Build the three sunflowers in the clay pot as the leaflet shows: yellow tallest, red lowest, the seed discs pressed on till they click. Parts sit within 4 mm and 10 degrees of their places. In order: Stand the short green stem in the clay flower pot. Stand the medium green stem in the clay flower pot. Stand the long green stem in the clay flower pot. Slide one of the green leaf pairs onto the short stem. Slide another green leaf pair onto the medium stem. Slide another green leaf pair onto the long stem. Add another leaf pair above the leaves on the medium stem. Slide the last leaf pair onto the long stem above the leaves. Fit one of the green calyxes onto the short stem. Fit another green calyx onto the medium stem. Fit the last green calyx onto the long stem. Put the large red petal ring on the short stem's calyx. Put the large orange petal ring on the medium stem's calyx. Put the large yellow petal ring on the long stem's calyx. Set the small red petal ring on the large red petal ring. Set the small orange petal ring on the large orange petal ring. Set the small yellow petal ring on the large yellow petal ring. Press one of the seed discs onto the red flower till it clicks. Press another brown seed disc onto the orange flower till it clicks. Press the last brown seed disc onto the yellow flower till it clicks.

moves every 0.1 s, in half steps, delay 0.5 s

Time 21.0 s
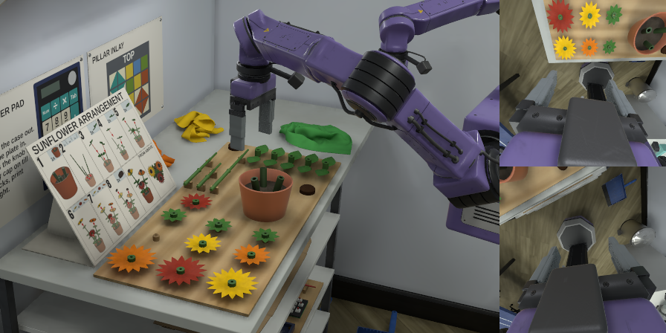C526 R591663664500600500554500584094e668594695 L508649588500600500555500584094e555594518

hold
B505500497
B516500491
B531500482
B545499475
R491506509 L490506511 B554498469
B557498468
B553499471
B545499476
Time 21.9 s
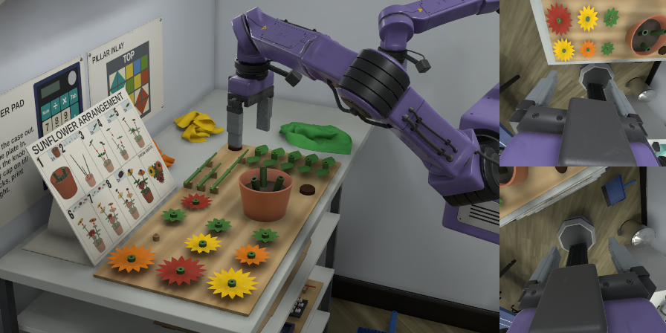C526 R589662668499600501556500583094e665594699 L504648594499600501557500582094e547594524

B533499481
L505496491 B518500490
B505500503
B500500518
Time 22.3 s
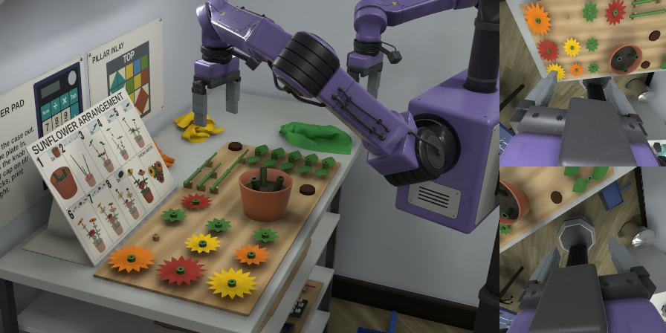C526 R576663689500600500564500577094e657594711 L485649624500600500564500577094e524594548

B499500534
R496498497 B500500549
L495504498 B500500560
B500500567
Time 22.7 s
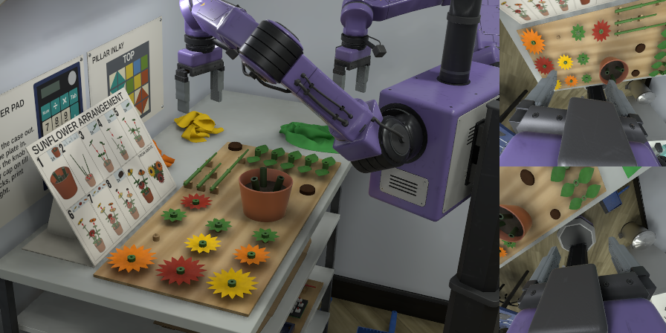C526 R573663697500600500566500575094e654594716 L479649633500600499566500575094e515594558

R499500498 B500500568
B500500564
B500500556
B500500544
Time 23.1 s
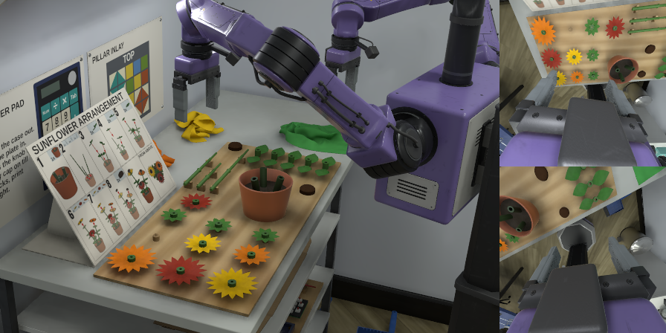C526 R561663689500600500556500583094e638594719 L477649614500600500556500583094e523594543

B500500528
L500500504 B500500512
R504500503 L501498506
hold
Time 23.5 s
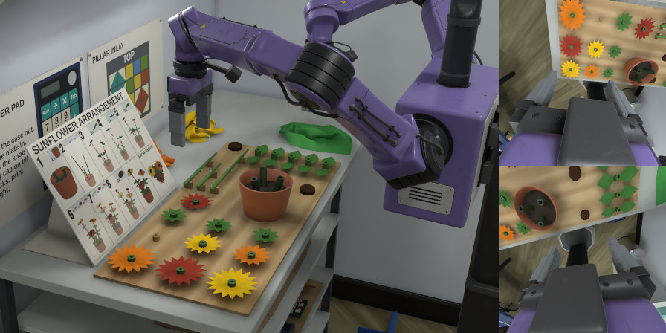C526 R546662675500600500539500592094e616594720 L478649585500600500539500592094e536594525

hold
hold
hold
hold
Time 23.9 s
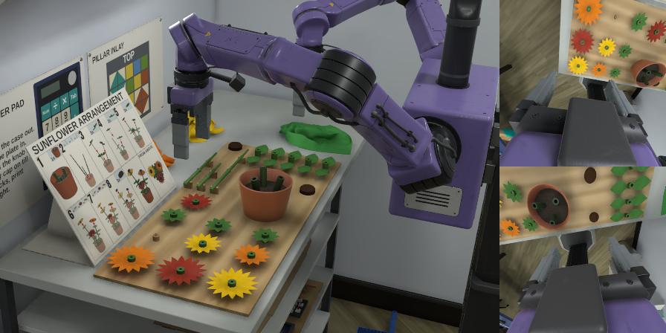C526 R542663671500600500534500594094e609594719 L479649578500600500534500594094e540594520

hold
hold
R487508504496508502460
R473516508492518502460
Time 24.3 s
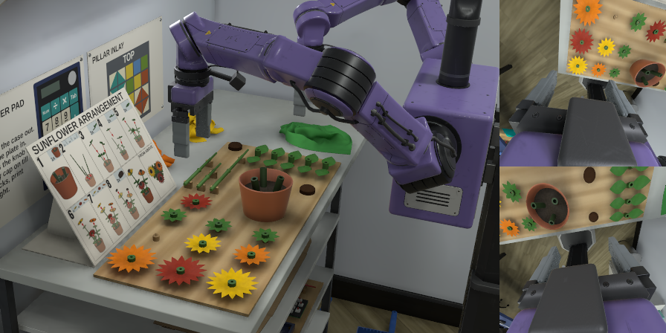C526 R542663671500600500534500594094e610594719 L479649578500600500534500594094e540594521

R456526514487530504460
R445534520484538503463
R437538521480542505500
R433540523479544503500
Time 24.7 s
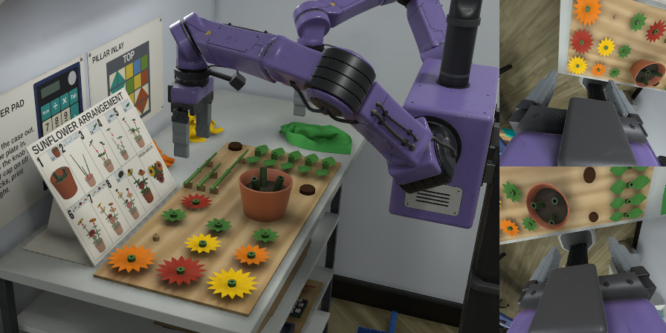C526 R542663671499600500535501594092e610594719 L479649578500600500534500594094e540594521

R433540523479544501500
R433540523479544501500
R433540523478544500500
R433540523478544500500
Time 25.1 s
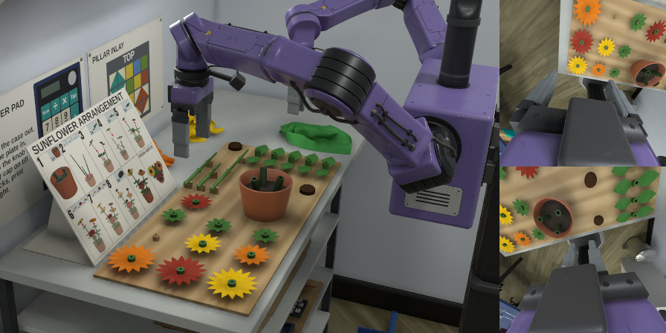C526 R534668674497600492551509586024e606598721 L479649578500600500534500594094e540594521

R433540523477544498500
R433542523477544498500
R433542523476544496500
R435542522475544494500
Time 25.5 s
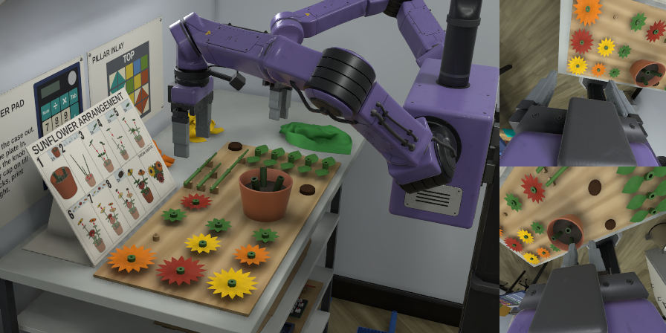C526 R524674678494598481570518570024e601604723 L479649578500600500534500594094e540594521

R435542522475544494500
R436544520474542492500
R436544520474542492500
R436546520473542491500
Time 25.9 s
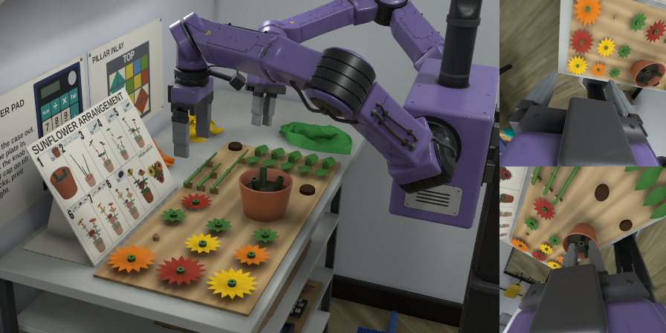C526 R513680681490595471584524548024e596610725 L479649578500600500534500594094e540594521

R437546521474540488500
R439548520474540488500
R441550520473540486500
R442552519472540487500
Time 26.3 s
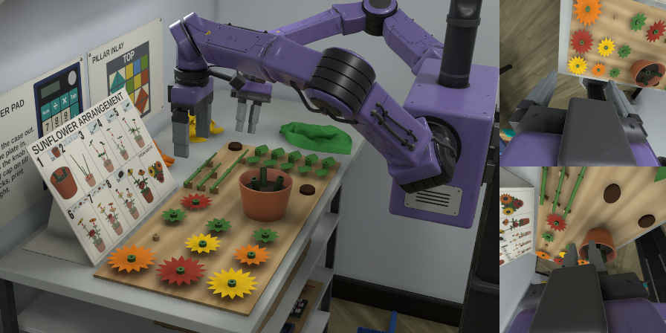C526 R503687685486591461594525524024e590618724 L479649578500600500534500594094e540594521

R446554517471538485500
R450558515471538485500
R459562511473536484500
R467564509474534483500
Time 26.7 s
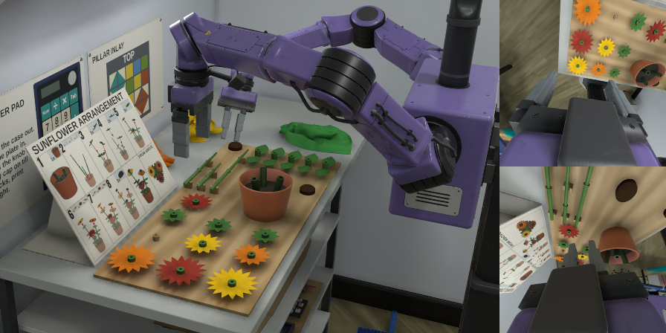C526 R492696689482585450598518496024e584626723 L479649578500600500534500594094e540594521

R476562505479526488500
R486556502485516492500
R494538501491508495500
hold
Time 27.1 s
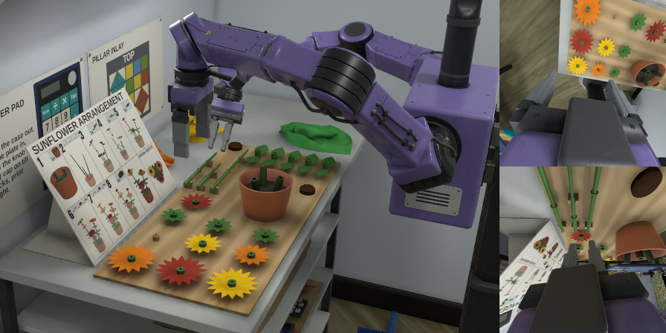C526 R484705691478578442596507474024e577637719 L479649578500600500534500594094e540594521

hold
hold
hold
hold
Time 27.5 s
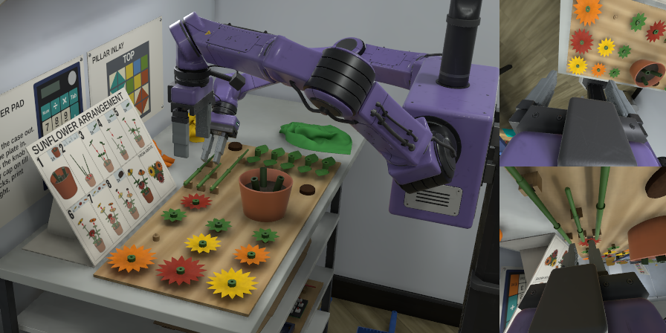C526 R482713692477574437594500465024e574645715 L478649578500600500534500594094e540594521

hold
R500524500
R500544500
R500550500
R498540501
R500524500
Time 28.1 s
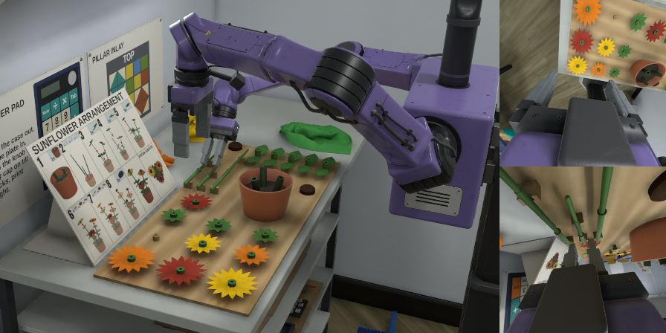C526 R482714692477574437594500465024e574646715 L479649578500600500534500594094e540594521

R500512500
hold
hold
hold
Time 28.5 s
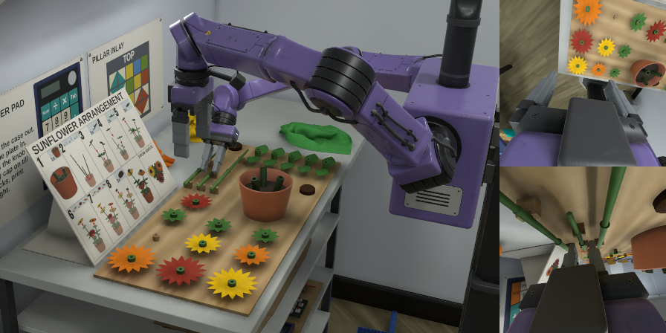C526 R482720692477574437594499465024e572650713 L478649578500600500534500594094e540594521

R500500500500502500476
hold
hold
hold
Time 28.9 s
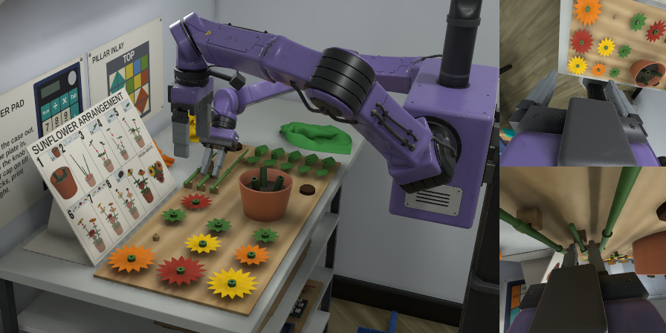C526 R482722692477574437594500465024e572651712 L479649578500600500534500594094e540594521

hold
hold
R500470500e503472507
R502442499501500497500
R507426497500506487500
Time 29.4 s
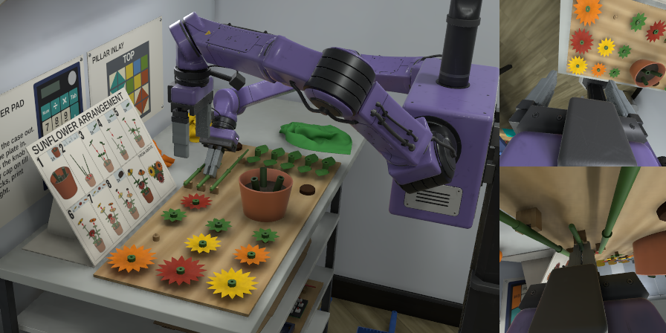C526 R482722692476574437593500464007e572651713 L479649578500600500534500594094e540594521

R517426490502514472500
R525432483502520462500
R531438476503524456500
R537442471505524455500
R542446467507526454500
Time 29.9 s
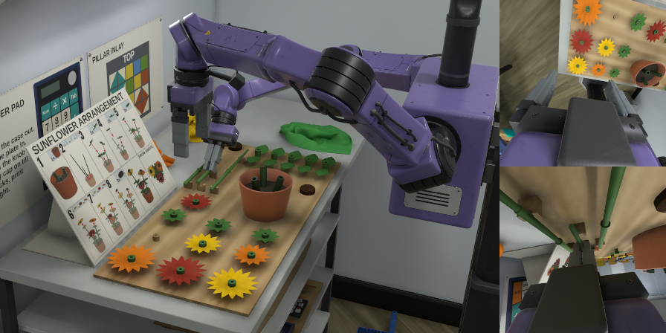C526 R482715692477575438593498464007e573646714 L479649578500600500534500594094e540593521

R545450465508526456500
R548452461508526456500
R548454461511526457500
R550456461511528457500
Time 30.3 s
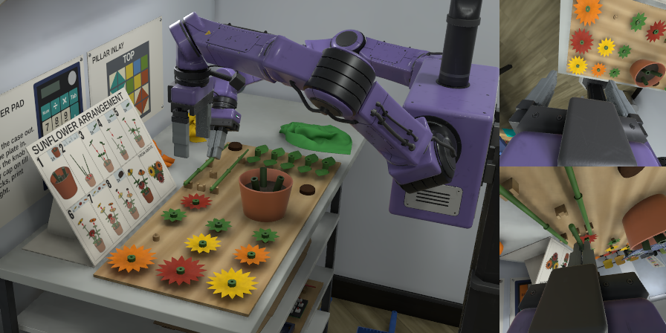C526 R486705688486579441586479453007e574636715 L479649578500600500534500594094e540593521

R550458461512528456500
R551458458513528458500
R551460458516528459500
R551460458516528459500e504444471
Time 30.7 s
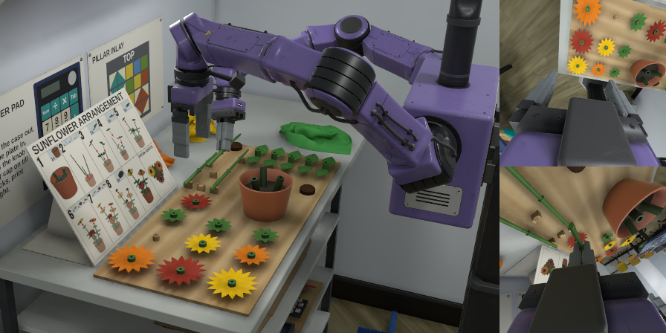C526 R494696682499584446569461438007e575626715 L479649578500600500534500594094e540593521

R551462458519530460500
R553462457519530462500
R553464457519530462500
R553464457522530463500
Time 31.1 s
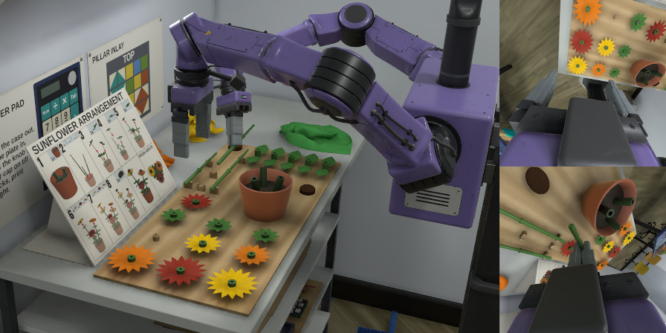C526 R501691676509586451551453427007e576618712 L479649578500600500534500594094e540593521

R553466457522530463500
R554466456525528464500
R554468456526528466500
R555468454526528466500
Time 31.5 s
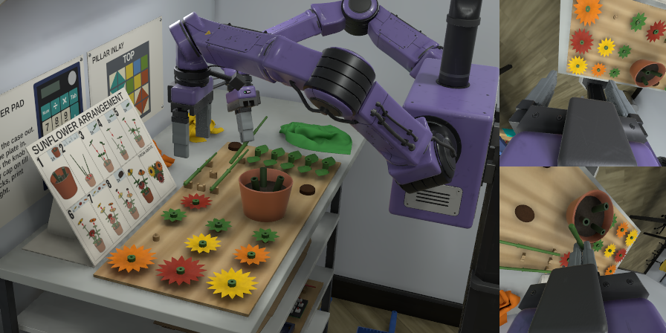C526 R510684668521588458524453415007e577609708 L479649578500600500534500594094e540593521

R554470454526530467500
R554474452529530468500
R554478452529530468500e501464446
R553484453532528469500
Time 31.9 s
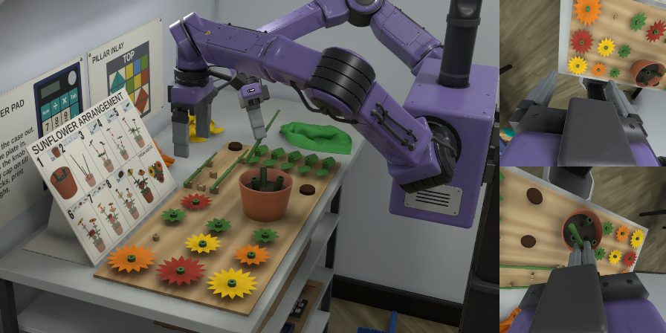C526 R518680662531588464504461408007e577603702 L479649578500600500534500594094e540593521

R548500457531528472500
R538518464530526475500
R522536476524520480500
R508544489515512486500
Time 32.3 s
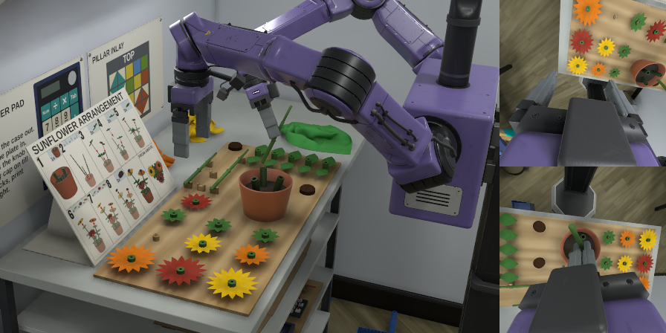C526 R526675654541586471483476404007e577597695 L479649578500600500534500594094e540593521

R500536496
hold
hold
R500502500
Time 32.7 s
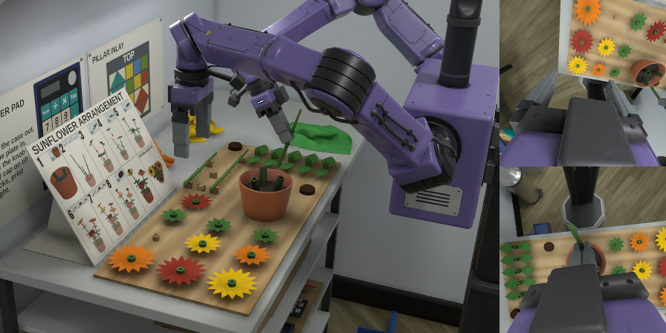C526 R533677648550584479467495406007e576595687 L479649578500600500534500594094e540593521

hold
hold
hold
hold
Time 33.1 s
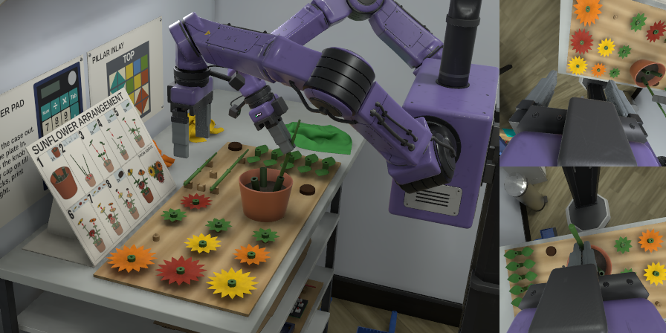C526 R533681648553583480465500406007e573597686 L478649578500600500534500594094e540593521

R500502500
R500504500502502499500
R498510501
R496512502
R496514502
R496514502
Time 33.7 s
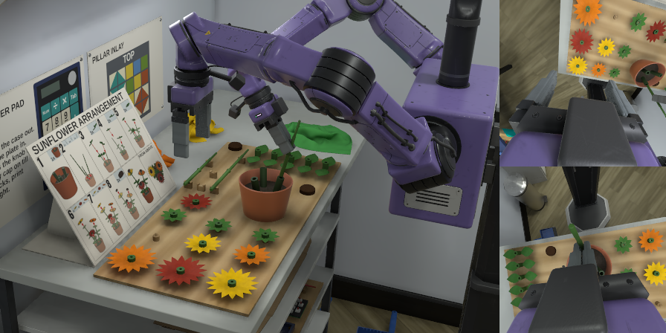C526 R533681648552583480465500406007e573597686 L479649578500600500534500594094e540593521

R497516504
R496516502501500502500
R496516502
R496516502
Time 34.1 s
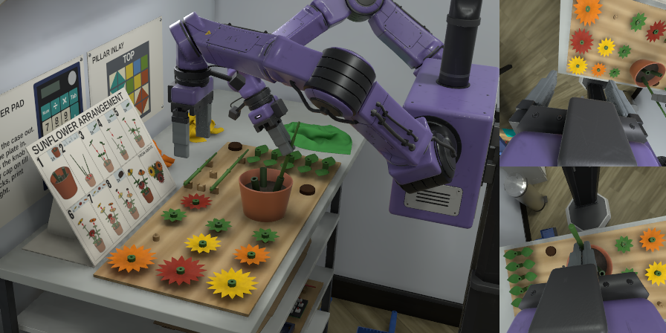C526 R532683648553583480464500407007e572598685 L479649578500600500534500594094e540593521

R495516503
R495514503
R495514503
R495514503
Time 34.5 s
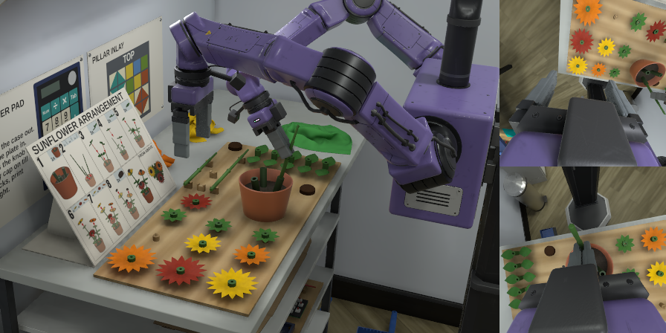C526 R532685648553583480464500407007e571599685 L479649578500600500534500594094e540593521

R495516503
R495516503
R495516503
R495518503
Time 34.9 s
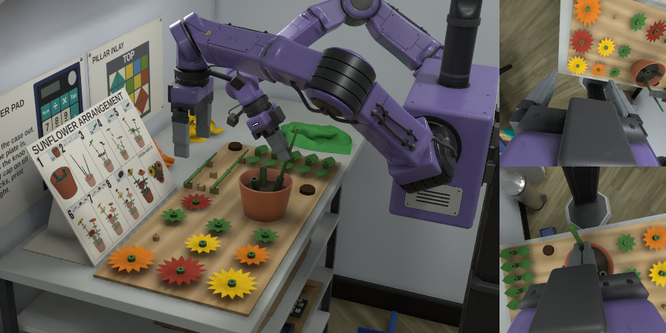C526 R531688648553583480464500407007e570601685 L479649578500600500534500594094e540593521

R495518503
R495518503
R495516503
hold
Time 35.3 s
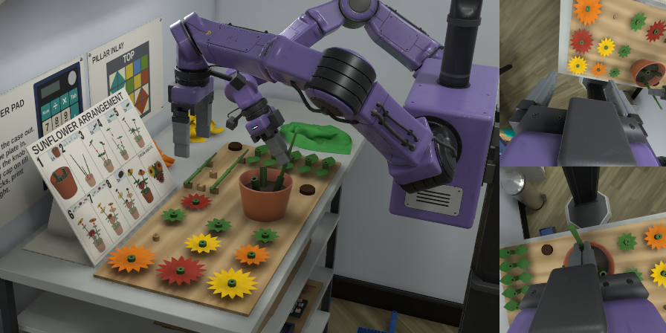C526 R531690648553583480464500407007e569602686 L479649578500600500534500594094e540593521

R496508502
hold
hold
hold
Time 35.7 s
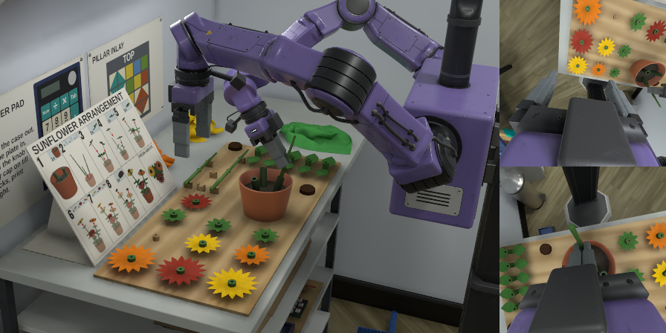C526 R530692648553583480464500407007e568604686 L479649578500600500534500594094e540593521

R498502501501500502518
hold
hold
R500500500500500500500
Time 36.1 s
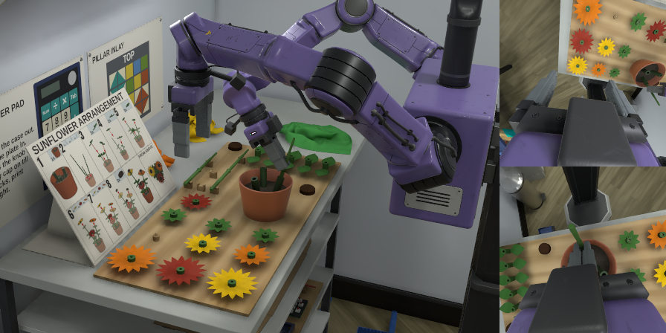C526 R530693649553583480464500407007e568604686 L479649578500600500534500594094e540594521

R496492502
R486474507496498502500
R470458512494494505500
R458454518485486514500e509492509
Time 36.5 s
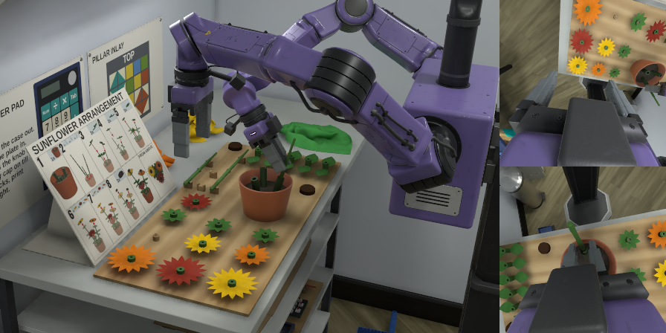C526 R530694649552583480464500407025e568604686 L478649578500600500534500594094e540594521

R451460523476478520500e510496520
R448472530471474527500e508504531
R446482535470472530500e507512539
R446492539469472533500e505518542
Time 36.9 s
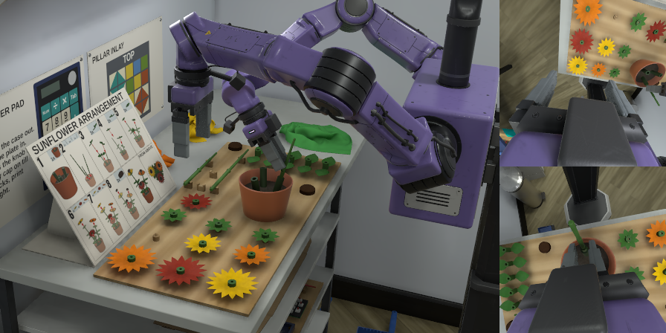C526 R527690650551584480466498406025e568604686 L479649578500600500534500594094e540593521

R444498540471470532500
R445504542472470534500
R445508542474470534500
R446512544475470536500
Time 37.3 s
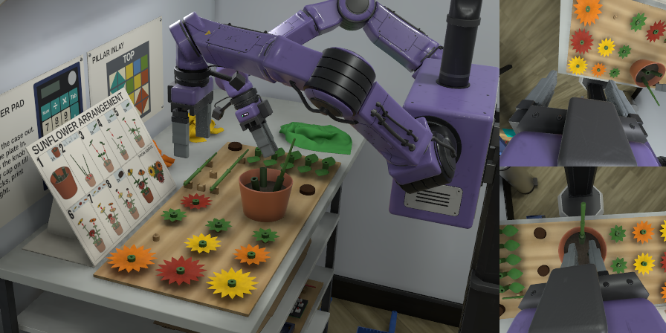C526 R520685654543586474479482404025e570604690 L479649578500600500534500594094e540594521

R447514543475470536500
R447516543478470537500
R447516543479470539500
R447520543481470540500
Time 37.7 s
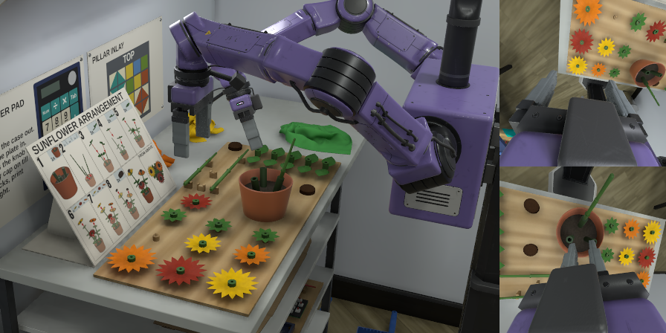C526 R510686661531589466502463407025e570608696 L479649578500600500534500594094e540594521

R447520543481470540500
R447520543484470541500
R449522542484470541500
R449524542487470542500
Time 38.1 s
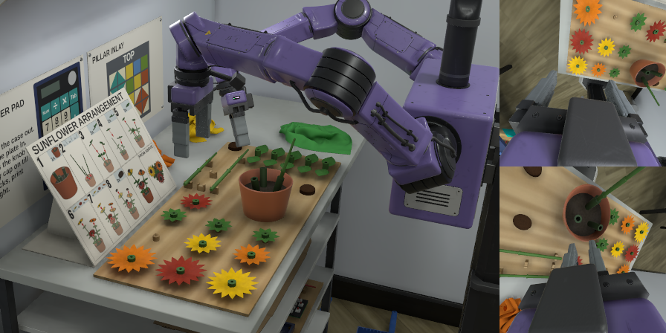C526 R503688667521589460523456413025e570613702 L479649578500600500534500594094e540594521

R450524544488470544500
R450526544489472543500
R452528543492472544500
R453530540492472544500
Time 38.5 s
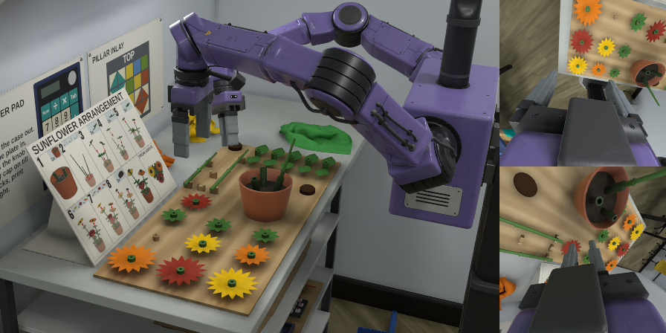C526 R494691674508588454546456423025e570620706 L479649578500600500534500594094e540594521

R453530540493472546500
R453534540495472545500
R456536539497474546500
R457540536497474546500
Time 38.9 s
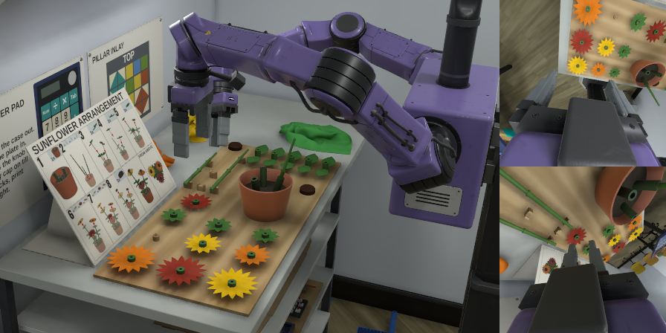C526 R486695681496586449568465435025e570627709 L479649578500600500534500594094e540594521

R462544532500474547500
R466550527500476547500
R473552522501478544500
R483554515500484533500
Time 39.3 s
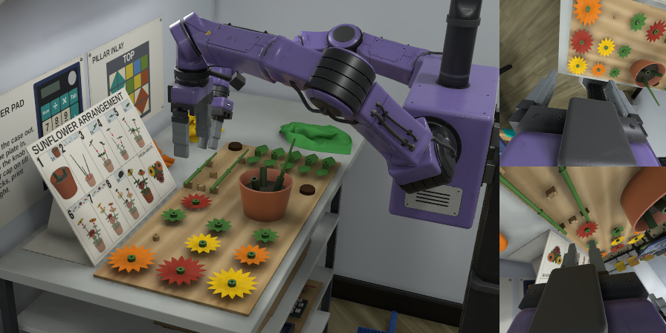C526 R479700687484582445583481448025e569635710 L479649578500600500534500594094e540594521

R488548508502490523500
R495534503502494513500
hold
hold
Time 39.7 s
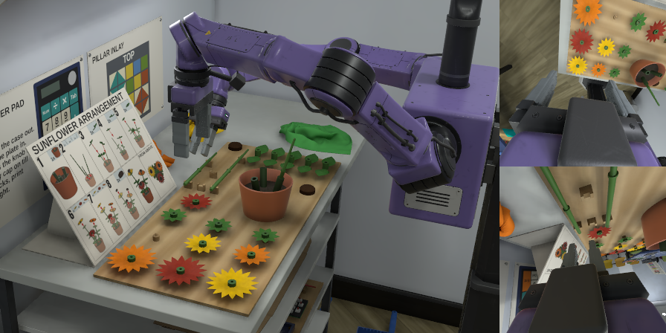C526 R473708692471576441592506462025e569644710 L479649578500600500534500594094e540594521

hold
hold
hold
hold
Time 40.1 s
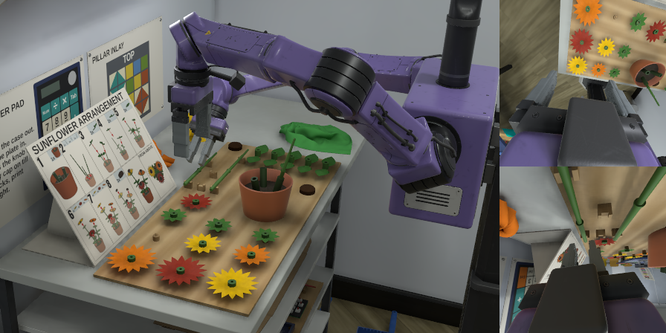C526 R472714693467574441593513465025e569649709 L479649578500600500534500594094e540594521

R500522500
R500542500
R500550500
R500542500
hold
R500512500
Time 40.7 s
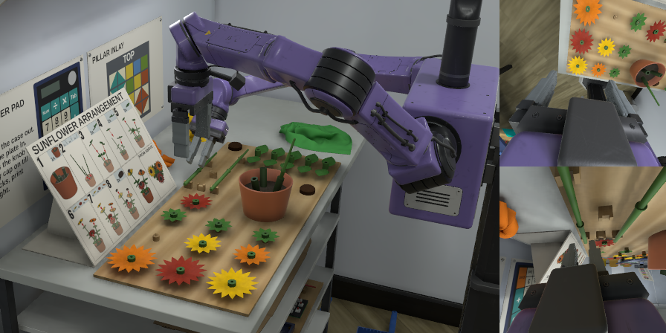C526 R472715693467574441593513465025e569650709 L479649578500600500534500594094e540594521

hold
hold
hold
R500500500500500500476
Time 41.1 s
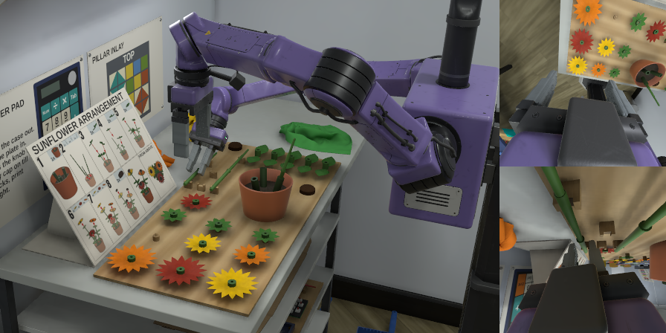C526 R472721693467574441593513465025e567655705 L478649578500600500534500594094e540594521

hold
hold
hold
hold
hold
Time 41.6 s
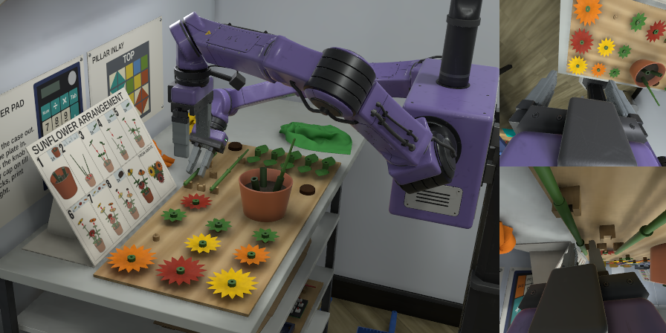C526 R472722693467574441593513465012e567655705 L479649578500600500534500594094e540594521

R500474500
R502446499502500499500
R508426498514500498500e517416545
R517418494528498493500e523396542
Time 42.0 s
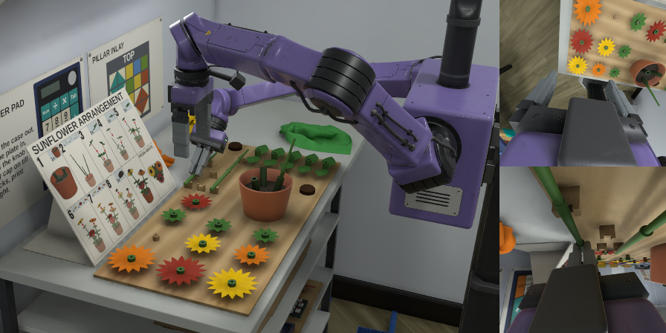C526 R472722693467574441593513465008e567655705 L479649578500600500534500594094e540594521

R529422491538498491500e523382533
R539428484544496490500e524382522
R548434479548496488500
R553438477549496486500
R557442475549496486500
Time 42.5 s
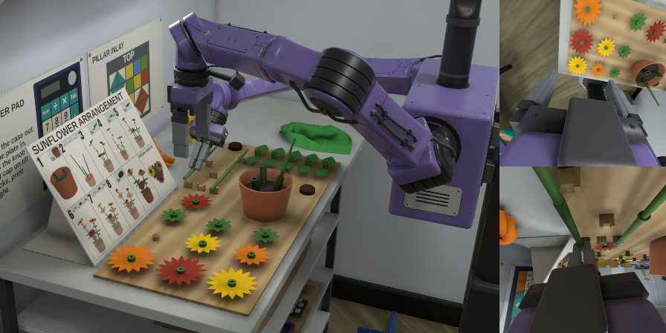C526 R472714692468576444593514466008e570645710 L478649578500600500534500594094e540594521

R558444472549494486500
R560444471548494484500
R561446471548494484500
R563448470549494481500
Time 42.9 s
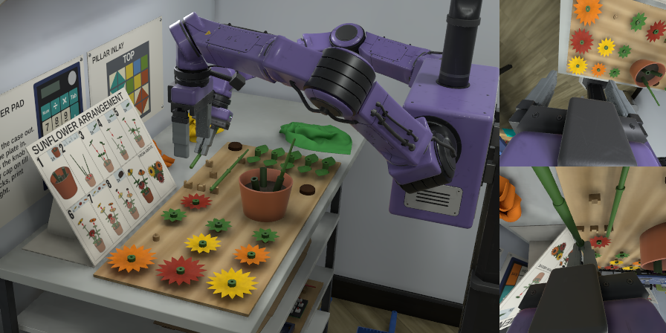C526 R478703690473589462594516471008e573627713 L479649578500600500534500594094e540593521

R565450469549494481500
R566450466549496481500e506422415
R567450464549496481500e508428410
R567452464548496479500e508436405
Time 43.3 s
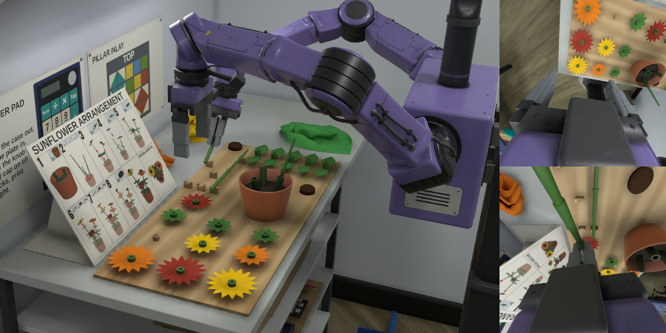C526 R487694685481597486596516478008e575611707 L479649578500600500534500594094e540593521

R568456461546494480500e507446404
R569462458545494478500
R570470456545496478500
R564488454544496477500
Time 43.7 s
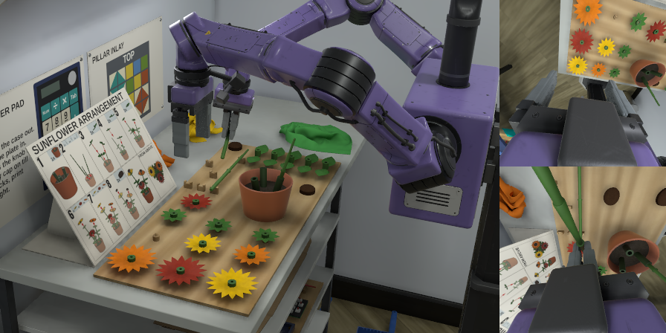C526 R497686680490599511598511484008e577598695 L479649578500600500534500594094e540593521

R555508458541496478500
R538528464532496483500
R523538474519498489500
R511532486
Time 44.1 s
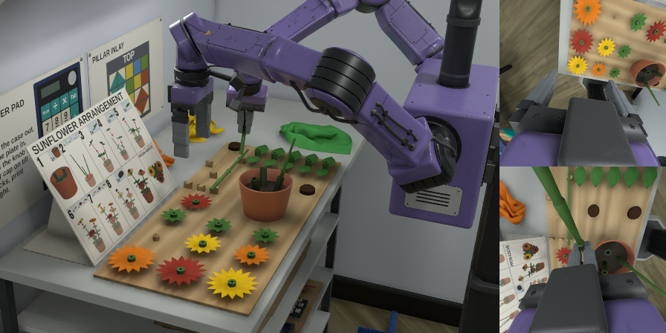C526 R509679673501593538599503489008e578590681 L479649578500600500534500594094e540593521

R505520493
R504508498502500499500
hold
hold
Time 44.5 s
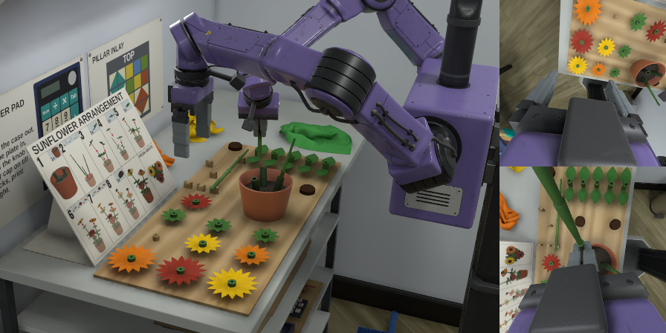C526 R516681667509584553599495491008e575591668 L479649578500600500534500594094e540593521

hold
hold
hold
R500502500
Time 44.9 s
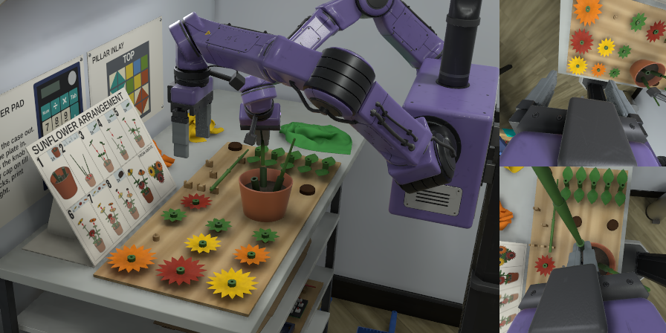C526 R517684666510582556599494491008e574592667 L479649578500600500534500594094e540593521

R499504498
R499508498
R499510498
R501512497
R501514497
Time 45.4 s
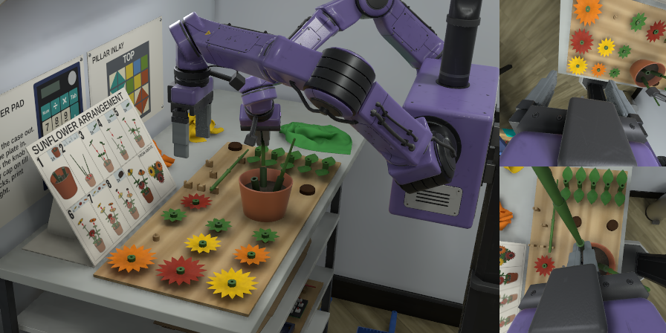C526 R517684666510582556599494491008e574592667 L479649578500600500534500594094e540594521

R503514496
R500516496
R500516496
R500516496
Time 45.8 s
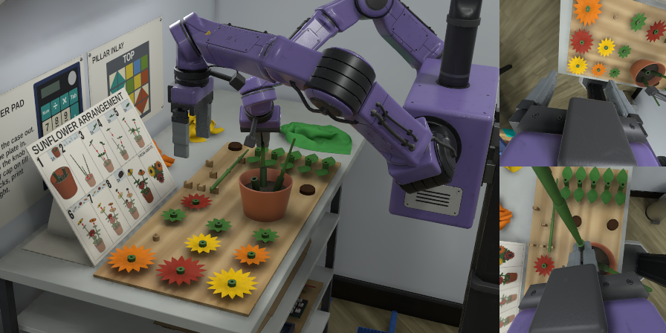C526 R517685666510582556599494491008e573593667 L479649578500600500534500594094e540594521

R500514496
R500514496
R500514496
R500516496
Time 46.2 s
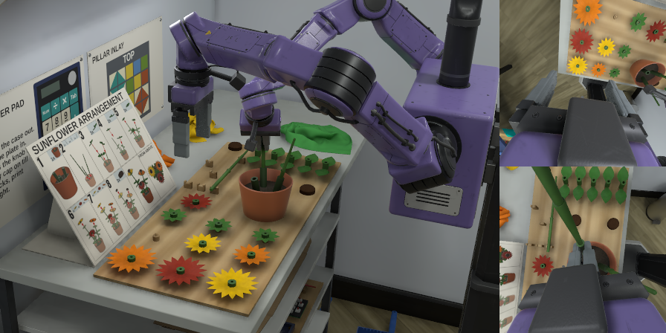C526 R517687665511582556599494491008e572594666 L479649578500600500534500594094e540594521

R500516496e493510508
R500516496e491512509
R500514496e492512511
R500514496e493510508
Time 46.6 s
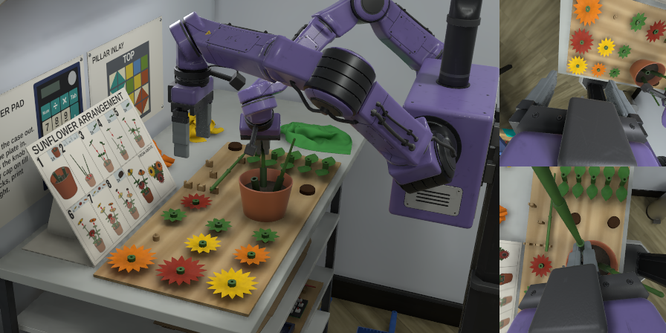C526 R517690665511582556599493491008e571596666 L479649578500600500534500594094e540593521

R500516496
R500516496
R500514496
R500512496
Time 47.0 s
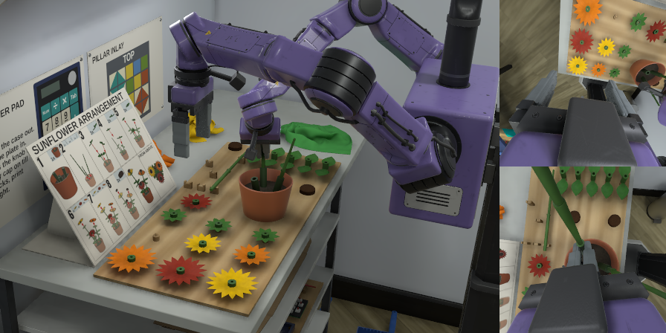C526 R517693664511582556599493491008e570597667 L479649578500600500534500594094e540594521

hold
hold
R499502498
hold
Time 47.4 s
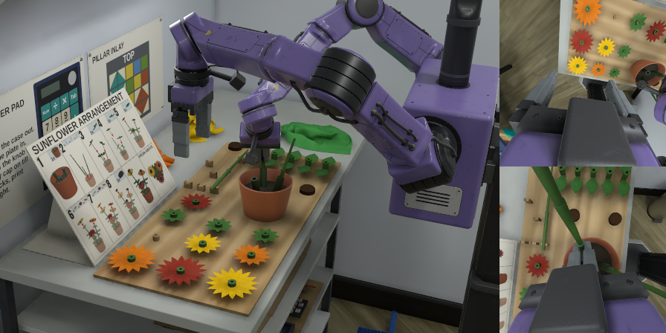C526 R517695664511582556599494491008e569599667 L479649578500600500534500594094e540594521

hold
R499502498500500500516
hold
hold
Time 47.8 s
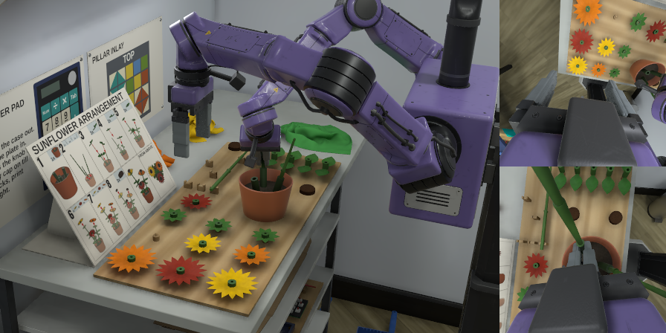C526 R517696663511582556599494491008e568599667 L479649578500600500534500594094e540594521

hold
R500492496498500501500
R496474482496500502500
R488464470491502504500
R469472464479504508500
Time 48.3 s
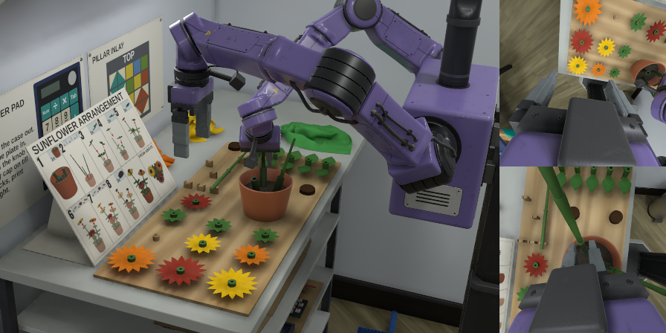C526 R517696663511582556599493491024e568600667 L478649578500600500534500594094e540594521

R454490469468508511500
R444510485460510513500
R441524502455510513500
R442532517453510514500
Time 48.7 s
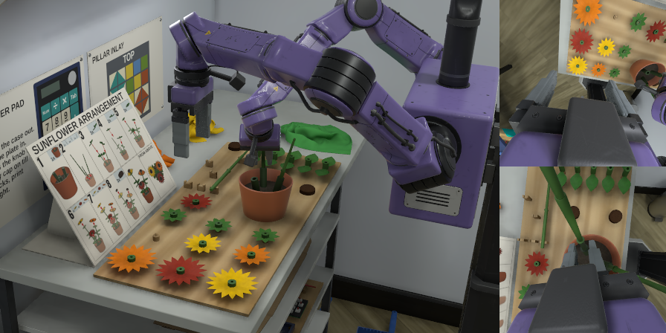C526 R517694661510583555599494491024e569599667 L479649578500600500534500594094e540594521

R446534526453510514500
R454532533452512512500
R459530540452512512500
R463530544452512512500
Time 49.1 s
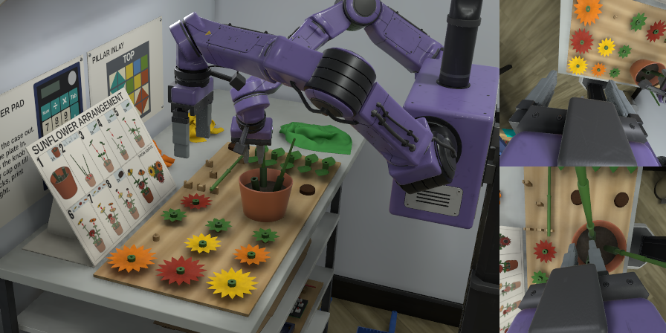C526 R508694658506594535599499486024e568601674 L479649578500600500534500594094e540594521

R470530548452512510500e518548593
R471528551453512509500
R473524551453512509500
R478522551453512509500
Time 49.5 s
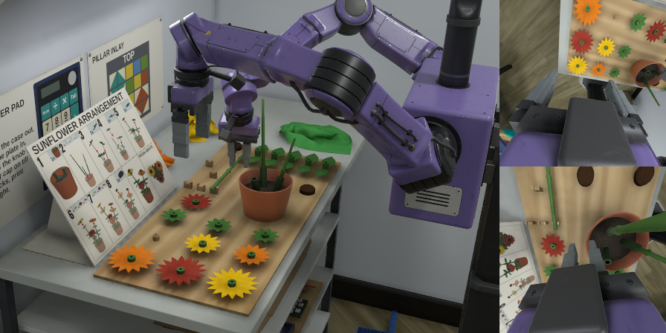C526 R501698662502599513598501481024e567607689 L479649578500600500534500594094e540594521

R479522554452512507500
R482522555452512505500
R485522556452512505500
R487520555452512505500
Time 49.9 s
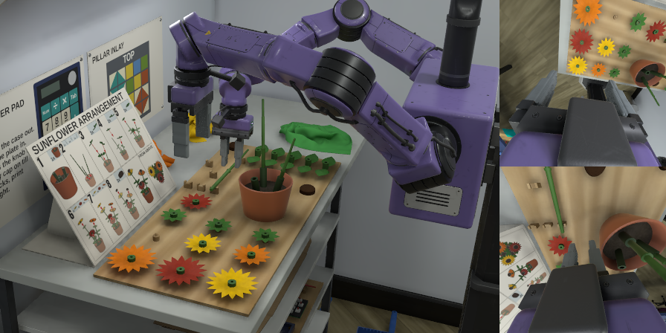C526 R496703669497599487597500475024e570615703 L479649578500600500534500594094e540594521

R489520556452510505500
R488520554453510503500
R492524548457508503500
R495532536468506502500
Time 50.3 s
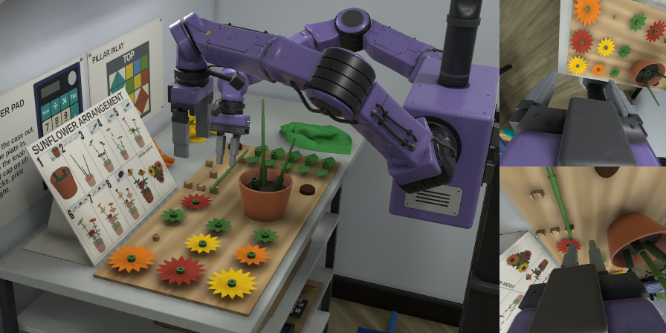C526 R493706678492592462595496469024e575626714 L479649578500600500534500594094e540594521

R498534523480504501500
hold
R499512503496502500500
hold
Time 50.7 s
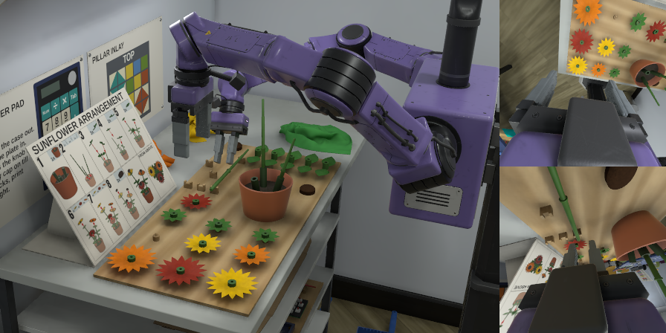C526 R491709686487579440593489466024e577638719 L479649578500600500534500594094e540594521

hold
hold
hold
hold
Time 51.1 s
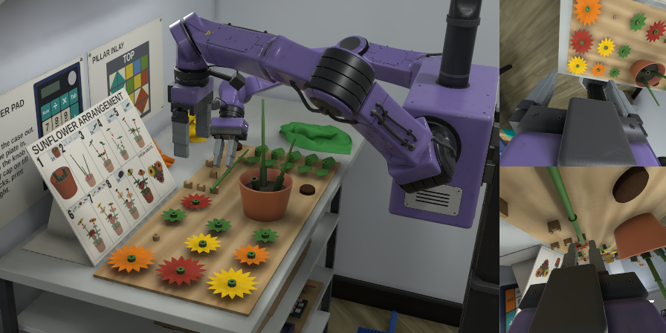C526 R491714689486574434593486465024e577644719 L479649578500600500534500594094e540594521

R502524499
R502544499
R502550499
R500540500
R500526500
hold
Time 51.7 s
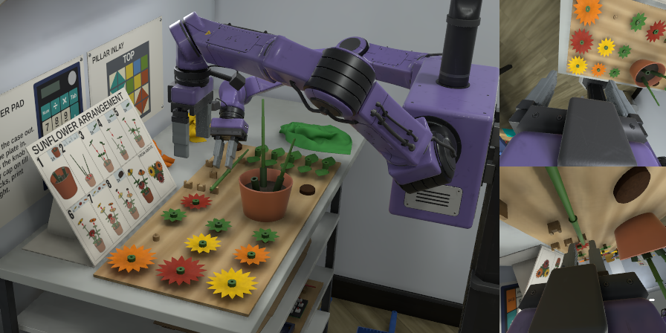C526 R491714689485574434593487465024e577644719 L479649578500600500534500594094e540594521

hold
hold
R500500500501500502476
hold
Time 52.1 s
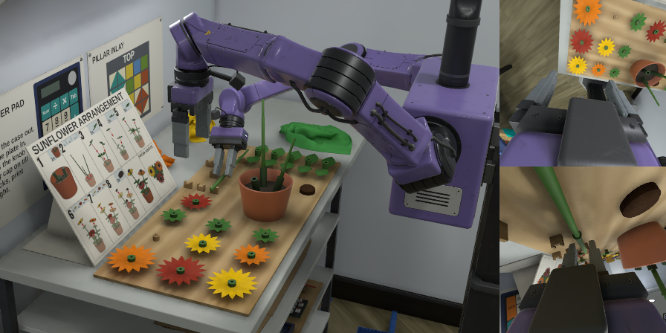C526 R491721689486573434593486465024e576648717 L478649578500600500534500594094e540594521

hold
R500500500500500500500
hold
R500500500
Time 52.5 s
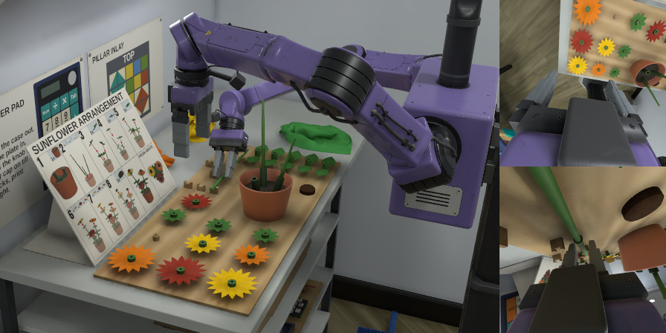C526 R491722689485574434593487465007e576649717 L479649578500600500534500594094e540594521

hold
hold
R500472500
R500446500499502498500
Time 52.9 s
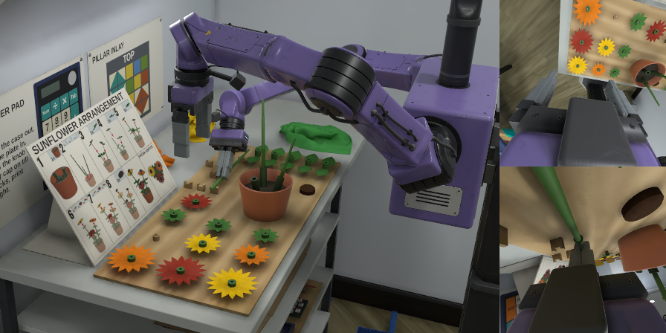C526 R491722689485574434593487465007e576649717 L479649578500600500534500594094e540594521

R499432498498508487500
R497436495497518475500
R495446489496524464500
R492454484496528460500
R490458478496528460500e475472470
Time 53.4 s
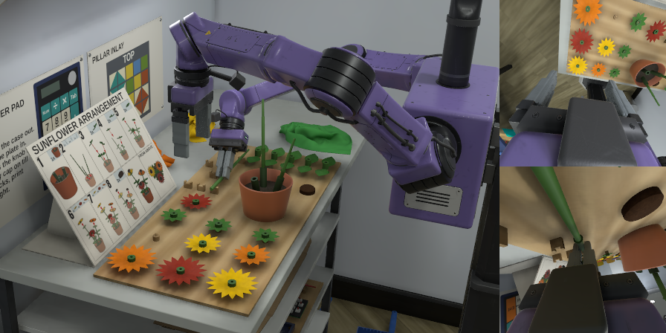C526 R491719689485574434593487464008e577647718 L478649578500600500534500594094e540594521

R491460477498530459500
R490460474498530459500
R492462473500530458500
R492462470500530458500
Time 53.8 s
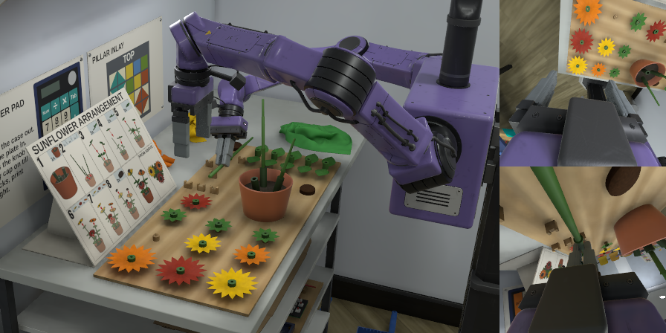C526 R490709688490574434585472455008e575642717 L479649578500600500534500594094e540594521

R492462470501530460500
R494464469501530460500
R495464467502530459500
R497466466502530459500
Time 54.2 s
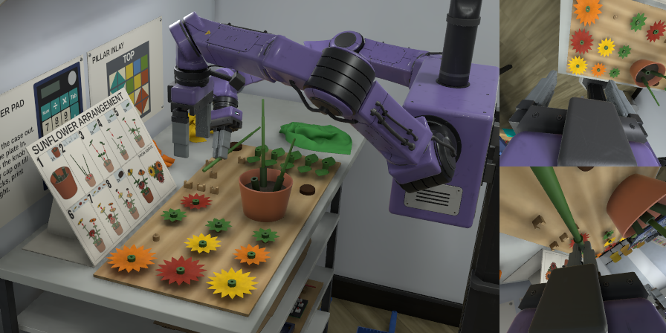C526 R489703684496575434568454443008e571638712 L479649578500600500534500594094e540593521

R499466465502530459500
R500466467504530458500
R501466466505530460500
R503468465507530459500
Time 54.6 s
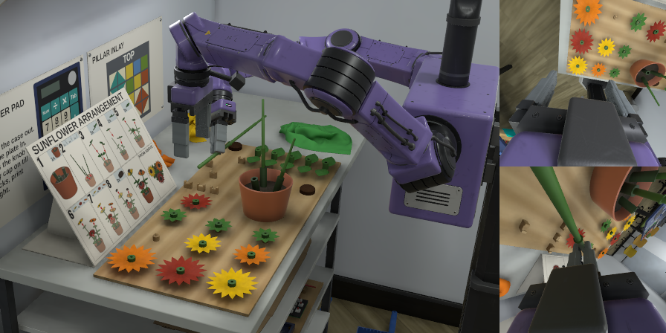C526 R488698680501575434548442434008e568635707 L479649578500600500534500594094e540593521

R505470464507530459500
R507468463507530459500
R508470461507530459500
R510470462510530460500
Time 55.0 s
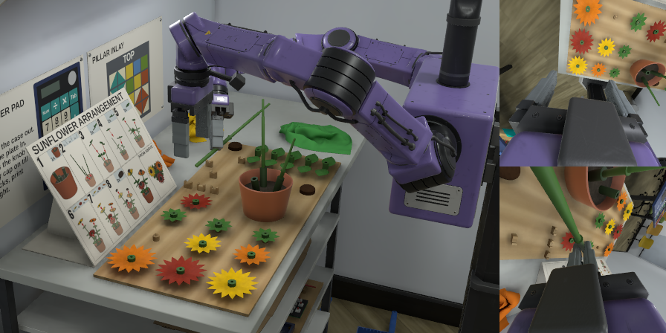C526 R487693674508575435523435428008e565633702 L479649578500600500534500594094e540593521

R511472464510530460500
R514470464510530460500
R516472464510528460500
R518474463511528459500
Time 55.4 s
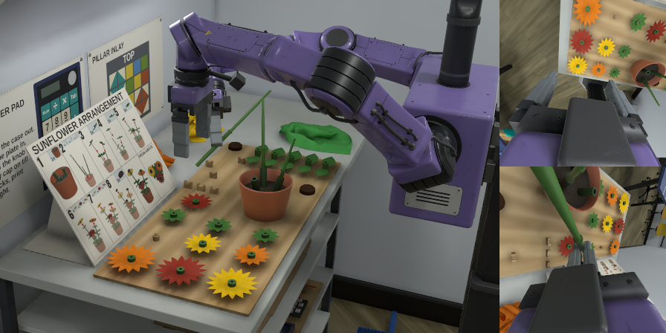C526 R488687668515575435492436424008e563631698 L479649578500600500534500594094e540593521

R519474462514528460500
R521474461514530460500
R522476463514530460500
R525476464514530460500
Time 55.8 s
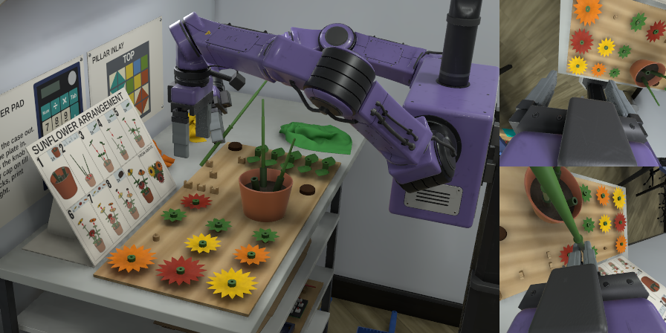C526 R490683663520575436469443424008e562629695 L479649578500600500534500594094e540593521

R526478466515528462500e502472481
R528480466517528461500
R530482466517528461500
R532484465519528460500
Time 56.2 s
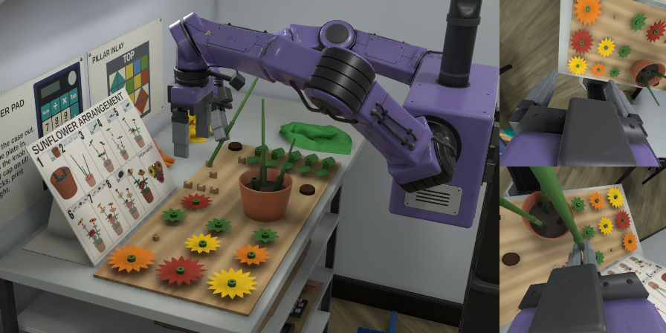C526 R493679657526574438446458427008e561625692 L478649578500600500534500594094e540593521

R535488466519528462500
R536494469519528462500e510480502
R538500473519528462500e510484506
R536508478520528464500
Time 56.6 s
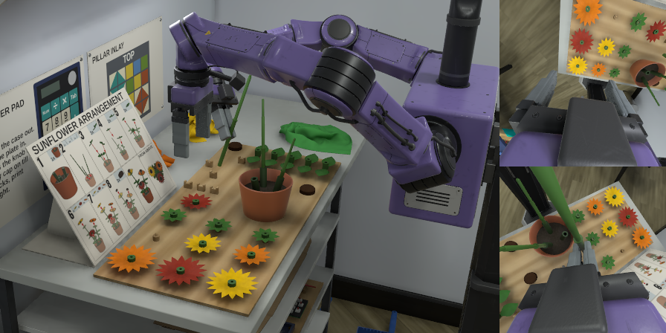C526 R497676651532573439428477435008e562621689 L479649578500600500534500594094e540594521

R532518484519526466500
R527530492515520475500
R519538498509512482500
R512530501
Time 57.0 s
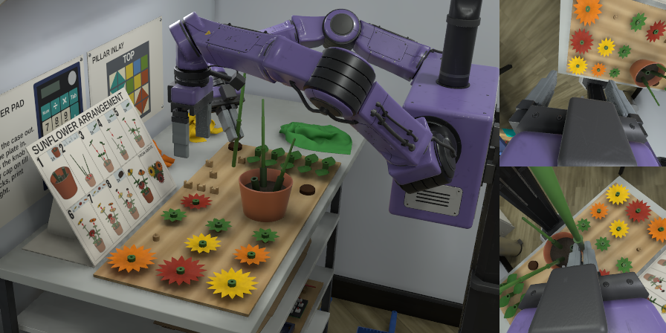C526 R503675645539571441415504448008e563617689 L479649578500600500534500594094e540594521

hold
hold
hold
hold
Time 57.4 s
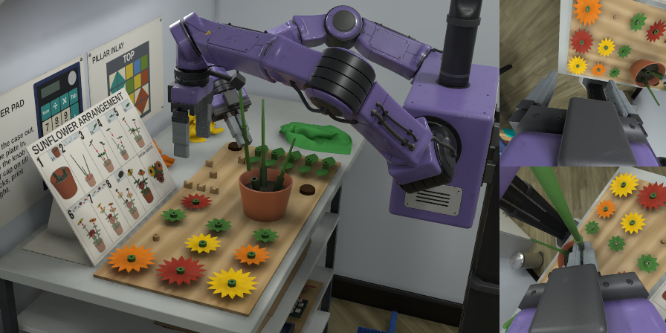C526 R507678643543570442411521459008e563617689 L479649578500600500534500594094e540593521

hold
hold
R501502502
R503504501
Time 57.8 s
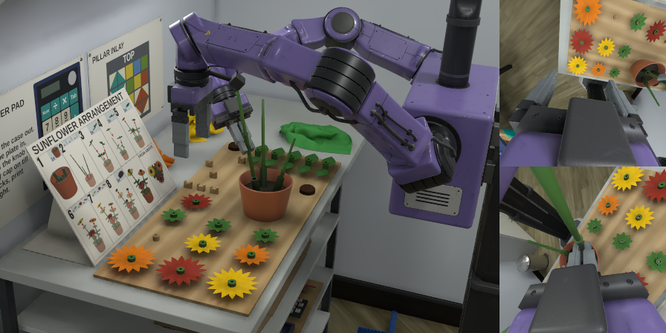C526 R508681643544569443411523460008e563618690 L479649578500600500534500594094e540594521

R503506501e501508511
R503510501e502512513
R503512501e502512513
R503514501e501512511
R504514503e500508509
R504516503
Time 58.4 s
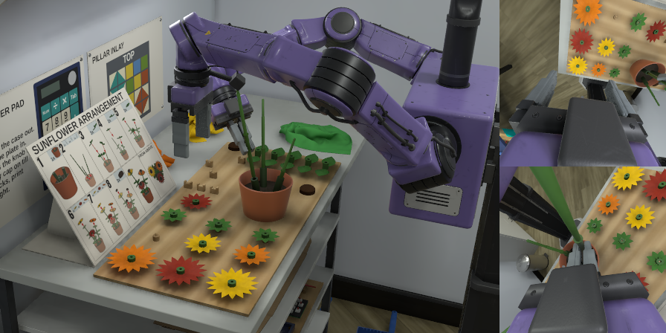C526 R508681644544569443411523460008e563618690 L479649578500600500534500594094e540593521

R504514503
R504516503
R504514503
R504516503
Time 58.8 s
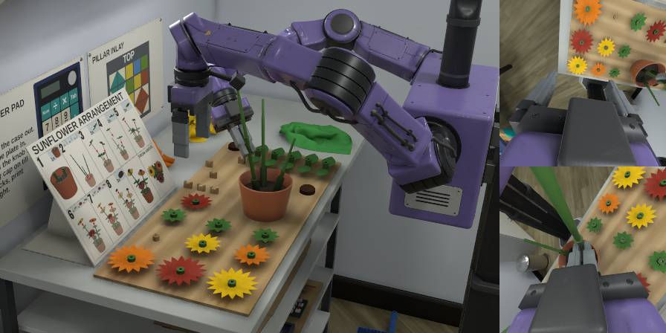C526 R509683644544569443411523460008e563620692 L479649578500600500534500594094e540594521

R504514503
R504516503
R504514503
R504516503
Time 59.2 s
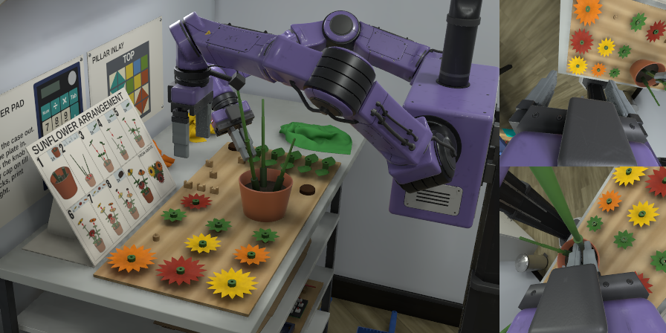C526 R509686644544569443411523460008e563621693 L479649578500600500534500594094e540593521

R504514503
R504514503
R504514503
R504514503
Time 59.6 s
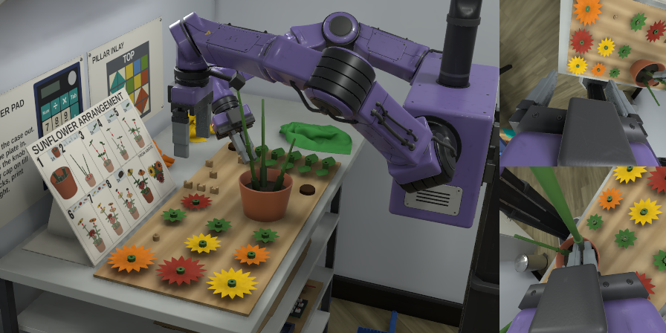C526 R510688645544569443411523460008e563622693 L479649578500600500534500594094e540593521

R504516503
R504514503
R501510502
hold
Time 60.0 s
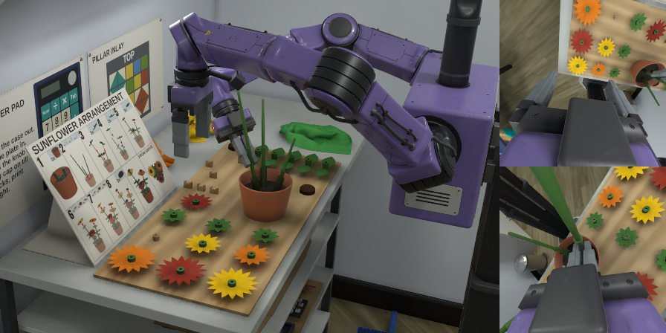C526 R510690645544569443411523460008e563623694 L479649578500600500534500594094e540593521

R500502500
hold
hold
R500500500500500500516
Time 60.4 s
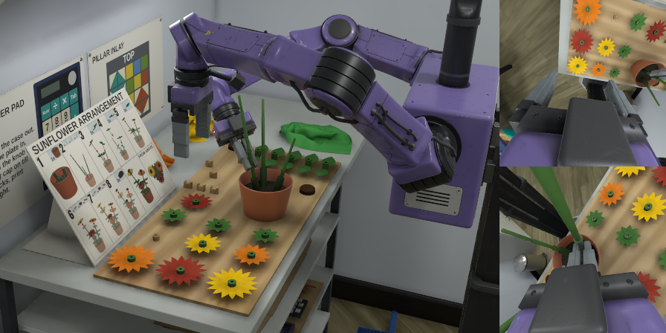C526 R510693645544569443411523460008e563624694 L479649578500600500534500594094e540593521

hold
hold
hold
R494492512500500500508
R481476529501498502500
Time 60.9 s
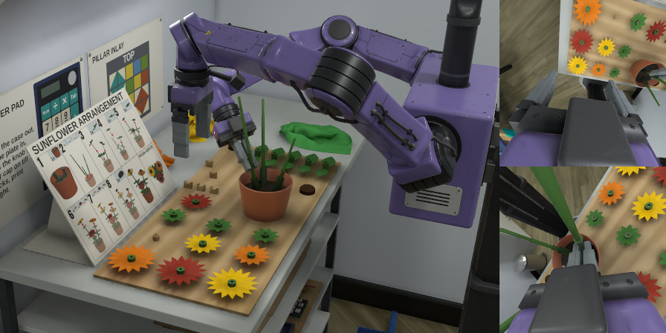C526 R510693645544569443411523460020e562624694 L479649578500600500534500594094e540593521

R470472563502492508500
R465484599503484516500
R473502628503476521500
R490518647505470524500
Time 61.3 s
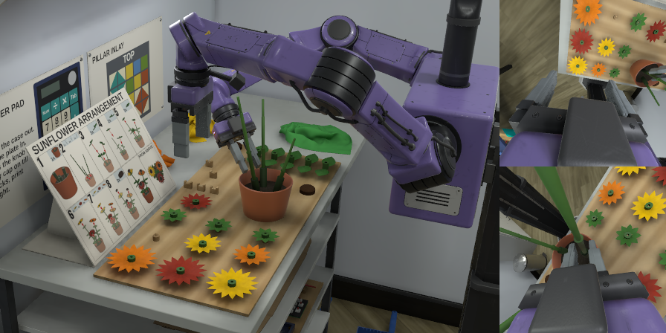C526 R510693646544569443411523460032e562624694 L479649578500600500534500594094e540593521

R514526649505468524500
R540532647508466525500
R564532638507466523500e553460574
R586534628507464523500e568448581
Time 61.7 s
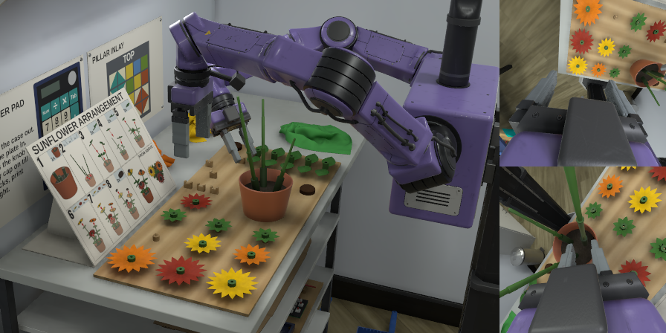C526 R505690658543573446413518455032e562625694 L479649578500600500534500594094e540593521

R601532613506464522500
R615532600508464521500
R624532587508462521500
R633532574508462521500
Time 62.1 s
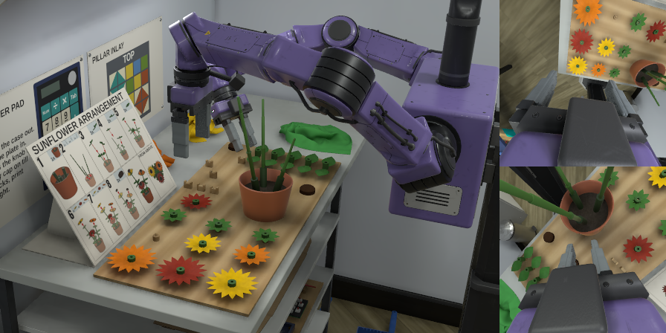C526 R511695684540581458421507439032e567624703 L478649578500600500534500594094e540593521

R639530562507462519500
R642530552508462516500
R644530542508460516500
R643532534509460514500
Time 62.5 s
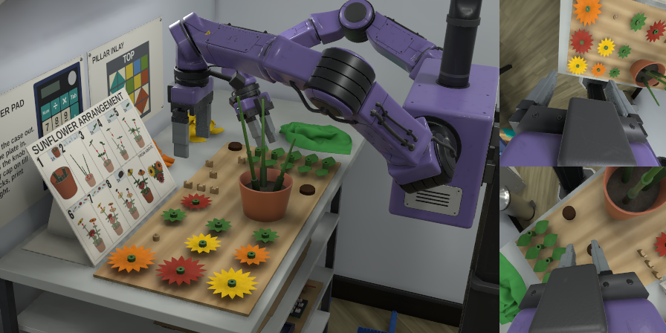C526 R527700699538586467433502426032e581615716 L478649578500600500534500594094e540594521

R624536523508466512500e601488529
R590542512505474506500
R555538504502484504500
R527526500
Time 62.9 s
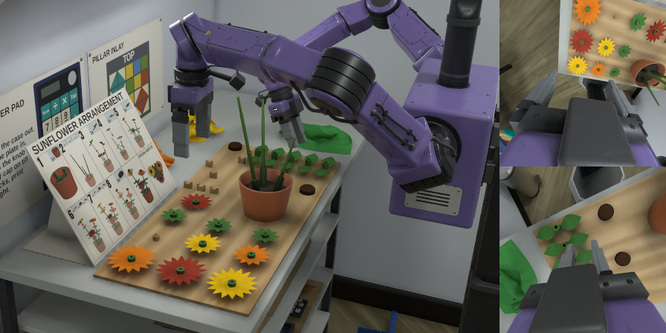C526 R549705708535591479449499414032e600610726 L479649578500600500534500594094e540594521

hold
R504504500
hold
hold
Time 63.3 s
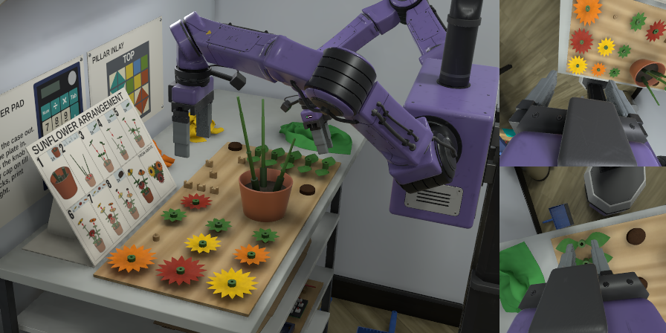C526 R565712711532594487464500407032e613609730 L479649578500600500534500594094e540594521

hold
hold
R500522500
R500542500
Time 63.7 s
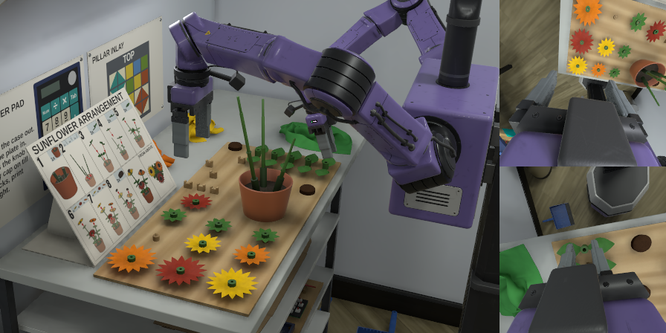C526 R566713711532594487465500406032e614609731 L479649578500600500534500594094e540594521

R502548499
R500538500
R500522500
R500510500501500502500
hold
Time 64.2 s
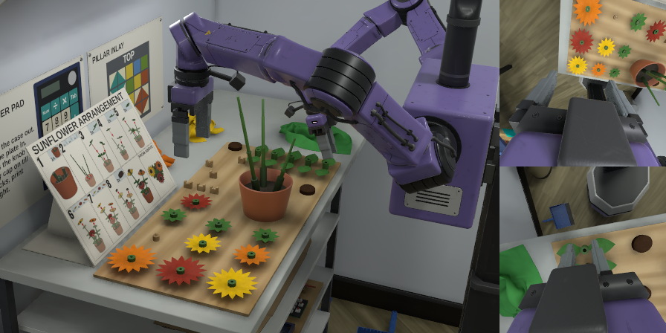C526 R566715711532594487465500406032e612611731 L479649578500600500534500594094e540594521

hold
hold
R500500500500500500468
hold
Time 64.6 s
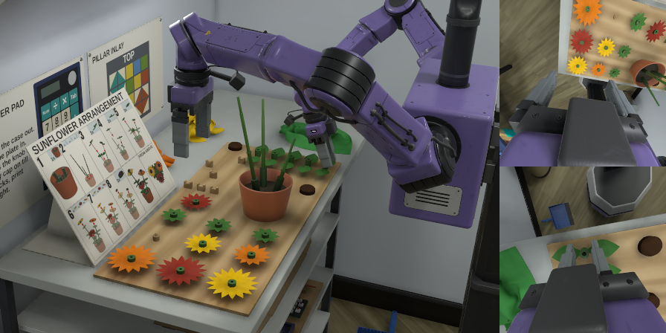C526 R566720711532594488465500406032e610613731 L479649578500600500534500594094e540594521

hold
hold
hold
hold
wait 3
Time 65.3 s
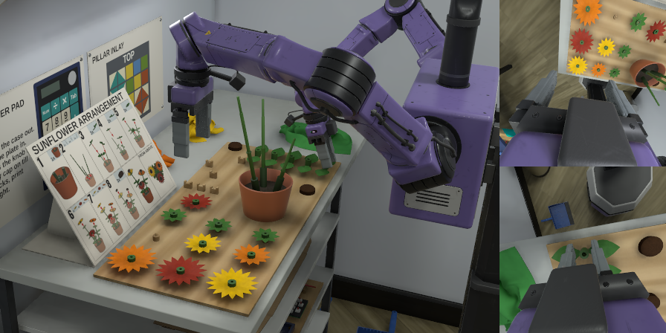C526 R566720711532594488465500406032e610613732 L479649578500600500534500594094e540594521

hold
R500472500
R499440498
R496402491501500502500
R492380479502500504500
R486372456503500505500
R479376433503500507500
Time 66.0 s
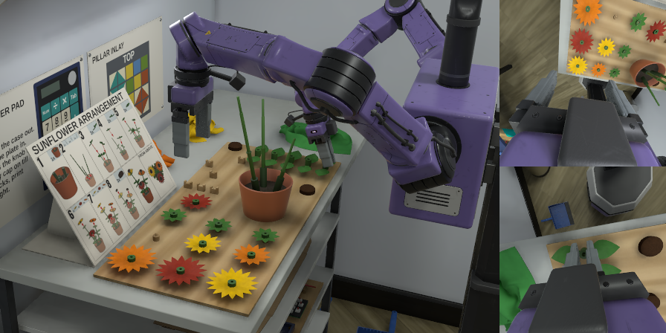C526 R566718711532594488465500406017e611613731 L478649578500600500534500594094e540594521

R471386412504500509500e509446467
R468396400504500509500e495448462
R465404390503500510500e484450461
R463408385503500510500
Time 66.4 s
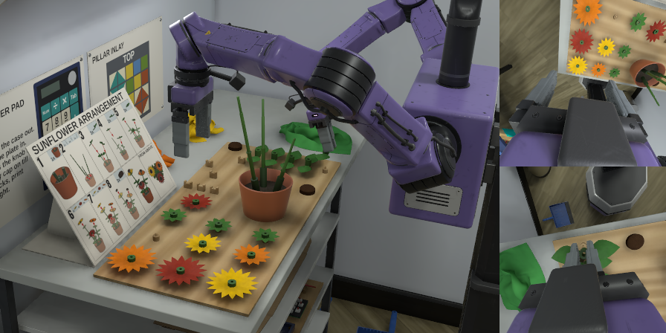C526 R565703709529595488465500406017e618605729 L479649578500600500534500594094e540594521

R460414379503500510500
R459418378503500512500
R457424374503500512500
R457428372502500513500
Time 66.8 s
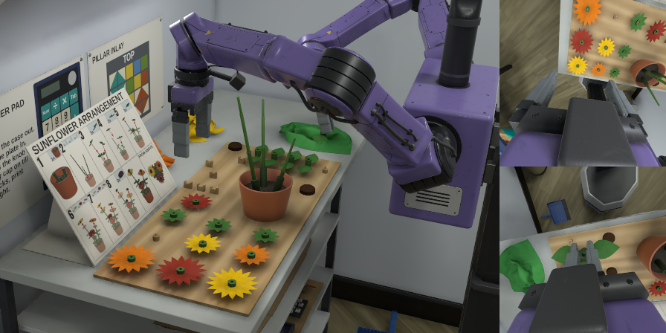C526 R560685694525597491465501406017e619597724 L479649578500600500534500594094e540594521

R453434370502500513500
R450442369502500513500
R446468373501500511500e434474418
R444494383501500511500e429484421
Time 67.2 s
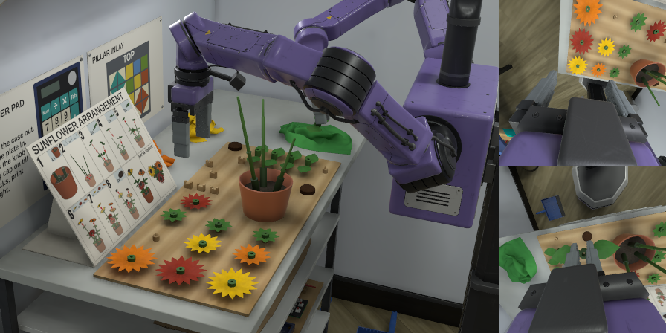C526 R553671673518598495465501406017e613590716 L479649578500600500534500594094e540593521

R453524416
R465542450
R480538481
R490524494499500503500
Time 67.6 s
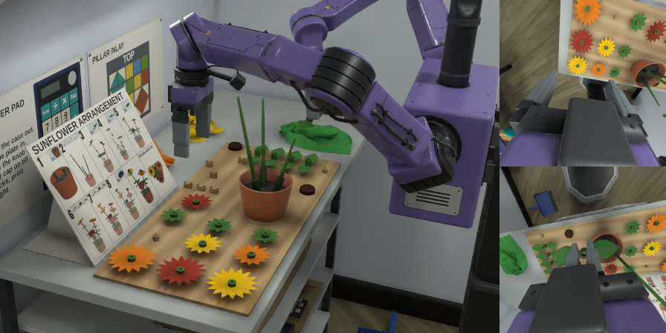C526 R545663654512599496465501406017e604584705 L479649578500600500534500594094e540593521

hold
hold
R499500498
hold
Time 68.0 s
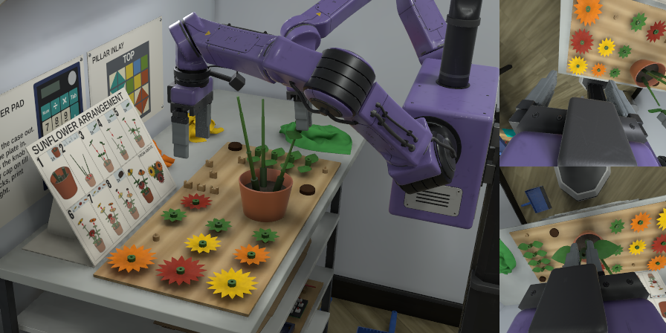C526 R539668645510599496465500406017e595584698 L478649578500600500534500594094e540593521

hold
hold
hold
hold
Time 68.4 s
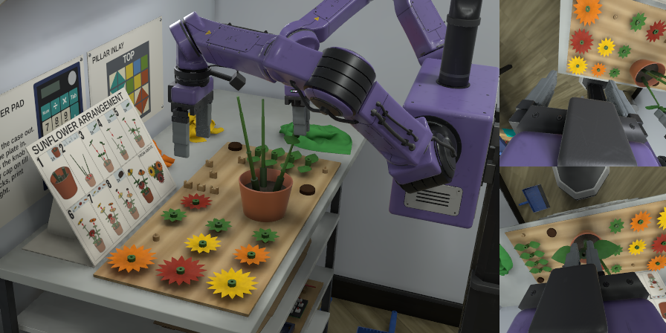C526 R539668645509600497465500406017e594585698 L479649578500600500534500594094e540593521

R500502500
R500506500
R499512503
R497520504
R493532503
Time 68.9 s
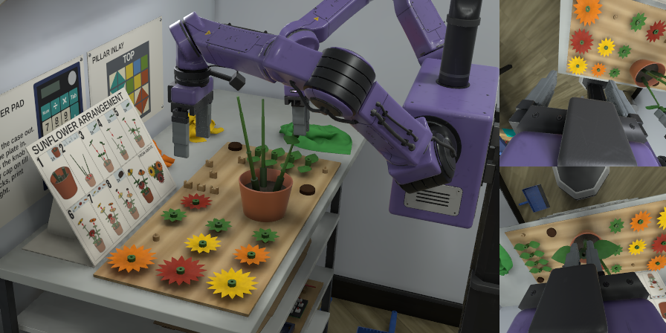C526 R539668645509600497465500406017e594585698 L479649578500600500534500594094e540594521

R488544503
R485558505
R483568506
R483574506
R482576509
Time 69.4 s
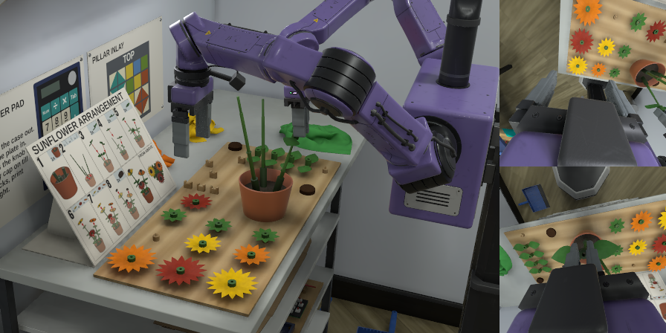C526 R538670646509600497465500406017e593586698 L479649578500600500534500594094e540594521

R484572508
R485562505e469522491
R491542504
R495524503
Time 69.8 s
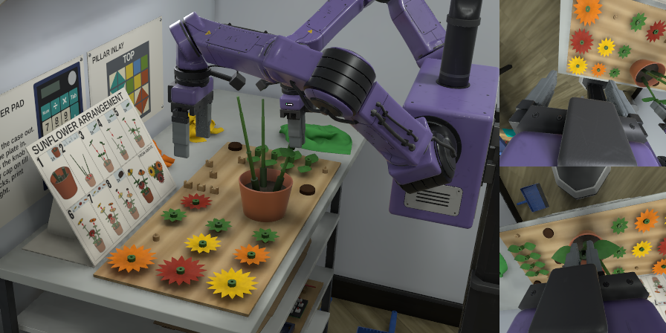C526 R536679646509599497465500406017e587589698 L479649578500600500534500594094e540594521

R498508501
hold
hold
hold
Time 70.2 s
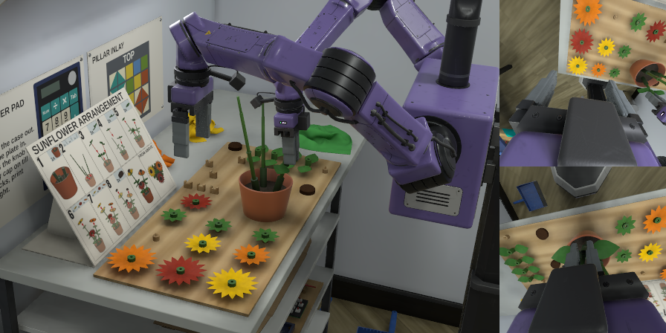C526 R533691647509599497465500406017e582593697 L478649578500600500534500594094e540593521

R500500500500500500515
hold
hold
hold
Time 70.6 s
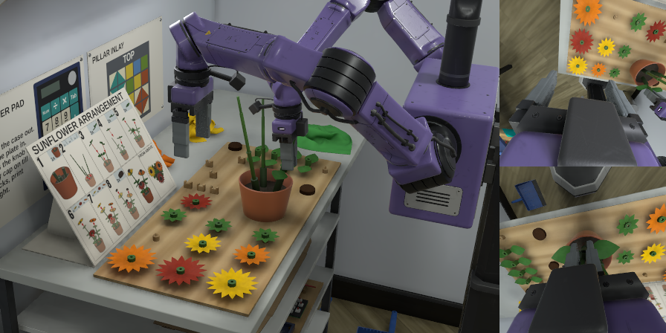C526 R533692648509600497465500406017e582593697 L479649578500600500534500594094e540593521

R498486501
R496460502
R487428511
R477400522
R469392542
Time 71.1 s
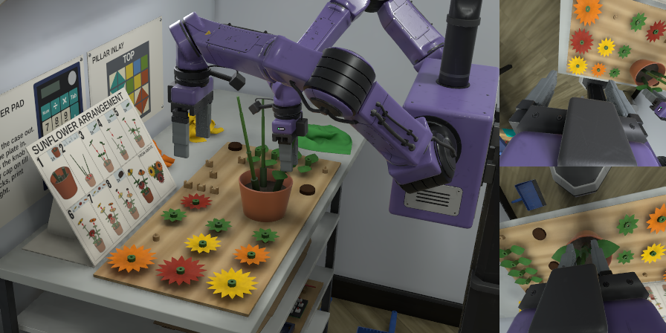C526 R533692648509600497465500406032e582593697 L479649578500600500534500594094e540593521

R463396566
R469420593
R480450616e540496536
R498480630499498494500
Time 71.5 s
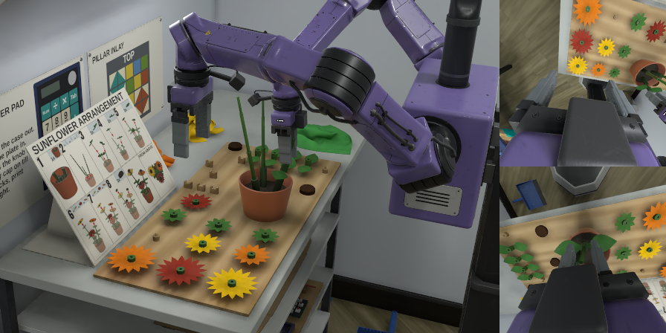C526 R531684649509600497465500406032e585591698 L479649578500600500534500594094e540593521

R518510635498494483500
R536530631499490474500
R547548626497486466500
R556560617496484464500
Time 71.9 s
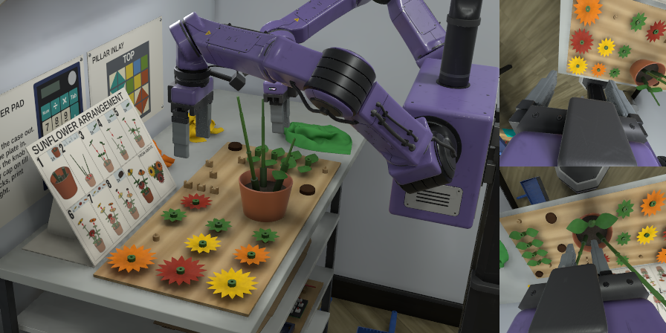C526 R526670661509600496465500406032e592589702 L479649578500600500534500594094e540594521

R561570613495484462500
R567578608493484461500
R569582602493484461500
R570588595492484460500e470542517
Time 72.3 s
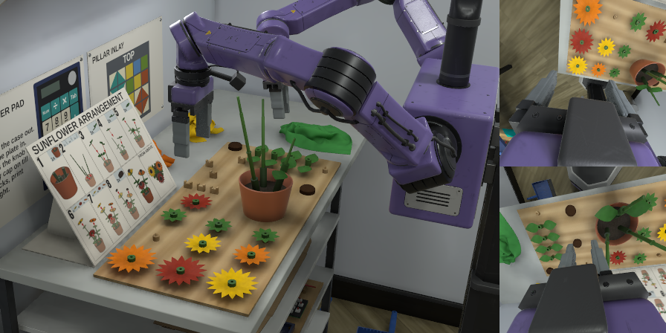C526 R530672682520598495469502405032e595592709 L479649578500600500534500594094e540594521

R568594587492486460500e463548511
R565600575491486462500e455556508
R558604565491486462500
R546600549492488469500
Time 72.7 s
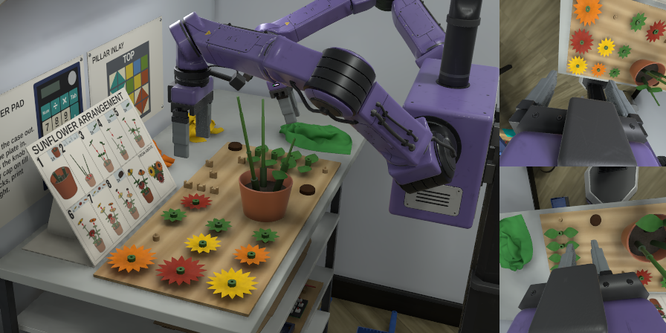C526 R540684700539592494478503403032e594598714 L479649578500600500534500594094e540594521

R531588532494492478500
R517564516497494488500
R510538506
R504516503
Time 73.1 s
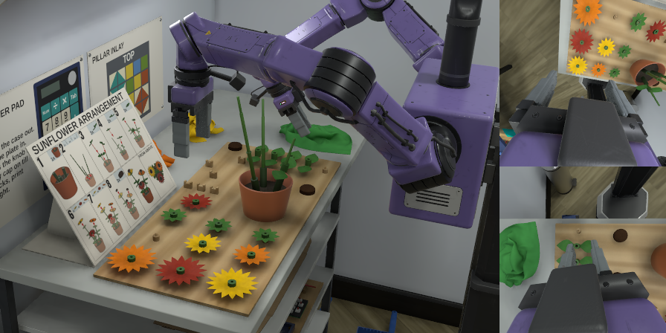C526 R550699712558581493486502401032e587606716 L479649578500600500534500594094e540594521

R503504501500500500500
hold
R500500500
hold
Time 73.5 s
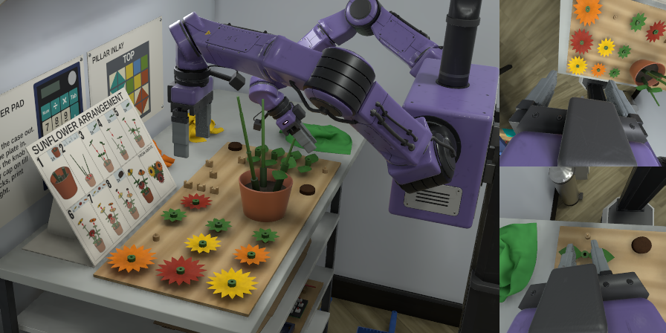C526 R554711716566574493490500400032e581615716 L478649578500600500534500594094e540594521

hold
R500522500
R500542500
R500548500
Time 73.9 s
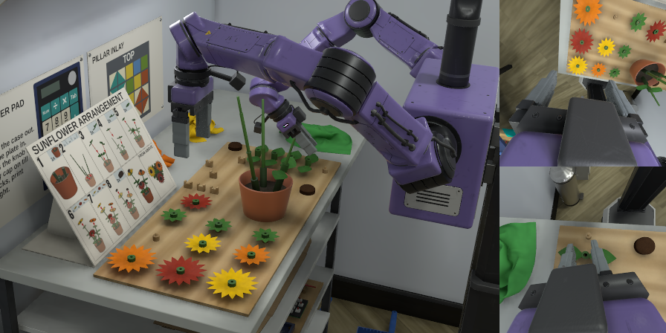C526 R555711716566574493490500401032e581615717 L479649578500600500534500594094e540594521

R498538501
R500522500
hold
hold
R500502500
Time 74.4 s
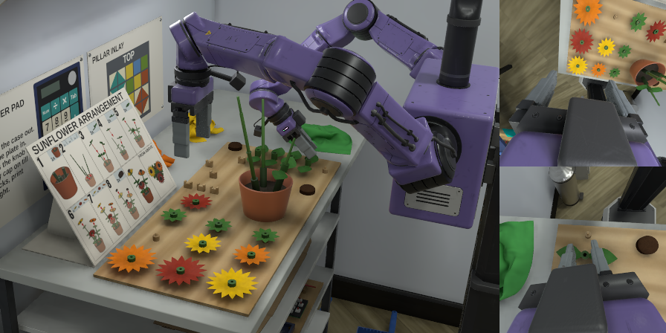C526 R554717716567574493490500401032e580619717 L479649578500600500534500594094e540594521

R500502500500500500468
hold
hold
hold
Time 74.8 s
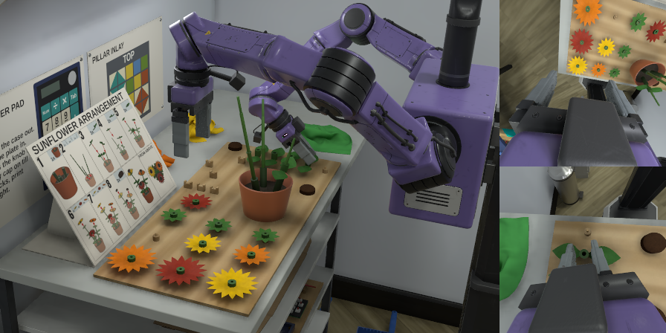C526 R555719716567574493490500401032e579621717 L479649578500600500534500594094e540594521

hold
hold
R500470500
R500442500
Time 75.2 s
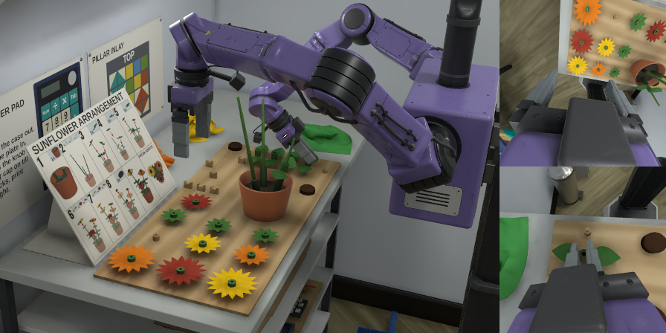C526 R555719716566574493490500401016e579621717 L479649578500600500534500594094e540594521

R497416499497494504500
R498408496493486508500
R492412493489474514500
R487422491486466518500
R482432486484460519500
R479436484485458520500
R474440479485458520500
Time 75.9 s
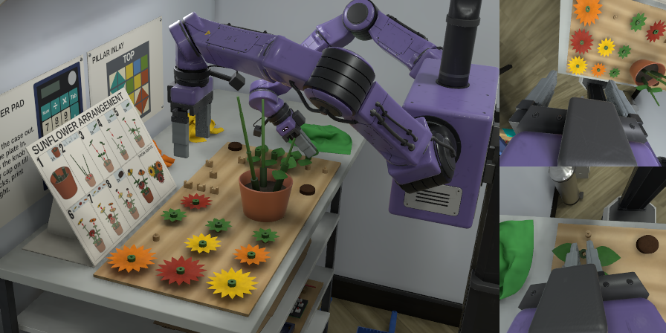C526 R554709716565576494493498400016e583613717 L479649578500600500534500594094e540594521

R474442477485456520500e530458488
R471442476487454519500
R472444474489454519500
R469444473491454518500
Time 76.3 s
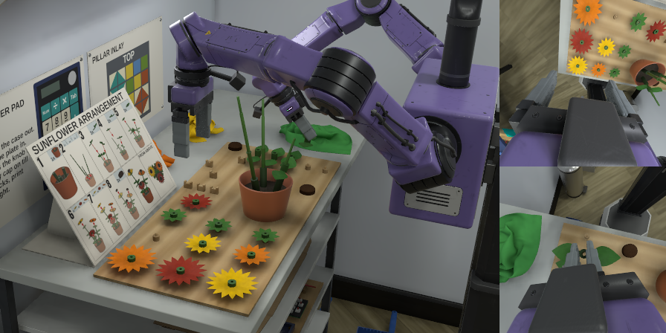C526 R552697714557582500513491401016e590605717 L479649578500600500534500594094e540594521

R469446473490454516500
R468446471492454515500
R468446471494452514500
R466446470494452516500
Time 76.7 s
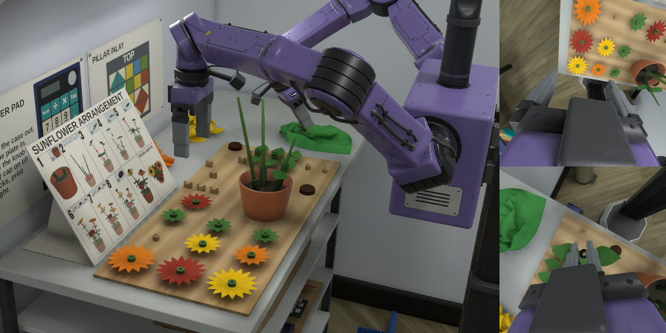C526 R547688711547588507538487408016e594598715 L479649578500600500534500594094e540594521

R467446469496452515500
R465446468498452514500
R465448468499452512500
R465448468499450512500
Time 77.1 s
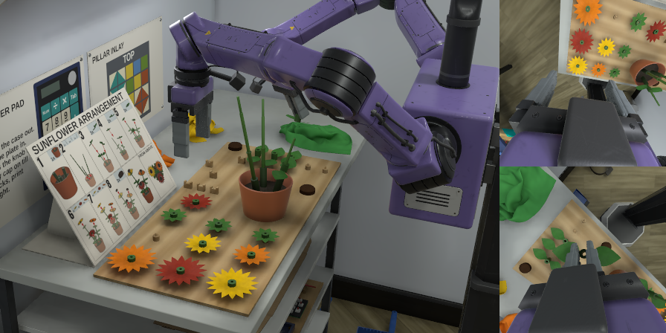C526 R542679706536592514561488422016e598594713 L479649578500600500534500594094e540594521

R465448468501450511500
R464448466503450512500
R466448465503452512500
R465450464505452511500
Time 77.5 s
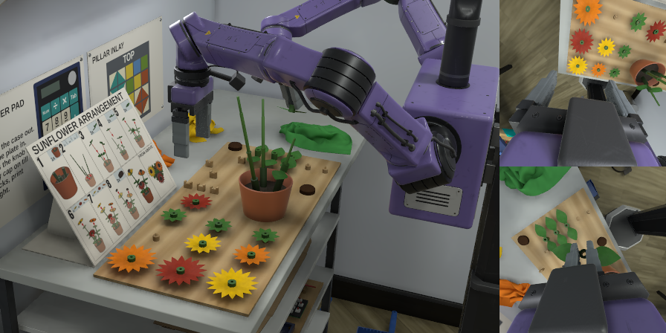C526 R537672702525595520578492438016e600590710 L479649578500600500534500594094e540594521

R463450464507450510500
R462452463509450509500
R462452463511450508500
R460454459511452508500
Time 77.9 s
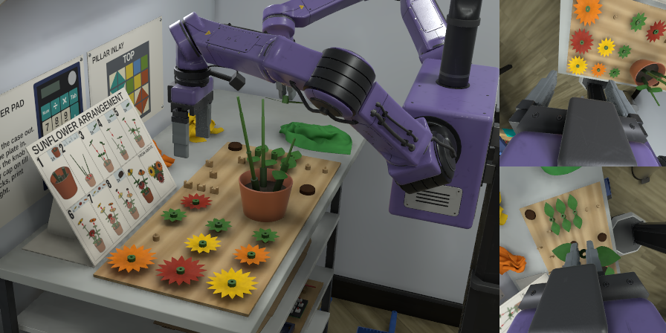C526 R531662696512596526594498465016e601587707 L479649578500600500534500594094e540594521

R460456459512452507500
R459460455514452506500
R460466453516452506500
R464484453516454506500e490488469
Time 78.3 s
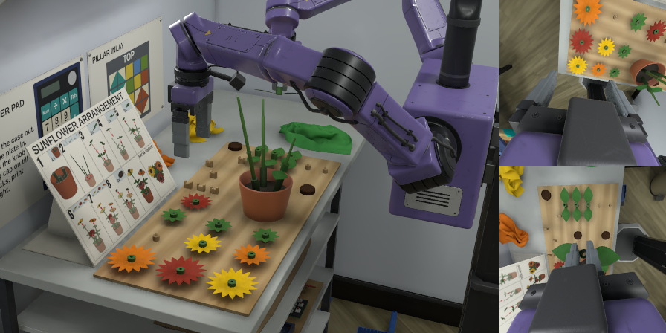C526 R526656691500595531599503488016e602584704 L479649578500600500534500594094e540594521

R470504457516456506500
R481526465512466503500
R490538474508478503500
R498532486
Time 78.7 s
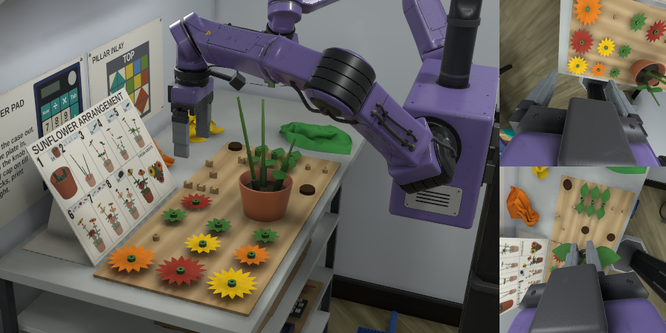C526 R519649685488592536599507515016e600582699 L479649578500600500534500594094e540594521

hold
R501508497500498500500
hold
hold
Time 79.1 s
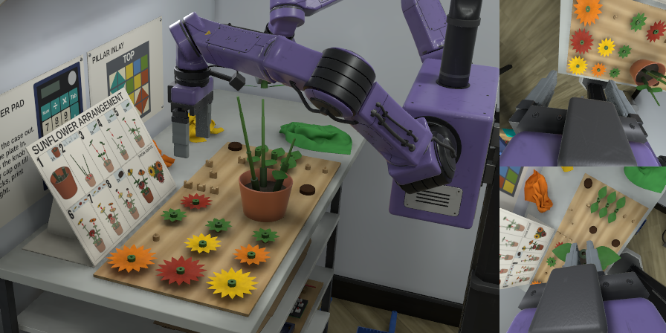C526 R515650678477588540592507538016e598582696 L479649578500600500534500594094e540594521

hold
hold
R500502500
R502506499
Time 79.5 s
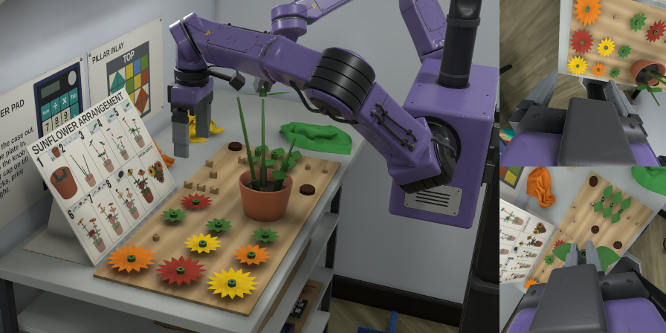C526 R515653677476588540591507540016e597582696 L479649578500600500534500594094e540594521

R501512497
R502520495
R502534490
R503548488
R503562483
R502572481
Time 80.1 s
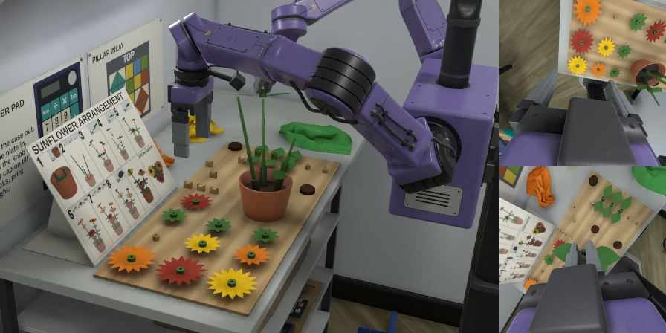C526 R515654677476588540591507540016e597582696 L479649578500600500534500594094e540594521

R504576480
R504578480
R506580480
R503578479
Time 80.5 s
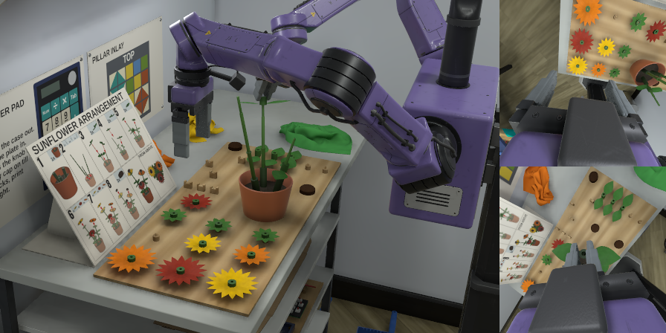C526 R515660675476588541591507540016e594584696 L479649578500600500534500594094e540594521

R504574480
R503564483
R503544488
hold
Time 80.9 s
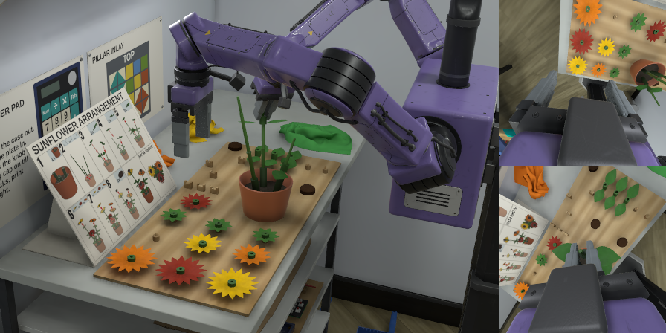C526 R515672672476588541591507540016e588587695 L479649578500600500534500594094e540594521

hold
hold
hold
hold
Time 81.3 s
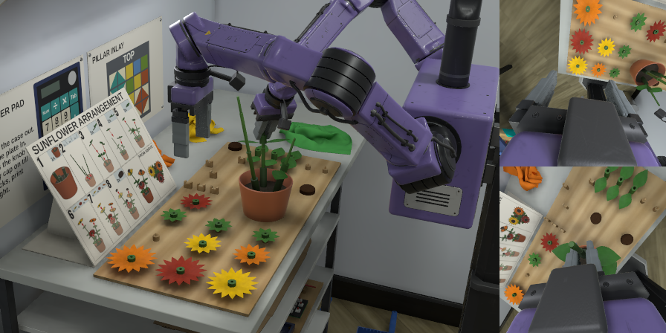C526 R516684669476588541591507540016e583591694 L478649578500600500534500594094e540594521

R500502500500500500516
hold
hold
hold
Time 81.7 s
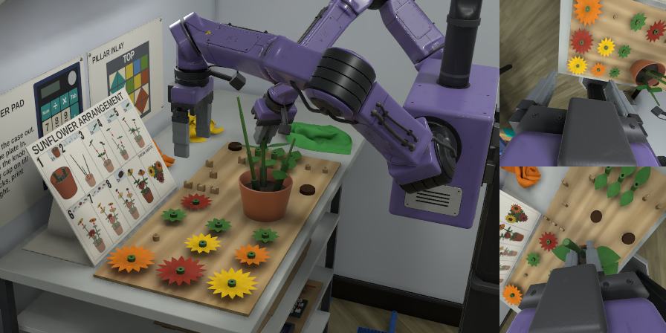C526 R516684669476588540591507540016e582591694 L479649578500600500534500594094e540594521

R502494499
R508474489
R521450479e526472490
R551440473e547460495
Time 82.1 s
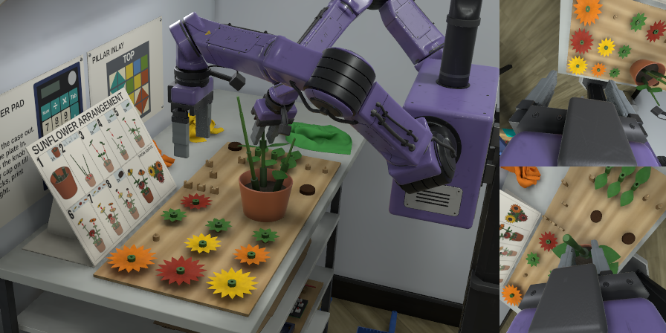C526 R516684669476588540591507540032e582591694 L479649578500600500534500594094e540594521

R580446482
R598478515
R598514553
R585544590504500498500
R567560612506500499500
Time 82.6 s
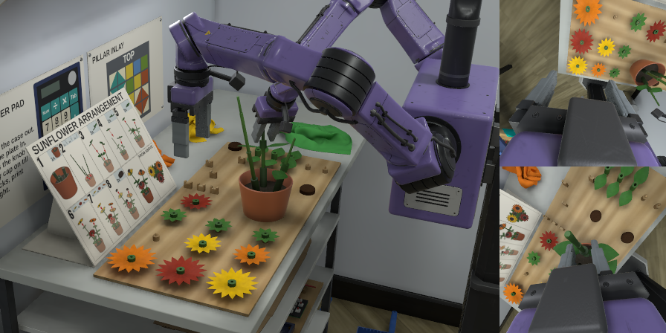C526 R517680667475588540591507540032e586588693 L478649578500600500534500594094e540594521

R549562625512500501500
R536562631516500501500
R524560637519500502500
R514558640520500504500
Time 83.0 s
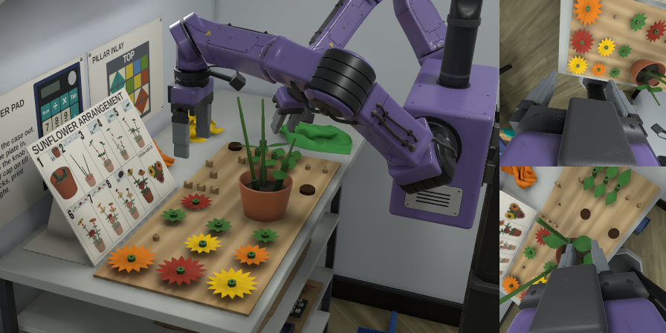C526 R532677669475588541591507541032e597584700 L479649578500600500534500594094e540594521

R504560642521500503500
R498566639521500503500
R493576628521500503500
R490586609519500502500
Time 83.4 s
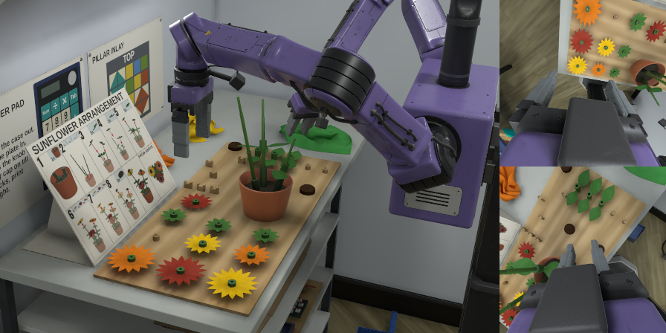C526 R540686689474585546591505541032e602586707 L479649578500600500534500594094e540594521

R491586578514500502500
R494576547510500502500
R498552523
R500528509
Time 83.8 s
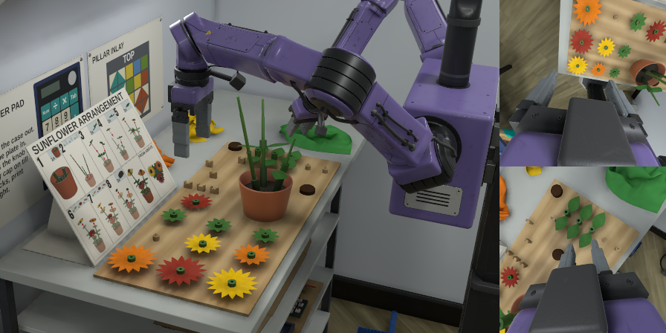C526 R540696711473580554591502541032e601590711 L479649578500600500534500594094e540594521

R501512502503500501500
hold
R500502500
hold
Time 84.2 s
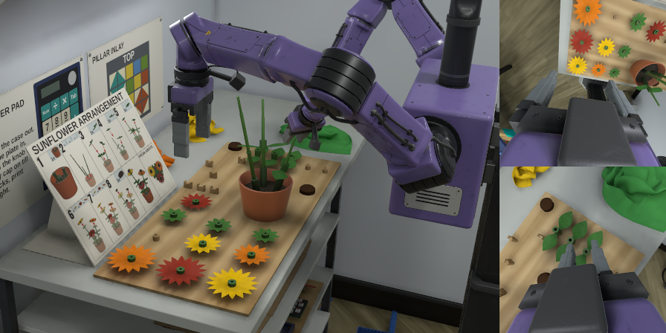C526 R539709723473575560591500541032e592598713 L478649578500600500534500594094e540594521

hold
R500520500
R500540500
R500546500
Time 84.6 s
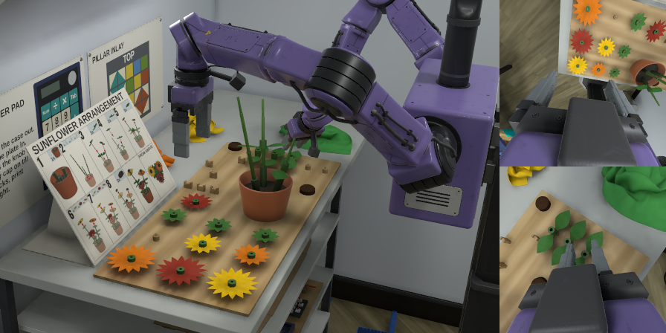C526 R539712723473574561591500541032e591599713 L479649578500600500534500594094e540594521

R500538500
R500524500
hold
hold
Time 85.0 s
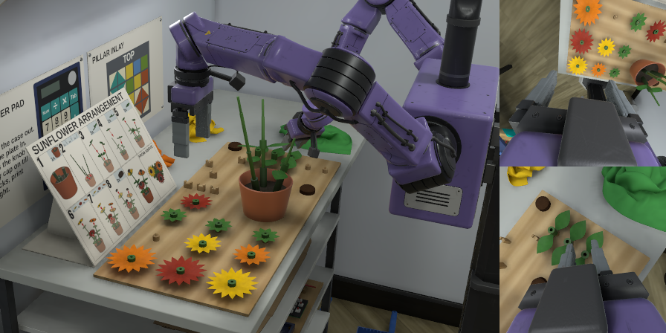C526 R539714723473574561591500541032e589601713 L479649578500600500534500594094e540594521

hold
hold
R500500500500500500468
hold
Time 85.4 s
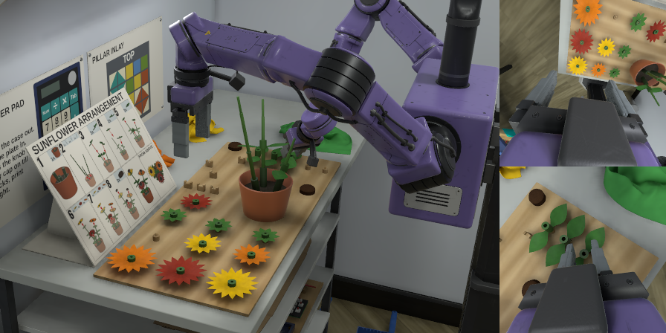C526 R539719723473574561591500541032e586604713 L478649578500600500534500594094e540594521

hold
hold
hold
hold
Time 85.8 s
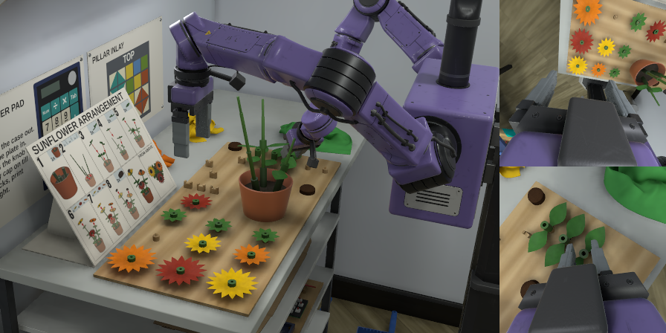C526 R539719723472574561591500541017e586604713 L479649578500600500534500594094e540594521

R500472500
R499444498
R500408491
R504386480
R502378459
R500380436
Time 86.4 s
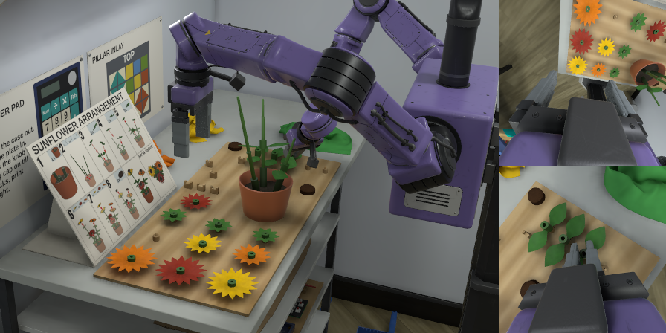C526 R539718723473574561591500541016e586604713 L478649578500600500534500594094e540594521

R497388415501496497500
R492394404499490494500
R487398400498482492500
R484400397497476488500
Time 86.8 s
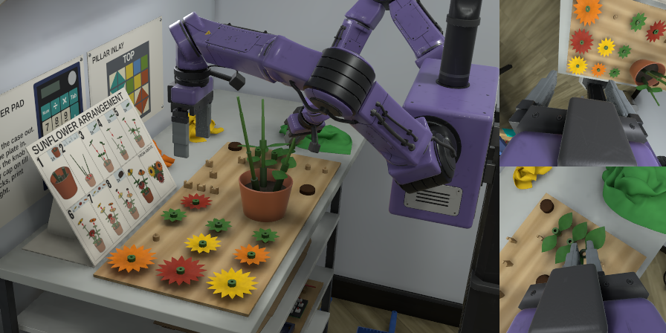C526 R539702721472574561591501541016e596593711 L479649578500600500534500594094e540594521

R478402393496468487500
R474404390498464486500e529484491
R467406389498460486500e512502512
R463408391498460486500e499510516
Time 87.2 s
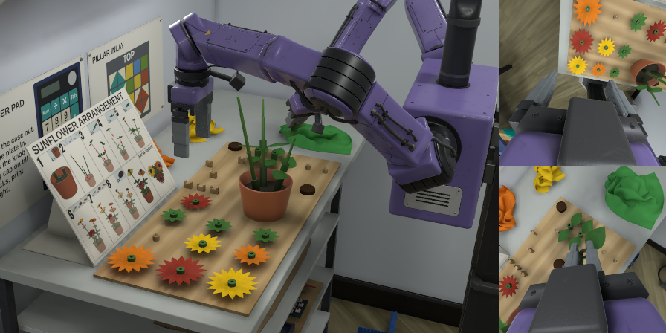C526 R537683705470575559588498547016e604583704 L478649578500600500534500594094e540594521

R459410391498460486500e489508505
R455410393498460487500e477508498
R450410391499458489500e472504487
R446412393499458489500e467498474
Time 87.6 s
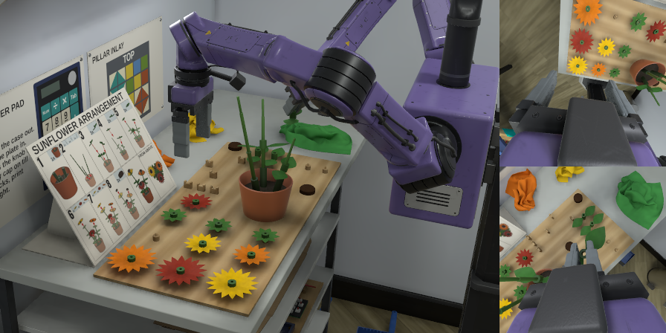C526 R534670690466578553579493561016e609580701 L479649578500600500534500594094e540593521

R441414395500458491500
R435416396500458491500
R430418396501456493500
R424422397501456493500
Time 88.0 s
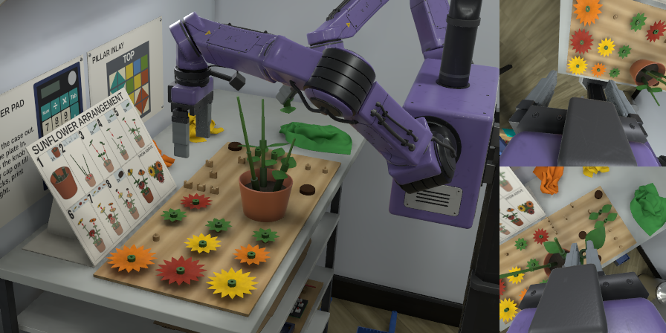C526 R527655673461581544564489576016e606581701 L479649578500600500534500594094e540594521

R418428399502456495500
R411438403501458497500
R412466414501458497500
R419498428502460499500
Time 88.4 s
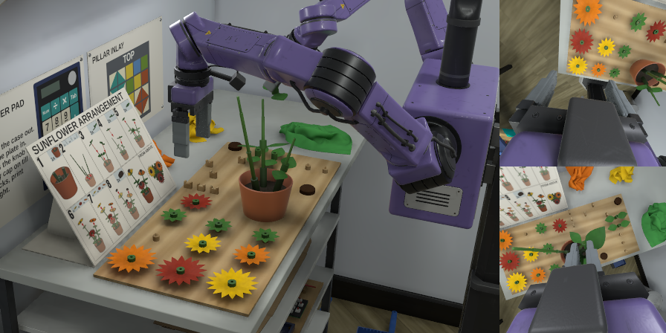C526 R515640655456583534541485590016e600580694 L479649578500600500534500594094e540594521

R443528454502470499500
R470544479501480502500
R490538494
R500524500
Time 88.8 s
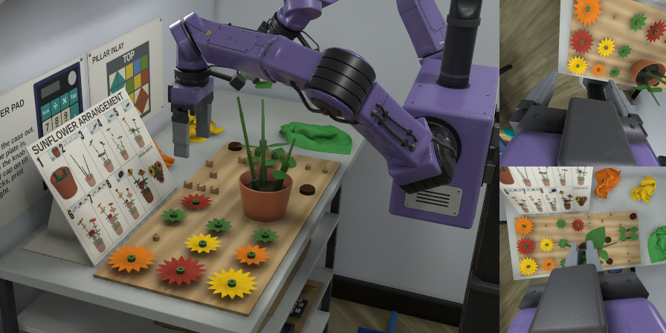C526 R504632642452584526522483596016e591581685 L479649578500600500534500594094e540594521

hold
hold
hold
hold
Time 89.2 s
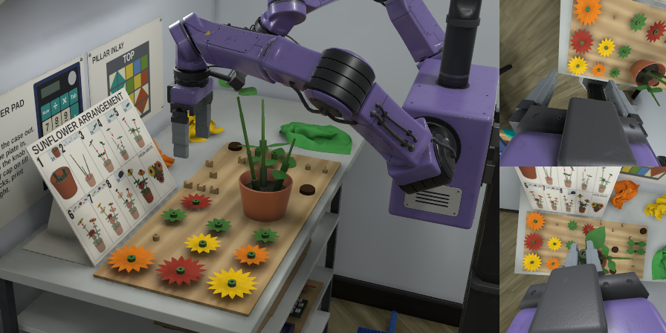C526 R496637636449584520509482598016e585585683 L478649578500600500534500594094e540594521

hold
hold
R501502502
R501506502
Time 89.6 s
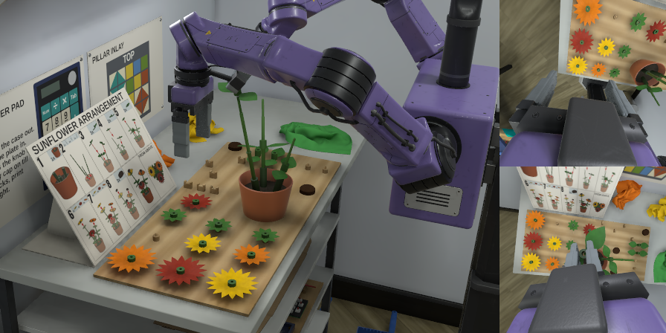C526 R497638636449584519508482598016e585585684 L479649578500600500534500594094e540594521

R502514504
R504522505
R508536507
R511550508
R513564509
R515572513
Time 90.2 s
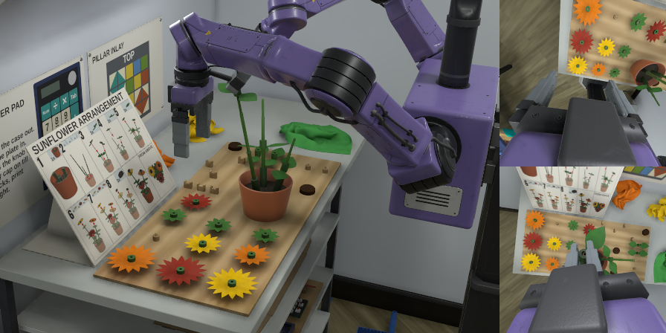C526 R497639636449584519508482598016e585585684 L479649578500600500534500594094e540594521

R518578514
R518580514
R518582514e489512510
R518580514
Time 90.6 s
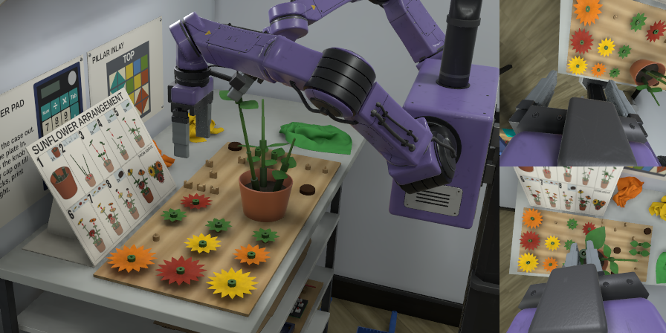C526 R498646638449584519508482598016e584586686 L479649578500600500534500594094e540594521

R518582514
R518580514
R516576515
R514566511
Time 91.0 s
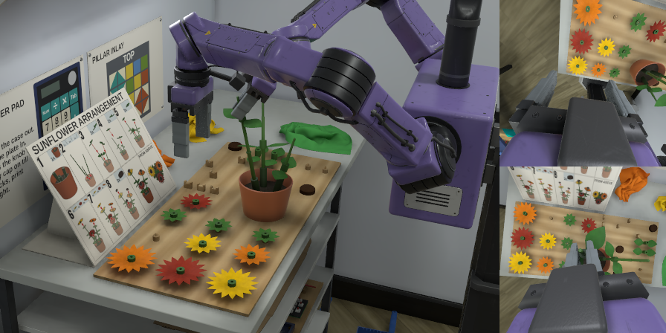C526 R501658640449584519508482598016e583589689 L479649578500600500534500594094e540594521

R511546508
hold
hold
hold
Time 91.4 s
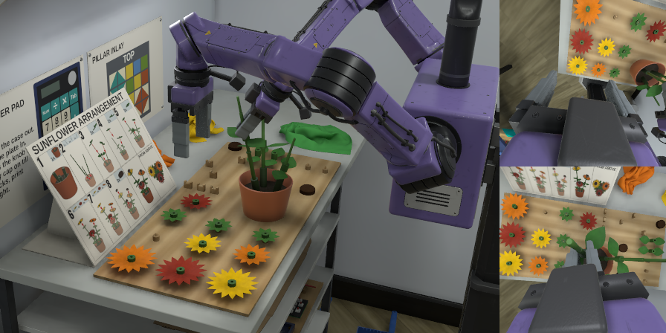C526 R503672642449584519508482598016e581591690 L479649578500600500534500594094e540594521

hold
hold
R500502500500500500516
hold
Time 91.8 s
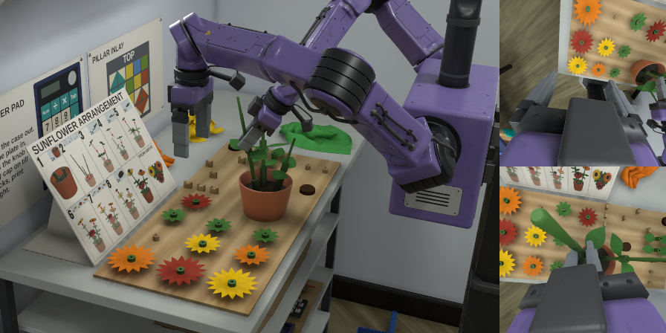C526 R504677643449584519508483598016e579592690 L479649578500600500534500594094e540594521

hold
hold
R502494499
R516476497500502500500
R535454494500506500500
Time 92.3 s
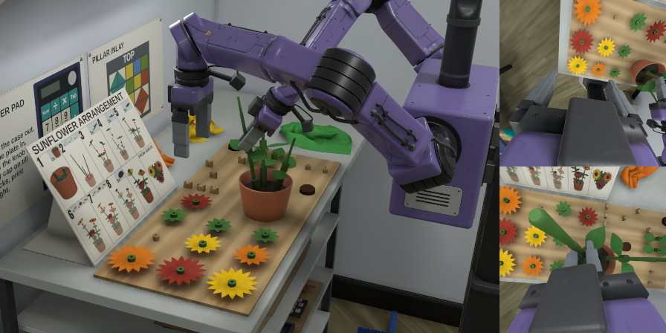C526 R504677643449584519508482598032e579592690 L479649578500600500534500594094e540594521

R564438505499516503500
R586438523497528504500
R595464559496536506500
R590496590497540508500
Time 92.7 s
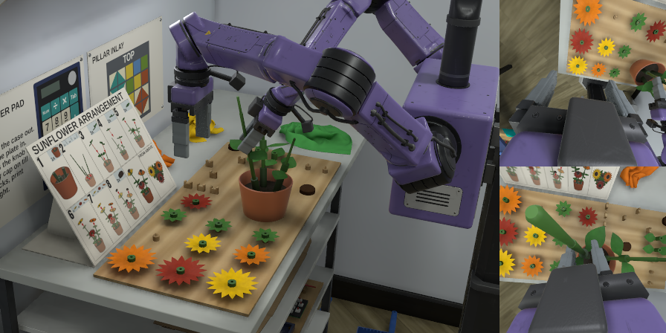C526 R505676643449584519508483598032e580592690 L478649578500600500534500594094e540594521

R573526616495542509500
R556544631496544511500
R541554636496544511500
R531558638497542512500
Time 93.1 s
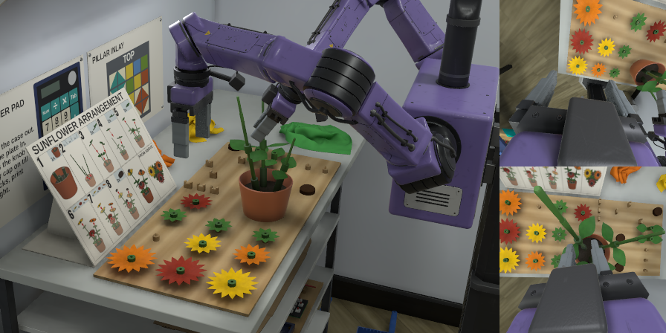C526 R516667645449583524520484597032e589586693 L479649578500600500534500594094e540594521

R523558640497542512500
R516560641497542512500
R510562642498542514500
R505564640499540516500
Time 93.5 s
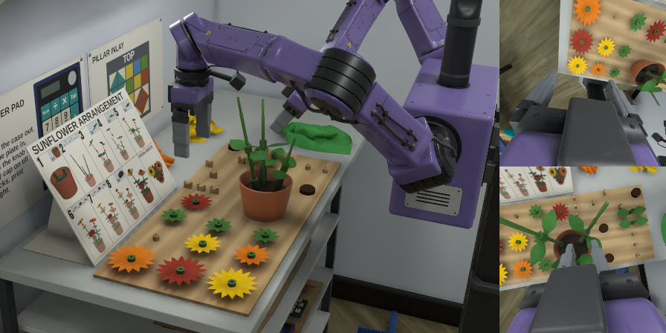C526 R526672664451581534542488590032e598585703 L479649578500600500534500594094e540594521

R500566640501536515500
R498566639500532513500
R492570637500524509500
R490574631501516506500
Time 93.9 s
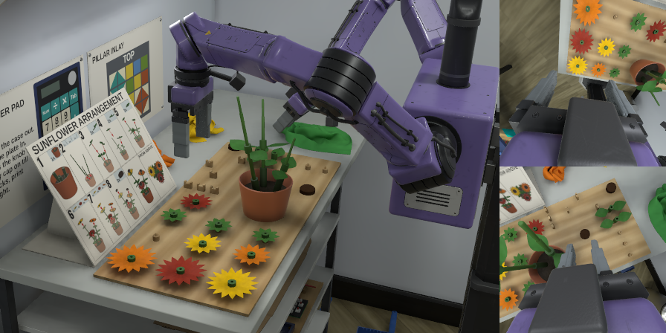C526 R529681686454578543562494578032e602589711 L479649578500600500534500594094e540594521

R487584621
R489590607e491564542
R492588577
R497578548
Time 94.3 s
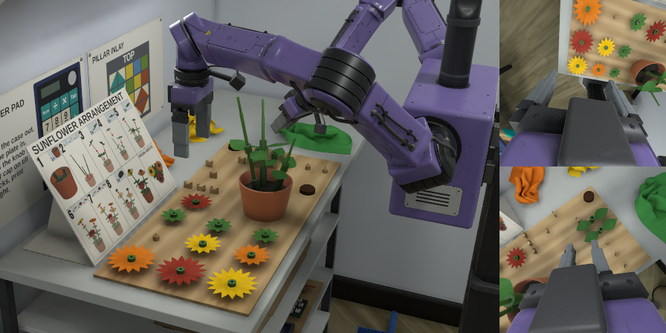C526 R528692707457575550575499566032e603596718 L479649578500600500534500594094e540594521

R499552525
hold
hold
R500504500
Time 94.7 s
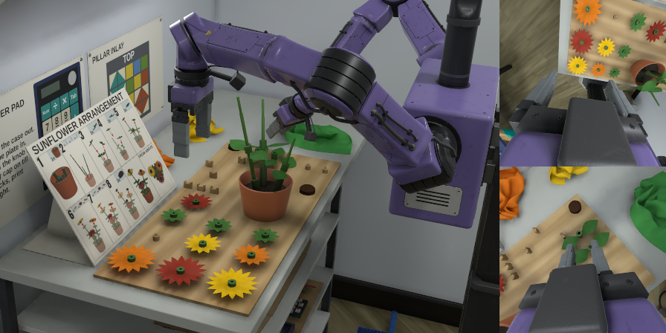C526 R526706725458574552578500563032e602605724 L479649578500600500534500594094e540594521

R500502500
hold
hold
R500522500
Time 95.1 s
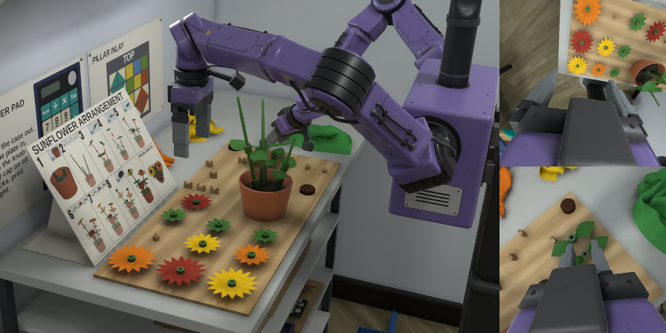C526 R526711727458574552578500563032e600609725 L479649578500600500534500594094e540594521

R500542500
R500548500
R500538500
R500522500
hold
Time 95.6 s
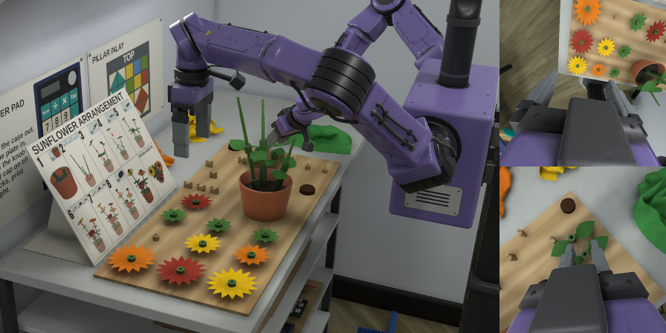C526 R526711727458574552578500563032e599609725 L479649578500600500534500594094e540594521

hold
hold
hold
R500500500500500500468
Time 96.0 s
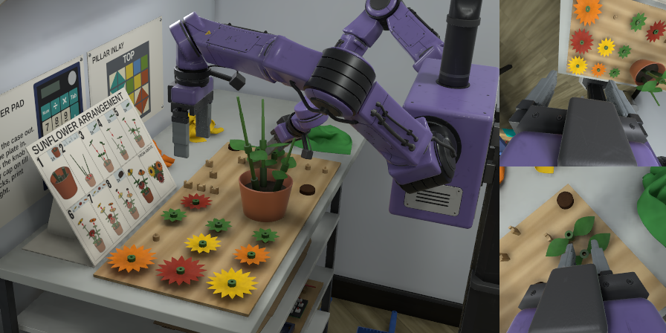C526 R526718728458574552578500563032e596613726 L478649578500600500534500594094e540594521

hold
hold
hold
hold
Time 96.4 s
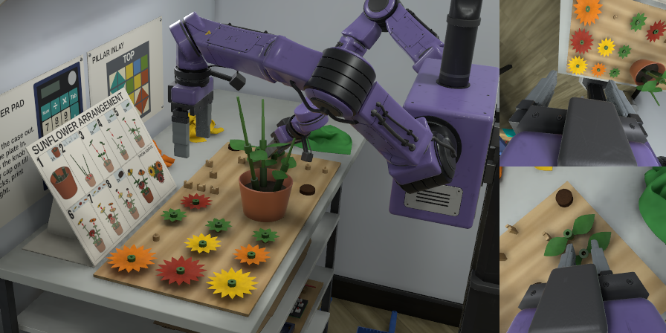C526 R526719728458574552578500563032e595613726 L479649578500600500534500594094e540594521

hold
R500472500
R499442498
R491406495497496499500
R482384491495492498500e564442496
R466374481491486500500
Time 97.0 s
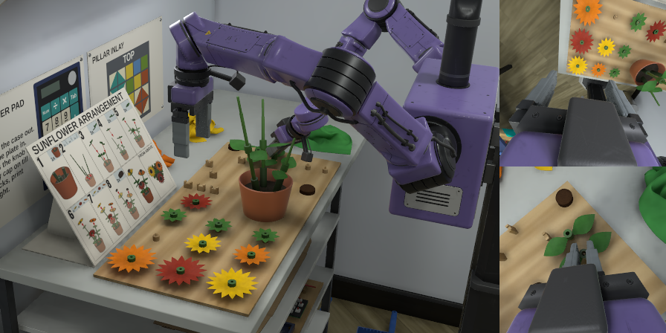C526 R526719728458574552578500563017e595613726 L479649578500600500534500594094e540594521

R450374469488480499500
R438378454488478499500
R433378443487476500500
R438380435487476500500
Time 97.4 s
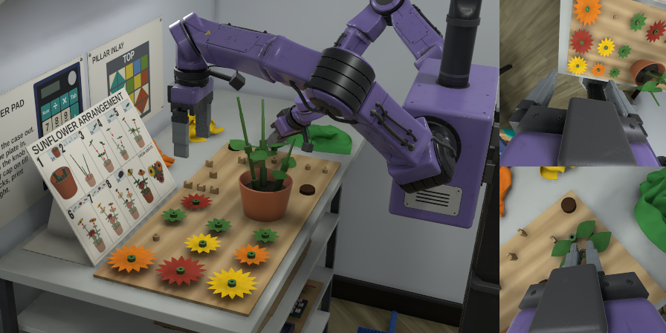C526 R525707727457575550576500565017e602606725 L479649578500600500534500594094e540594521

R445380427487474500500
R455382420487474502500
R465384413487474502500
R477388405487474502500
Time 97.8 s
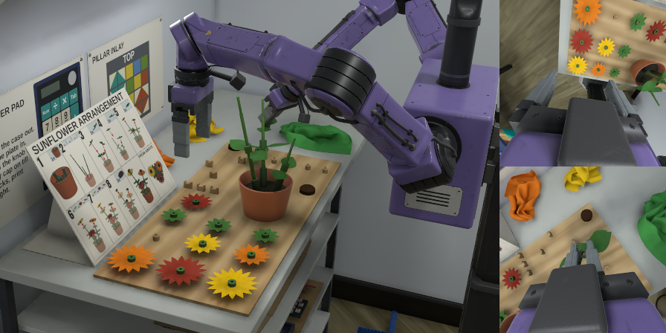C526 R517688721452578541569504572017e609599722 L479649578500600500534500594094e540594521

R486390398487474502500
R503398390486474502500
R516408386487476504500
R529436384488476503500
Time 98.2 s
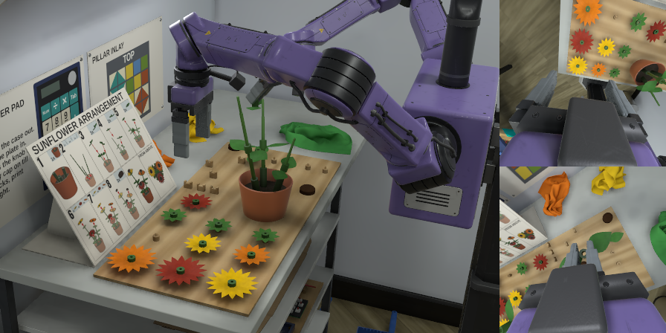C526 R509669709447580529558510581017e611594719 L479649578500600500534500594094e540594521

R537466387488476503500
R533504411492482502500
R522528440494488501500
R511532468
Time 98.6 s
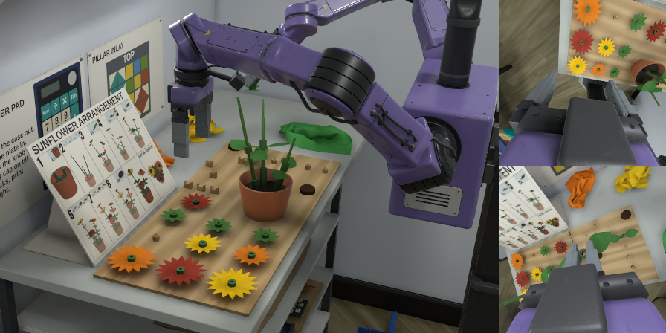C526 R508652692443581515547516587017e614591717 L478649578500600500534500594094e540594521

hold
hold
hold
hold
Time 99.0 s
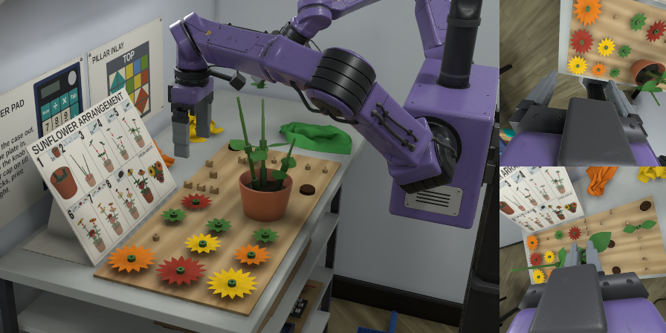C526 R513650677441580506537521591017e616590717 L479649578500600500534500594094e540594521

hold
hold
R501504502
R500506500
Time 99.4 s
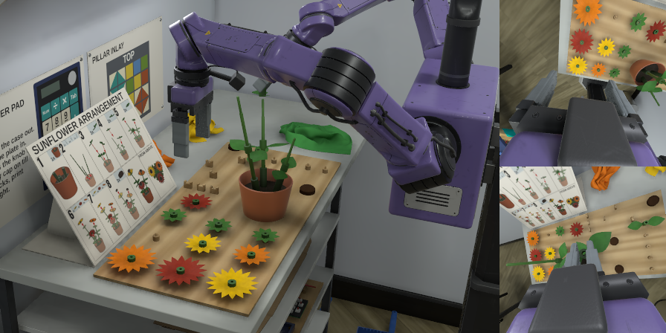C526 R513652675441580504536522591017e615590717 L479649578500600500534500594094e540594521

R502514499
R502522495
R502536490
R503548488
R503564483
R504574480
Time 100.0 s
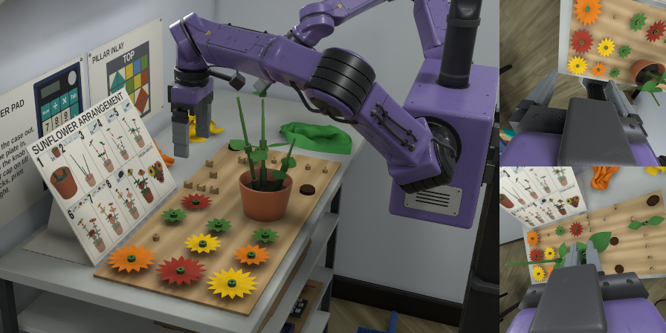C526 R513653675441580504536522591017e615590717 L479649578500600500534500594094e540594521

R505582478
R505582478
R505580478
R504570480
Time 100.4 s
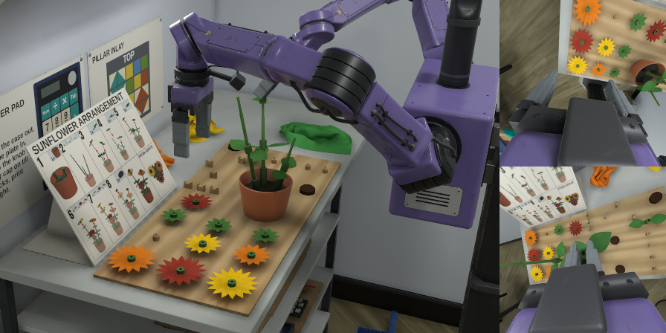C526 R513659674441581504536522591017e612591717 L479649578500600500534500594094e540594521

R505548487
hold
hold
hold
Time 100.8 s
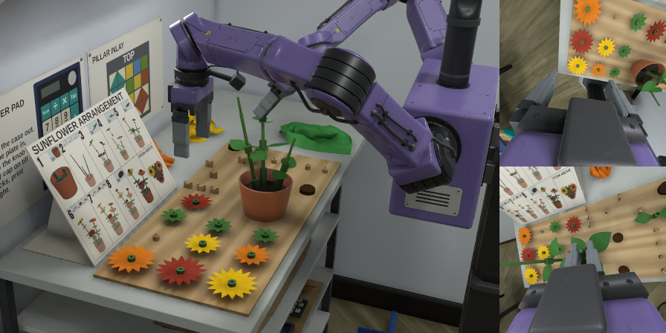C526 R514671671441581504536521591017e605592715 L479649578500600500534500594094e540594521

hold
hold
R500502500500500500515
hold
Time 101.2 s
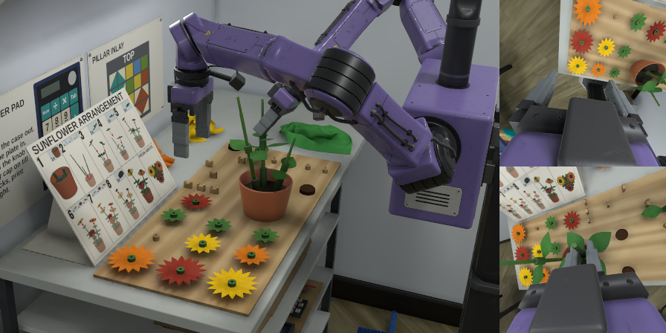C526 R514679669441581504536522591017e602593714 L478649578500600500534500594094e540594521

hold
hold
R502496499
R515478499
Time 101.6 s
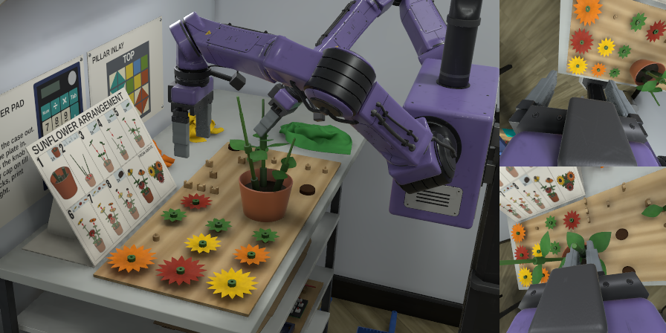C526 R514679669441580504536522591018e602593714 L479649578500600500534500594094e540594521

R530454499
R552426502
R564410509e594500535
R556426542e592538562
R538458575502504499500e579564573
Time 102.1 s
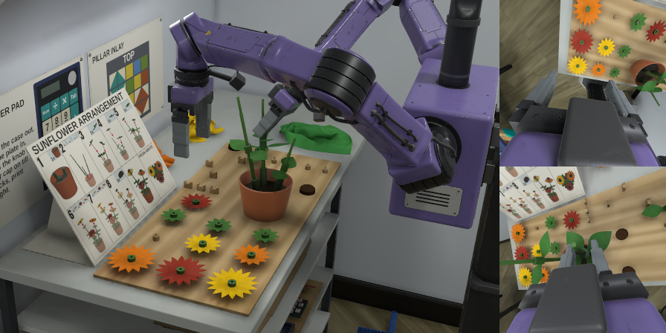C526 R515679669441580504536522591032e602593714 L479649578500600500534500594094e540594521

R511504606505512497500e551562560
R493542619509520496500
R481568622513526494500
R477580619515530495500
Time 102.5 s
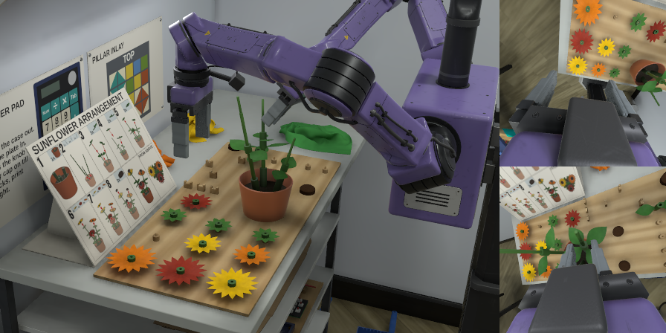C526 R522668669440580504536522591032e615592719 L479649578500600500534500594094e540594521

R475586619516532497500
R474590617516532497500
R476594616517532498500
R475596614517530498500
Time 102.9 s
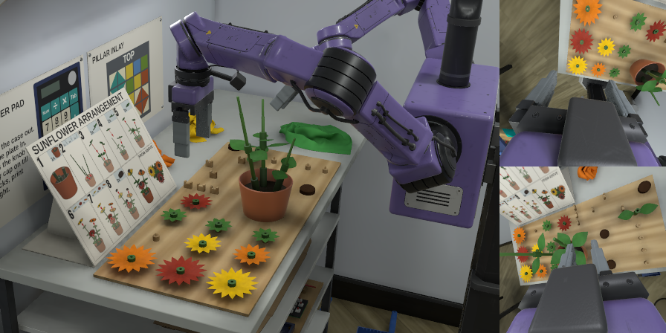C526 R524669687442581511543519588032e621601727 L479649578500600500534500594094e540593521

R476596611518530500500
R477596609518530500500
R480598603518530500500
R483598595516528501500
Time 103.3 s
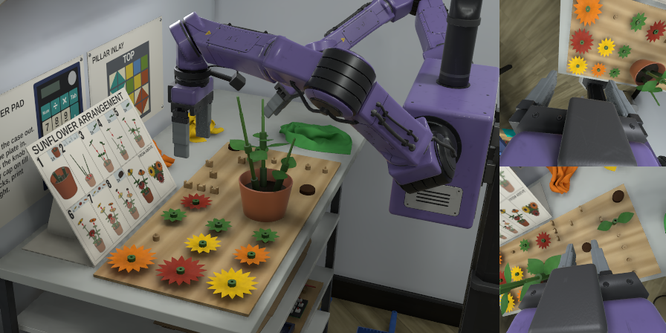C526 R520683705447580527558511581032e615603727 L479649578500600500534500594094e540593521

R487588570512522503500
R493574546510514502500
R498548523
hold
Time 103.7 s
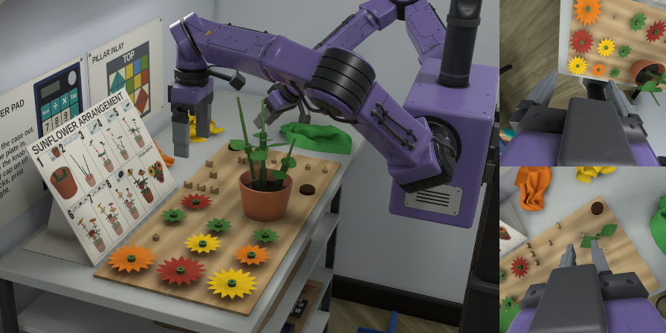C526 R516696720452578541569504572032e605607727 L479649578500600500534500594094e540593521

hold
hold
R500502500
hold
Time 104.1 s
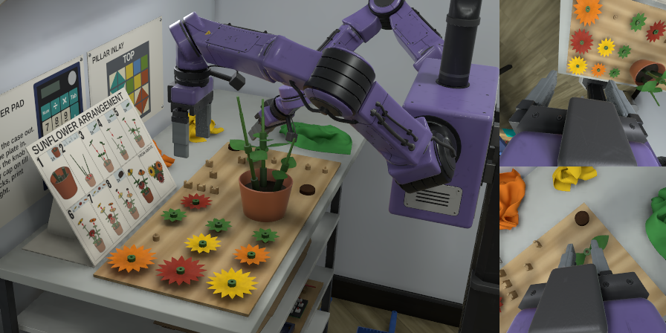C526 R514710732458575551577500564032e596613726 L478649578500600500534500594094e540593521

hold
R500500500
hold
hold
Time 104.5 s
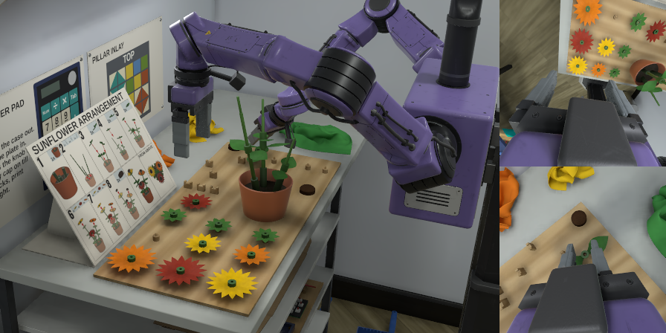C526 R514711732458574552577500564032e595614726 L479649578500600500534500594094e540593521

R500522500
R500540500
R500546500
R498536501
R500522500
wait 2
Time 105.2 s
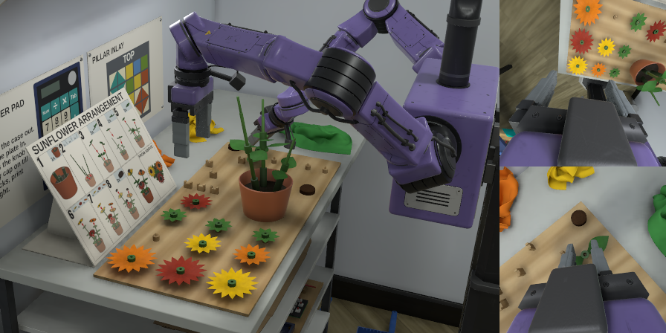C526 R514714732458574552577500563032e594615726 L479649578500600500534500594094e540593521

hold
R500500500500500500468
hold
hold
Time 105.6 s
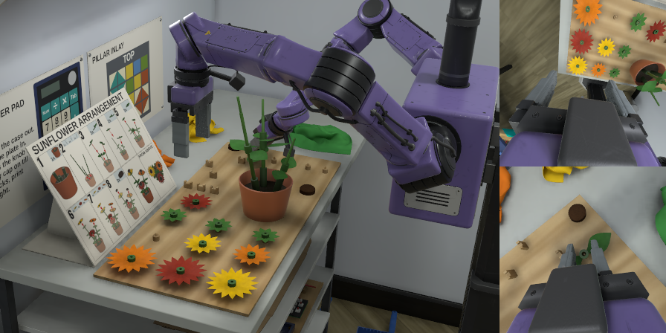C526 R514719732458574552577500563032e592618726 L479649578500600500534500594094e540593521

hold
R500500500
hold
hold
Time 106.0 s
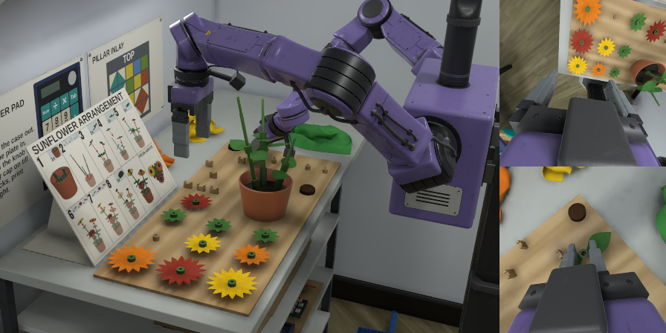C526 R514719732458574552577500563017e592618726 L479649578500600500534500594094e540593521

R500470500
R500440500498502501500
R499416498493508503500
R498412496486514507500
R496422491477524509500
R492434488472530511500
R486446485468536511500
R483452479466538512500
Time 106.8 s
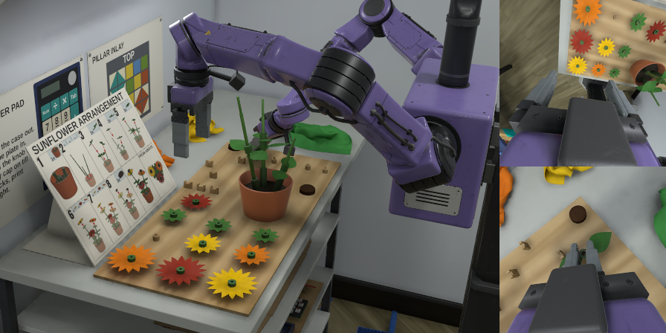C526 R514712732458575552578501563017e595614726 L478649578500600500534500594094e540593521

R481454474466538512500
R481458469466538512500
R480460467468540511500
R479462466469540508500
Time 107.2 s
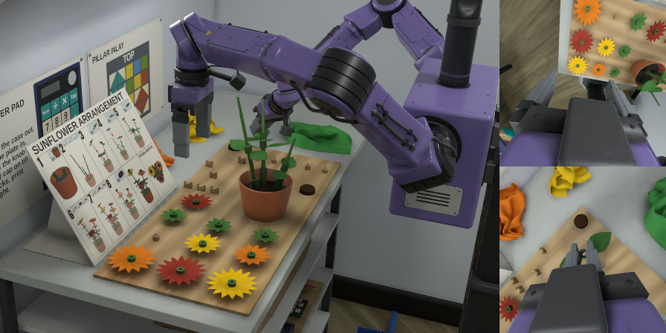C526 R514702731460578548585511552017e601610727 L479649578500600500534500594094e540593521

R478464464469542508500
R479464461469542508500
R480466459469542508500
R480466459469542506500
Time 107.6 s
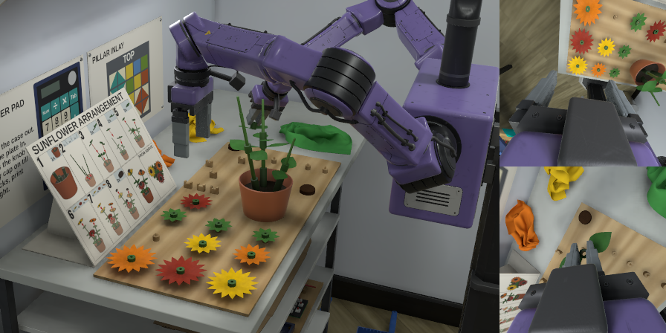C526 R511694727464584541592525530017e601610727 L479649578500600500534500594094e540593521

R482468458471542505500
R483466455470544503500
R483466455470544503500
R485468454472546502500
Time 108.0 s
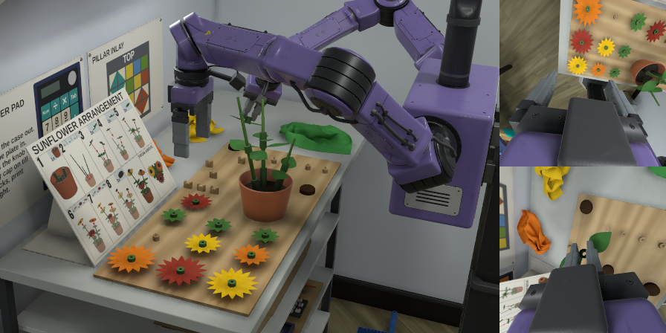C526 R507689721468589534594533503017e599609725 L479649578500600500534500594094e540593521

R485468454474546501500
R486468453473546500500
R486468453473546500500
R486468453475546499500
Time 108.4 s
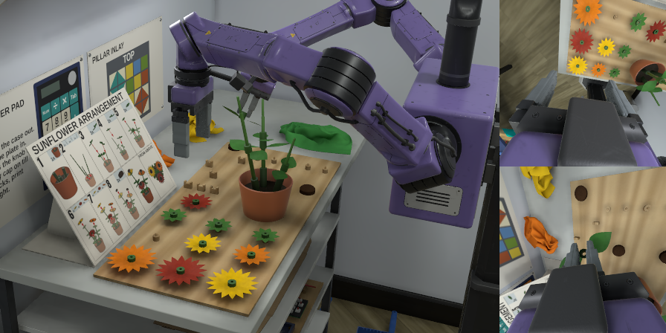C526 R504683714473593525590533472017e596609723 L479649578500600500534500594094e540593521

R488470452476546496500
R490470452476546496500
R490470452476546496500
R490468452478546495500
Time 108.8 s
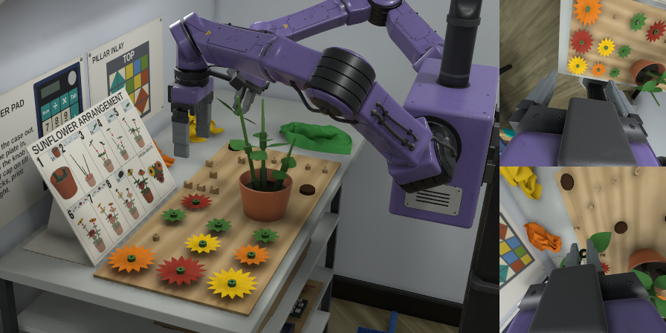C526 R502678707478596518581528449017e592608721 L479649578500600500534500594094e540593521

R492468451479548492500
R492468451479548492500
R492470451480548492500
R493470448480548490500
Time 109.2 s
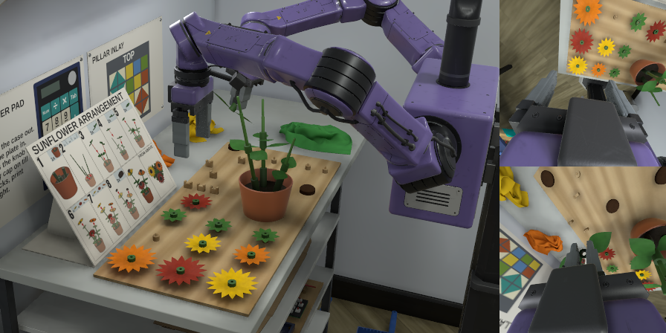C526 R500673699483598509563517424017e588607718 L479649578500600500534500594094e540593521

R494470450480548490500
R494470450481548487500
R495468449482548486500
R495468449482548486500
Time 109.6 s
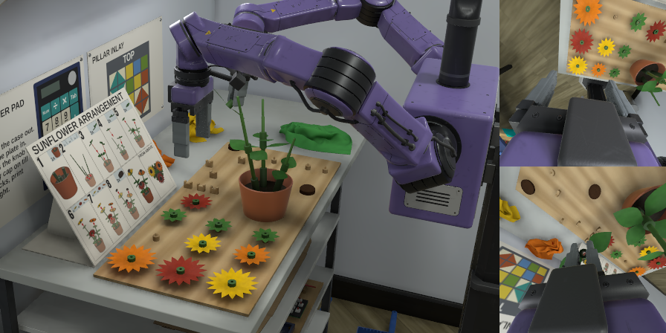C526 R498668691488599501542506409017e585607714 L479649578500600500534500594094e540593521

R497468448484546485500
R498470450484546485500
R498470450485546483500
R498470450485548483500
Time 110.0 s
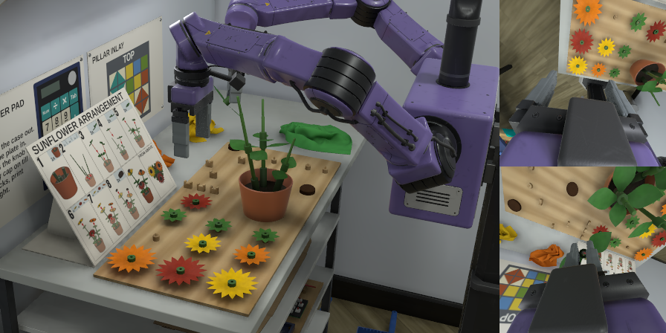C526 R497664684493600493519495402017e581606710 L479649578500600500534500594094e540593521

R497468448486548480500
R499468447486548480500
R499468447488546479500
R502470448488546479500
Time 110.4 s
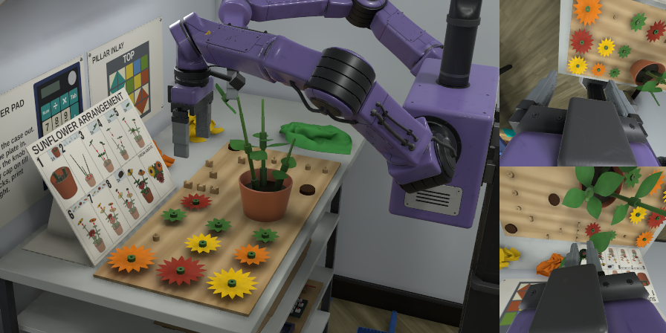C526 R497659676499599485493485401017e578606706 L479649578500600500534500594094e540593521

R502470448489546477500
R503470450489546477500
R502470448490546474500
R503470450490544474500
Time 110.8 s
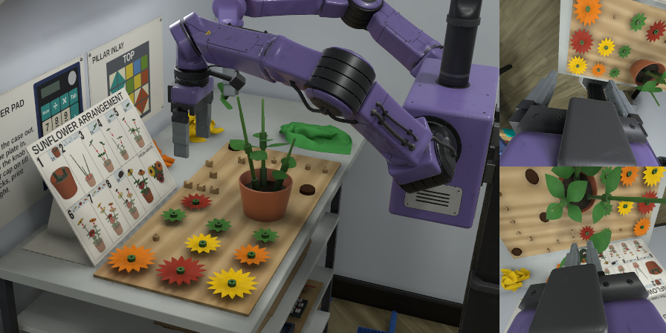C526 R496654668504597477466480408017e575605701 L479649578500600500534500594094e540593521

R504470447492544473500
R504468447492544473500
R504468447493544472500
R504468449494544469500
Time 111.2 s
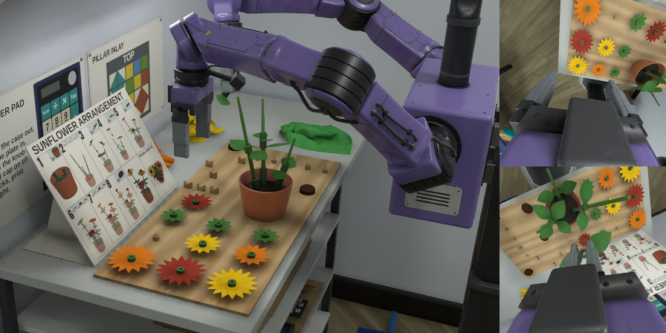C526 R496649660509595470441480421017e572605696 L479649578500600500534500594094e540593521

R506470448494542469500
R506470448494542469500
R506470448495542467500
R506470448495540467500
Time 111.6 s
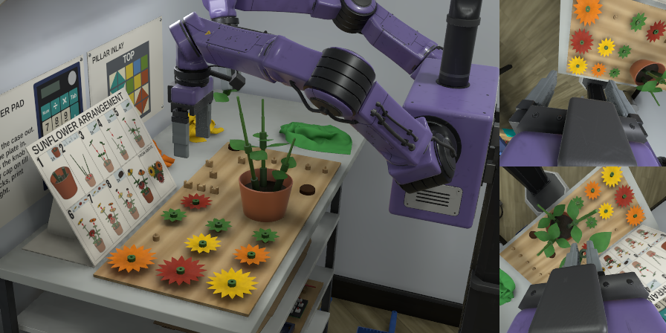C526 R497644652515591462422487439017e569606691 L479649578500600500534500594094e540593521

R509474449497540466500
R510480451496536469500
R511496464497528475500
R511512477498518483500
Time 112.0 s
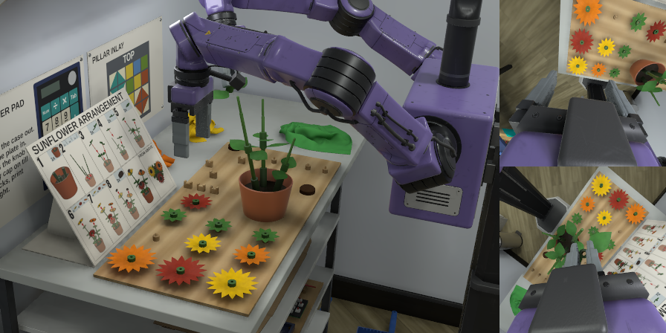C526 R497639643520586454407502462017e567606686 L479649578500600500534500594094e540593521

R509518491
hold
hold
hold
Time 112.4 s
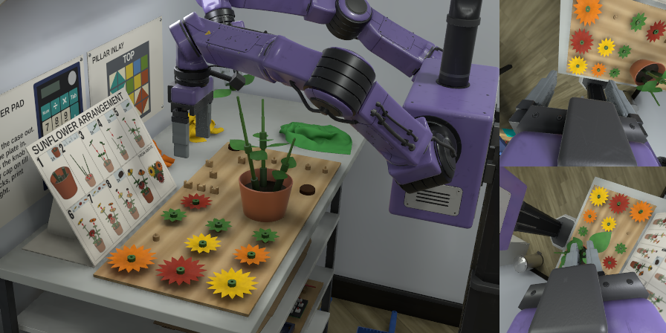C526 R498635636525582449403516480017e565607682 L479649578500600500534500594094e540593521

hold
hold
hold
R500500500500502500500
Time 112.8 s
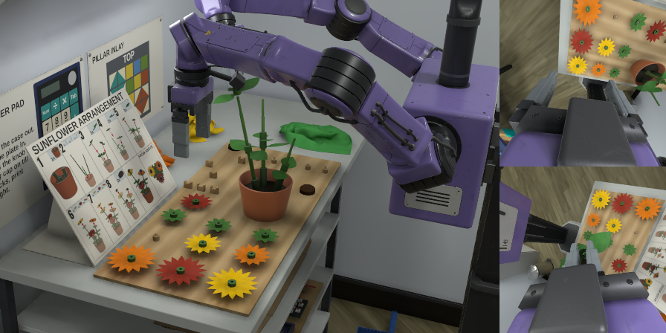C526 R500638634526580447404522485017e565608684 L479649578500600500534500594094e540593521

hold
hold
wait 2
R501500502499494498500
R501502502497488499500
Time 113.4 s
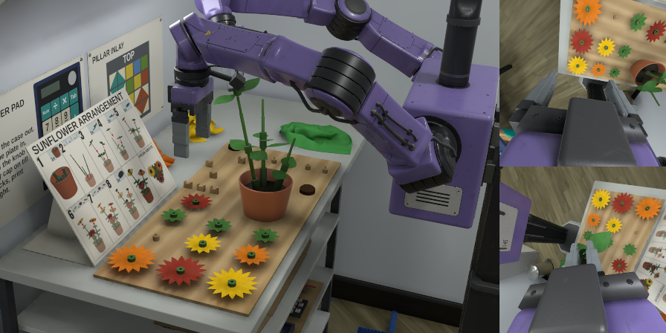C526 R500638634526580447403522485017e565608684 L479649578500600500534500594094e540593521

hold
R501504502
R503510501
R504520505
R508534507
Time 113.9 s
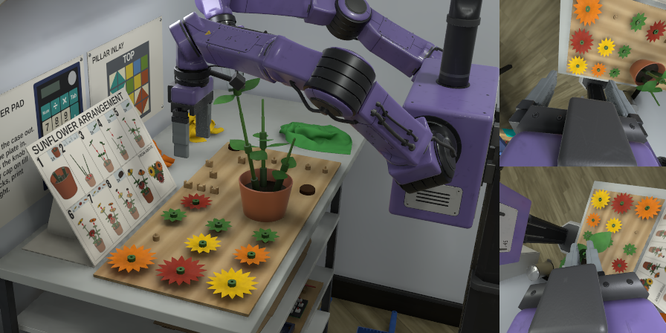C526 R500638634527580447404522485017e565608683 L479649578500600500534500594094e540593521

R511550508
R514564511
R517576512
R519582516
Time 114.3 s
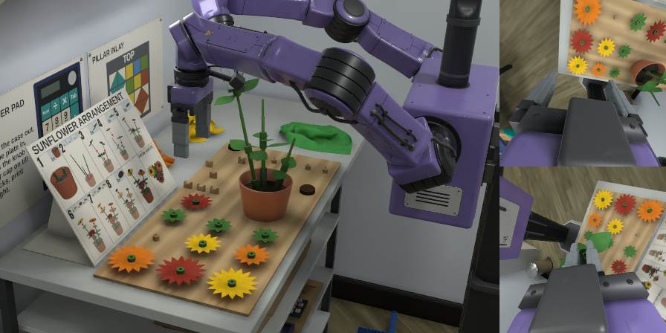C526 R500639634529580447404522481017e564609683 L479649578500600500534500594094e540593521

R519586516
R519586516
R519586516
R518580514
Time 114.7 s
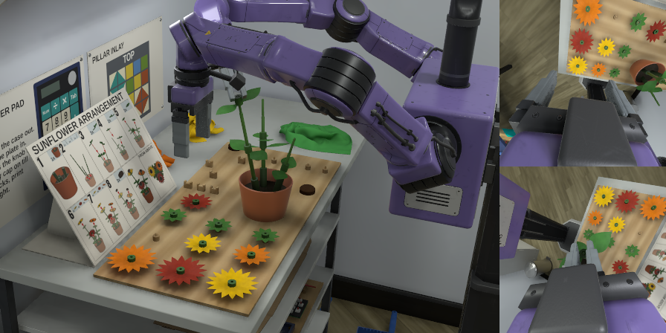C526 R501647635529580447404522481017e566611690 L479649578500600500534500594094e540593521

R515572513
R511550510
hold
hold
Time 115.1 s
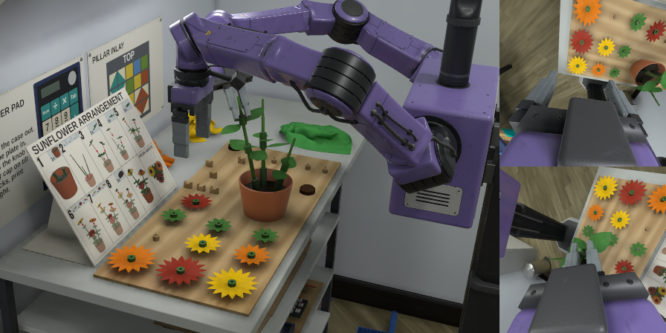C526 R504660637529580447404522481017e567615697 L479649578500600500534500594094e540593521

hold
hold
R500502500
R500502500501500497515
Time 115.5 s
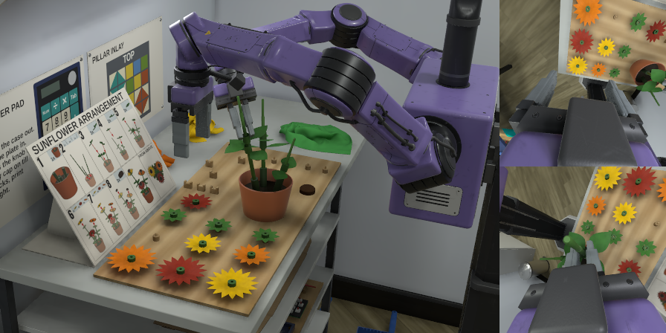C526 R507671639529580447404522481017e568618701 L479649578500600500534500594094e540593521

hold
hold
hold
R499496503500500500540 L504502503500502500460
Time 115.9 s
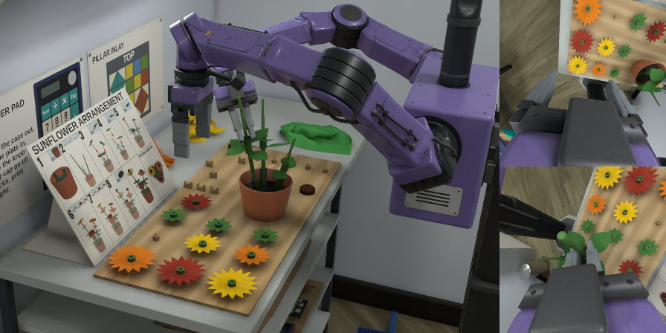C526 R507671639529580447404522481017e568618701 L479649578500600500534500594094e540593521

R494478514499500503540 L514516515503506501460
R487458533497504504532 L528536531504514503460
R490436558495512507500 L546558549506522504476
R499428580492520511500 L562574564506530504500
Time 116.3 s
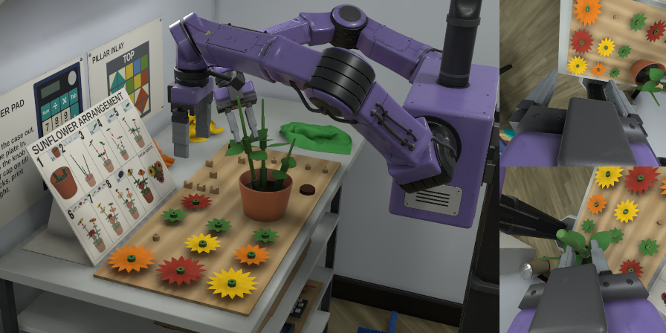C526 R507672639530580447405523481047e567618700 L479649578500600500534500594091e540593521

R517428600488528512500 L570584573507534505500e485522492
R531436611486532513500 L575590577507536505500e479524497
R545444616485532514500 L575594577510536506500e475526503
R551452615485532514500 L572596576510536506500e473522513
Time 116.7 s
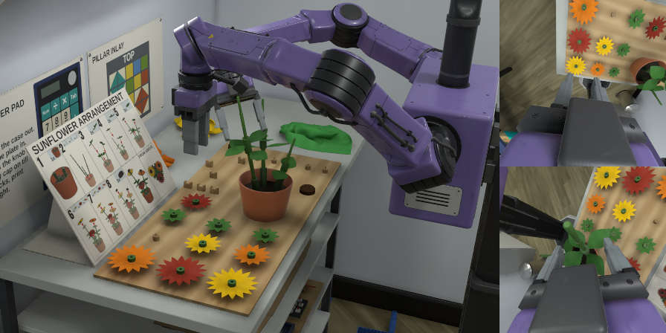C526 R505665645526579445403520484094e569617702 L483655583499600502541499591030e540594520

R557458615484532512500 L571596575510536506500e471520523
R561460613482532513500 L571598575508536507500e466520532
R564464616482532513500 L570600573508536507500
R564466616482530513500 L569604571508536507500
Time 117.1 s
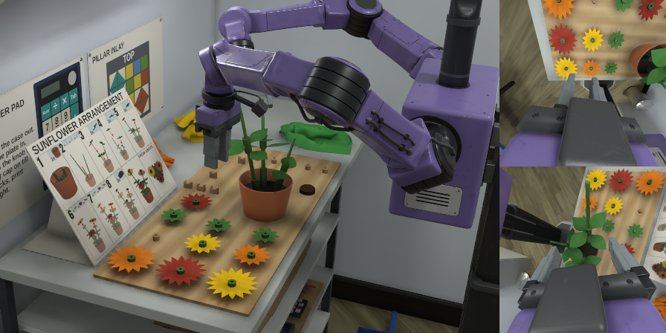C526 R510655662509576436401512499094e583613717 L494669595497600506558497581030e537597519

R564468616481530511500 L566606568509536509500
R563468612481528511500 L562610564507536510500e456530565
R556474598483526510500 L554614556507536510500
R547480580486520509500 L544614545507534510500
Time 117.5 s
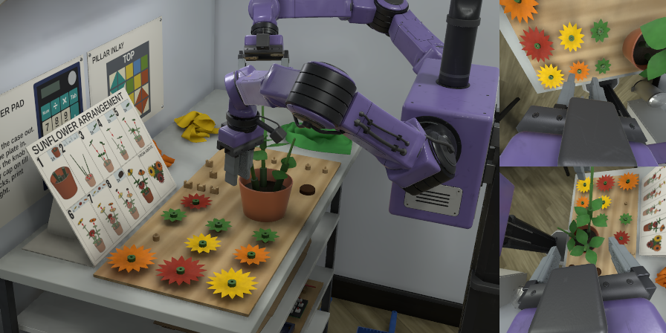C526 R518649678494571430401505514094e604617731 L504683605495599510571497570030e532600524

R530488550491512504500 L531602532506526508500
R515494526 L518582518504518505500
L508554507e483528519
R501498502
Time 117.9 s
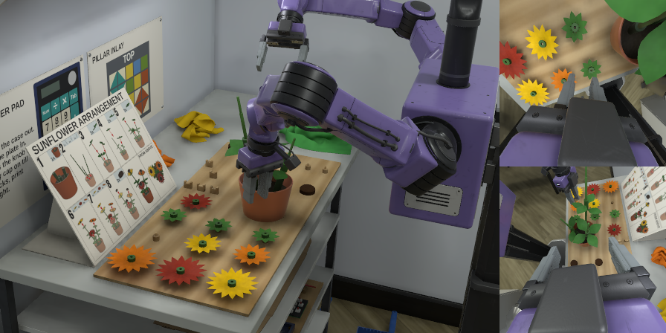C526 R529644697475561425405500532094e623624737 L515702616492599515585499553030e525604535

hold
hold
hold
hold
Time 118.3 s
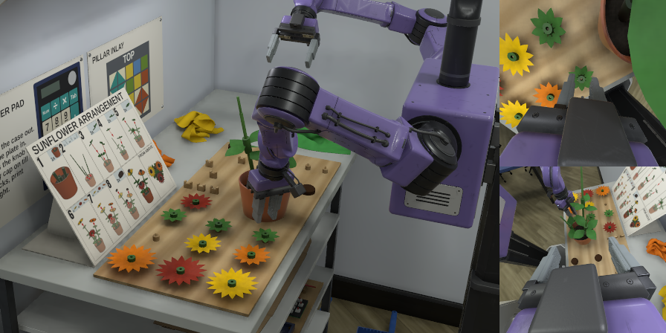C526 R532643702472559424406500535094e629627738 L518715619491598518590500544030e521610543

hold
L497518499
L499532498
L499538498
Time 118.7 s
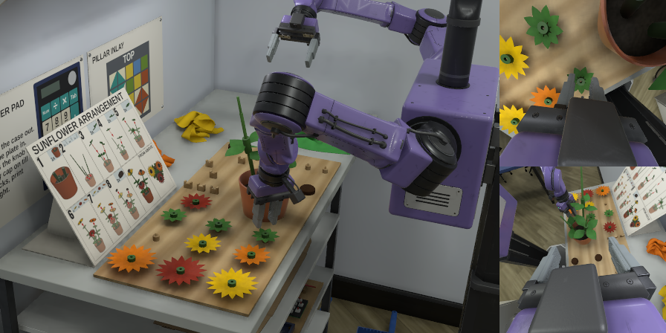C526 R532643702472559424406500535094e629627738 L518716619491598518590500544030e520611542

L499530498
L497518499
L500508500
hold
hold
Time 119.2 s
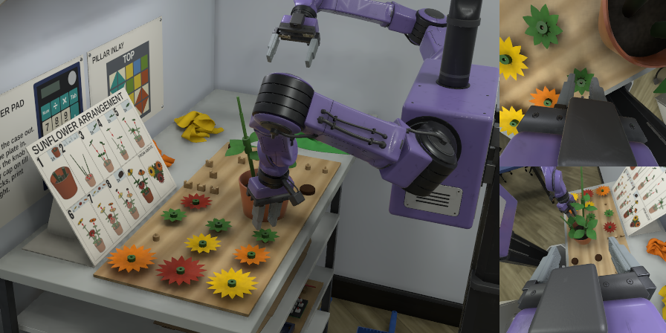C526 R532643702472559424406500535094e629627738 L518718619491598518590500544030e519613544

hold
L500500500500500500470
hold
hold
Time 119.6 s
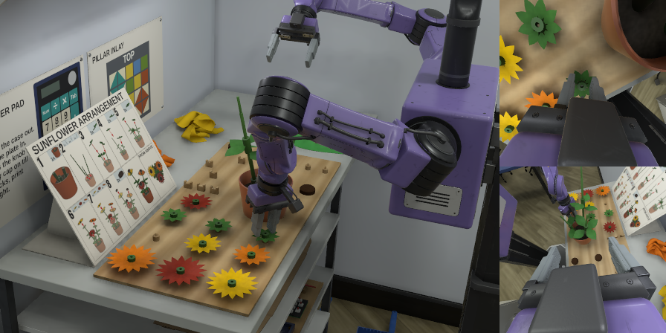C526 R532643702472559424406500535094e629627738 L518722619491598518590500544030e519614545

hold
hold
hold
L500474500
L502446499500502500500e514472473
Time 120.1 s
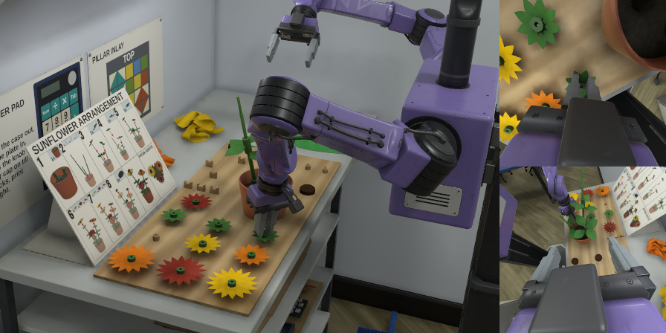C526 R532643702472559424406500535094e629627738 L518722619491598518590500544017e519614545

L508412498502510504500e525458459
L518394496501520506500e531454450
L530386497500532509500e536452450
L539386503498540510500e536456454
L544388512499544512500e535460466
L546390522499546512500e532462478
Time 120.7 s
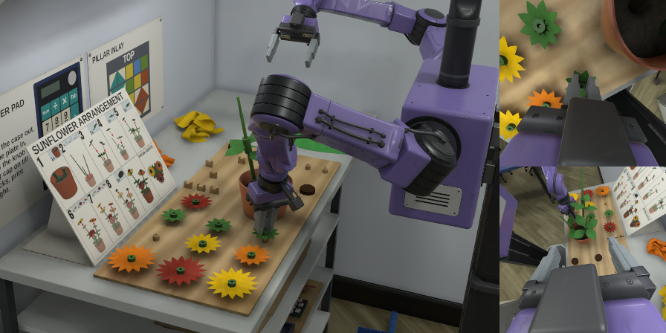C526 R532643702472559424406500535094e629627738 L518717619491598519590500543017e521610542

L547392533499548512500e528464493
L548396544497548512500e522464509
L545402556498548514500e517466527
L544408568498548514500e513470540
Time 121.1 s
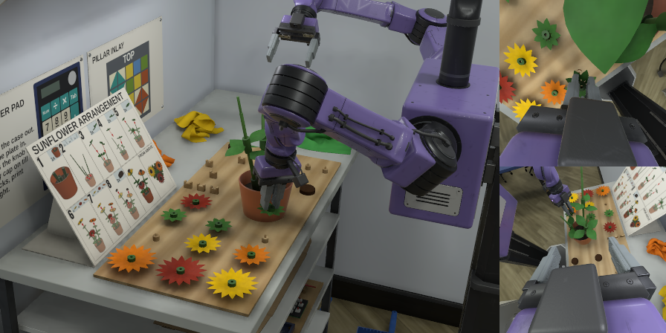C526 R532643702472559424406500535094e629627738 L522699619489597521596505528017e526603534

L541414580500548513500e508474554
L536424589500548513500e505478566
L531442596500546513500e500486578
L522464596500542513500e498496583
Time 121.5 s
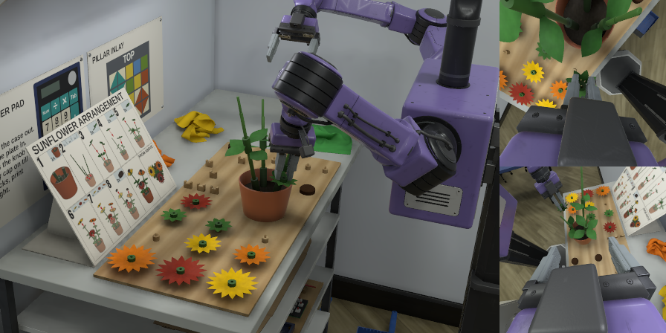C526 R532643702472559424406500535094e629627738 L529682624488597523599512503017e530597535

L511494574501532511500e493506568
L501518548502520508500e489514547
L496524524
hold
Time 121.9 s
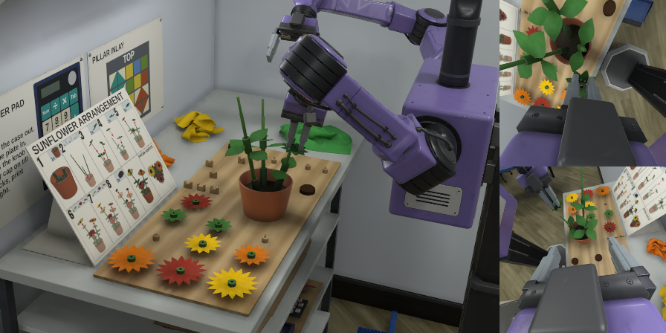C526 R532643702472559424406500535094e629627738 L535669637487596525595519477017e531593545

hold
hold
hold
hold
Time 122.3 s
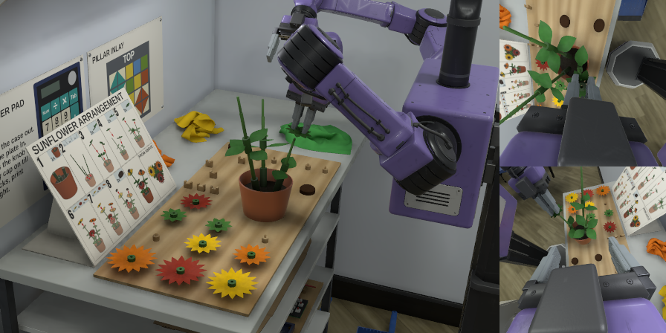C526 R532643702472559424406500535094e629627738 L538668648486595527589524461017e530595554

hold
hold
L499502498
L498504501
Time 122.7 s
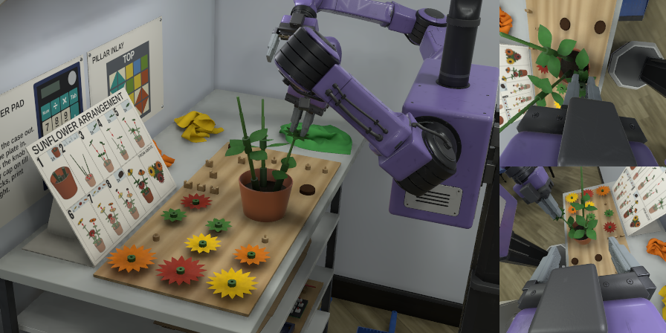C526 R532643702472559424406500535094e629627738 L537669649485595528588525461017e530595554

L498508501
L496512502
L496514502
L497516499
L498514501
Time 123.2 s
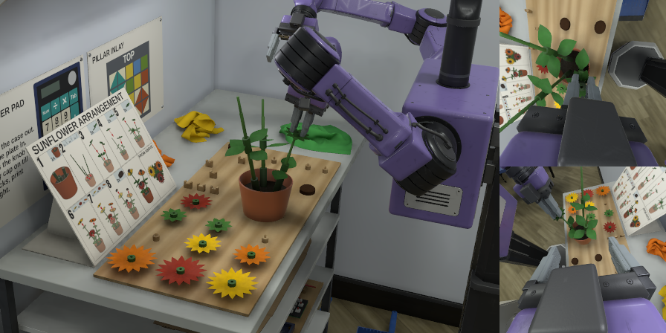C526 R532643702472559424406500535094e629627738 L537669649485595528588525461017e530595554

L497516499
L496516502
L496516502
L496514502
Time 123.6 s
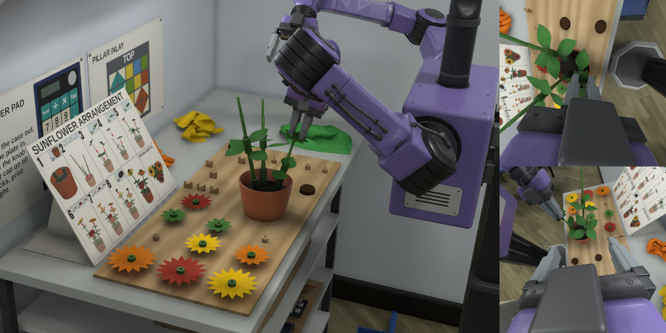C526 R532643702472559424406500535094e629627738 L536671649485595528588525461017e529596555

L496514502
L497514499
L497514499
L497516499
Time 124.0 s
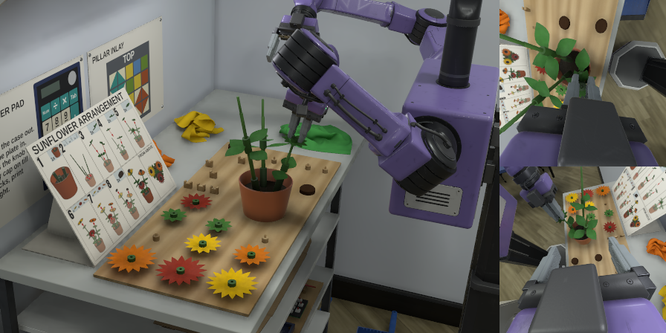C526 R532643702472559424406500535094e629627738 L536674650485595528588525461017e529596556

L496516502
L496516502
L496516502
L498514501
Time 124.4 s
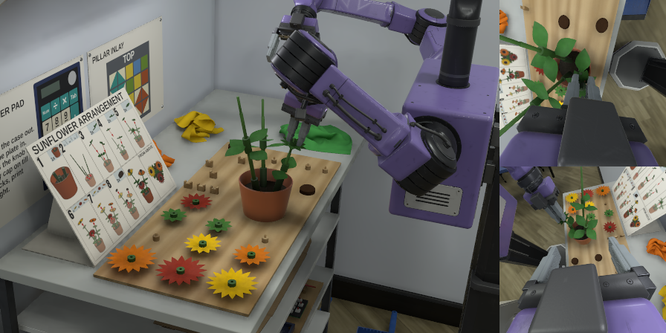C526 R532643702472559424406500535094e629627738 L535676650485595528588525461017e528597556

L498514501
L498514501e491512504
L498512501e493512503
hold
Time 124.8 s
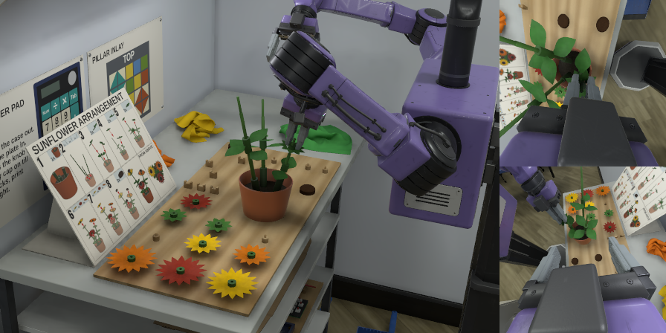C526 R532643702472559424406500535094e629627738 L535679650485595528588525461017e528598557

hold
hold
L500500500500500500513
hold
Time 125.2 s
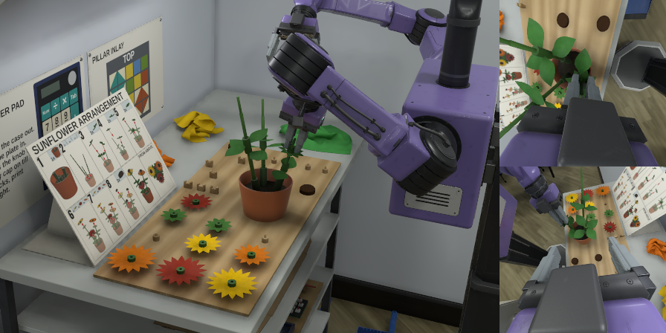C526 R532643702472559424406500535094e629627738 L534681650485595528588525461017e527599558

L499498498
L501480493500502500500
L505458482498506501500
L499444465496516506500
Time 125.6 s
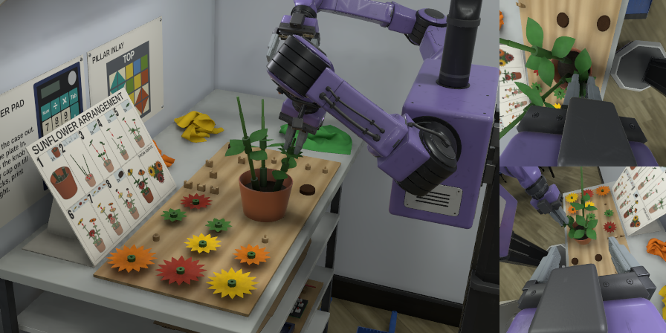C526 R532643702472559424406500535094e629627738 L534681650485595528588525461030e527600558

L491442449495530509500
L477458433494540514500e494510418
L465474426492546515500e488526410
L452492423493546517500
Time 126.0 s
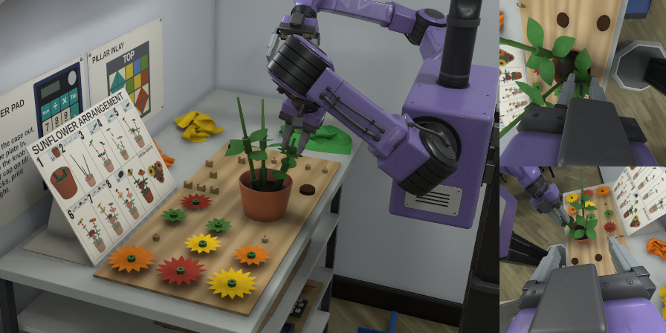C526 R532643702472559424406500535094e629627738 L534678649485595528588525459030e527599556

L444506425492548515500
L437514428490548516500
L432520433491548518500
L429526441491548518500
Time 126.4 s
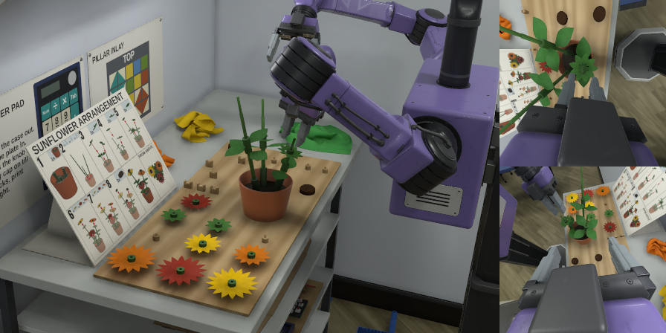C526 R532643702472559424406500535094e629627738 L532671640484595528577529444030e527599544

L424528448491548518500e493558444
L421532456491546518500
L416532463491546518500
L415536472491546518500
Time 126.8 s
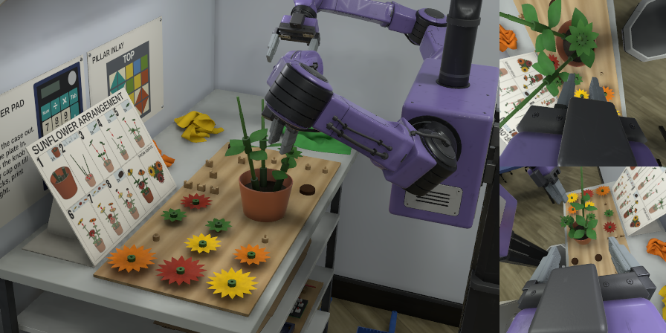C526 R532643702472559424406500535094e629627738 L522673629484595528557532425030e525606531

L413536480490548516500
L413538489491548518500
L412538498491548518500e483538510
L412538507491548518500e479538521
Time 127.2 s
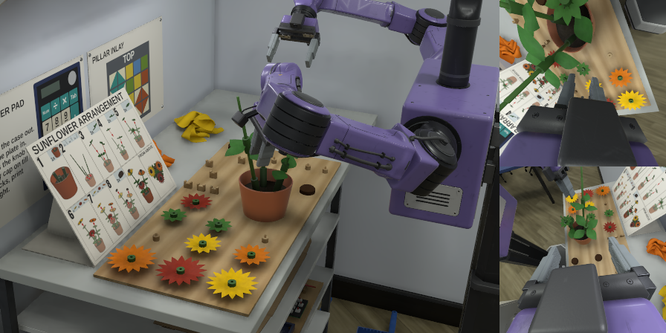C526 R532643702472559424406500535094e629627738 L510677622482594528532533411030e524615523

L415538516491548518500e477536531
L416540525491546518500e475534541
L418540533491546518500e474536548
L422540540491546518500
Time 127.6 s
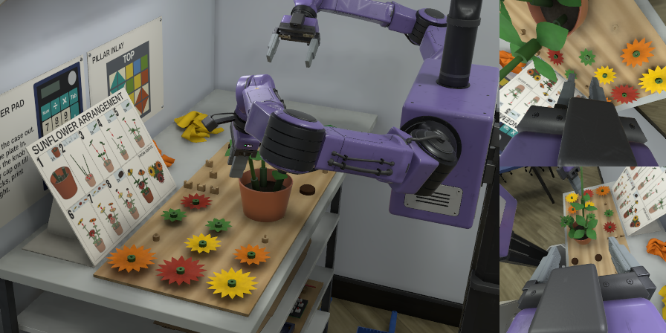C526 R532643702472559424406500535094e629627738 L496683619481594528505530405030e522621522

L426542544491548518500
L431542551491548518500
L435546553489548519500
L440550555490548520500
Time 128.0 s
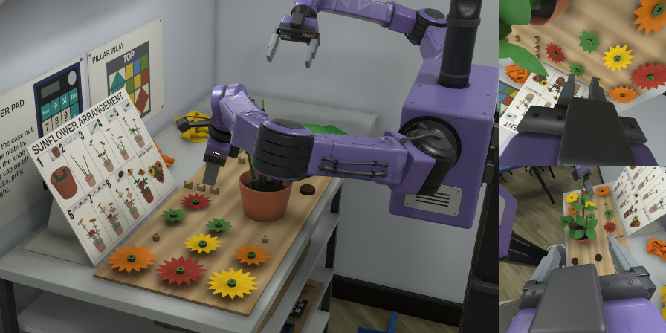C526 R532643702472559424406500535094e629627738 L483689623480594528478524405030e518627528

L445556555492546520500
L455564550491546518500e491550564
L465570543491544518500e493552554
L477570531492536515500
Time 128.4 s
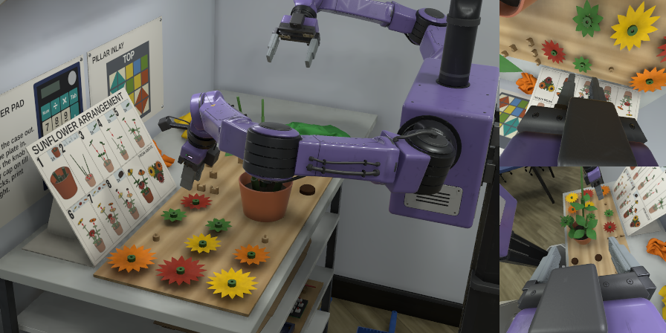C526 R532643702472559424406500535094e630627738 L471696630479594528452515414030e515632538

L487564519494526512500
L494546510
L498526505
hold
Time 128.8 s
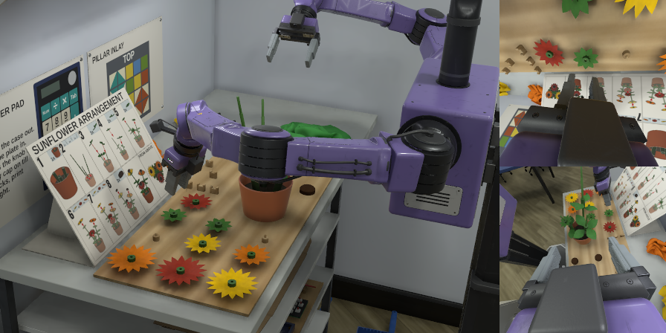C526 R532643702472559424406500535094e629627738 L463708638477593528429504430030e513639549

hold
hold
hold
hold
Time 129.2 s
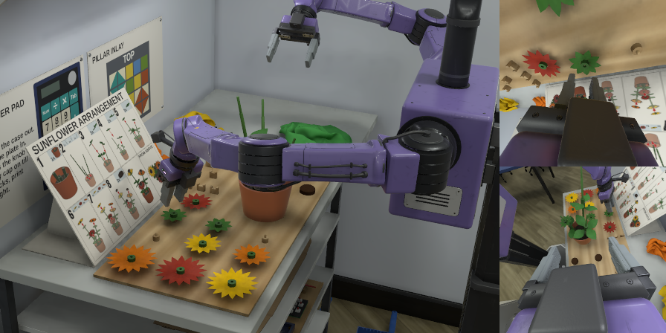C526 R532643702472559424406500535094e629627738 L461715640476593528423500436030e513644552

L499516498
L499532498
L501538497
L500532500
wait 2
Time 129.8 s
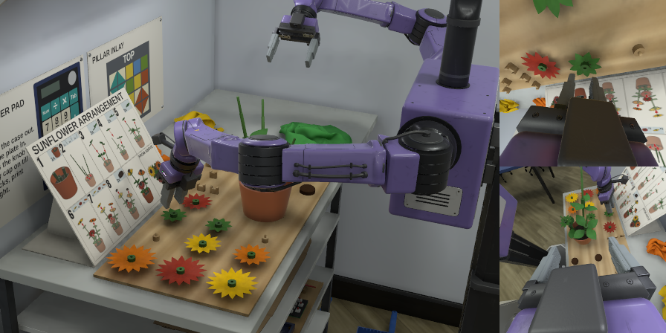C526 R532643702472559424406500535094e629627738 L461715640476593529423500436030e513644553

hold
hold
L500502500500500500470
hold
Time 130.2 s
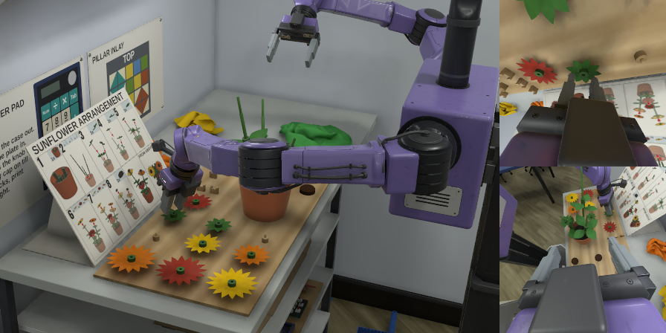C526 R532643702472559424406500535094e629627738 L461720640476593528423500436030e513646553

hold
hold
hold
hold
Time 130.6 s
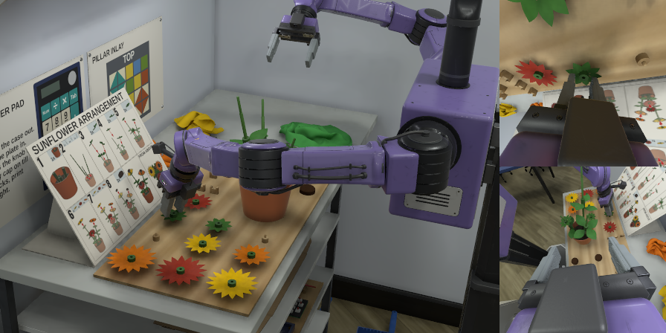C526 R532643702472559424406500535094e629627738 L461721640476593529423500436016e513646554

L502468499e498494492
L502436499500502500500e499476485
L510398506497510499500e497458490
L520376515492518497500e501442502
L540370527488528494500e502438517
L556370542486534494500e504442531
L568374554486538494500
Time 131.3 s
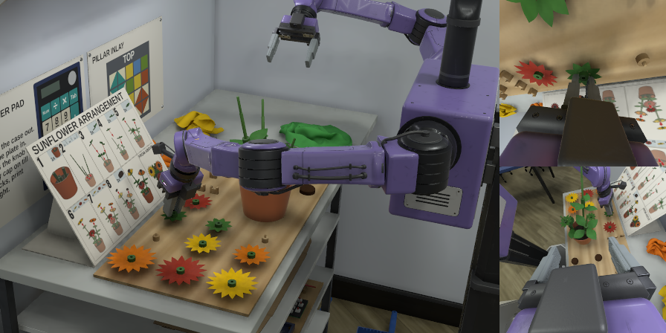C526 R532643702472559424406500535094e629627738 L461719640476593529423500436016e513646553

L578378560486540494500
L583384562486540494500
L587388565487540491500
L590392568487540491500e523454576
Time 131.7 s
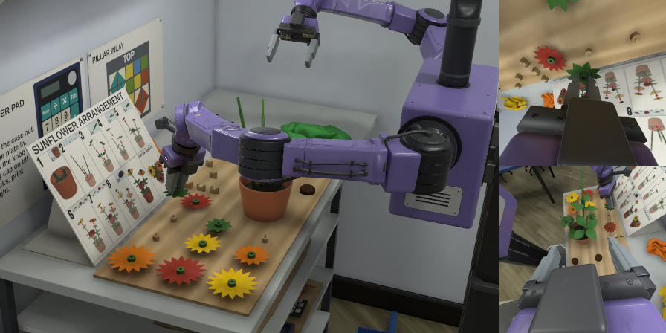C526 R532643702472559424406500535094e629627738 L466698643481594527416498446016e513636554

L592394571489540492500e528458577
L595398572489542492500e535460583
L596400571491540491500e542460588
L599404572493540490500
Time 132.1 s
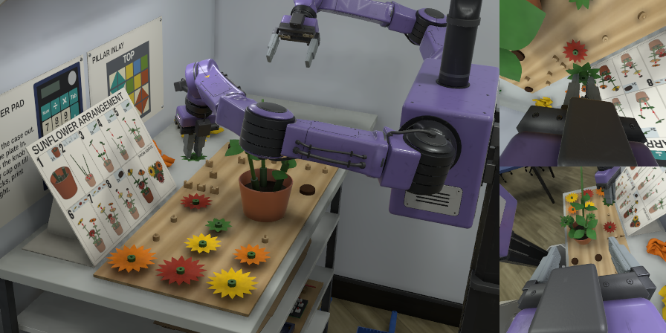C526 R532643702472559424406500535094e629627738 L479679653490597523406498466016e515627562

L603410572493540490500
L606432569493540490500
L605458561496538491500
L581498539497530493500
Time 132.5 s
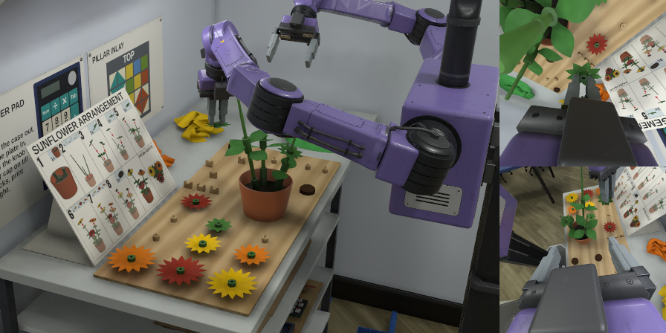C526 R532643702472559424406500535094e629627738 L491665663498598519401501485016e520621575

L550526516
L522532500500510496500
hold
hold
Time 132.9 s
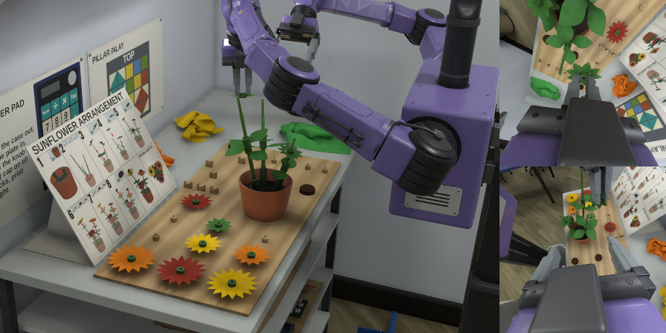C526 R532643702472559424406500535094e629627738 L508652674507599514400506506016e529616589

hold
hold
hold
hold
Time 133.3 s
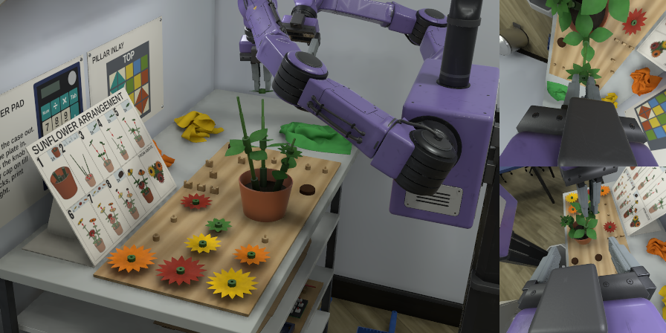C526 R532643702472559424406500535094e629627738 L516655677511599513402509517016e530617590

hold
hold
L500500500
L500502500
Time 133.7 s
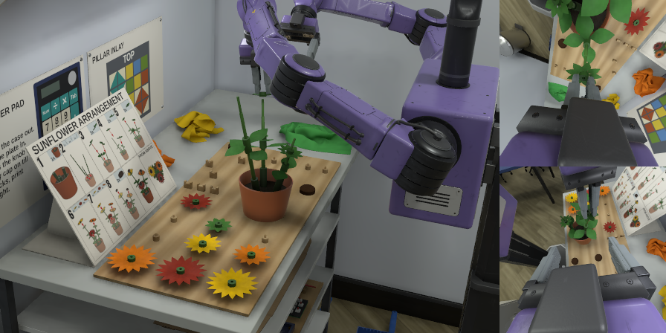C526 R532643702472559424406500535094e629627738 L516655677511599513402509517016e529617590

L499506498
L499510498
L500512496
L500514496
L502514495
L502514495
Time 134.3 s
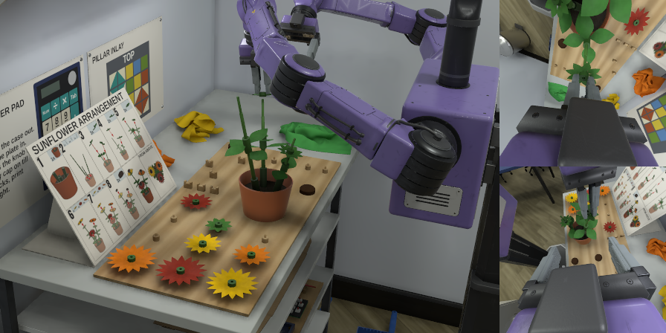C526 R532643702472559424406500535094e629627738 L516655677511599513402509517016e529618590

L502514495
L502514495
L500516496e491512495
L500516496e491514495
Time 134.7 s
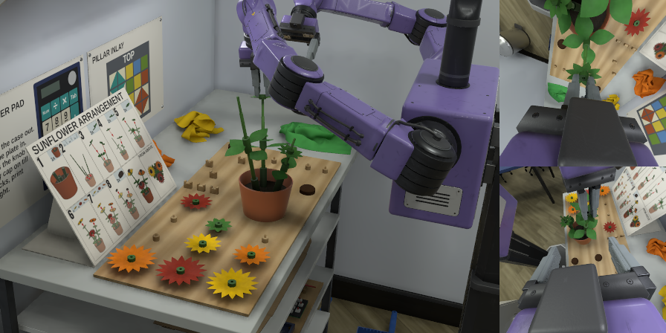C526 R532643702472559424406500535094e629627738 L516657676511599513402509517016e528618589

L500516496
L502514495
L502514495
L502514495
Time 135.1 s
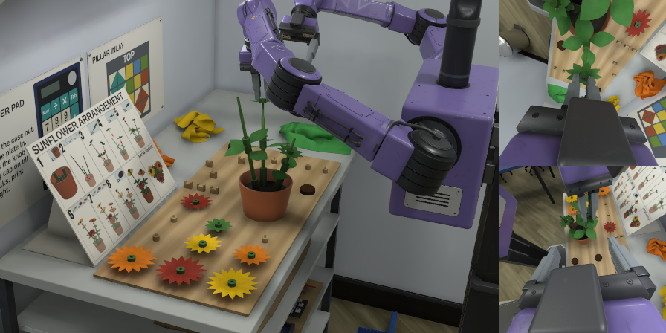C526 R532643702472559424406500535094e629627738 L516659676511599513402509517016e527619588

L502514495
L500514496
L500514496
L500516496
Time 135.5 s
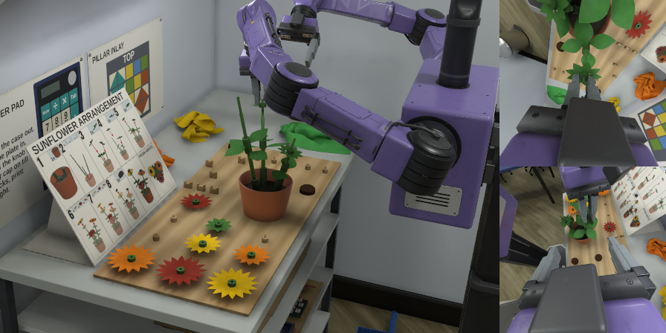C526 R532643702472559424406500535094e629627738 L516662675511599513402509517016e526621587

L502516495
L502514495
hold
hold
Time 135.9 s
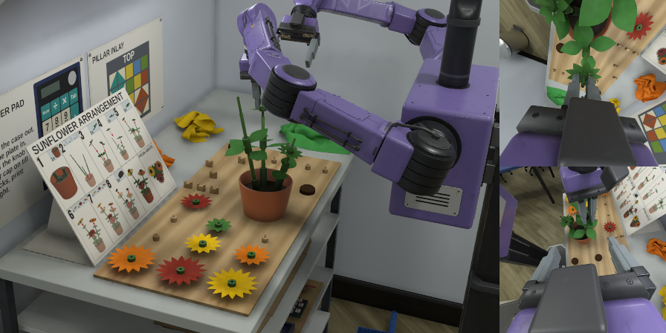C526 R532643702472559424406500535094e629627738 L516664674511599513402509517016e525622586

L500502500
hold
hold
L500500500500500500514
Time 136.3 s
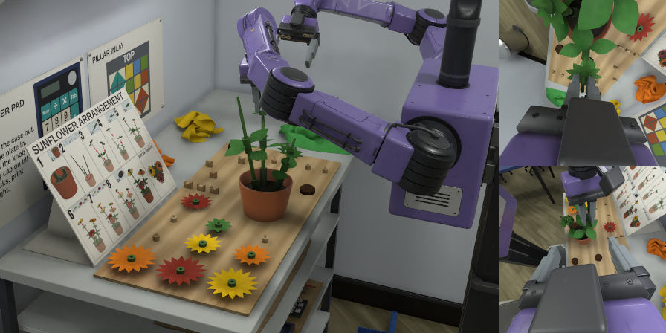C526 R532643702472559424406500535094e629627738 L517667674511599513402509517016e524623585

hold
hold
hold
L498488496500498500500
L493466495500496500500
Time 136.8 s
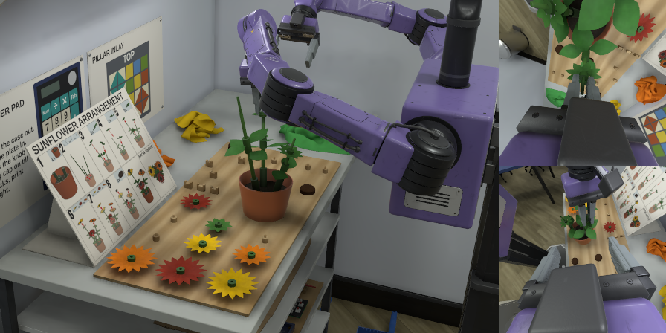C526 R532643702472559424406500535094e629627738 L517667674511599513402509517025e524623585

L483448488498488496500
L469446482495474494500
L455456475493462490500
L444468471492456488500
L439480469491454486500
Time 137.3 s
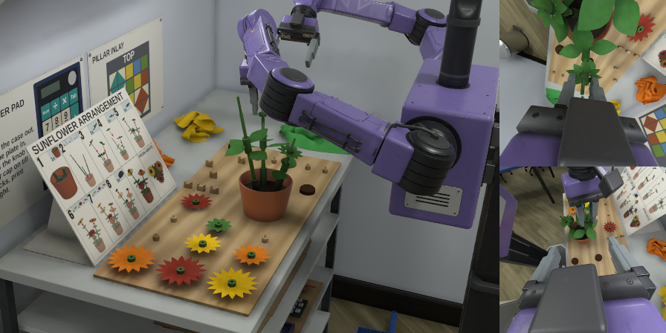C526 R532643702472559424406500535094e629627738 L516665673511599513402509517030e524622584

L435488467491452486500
L435496467490452489500
L434502465490452489500
L436508464490452489500
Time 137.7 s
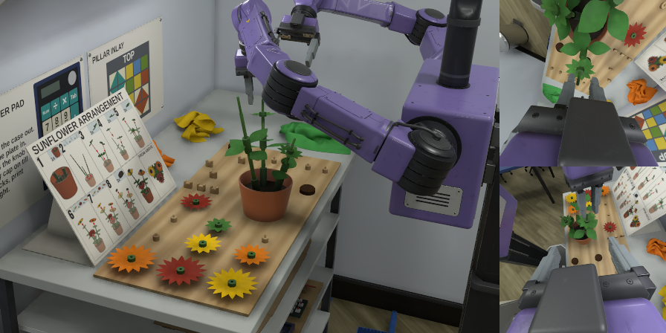C526 R532643702472559424406500535094e629627738 L510658670514598512401514499030e526618584

L437514461489452487500
L439518461488452488500
L441520460488452488500
L443526461488452488500
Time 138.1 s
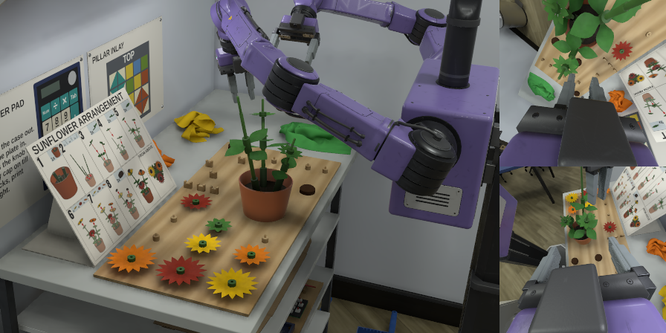C526 R532643702472559424406500535094e629627738 L501656666517598511405519476030e526618585

L447530459488452488500
L452536456486452489500
L456540455486454489500
L462546454484454490500
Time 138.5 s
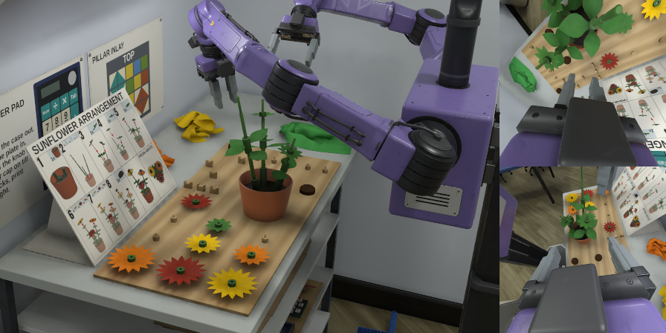C526 R532643702472559424406500535094e629627738 L491659660521597510416523451030e526620586

L467550454484454490500
L474554455484452490500
L479556457484452490500
L488558457484452490500e471520454
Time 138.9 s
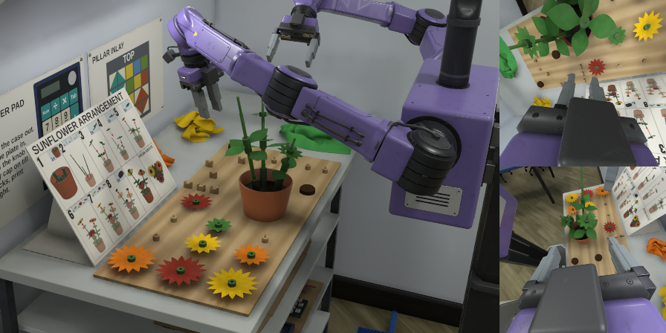C526 R532643702472559424406500535094e629627738 L483663654525596509434524429030e525624587

L495562458484454490500
L505562460483454488500
L510564462483454488500
L518564463481454489500
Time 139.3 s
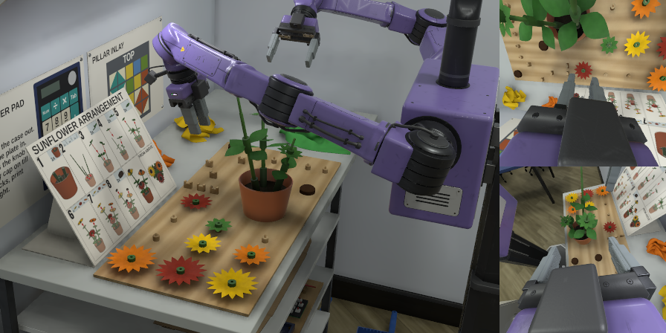C526 R532643702472559424406500535094e629627738 L477673646529595508459520411030e522627584

L521566465481454489500
L532574465482456491500
L545588460485460492500
L562600459488470493500
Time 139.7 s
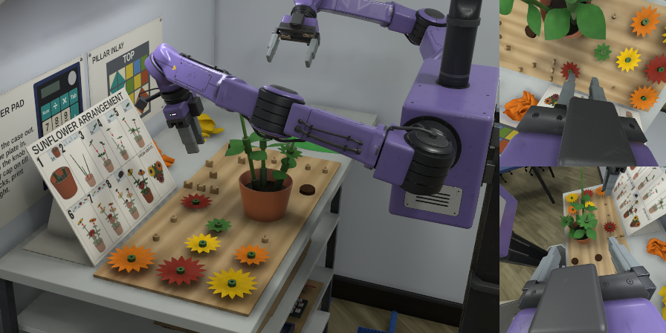C526 R532643702472559424406500535094e629627738 L477681640532595507480514403030e518630576

L571606459e487520426
L569600467496492497500e489528441
L551588478
L532564489
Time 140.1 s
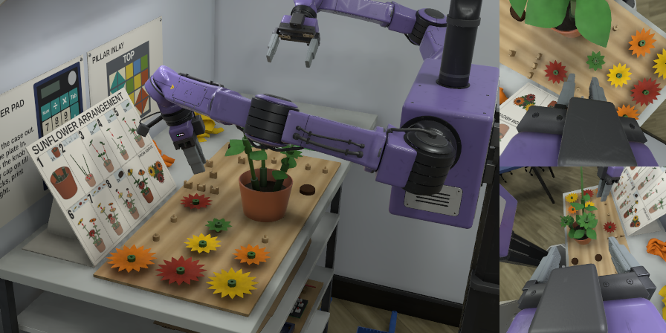C526 R532643702472559424406500535094e629627738 L481692635535593506506505400030e516631567

hold
hold
L502506499
hold
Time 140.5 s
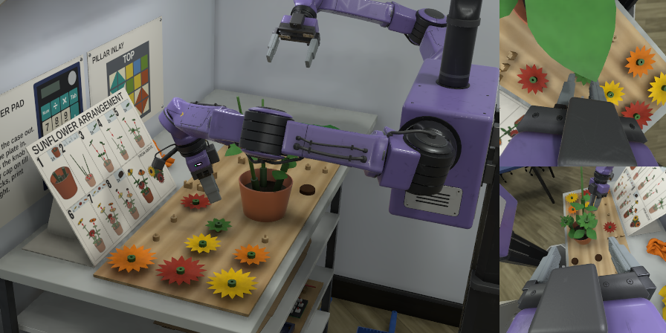C526 R532643702472559424406500535094e629627738 L492710628537593506516500401030e514635557

hold
hold
hold
L500516500
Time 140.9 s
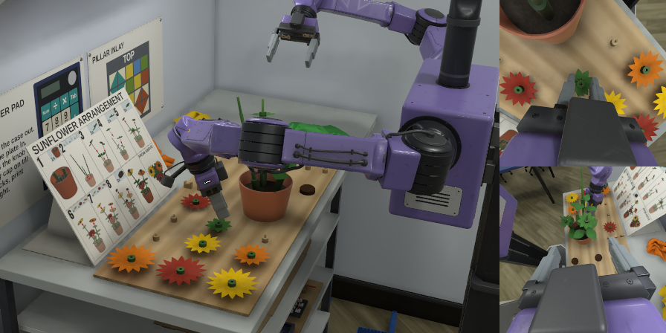C526 R532643702472559424406500535094e629627738 L494715628537593506516500401030e513636556

L500532500
L500538500
L500532500
hold
L500508500
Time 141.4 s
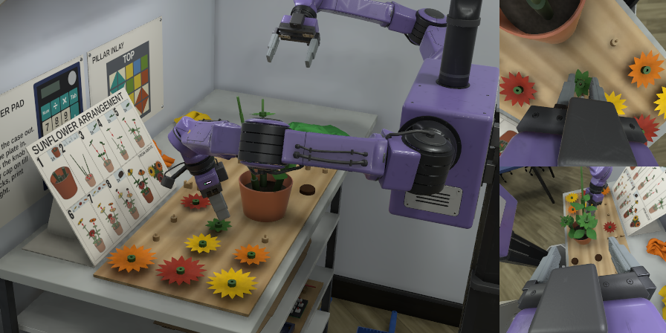C526 R532643702472559424406500535094e629627738 L494715628537593506516500401030e513637556

hold
hold
L500500500500500500470
hold
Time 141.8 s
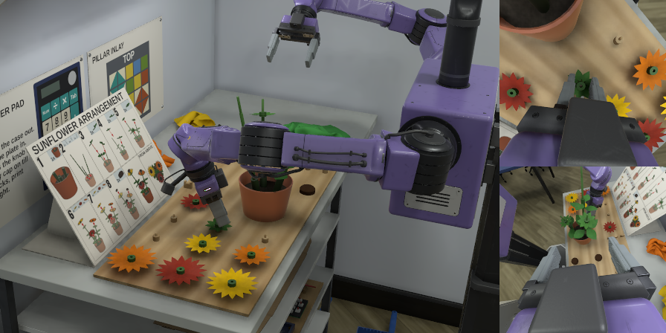C526 R532643702472559424406500535094e629627738 L494720628537593506516500401030e513639557

L500500500
hold
hold
hold
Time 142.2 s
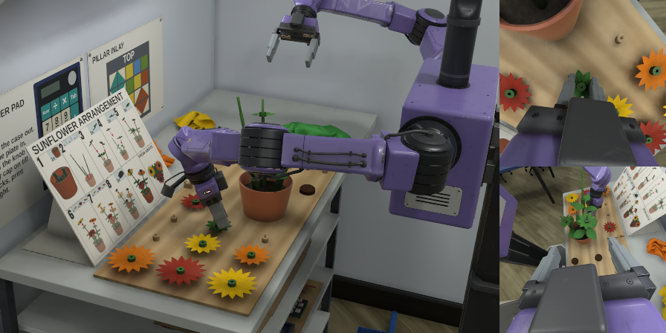C526 R532643702472559424406500535094e629627738 L494721628537593506516500401016e513640557

L500472500
L502444495
L505424469505504496500
L509420436509508491500
L514422405513514485500
L517420388516516481500e515474384
L519408391517518481500e521476390
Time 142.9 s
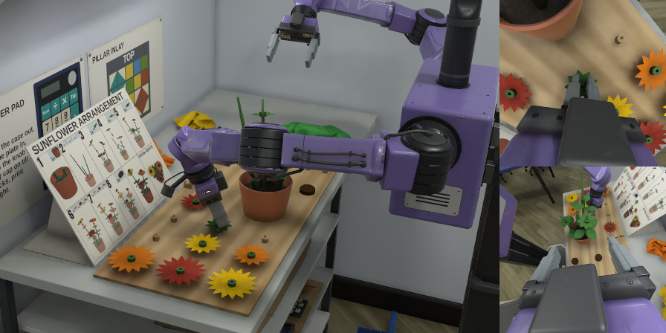C526 R532643702472559424406500535094e629627738 L494719628537593506516500401016e513638557

L519390406517518481500e524474406
L519372438517518481500e523466436
L517360465516516481500e518460465
L513354494e514450493
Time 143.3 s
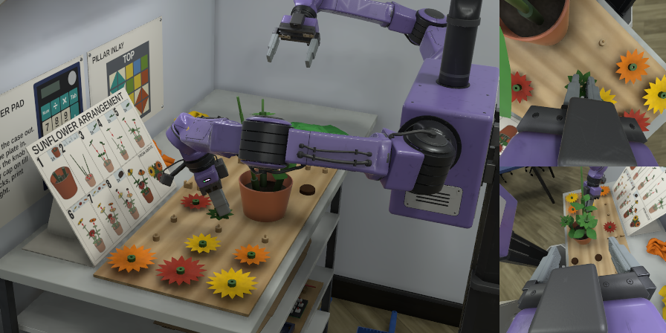C526 R532643702472559424406500535094e629627738 L495707618541591509512504401016e514631542

L508352516e510444515
L505356538503504496500
L505360553
L504364564
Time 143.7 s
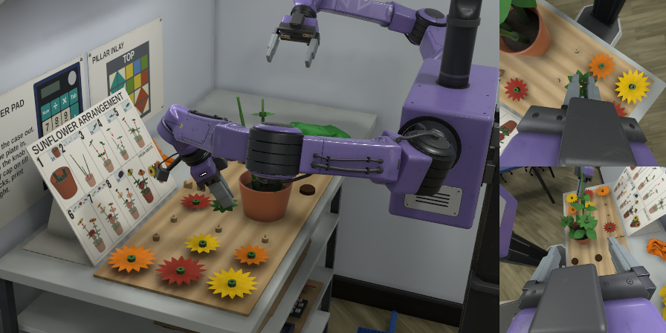C526 R532643702472559424406500535094e629627738 L498690604551585513504513401016e518626529

L505370575
L503376585
L505384593
L507404603
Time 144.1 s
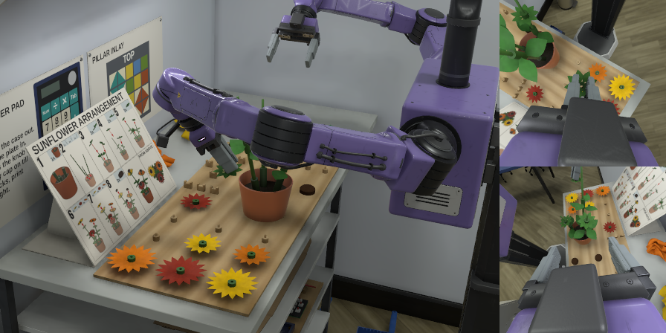C526 R532643702472559424406500535094e629627738 L499667607555583514501516401016e519617533

L511430606
L515474586
L513508560
L510522531
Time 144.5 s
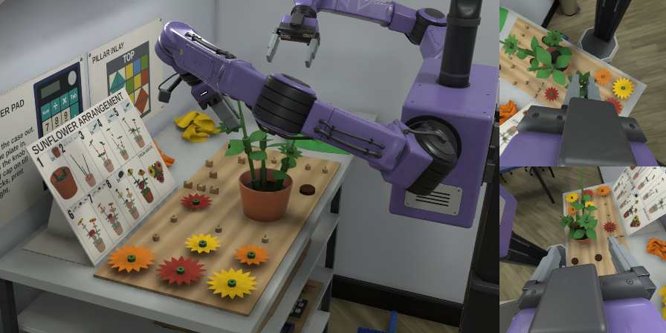C526 R532643702472559424406500535094e629627738 L499644620555582514501516401016e521608548

hold
hold
L501502502
hold
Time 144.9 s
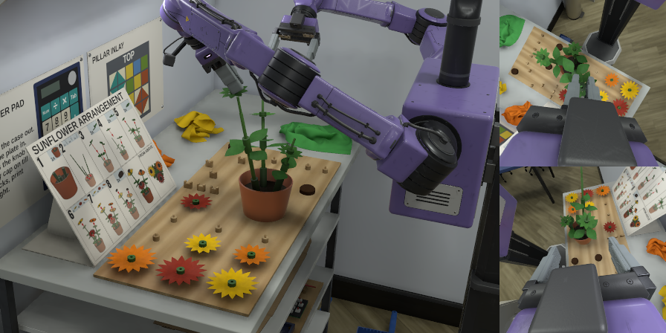C526 R532643702472559424406500535094e629627738 L501637635555583513500516401016e523606563

hold
hold
hold
L500502500
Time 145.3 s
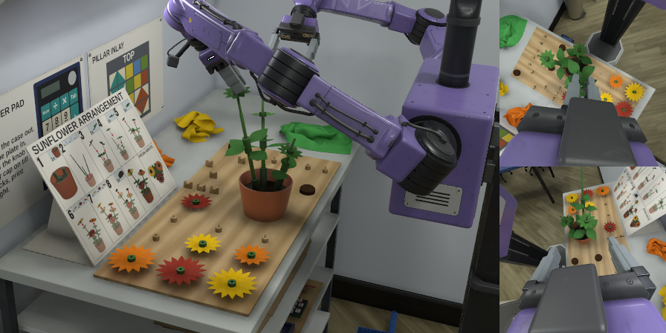C526 R532643702472559424406500535094e629627738 L502639636555582514501517401016e523607563

L501504502
L503508501
L503510501
L503512501
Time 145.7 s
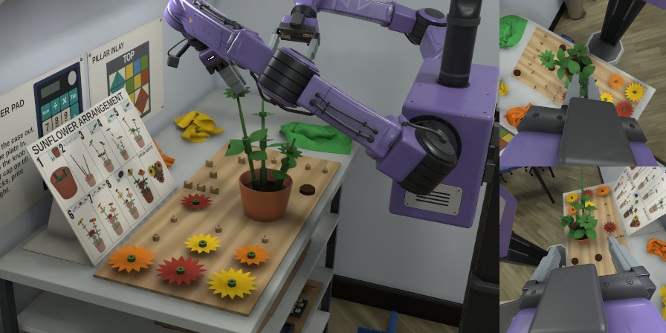C526 R532643702472559424406500535094e629627738 L502639636555582514501517401016e523607563

L504514503
L504514503
L504514503
L504514503
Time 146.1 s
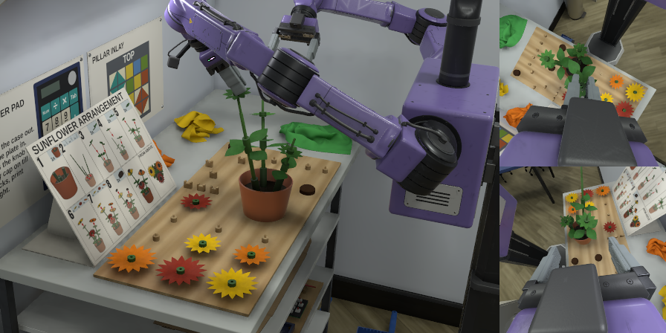C526 R532643702472559424406500535094e629627738 L502640637555582514500516401016e523607563

L504514503
L503516501
L504516503
L504516503
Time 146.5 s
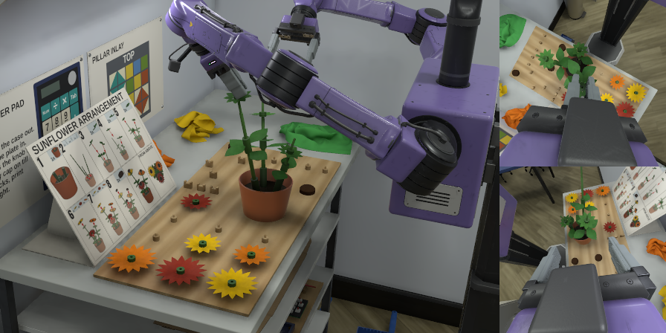C526 R532643702472559424406500535094e629627738 L503643637555582514501516401016e522607563

L504514503
L504514503e494512496
L504514503
L504514503
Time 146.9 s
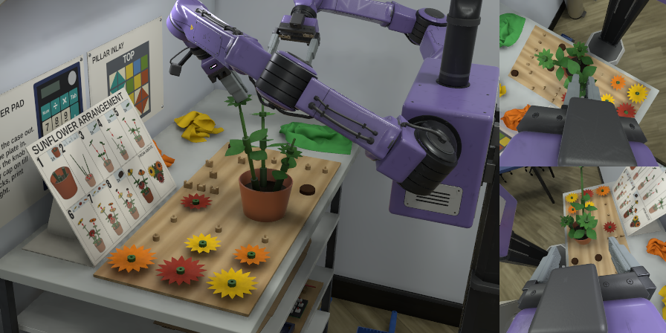C526 R532643702472559424406500535094e629627738 L503645637555582514501516401016e522608562

L504514503
L504516503
L504516503
L503516501
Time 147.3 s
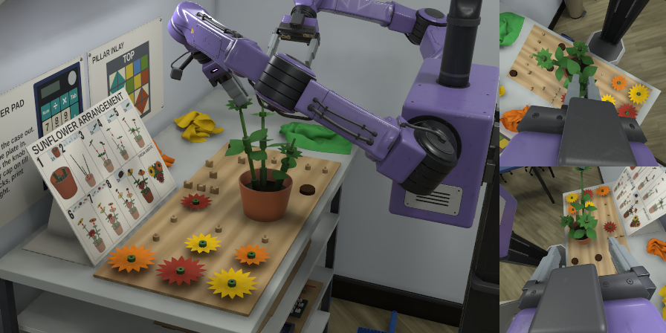C526 R532643702472559424406500535094e629627738 L504647638555582514500516401016e521609562

L503512501
hold
hold
hold
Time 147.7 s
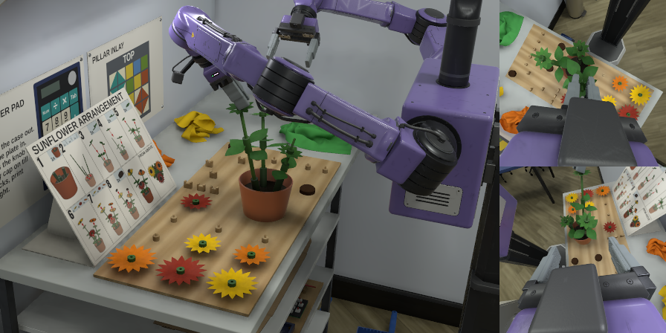C526 R532643702472559424406500535094e629627738 L504650638555582514500516401016e521610561

hold
L500500500500500500514
hold
hold
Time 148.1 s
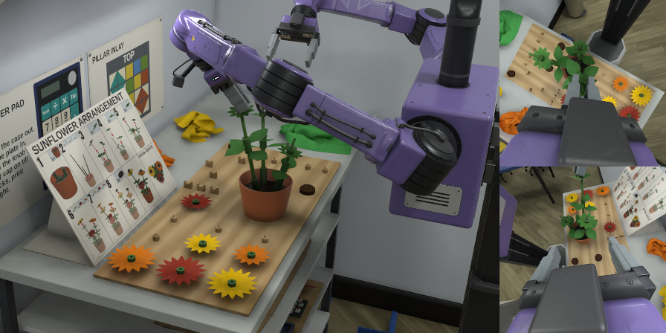C526 R532643702472559424406500535094e629627738 L505651639555582514501517401016e520611561

hold
L491490495
L473472491499500503500
L447478477499502507500
L423510459501506515500
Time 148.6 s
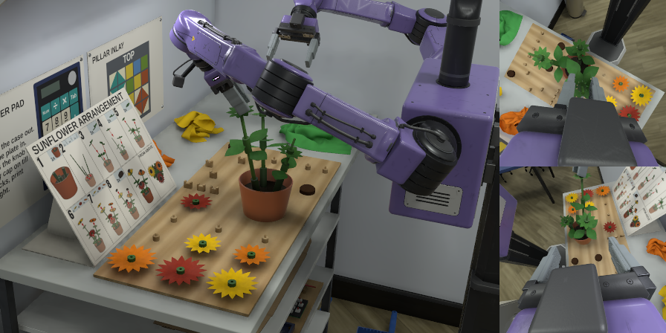C526 R532643702472559424406500535094e629627738 L505651639555582514501517401030e520611561

L410548441501510520500
L408578429500512524500
L413592420500512527500
L421600414498512528500
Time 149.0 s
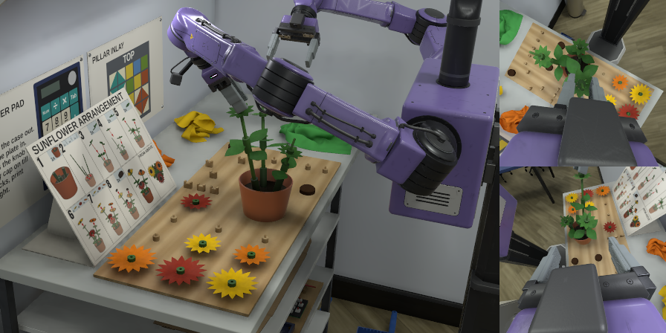C526 R532643702472559424406500535094e629627738 L501648637554583514500516401030e521610562

L433604410498512528500
L442606408498514528500e488538419
L451608406498514528500
L458608403498514528500
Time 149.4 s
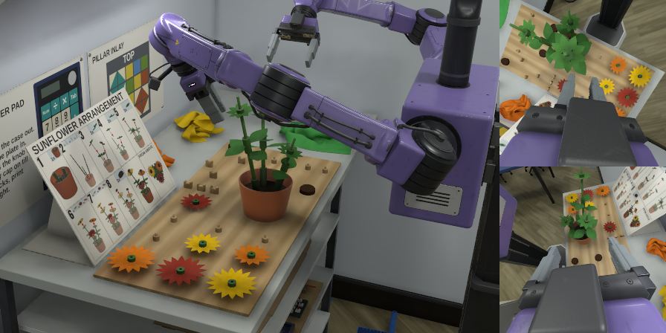C526 R532643702472559424406500535094e629627738 L487658628545589511493516402030e519614559

L465608399496514529500
L473608398496514529500
L482606398496514529500
L490606396495514527500e519542406
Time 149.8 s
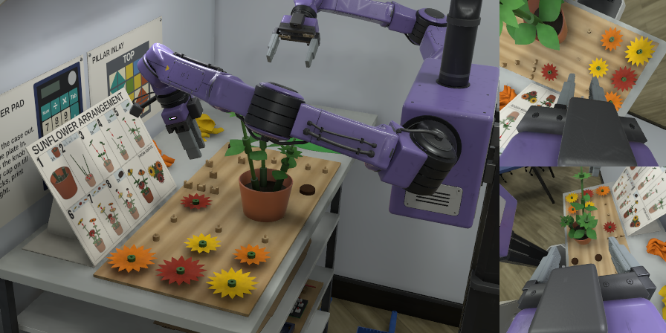C526 R532643702472559424406500535094e629627738 L476677612530595507482513402030e516620547

L497604397495514527500e526546406
L504604398494514525500
L508596414495512522500
L509582440496508515500
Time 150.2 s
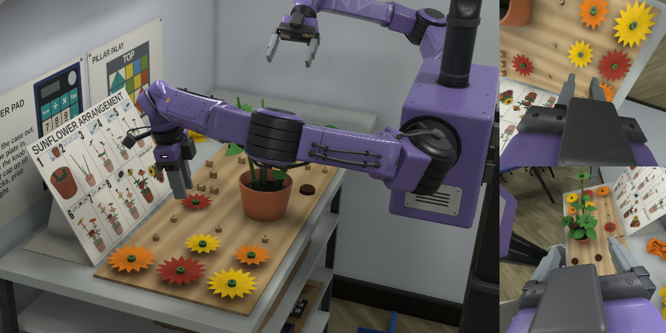C526 R532643702472559424406500535094e629627738 L471694596516599504474508404030e517626533

L507560468498504510500
L504536485
hold
hold
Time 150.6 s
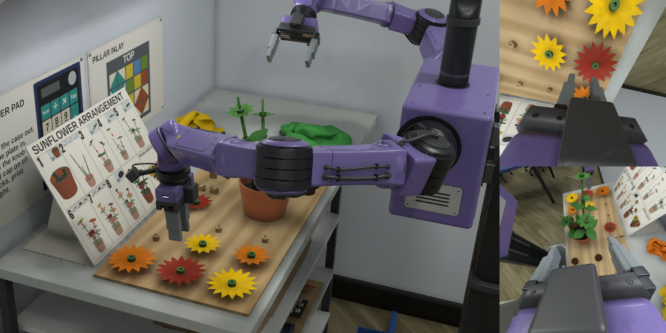C526 R532643702472559424406500535094e629627738 L472709582504600501467502406030e521632519

hold
hold
hold
hold
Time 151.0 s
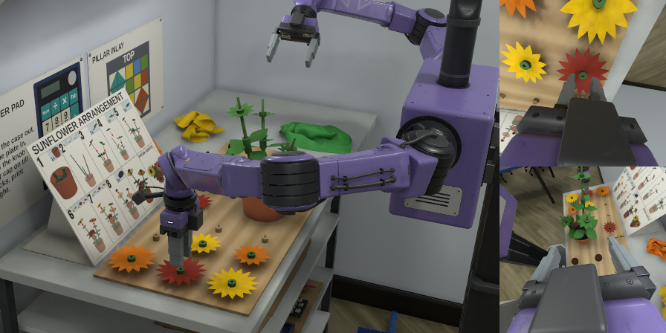C526 R532643702472559424406500535094e629627738 L472716577500600500465500406030e523635516

L500518500
L500534500
L502538499
L500530500
L500518500
hold
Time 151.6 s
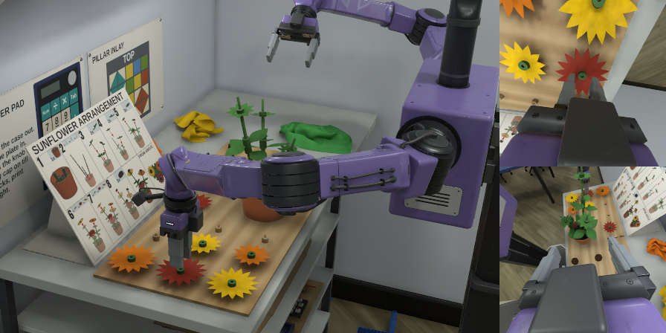C526 R532643702472559424406500535094e629627738 L472717577500600500465500406030e522635516

hold
hold
L500500500500500500470
hold
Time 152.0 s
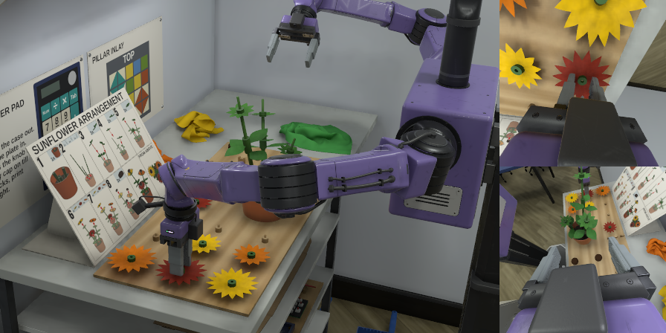C526 R532643702472559424406500535094e629627738 L472722577500600500465500406030e522637517

hold
hold
hold
hold
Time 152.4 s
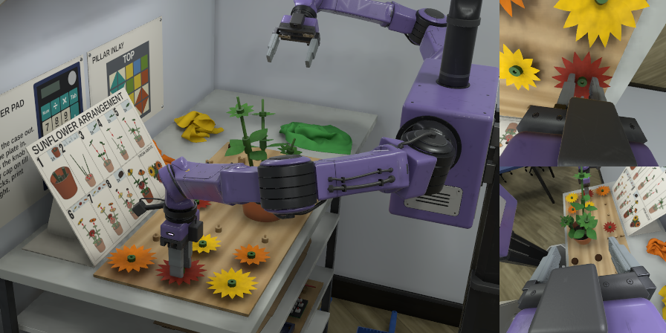C526 R532643702472559424406500535094e629627738 L472722577500600500465500406017e522637517

L500472500
L503442501
L509406509501500502500e514466482
L520384519502500504500e516462481
L538378537503500505500e516458483
L555382555503500507500e514456491
L571394570503500507500
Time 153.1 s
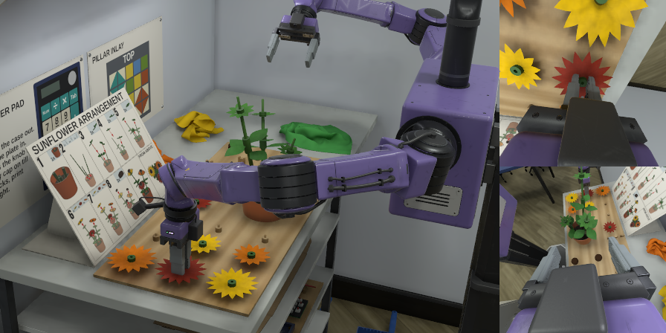C526 R532643702472559424406500535094e629627738 L472719578500600500465500406017e522636516

L580404579502502508500
L585414586502502508500
L589420588502500508500
L590424590503500507500e496446542
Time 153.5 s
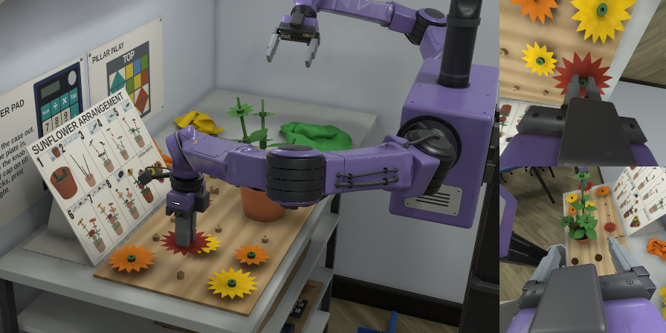C526 R532643702472559424406500535094e629627738 L478699584496600502465500406017e525629513

L592428591503500507500e495446549
L593432593503500507500e495446558
L594434595503500507500e497440568
L595438596503500507500e501438575
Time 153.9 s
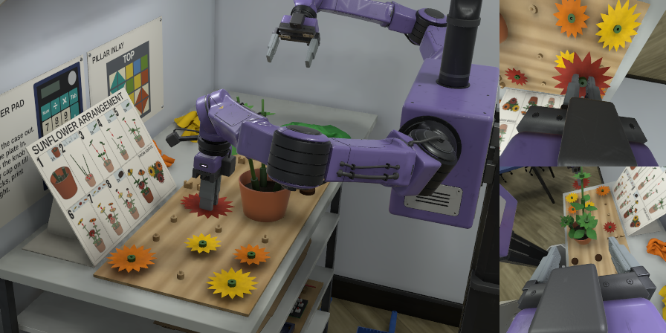C526 R532643702472559424406500535094e629627738 L490687595492600503465500406017e525621516

L596440598503500507500e506436582
L596444598503500507500e511436588
L597448600504500509500e516438594
L596454603504500509500e522442601
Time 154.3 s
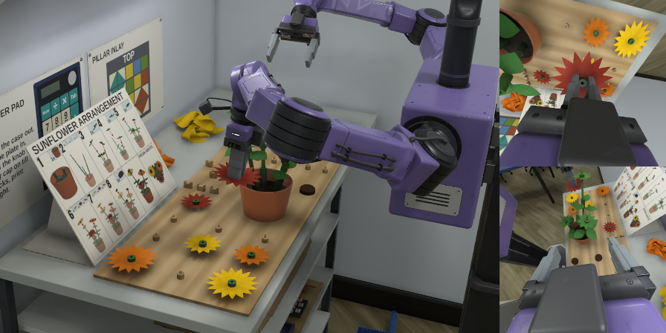C526 R532643702472559424406500535094e629627738 L506674611487599505465500406017e524612525

L594466604503500507500e524450606
L587490603503502507500e523464609
L572516594503502507500e519480604
L545540571
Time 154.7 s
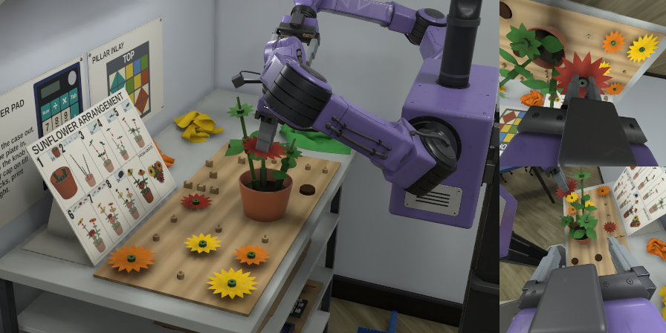C526 R532643702472559424406500535094e629627738 L519666625483598506465500406017e526602538

L521550543504500503500
L503540521
L496524506503500501500
hold
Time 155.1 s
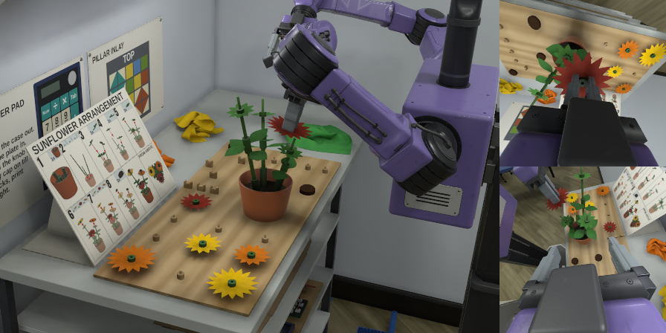C526 R532643702472559424406500535094e629627738 L535664643478597507465499406017e530595556

hold
hold
hold
hold
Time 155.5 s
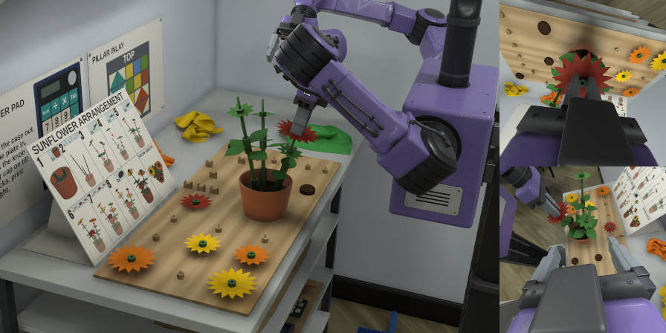C526 R532643702472559424406500535094e629627738 L536669647477597509465500406017e530596563

hold
L500502500
L500504500
L498508501
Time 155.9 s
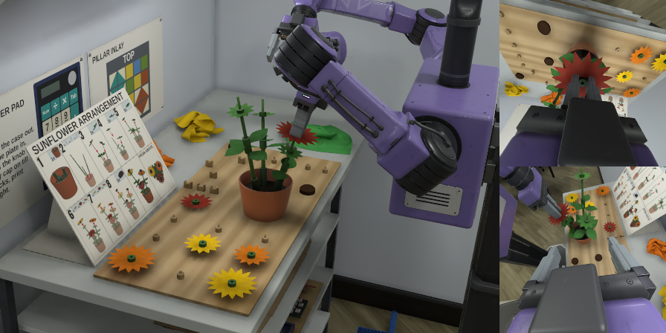C526 R532643702472559424406500535094e629627738 L536670647477597509465500406017e530596563

L498510501
L496514502
L496514502
L496516500
L496514500
L496516500
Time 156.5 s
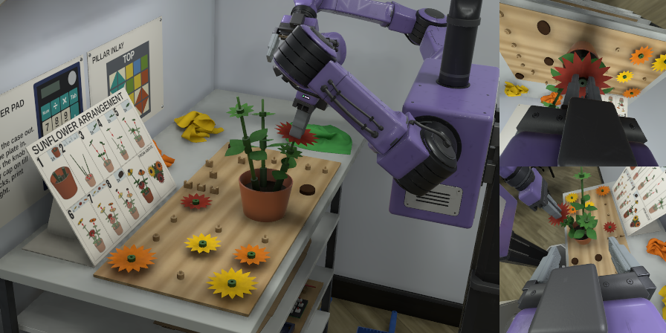C526 R532643702472559424406500535094e629627738 L536671647477597509465500406017e529597563

L498516501
L498516501
L496514502
L496514502
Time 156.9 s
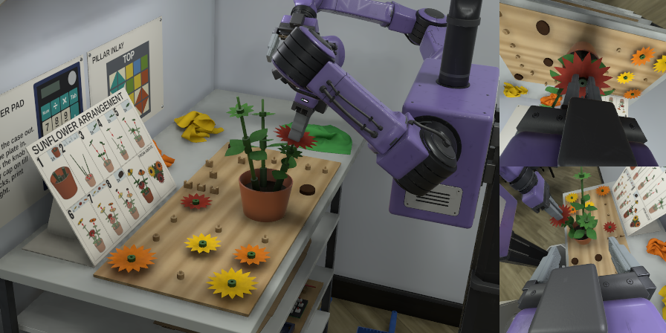C526 R532643702472559424406500535094e629627738 L535673647477597509465500406017e529598563

L496514502
L496514500
L496516500
L496514500
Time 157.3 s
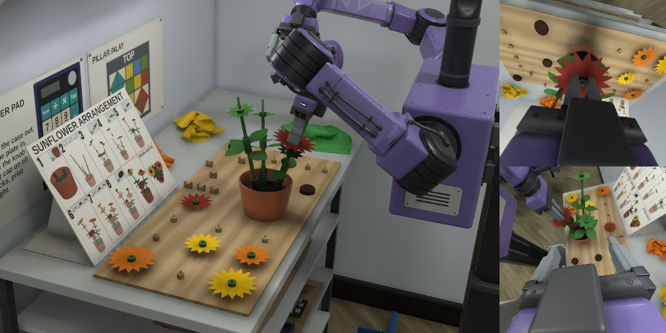C526 R532643702472559424406500535094e629627738 L534675647477597509465500406017e528599564

L498510501
hold
hold
hold
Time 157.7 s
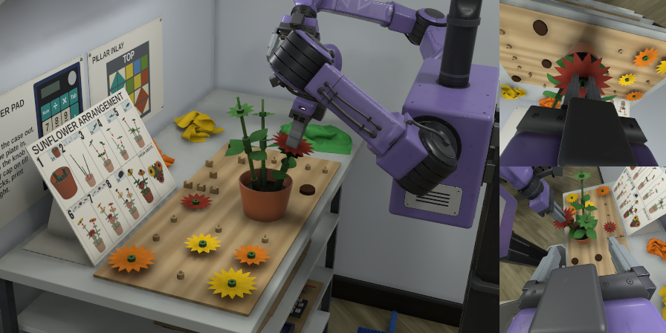C526 R532643702472559424406500535094e629627738 L534678648477597509465500406017e528600565

L500500500500500500513
hold
hold
hold
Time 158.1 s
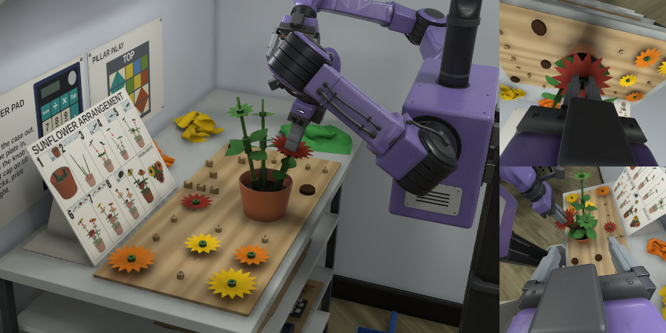C526 R532643702472559424406500535094e629627738 L533679648477597509465500406017e527600565

L501494497e496504497
L505470493
L502446481
L482438453501504502500
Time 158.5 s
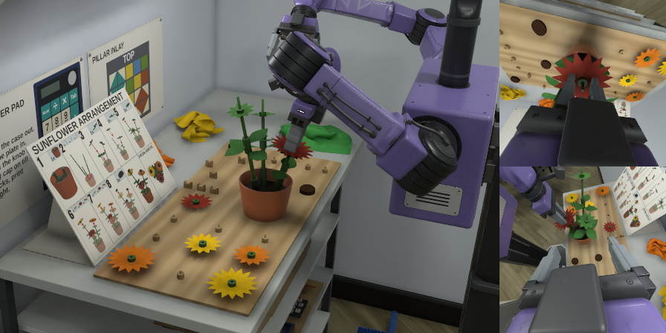C526 R532643702472559424406500535094e629627738 L533679648477597509465500406030e527600565

L456448426502506504500
L428474406502506504500e483518382
L406498396502506504500
L395520397502506504500
L390534400502506504500
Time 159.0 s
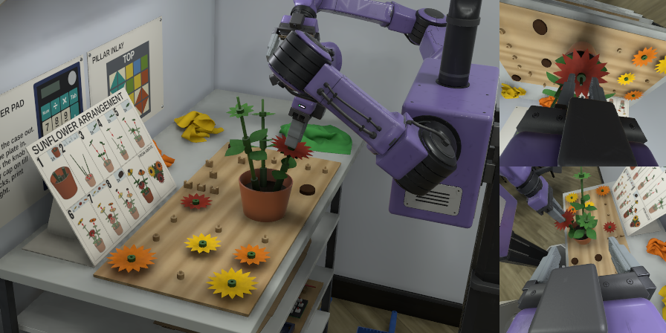C526 R532643702472559424406500535094e629627738 L533672644476597509464500407030e528598561

L390544404500506504500
L388548410500508504500e494572403
L385552413500508504500
L382556417500506504500
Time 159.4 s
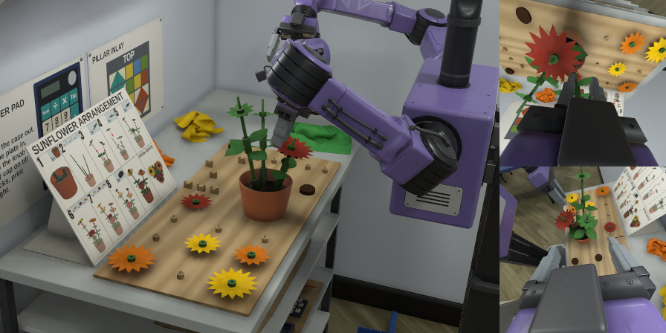C526 R532643702472559424406500535094e629627738 L518671628475596512461501408030e525602542

L381560422503506505500
L380562426503506505500
L380564429503506505500
L377564433501506506500e500558471
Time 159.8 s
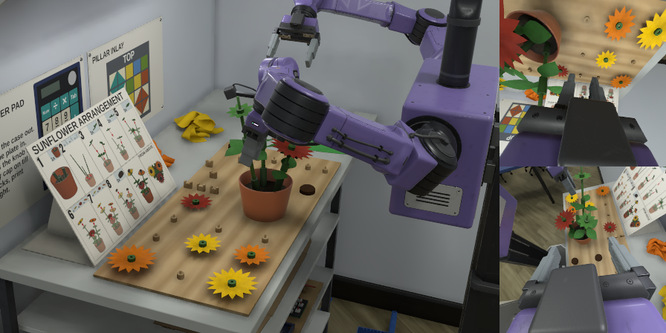C526 R532643702472559424406500535094e630627738 L500678615474595514457501410030e524613526

L377566437501506506500e495554485
L377570442501506506500
L375572447503506505500
L374572454503508505500
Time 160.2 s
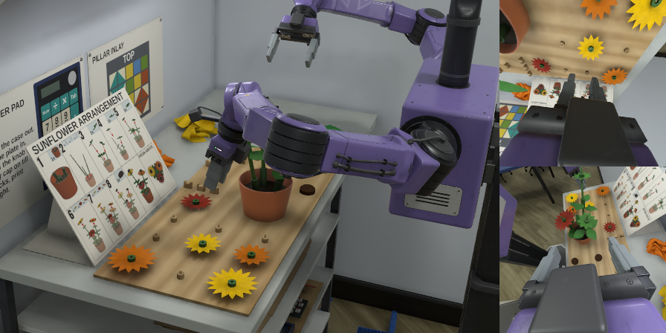C526 R532643702472559424406500535094e629627738 L484687605472595516454501411030e524622517

L375574462503508505500
L385576469502506508500
L413574480
L444564489
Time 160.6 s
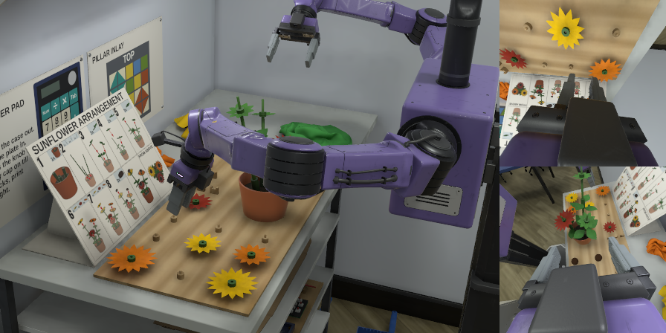C526 R532643702472559424406500535094e630627738 L464698595471594517451501413030e523630516

L471542496502502504500
hold
hold
L499502503
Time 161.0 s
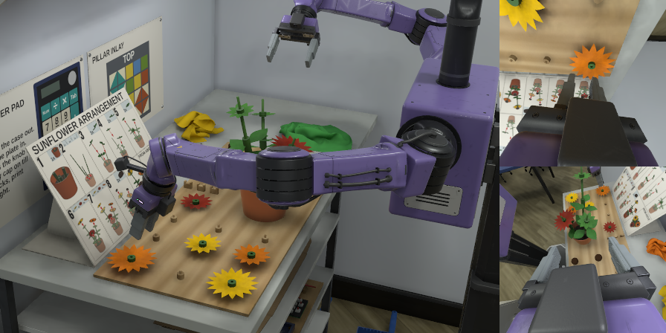C526 R532643702472559424406500535094e630627738 L445711589469593519448500415030e519636521

hold
hold
hold
L500518500e497512504
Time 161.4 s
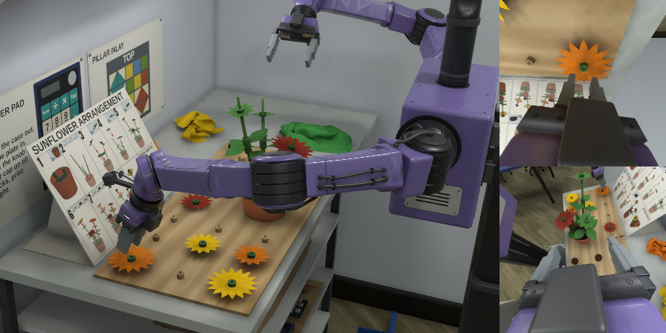C526 R532643702472559424406500535094e629627738 L442715589468593520447500415030e518639524

L500532500e495520504
L500538500
L498530501
hold
L501508502
hold
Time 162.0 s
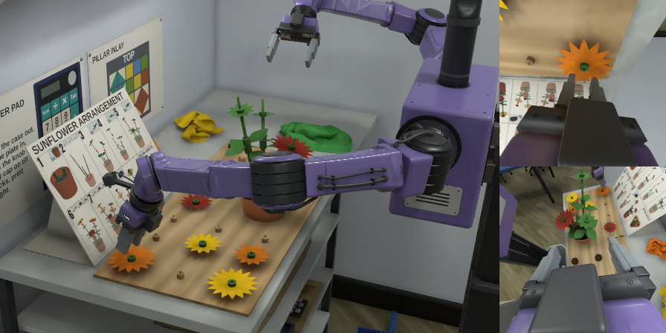C526 R532643702472559424406500535094e629627738 L442717589468593520447500415030e518640524

hold
hold
L499500498500500500470
hold
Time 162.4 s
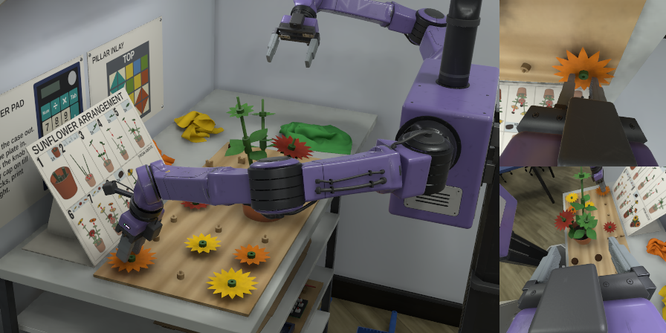C526 R532643702472559424406500535094e629627738 L442721590468593520447500415030e518642525

hold
L500500500
hold
hold
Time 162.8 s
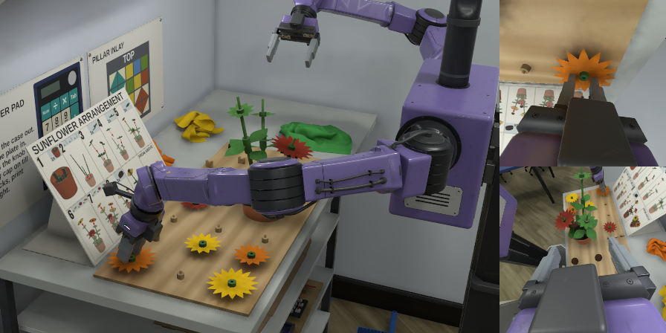C526 R532643702472559424406500535094e629627738 L442721590468593520447500415024e518642525

L500470500
L500440504
L496414529497504499500
L493404559495510498500
L491408593492514497500e480470569
L495414614492516497500e476476589
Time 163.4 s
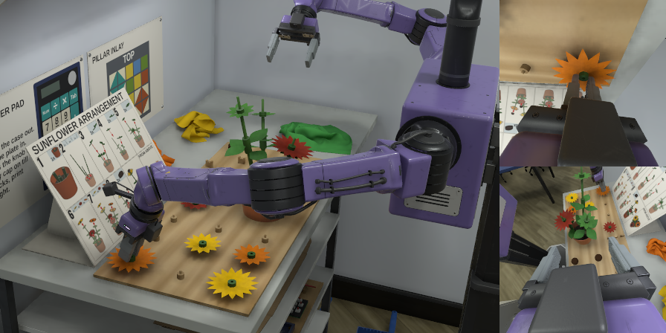C526 R532643702472559424406500535094e629627738 L442721589468593520447500415017e518642525

L502420625491518495500
L511422630492518497500
L522422629492520497500
L531422629492520497500
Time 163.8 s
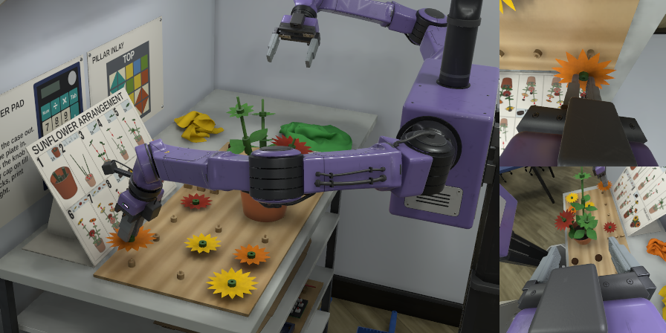C526 R532643702472559424406500535094e629627738 L441707596469593519444499417017e517636529

L541422627492520497500
L548422623492520497500e510476604
L559424618492520497500
L566424615494520496500
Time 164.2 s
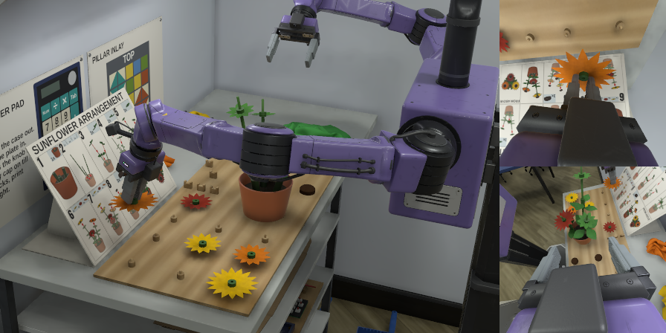C526 R532643702472559424406500535094e629627738 L442694616473595518436496423017e514632546

L577426610494520496500
L586428605494520496500
L594428599494520496500
L600430594493520495500
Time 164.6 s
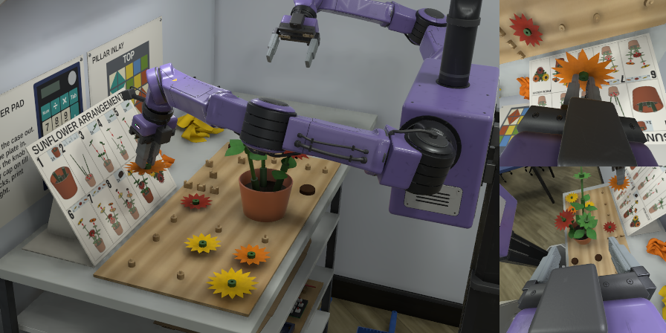C526 R532643702472559424406500535094e629627738 L449682636477596516428494431017e515628562

L606432587493520495500e538474566
L612436581493520495500e539474559
L620440574493520495500e538474551
L624442569494520496500
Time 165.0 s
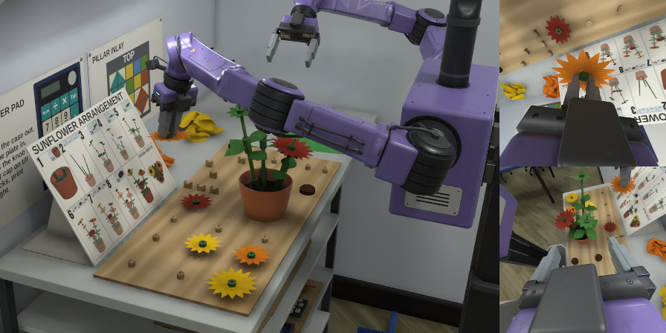C526 R532643702472559424406500535094e629627738 L464669655481597515420493441017e520622575

L631446561494520496500
L635452555495520494500
L639464544495520494500
L634480534495518494500
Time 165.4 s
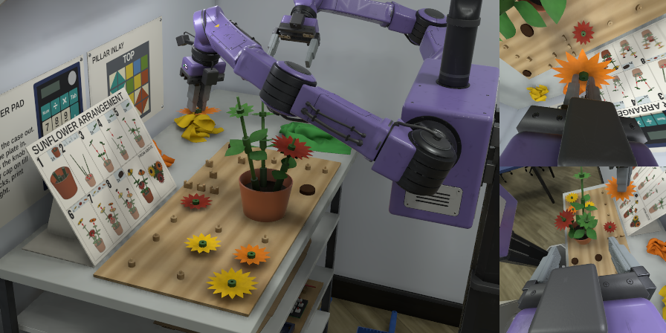C526 R532643702472559424406500535094e629627738 L480660666485598513414493449017e526618585

L603504517496514495500
L568526503498510496500e490500489
L533528495
hold
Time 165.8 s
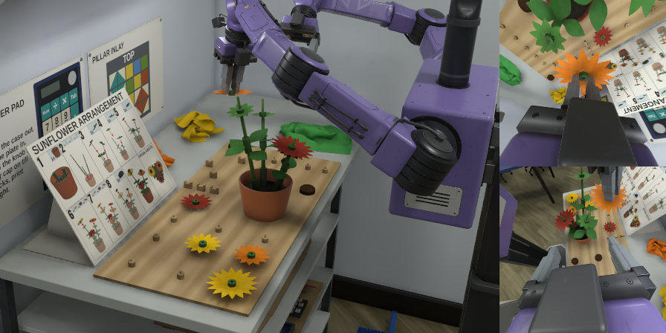C526 R532643702472559424406500535094e629627738 L501652675488599512409494459017e532612590

L503508496
hold
hold
hold
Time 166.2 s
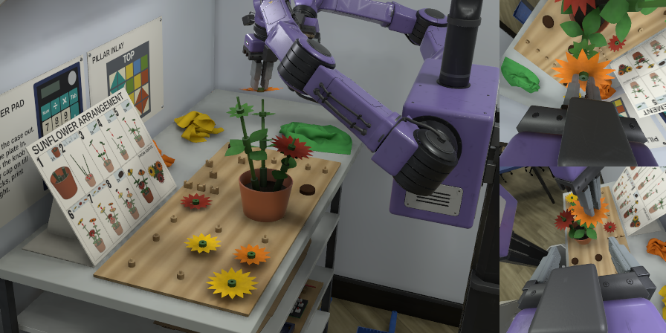C526 R532643702472559424406500535094e629627738 L514654677491599511406495465017e532610589

hold
hold
L499502498
L501506497
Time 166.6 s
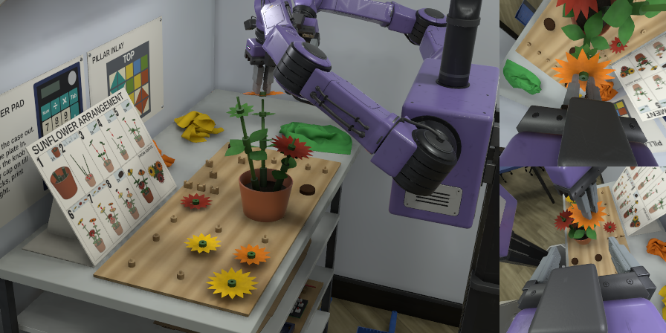C526 R532643702472559424406500535094e629627738 L515655677491599511406495465017e531611588

L501510497
L501512497
L500514496
L502514495
L502516495
L502516495
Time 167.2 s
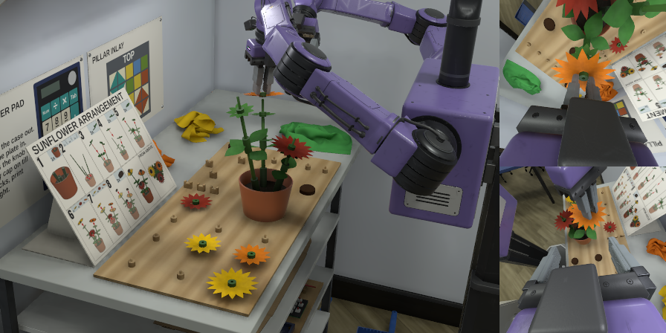C526 R532643702472559424406500535094e629627738 L515656677491599511406495465017e531611588

L500514496
L500514496
L502514495
L502514495
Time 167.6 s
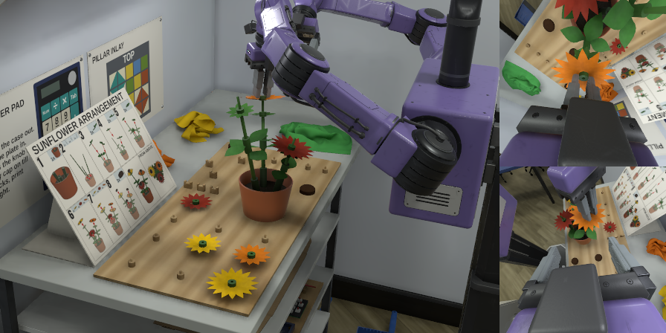C526 R532643702472559424406500535094e629627738 L515658676491599511406495465017e530612587

L502514495
L500514496
L500516496
L500514496
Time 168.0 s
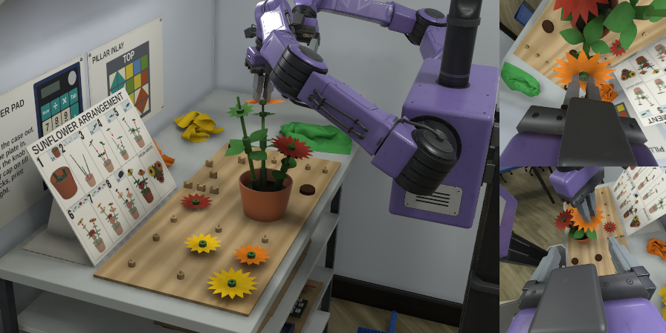C526 R532643702472559424406500535094e629627738 L515660676491599511406495465017e529612586

L500512496
hold
L501504497
hold
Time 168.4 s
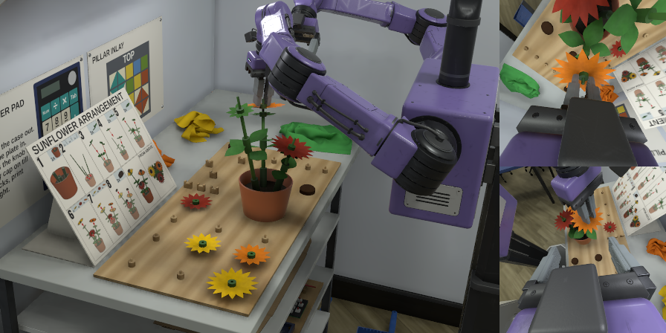C526 R532643702472559424406500535094e629627738 L515663675491599511406495465017e528613585

hold
L500500500498500501514
hold
hold
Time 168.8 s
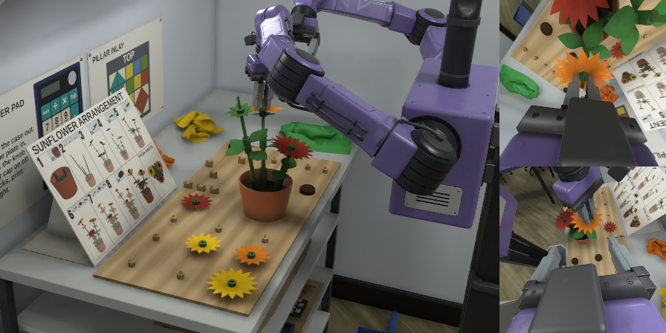C526 R532643702472559424406500535094e629627738 L515664674491599511406495465017e528613585

hold
hold
L502482495
L506458490501496497500
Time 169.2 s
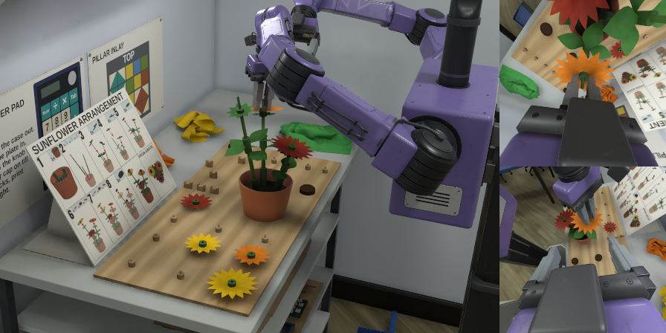C526 R532643702472559424406500535094e629627738 L515664674491599510406495465031e528613585

L515442466501488497500
L527440432500474496500e494454436
L534462399499464494500
L533492375498458492500
L527520363498456492500
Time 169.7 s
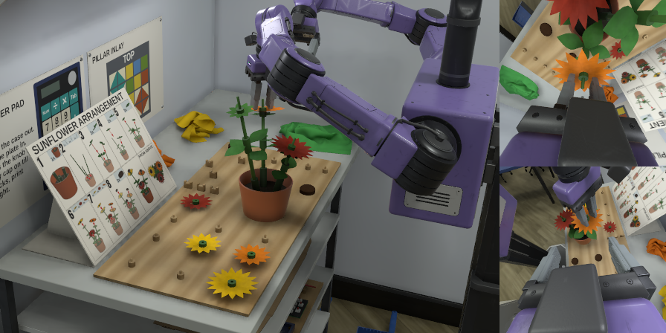C526 R532643702472559424406500535094e629627738 L515662674491599510406495465031e528612585

L522540361497456490500
L518552361497454490500
L511560362496454491500e492504377
L505566362496454491500
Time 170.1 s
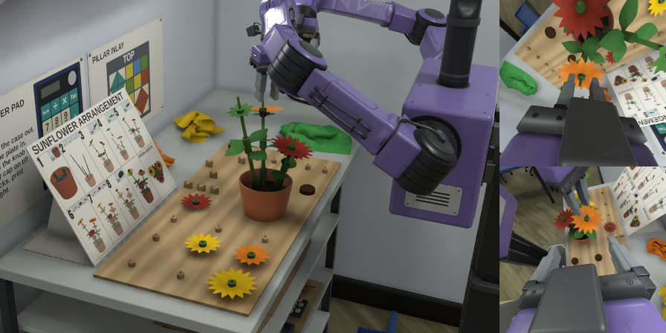C526 R532643702472559424406500535094e629627738 L520655661492599509413497450031e527605572

L498568366496454491500
L491572367497454493500
L486574369497454493500
L482576371495454494500e514540391
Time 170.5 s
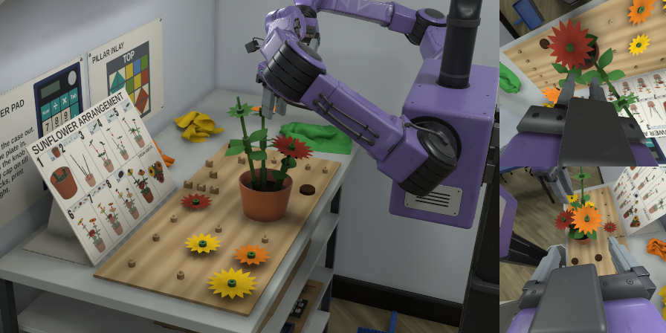C526 R532643702472559424406500535094e629627738 L522662640494600507428501431031e525602552

L477576373495454494500e518548394
L473578375495456494500
L468580378495458494500
L463582380496462495500
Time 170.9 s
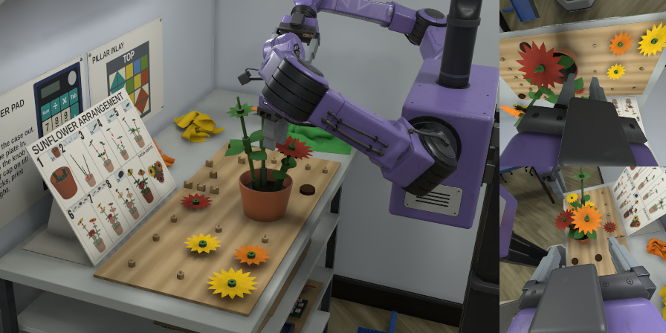C526 R532643702472559424406500535094e629627738 L521672621496600505445502417031e525605533

L457582383496468497500
L454584385497478499500
L449586389497488499500
L447590394
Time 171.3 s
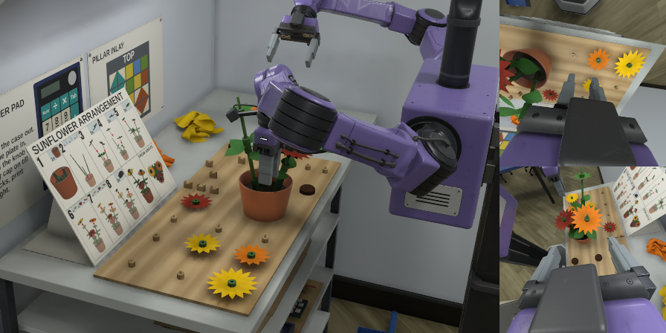C526 R532643702472559424406500535094e629627738 L517683602498600502466502406031e528613517

L445594404
L452590423e519552471
L466582448
L481562469
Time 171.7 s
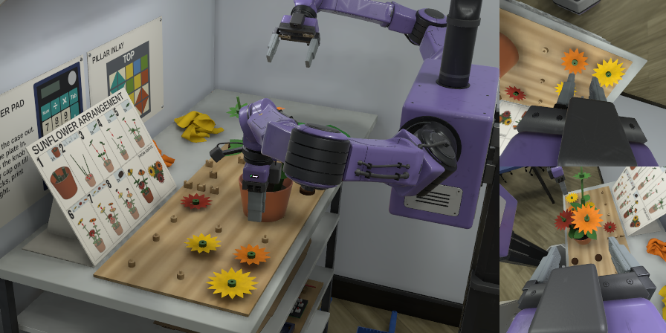C526 R532643702472559424406500535094e629627738 L510696584500600501482501402031e534623503

hold
L497516495
hold
hold
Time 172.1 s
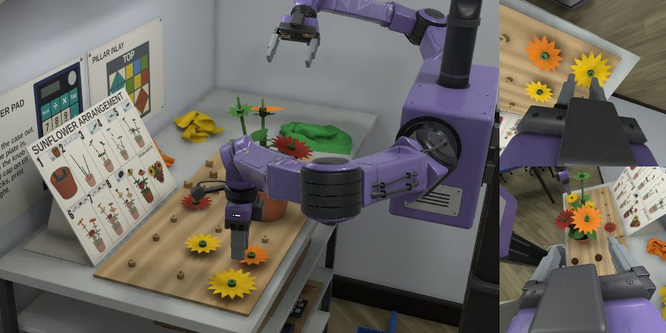C526 R532643702472559424406500535094e629627738 L502710570501600501484501401031e538632497

hold
hold
L500518500
L500534500
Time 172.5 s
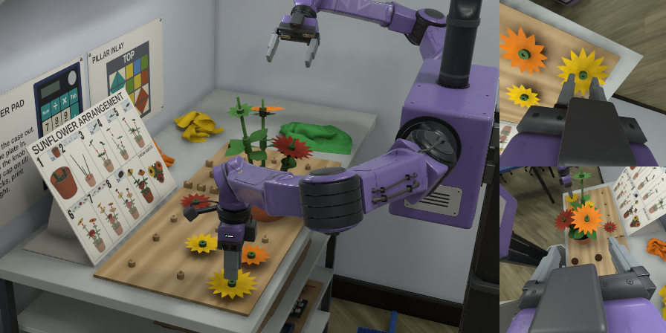C526 R532643702472559424406500535094e629627738 L500716567500600500484500401031e537633497

L500538500
L499530498
L500518500
hold
hold
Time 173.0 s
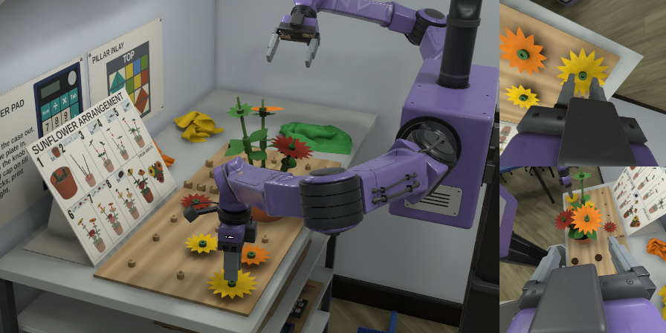C526 R532643702472559424406500535094e629627738 L500718567500600500484500401031e537633498

hold
L500500500500500500470
hold
hold
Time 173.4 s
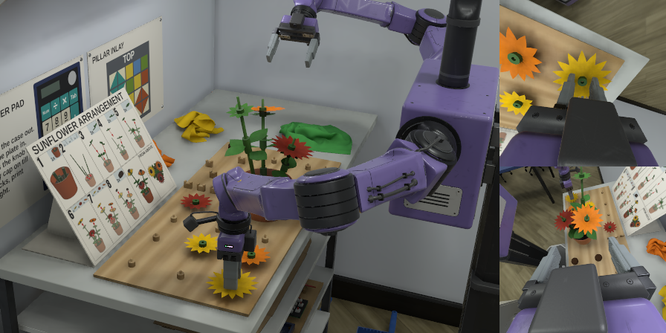C526 R532643702472559424406500535094e629627738 L500722567500600500483500401031e536634499

hold
hold
hold
L500474500
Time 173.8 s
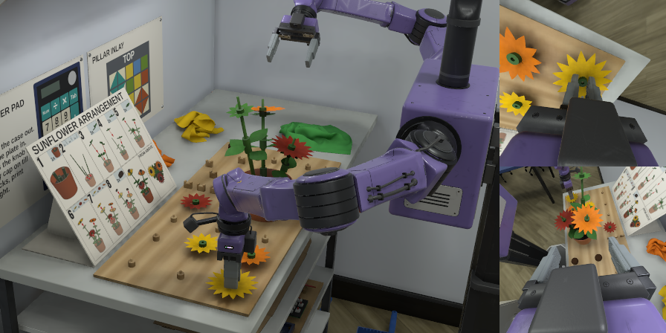C526 R532643702472559424406500535094e629627738 L500722567500600500484500401017e536634499

L500446500
L501410506502494499500
L501386515503490496500
L499374531504484494500
L498370547503480492500e488454521
L497374563503478492500
L495376573505476491500
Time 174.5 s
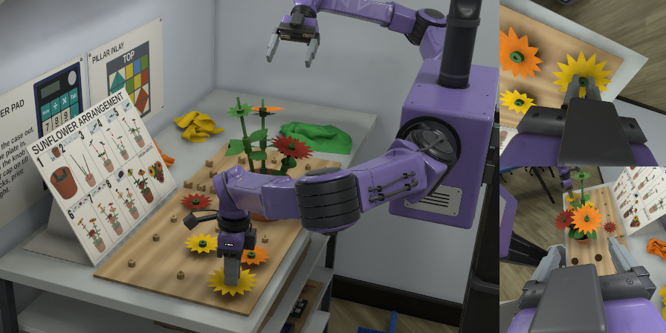C526 R532643702472559424406500535094e629627738 L500716567500600501484501401017e538633497

L496380580505476491500
L496382584505476491500
L495384587505476491500
L494386589505476491500e479432572
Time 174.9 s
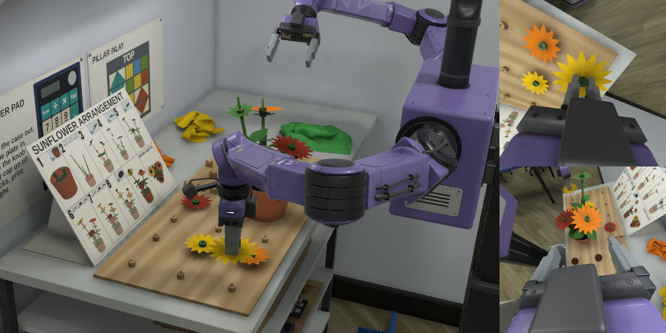C526 R532643702472559424406500535094e629627738 L500698572502600503493503400017e537626499

L495388591505476491500e483436575
L495392596505476491500e485440580
L496394597504476489500
L497396599504476489500
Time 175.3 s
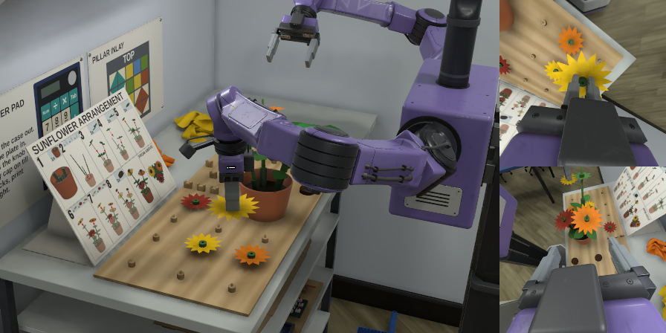C526 R532643702472559424406500535094e629627738 L499680584506600505506505400017e533615509

L497398601504476489500
L496400604505476491500
L496404608505476491500
L500414611505476491500
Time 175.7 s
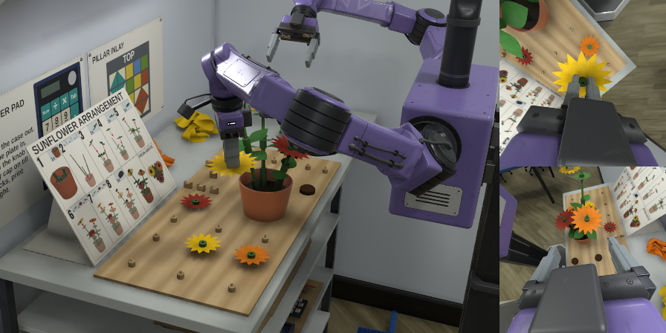C526 R532643702472559424406500535094e629627738 L498662599511599508520506402017e530604522

L504440611504476489500
L509472607502478490500
L512508581503484492500
L511532550503490496500e489512532
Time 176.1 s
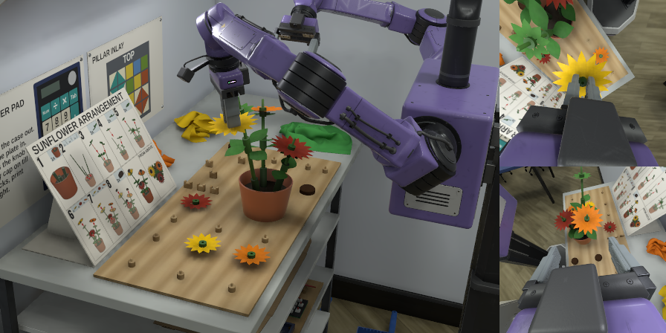C526 R532643702472559424406500535094e629627738 L498646615515598511533506406017e530596538

L507532523e488512508
L503522507
hold
hold
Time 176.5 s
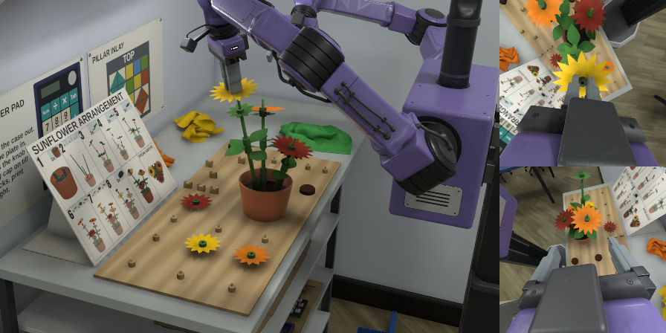C526 R532643702472559424406500535094e629627738 L499637634519597515545505411017e531593554

hold
hold
hold
hold
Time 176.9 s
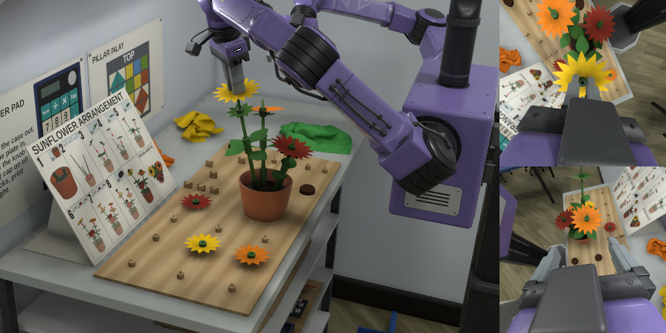C526 R532643702472559424406500535094e629627738 L500641637519597516547505412017e530595555

hold
hold
L501502502
L503504501
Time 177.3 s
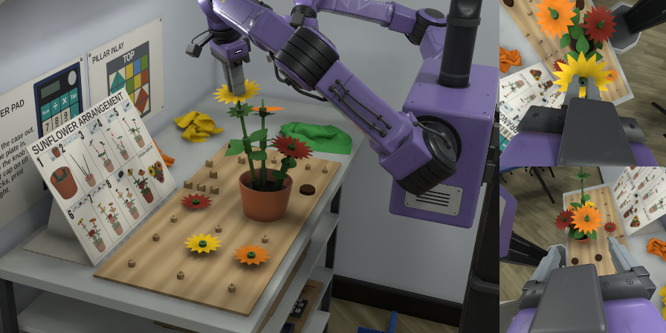C526 R532643702472559424406500535094e629627738 L500641637519597516547505412017e530595555

L503510501
L503512501
L503514501
L503514501
L504514503
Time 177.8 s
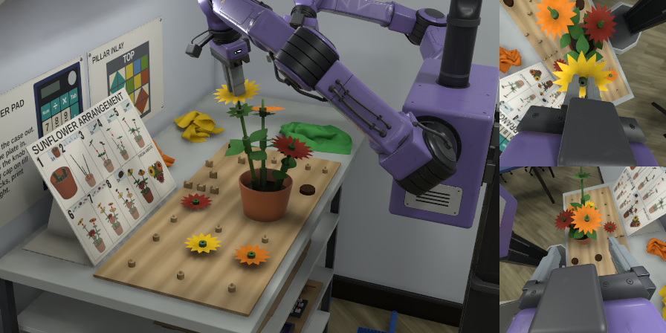C526 R532643702472559424406500535094e629627738 L500641637519597516547505412017e530595555

L504514503
L504514503
L504514503
L504514503
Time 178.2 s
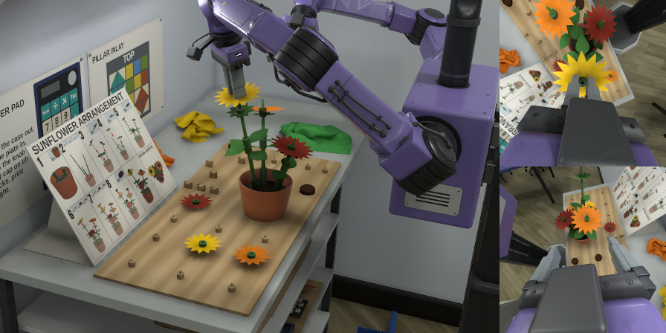C526 R532643702472559424406500535094e629627738 L500643637519597516547505412017e529595554

L504516503
L505516502
L505516502
L504514503
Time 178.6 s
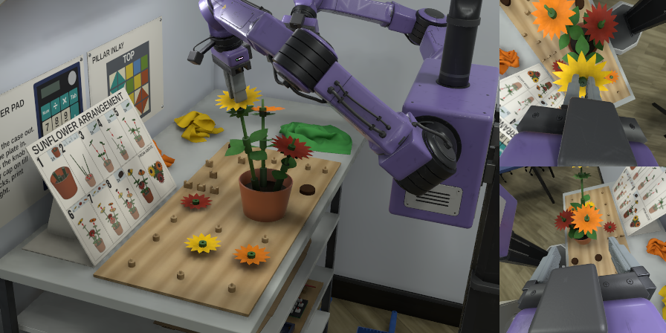C526 R532643702472559424406500535094e629627738 L501646638519597516547505412017e529596554

L504514503
L504512503
hold
hold
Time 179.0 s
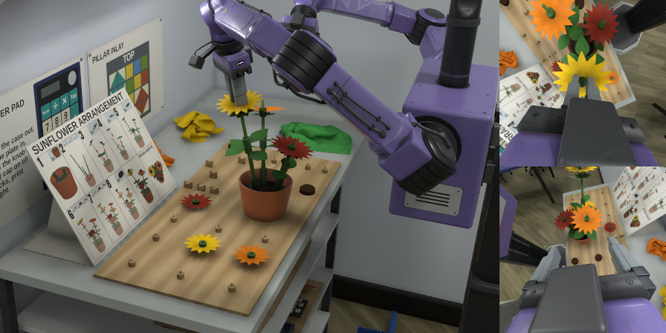C526 R532643702472559424406500535094e629627738 L501648638519597516547505412017e529596554

hold
L500502500500500500514
hold
hold
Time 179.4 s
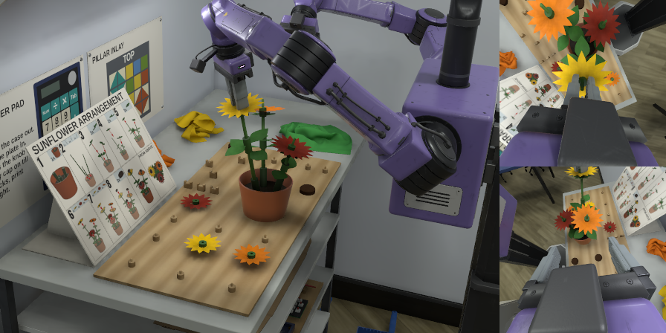C526 R532643702472559424406500535094e629627738 L502650639519597516547505412017e528597554

hold
L499496498
L492474493499498498500
L481456484501496497500
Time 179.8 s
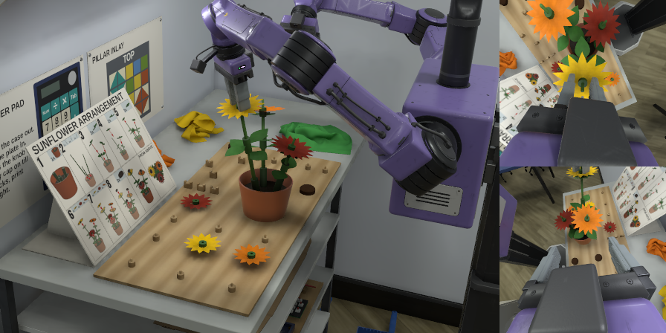C526 R532643702472559424406500535094e629627738 L502650639519597516547505412030e528597554

L456462463503490496500
L434486445506484495500
L416524436508480494500
L412558440510478493500
L416588454509476491500e466556465
L424604472509476491500
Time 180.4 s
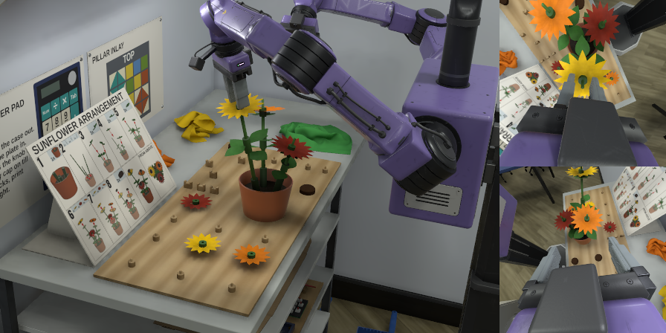C526 R532643702472559424406500535094e629627738 L500646637520597517549505413031e529596554

L434616492509476491500
L442622508509476491500
L452626525509476491500
L463626542509476491500
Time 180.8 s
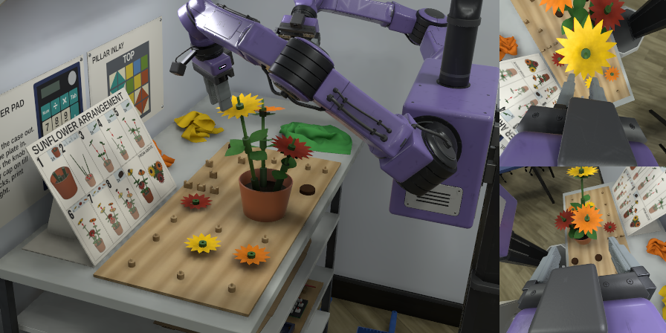C526 R532643702472559424406500535094e629627738 L488650628521595523558507419031e525601547

L473624559509476491500
L484620572508478489500
L493614583508478489500
L501610590508478489500
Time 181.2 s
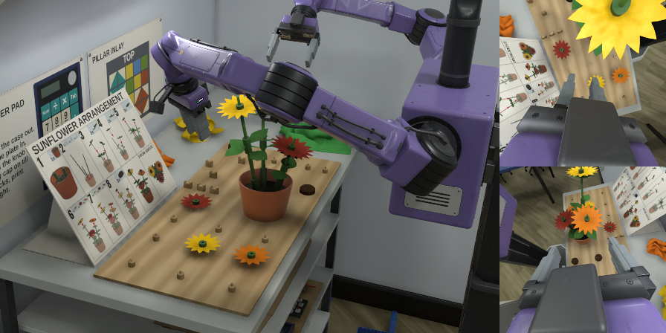C526 R532643702472559424406500535094e629627738 L477668627523592530568507427031e519612548

L506604597510476489500
L514598602510476489500
L519592604510478489500
L521586599508480489500
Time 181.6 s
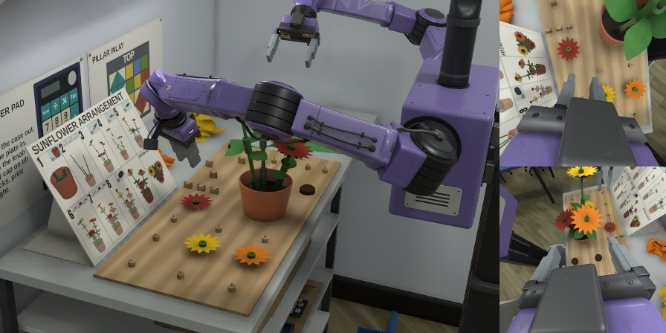C526 R532643702472559424406500535094e629627738 L473688636525589537577505436031e516623557

L518576575507484492500
L513562549
L507540528504494498500
hold
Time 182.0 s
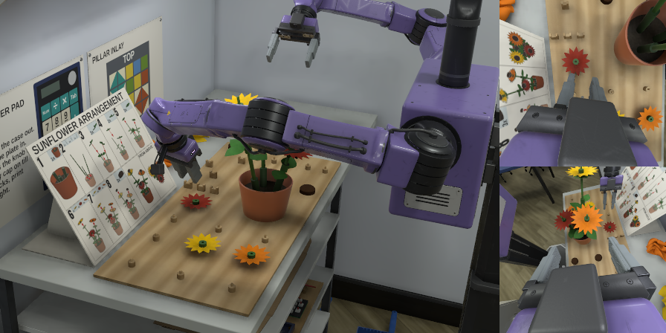C526 R532643702472559424406500535094e629627738 L474706652526585545585502448031e516635569

hold
hold
hold
hold
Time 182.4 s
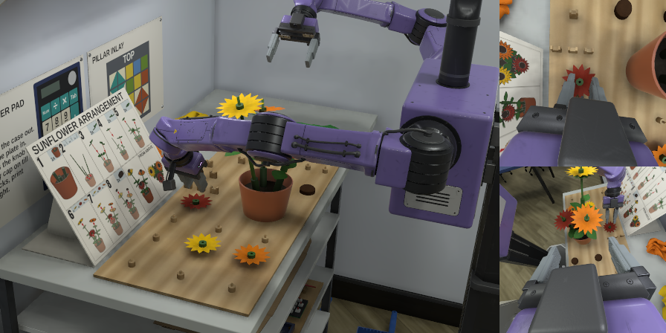C526 R532643702472559424406500535094e629627738 L477717662526583549589500453031e518645578

hold
L500516500
L500532500
L500538500
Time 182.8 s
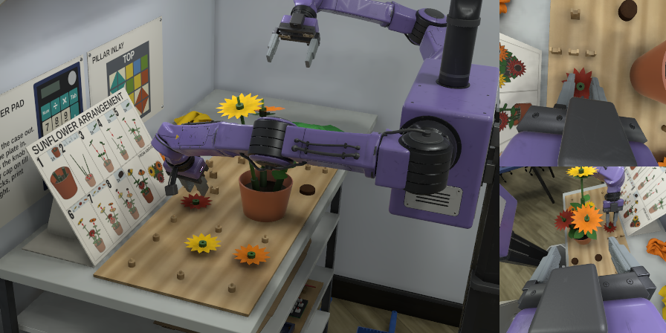C526 R532643702472559424406500535094e629627738 L477718663526583550589500454031e519646579

L500530500
L500518500
hold
hold
hold
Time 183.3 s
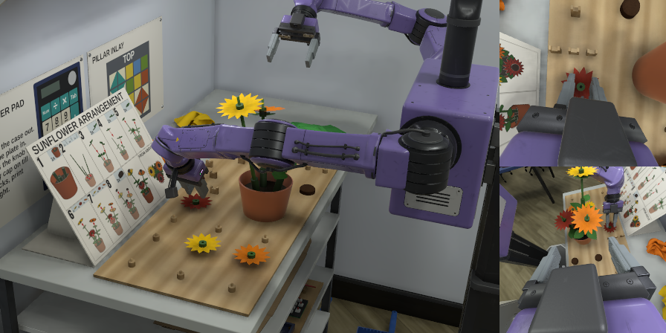C526 R532643702472559424406500535094e629627738 L477721663526583550589500454031e520648580

L500500500500500500470
hold
hold
hold
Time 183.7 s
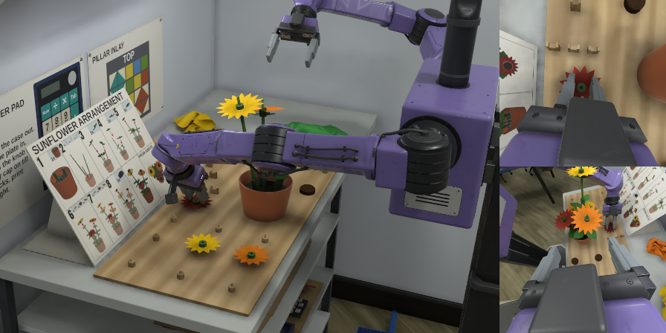C526 R532643702472559424406500535094e629627738 L477723663525583550589500454031e520650581

hold
hold
L500472500
L500444496
L501414479501500502500e472428442
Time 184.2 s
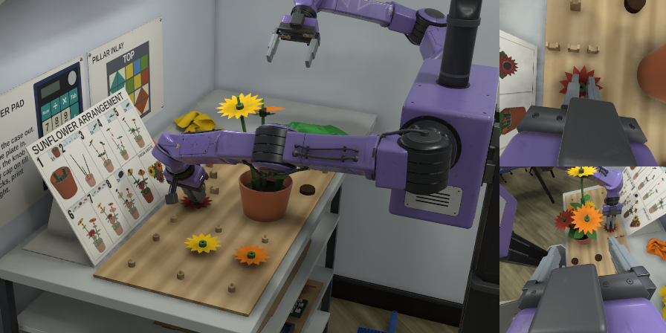C526 R532643702472559424406500535094e629627738 L477724663526583550589500454017e520650581

L506400457
L512402428502500504500
L520414399503502505500
L528426382503502505500
L535436374503502505500
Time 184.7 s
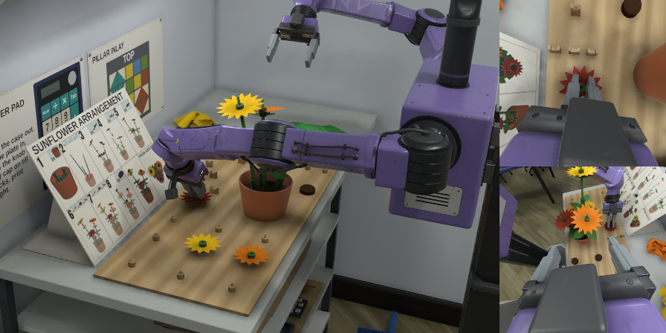C526 R532643702472559424406500535094e629627738 L477717662525583550589500454017e518645578

L542438375503502505500
L548440377503502505500
L555438383503502505500
L562436388503500505500
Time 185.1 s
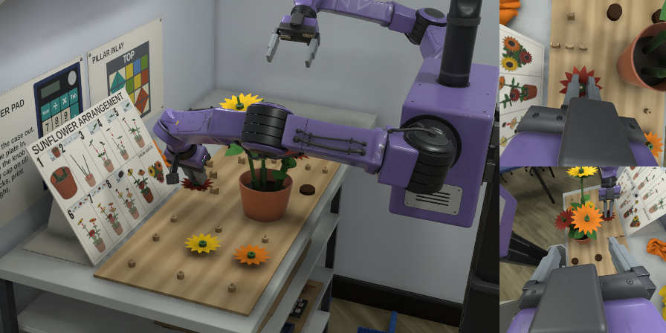C526 R532643702472559424406500535094e630627738 L478703649522583551589504455017e514629558

L573432398503500505500
L582428412503502505500
L595424434501502506500e572474397
L604420459501502506500
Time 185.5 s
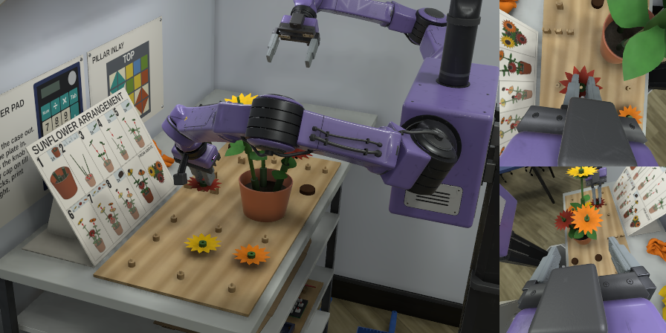C526 R532643702472559424406500535094e630627738 L486692628518583553589509455017e518618536

L610420489501502506500
L612424515502502508500
L608430541
L604436563503500507500
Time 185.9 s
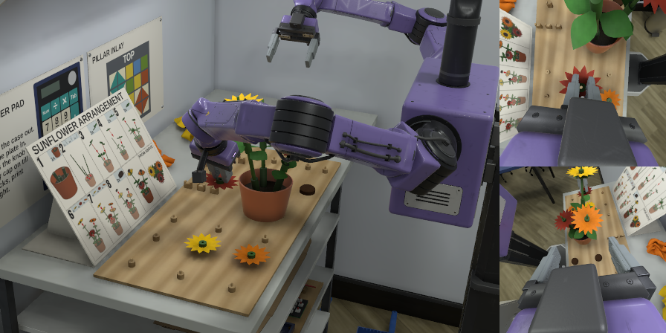C526 R532643702472559424406500535094e630627738 L497682615515583554588513455017e529611516

L599444581503500505500
L592454595503500507500
L585466608503500507500
L577478614503500507500
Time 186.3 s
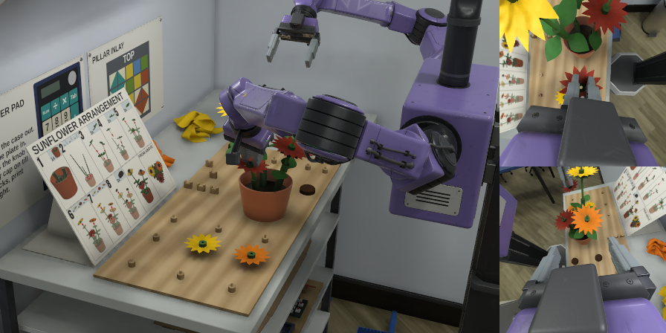C526 R532643702472559424406500535094e629627738 L516668617512583555587518455017e538606509

L564502616
L547524608503502505500
L528544582
L509550551
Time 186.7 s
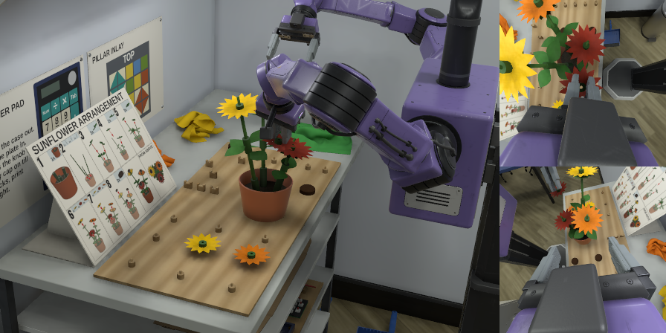C526 R532643702472559424406500535094e629627738 L529661629508583556587521455017e540594519

L500538524
hold
hold
hold
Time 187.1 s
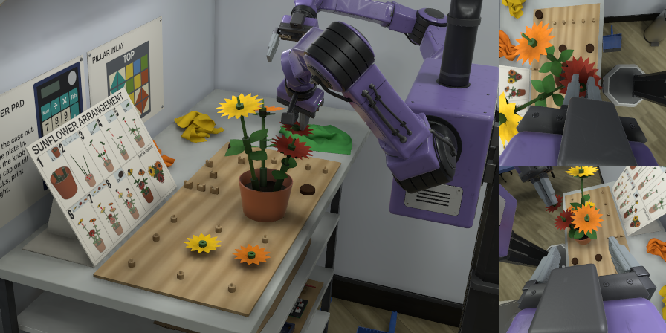C526 R532643702472559424406500535094e629627738 L538663646506583556586524455017e540586537

hold
hold
L498500501
hold
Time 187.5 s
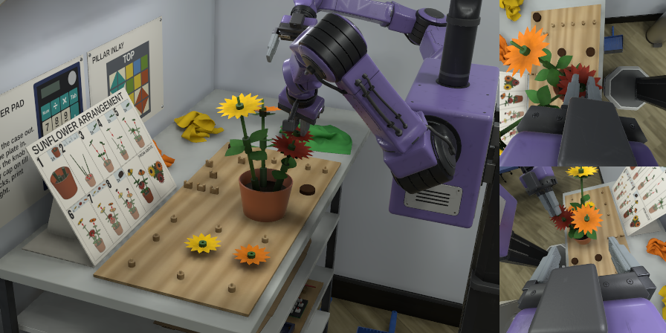C526 R532643702472559424406500535094e629627738 L538668649506582557586525455017e539586542

L500500500
hold
hold
L500502500
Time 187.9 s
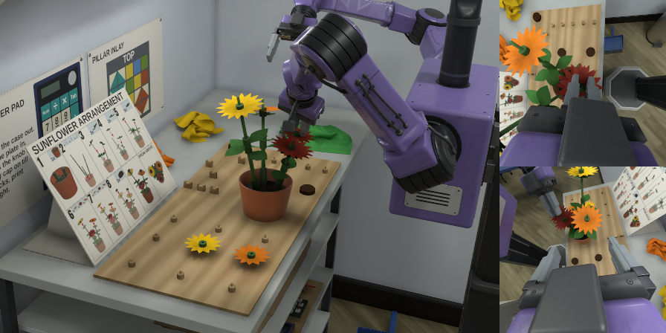C526 R532643702472559424406500535094e629627738 L538668649506582557586525455017e539586542

L498504501
L498506501
L496510502
L496512500
L496514500
L496516500
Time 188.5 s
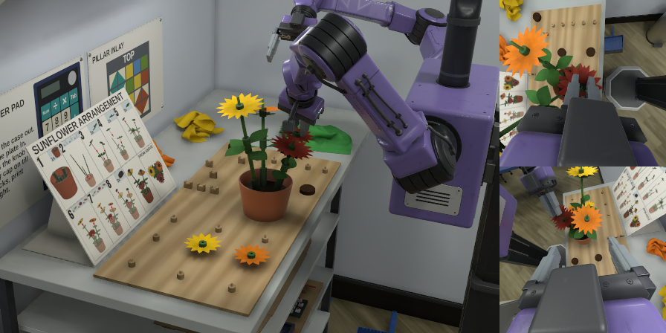C526 R532643702472559424406500535094e629627738 L538668649506582557586525455017e539586543

L498516501
L498516501
L496514502
L496514502
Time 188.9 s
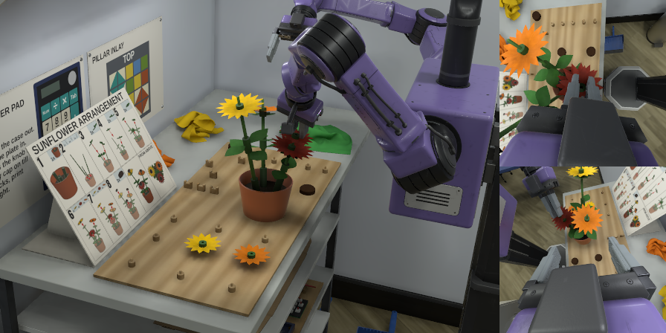C526 R532643702472559424406500535094e629627738 L537670649506582557586525455017e538587544

L496514502
L497512499
hold
L500504500
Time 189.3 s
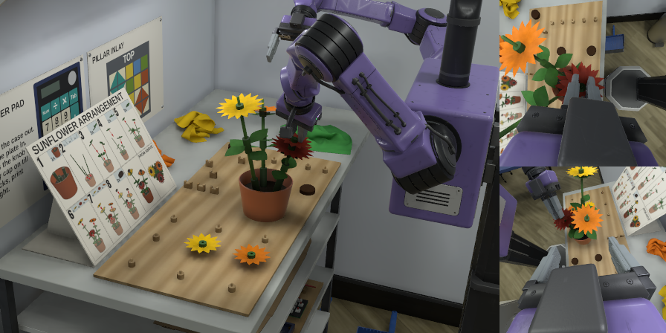C526 R532643702472559424406500535094e629627738 L537673650506582557586525455017e538587545

hold
hold
L500500500500500500513
hold
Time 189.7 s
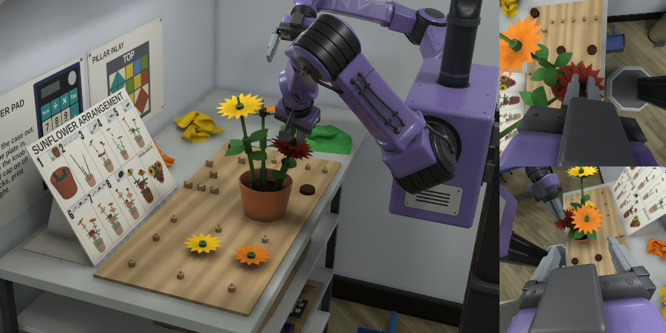C526 R532643702472559424406500535094e629627738 L536675650506582557586525455017e537587546

hold
hold
L498496496
L497478484
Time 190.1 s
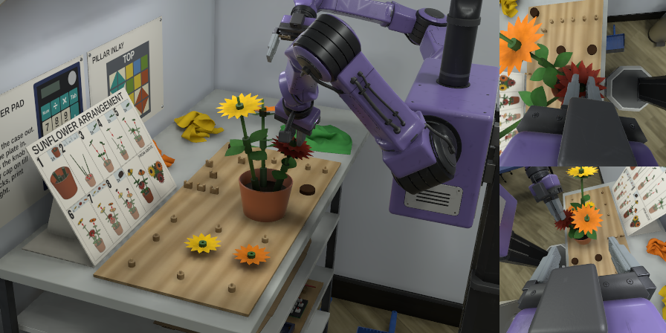C526 R532643702472559424406500535094e629627738 L536675650506582557586525455030e537587546

L494462465497502504500e510500451
L486462438488506512500e521494437
L475474415476510520500e531490439
L462500403470512525500e532490451
L456524399465514528500e527490465
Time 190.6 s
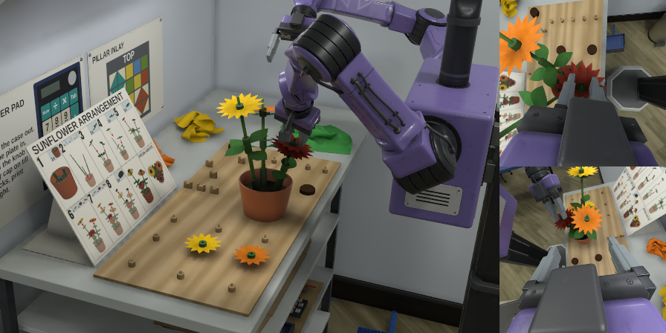C526 R532643702472559424406500535094e629627738 L536673649506582557586525455030e537587545

L451546402465516528500e520490482
L449558403462518527500e515490495
L450564404462518527500e511488508
L451570408461518525500e507488519
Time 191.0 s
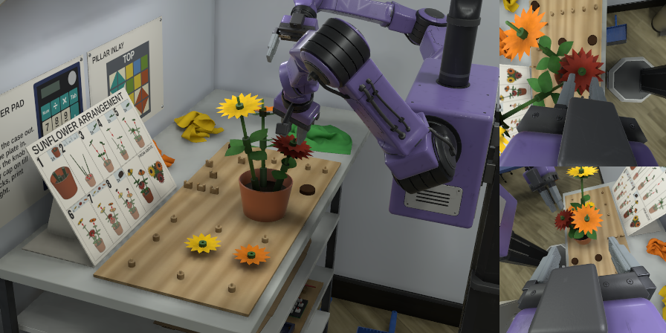C526 R532643702472559424406500535094e629627738 L532670636500588547580528448030e541586535

L452574410460518523500e503488530
L452576414460518523500e500490542
L453578416458518523500e495492554
L455580420457518521500e492494566
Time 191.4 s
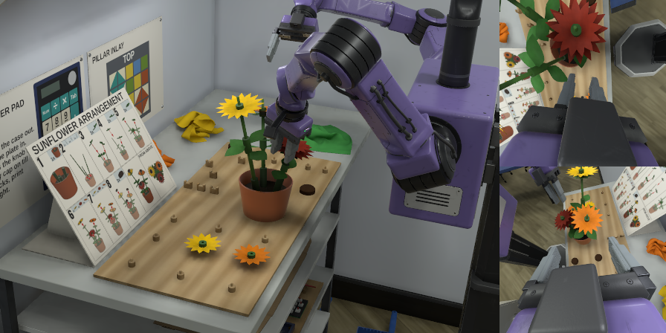C526 R532643702472559424406500535094e629627738 L524679621490595530570528435030e543585533

L458584422458518518500e485500580
L461588428458518518500e480506592
L465592437459518515500
L473590449460516515500
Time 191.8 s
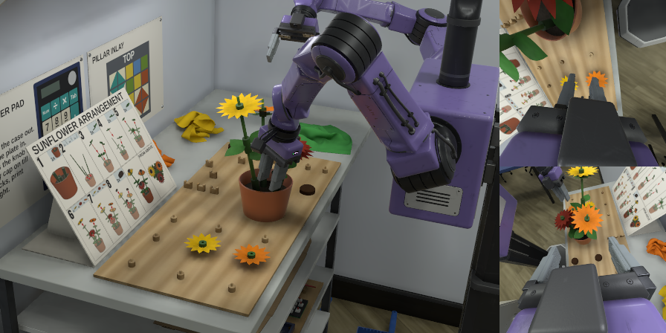C526 R532643702472559424406500535094e629627738 L517689609481597514562523425030e543584538

L482582467469512510500
L490566480481508507500
L496544491
hold
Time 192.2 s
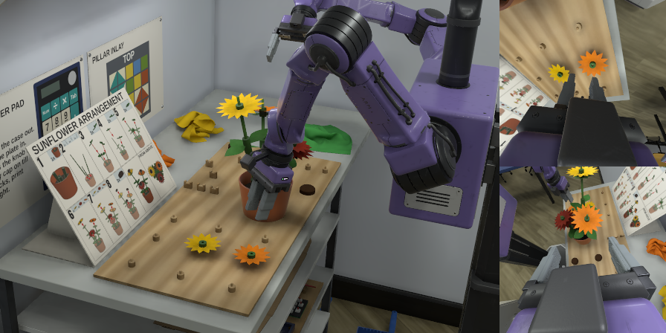C526 R532643702472559424406500535094e629627738 L510705597471595492551508414030e540585551

L501508497498502501500
hold
hold
L500500500
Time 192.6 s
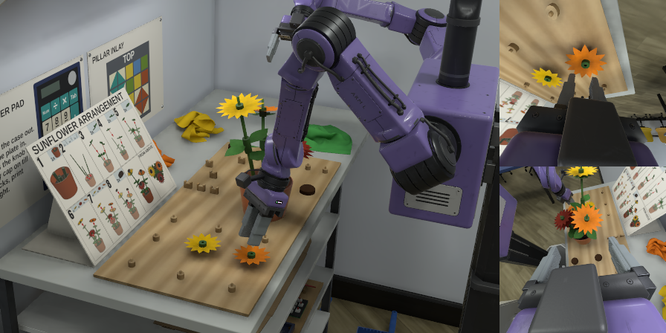C526 R532643702472559424406500535094e629627738 L508714594467593483547500412030e537589564

hold
hold
L500518500
L500534500
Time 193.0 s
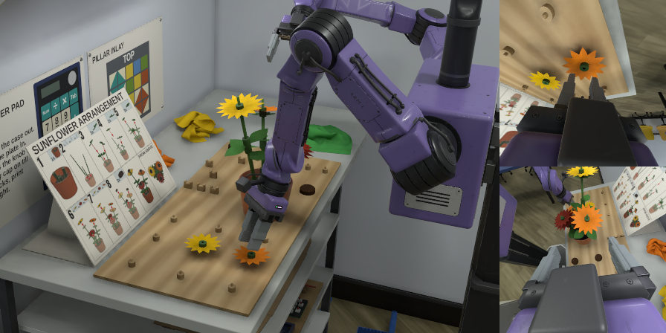C526 R532643702472559424406500535094e629627738 L508715594467593483547500412030e537590566

L500538500
L498530501
L500518500
hold
hold
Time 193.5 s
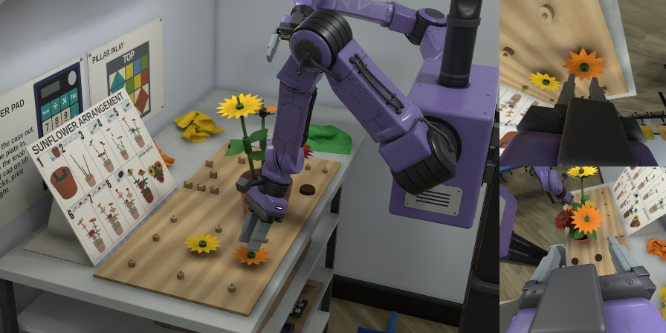C526 R532643702472559424406500535094e629627738 L508718594467593482547500412030e536591567

hold
hold
L500500500500500500470
hold
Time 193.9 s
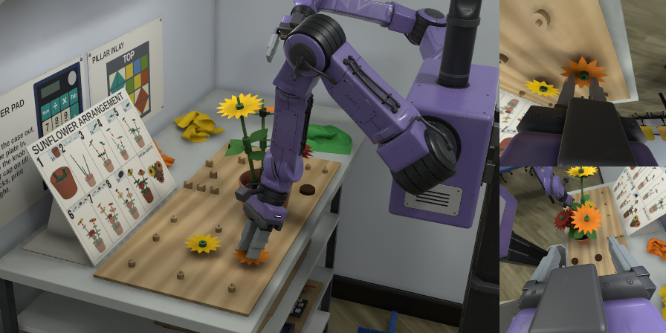C526 R532643702472559424406500535094e629627738 L508721594467593482547500412030e534593570

hold
hold
hold
L500500500
hold
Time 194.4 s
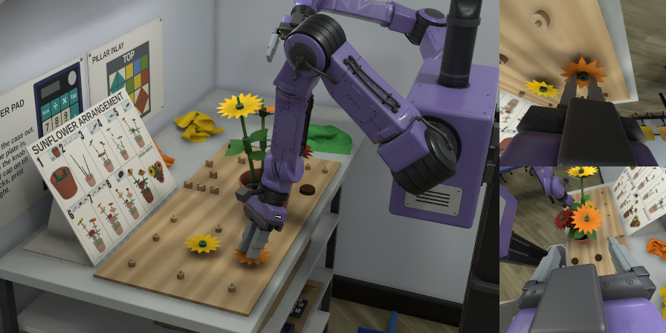C526 R532643702472559424406500535094e629627738 L508721594467593482547500412017e535593570

hold
L500470500e508482476
L503438501500502500500e522464454
L516404510498512496500e538446431
L530384521495524494500e547442418
L547376537493536490500
L554374552492544488500
L557376564491548486500
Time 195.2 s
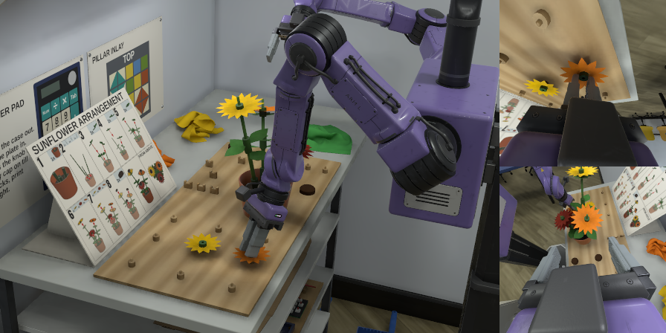C526 R532643702472559424406500535094e629627738 L508718594467593483546500411017e536591567

L554378572491550486500
L551380580491550486500
L546384587493552486500
L540386596494552487500e499500498
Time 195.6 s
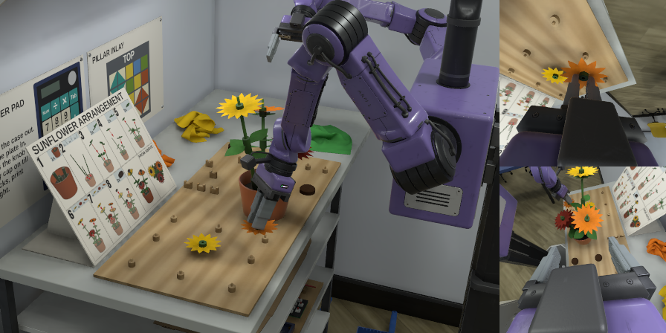C526 R532643702472559424406500535094e629627738 L514699599468593486532496405017e543582555

L532392604494552487500e490504516
L525398612495552489500e486508536
L518404620495552489500
L508412627496552491500
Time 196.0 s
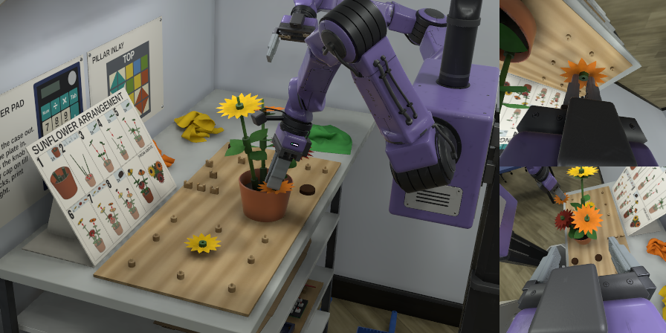C526 R532643702472559424406500535094e629627738 L522680610470595490505491401017e548579548

L497420632496554491500
L486432638497554493500
L474444641498554492500
L465458643499552494500
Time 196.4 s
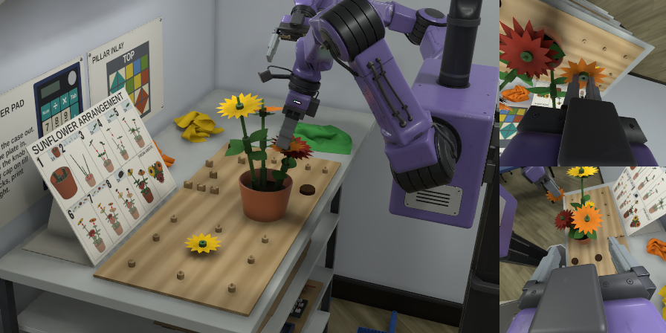C526 R532643702472559424406500535094e629627738 L526663627474596494476487404017e547580552

L456474643499552494500
L447494639500552496500
L443512627501550497500
L455532590502538499500
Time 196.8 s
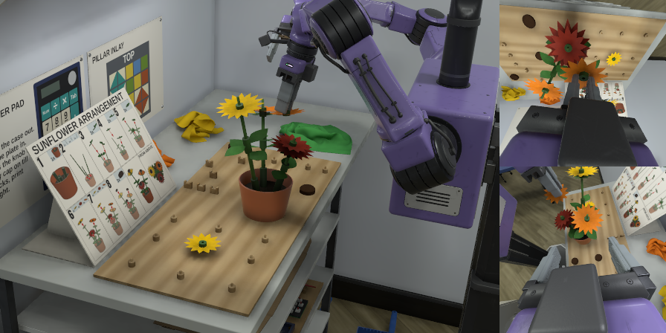C526 R532643702472559424406500535094e629627738 L525650651478598499446487417017e544584567

L469546550502524499500
L485538520501514502500
L494524505501506502500
hold
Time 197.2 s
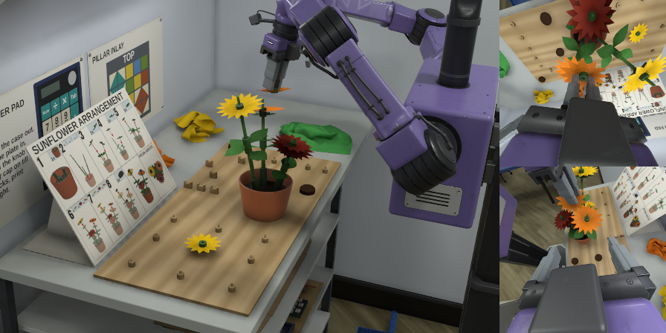C526 R532643702472559424406500535094e629627738 L517649672481598503425488435017e541595586

hold
hold
hold
hold
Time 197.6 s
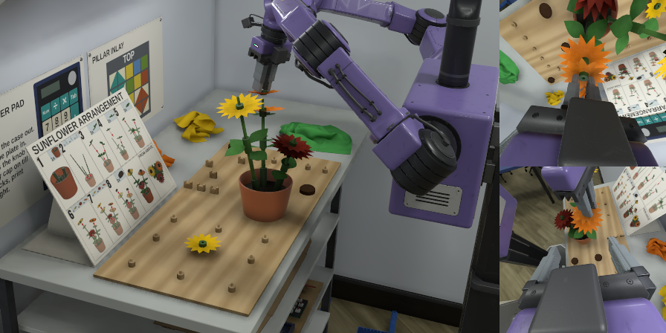C526 R532643702472559424406500535094e629627738 L514654676481598505420488441017e540601591

hold
hold
L500502500
L499506498
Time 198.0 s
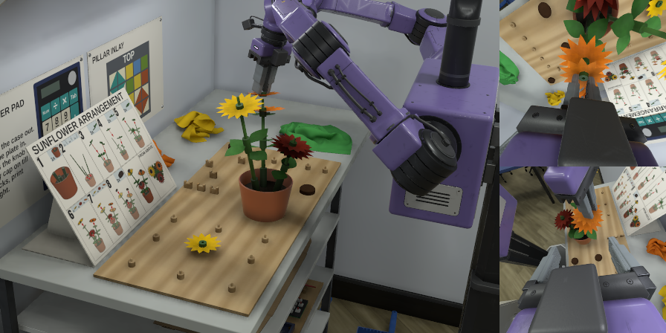C526 R532643702472559424406500535094e629627738 L514655677481598505420488441017e540602591

L501510497
L500514496
L502514495
L500514496
L500516496
L500516496e490506494
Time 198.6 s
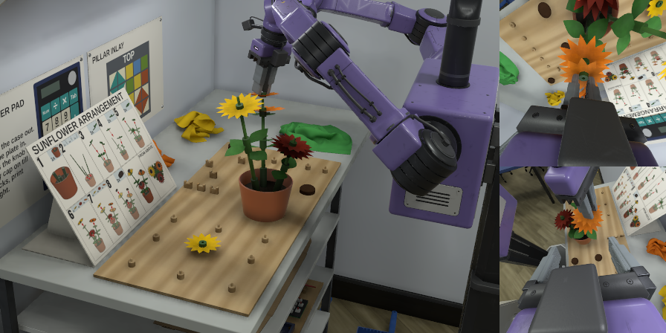C526 R532643702472559424406500535094e629627738 L514656676481598505420488441017e540602591

L501516493e489506492
L501514493
L501514493
L502512495
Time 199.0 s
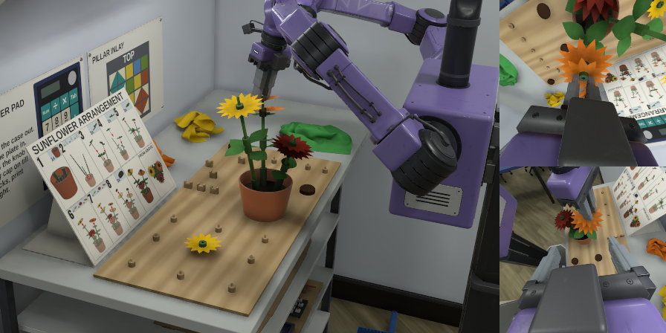C526 R532643702472559424406500535094e629627738 L514658676481598505420488441017e539602590

hold
hold
hold
hold
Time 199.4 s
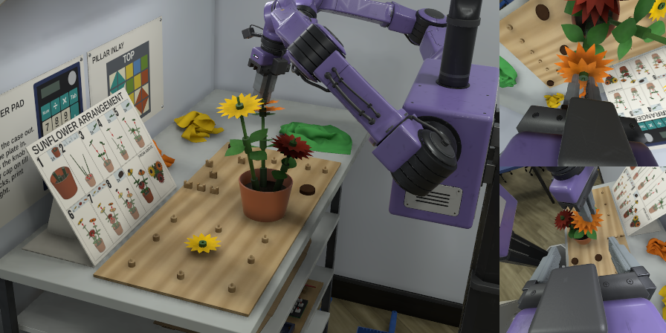C526 R532643702472559424406500535094e629627738 L514660675481598505420488441017e537603589

L500500500500500500514
hold
hold
hold
L503490496
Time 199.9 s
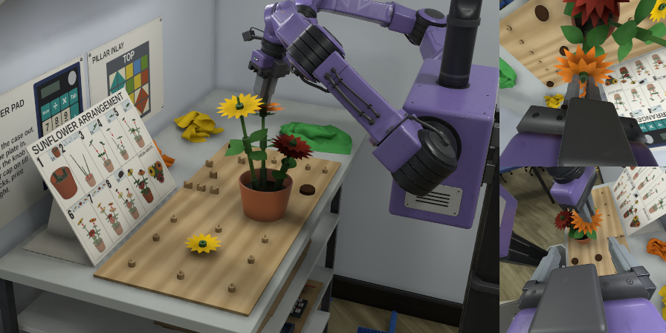C526 R532643702472559424406500535094e629627738 L515661675481598505420488441017e537603589

L507468492
L520452473501496497500
L538452440502490495500
L551468407501484493500
L554490381500482491500
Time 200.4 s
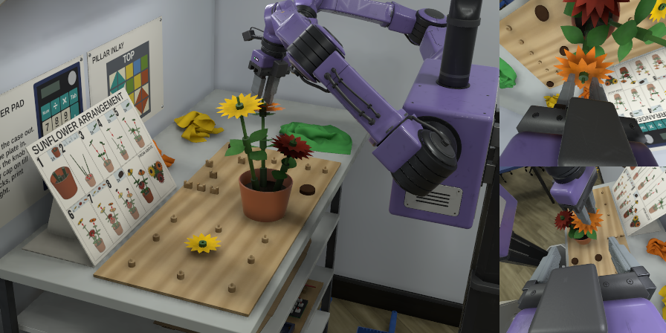C526 R532643702472559424406500535094e629627738 L515661675481598505420488441031e537603589

L550508369500480491500e489456379
L543522364499480489500
L534532362499480489500
L523542363499480489500
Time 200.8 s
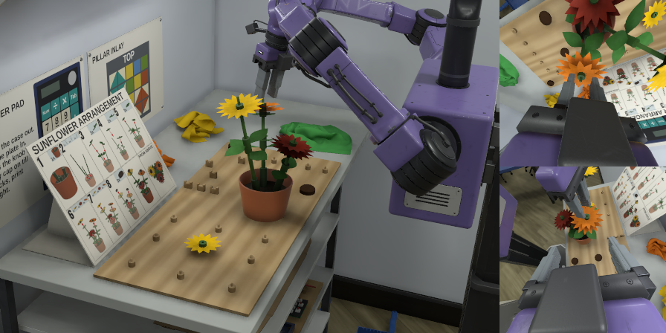C526 R532643702472559424406500535094e629627738 L519654667483598505422490438031e538596581

L510550364497480490500
L496558367497480490500
L480564374497480490500
L462570383497480490500e481542400
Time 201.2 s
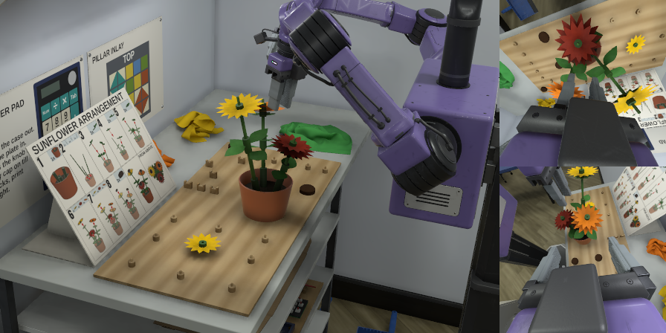C526 R532643702472559424406500535094e629627738 L526657647487599505429494430031e536590561

L445576395497480490500
L429582408497480490500
L416584423497480490500
L408588438496480491500
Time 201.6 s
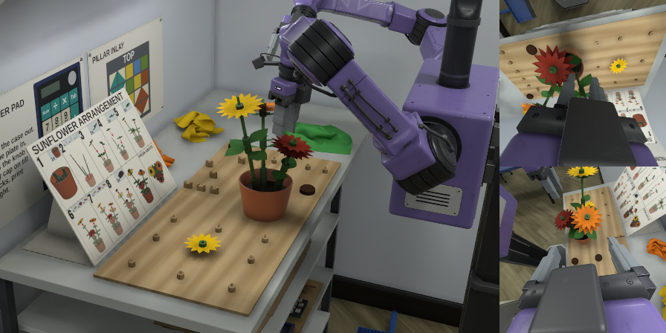C526 R532643702472559424406500535094e629627738 L526665626491600503437497423031e534591543

L401588455497482493500
L396590468497486495500
L392592479498490496500
L394598487
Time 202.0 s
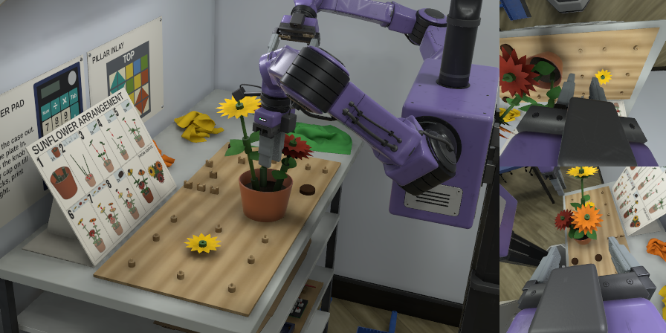C526 R532643702472559424406500535094e629627738 L514679610497600502446500416031e530599530

L403602496e458566533
L416608500e460570537
L435606502e466566536
L458594505e476554529
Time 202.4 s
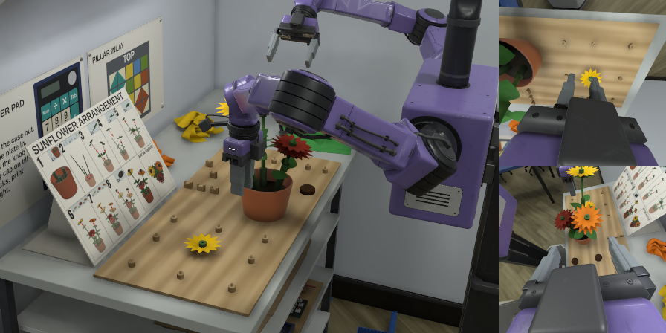C526 R532643702472559424406500535094e629627738 L497693605501600500453501412031e525607530

L477570502
L490542503
hold
hold
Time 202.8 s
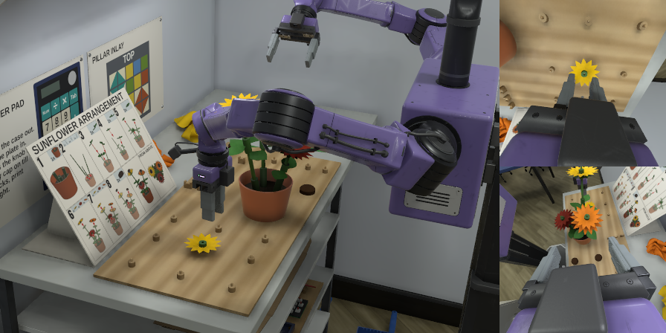C526 R532643702472559424406500535094e630627738 L486707605501600500454500411031e518618536

L500500500501500502500
L500500500
hold
hold
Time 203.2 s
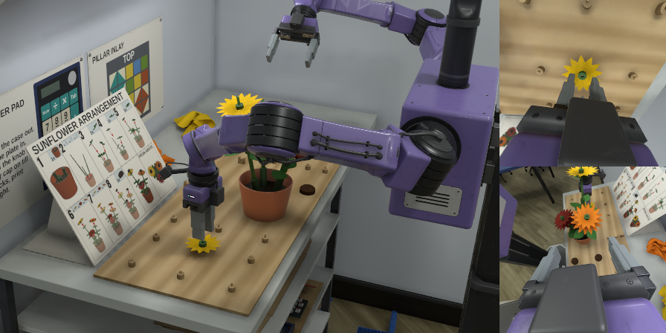C526 R532643702472559424406500535094e629627738 L483716605501600500454500411031e517623539

L500516500
L500532500
L500538500
L501530502
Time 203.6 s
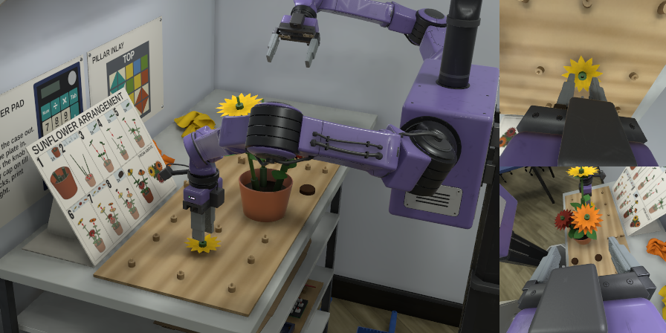C526 R532643702472559424406500535094e629627738 L483717605500600500454500411031e517623539

L501518502
hold
hold
hold
L500502500500500500470
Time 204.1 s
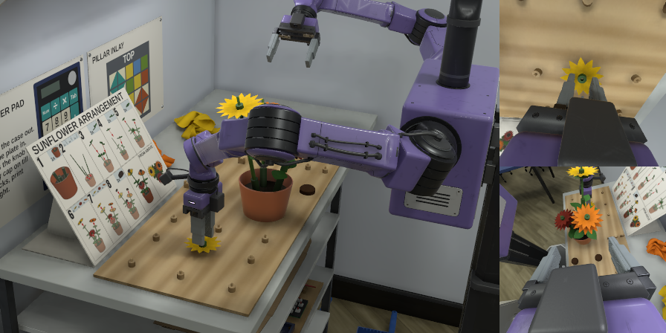C526 R532643702472559424406500535094e629627738 L483721605500600500454500411031e516625540

hold
hold
hold
hold
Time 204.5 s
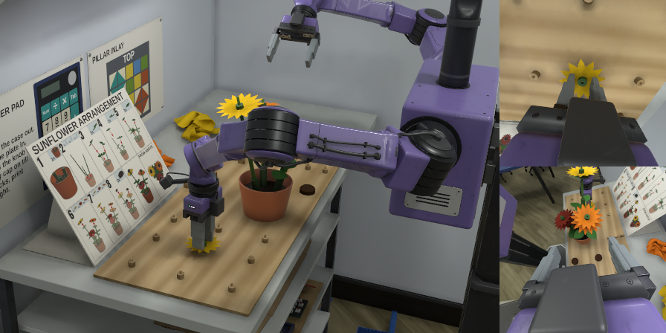C526 R532643702472559424406500535094e629627738 L483722605500600500454500411031e516625540

hold
L500474500
L500442500
L495400504e514458482
L492374511
L485360520501496497500
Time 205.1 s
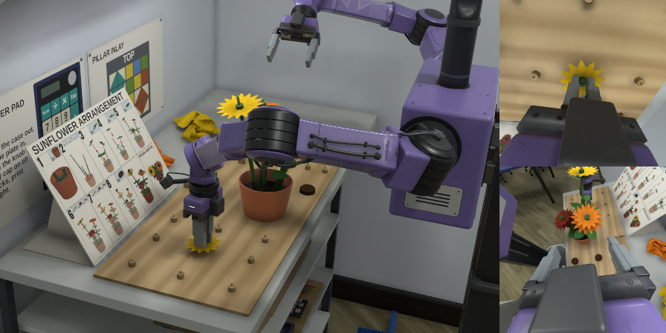C526 R532643702472559424406500535094e629627738 L483722605500600500454500411017e516625540

L481356529504494494500
L476356538505492491500
L476356543506492490500
L479356548506492490500e512464539
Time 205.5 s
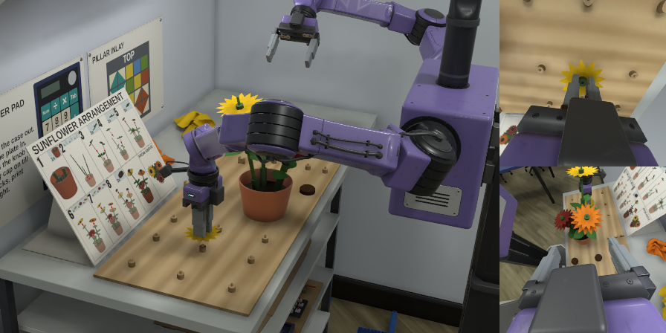C526 R532643702472559424406500535094e629627738 L482710606500600500454500411017e518620538

L481356549506492490500
L485358552506492490500
L487358553508492489500
L495358554508492489500
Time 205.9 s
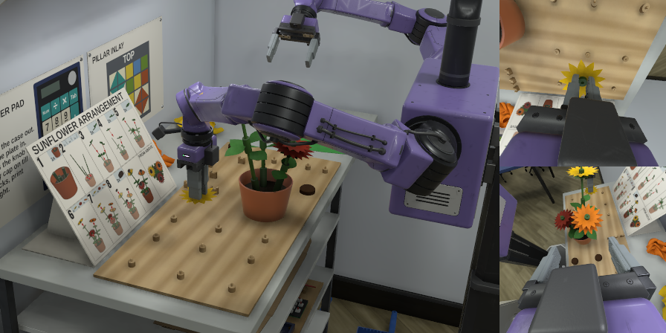C526 R532643702472559424406500535094e629627738 L479687611503600502457504410017e520612541

L504358556509492491500
L518360556507490492500
L536366556506490490500
L564384554506490490500
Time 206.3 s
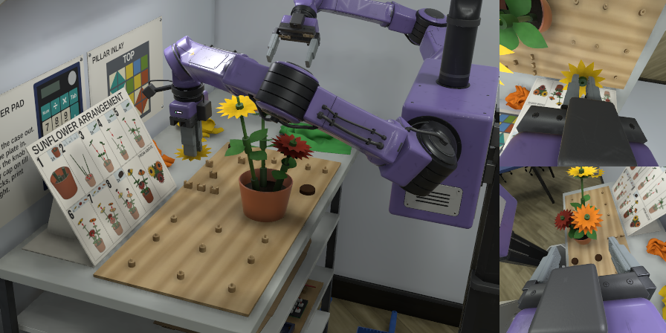C526 R532643702472559424406500535094e629627738 L476665619508599506462509408017e522606549

L589410551506492490500
L604462541506492490500
L608510530506492488500e512476456
L585546519
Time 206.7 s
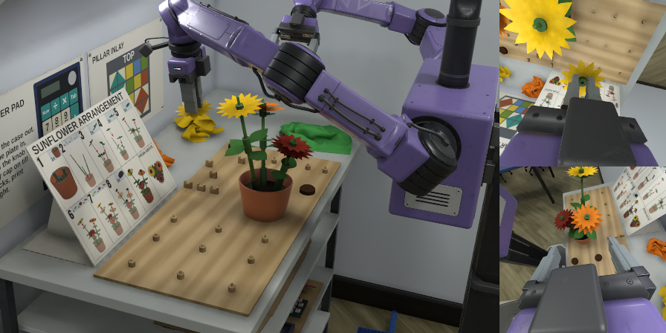C526 R532643702472559424406500535094e629627738 L478642628513599511467515407017e526601560

L554558512
L528546507
hold
hold
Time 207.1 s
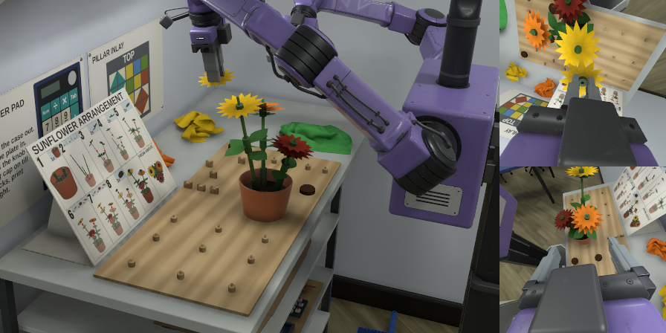C526 R532643702472559424406500535094e629627738 L494634635518597515473520406017e530595559

hold
hold
hold
hold
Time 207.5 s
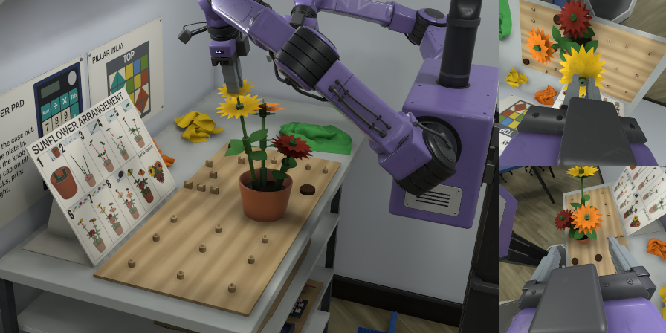C526 R532643702472559424406500535094e629627738 L499640636520597516474521406017e530595555

L500502500
L501504502
L503508501
L503512501
L504514503
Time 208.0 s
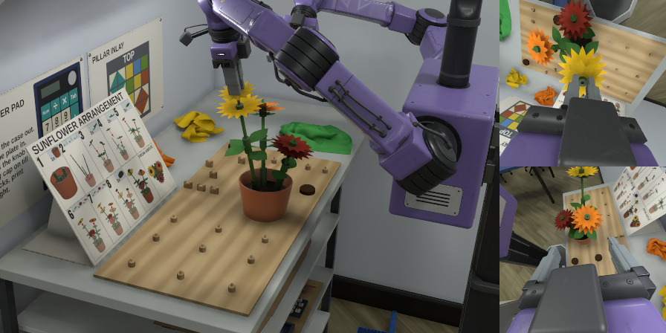C526 R532643702472559424406500535094e629627738 L500641636519597516474521406017e530595555

L504514503
L504514503
L504514503
L504514503
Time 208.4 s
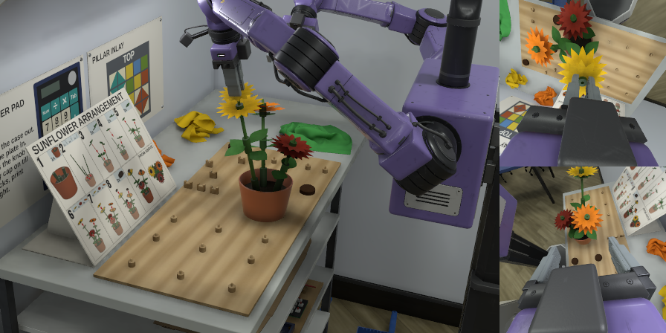C526 R532643702472559424406500535094e629627738 L500642637519597516474521406017e529595554

L504514505
L504514505
L504514505
L504512503
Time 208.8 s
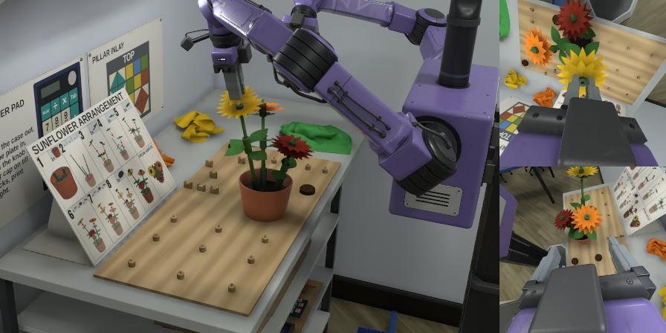C526 R532643702472559424406500535094e629627738 L500644637519597516474521406017e529596554

L503508501
hold
hold
L500502500500498500513
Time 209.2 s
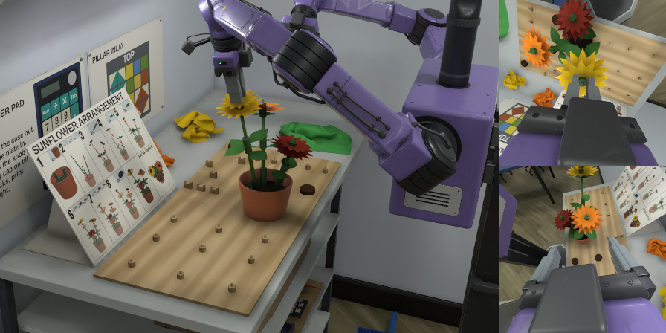C526 R532643702472559424406500535094e629627738 L501646638519597516474521406017e529596554

hold
hold
hold
R498502501503500501464 L500498500500500500540
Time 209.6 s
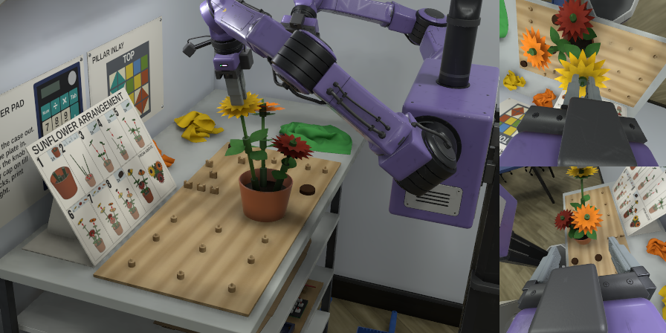C526 R532643702472559424406500535094e629627738 L501647638519597516474521406017e529596554

R492514511508496503500 L496476495502498499540
R481532525516492506500 L496456491501494497535
R471552541524486508500 L502434481503482496500
R462566551532480511500 L517424470504468494500
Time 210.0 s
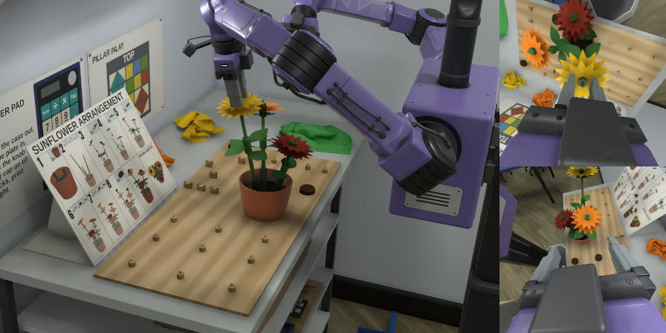C526 R532643702472559424406500535094e629627738 L501647638519597516475521405044e529596554

R460572555536476514500 L536430459505460493500
R457576558538474515500 L549438450506454490500
R455578559539474512500 L561448446506452488500
R454580562539472512500 L567456446505452487500
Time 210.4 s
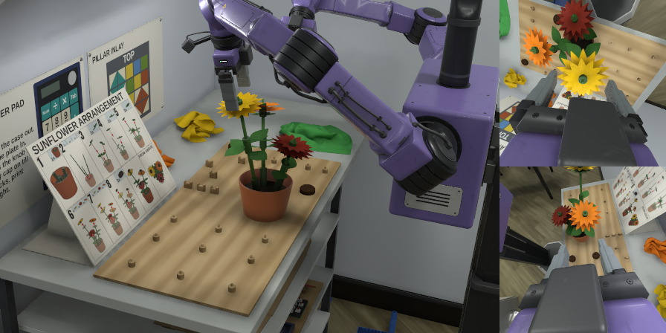C526 R530647705473563427405496532058e627626738 L501642637520596518478522405094e530595553

R454582562538472510500 L572462446506452486500
R456582561538470510500 L573466445506454486500
R456582561537470509500 L575468444506454484500e546502407
R458582560539468508500 L577470443506454484500e535518406
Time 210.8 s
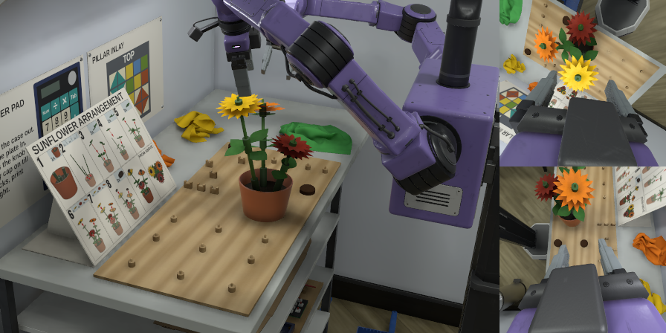C526 R523658714477575438403484516058e618624737 L507631630518595525502525403094e536589542

R458580560538468506500 L575472444507454481500e524534406
R458582560538466504500 L574474447507456481500e518544412
R458582560537466502500 L566478453506462484500e511546426
R459584557537464502500 L554482461505470487500e507542441
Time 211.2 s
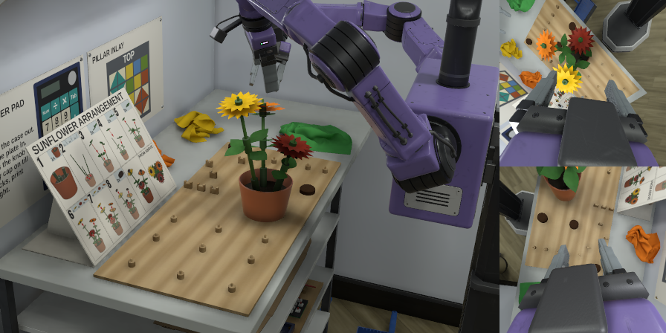C526 R516671724482585450403477496058e608623734 L518626621517593533529528408094e544586528

R461586557536464501500 L534490475502480490500e502528463
R462588556535464499500 Le500516482
R463588553532464498500
R466590550533464495500 L502500499
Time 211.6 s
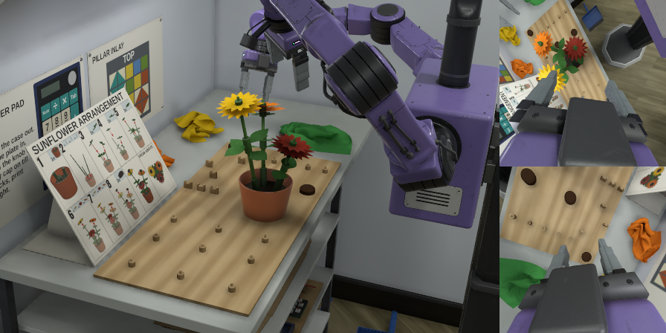C526 R510684733488593465406478474058e597624730 L530621613517589541553527420094e548592513

R472592542531464496500
R479590535531466494500
R487582524524474495500
R492568515516482497500
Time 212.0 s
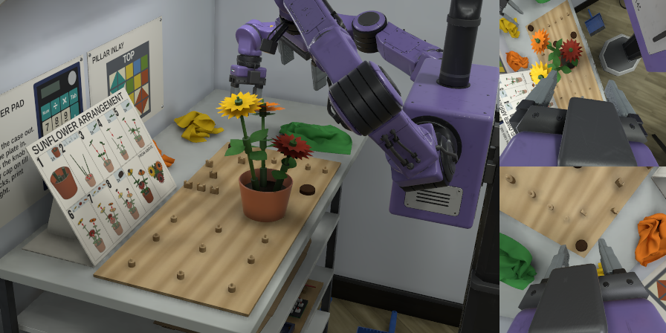C526 R503699743495598483414487450058e585630724 L534620610517588544561526425094e548596509

R495546509
hold
hold
hold
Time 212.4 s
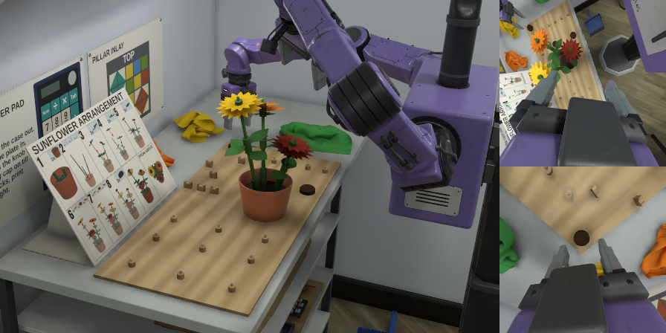C526 R500712748499600496423497436058e576639717 L534620609517588544561526425094e548596509

hold
hold
hold
R500524500
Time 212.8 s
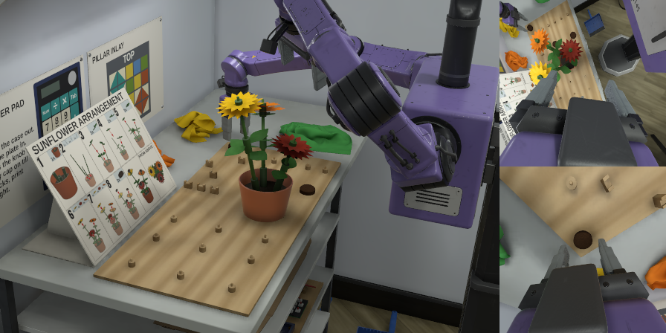C526 R499717749500600500426500433058e574643715 L534620610517588544561526425094e548596509

R500546500
R500554500
R500544500
R500526500
hold
R500504500
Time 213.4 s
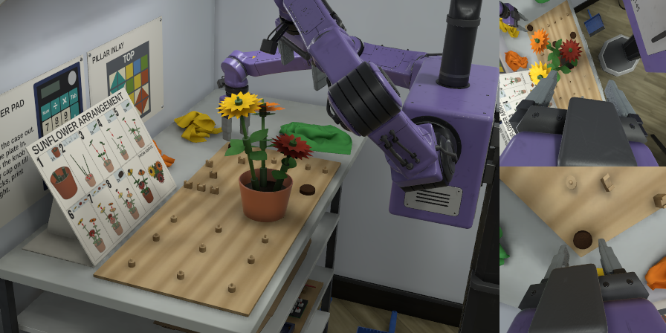C526 R499720749500600500426500433058e573645714 L534620609517588544561526425094e548596509

hold
hold
R500500500500500500460
R500500500500500500460
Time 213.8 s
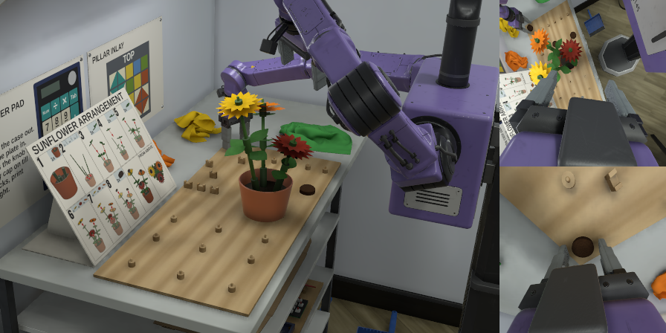C526 R499726749500600500426500433058e572649712 L534620609517588544561526425094e548596509

R500500500500500500460
R500500500500500500490
R500500500500500500490
R500500500500500500490
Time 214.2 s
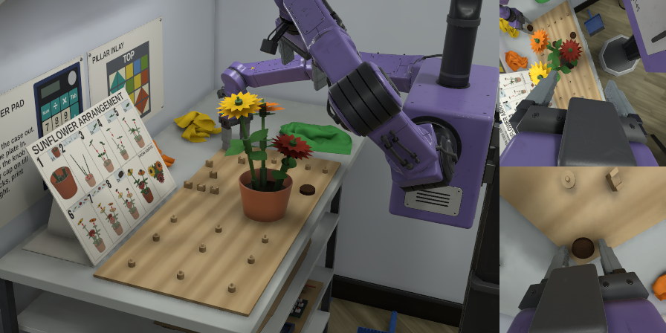C526 R499726749500600500426500433058e572649712 L534620609517588544561526425094e548596509

hold
hold
hold
hold
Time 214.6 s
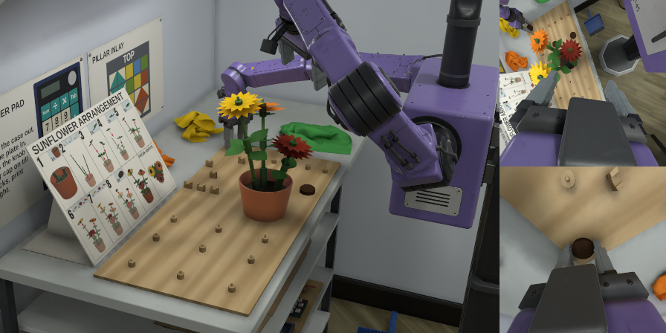C526 R499726749500600500426500433041e571649712 L534620609517588544561526425094e548596509

R502470499
R505442497500496500500
R519416489501488502500
R536408474502478504500
R556408455503470505500
R574414436503464505500
R585422417503460505500
R587428405503458505500
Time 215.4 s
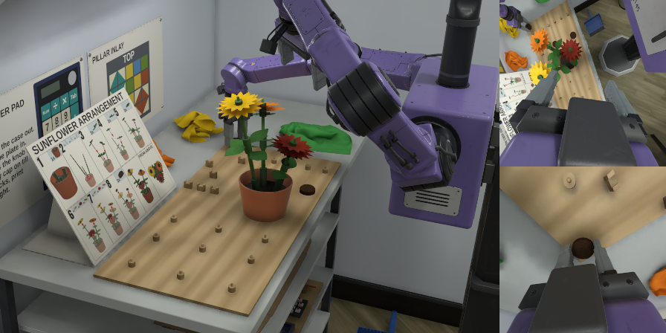C526 R500719749500600500427500432041e575643716 L534620609517588544561526425094e548596509

R585434395503458505500
R580438389504458505500
R575440384504458505500
R569442380504458505500e563464507
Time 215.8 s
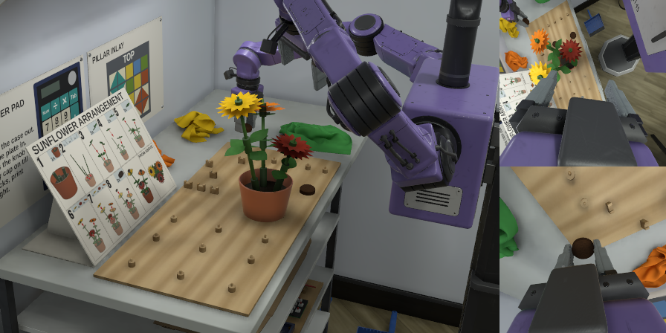C526 R511704739495600502443499418041e591626728 L534620610517588544561526425094e548596509

R564442379504460505500
R558444375506460504500
R552444373506458504500
R546444369509458505500
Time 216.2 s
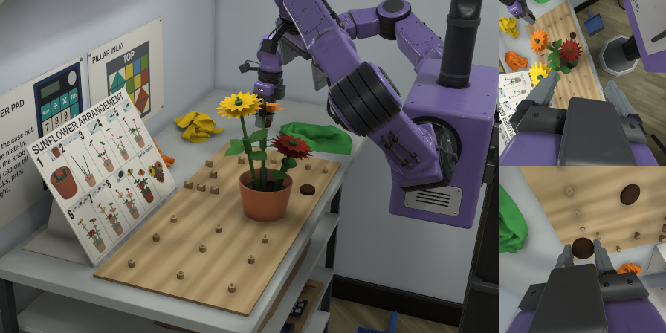C526 R522695724492600504460500408041e607619733 L534620609517588544561526425094e548596509

R539444368509458505500
R534444366509460505500
R528446364509460505500
R521446363509458505500
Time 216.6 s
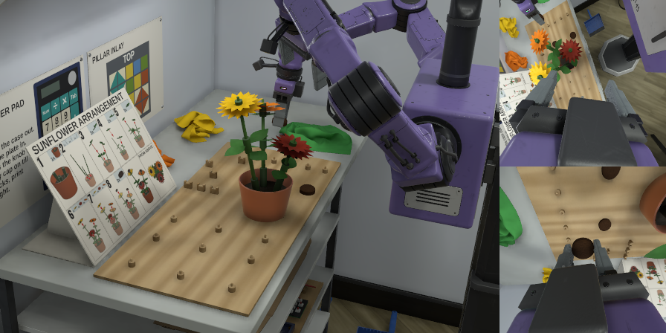C526 R531686704487599505481502402041e614614733 L534620609517588544561526425094e548596509

R516448362508458503500
R509450361508458503500
R501456360508460503500
R493464361509462505500
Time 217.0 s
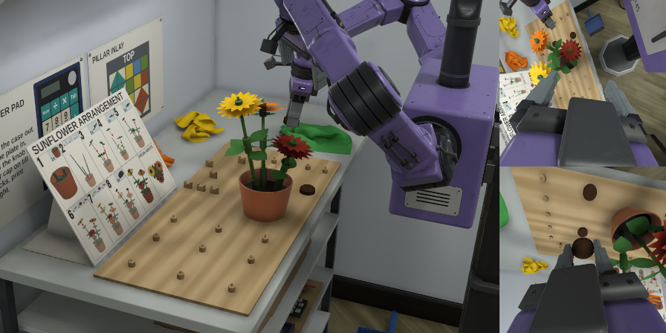C526 R537677683483598507503508400041e612607729 L534620609517588544561526425094e548596509

R488486386508468503500
R484512421505476502500
R486526458
hold
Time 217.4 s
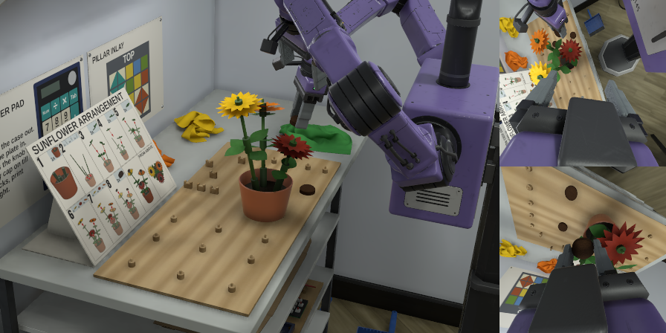C526 R538669662480598508525513404041e603598720 L534620609517588543561526425094e548596509

hold
hold
hold
R499500498
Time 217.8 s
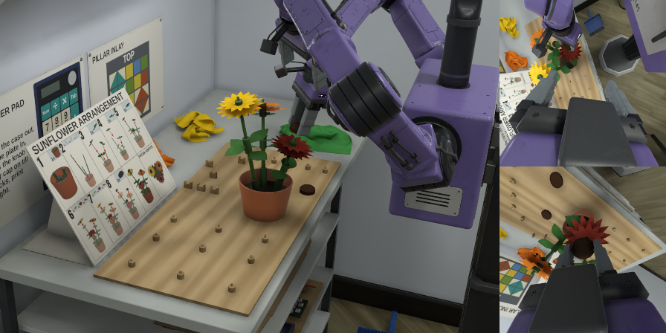C526 R536669647477597509538518409041e593594710 L534620609517588544561526425094e548596509

hold
hold
R500500500
hold
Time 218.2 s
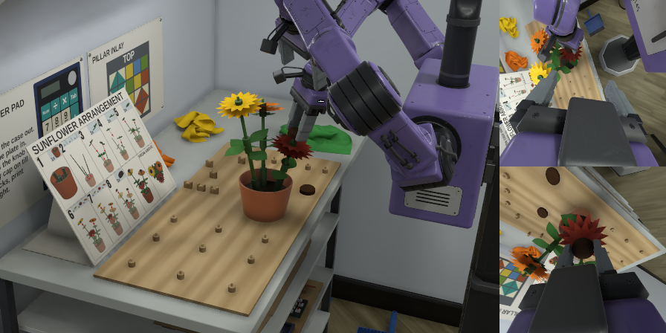C526 R536670647477597509539518410041e592595710 L534620609517588544561526425094e548596509

hold
hold
R498502501
R498506501
R498510501
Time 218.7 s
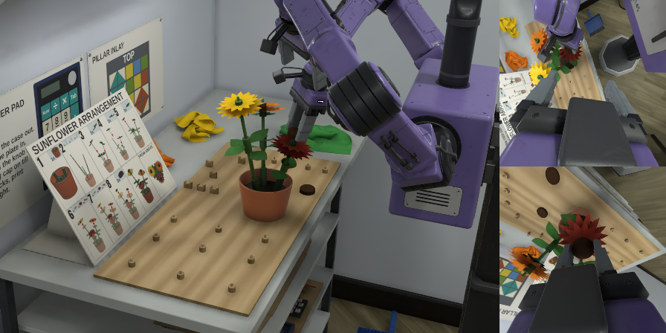C526 R536670646477597509539518410041e592595710 L534620609517588544561526425094e548596509

R498512501
R496514502
R496514502
R497514504
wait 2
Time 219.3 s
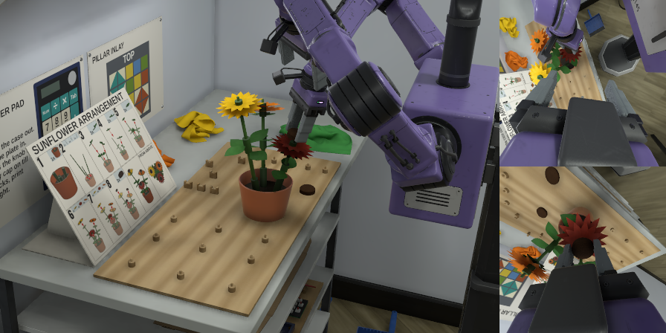C526 R535671647477597509539518410041e591595710 L534620609517588544561526425094e548596509

R500502500
hold
hold
R498506501
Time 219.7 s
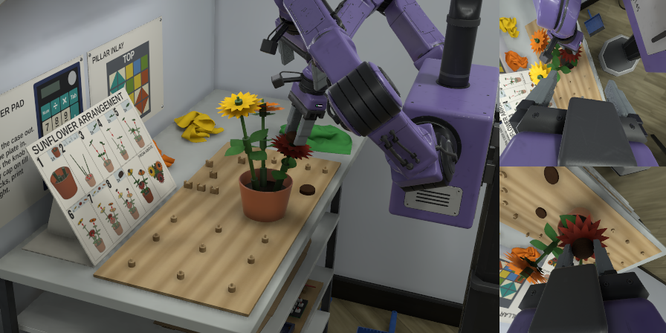C526 R535673647477597509539518410041e590596710 L534620609517588544561526425094e548596509

R496514502
R496518502
R495522503
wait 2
R496510502
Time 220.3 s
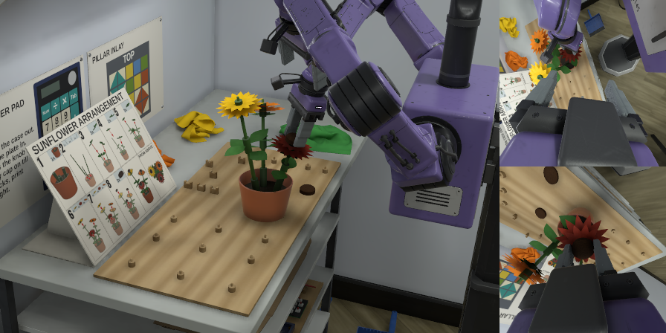C526 R535674647477597509539517410041e590596710 L534620609517588544561526425094e548596509

R499500503
R499498503
hold
R500498500
hold
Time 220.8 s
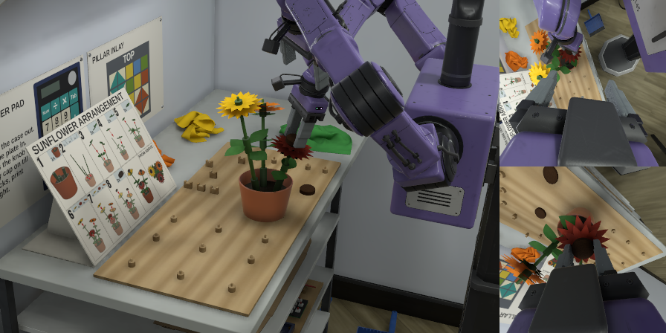C526 R535674647476597509539518410041e590596710 L535620609517588544561526425094e548596509

hold
hold
R500500500500500500517
hold
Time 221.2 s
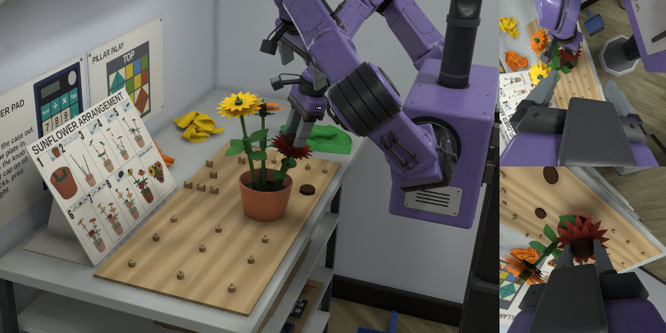C526 R534674647477597508539517410041e590596710 L534620609517588544561526425094e548596509

hold
hold
R503496501
R507472501500498500500
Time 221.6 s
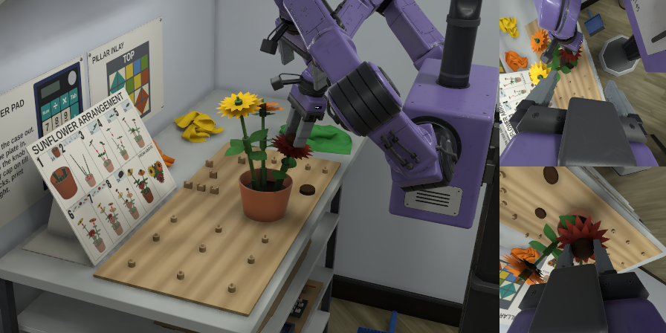C526 R534674647477597509539517410041e590596710 L534620609517588544561526425094e548596509

R512446507496496502500
R514424533490488503500
R515416564484480503500
R511424597478474506500
R505438617475472508500
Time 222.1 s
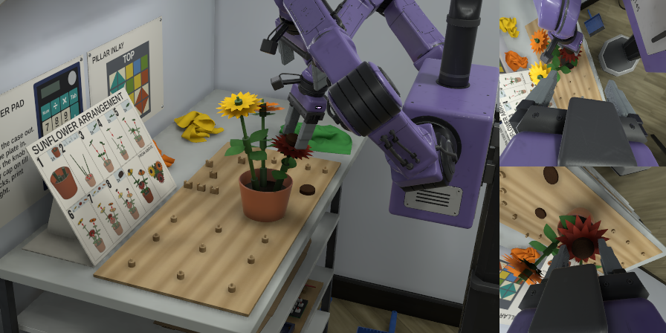C526 R535673647477597509539517410058e591596710 L534620609517588544561526425094e548596509

R498454630475470508500
R493466634476470509500
R488480637477472509500
R482494637480476510500
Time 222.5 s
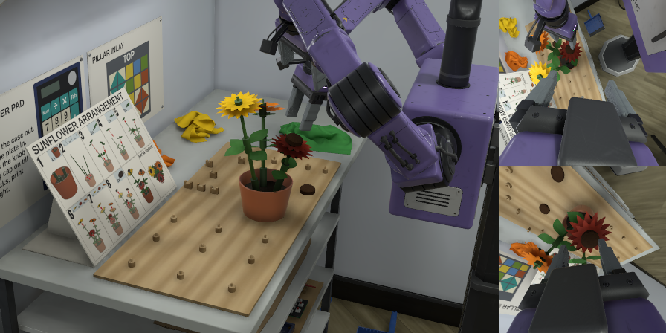C526 R537661655474597500547512412058e603598720 L534620609517588544561526425094e548596509

R473514637486482507500
R466536632491488504500
R454566613
R448594587 L499500498
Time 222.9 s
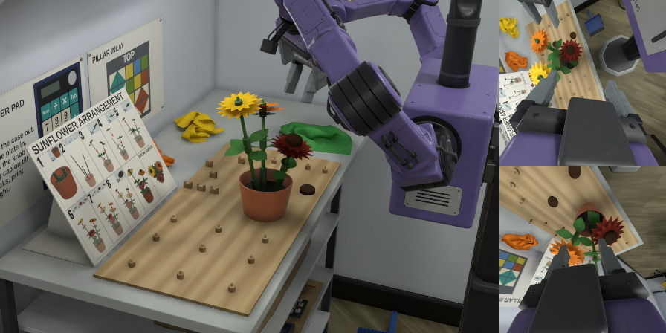C526 R536654675471594482560503420058e621611733 L534620609517588544561526425094e548596509

R443616552
R444628522
R446636495
R453638476
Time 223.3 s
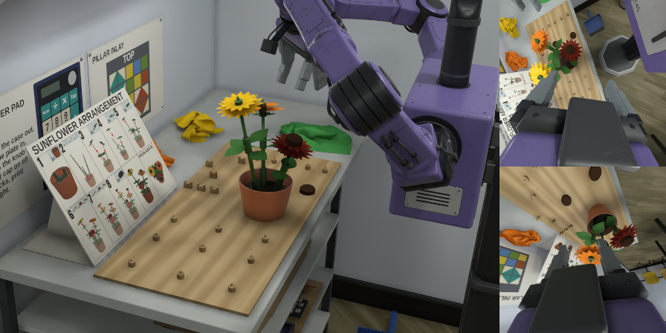C526 R531658696470591473567500425058e627620736 L534620610517588544561526425094e548596509

R458638463
R463638456
R469638457
R475634461
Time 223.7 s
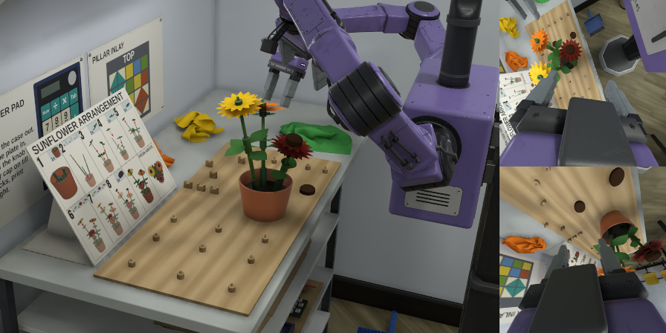C526 R523677702470591473567499426058e620623737 L534620609517588544561526425094e548596509

R484618472
R492594479
R497560488
hold
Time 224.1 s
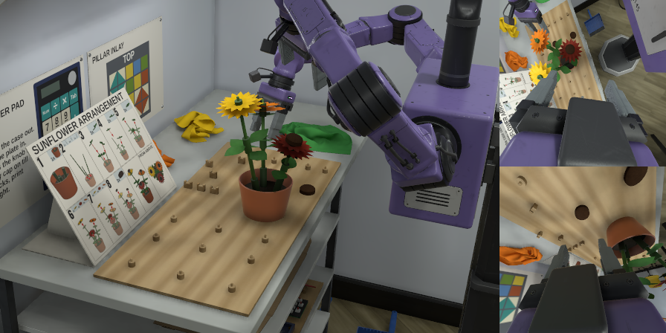C526 R516698696470592473567500426058e610626736 L534620609517588544561526425094e548596509

R501512497
hold
hold
hold
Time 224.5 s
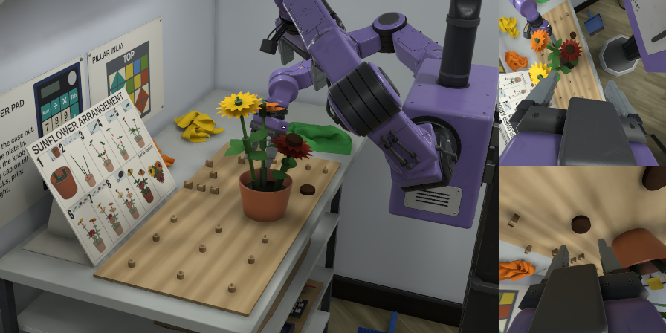C526 R514714693470592473567500426058e603631734 L534620609517588544561526425094e548596509

hold
R500524500
R500546500
R500554500
R500544500
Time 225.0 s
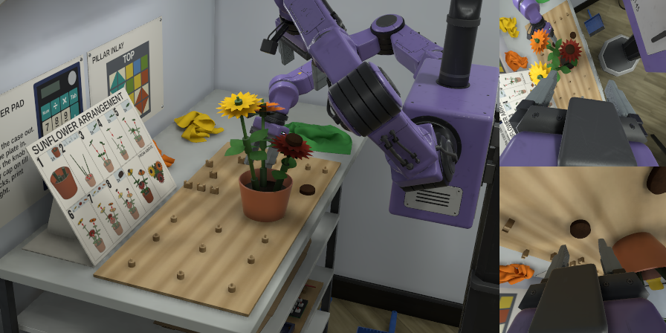C526 R514716692470591473567500425058e603631734 L534620609517588544561526425094e548596509

R500526500
hold
hold
hold
R500502500500500500460
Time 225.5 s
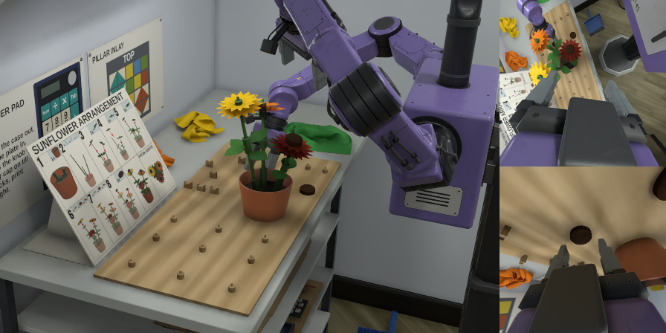C526 R514722692470591473567500425058e600634734 L534620609517588544561526425094e548596508

R500500500500500500460
R500500500500500500460
R500500500500500500490
R500500500500500500490
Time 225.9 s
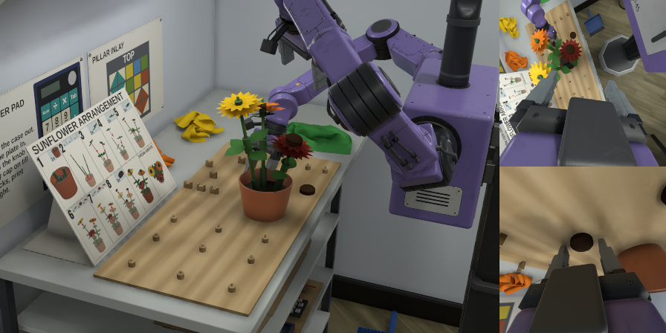C526 R514724692470591473567500425058e600635734 L534620609517588544561526425094e548596509

R500500500500500500490
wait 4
R500472500
R495444503498498501500
R472416511494494501500
R446402521488490499500
R423398528485486496500
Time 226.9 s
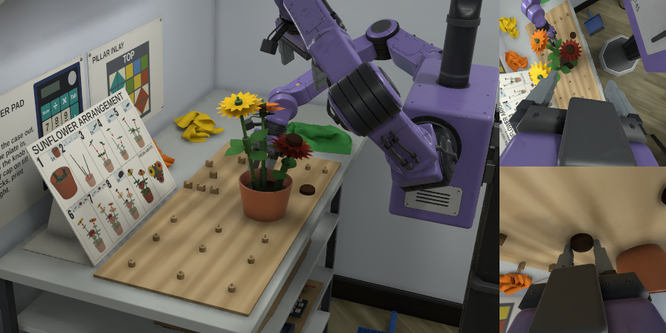C526 R514724692470591473567500425040e600635734 L534620609517588544561526425094e548596509

R410396530483486497500
R408392526481484498500
R416384518480486501500
R435372502480486501500
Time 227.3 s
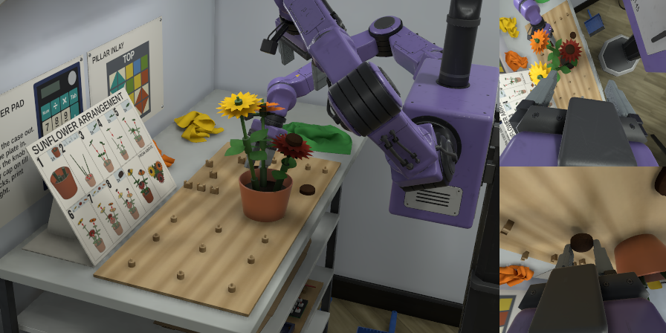C526 R511714694470591470568498427040e601632734 L534620609517588544561526425094e548596509

R456366488481486502500
R483362470483486502500
R510364455482486500500
R535372443487488500500
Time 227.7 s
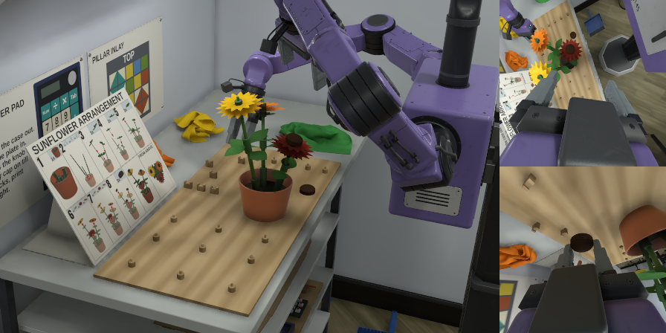C526 R497697699475588459574490433040e592630729 L534620609517588544561526425094e548596509

R553380435490492498500
R570394429
R579406424497498499500
R588422420
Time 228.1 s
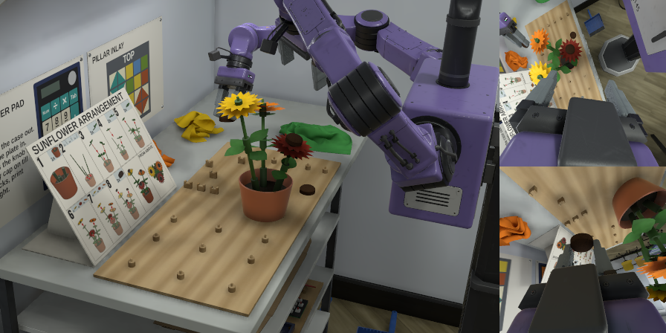C526 R493673694478583448579484441040e588625726 L534620609517588544561526425094e548596509

R587442423
R571478435
R546508453
R525520473
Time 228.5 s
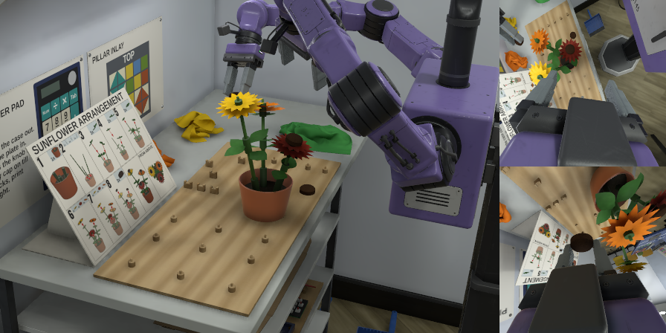C526 R503656683479581445581483444040e595618728 L534620609517588544561526425094e548596509

hold
hold
hold
hold
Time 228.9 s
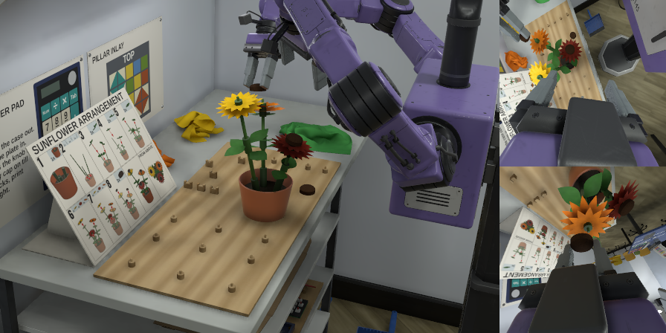C526 R513652674479581445581482444040e603616731 L534620609517588544561526425094e548596509

hold
hold
hold
R500504500
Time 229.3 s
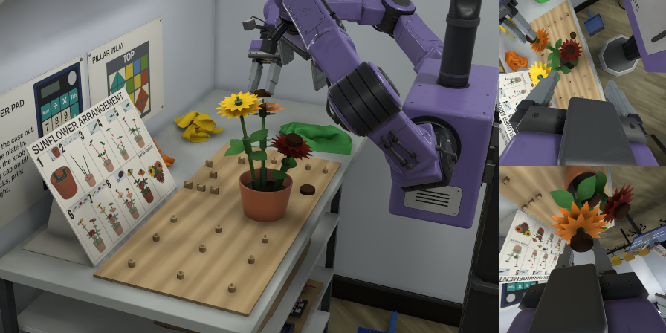C526 R514654672480581445581482444040e604617731 L534620609517588544561526425094e548596509

R502506499
R501510497
R501512497
R500514496
R502516495
R502514495
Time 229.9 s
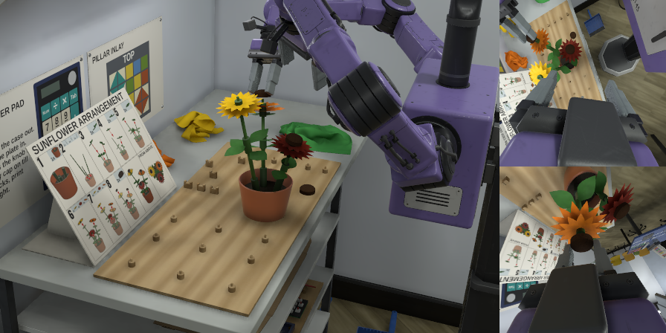C526 R514654672480581445581482444040e604617731 L534620609517588544561526425094e548596509

hold
hold
hold
R501508497
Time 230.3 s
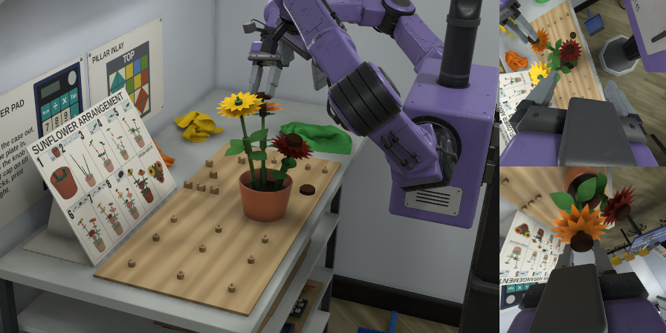C526 R514656672480581445581482444040e604618731 L534620609517588544561526425094e548596509

R500514496
R500518496
R501522493
R499524494
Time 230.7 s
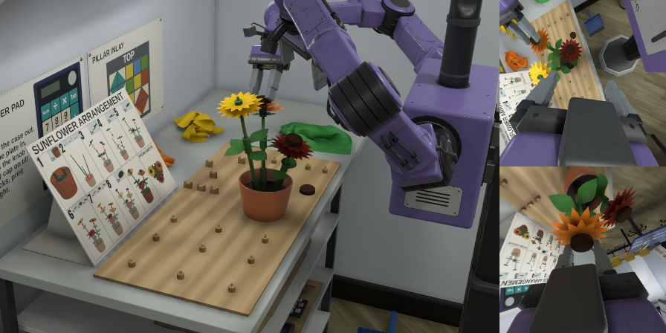C526 R514657671480581445581482444040e604618731 L534620609517588544561526425094e548596509

R499522494
R498510496
R497502499
R497500499
hold
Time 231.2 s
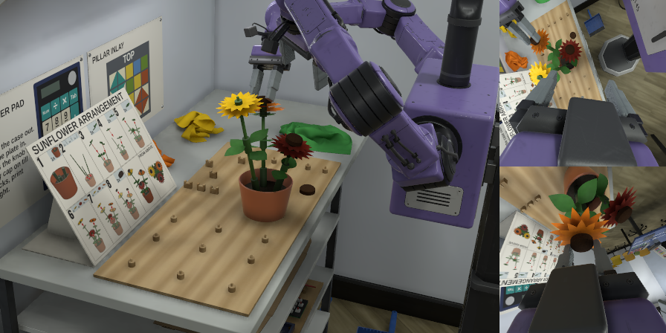C526 R515658671479581445581483444040e604618732 L535620609517588544561526425094e548596508

hold
hold
R502500499500500500518
hold
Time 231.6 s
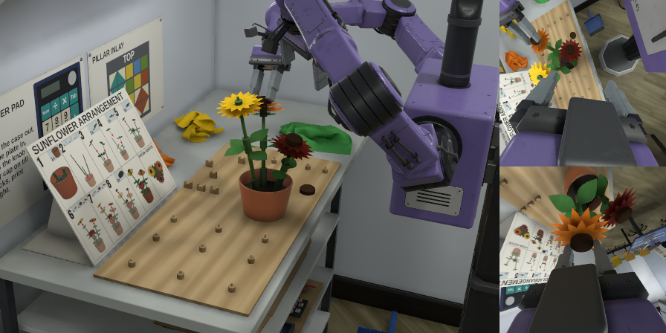C526 R515658671479581445581482444040e604618731 L534620609517588544561526425094e548596508

hold
R500498500
R501496502
R505478515500498500500
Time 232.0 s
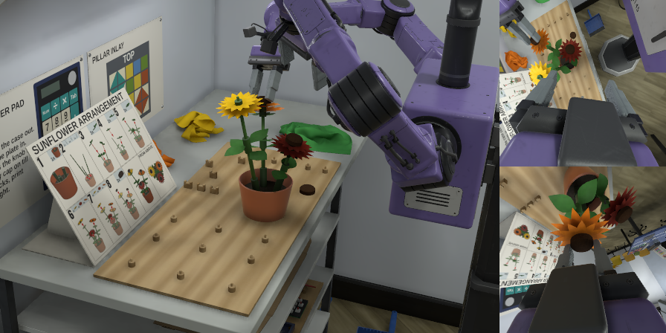C526 R514658671480581445581482444041e604618731 L534620609517588544561526425094e548596508

R512466534501496502500
R524474564505490502500
R537500586509482505500
R549540592512476506500
R553576583512474506500
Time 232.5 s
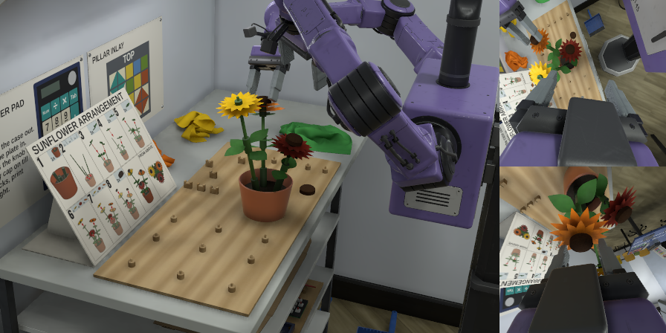C526 R515657672480581445581482444058e604618731 L534620609517588544561526425094e548596508

R559602563513472505500
R561618544513472505500
R564622523513472505500
R565626506513472505500
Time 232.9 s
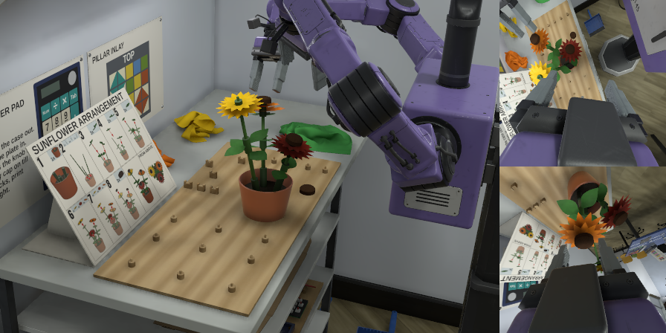C526 R519655683482583447585486450058e610619734 L534620609517588544561526425094e548596508

R564624489513470505500
R564622476512470506500
R563620465512470506500
R563618456511470504500
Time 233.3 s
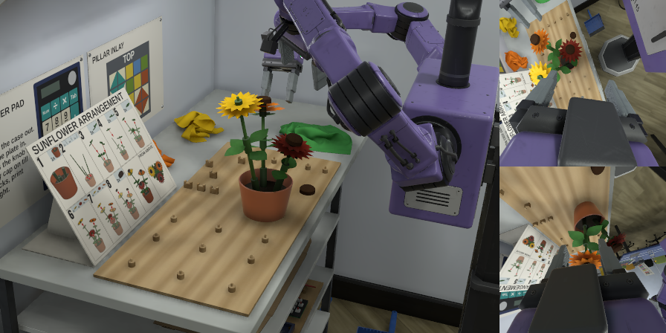C526 R529673691487586450592492462058e618625737 L534620609517588544561526425094e548596508

R560612449511472504500
R555606447511474504500
R540592459508480503500
R525574473504486503500
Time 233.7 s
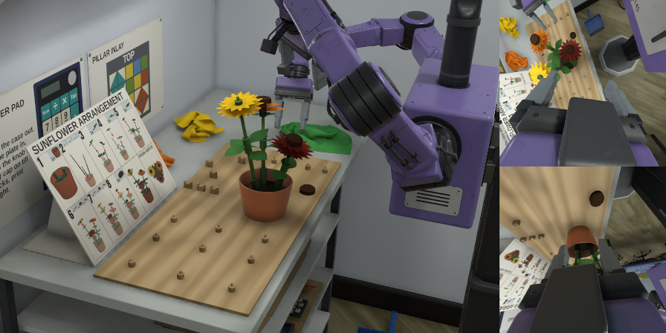C526 R537690689492588454597496475058e622631739 L534620609517588544561526425094e548596509

R511548486
R505526493500496500500
hold
hold
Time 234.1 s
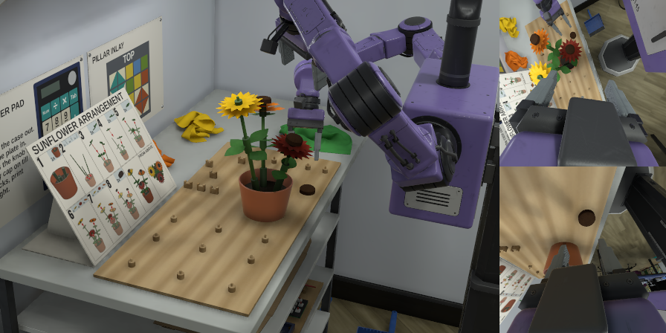C526 R546708682496591459600499490058e621634739 L534620609517588544561526425094e548596509

hold
hold
hold
R501524502
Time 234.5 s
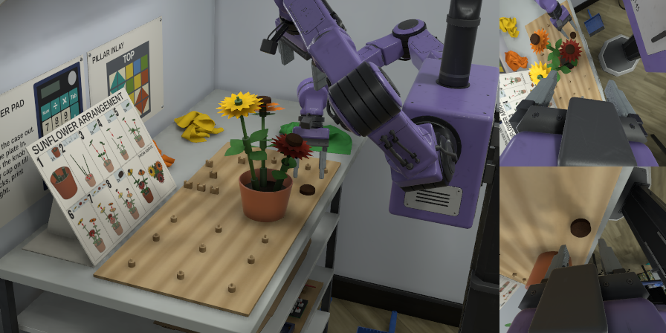C526 R549716679498591459600500495058e619635739 L534620609517588544561526425094e548596509

R501546502
R501554502
R500544500
R500526500
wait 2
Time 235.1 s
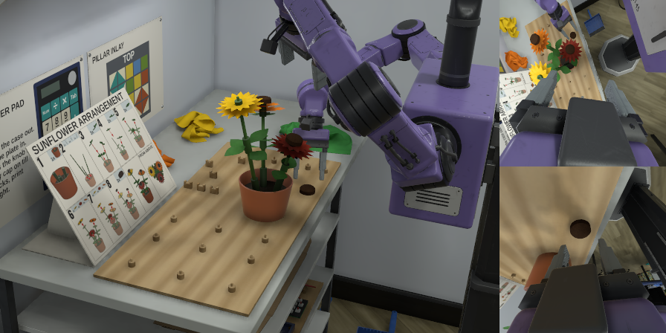C526 R549717679498591459600500495058e618636739 L534620609517588544561526425094e548596509

hold
R500500500500500500460
R500500500500500500460
R500500500500500500460
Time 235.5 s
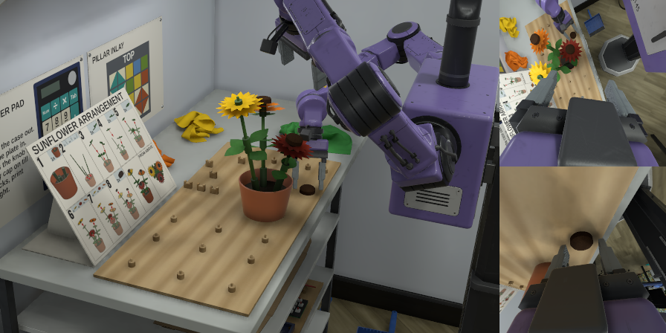C526 R549724679498591459600500495058e616637738 L534620609517588544561526425094e548596509

hold
hold
hold
R500472500
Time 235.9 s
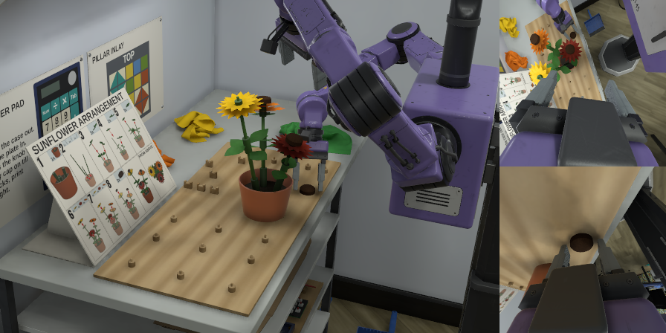C526 R549724679498591459600500495040e616637738 L534620609517588544561526425094e548596509

R501444497
R501408493502502499500
R506384486505502496500
R506368480505502493500
R506362471505500491500
R502364463505500491500
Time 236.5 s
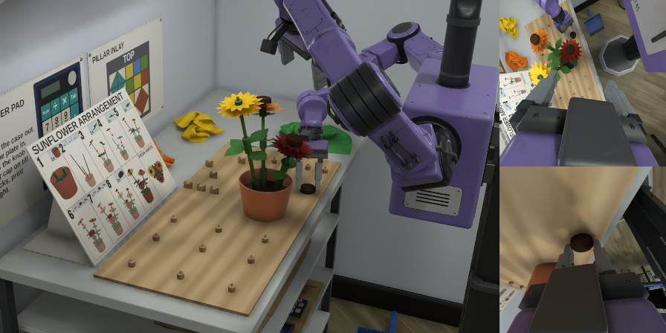C526 R549719679498591459600500495039e617637739 L534620609517588544561526425094e548596509

R497364457505500491500
R492366451505500493500
R486368447505500493500
R477370442505500493500
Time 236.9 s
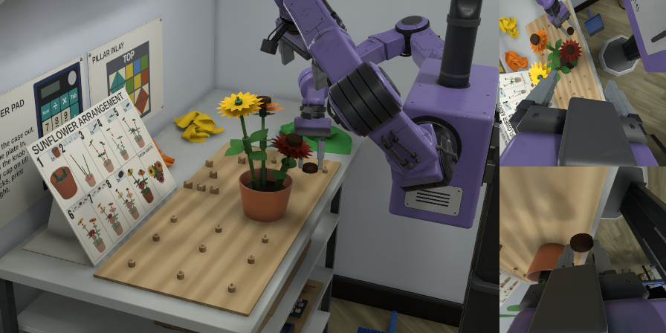C526 R549702677499592462600498494039e620631738 L534620609517588544561526425094e548596509

R467374440505502493500
R458378436504502494500
R448384434504502494500
R439388434504502494500
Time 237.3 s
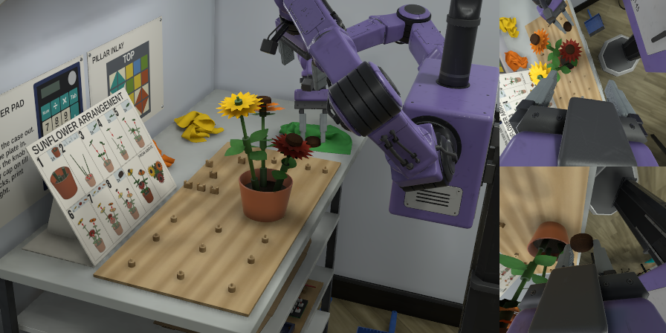C526 R548681670503593464600494493039e616622736 L534620609517588544561526425094e548596509

R431394431504502494500
R422402431504500494500
R413412431506500495500
R405422430506502495500
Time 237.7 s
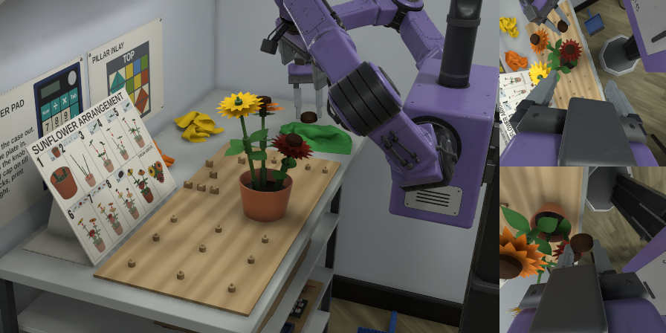C526 R541659659507594468599490492039e606611729 L534620609517588543561526425094e548596509

R398430431506502495500
R390444433505502496500
R383458436505502496500
R382484443505502496500
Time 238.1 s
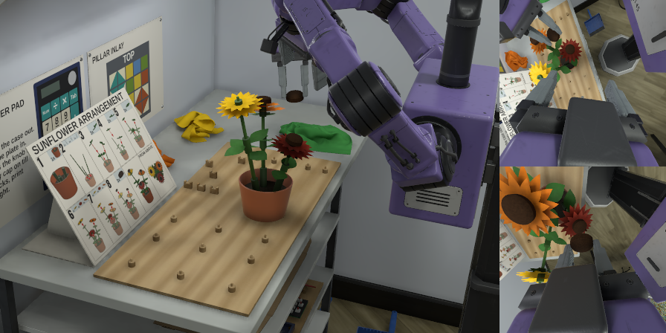C526 R529644649510595470599486491039e592601716 L534620609517588543561526425094e548596509

R391508453505502497500
R423530468
R457544485
R484536499
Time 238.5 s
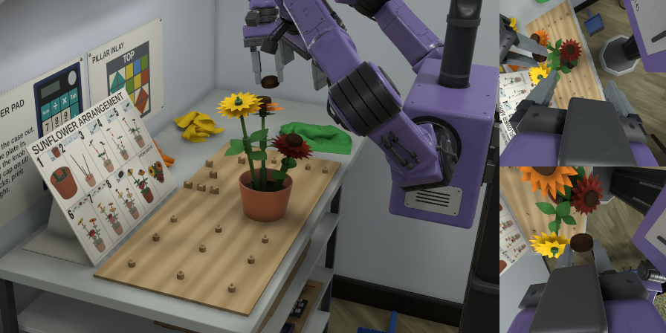C526 R514635640513595473598483490039e578597696 L534620609517588543561526425094e548596509

hold
R500510504500500500500
hold
hold
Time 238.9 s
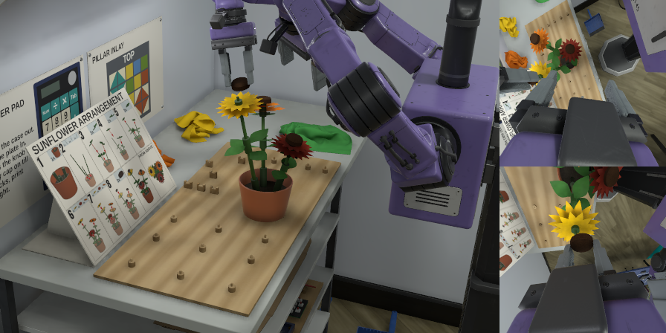C526 R500638633515596475598482489039e568602679 L534620609517588544561526425094e548596509

hold
hold
hold
hold
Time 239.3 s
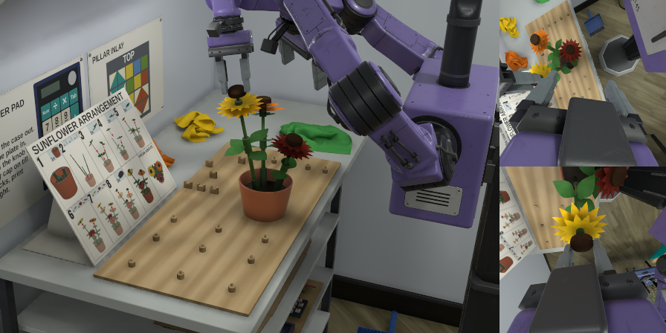C526 R499640634515596475598482489039e567603680 L534620609517588544561526425094e548596509

hold
R500502500
R501506502
R501510502
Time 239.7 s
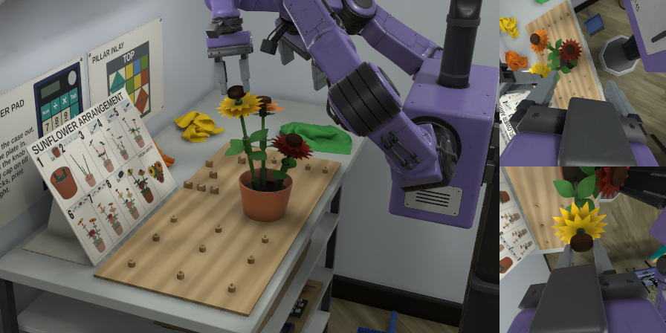C526 R499641634515596475598482489039e567603680 L534620609517588544561526425094e548596508

R504512503
R504514503
R506514504
R504512505
R504508503
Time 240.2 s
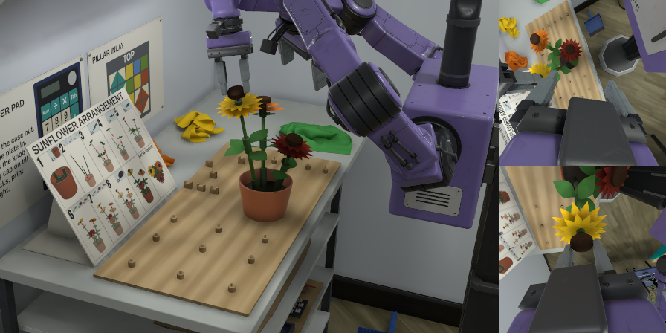C526 R499641634515596475598482489039e567603680 L534620609517588544561526425094e548596508

hold
hold
hold
R503508501
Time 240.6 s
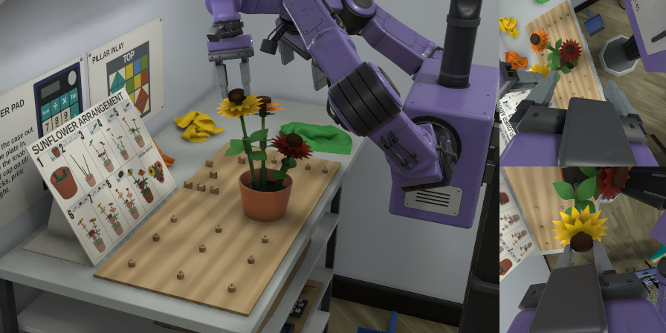C526 R500643634515596475598482489039e567604682 L534620609517588544561526425094e548596508

R504514503
R504518505
R504522505
R503524505
R500522504
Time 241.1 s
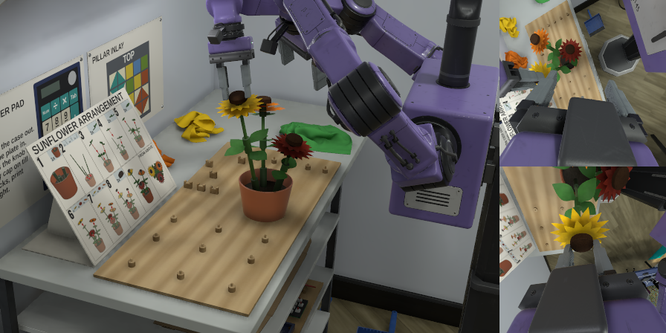C526 R500644635515596475598482489039e568604683 L534620609517588544561526425094e548596508

R497512504
R496502500
R496500500
hold
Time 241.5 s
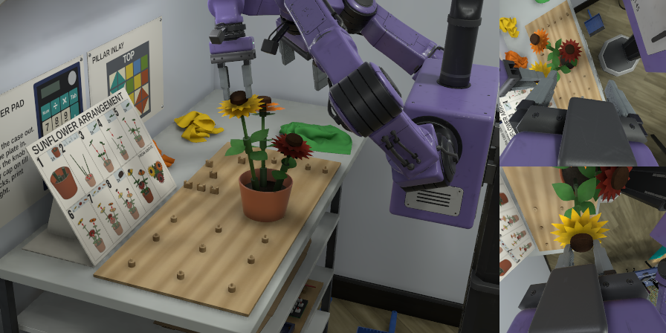C526 R501644635514596475598483489039e568604684 L535620609517588544561526425094e548596508

hold
hold
hold
hold
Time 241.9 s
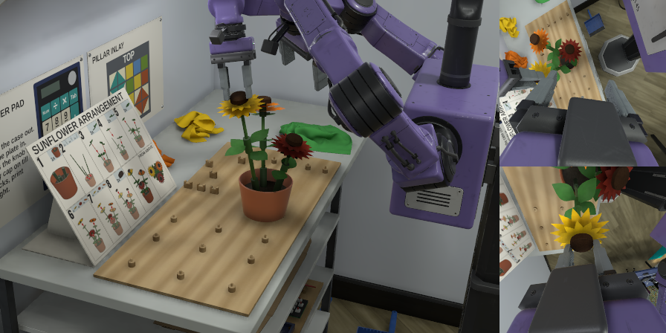C526 R500644635514596475598482489039e568604684 L534620609517588544561526425094e548596508

R500500500500500500519
hold
hold
hold
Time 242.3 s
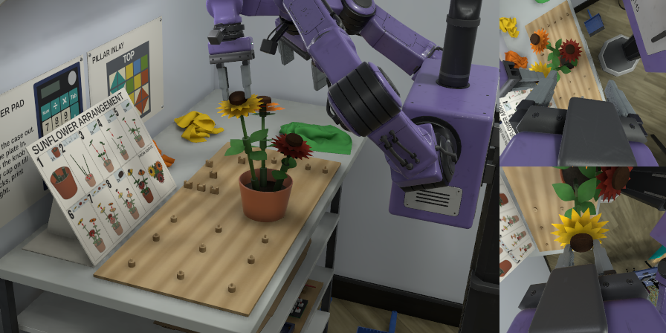C526 R500644635515596475598482489039e568604683 L534620609517588544561526425094e548596509

R501494502500500500536
R497474508
R499448516
R525426524
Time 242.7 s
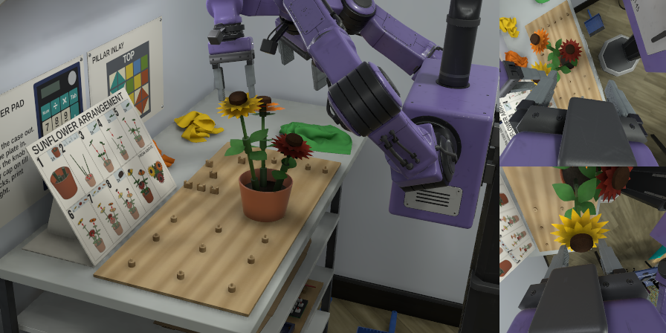C526 R500644635515596475598482489058e568604683 L534620609517588544561526425094e548596509

R558418528
R593428528
R615444527
R613462523
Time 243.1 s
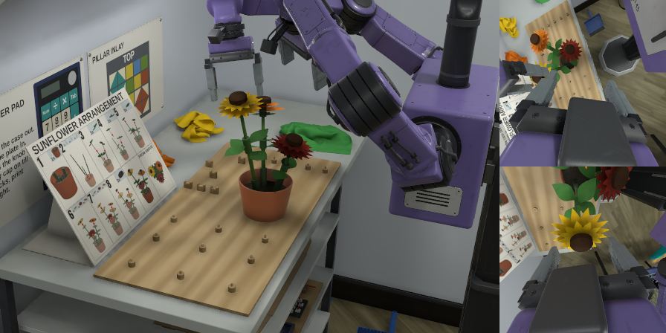C526 R500641636515596475598482489094e568603682 L534620609517588544561526425094e548596509

R595474517
R562486510
hold
R513498500501500497500
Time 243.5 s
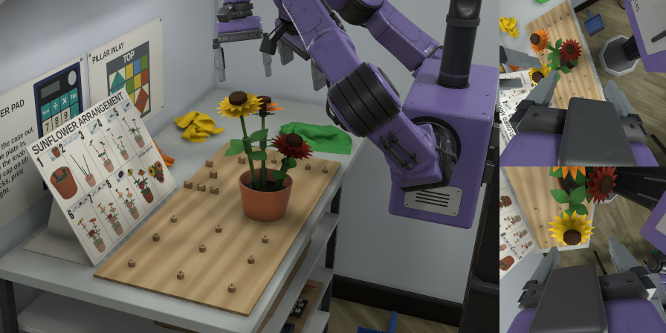C526 R511630640514596475598483489094e576596691 L534620609517588544561526425094e548596508

R504500500
hold
hold
hold
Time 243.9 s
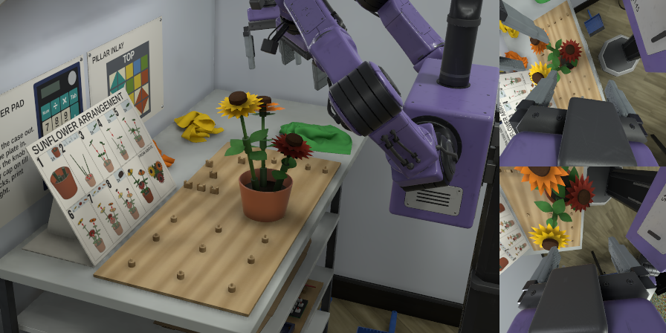C526 R523626642514596475598483489094e584593699 L534620609517588544561526425094e548596508

hold
hold
hold
hold
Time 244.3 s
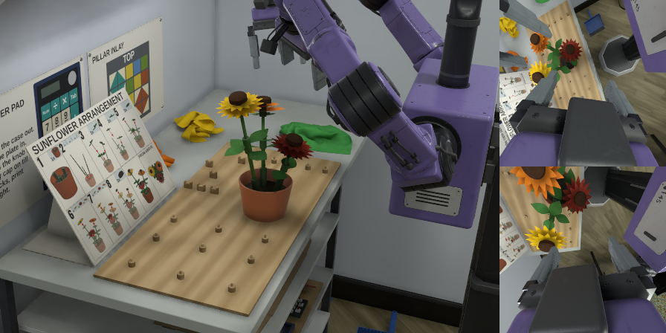C526 R524626642515596475598482489094e585593699 L534620609517588544561526425094e548596508

hold
hold
hold
hold
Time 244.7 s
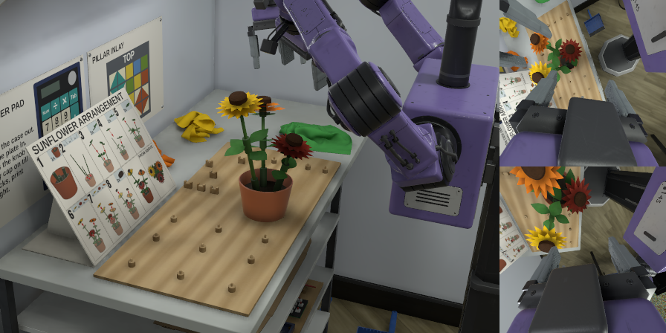C526 R524626642515596475598482489094e584593699 L534620609517588544561526425094e548596509

hold
hold
hold
hold
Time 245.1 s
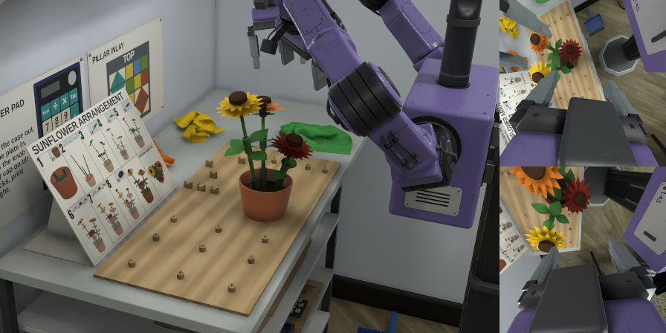C526 R524626642515596475598482489094e584593699 L534620609517588544561526425094e548596509

done
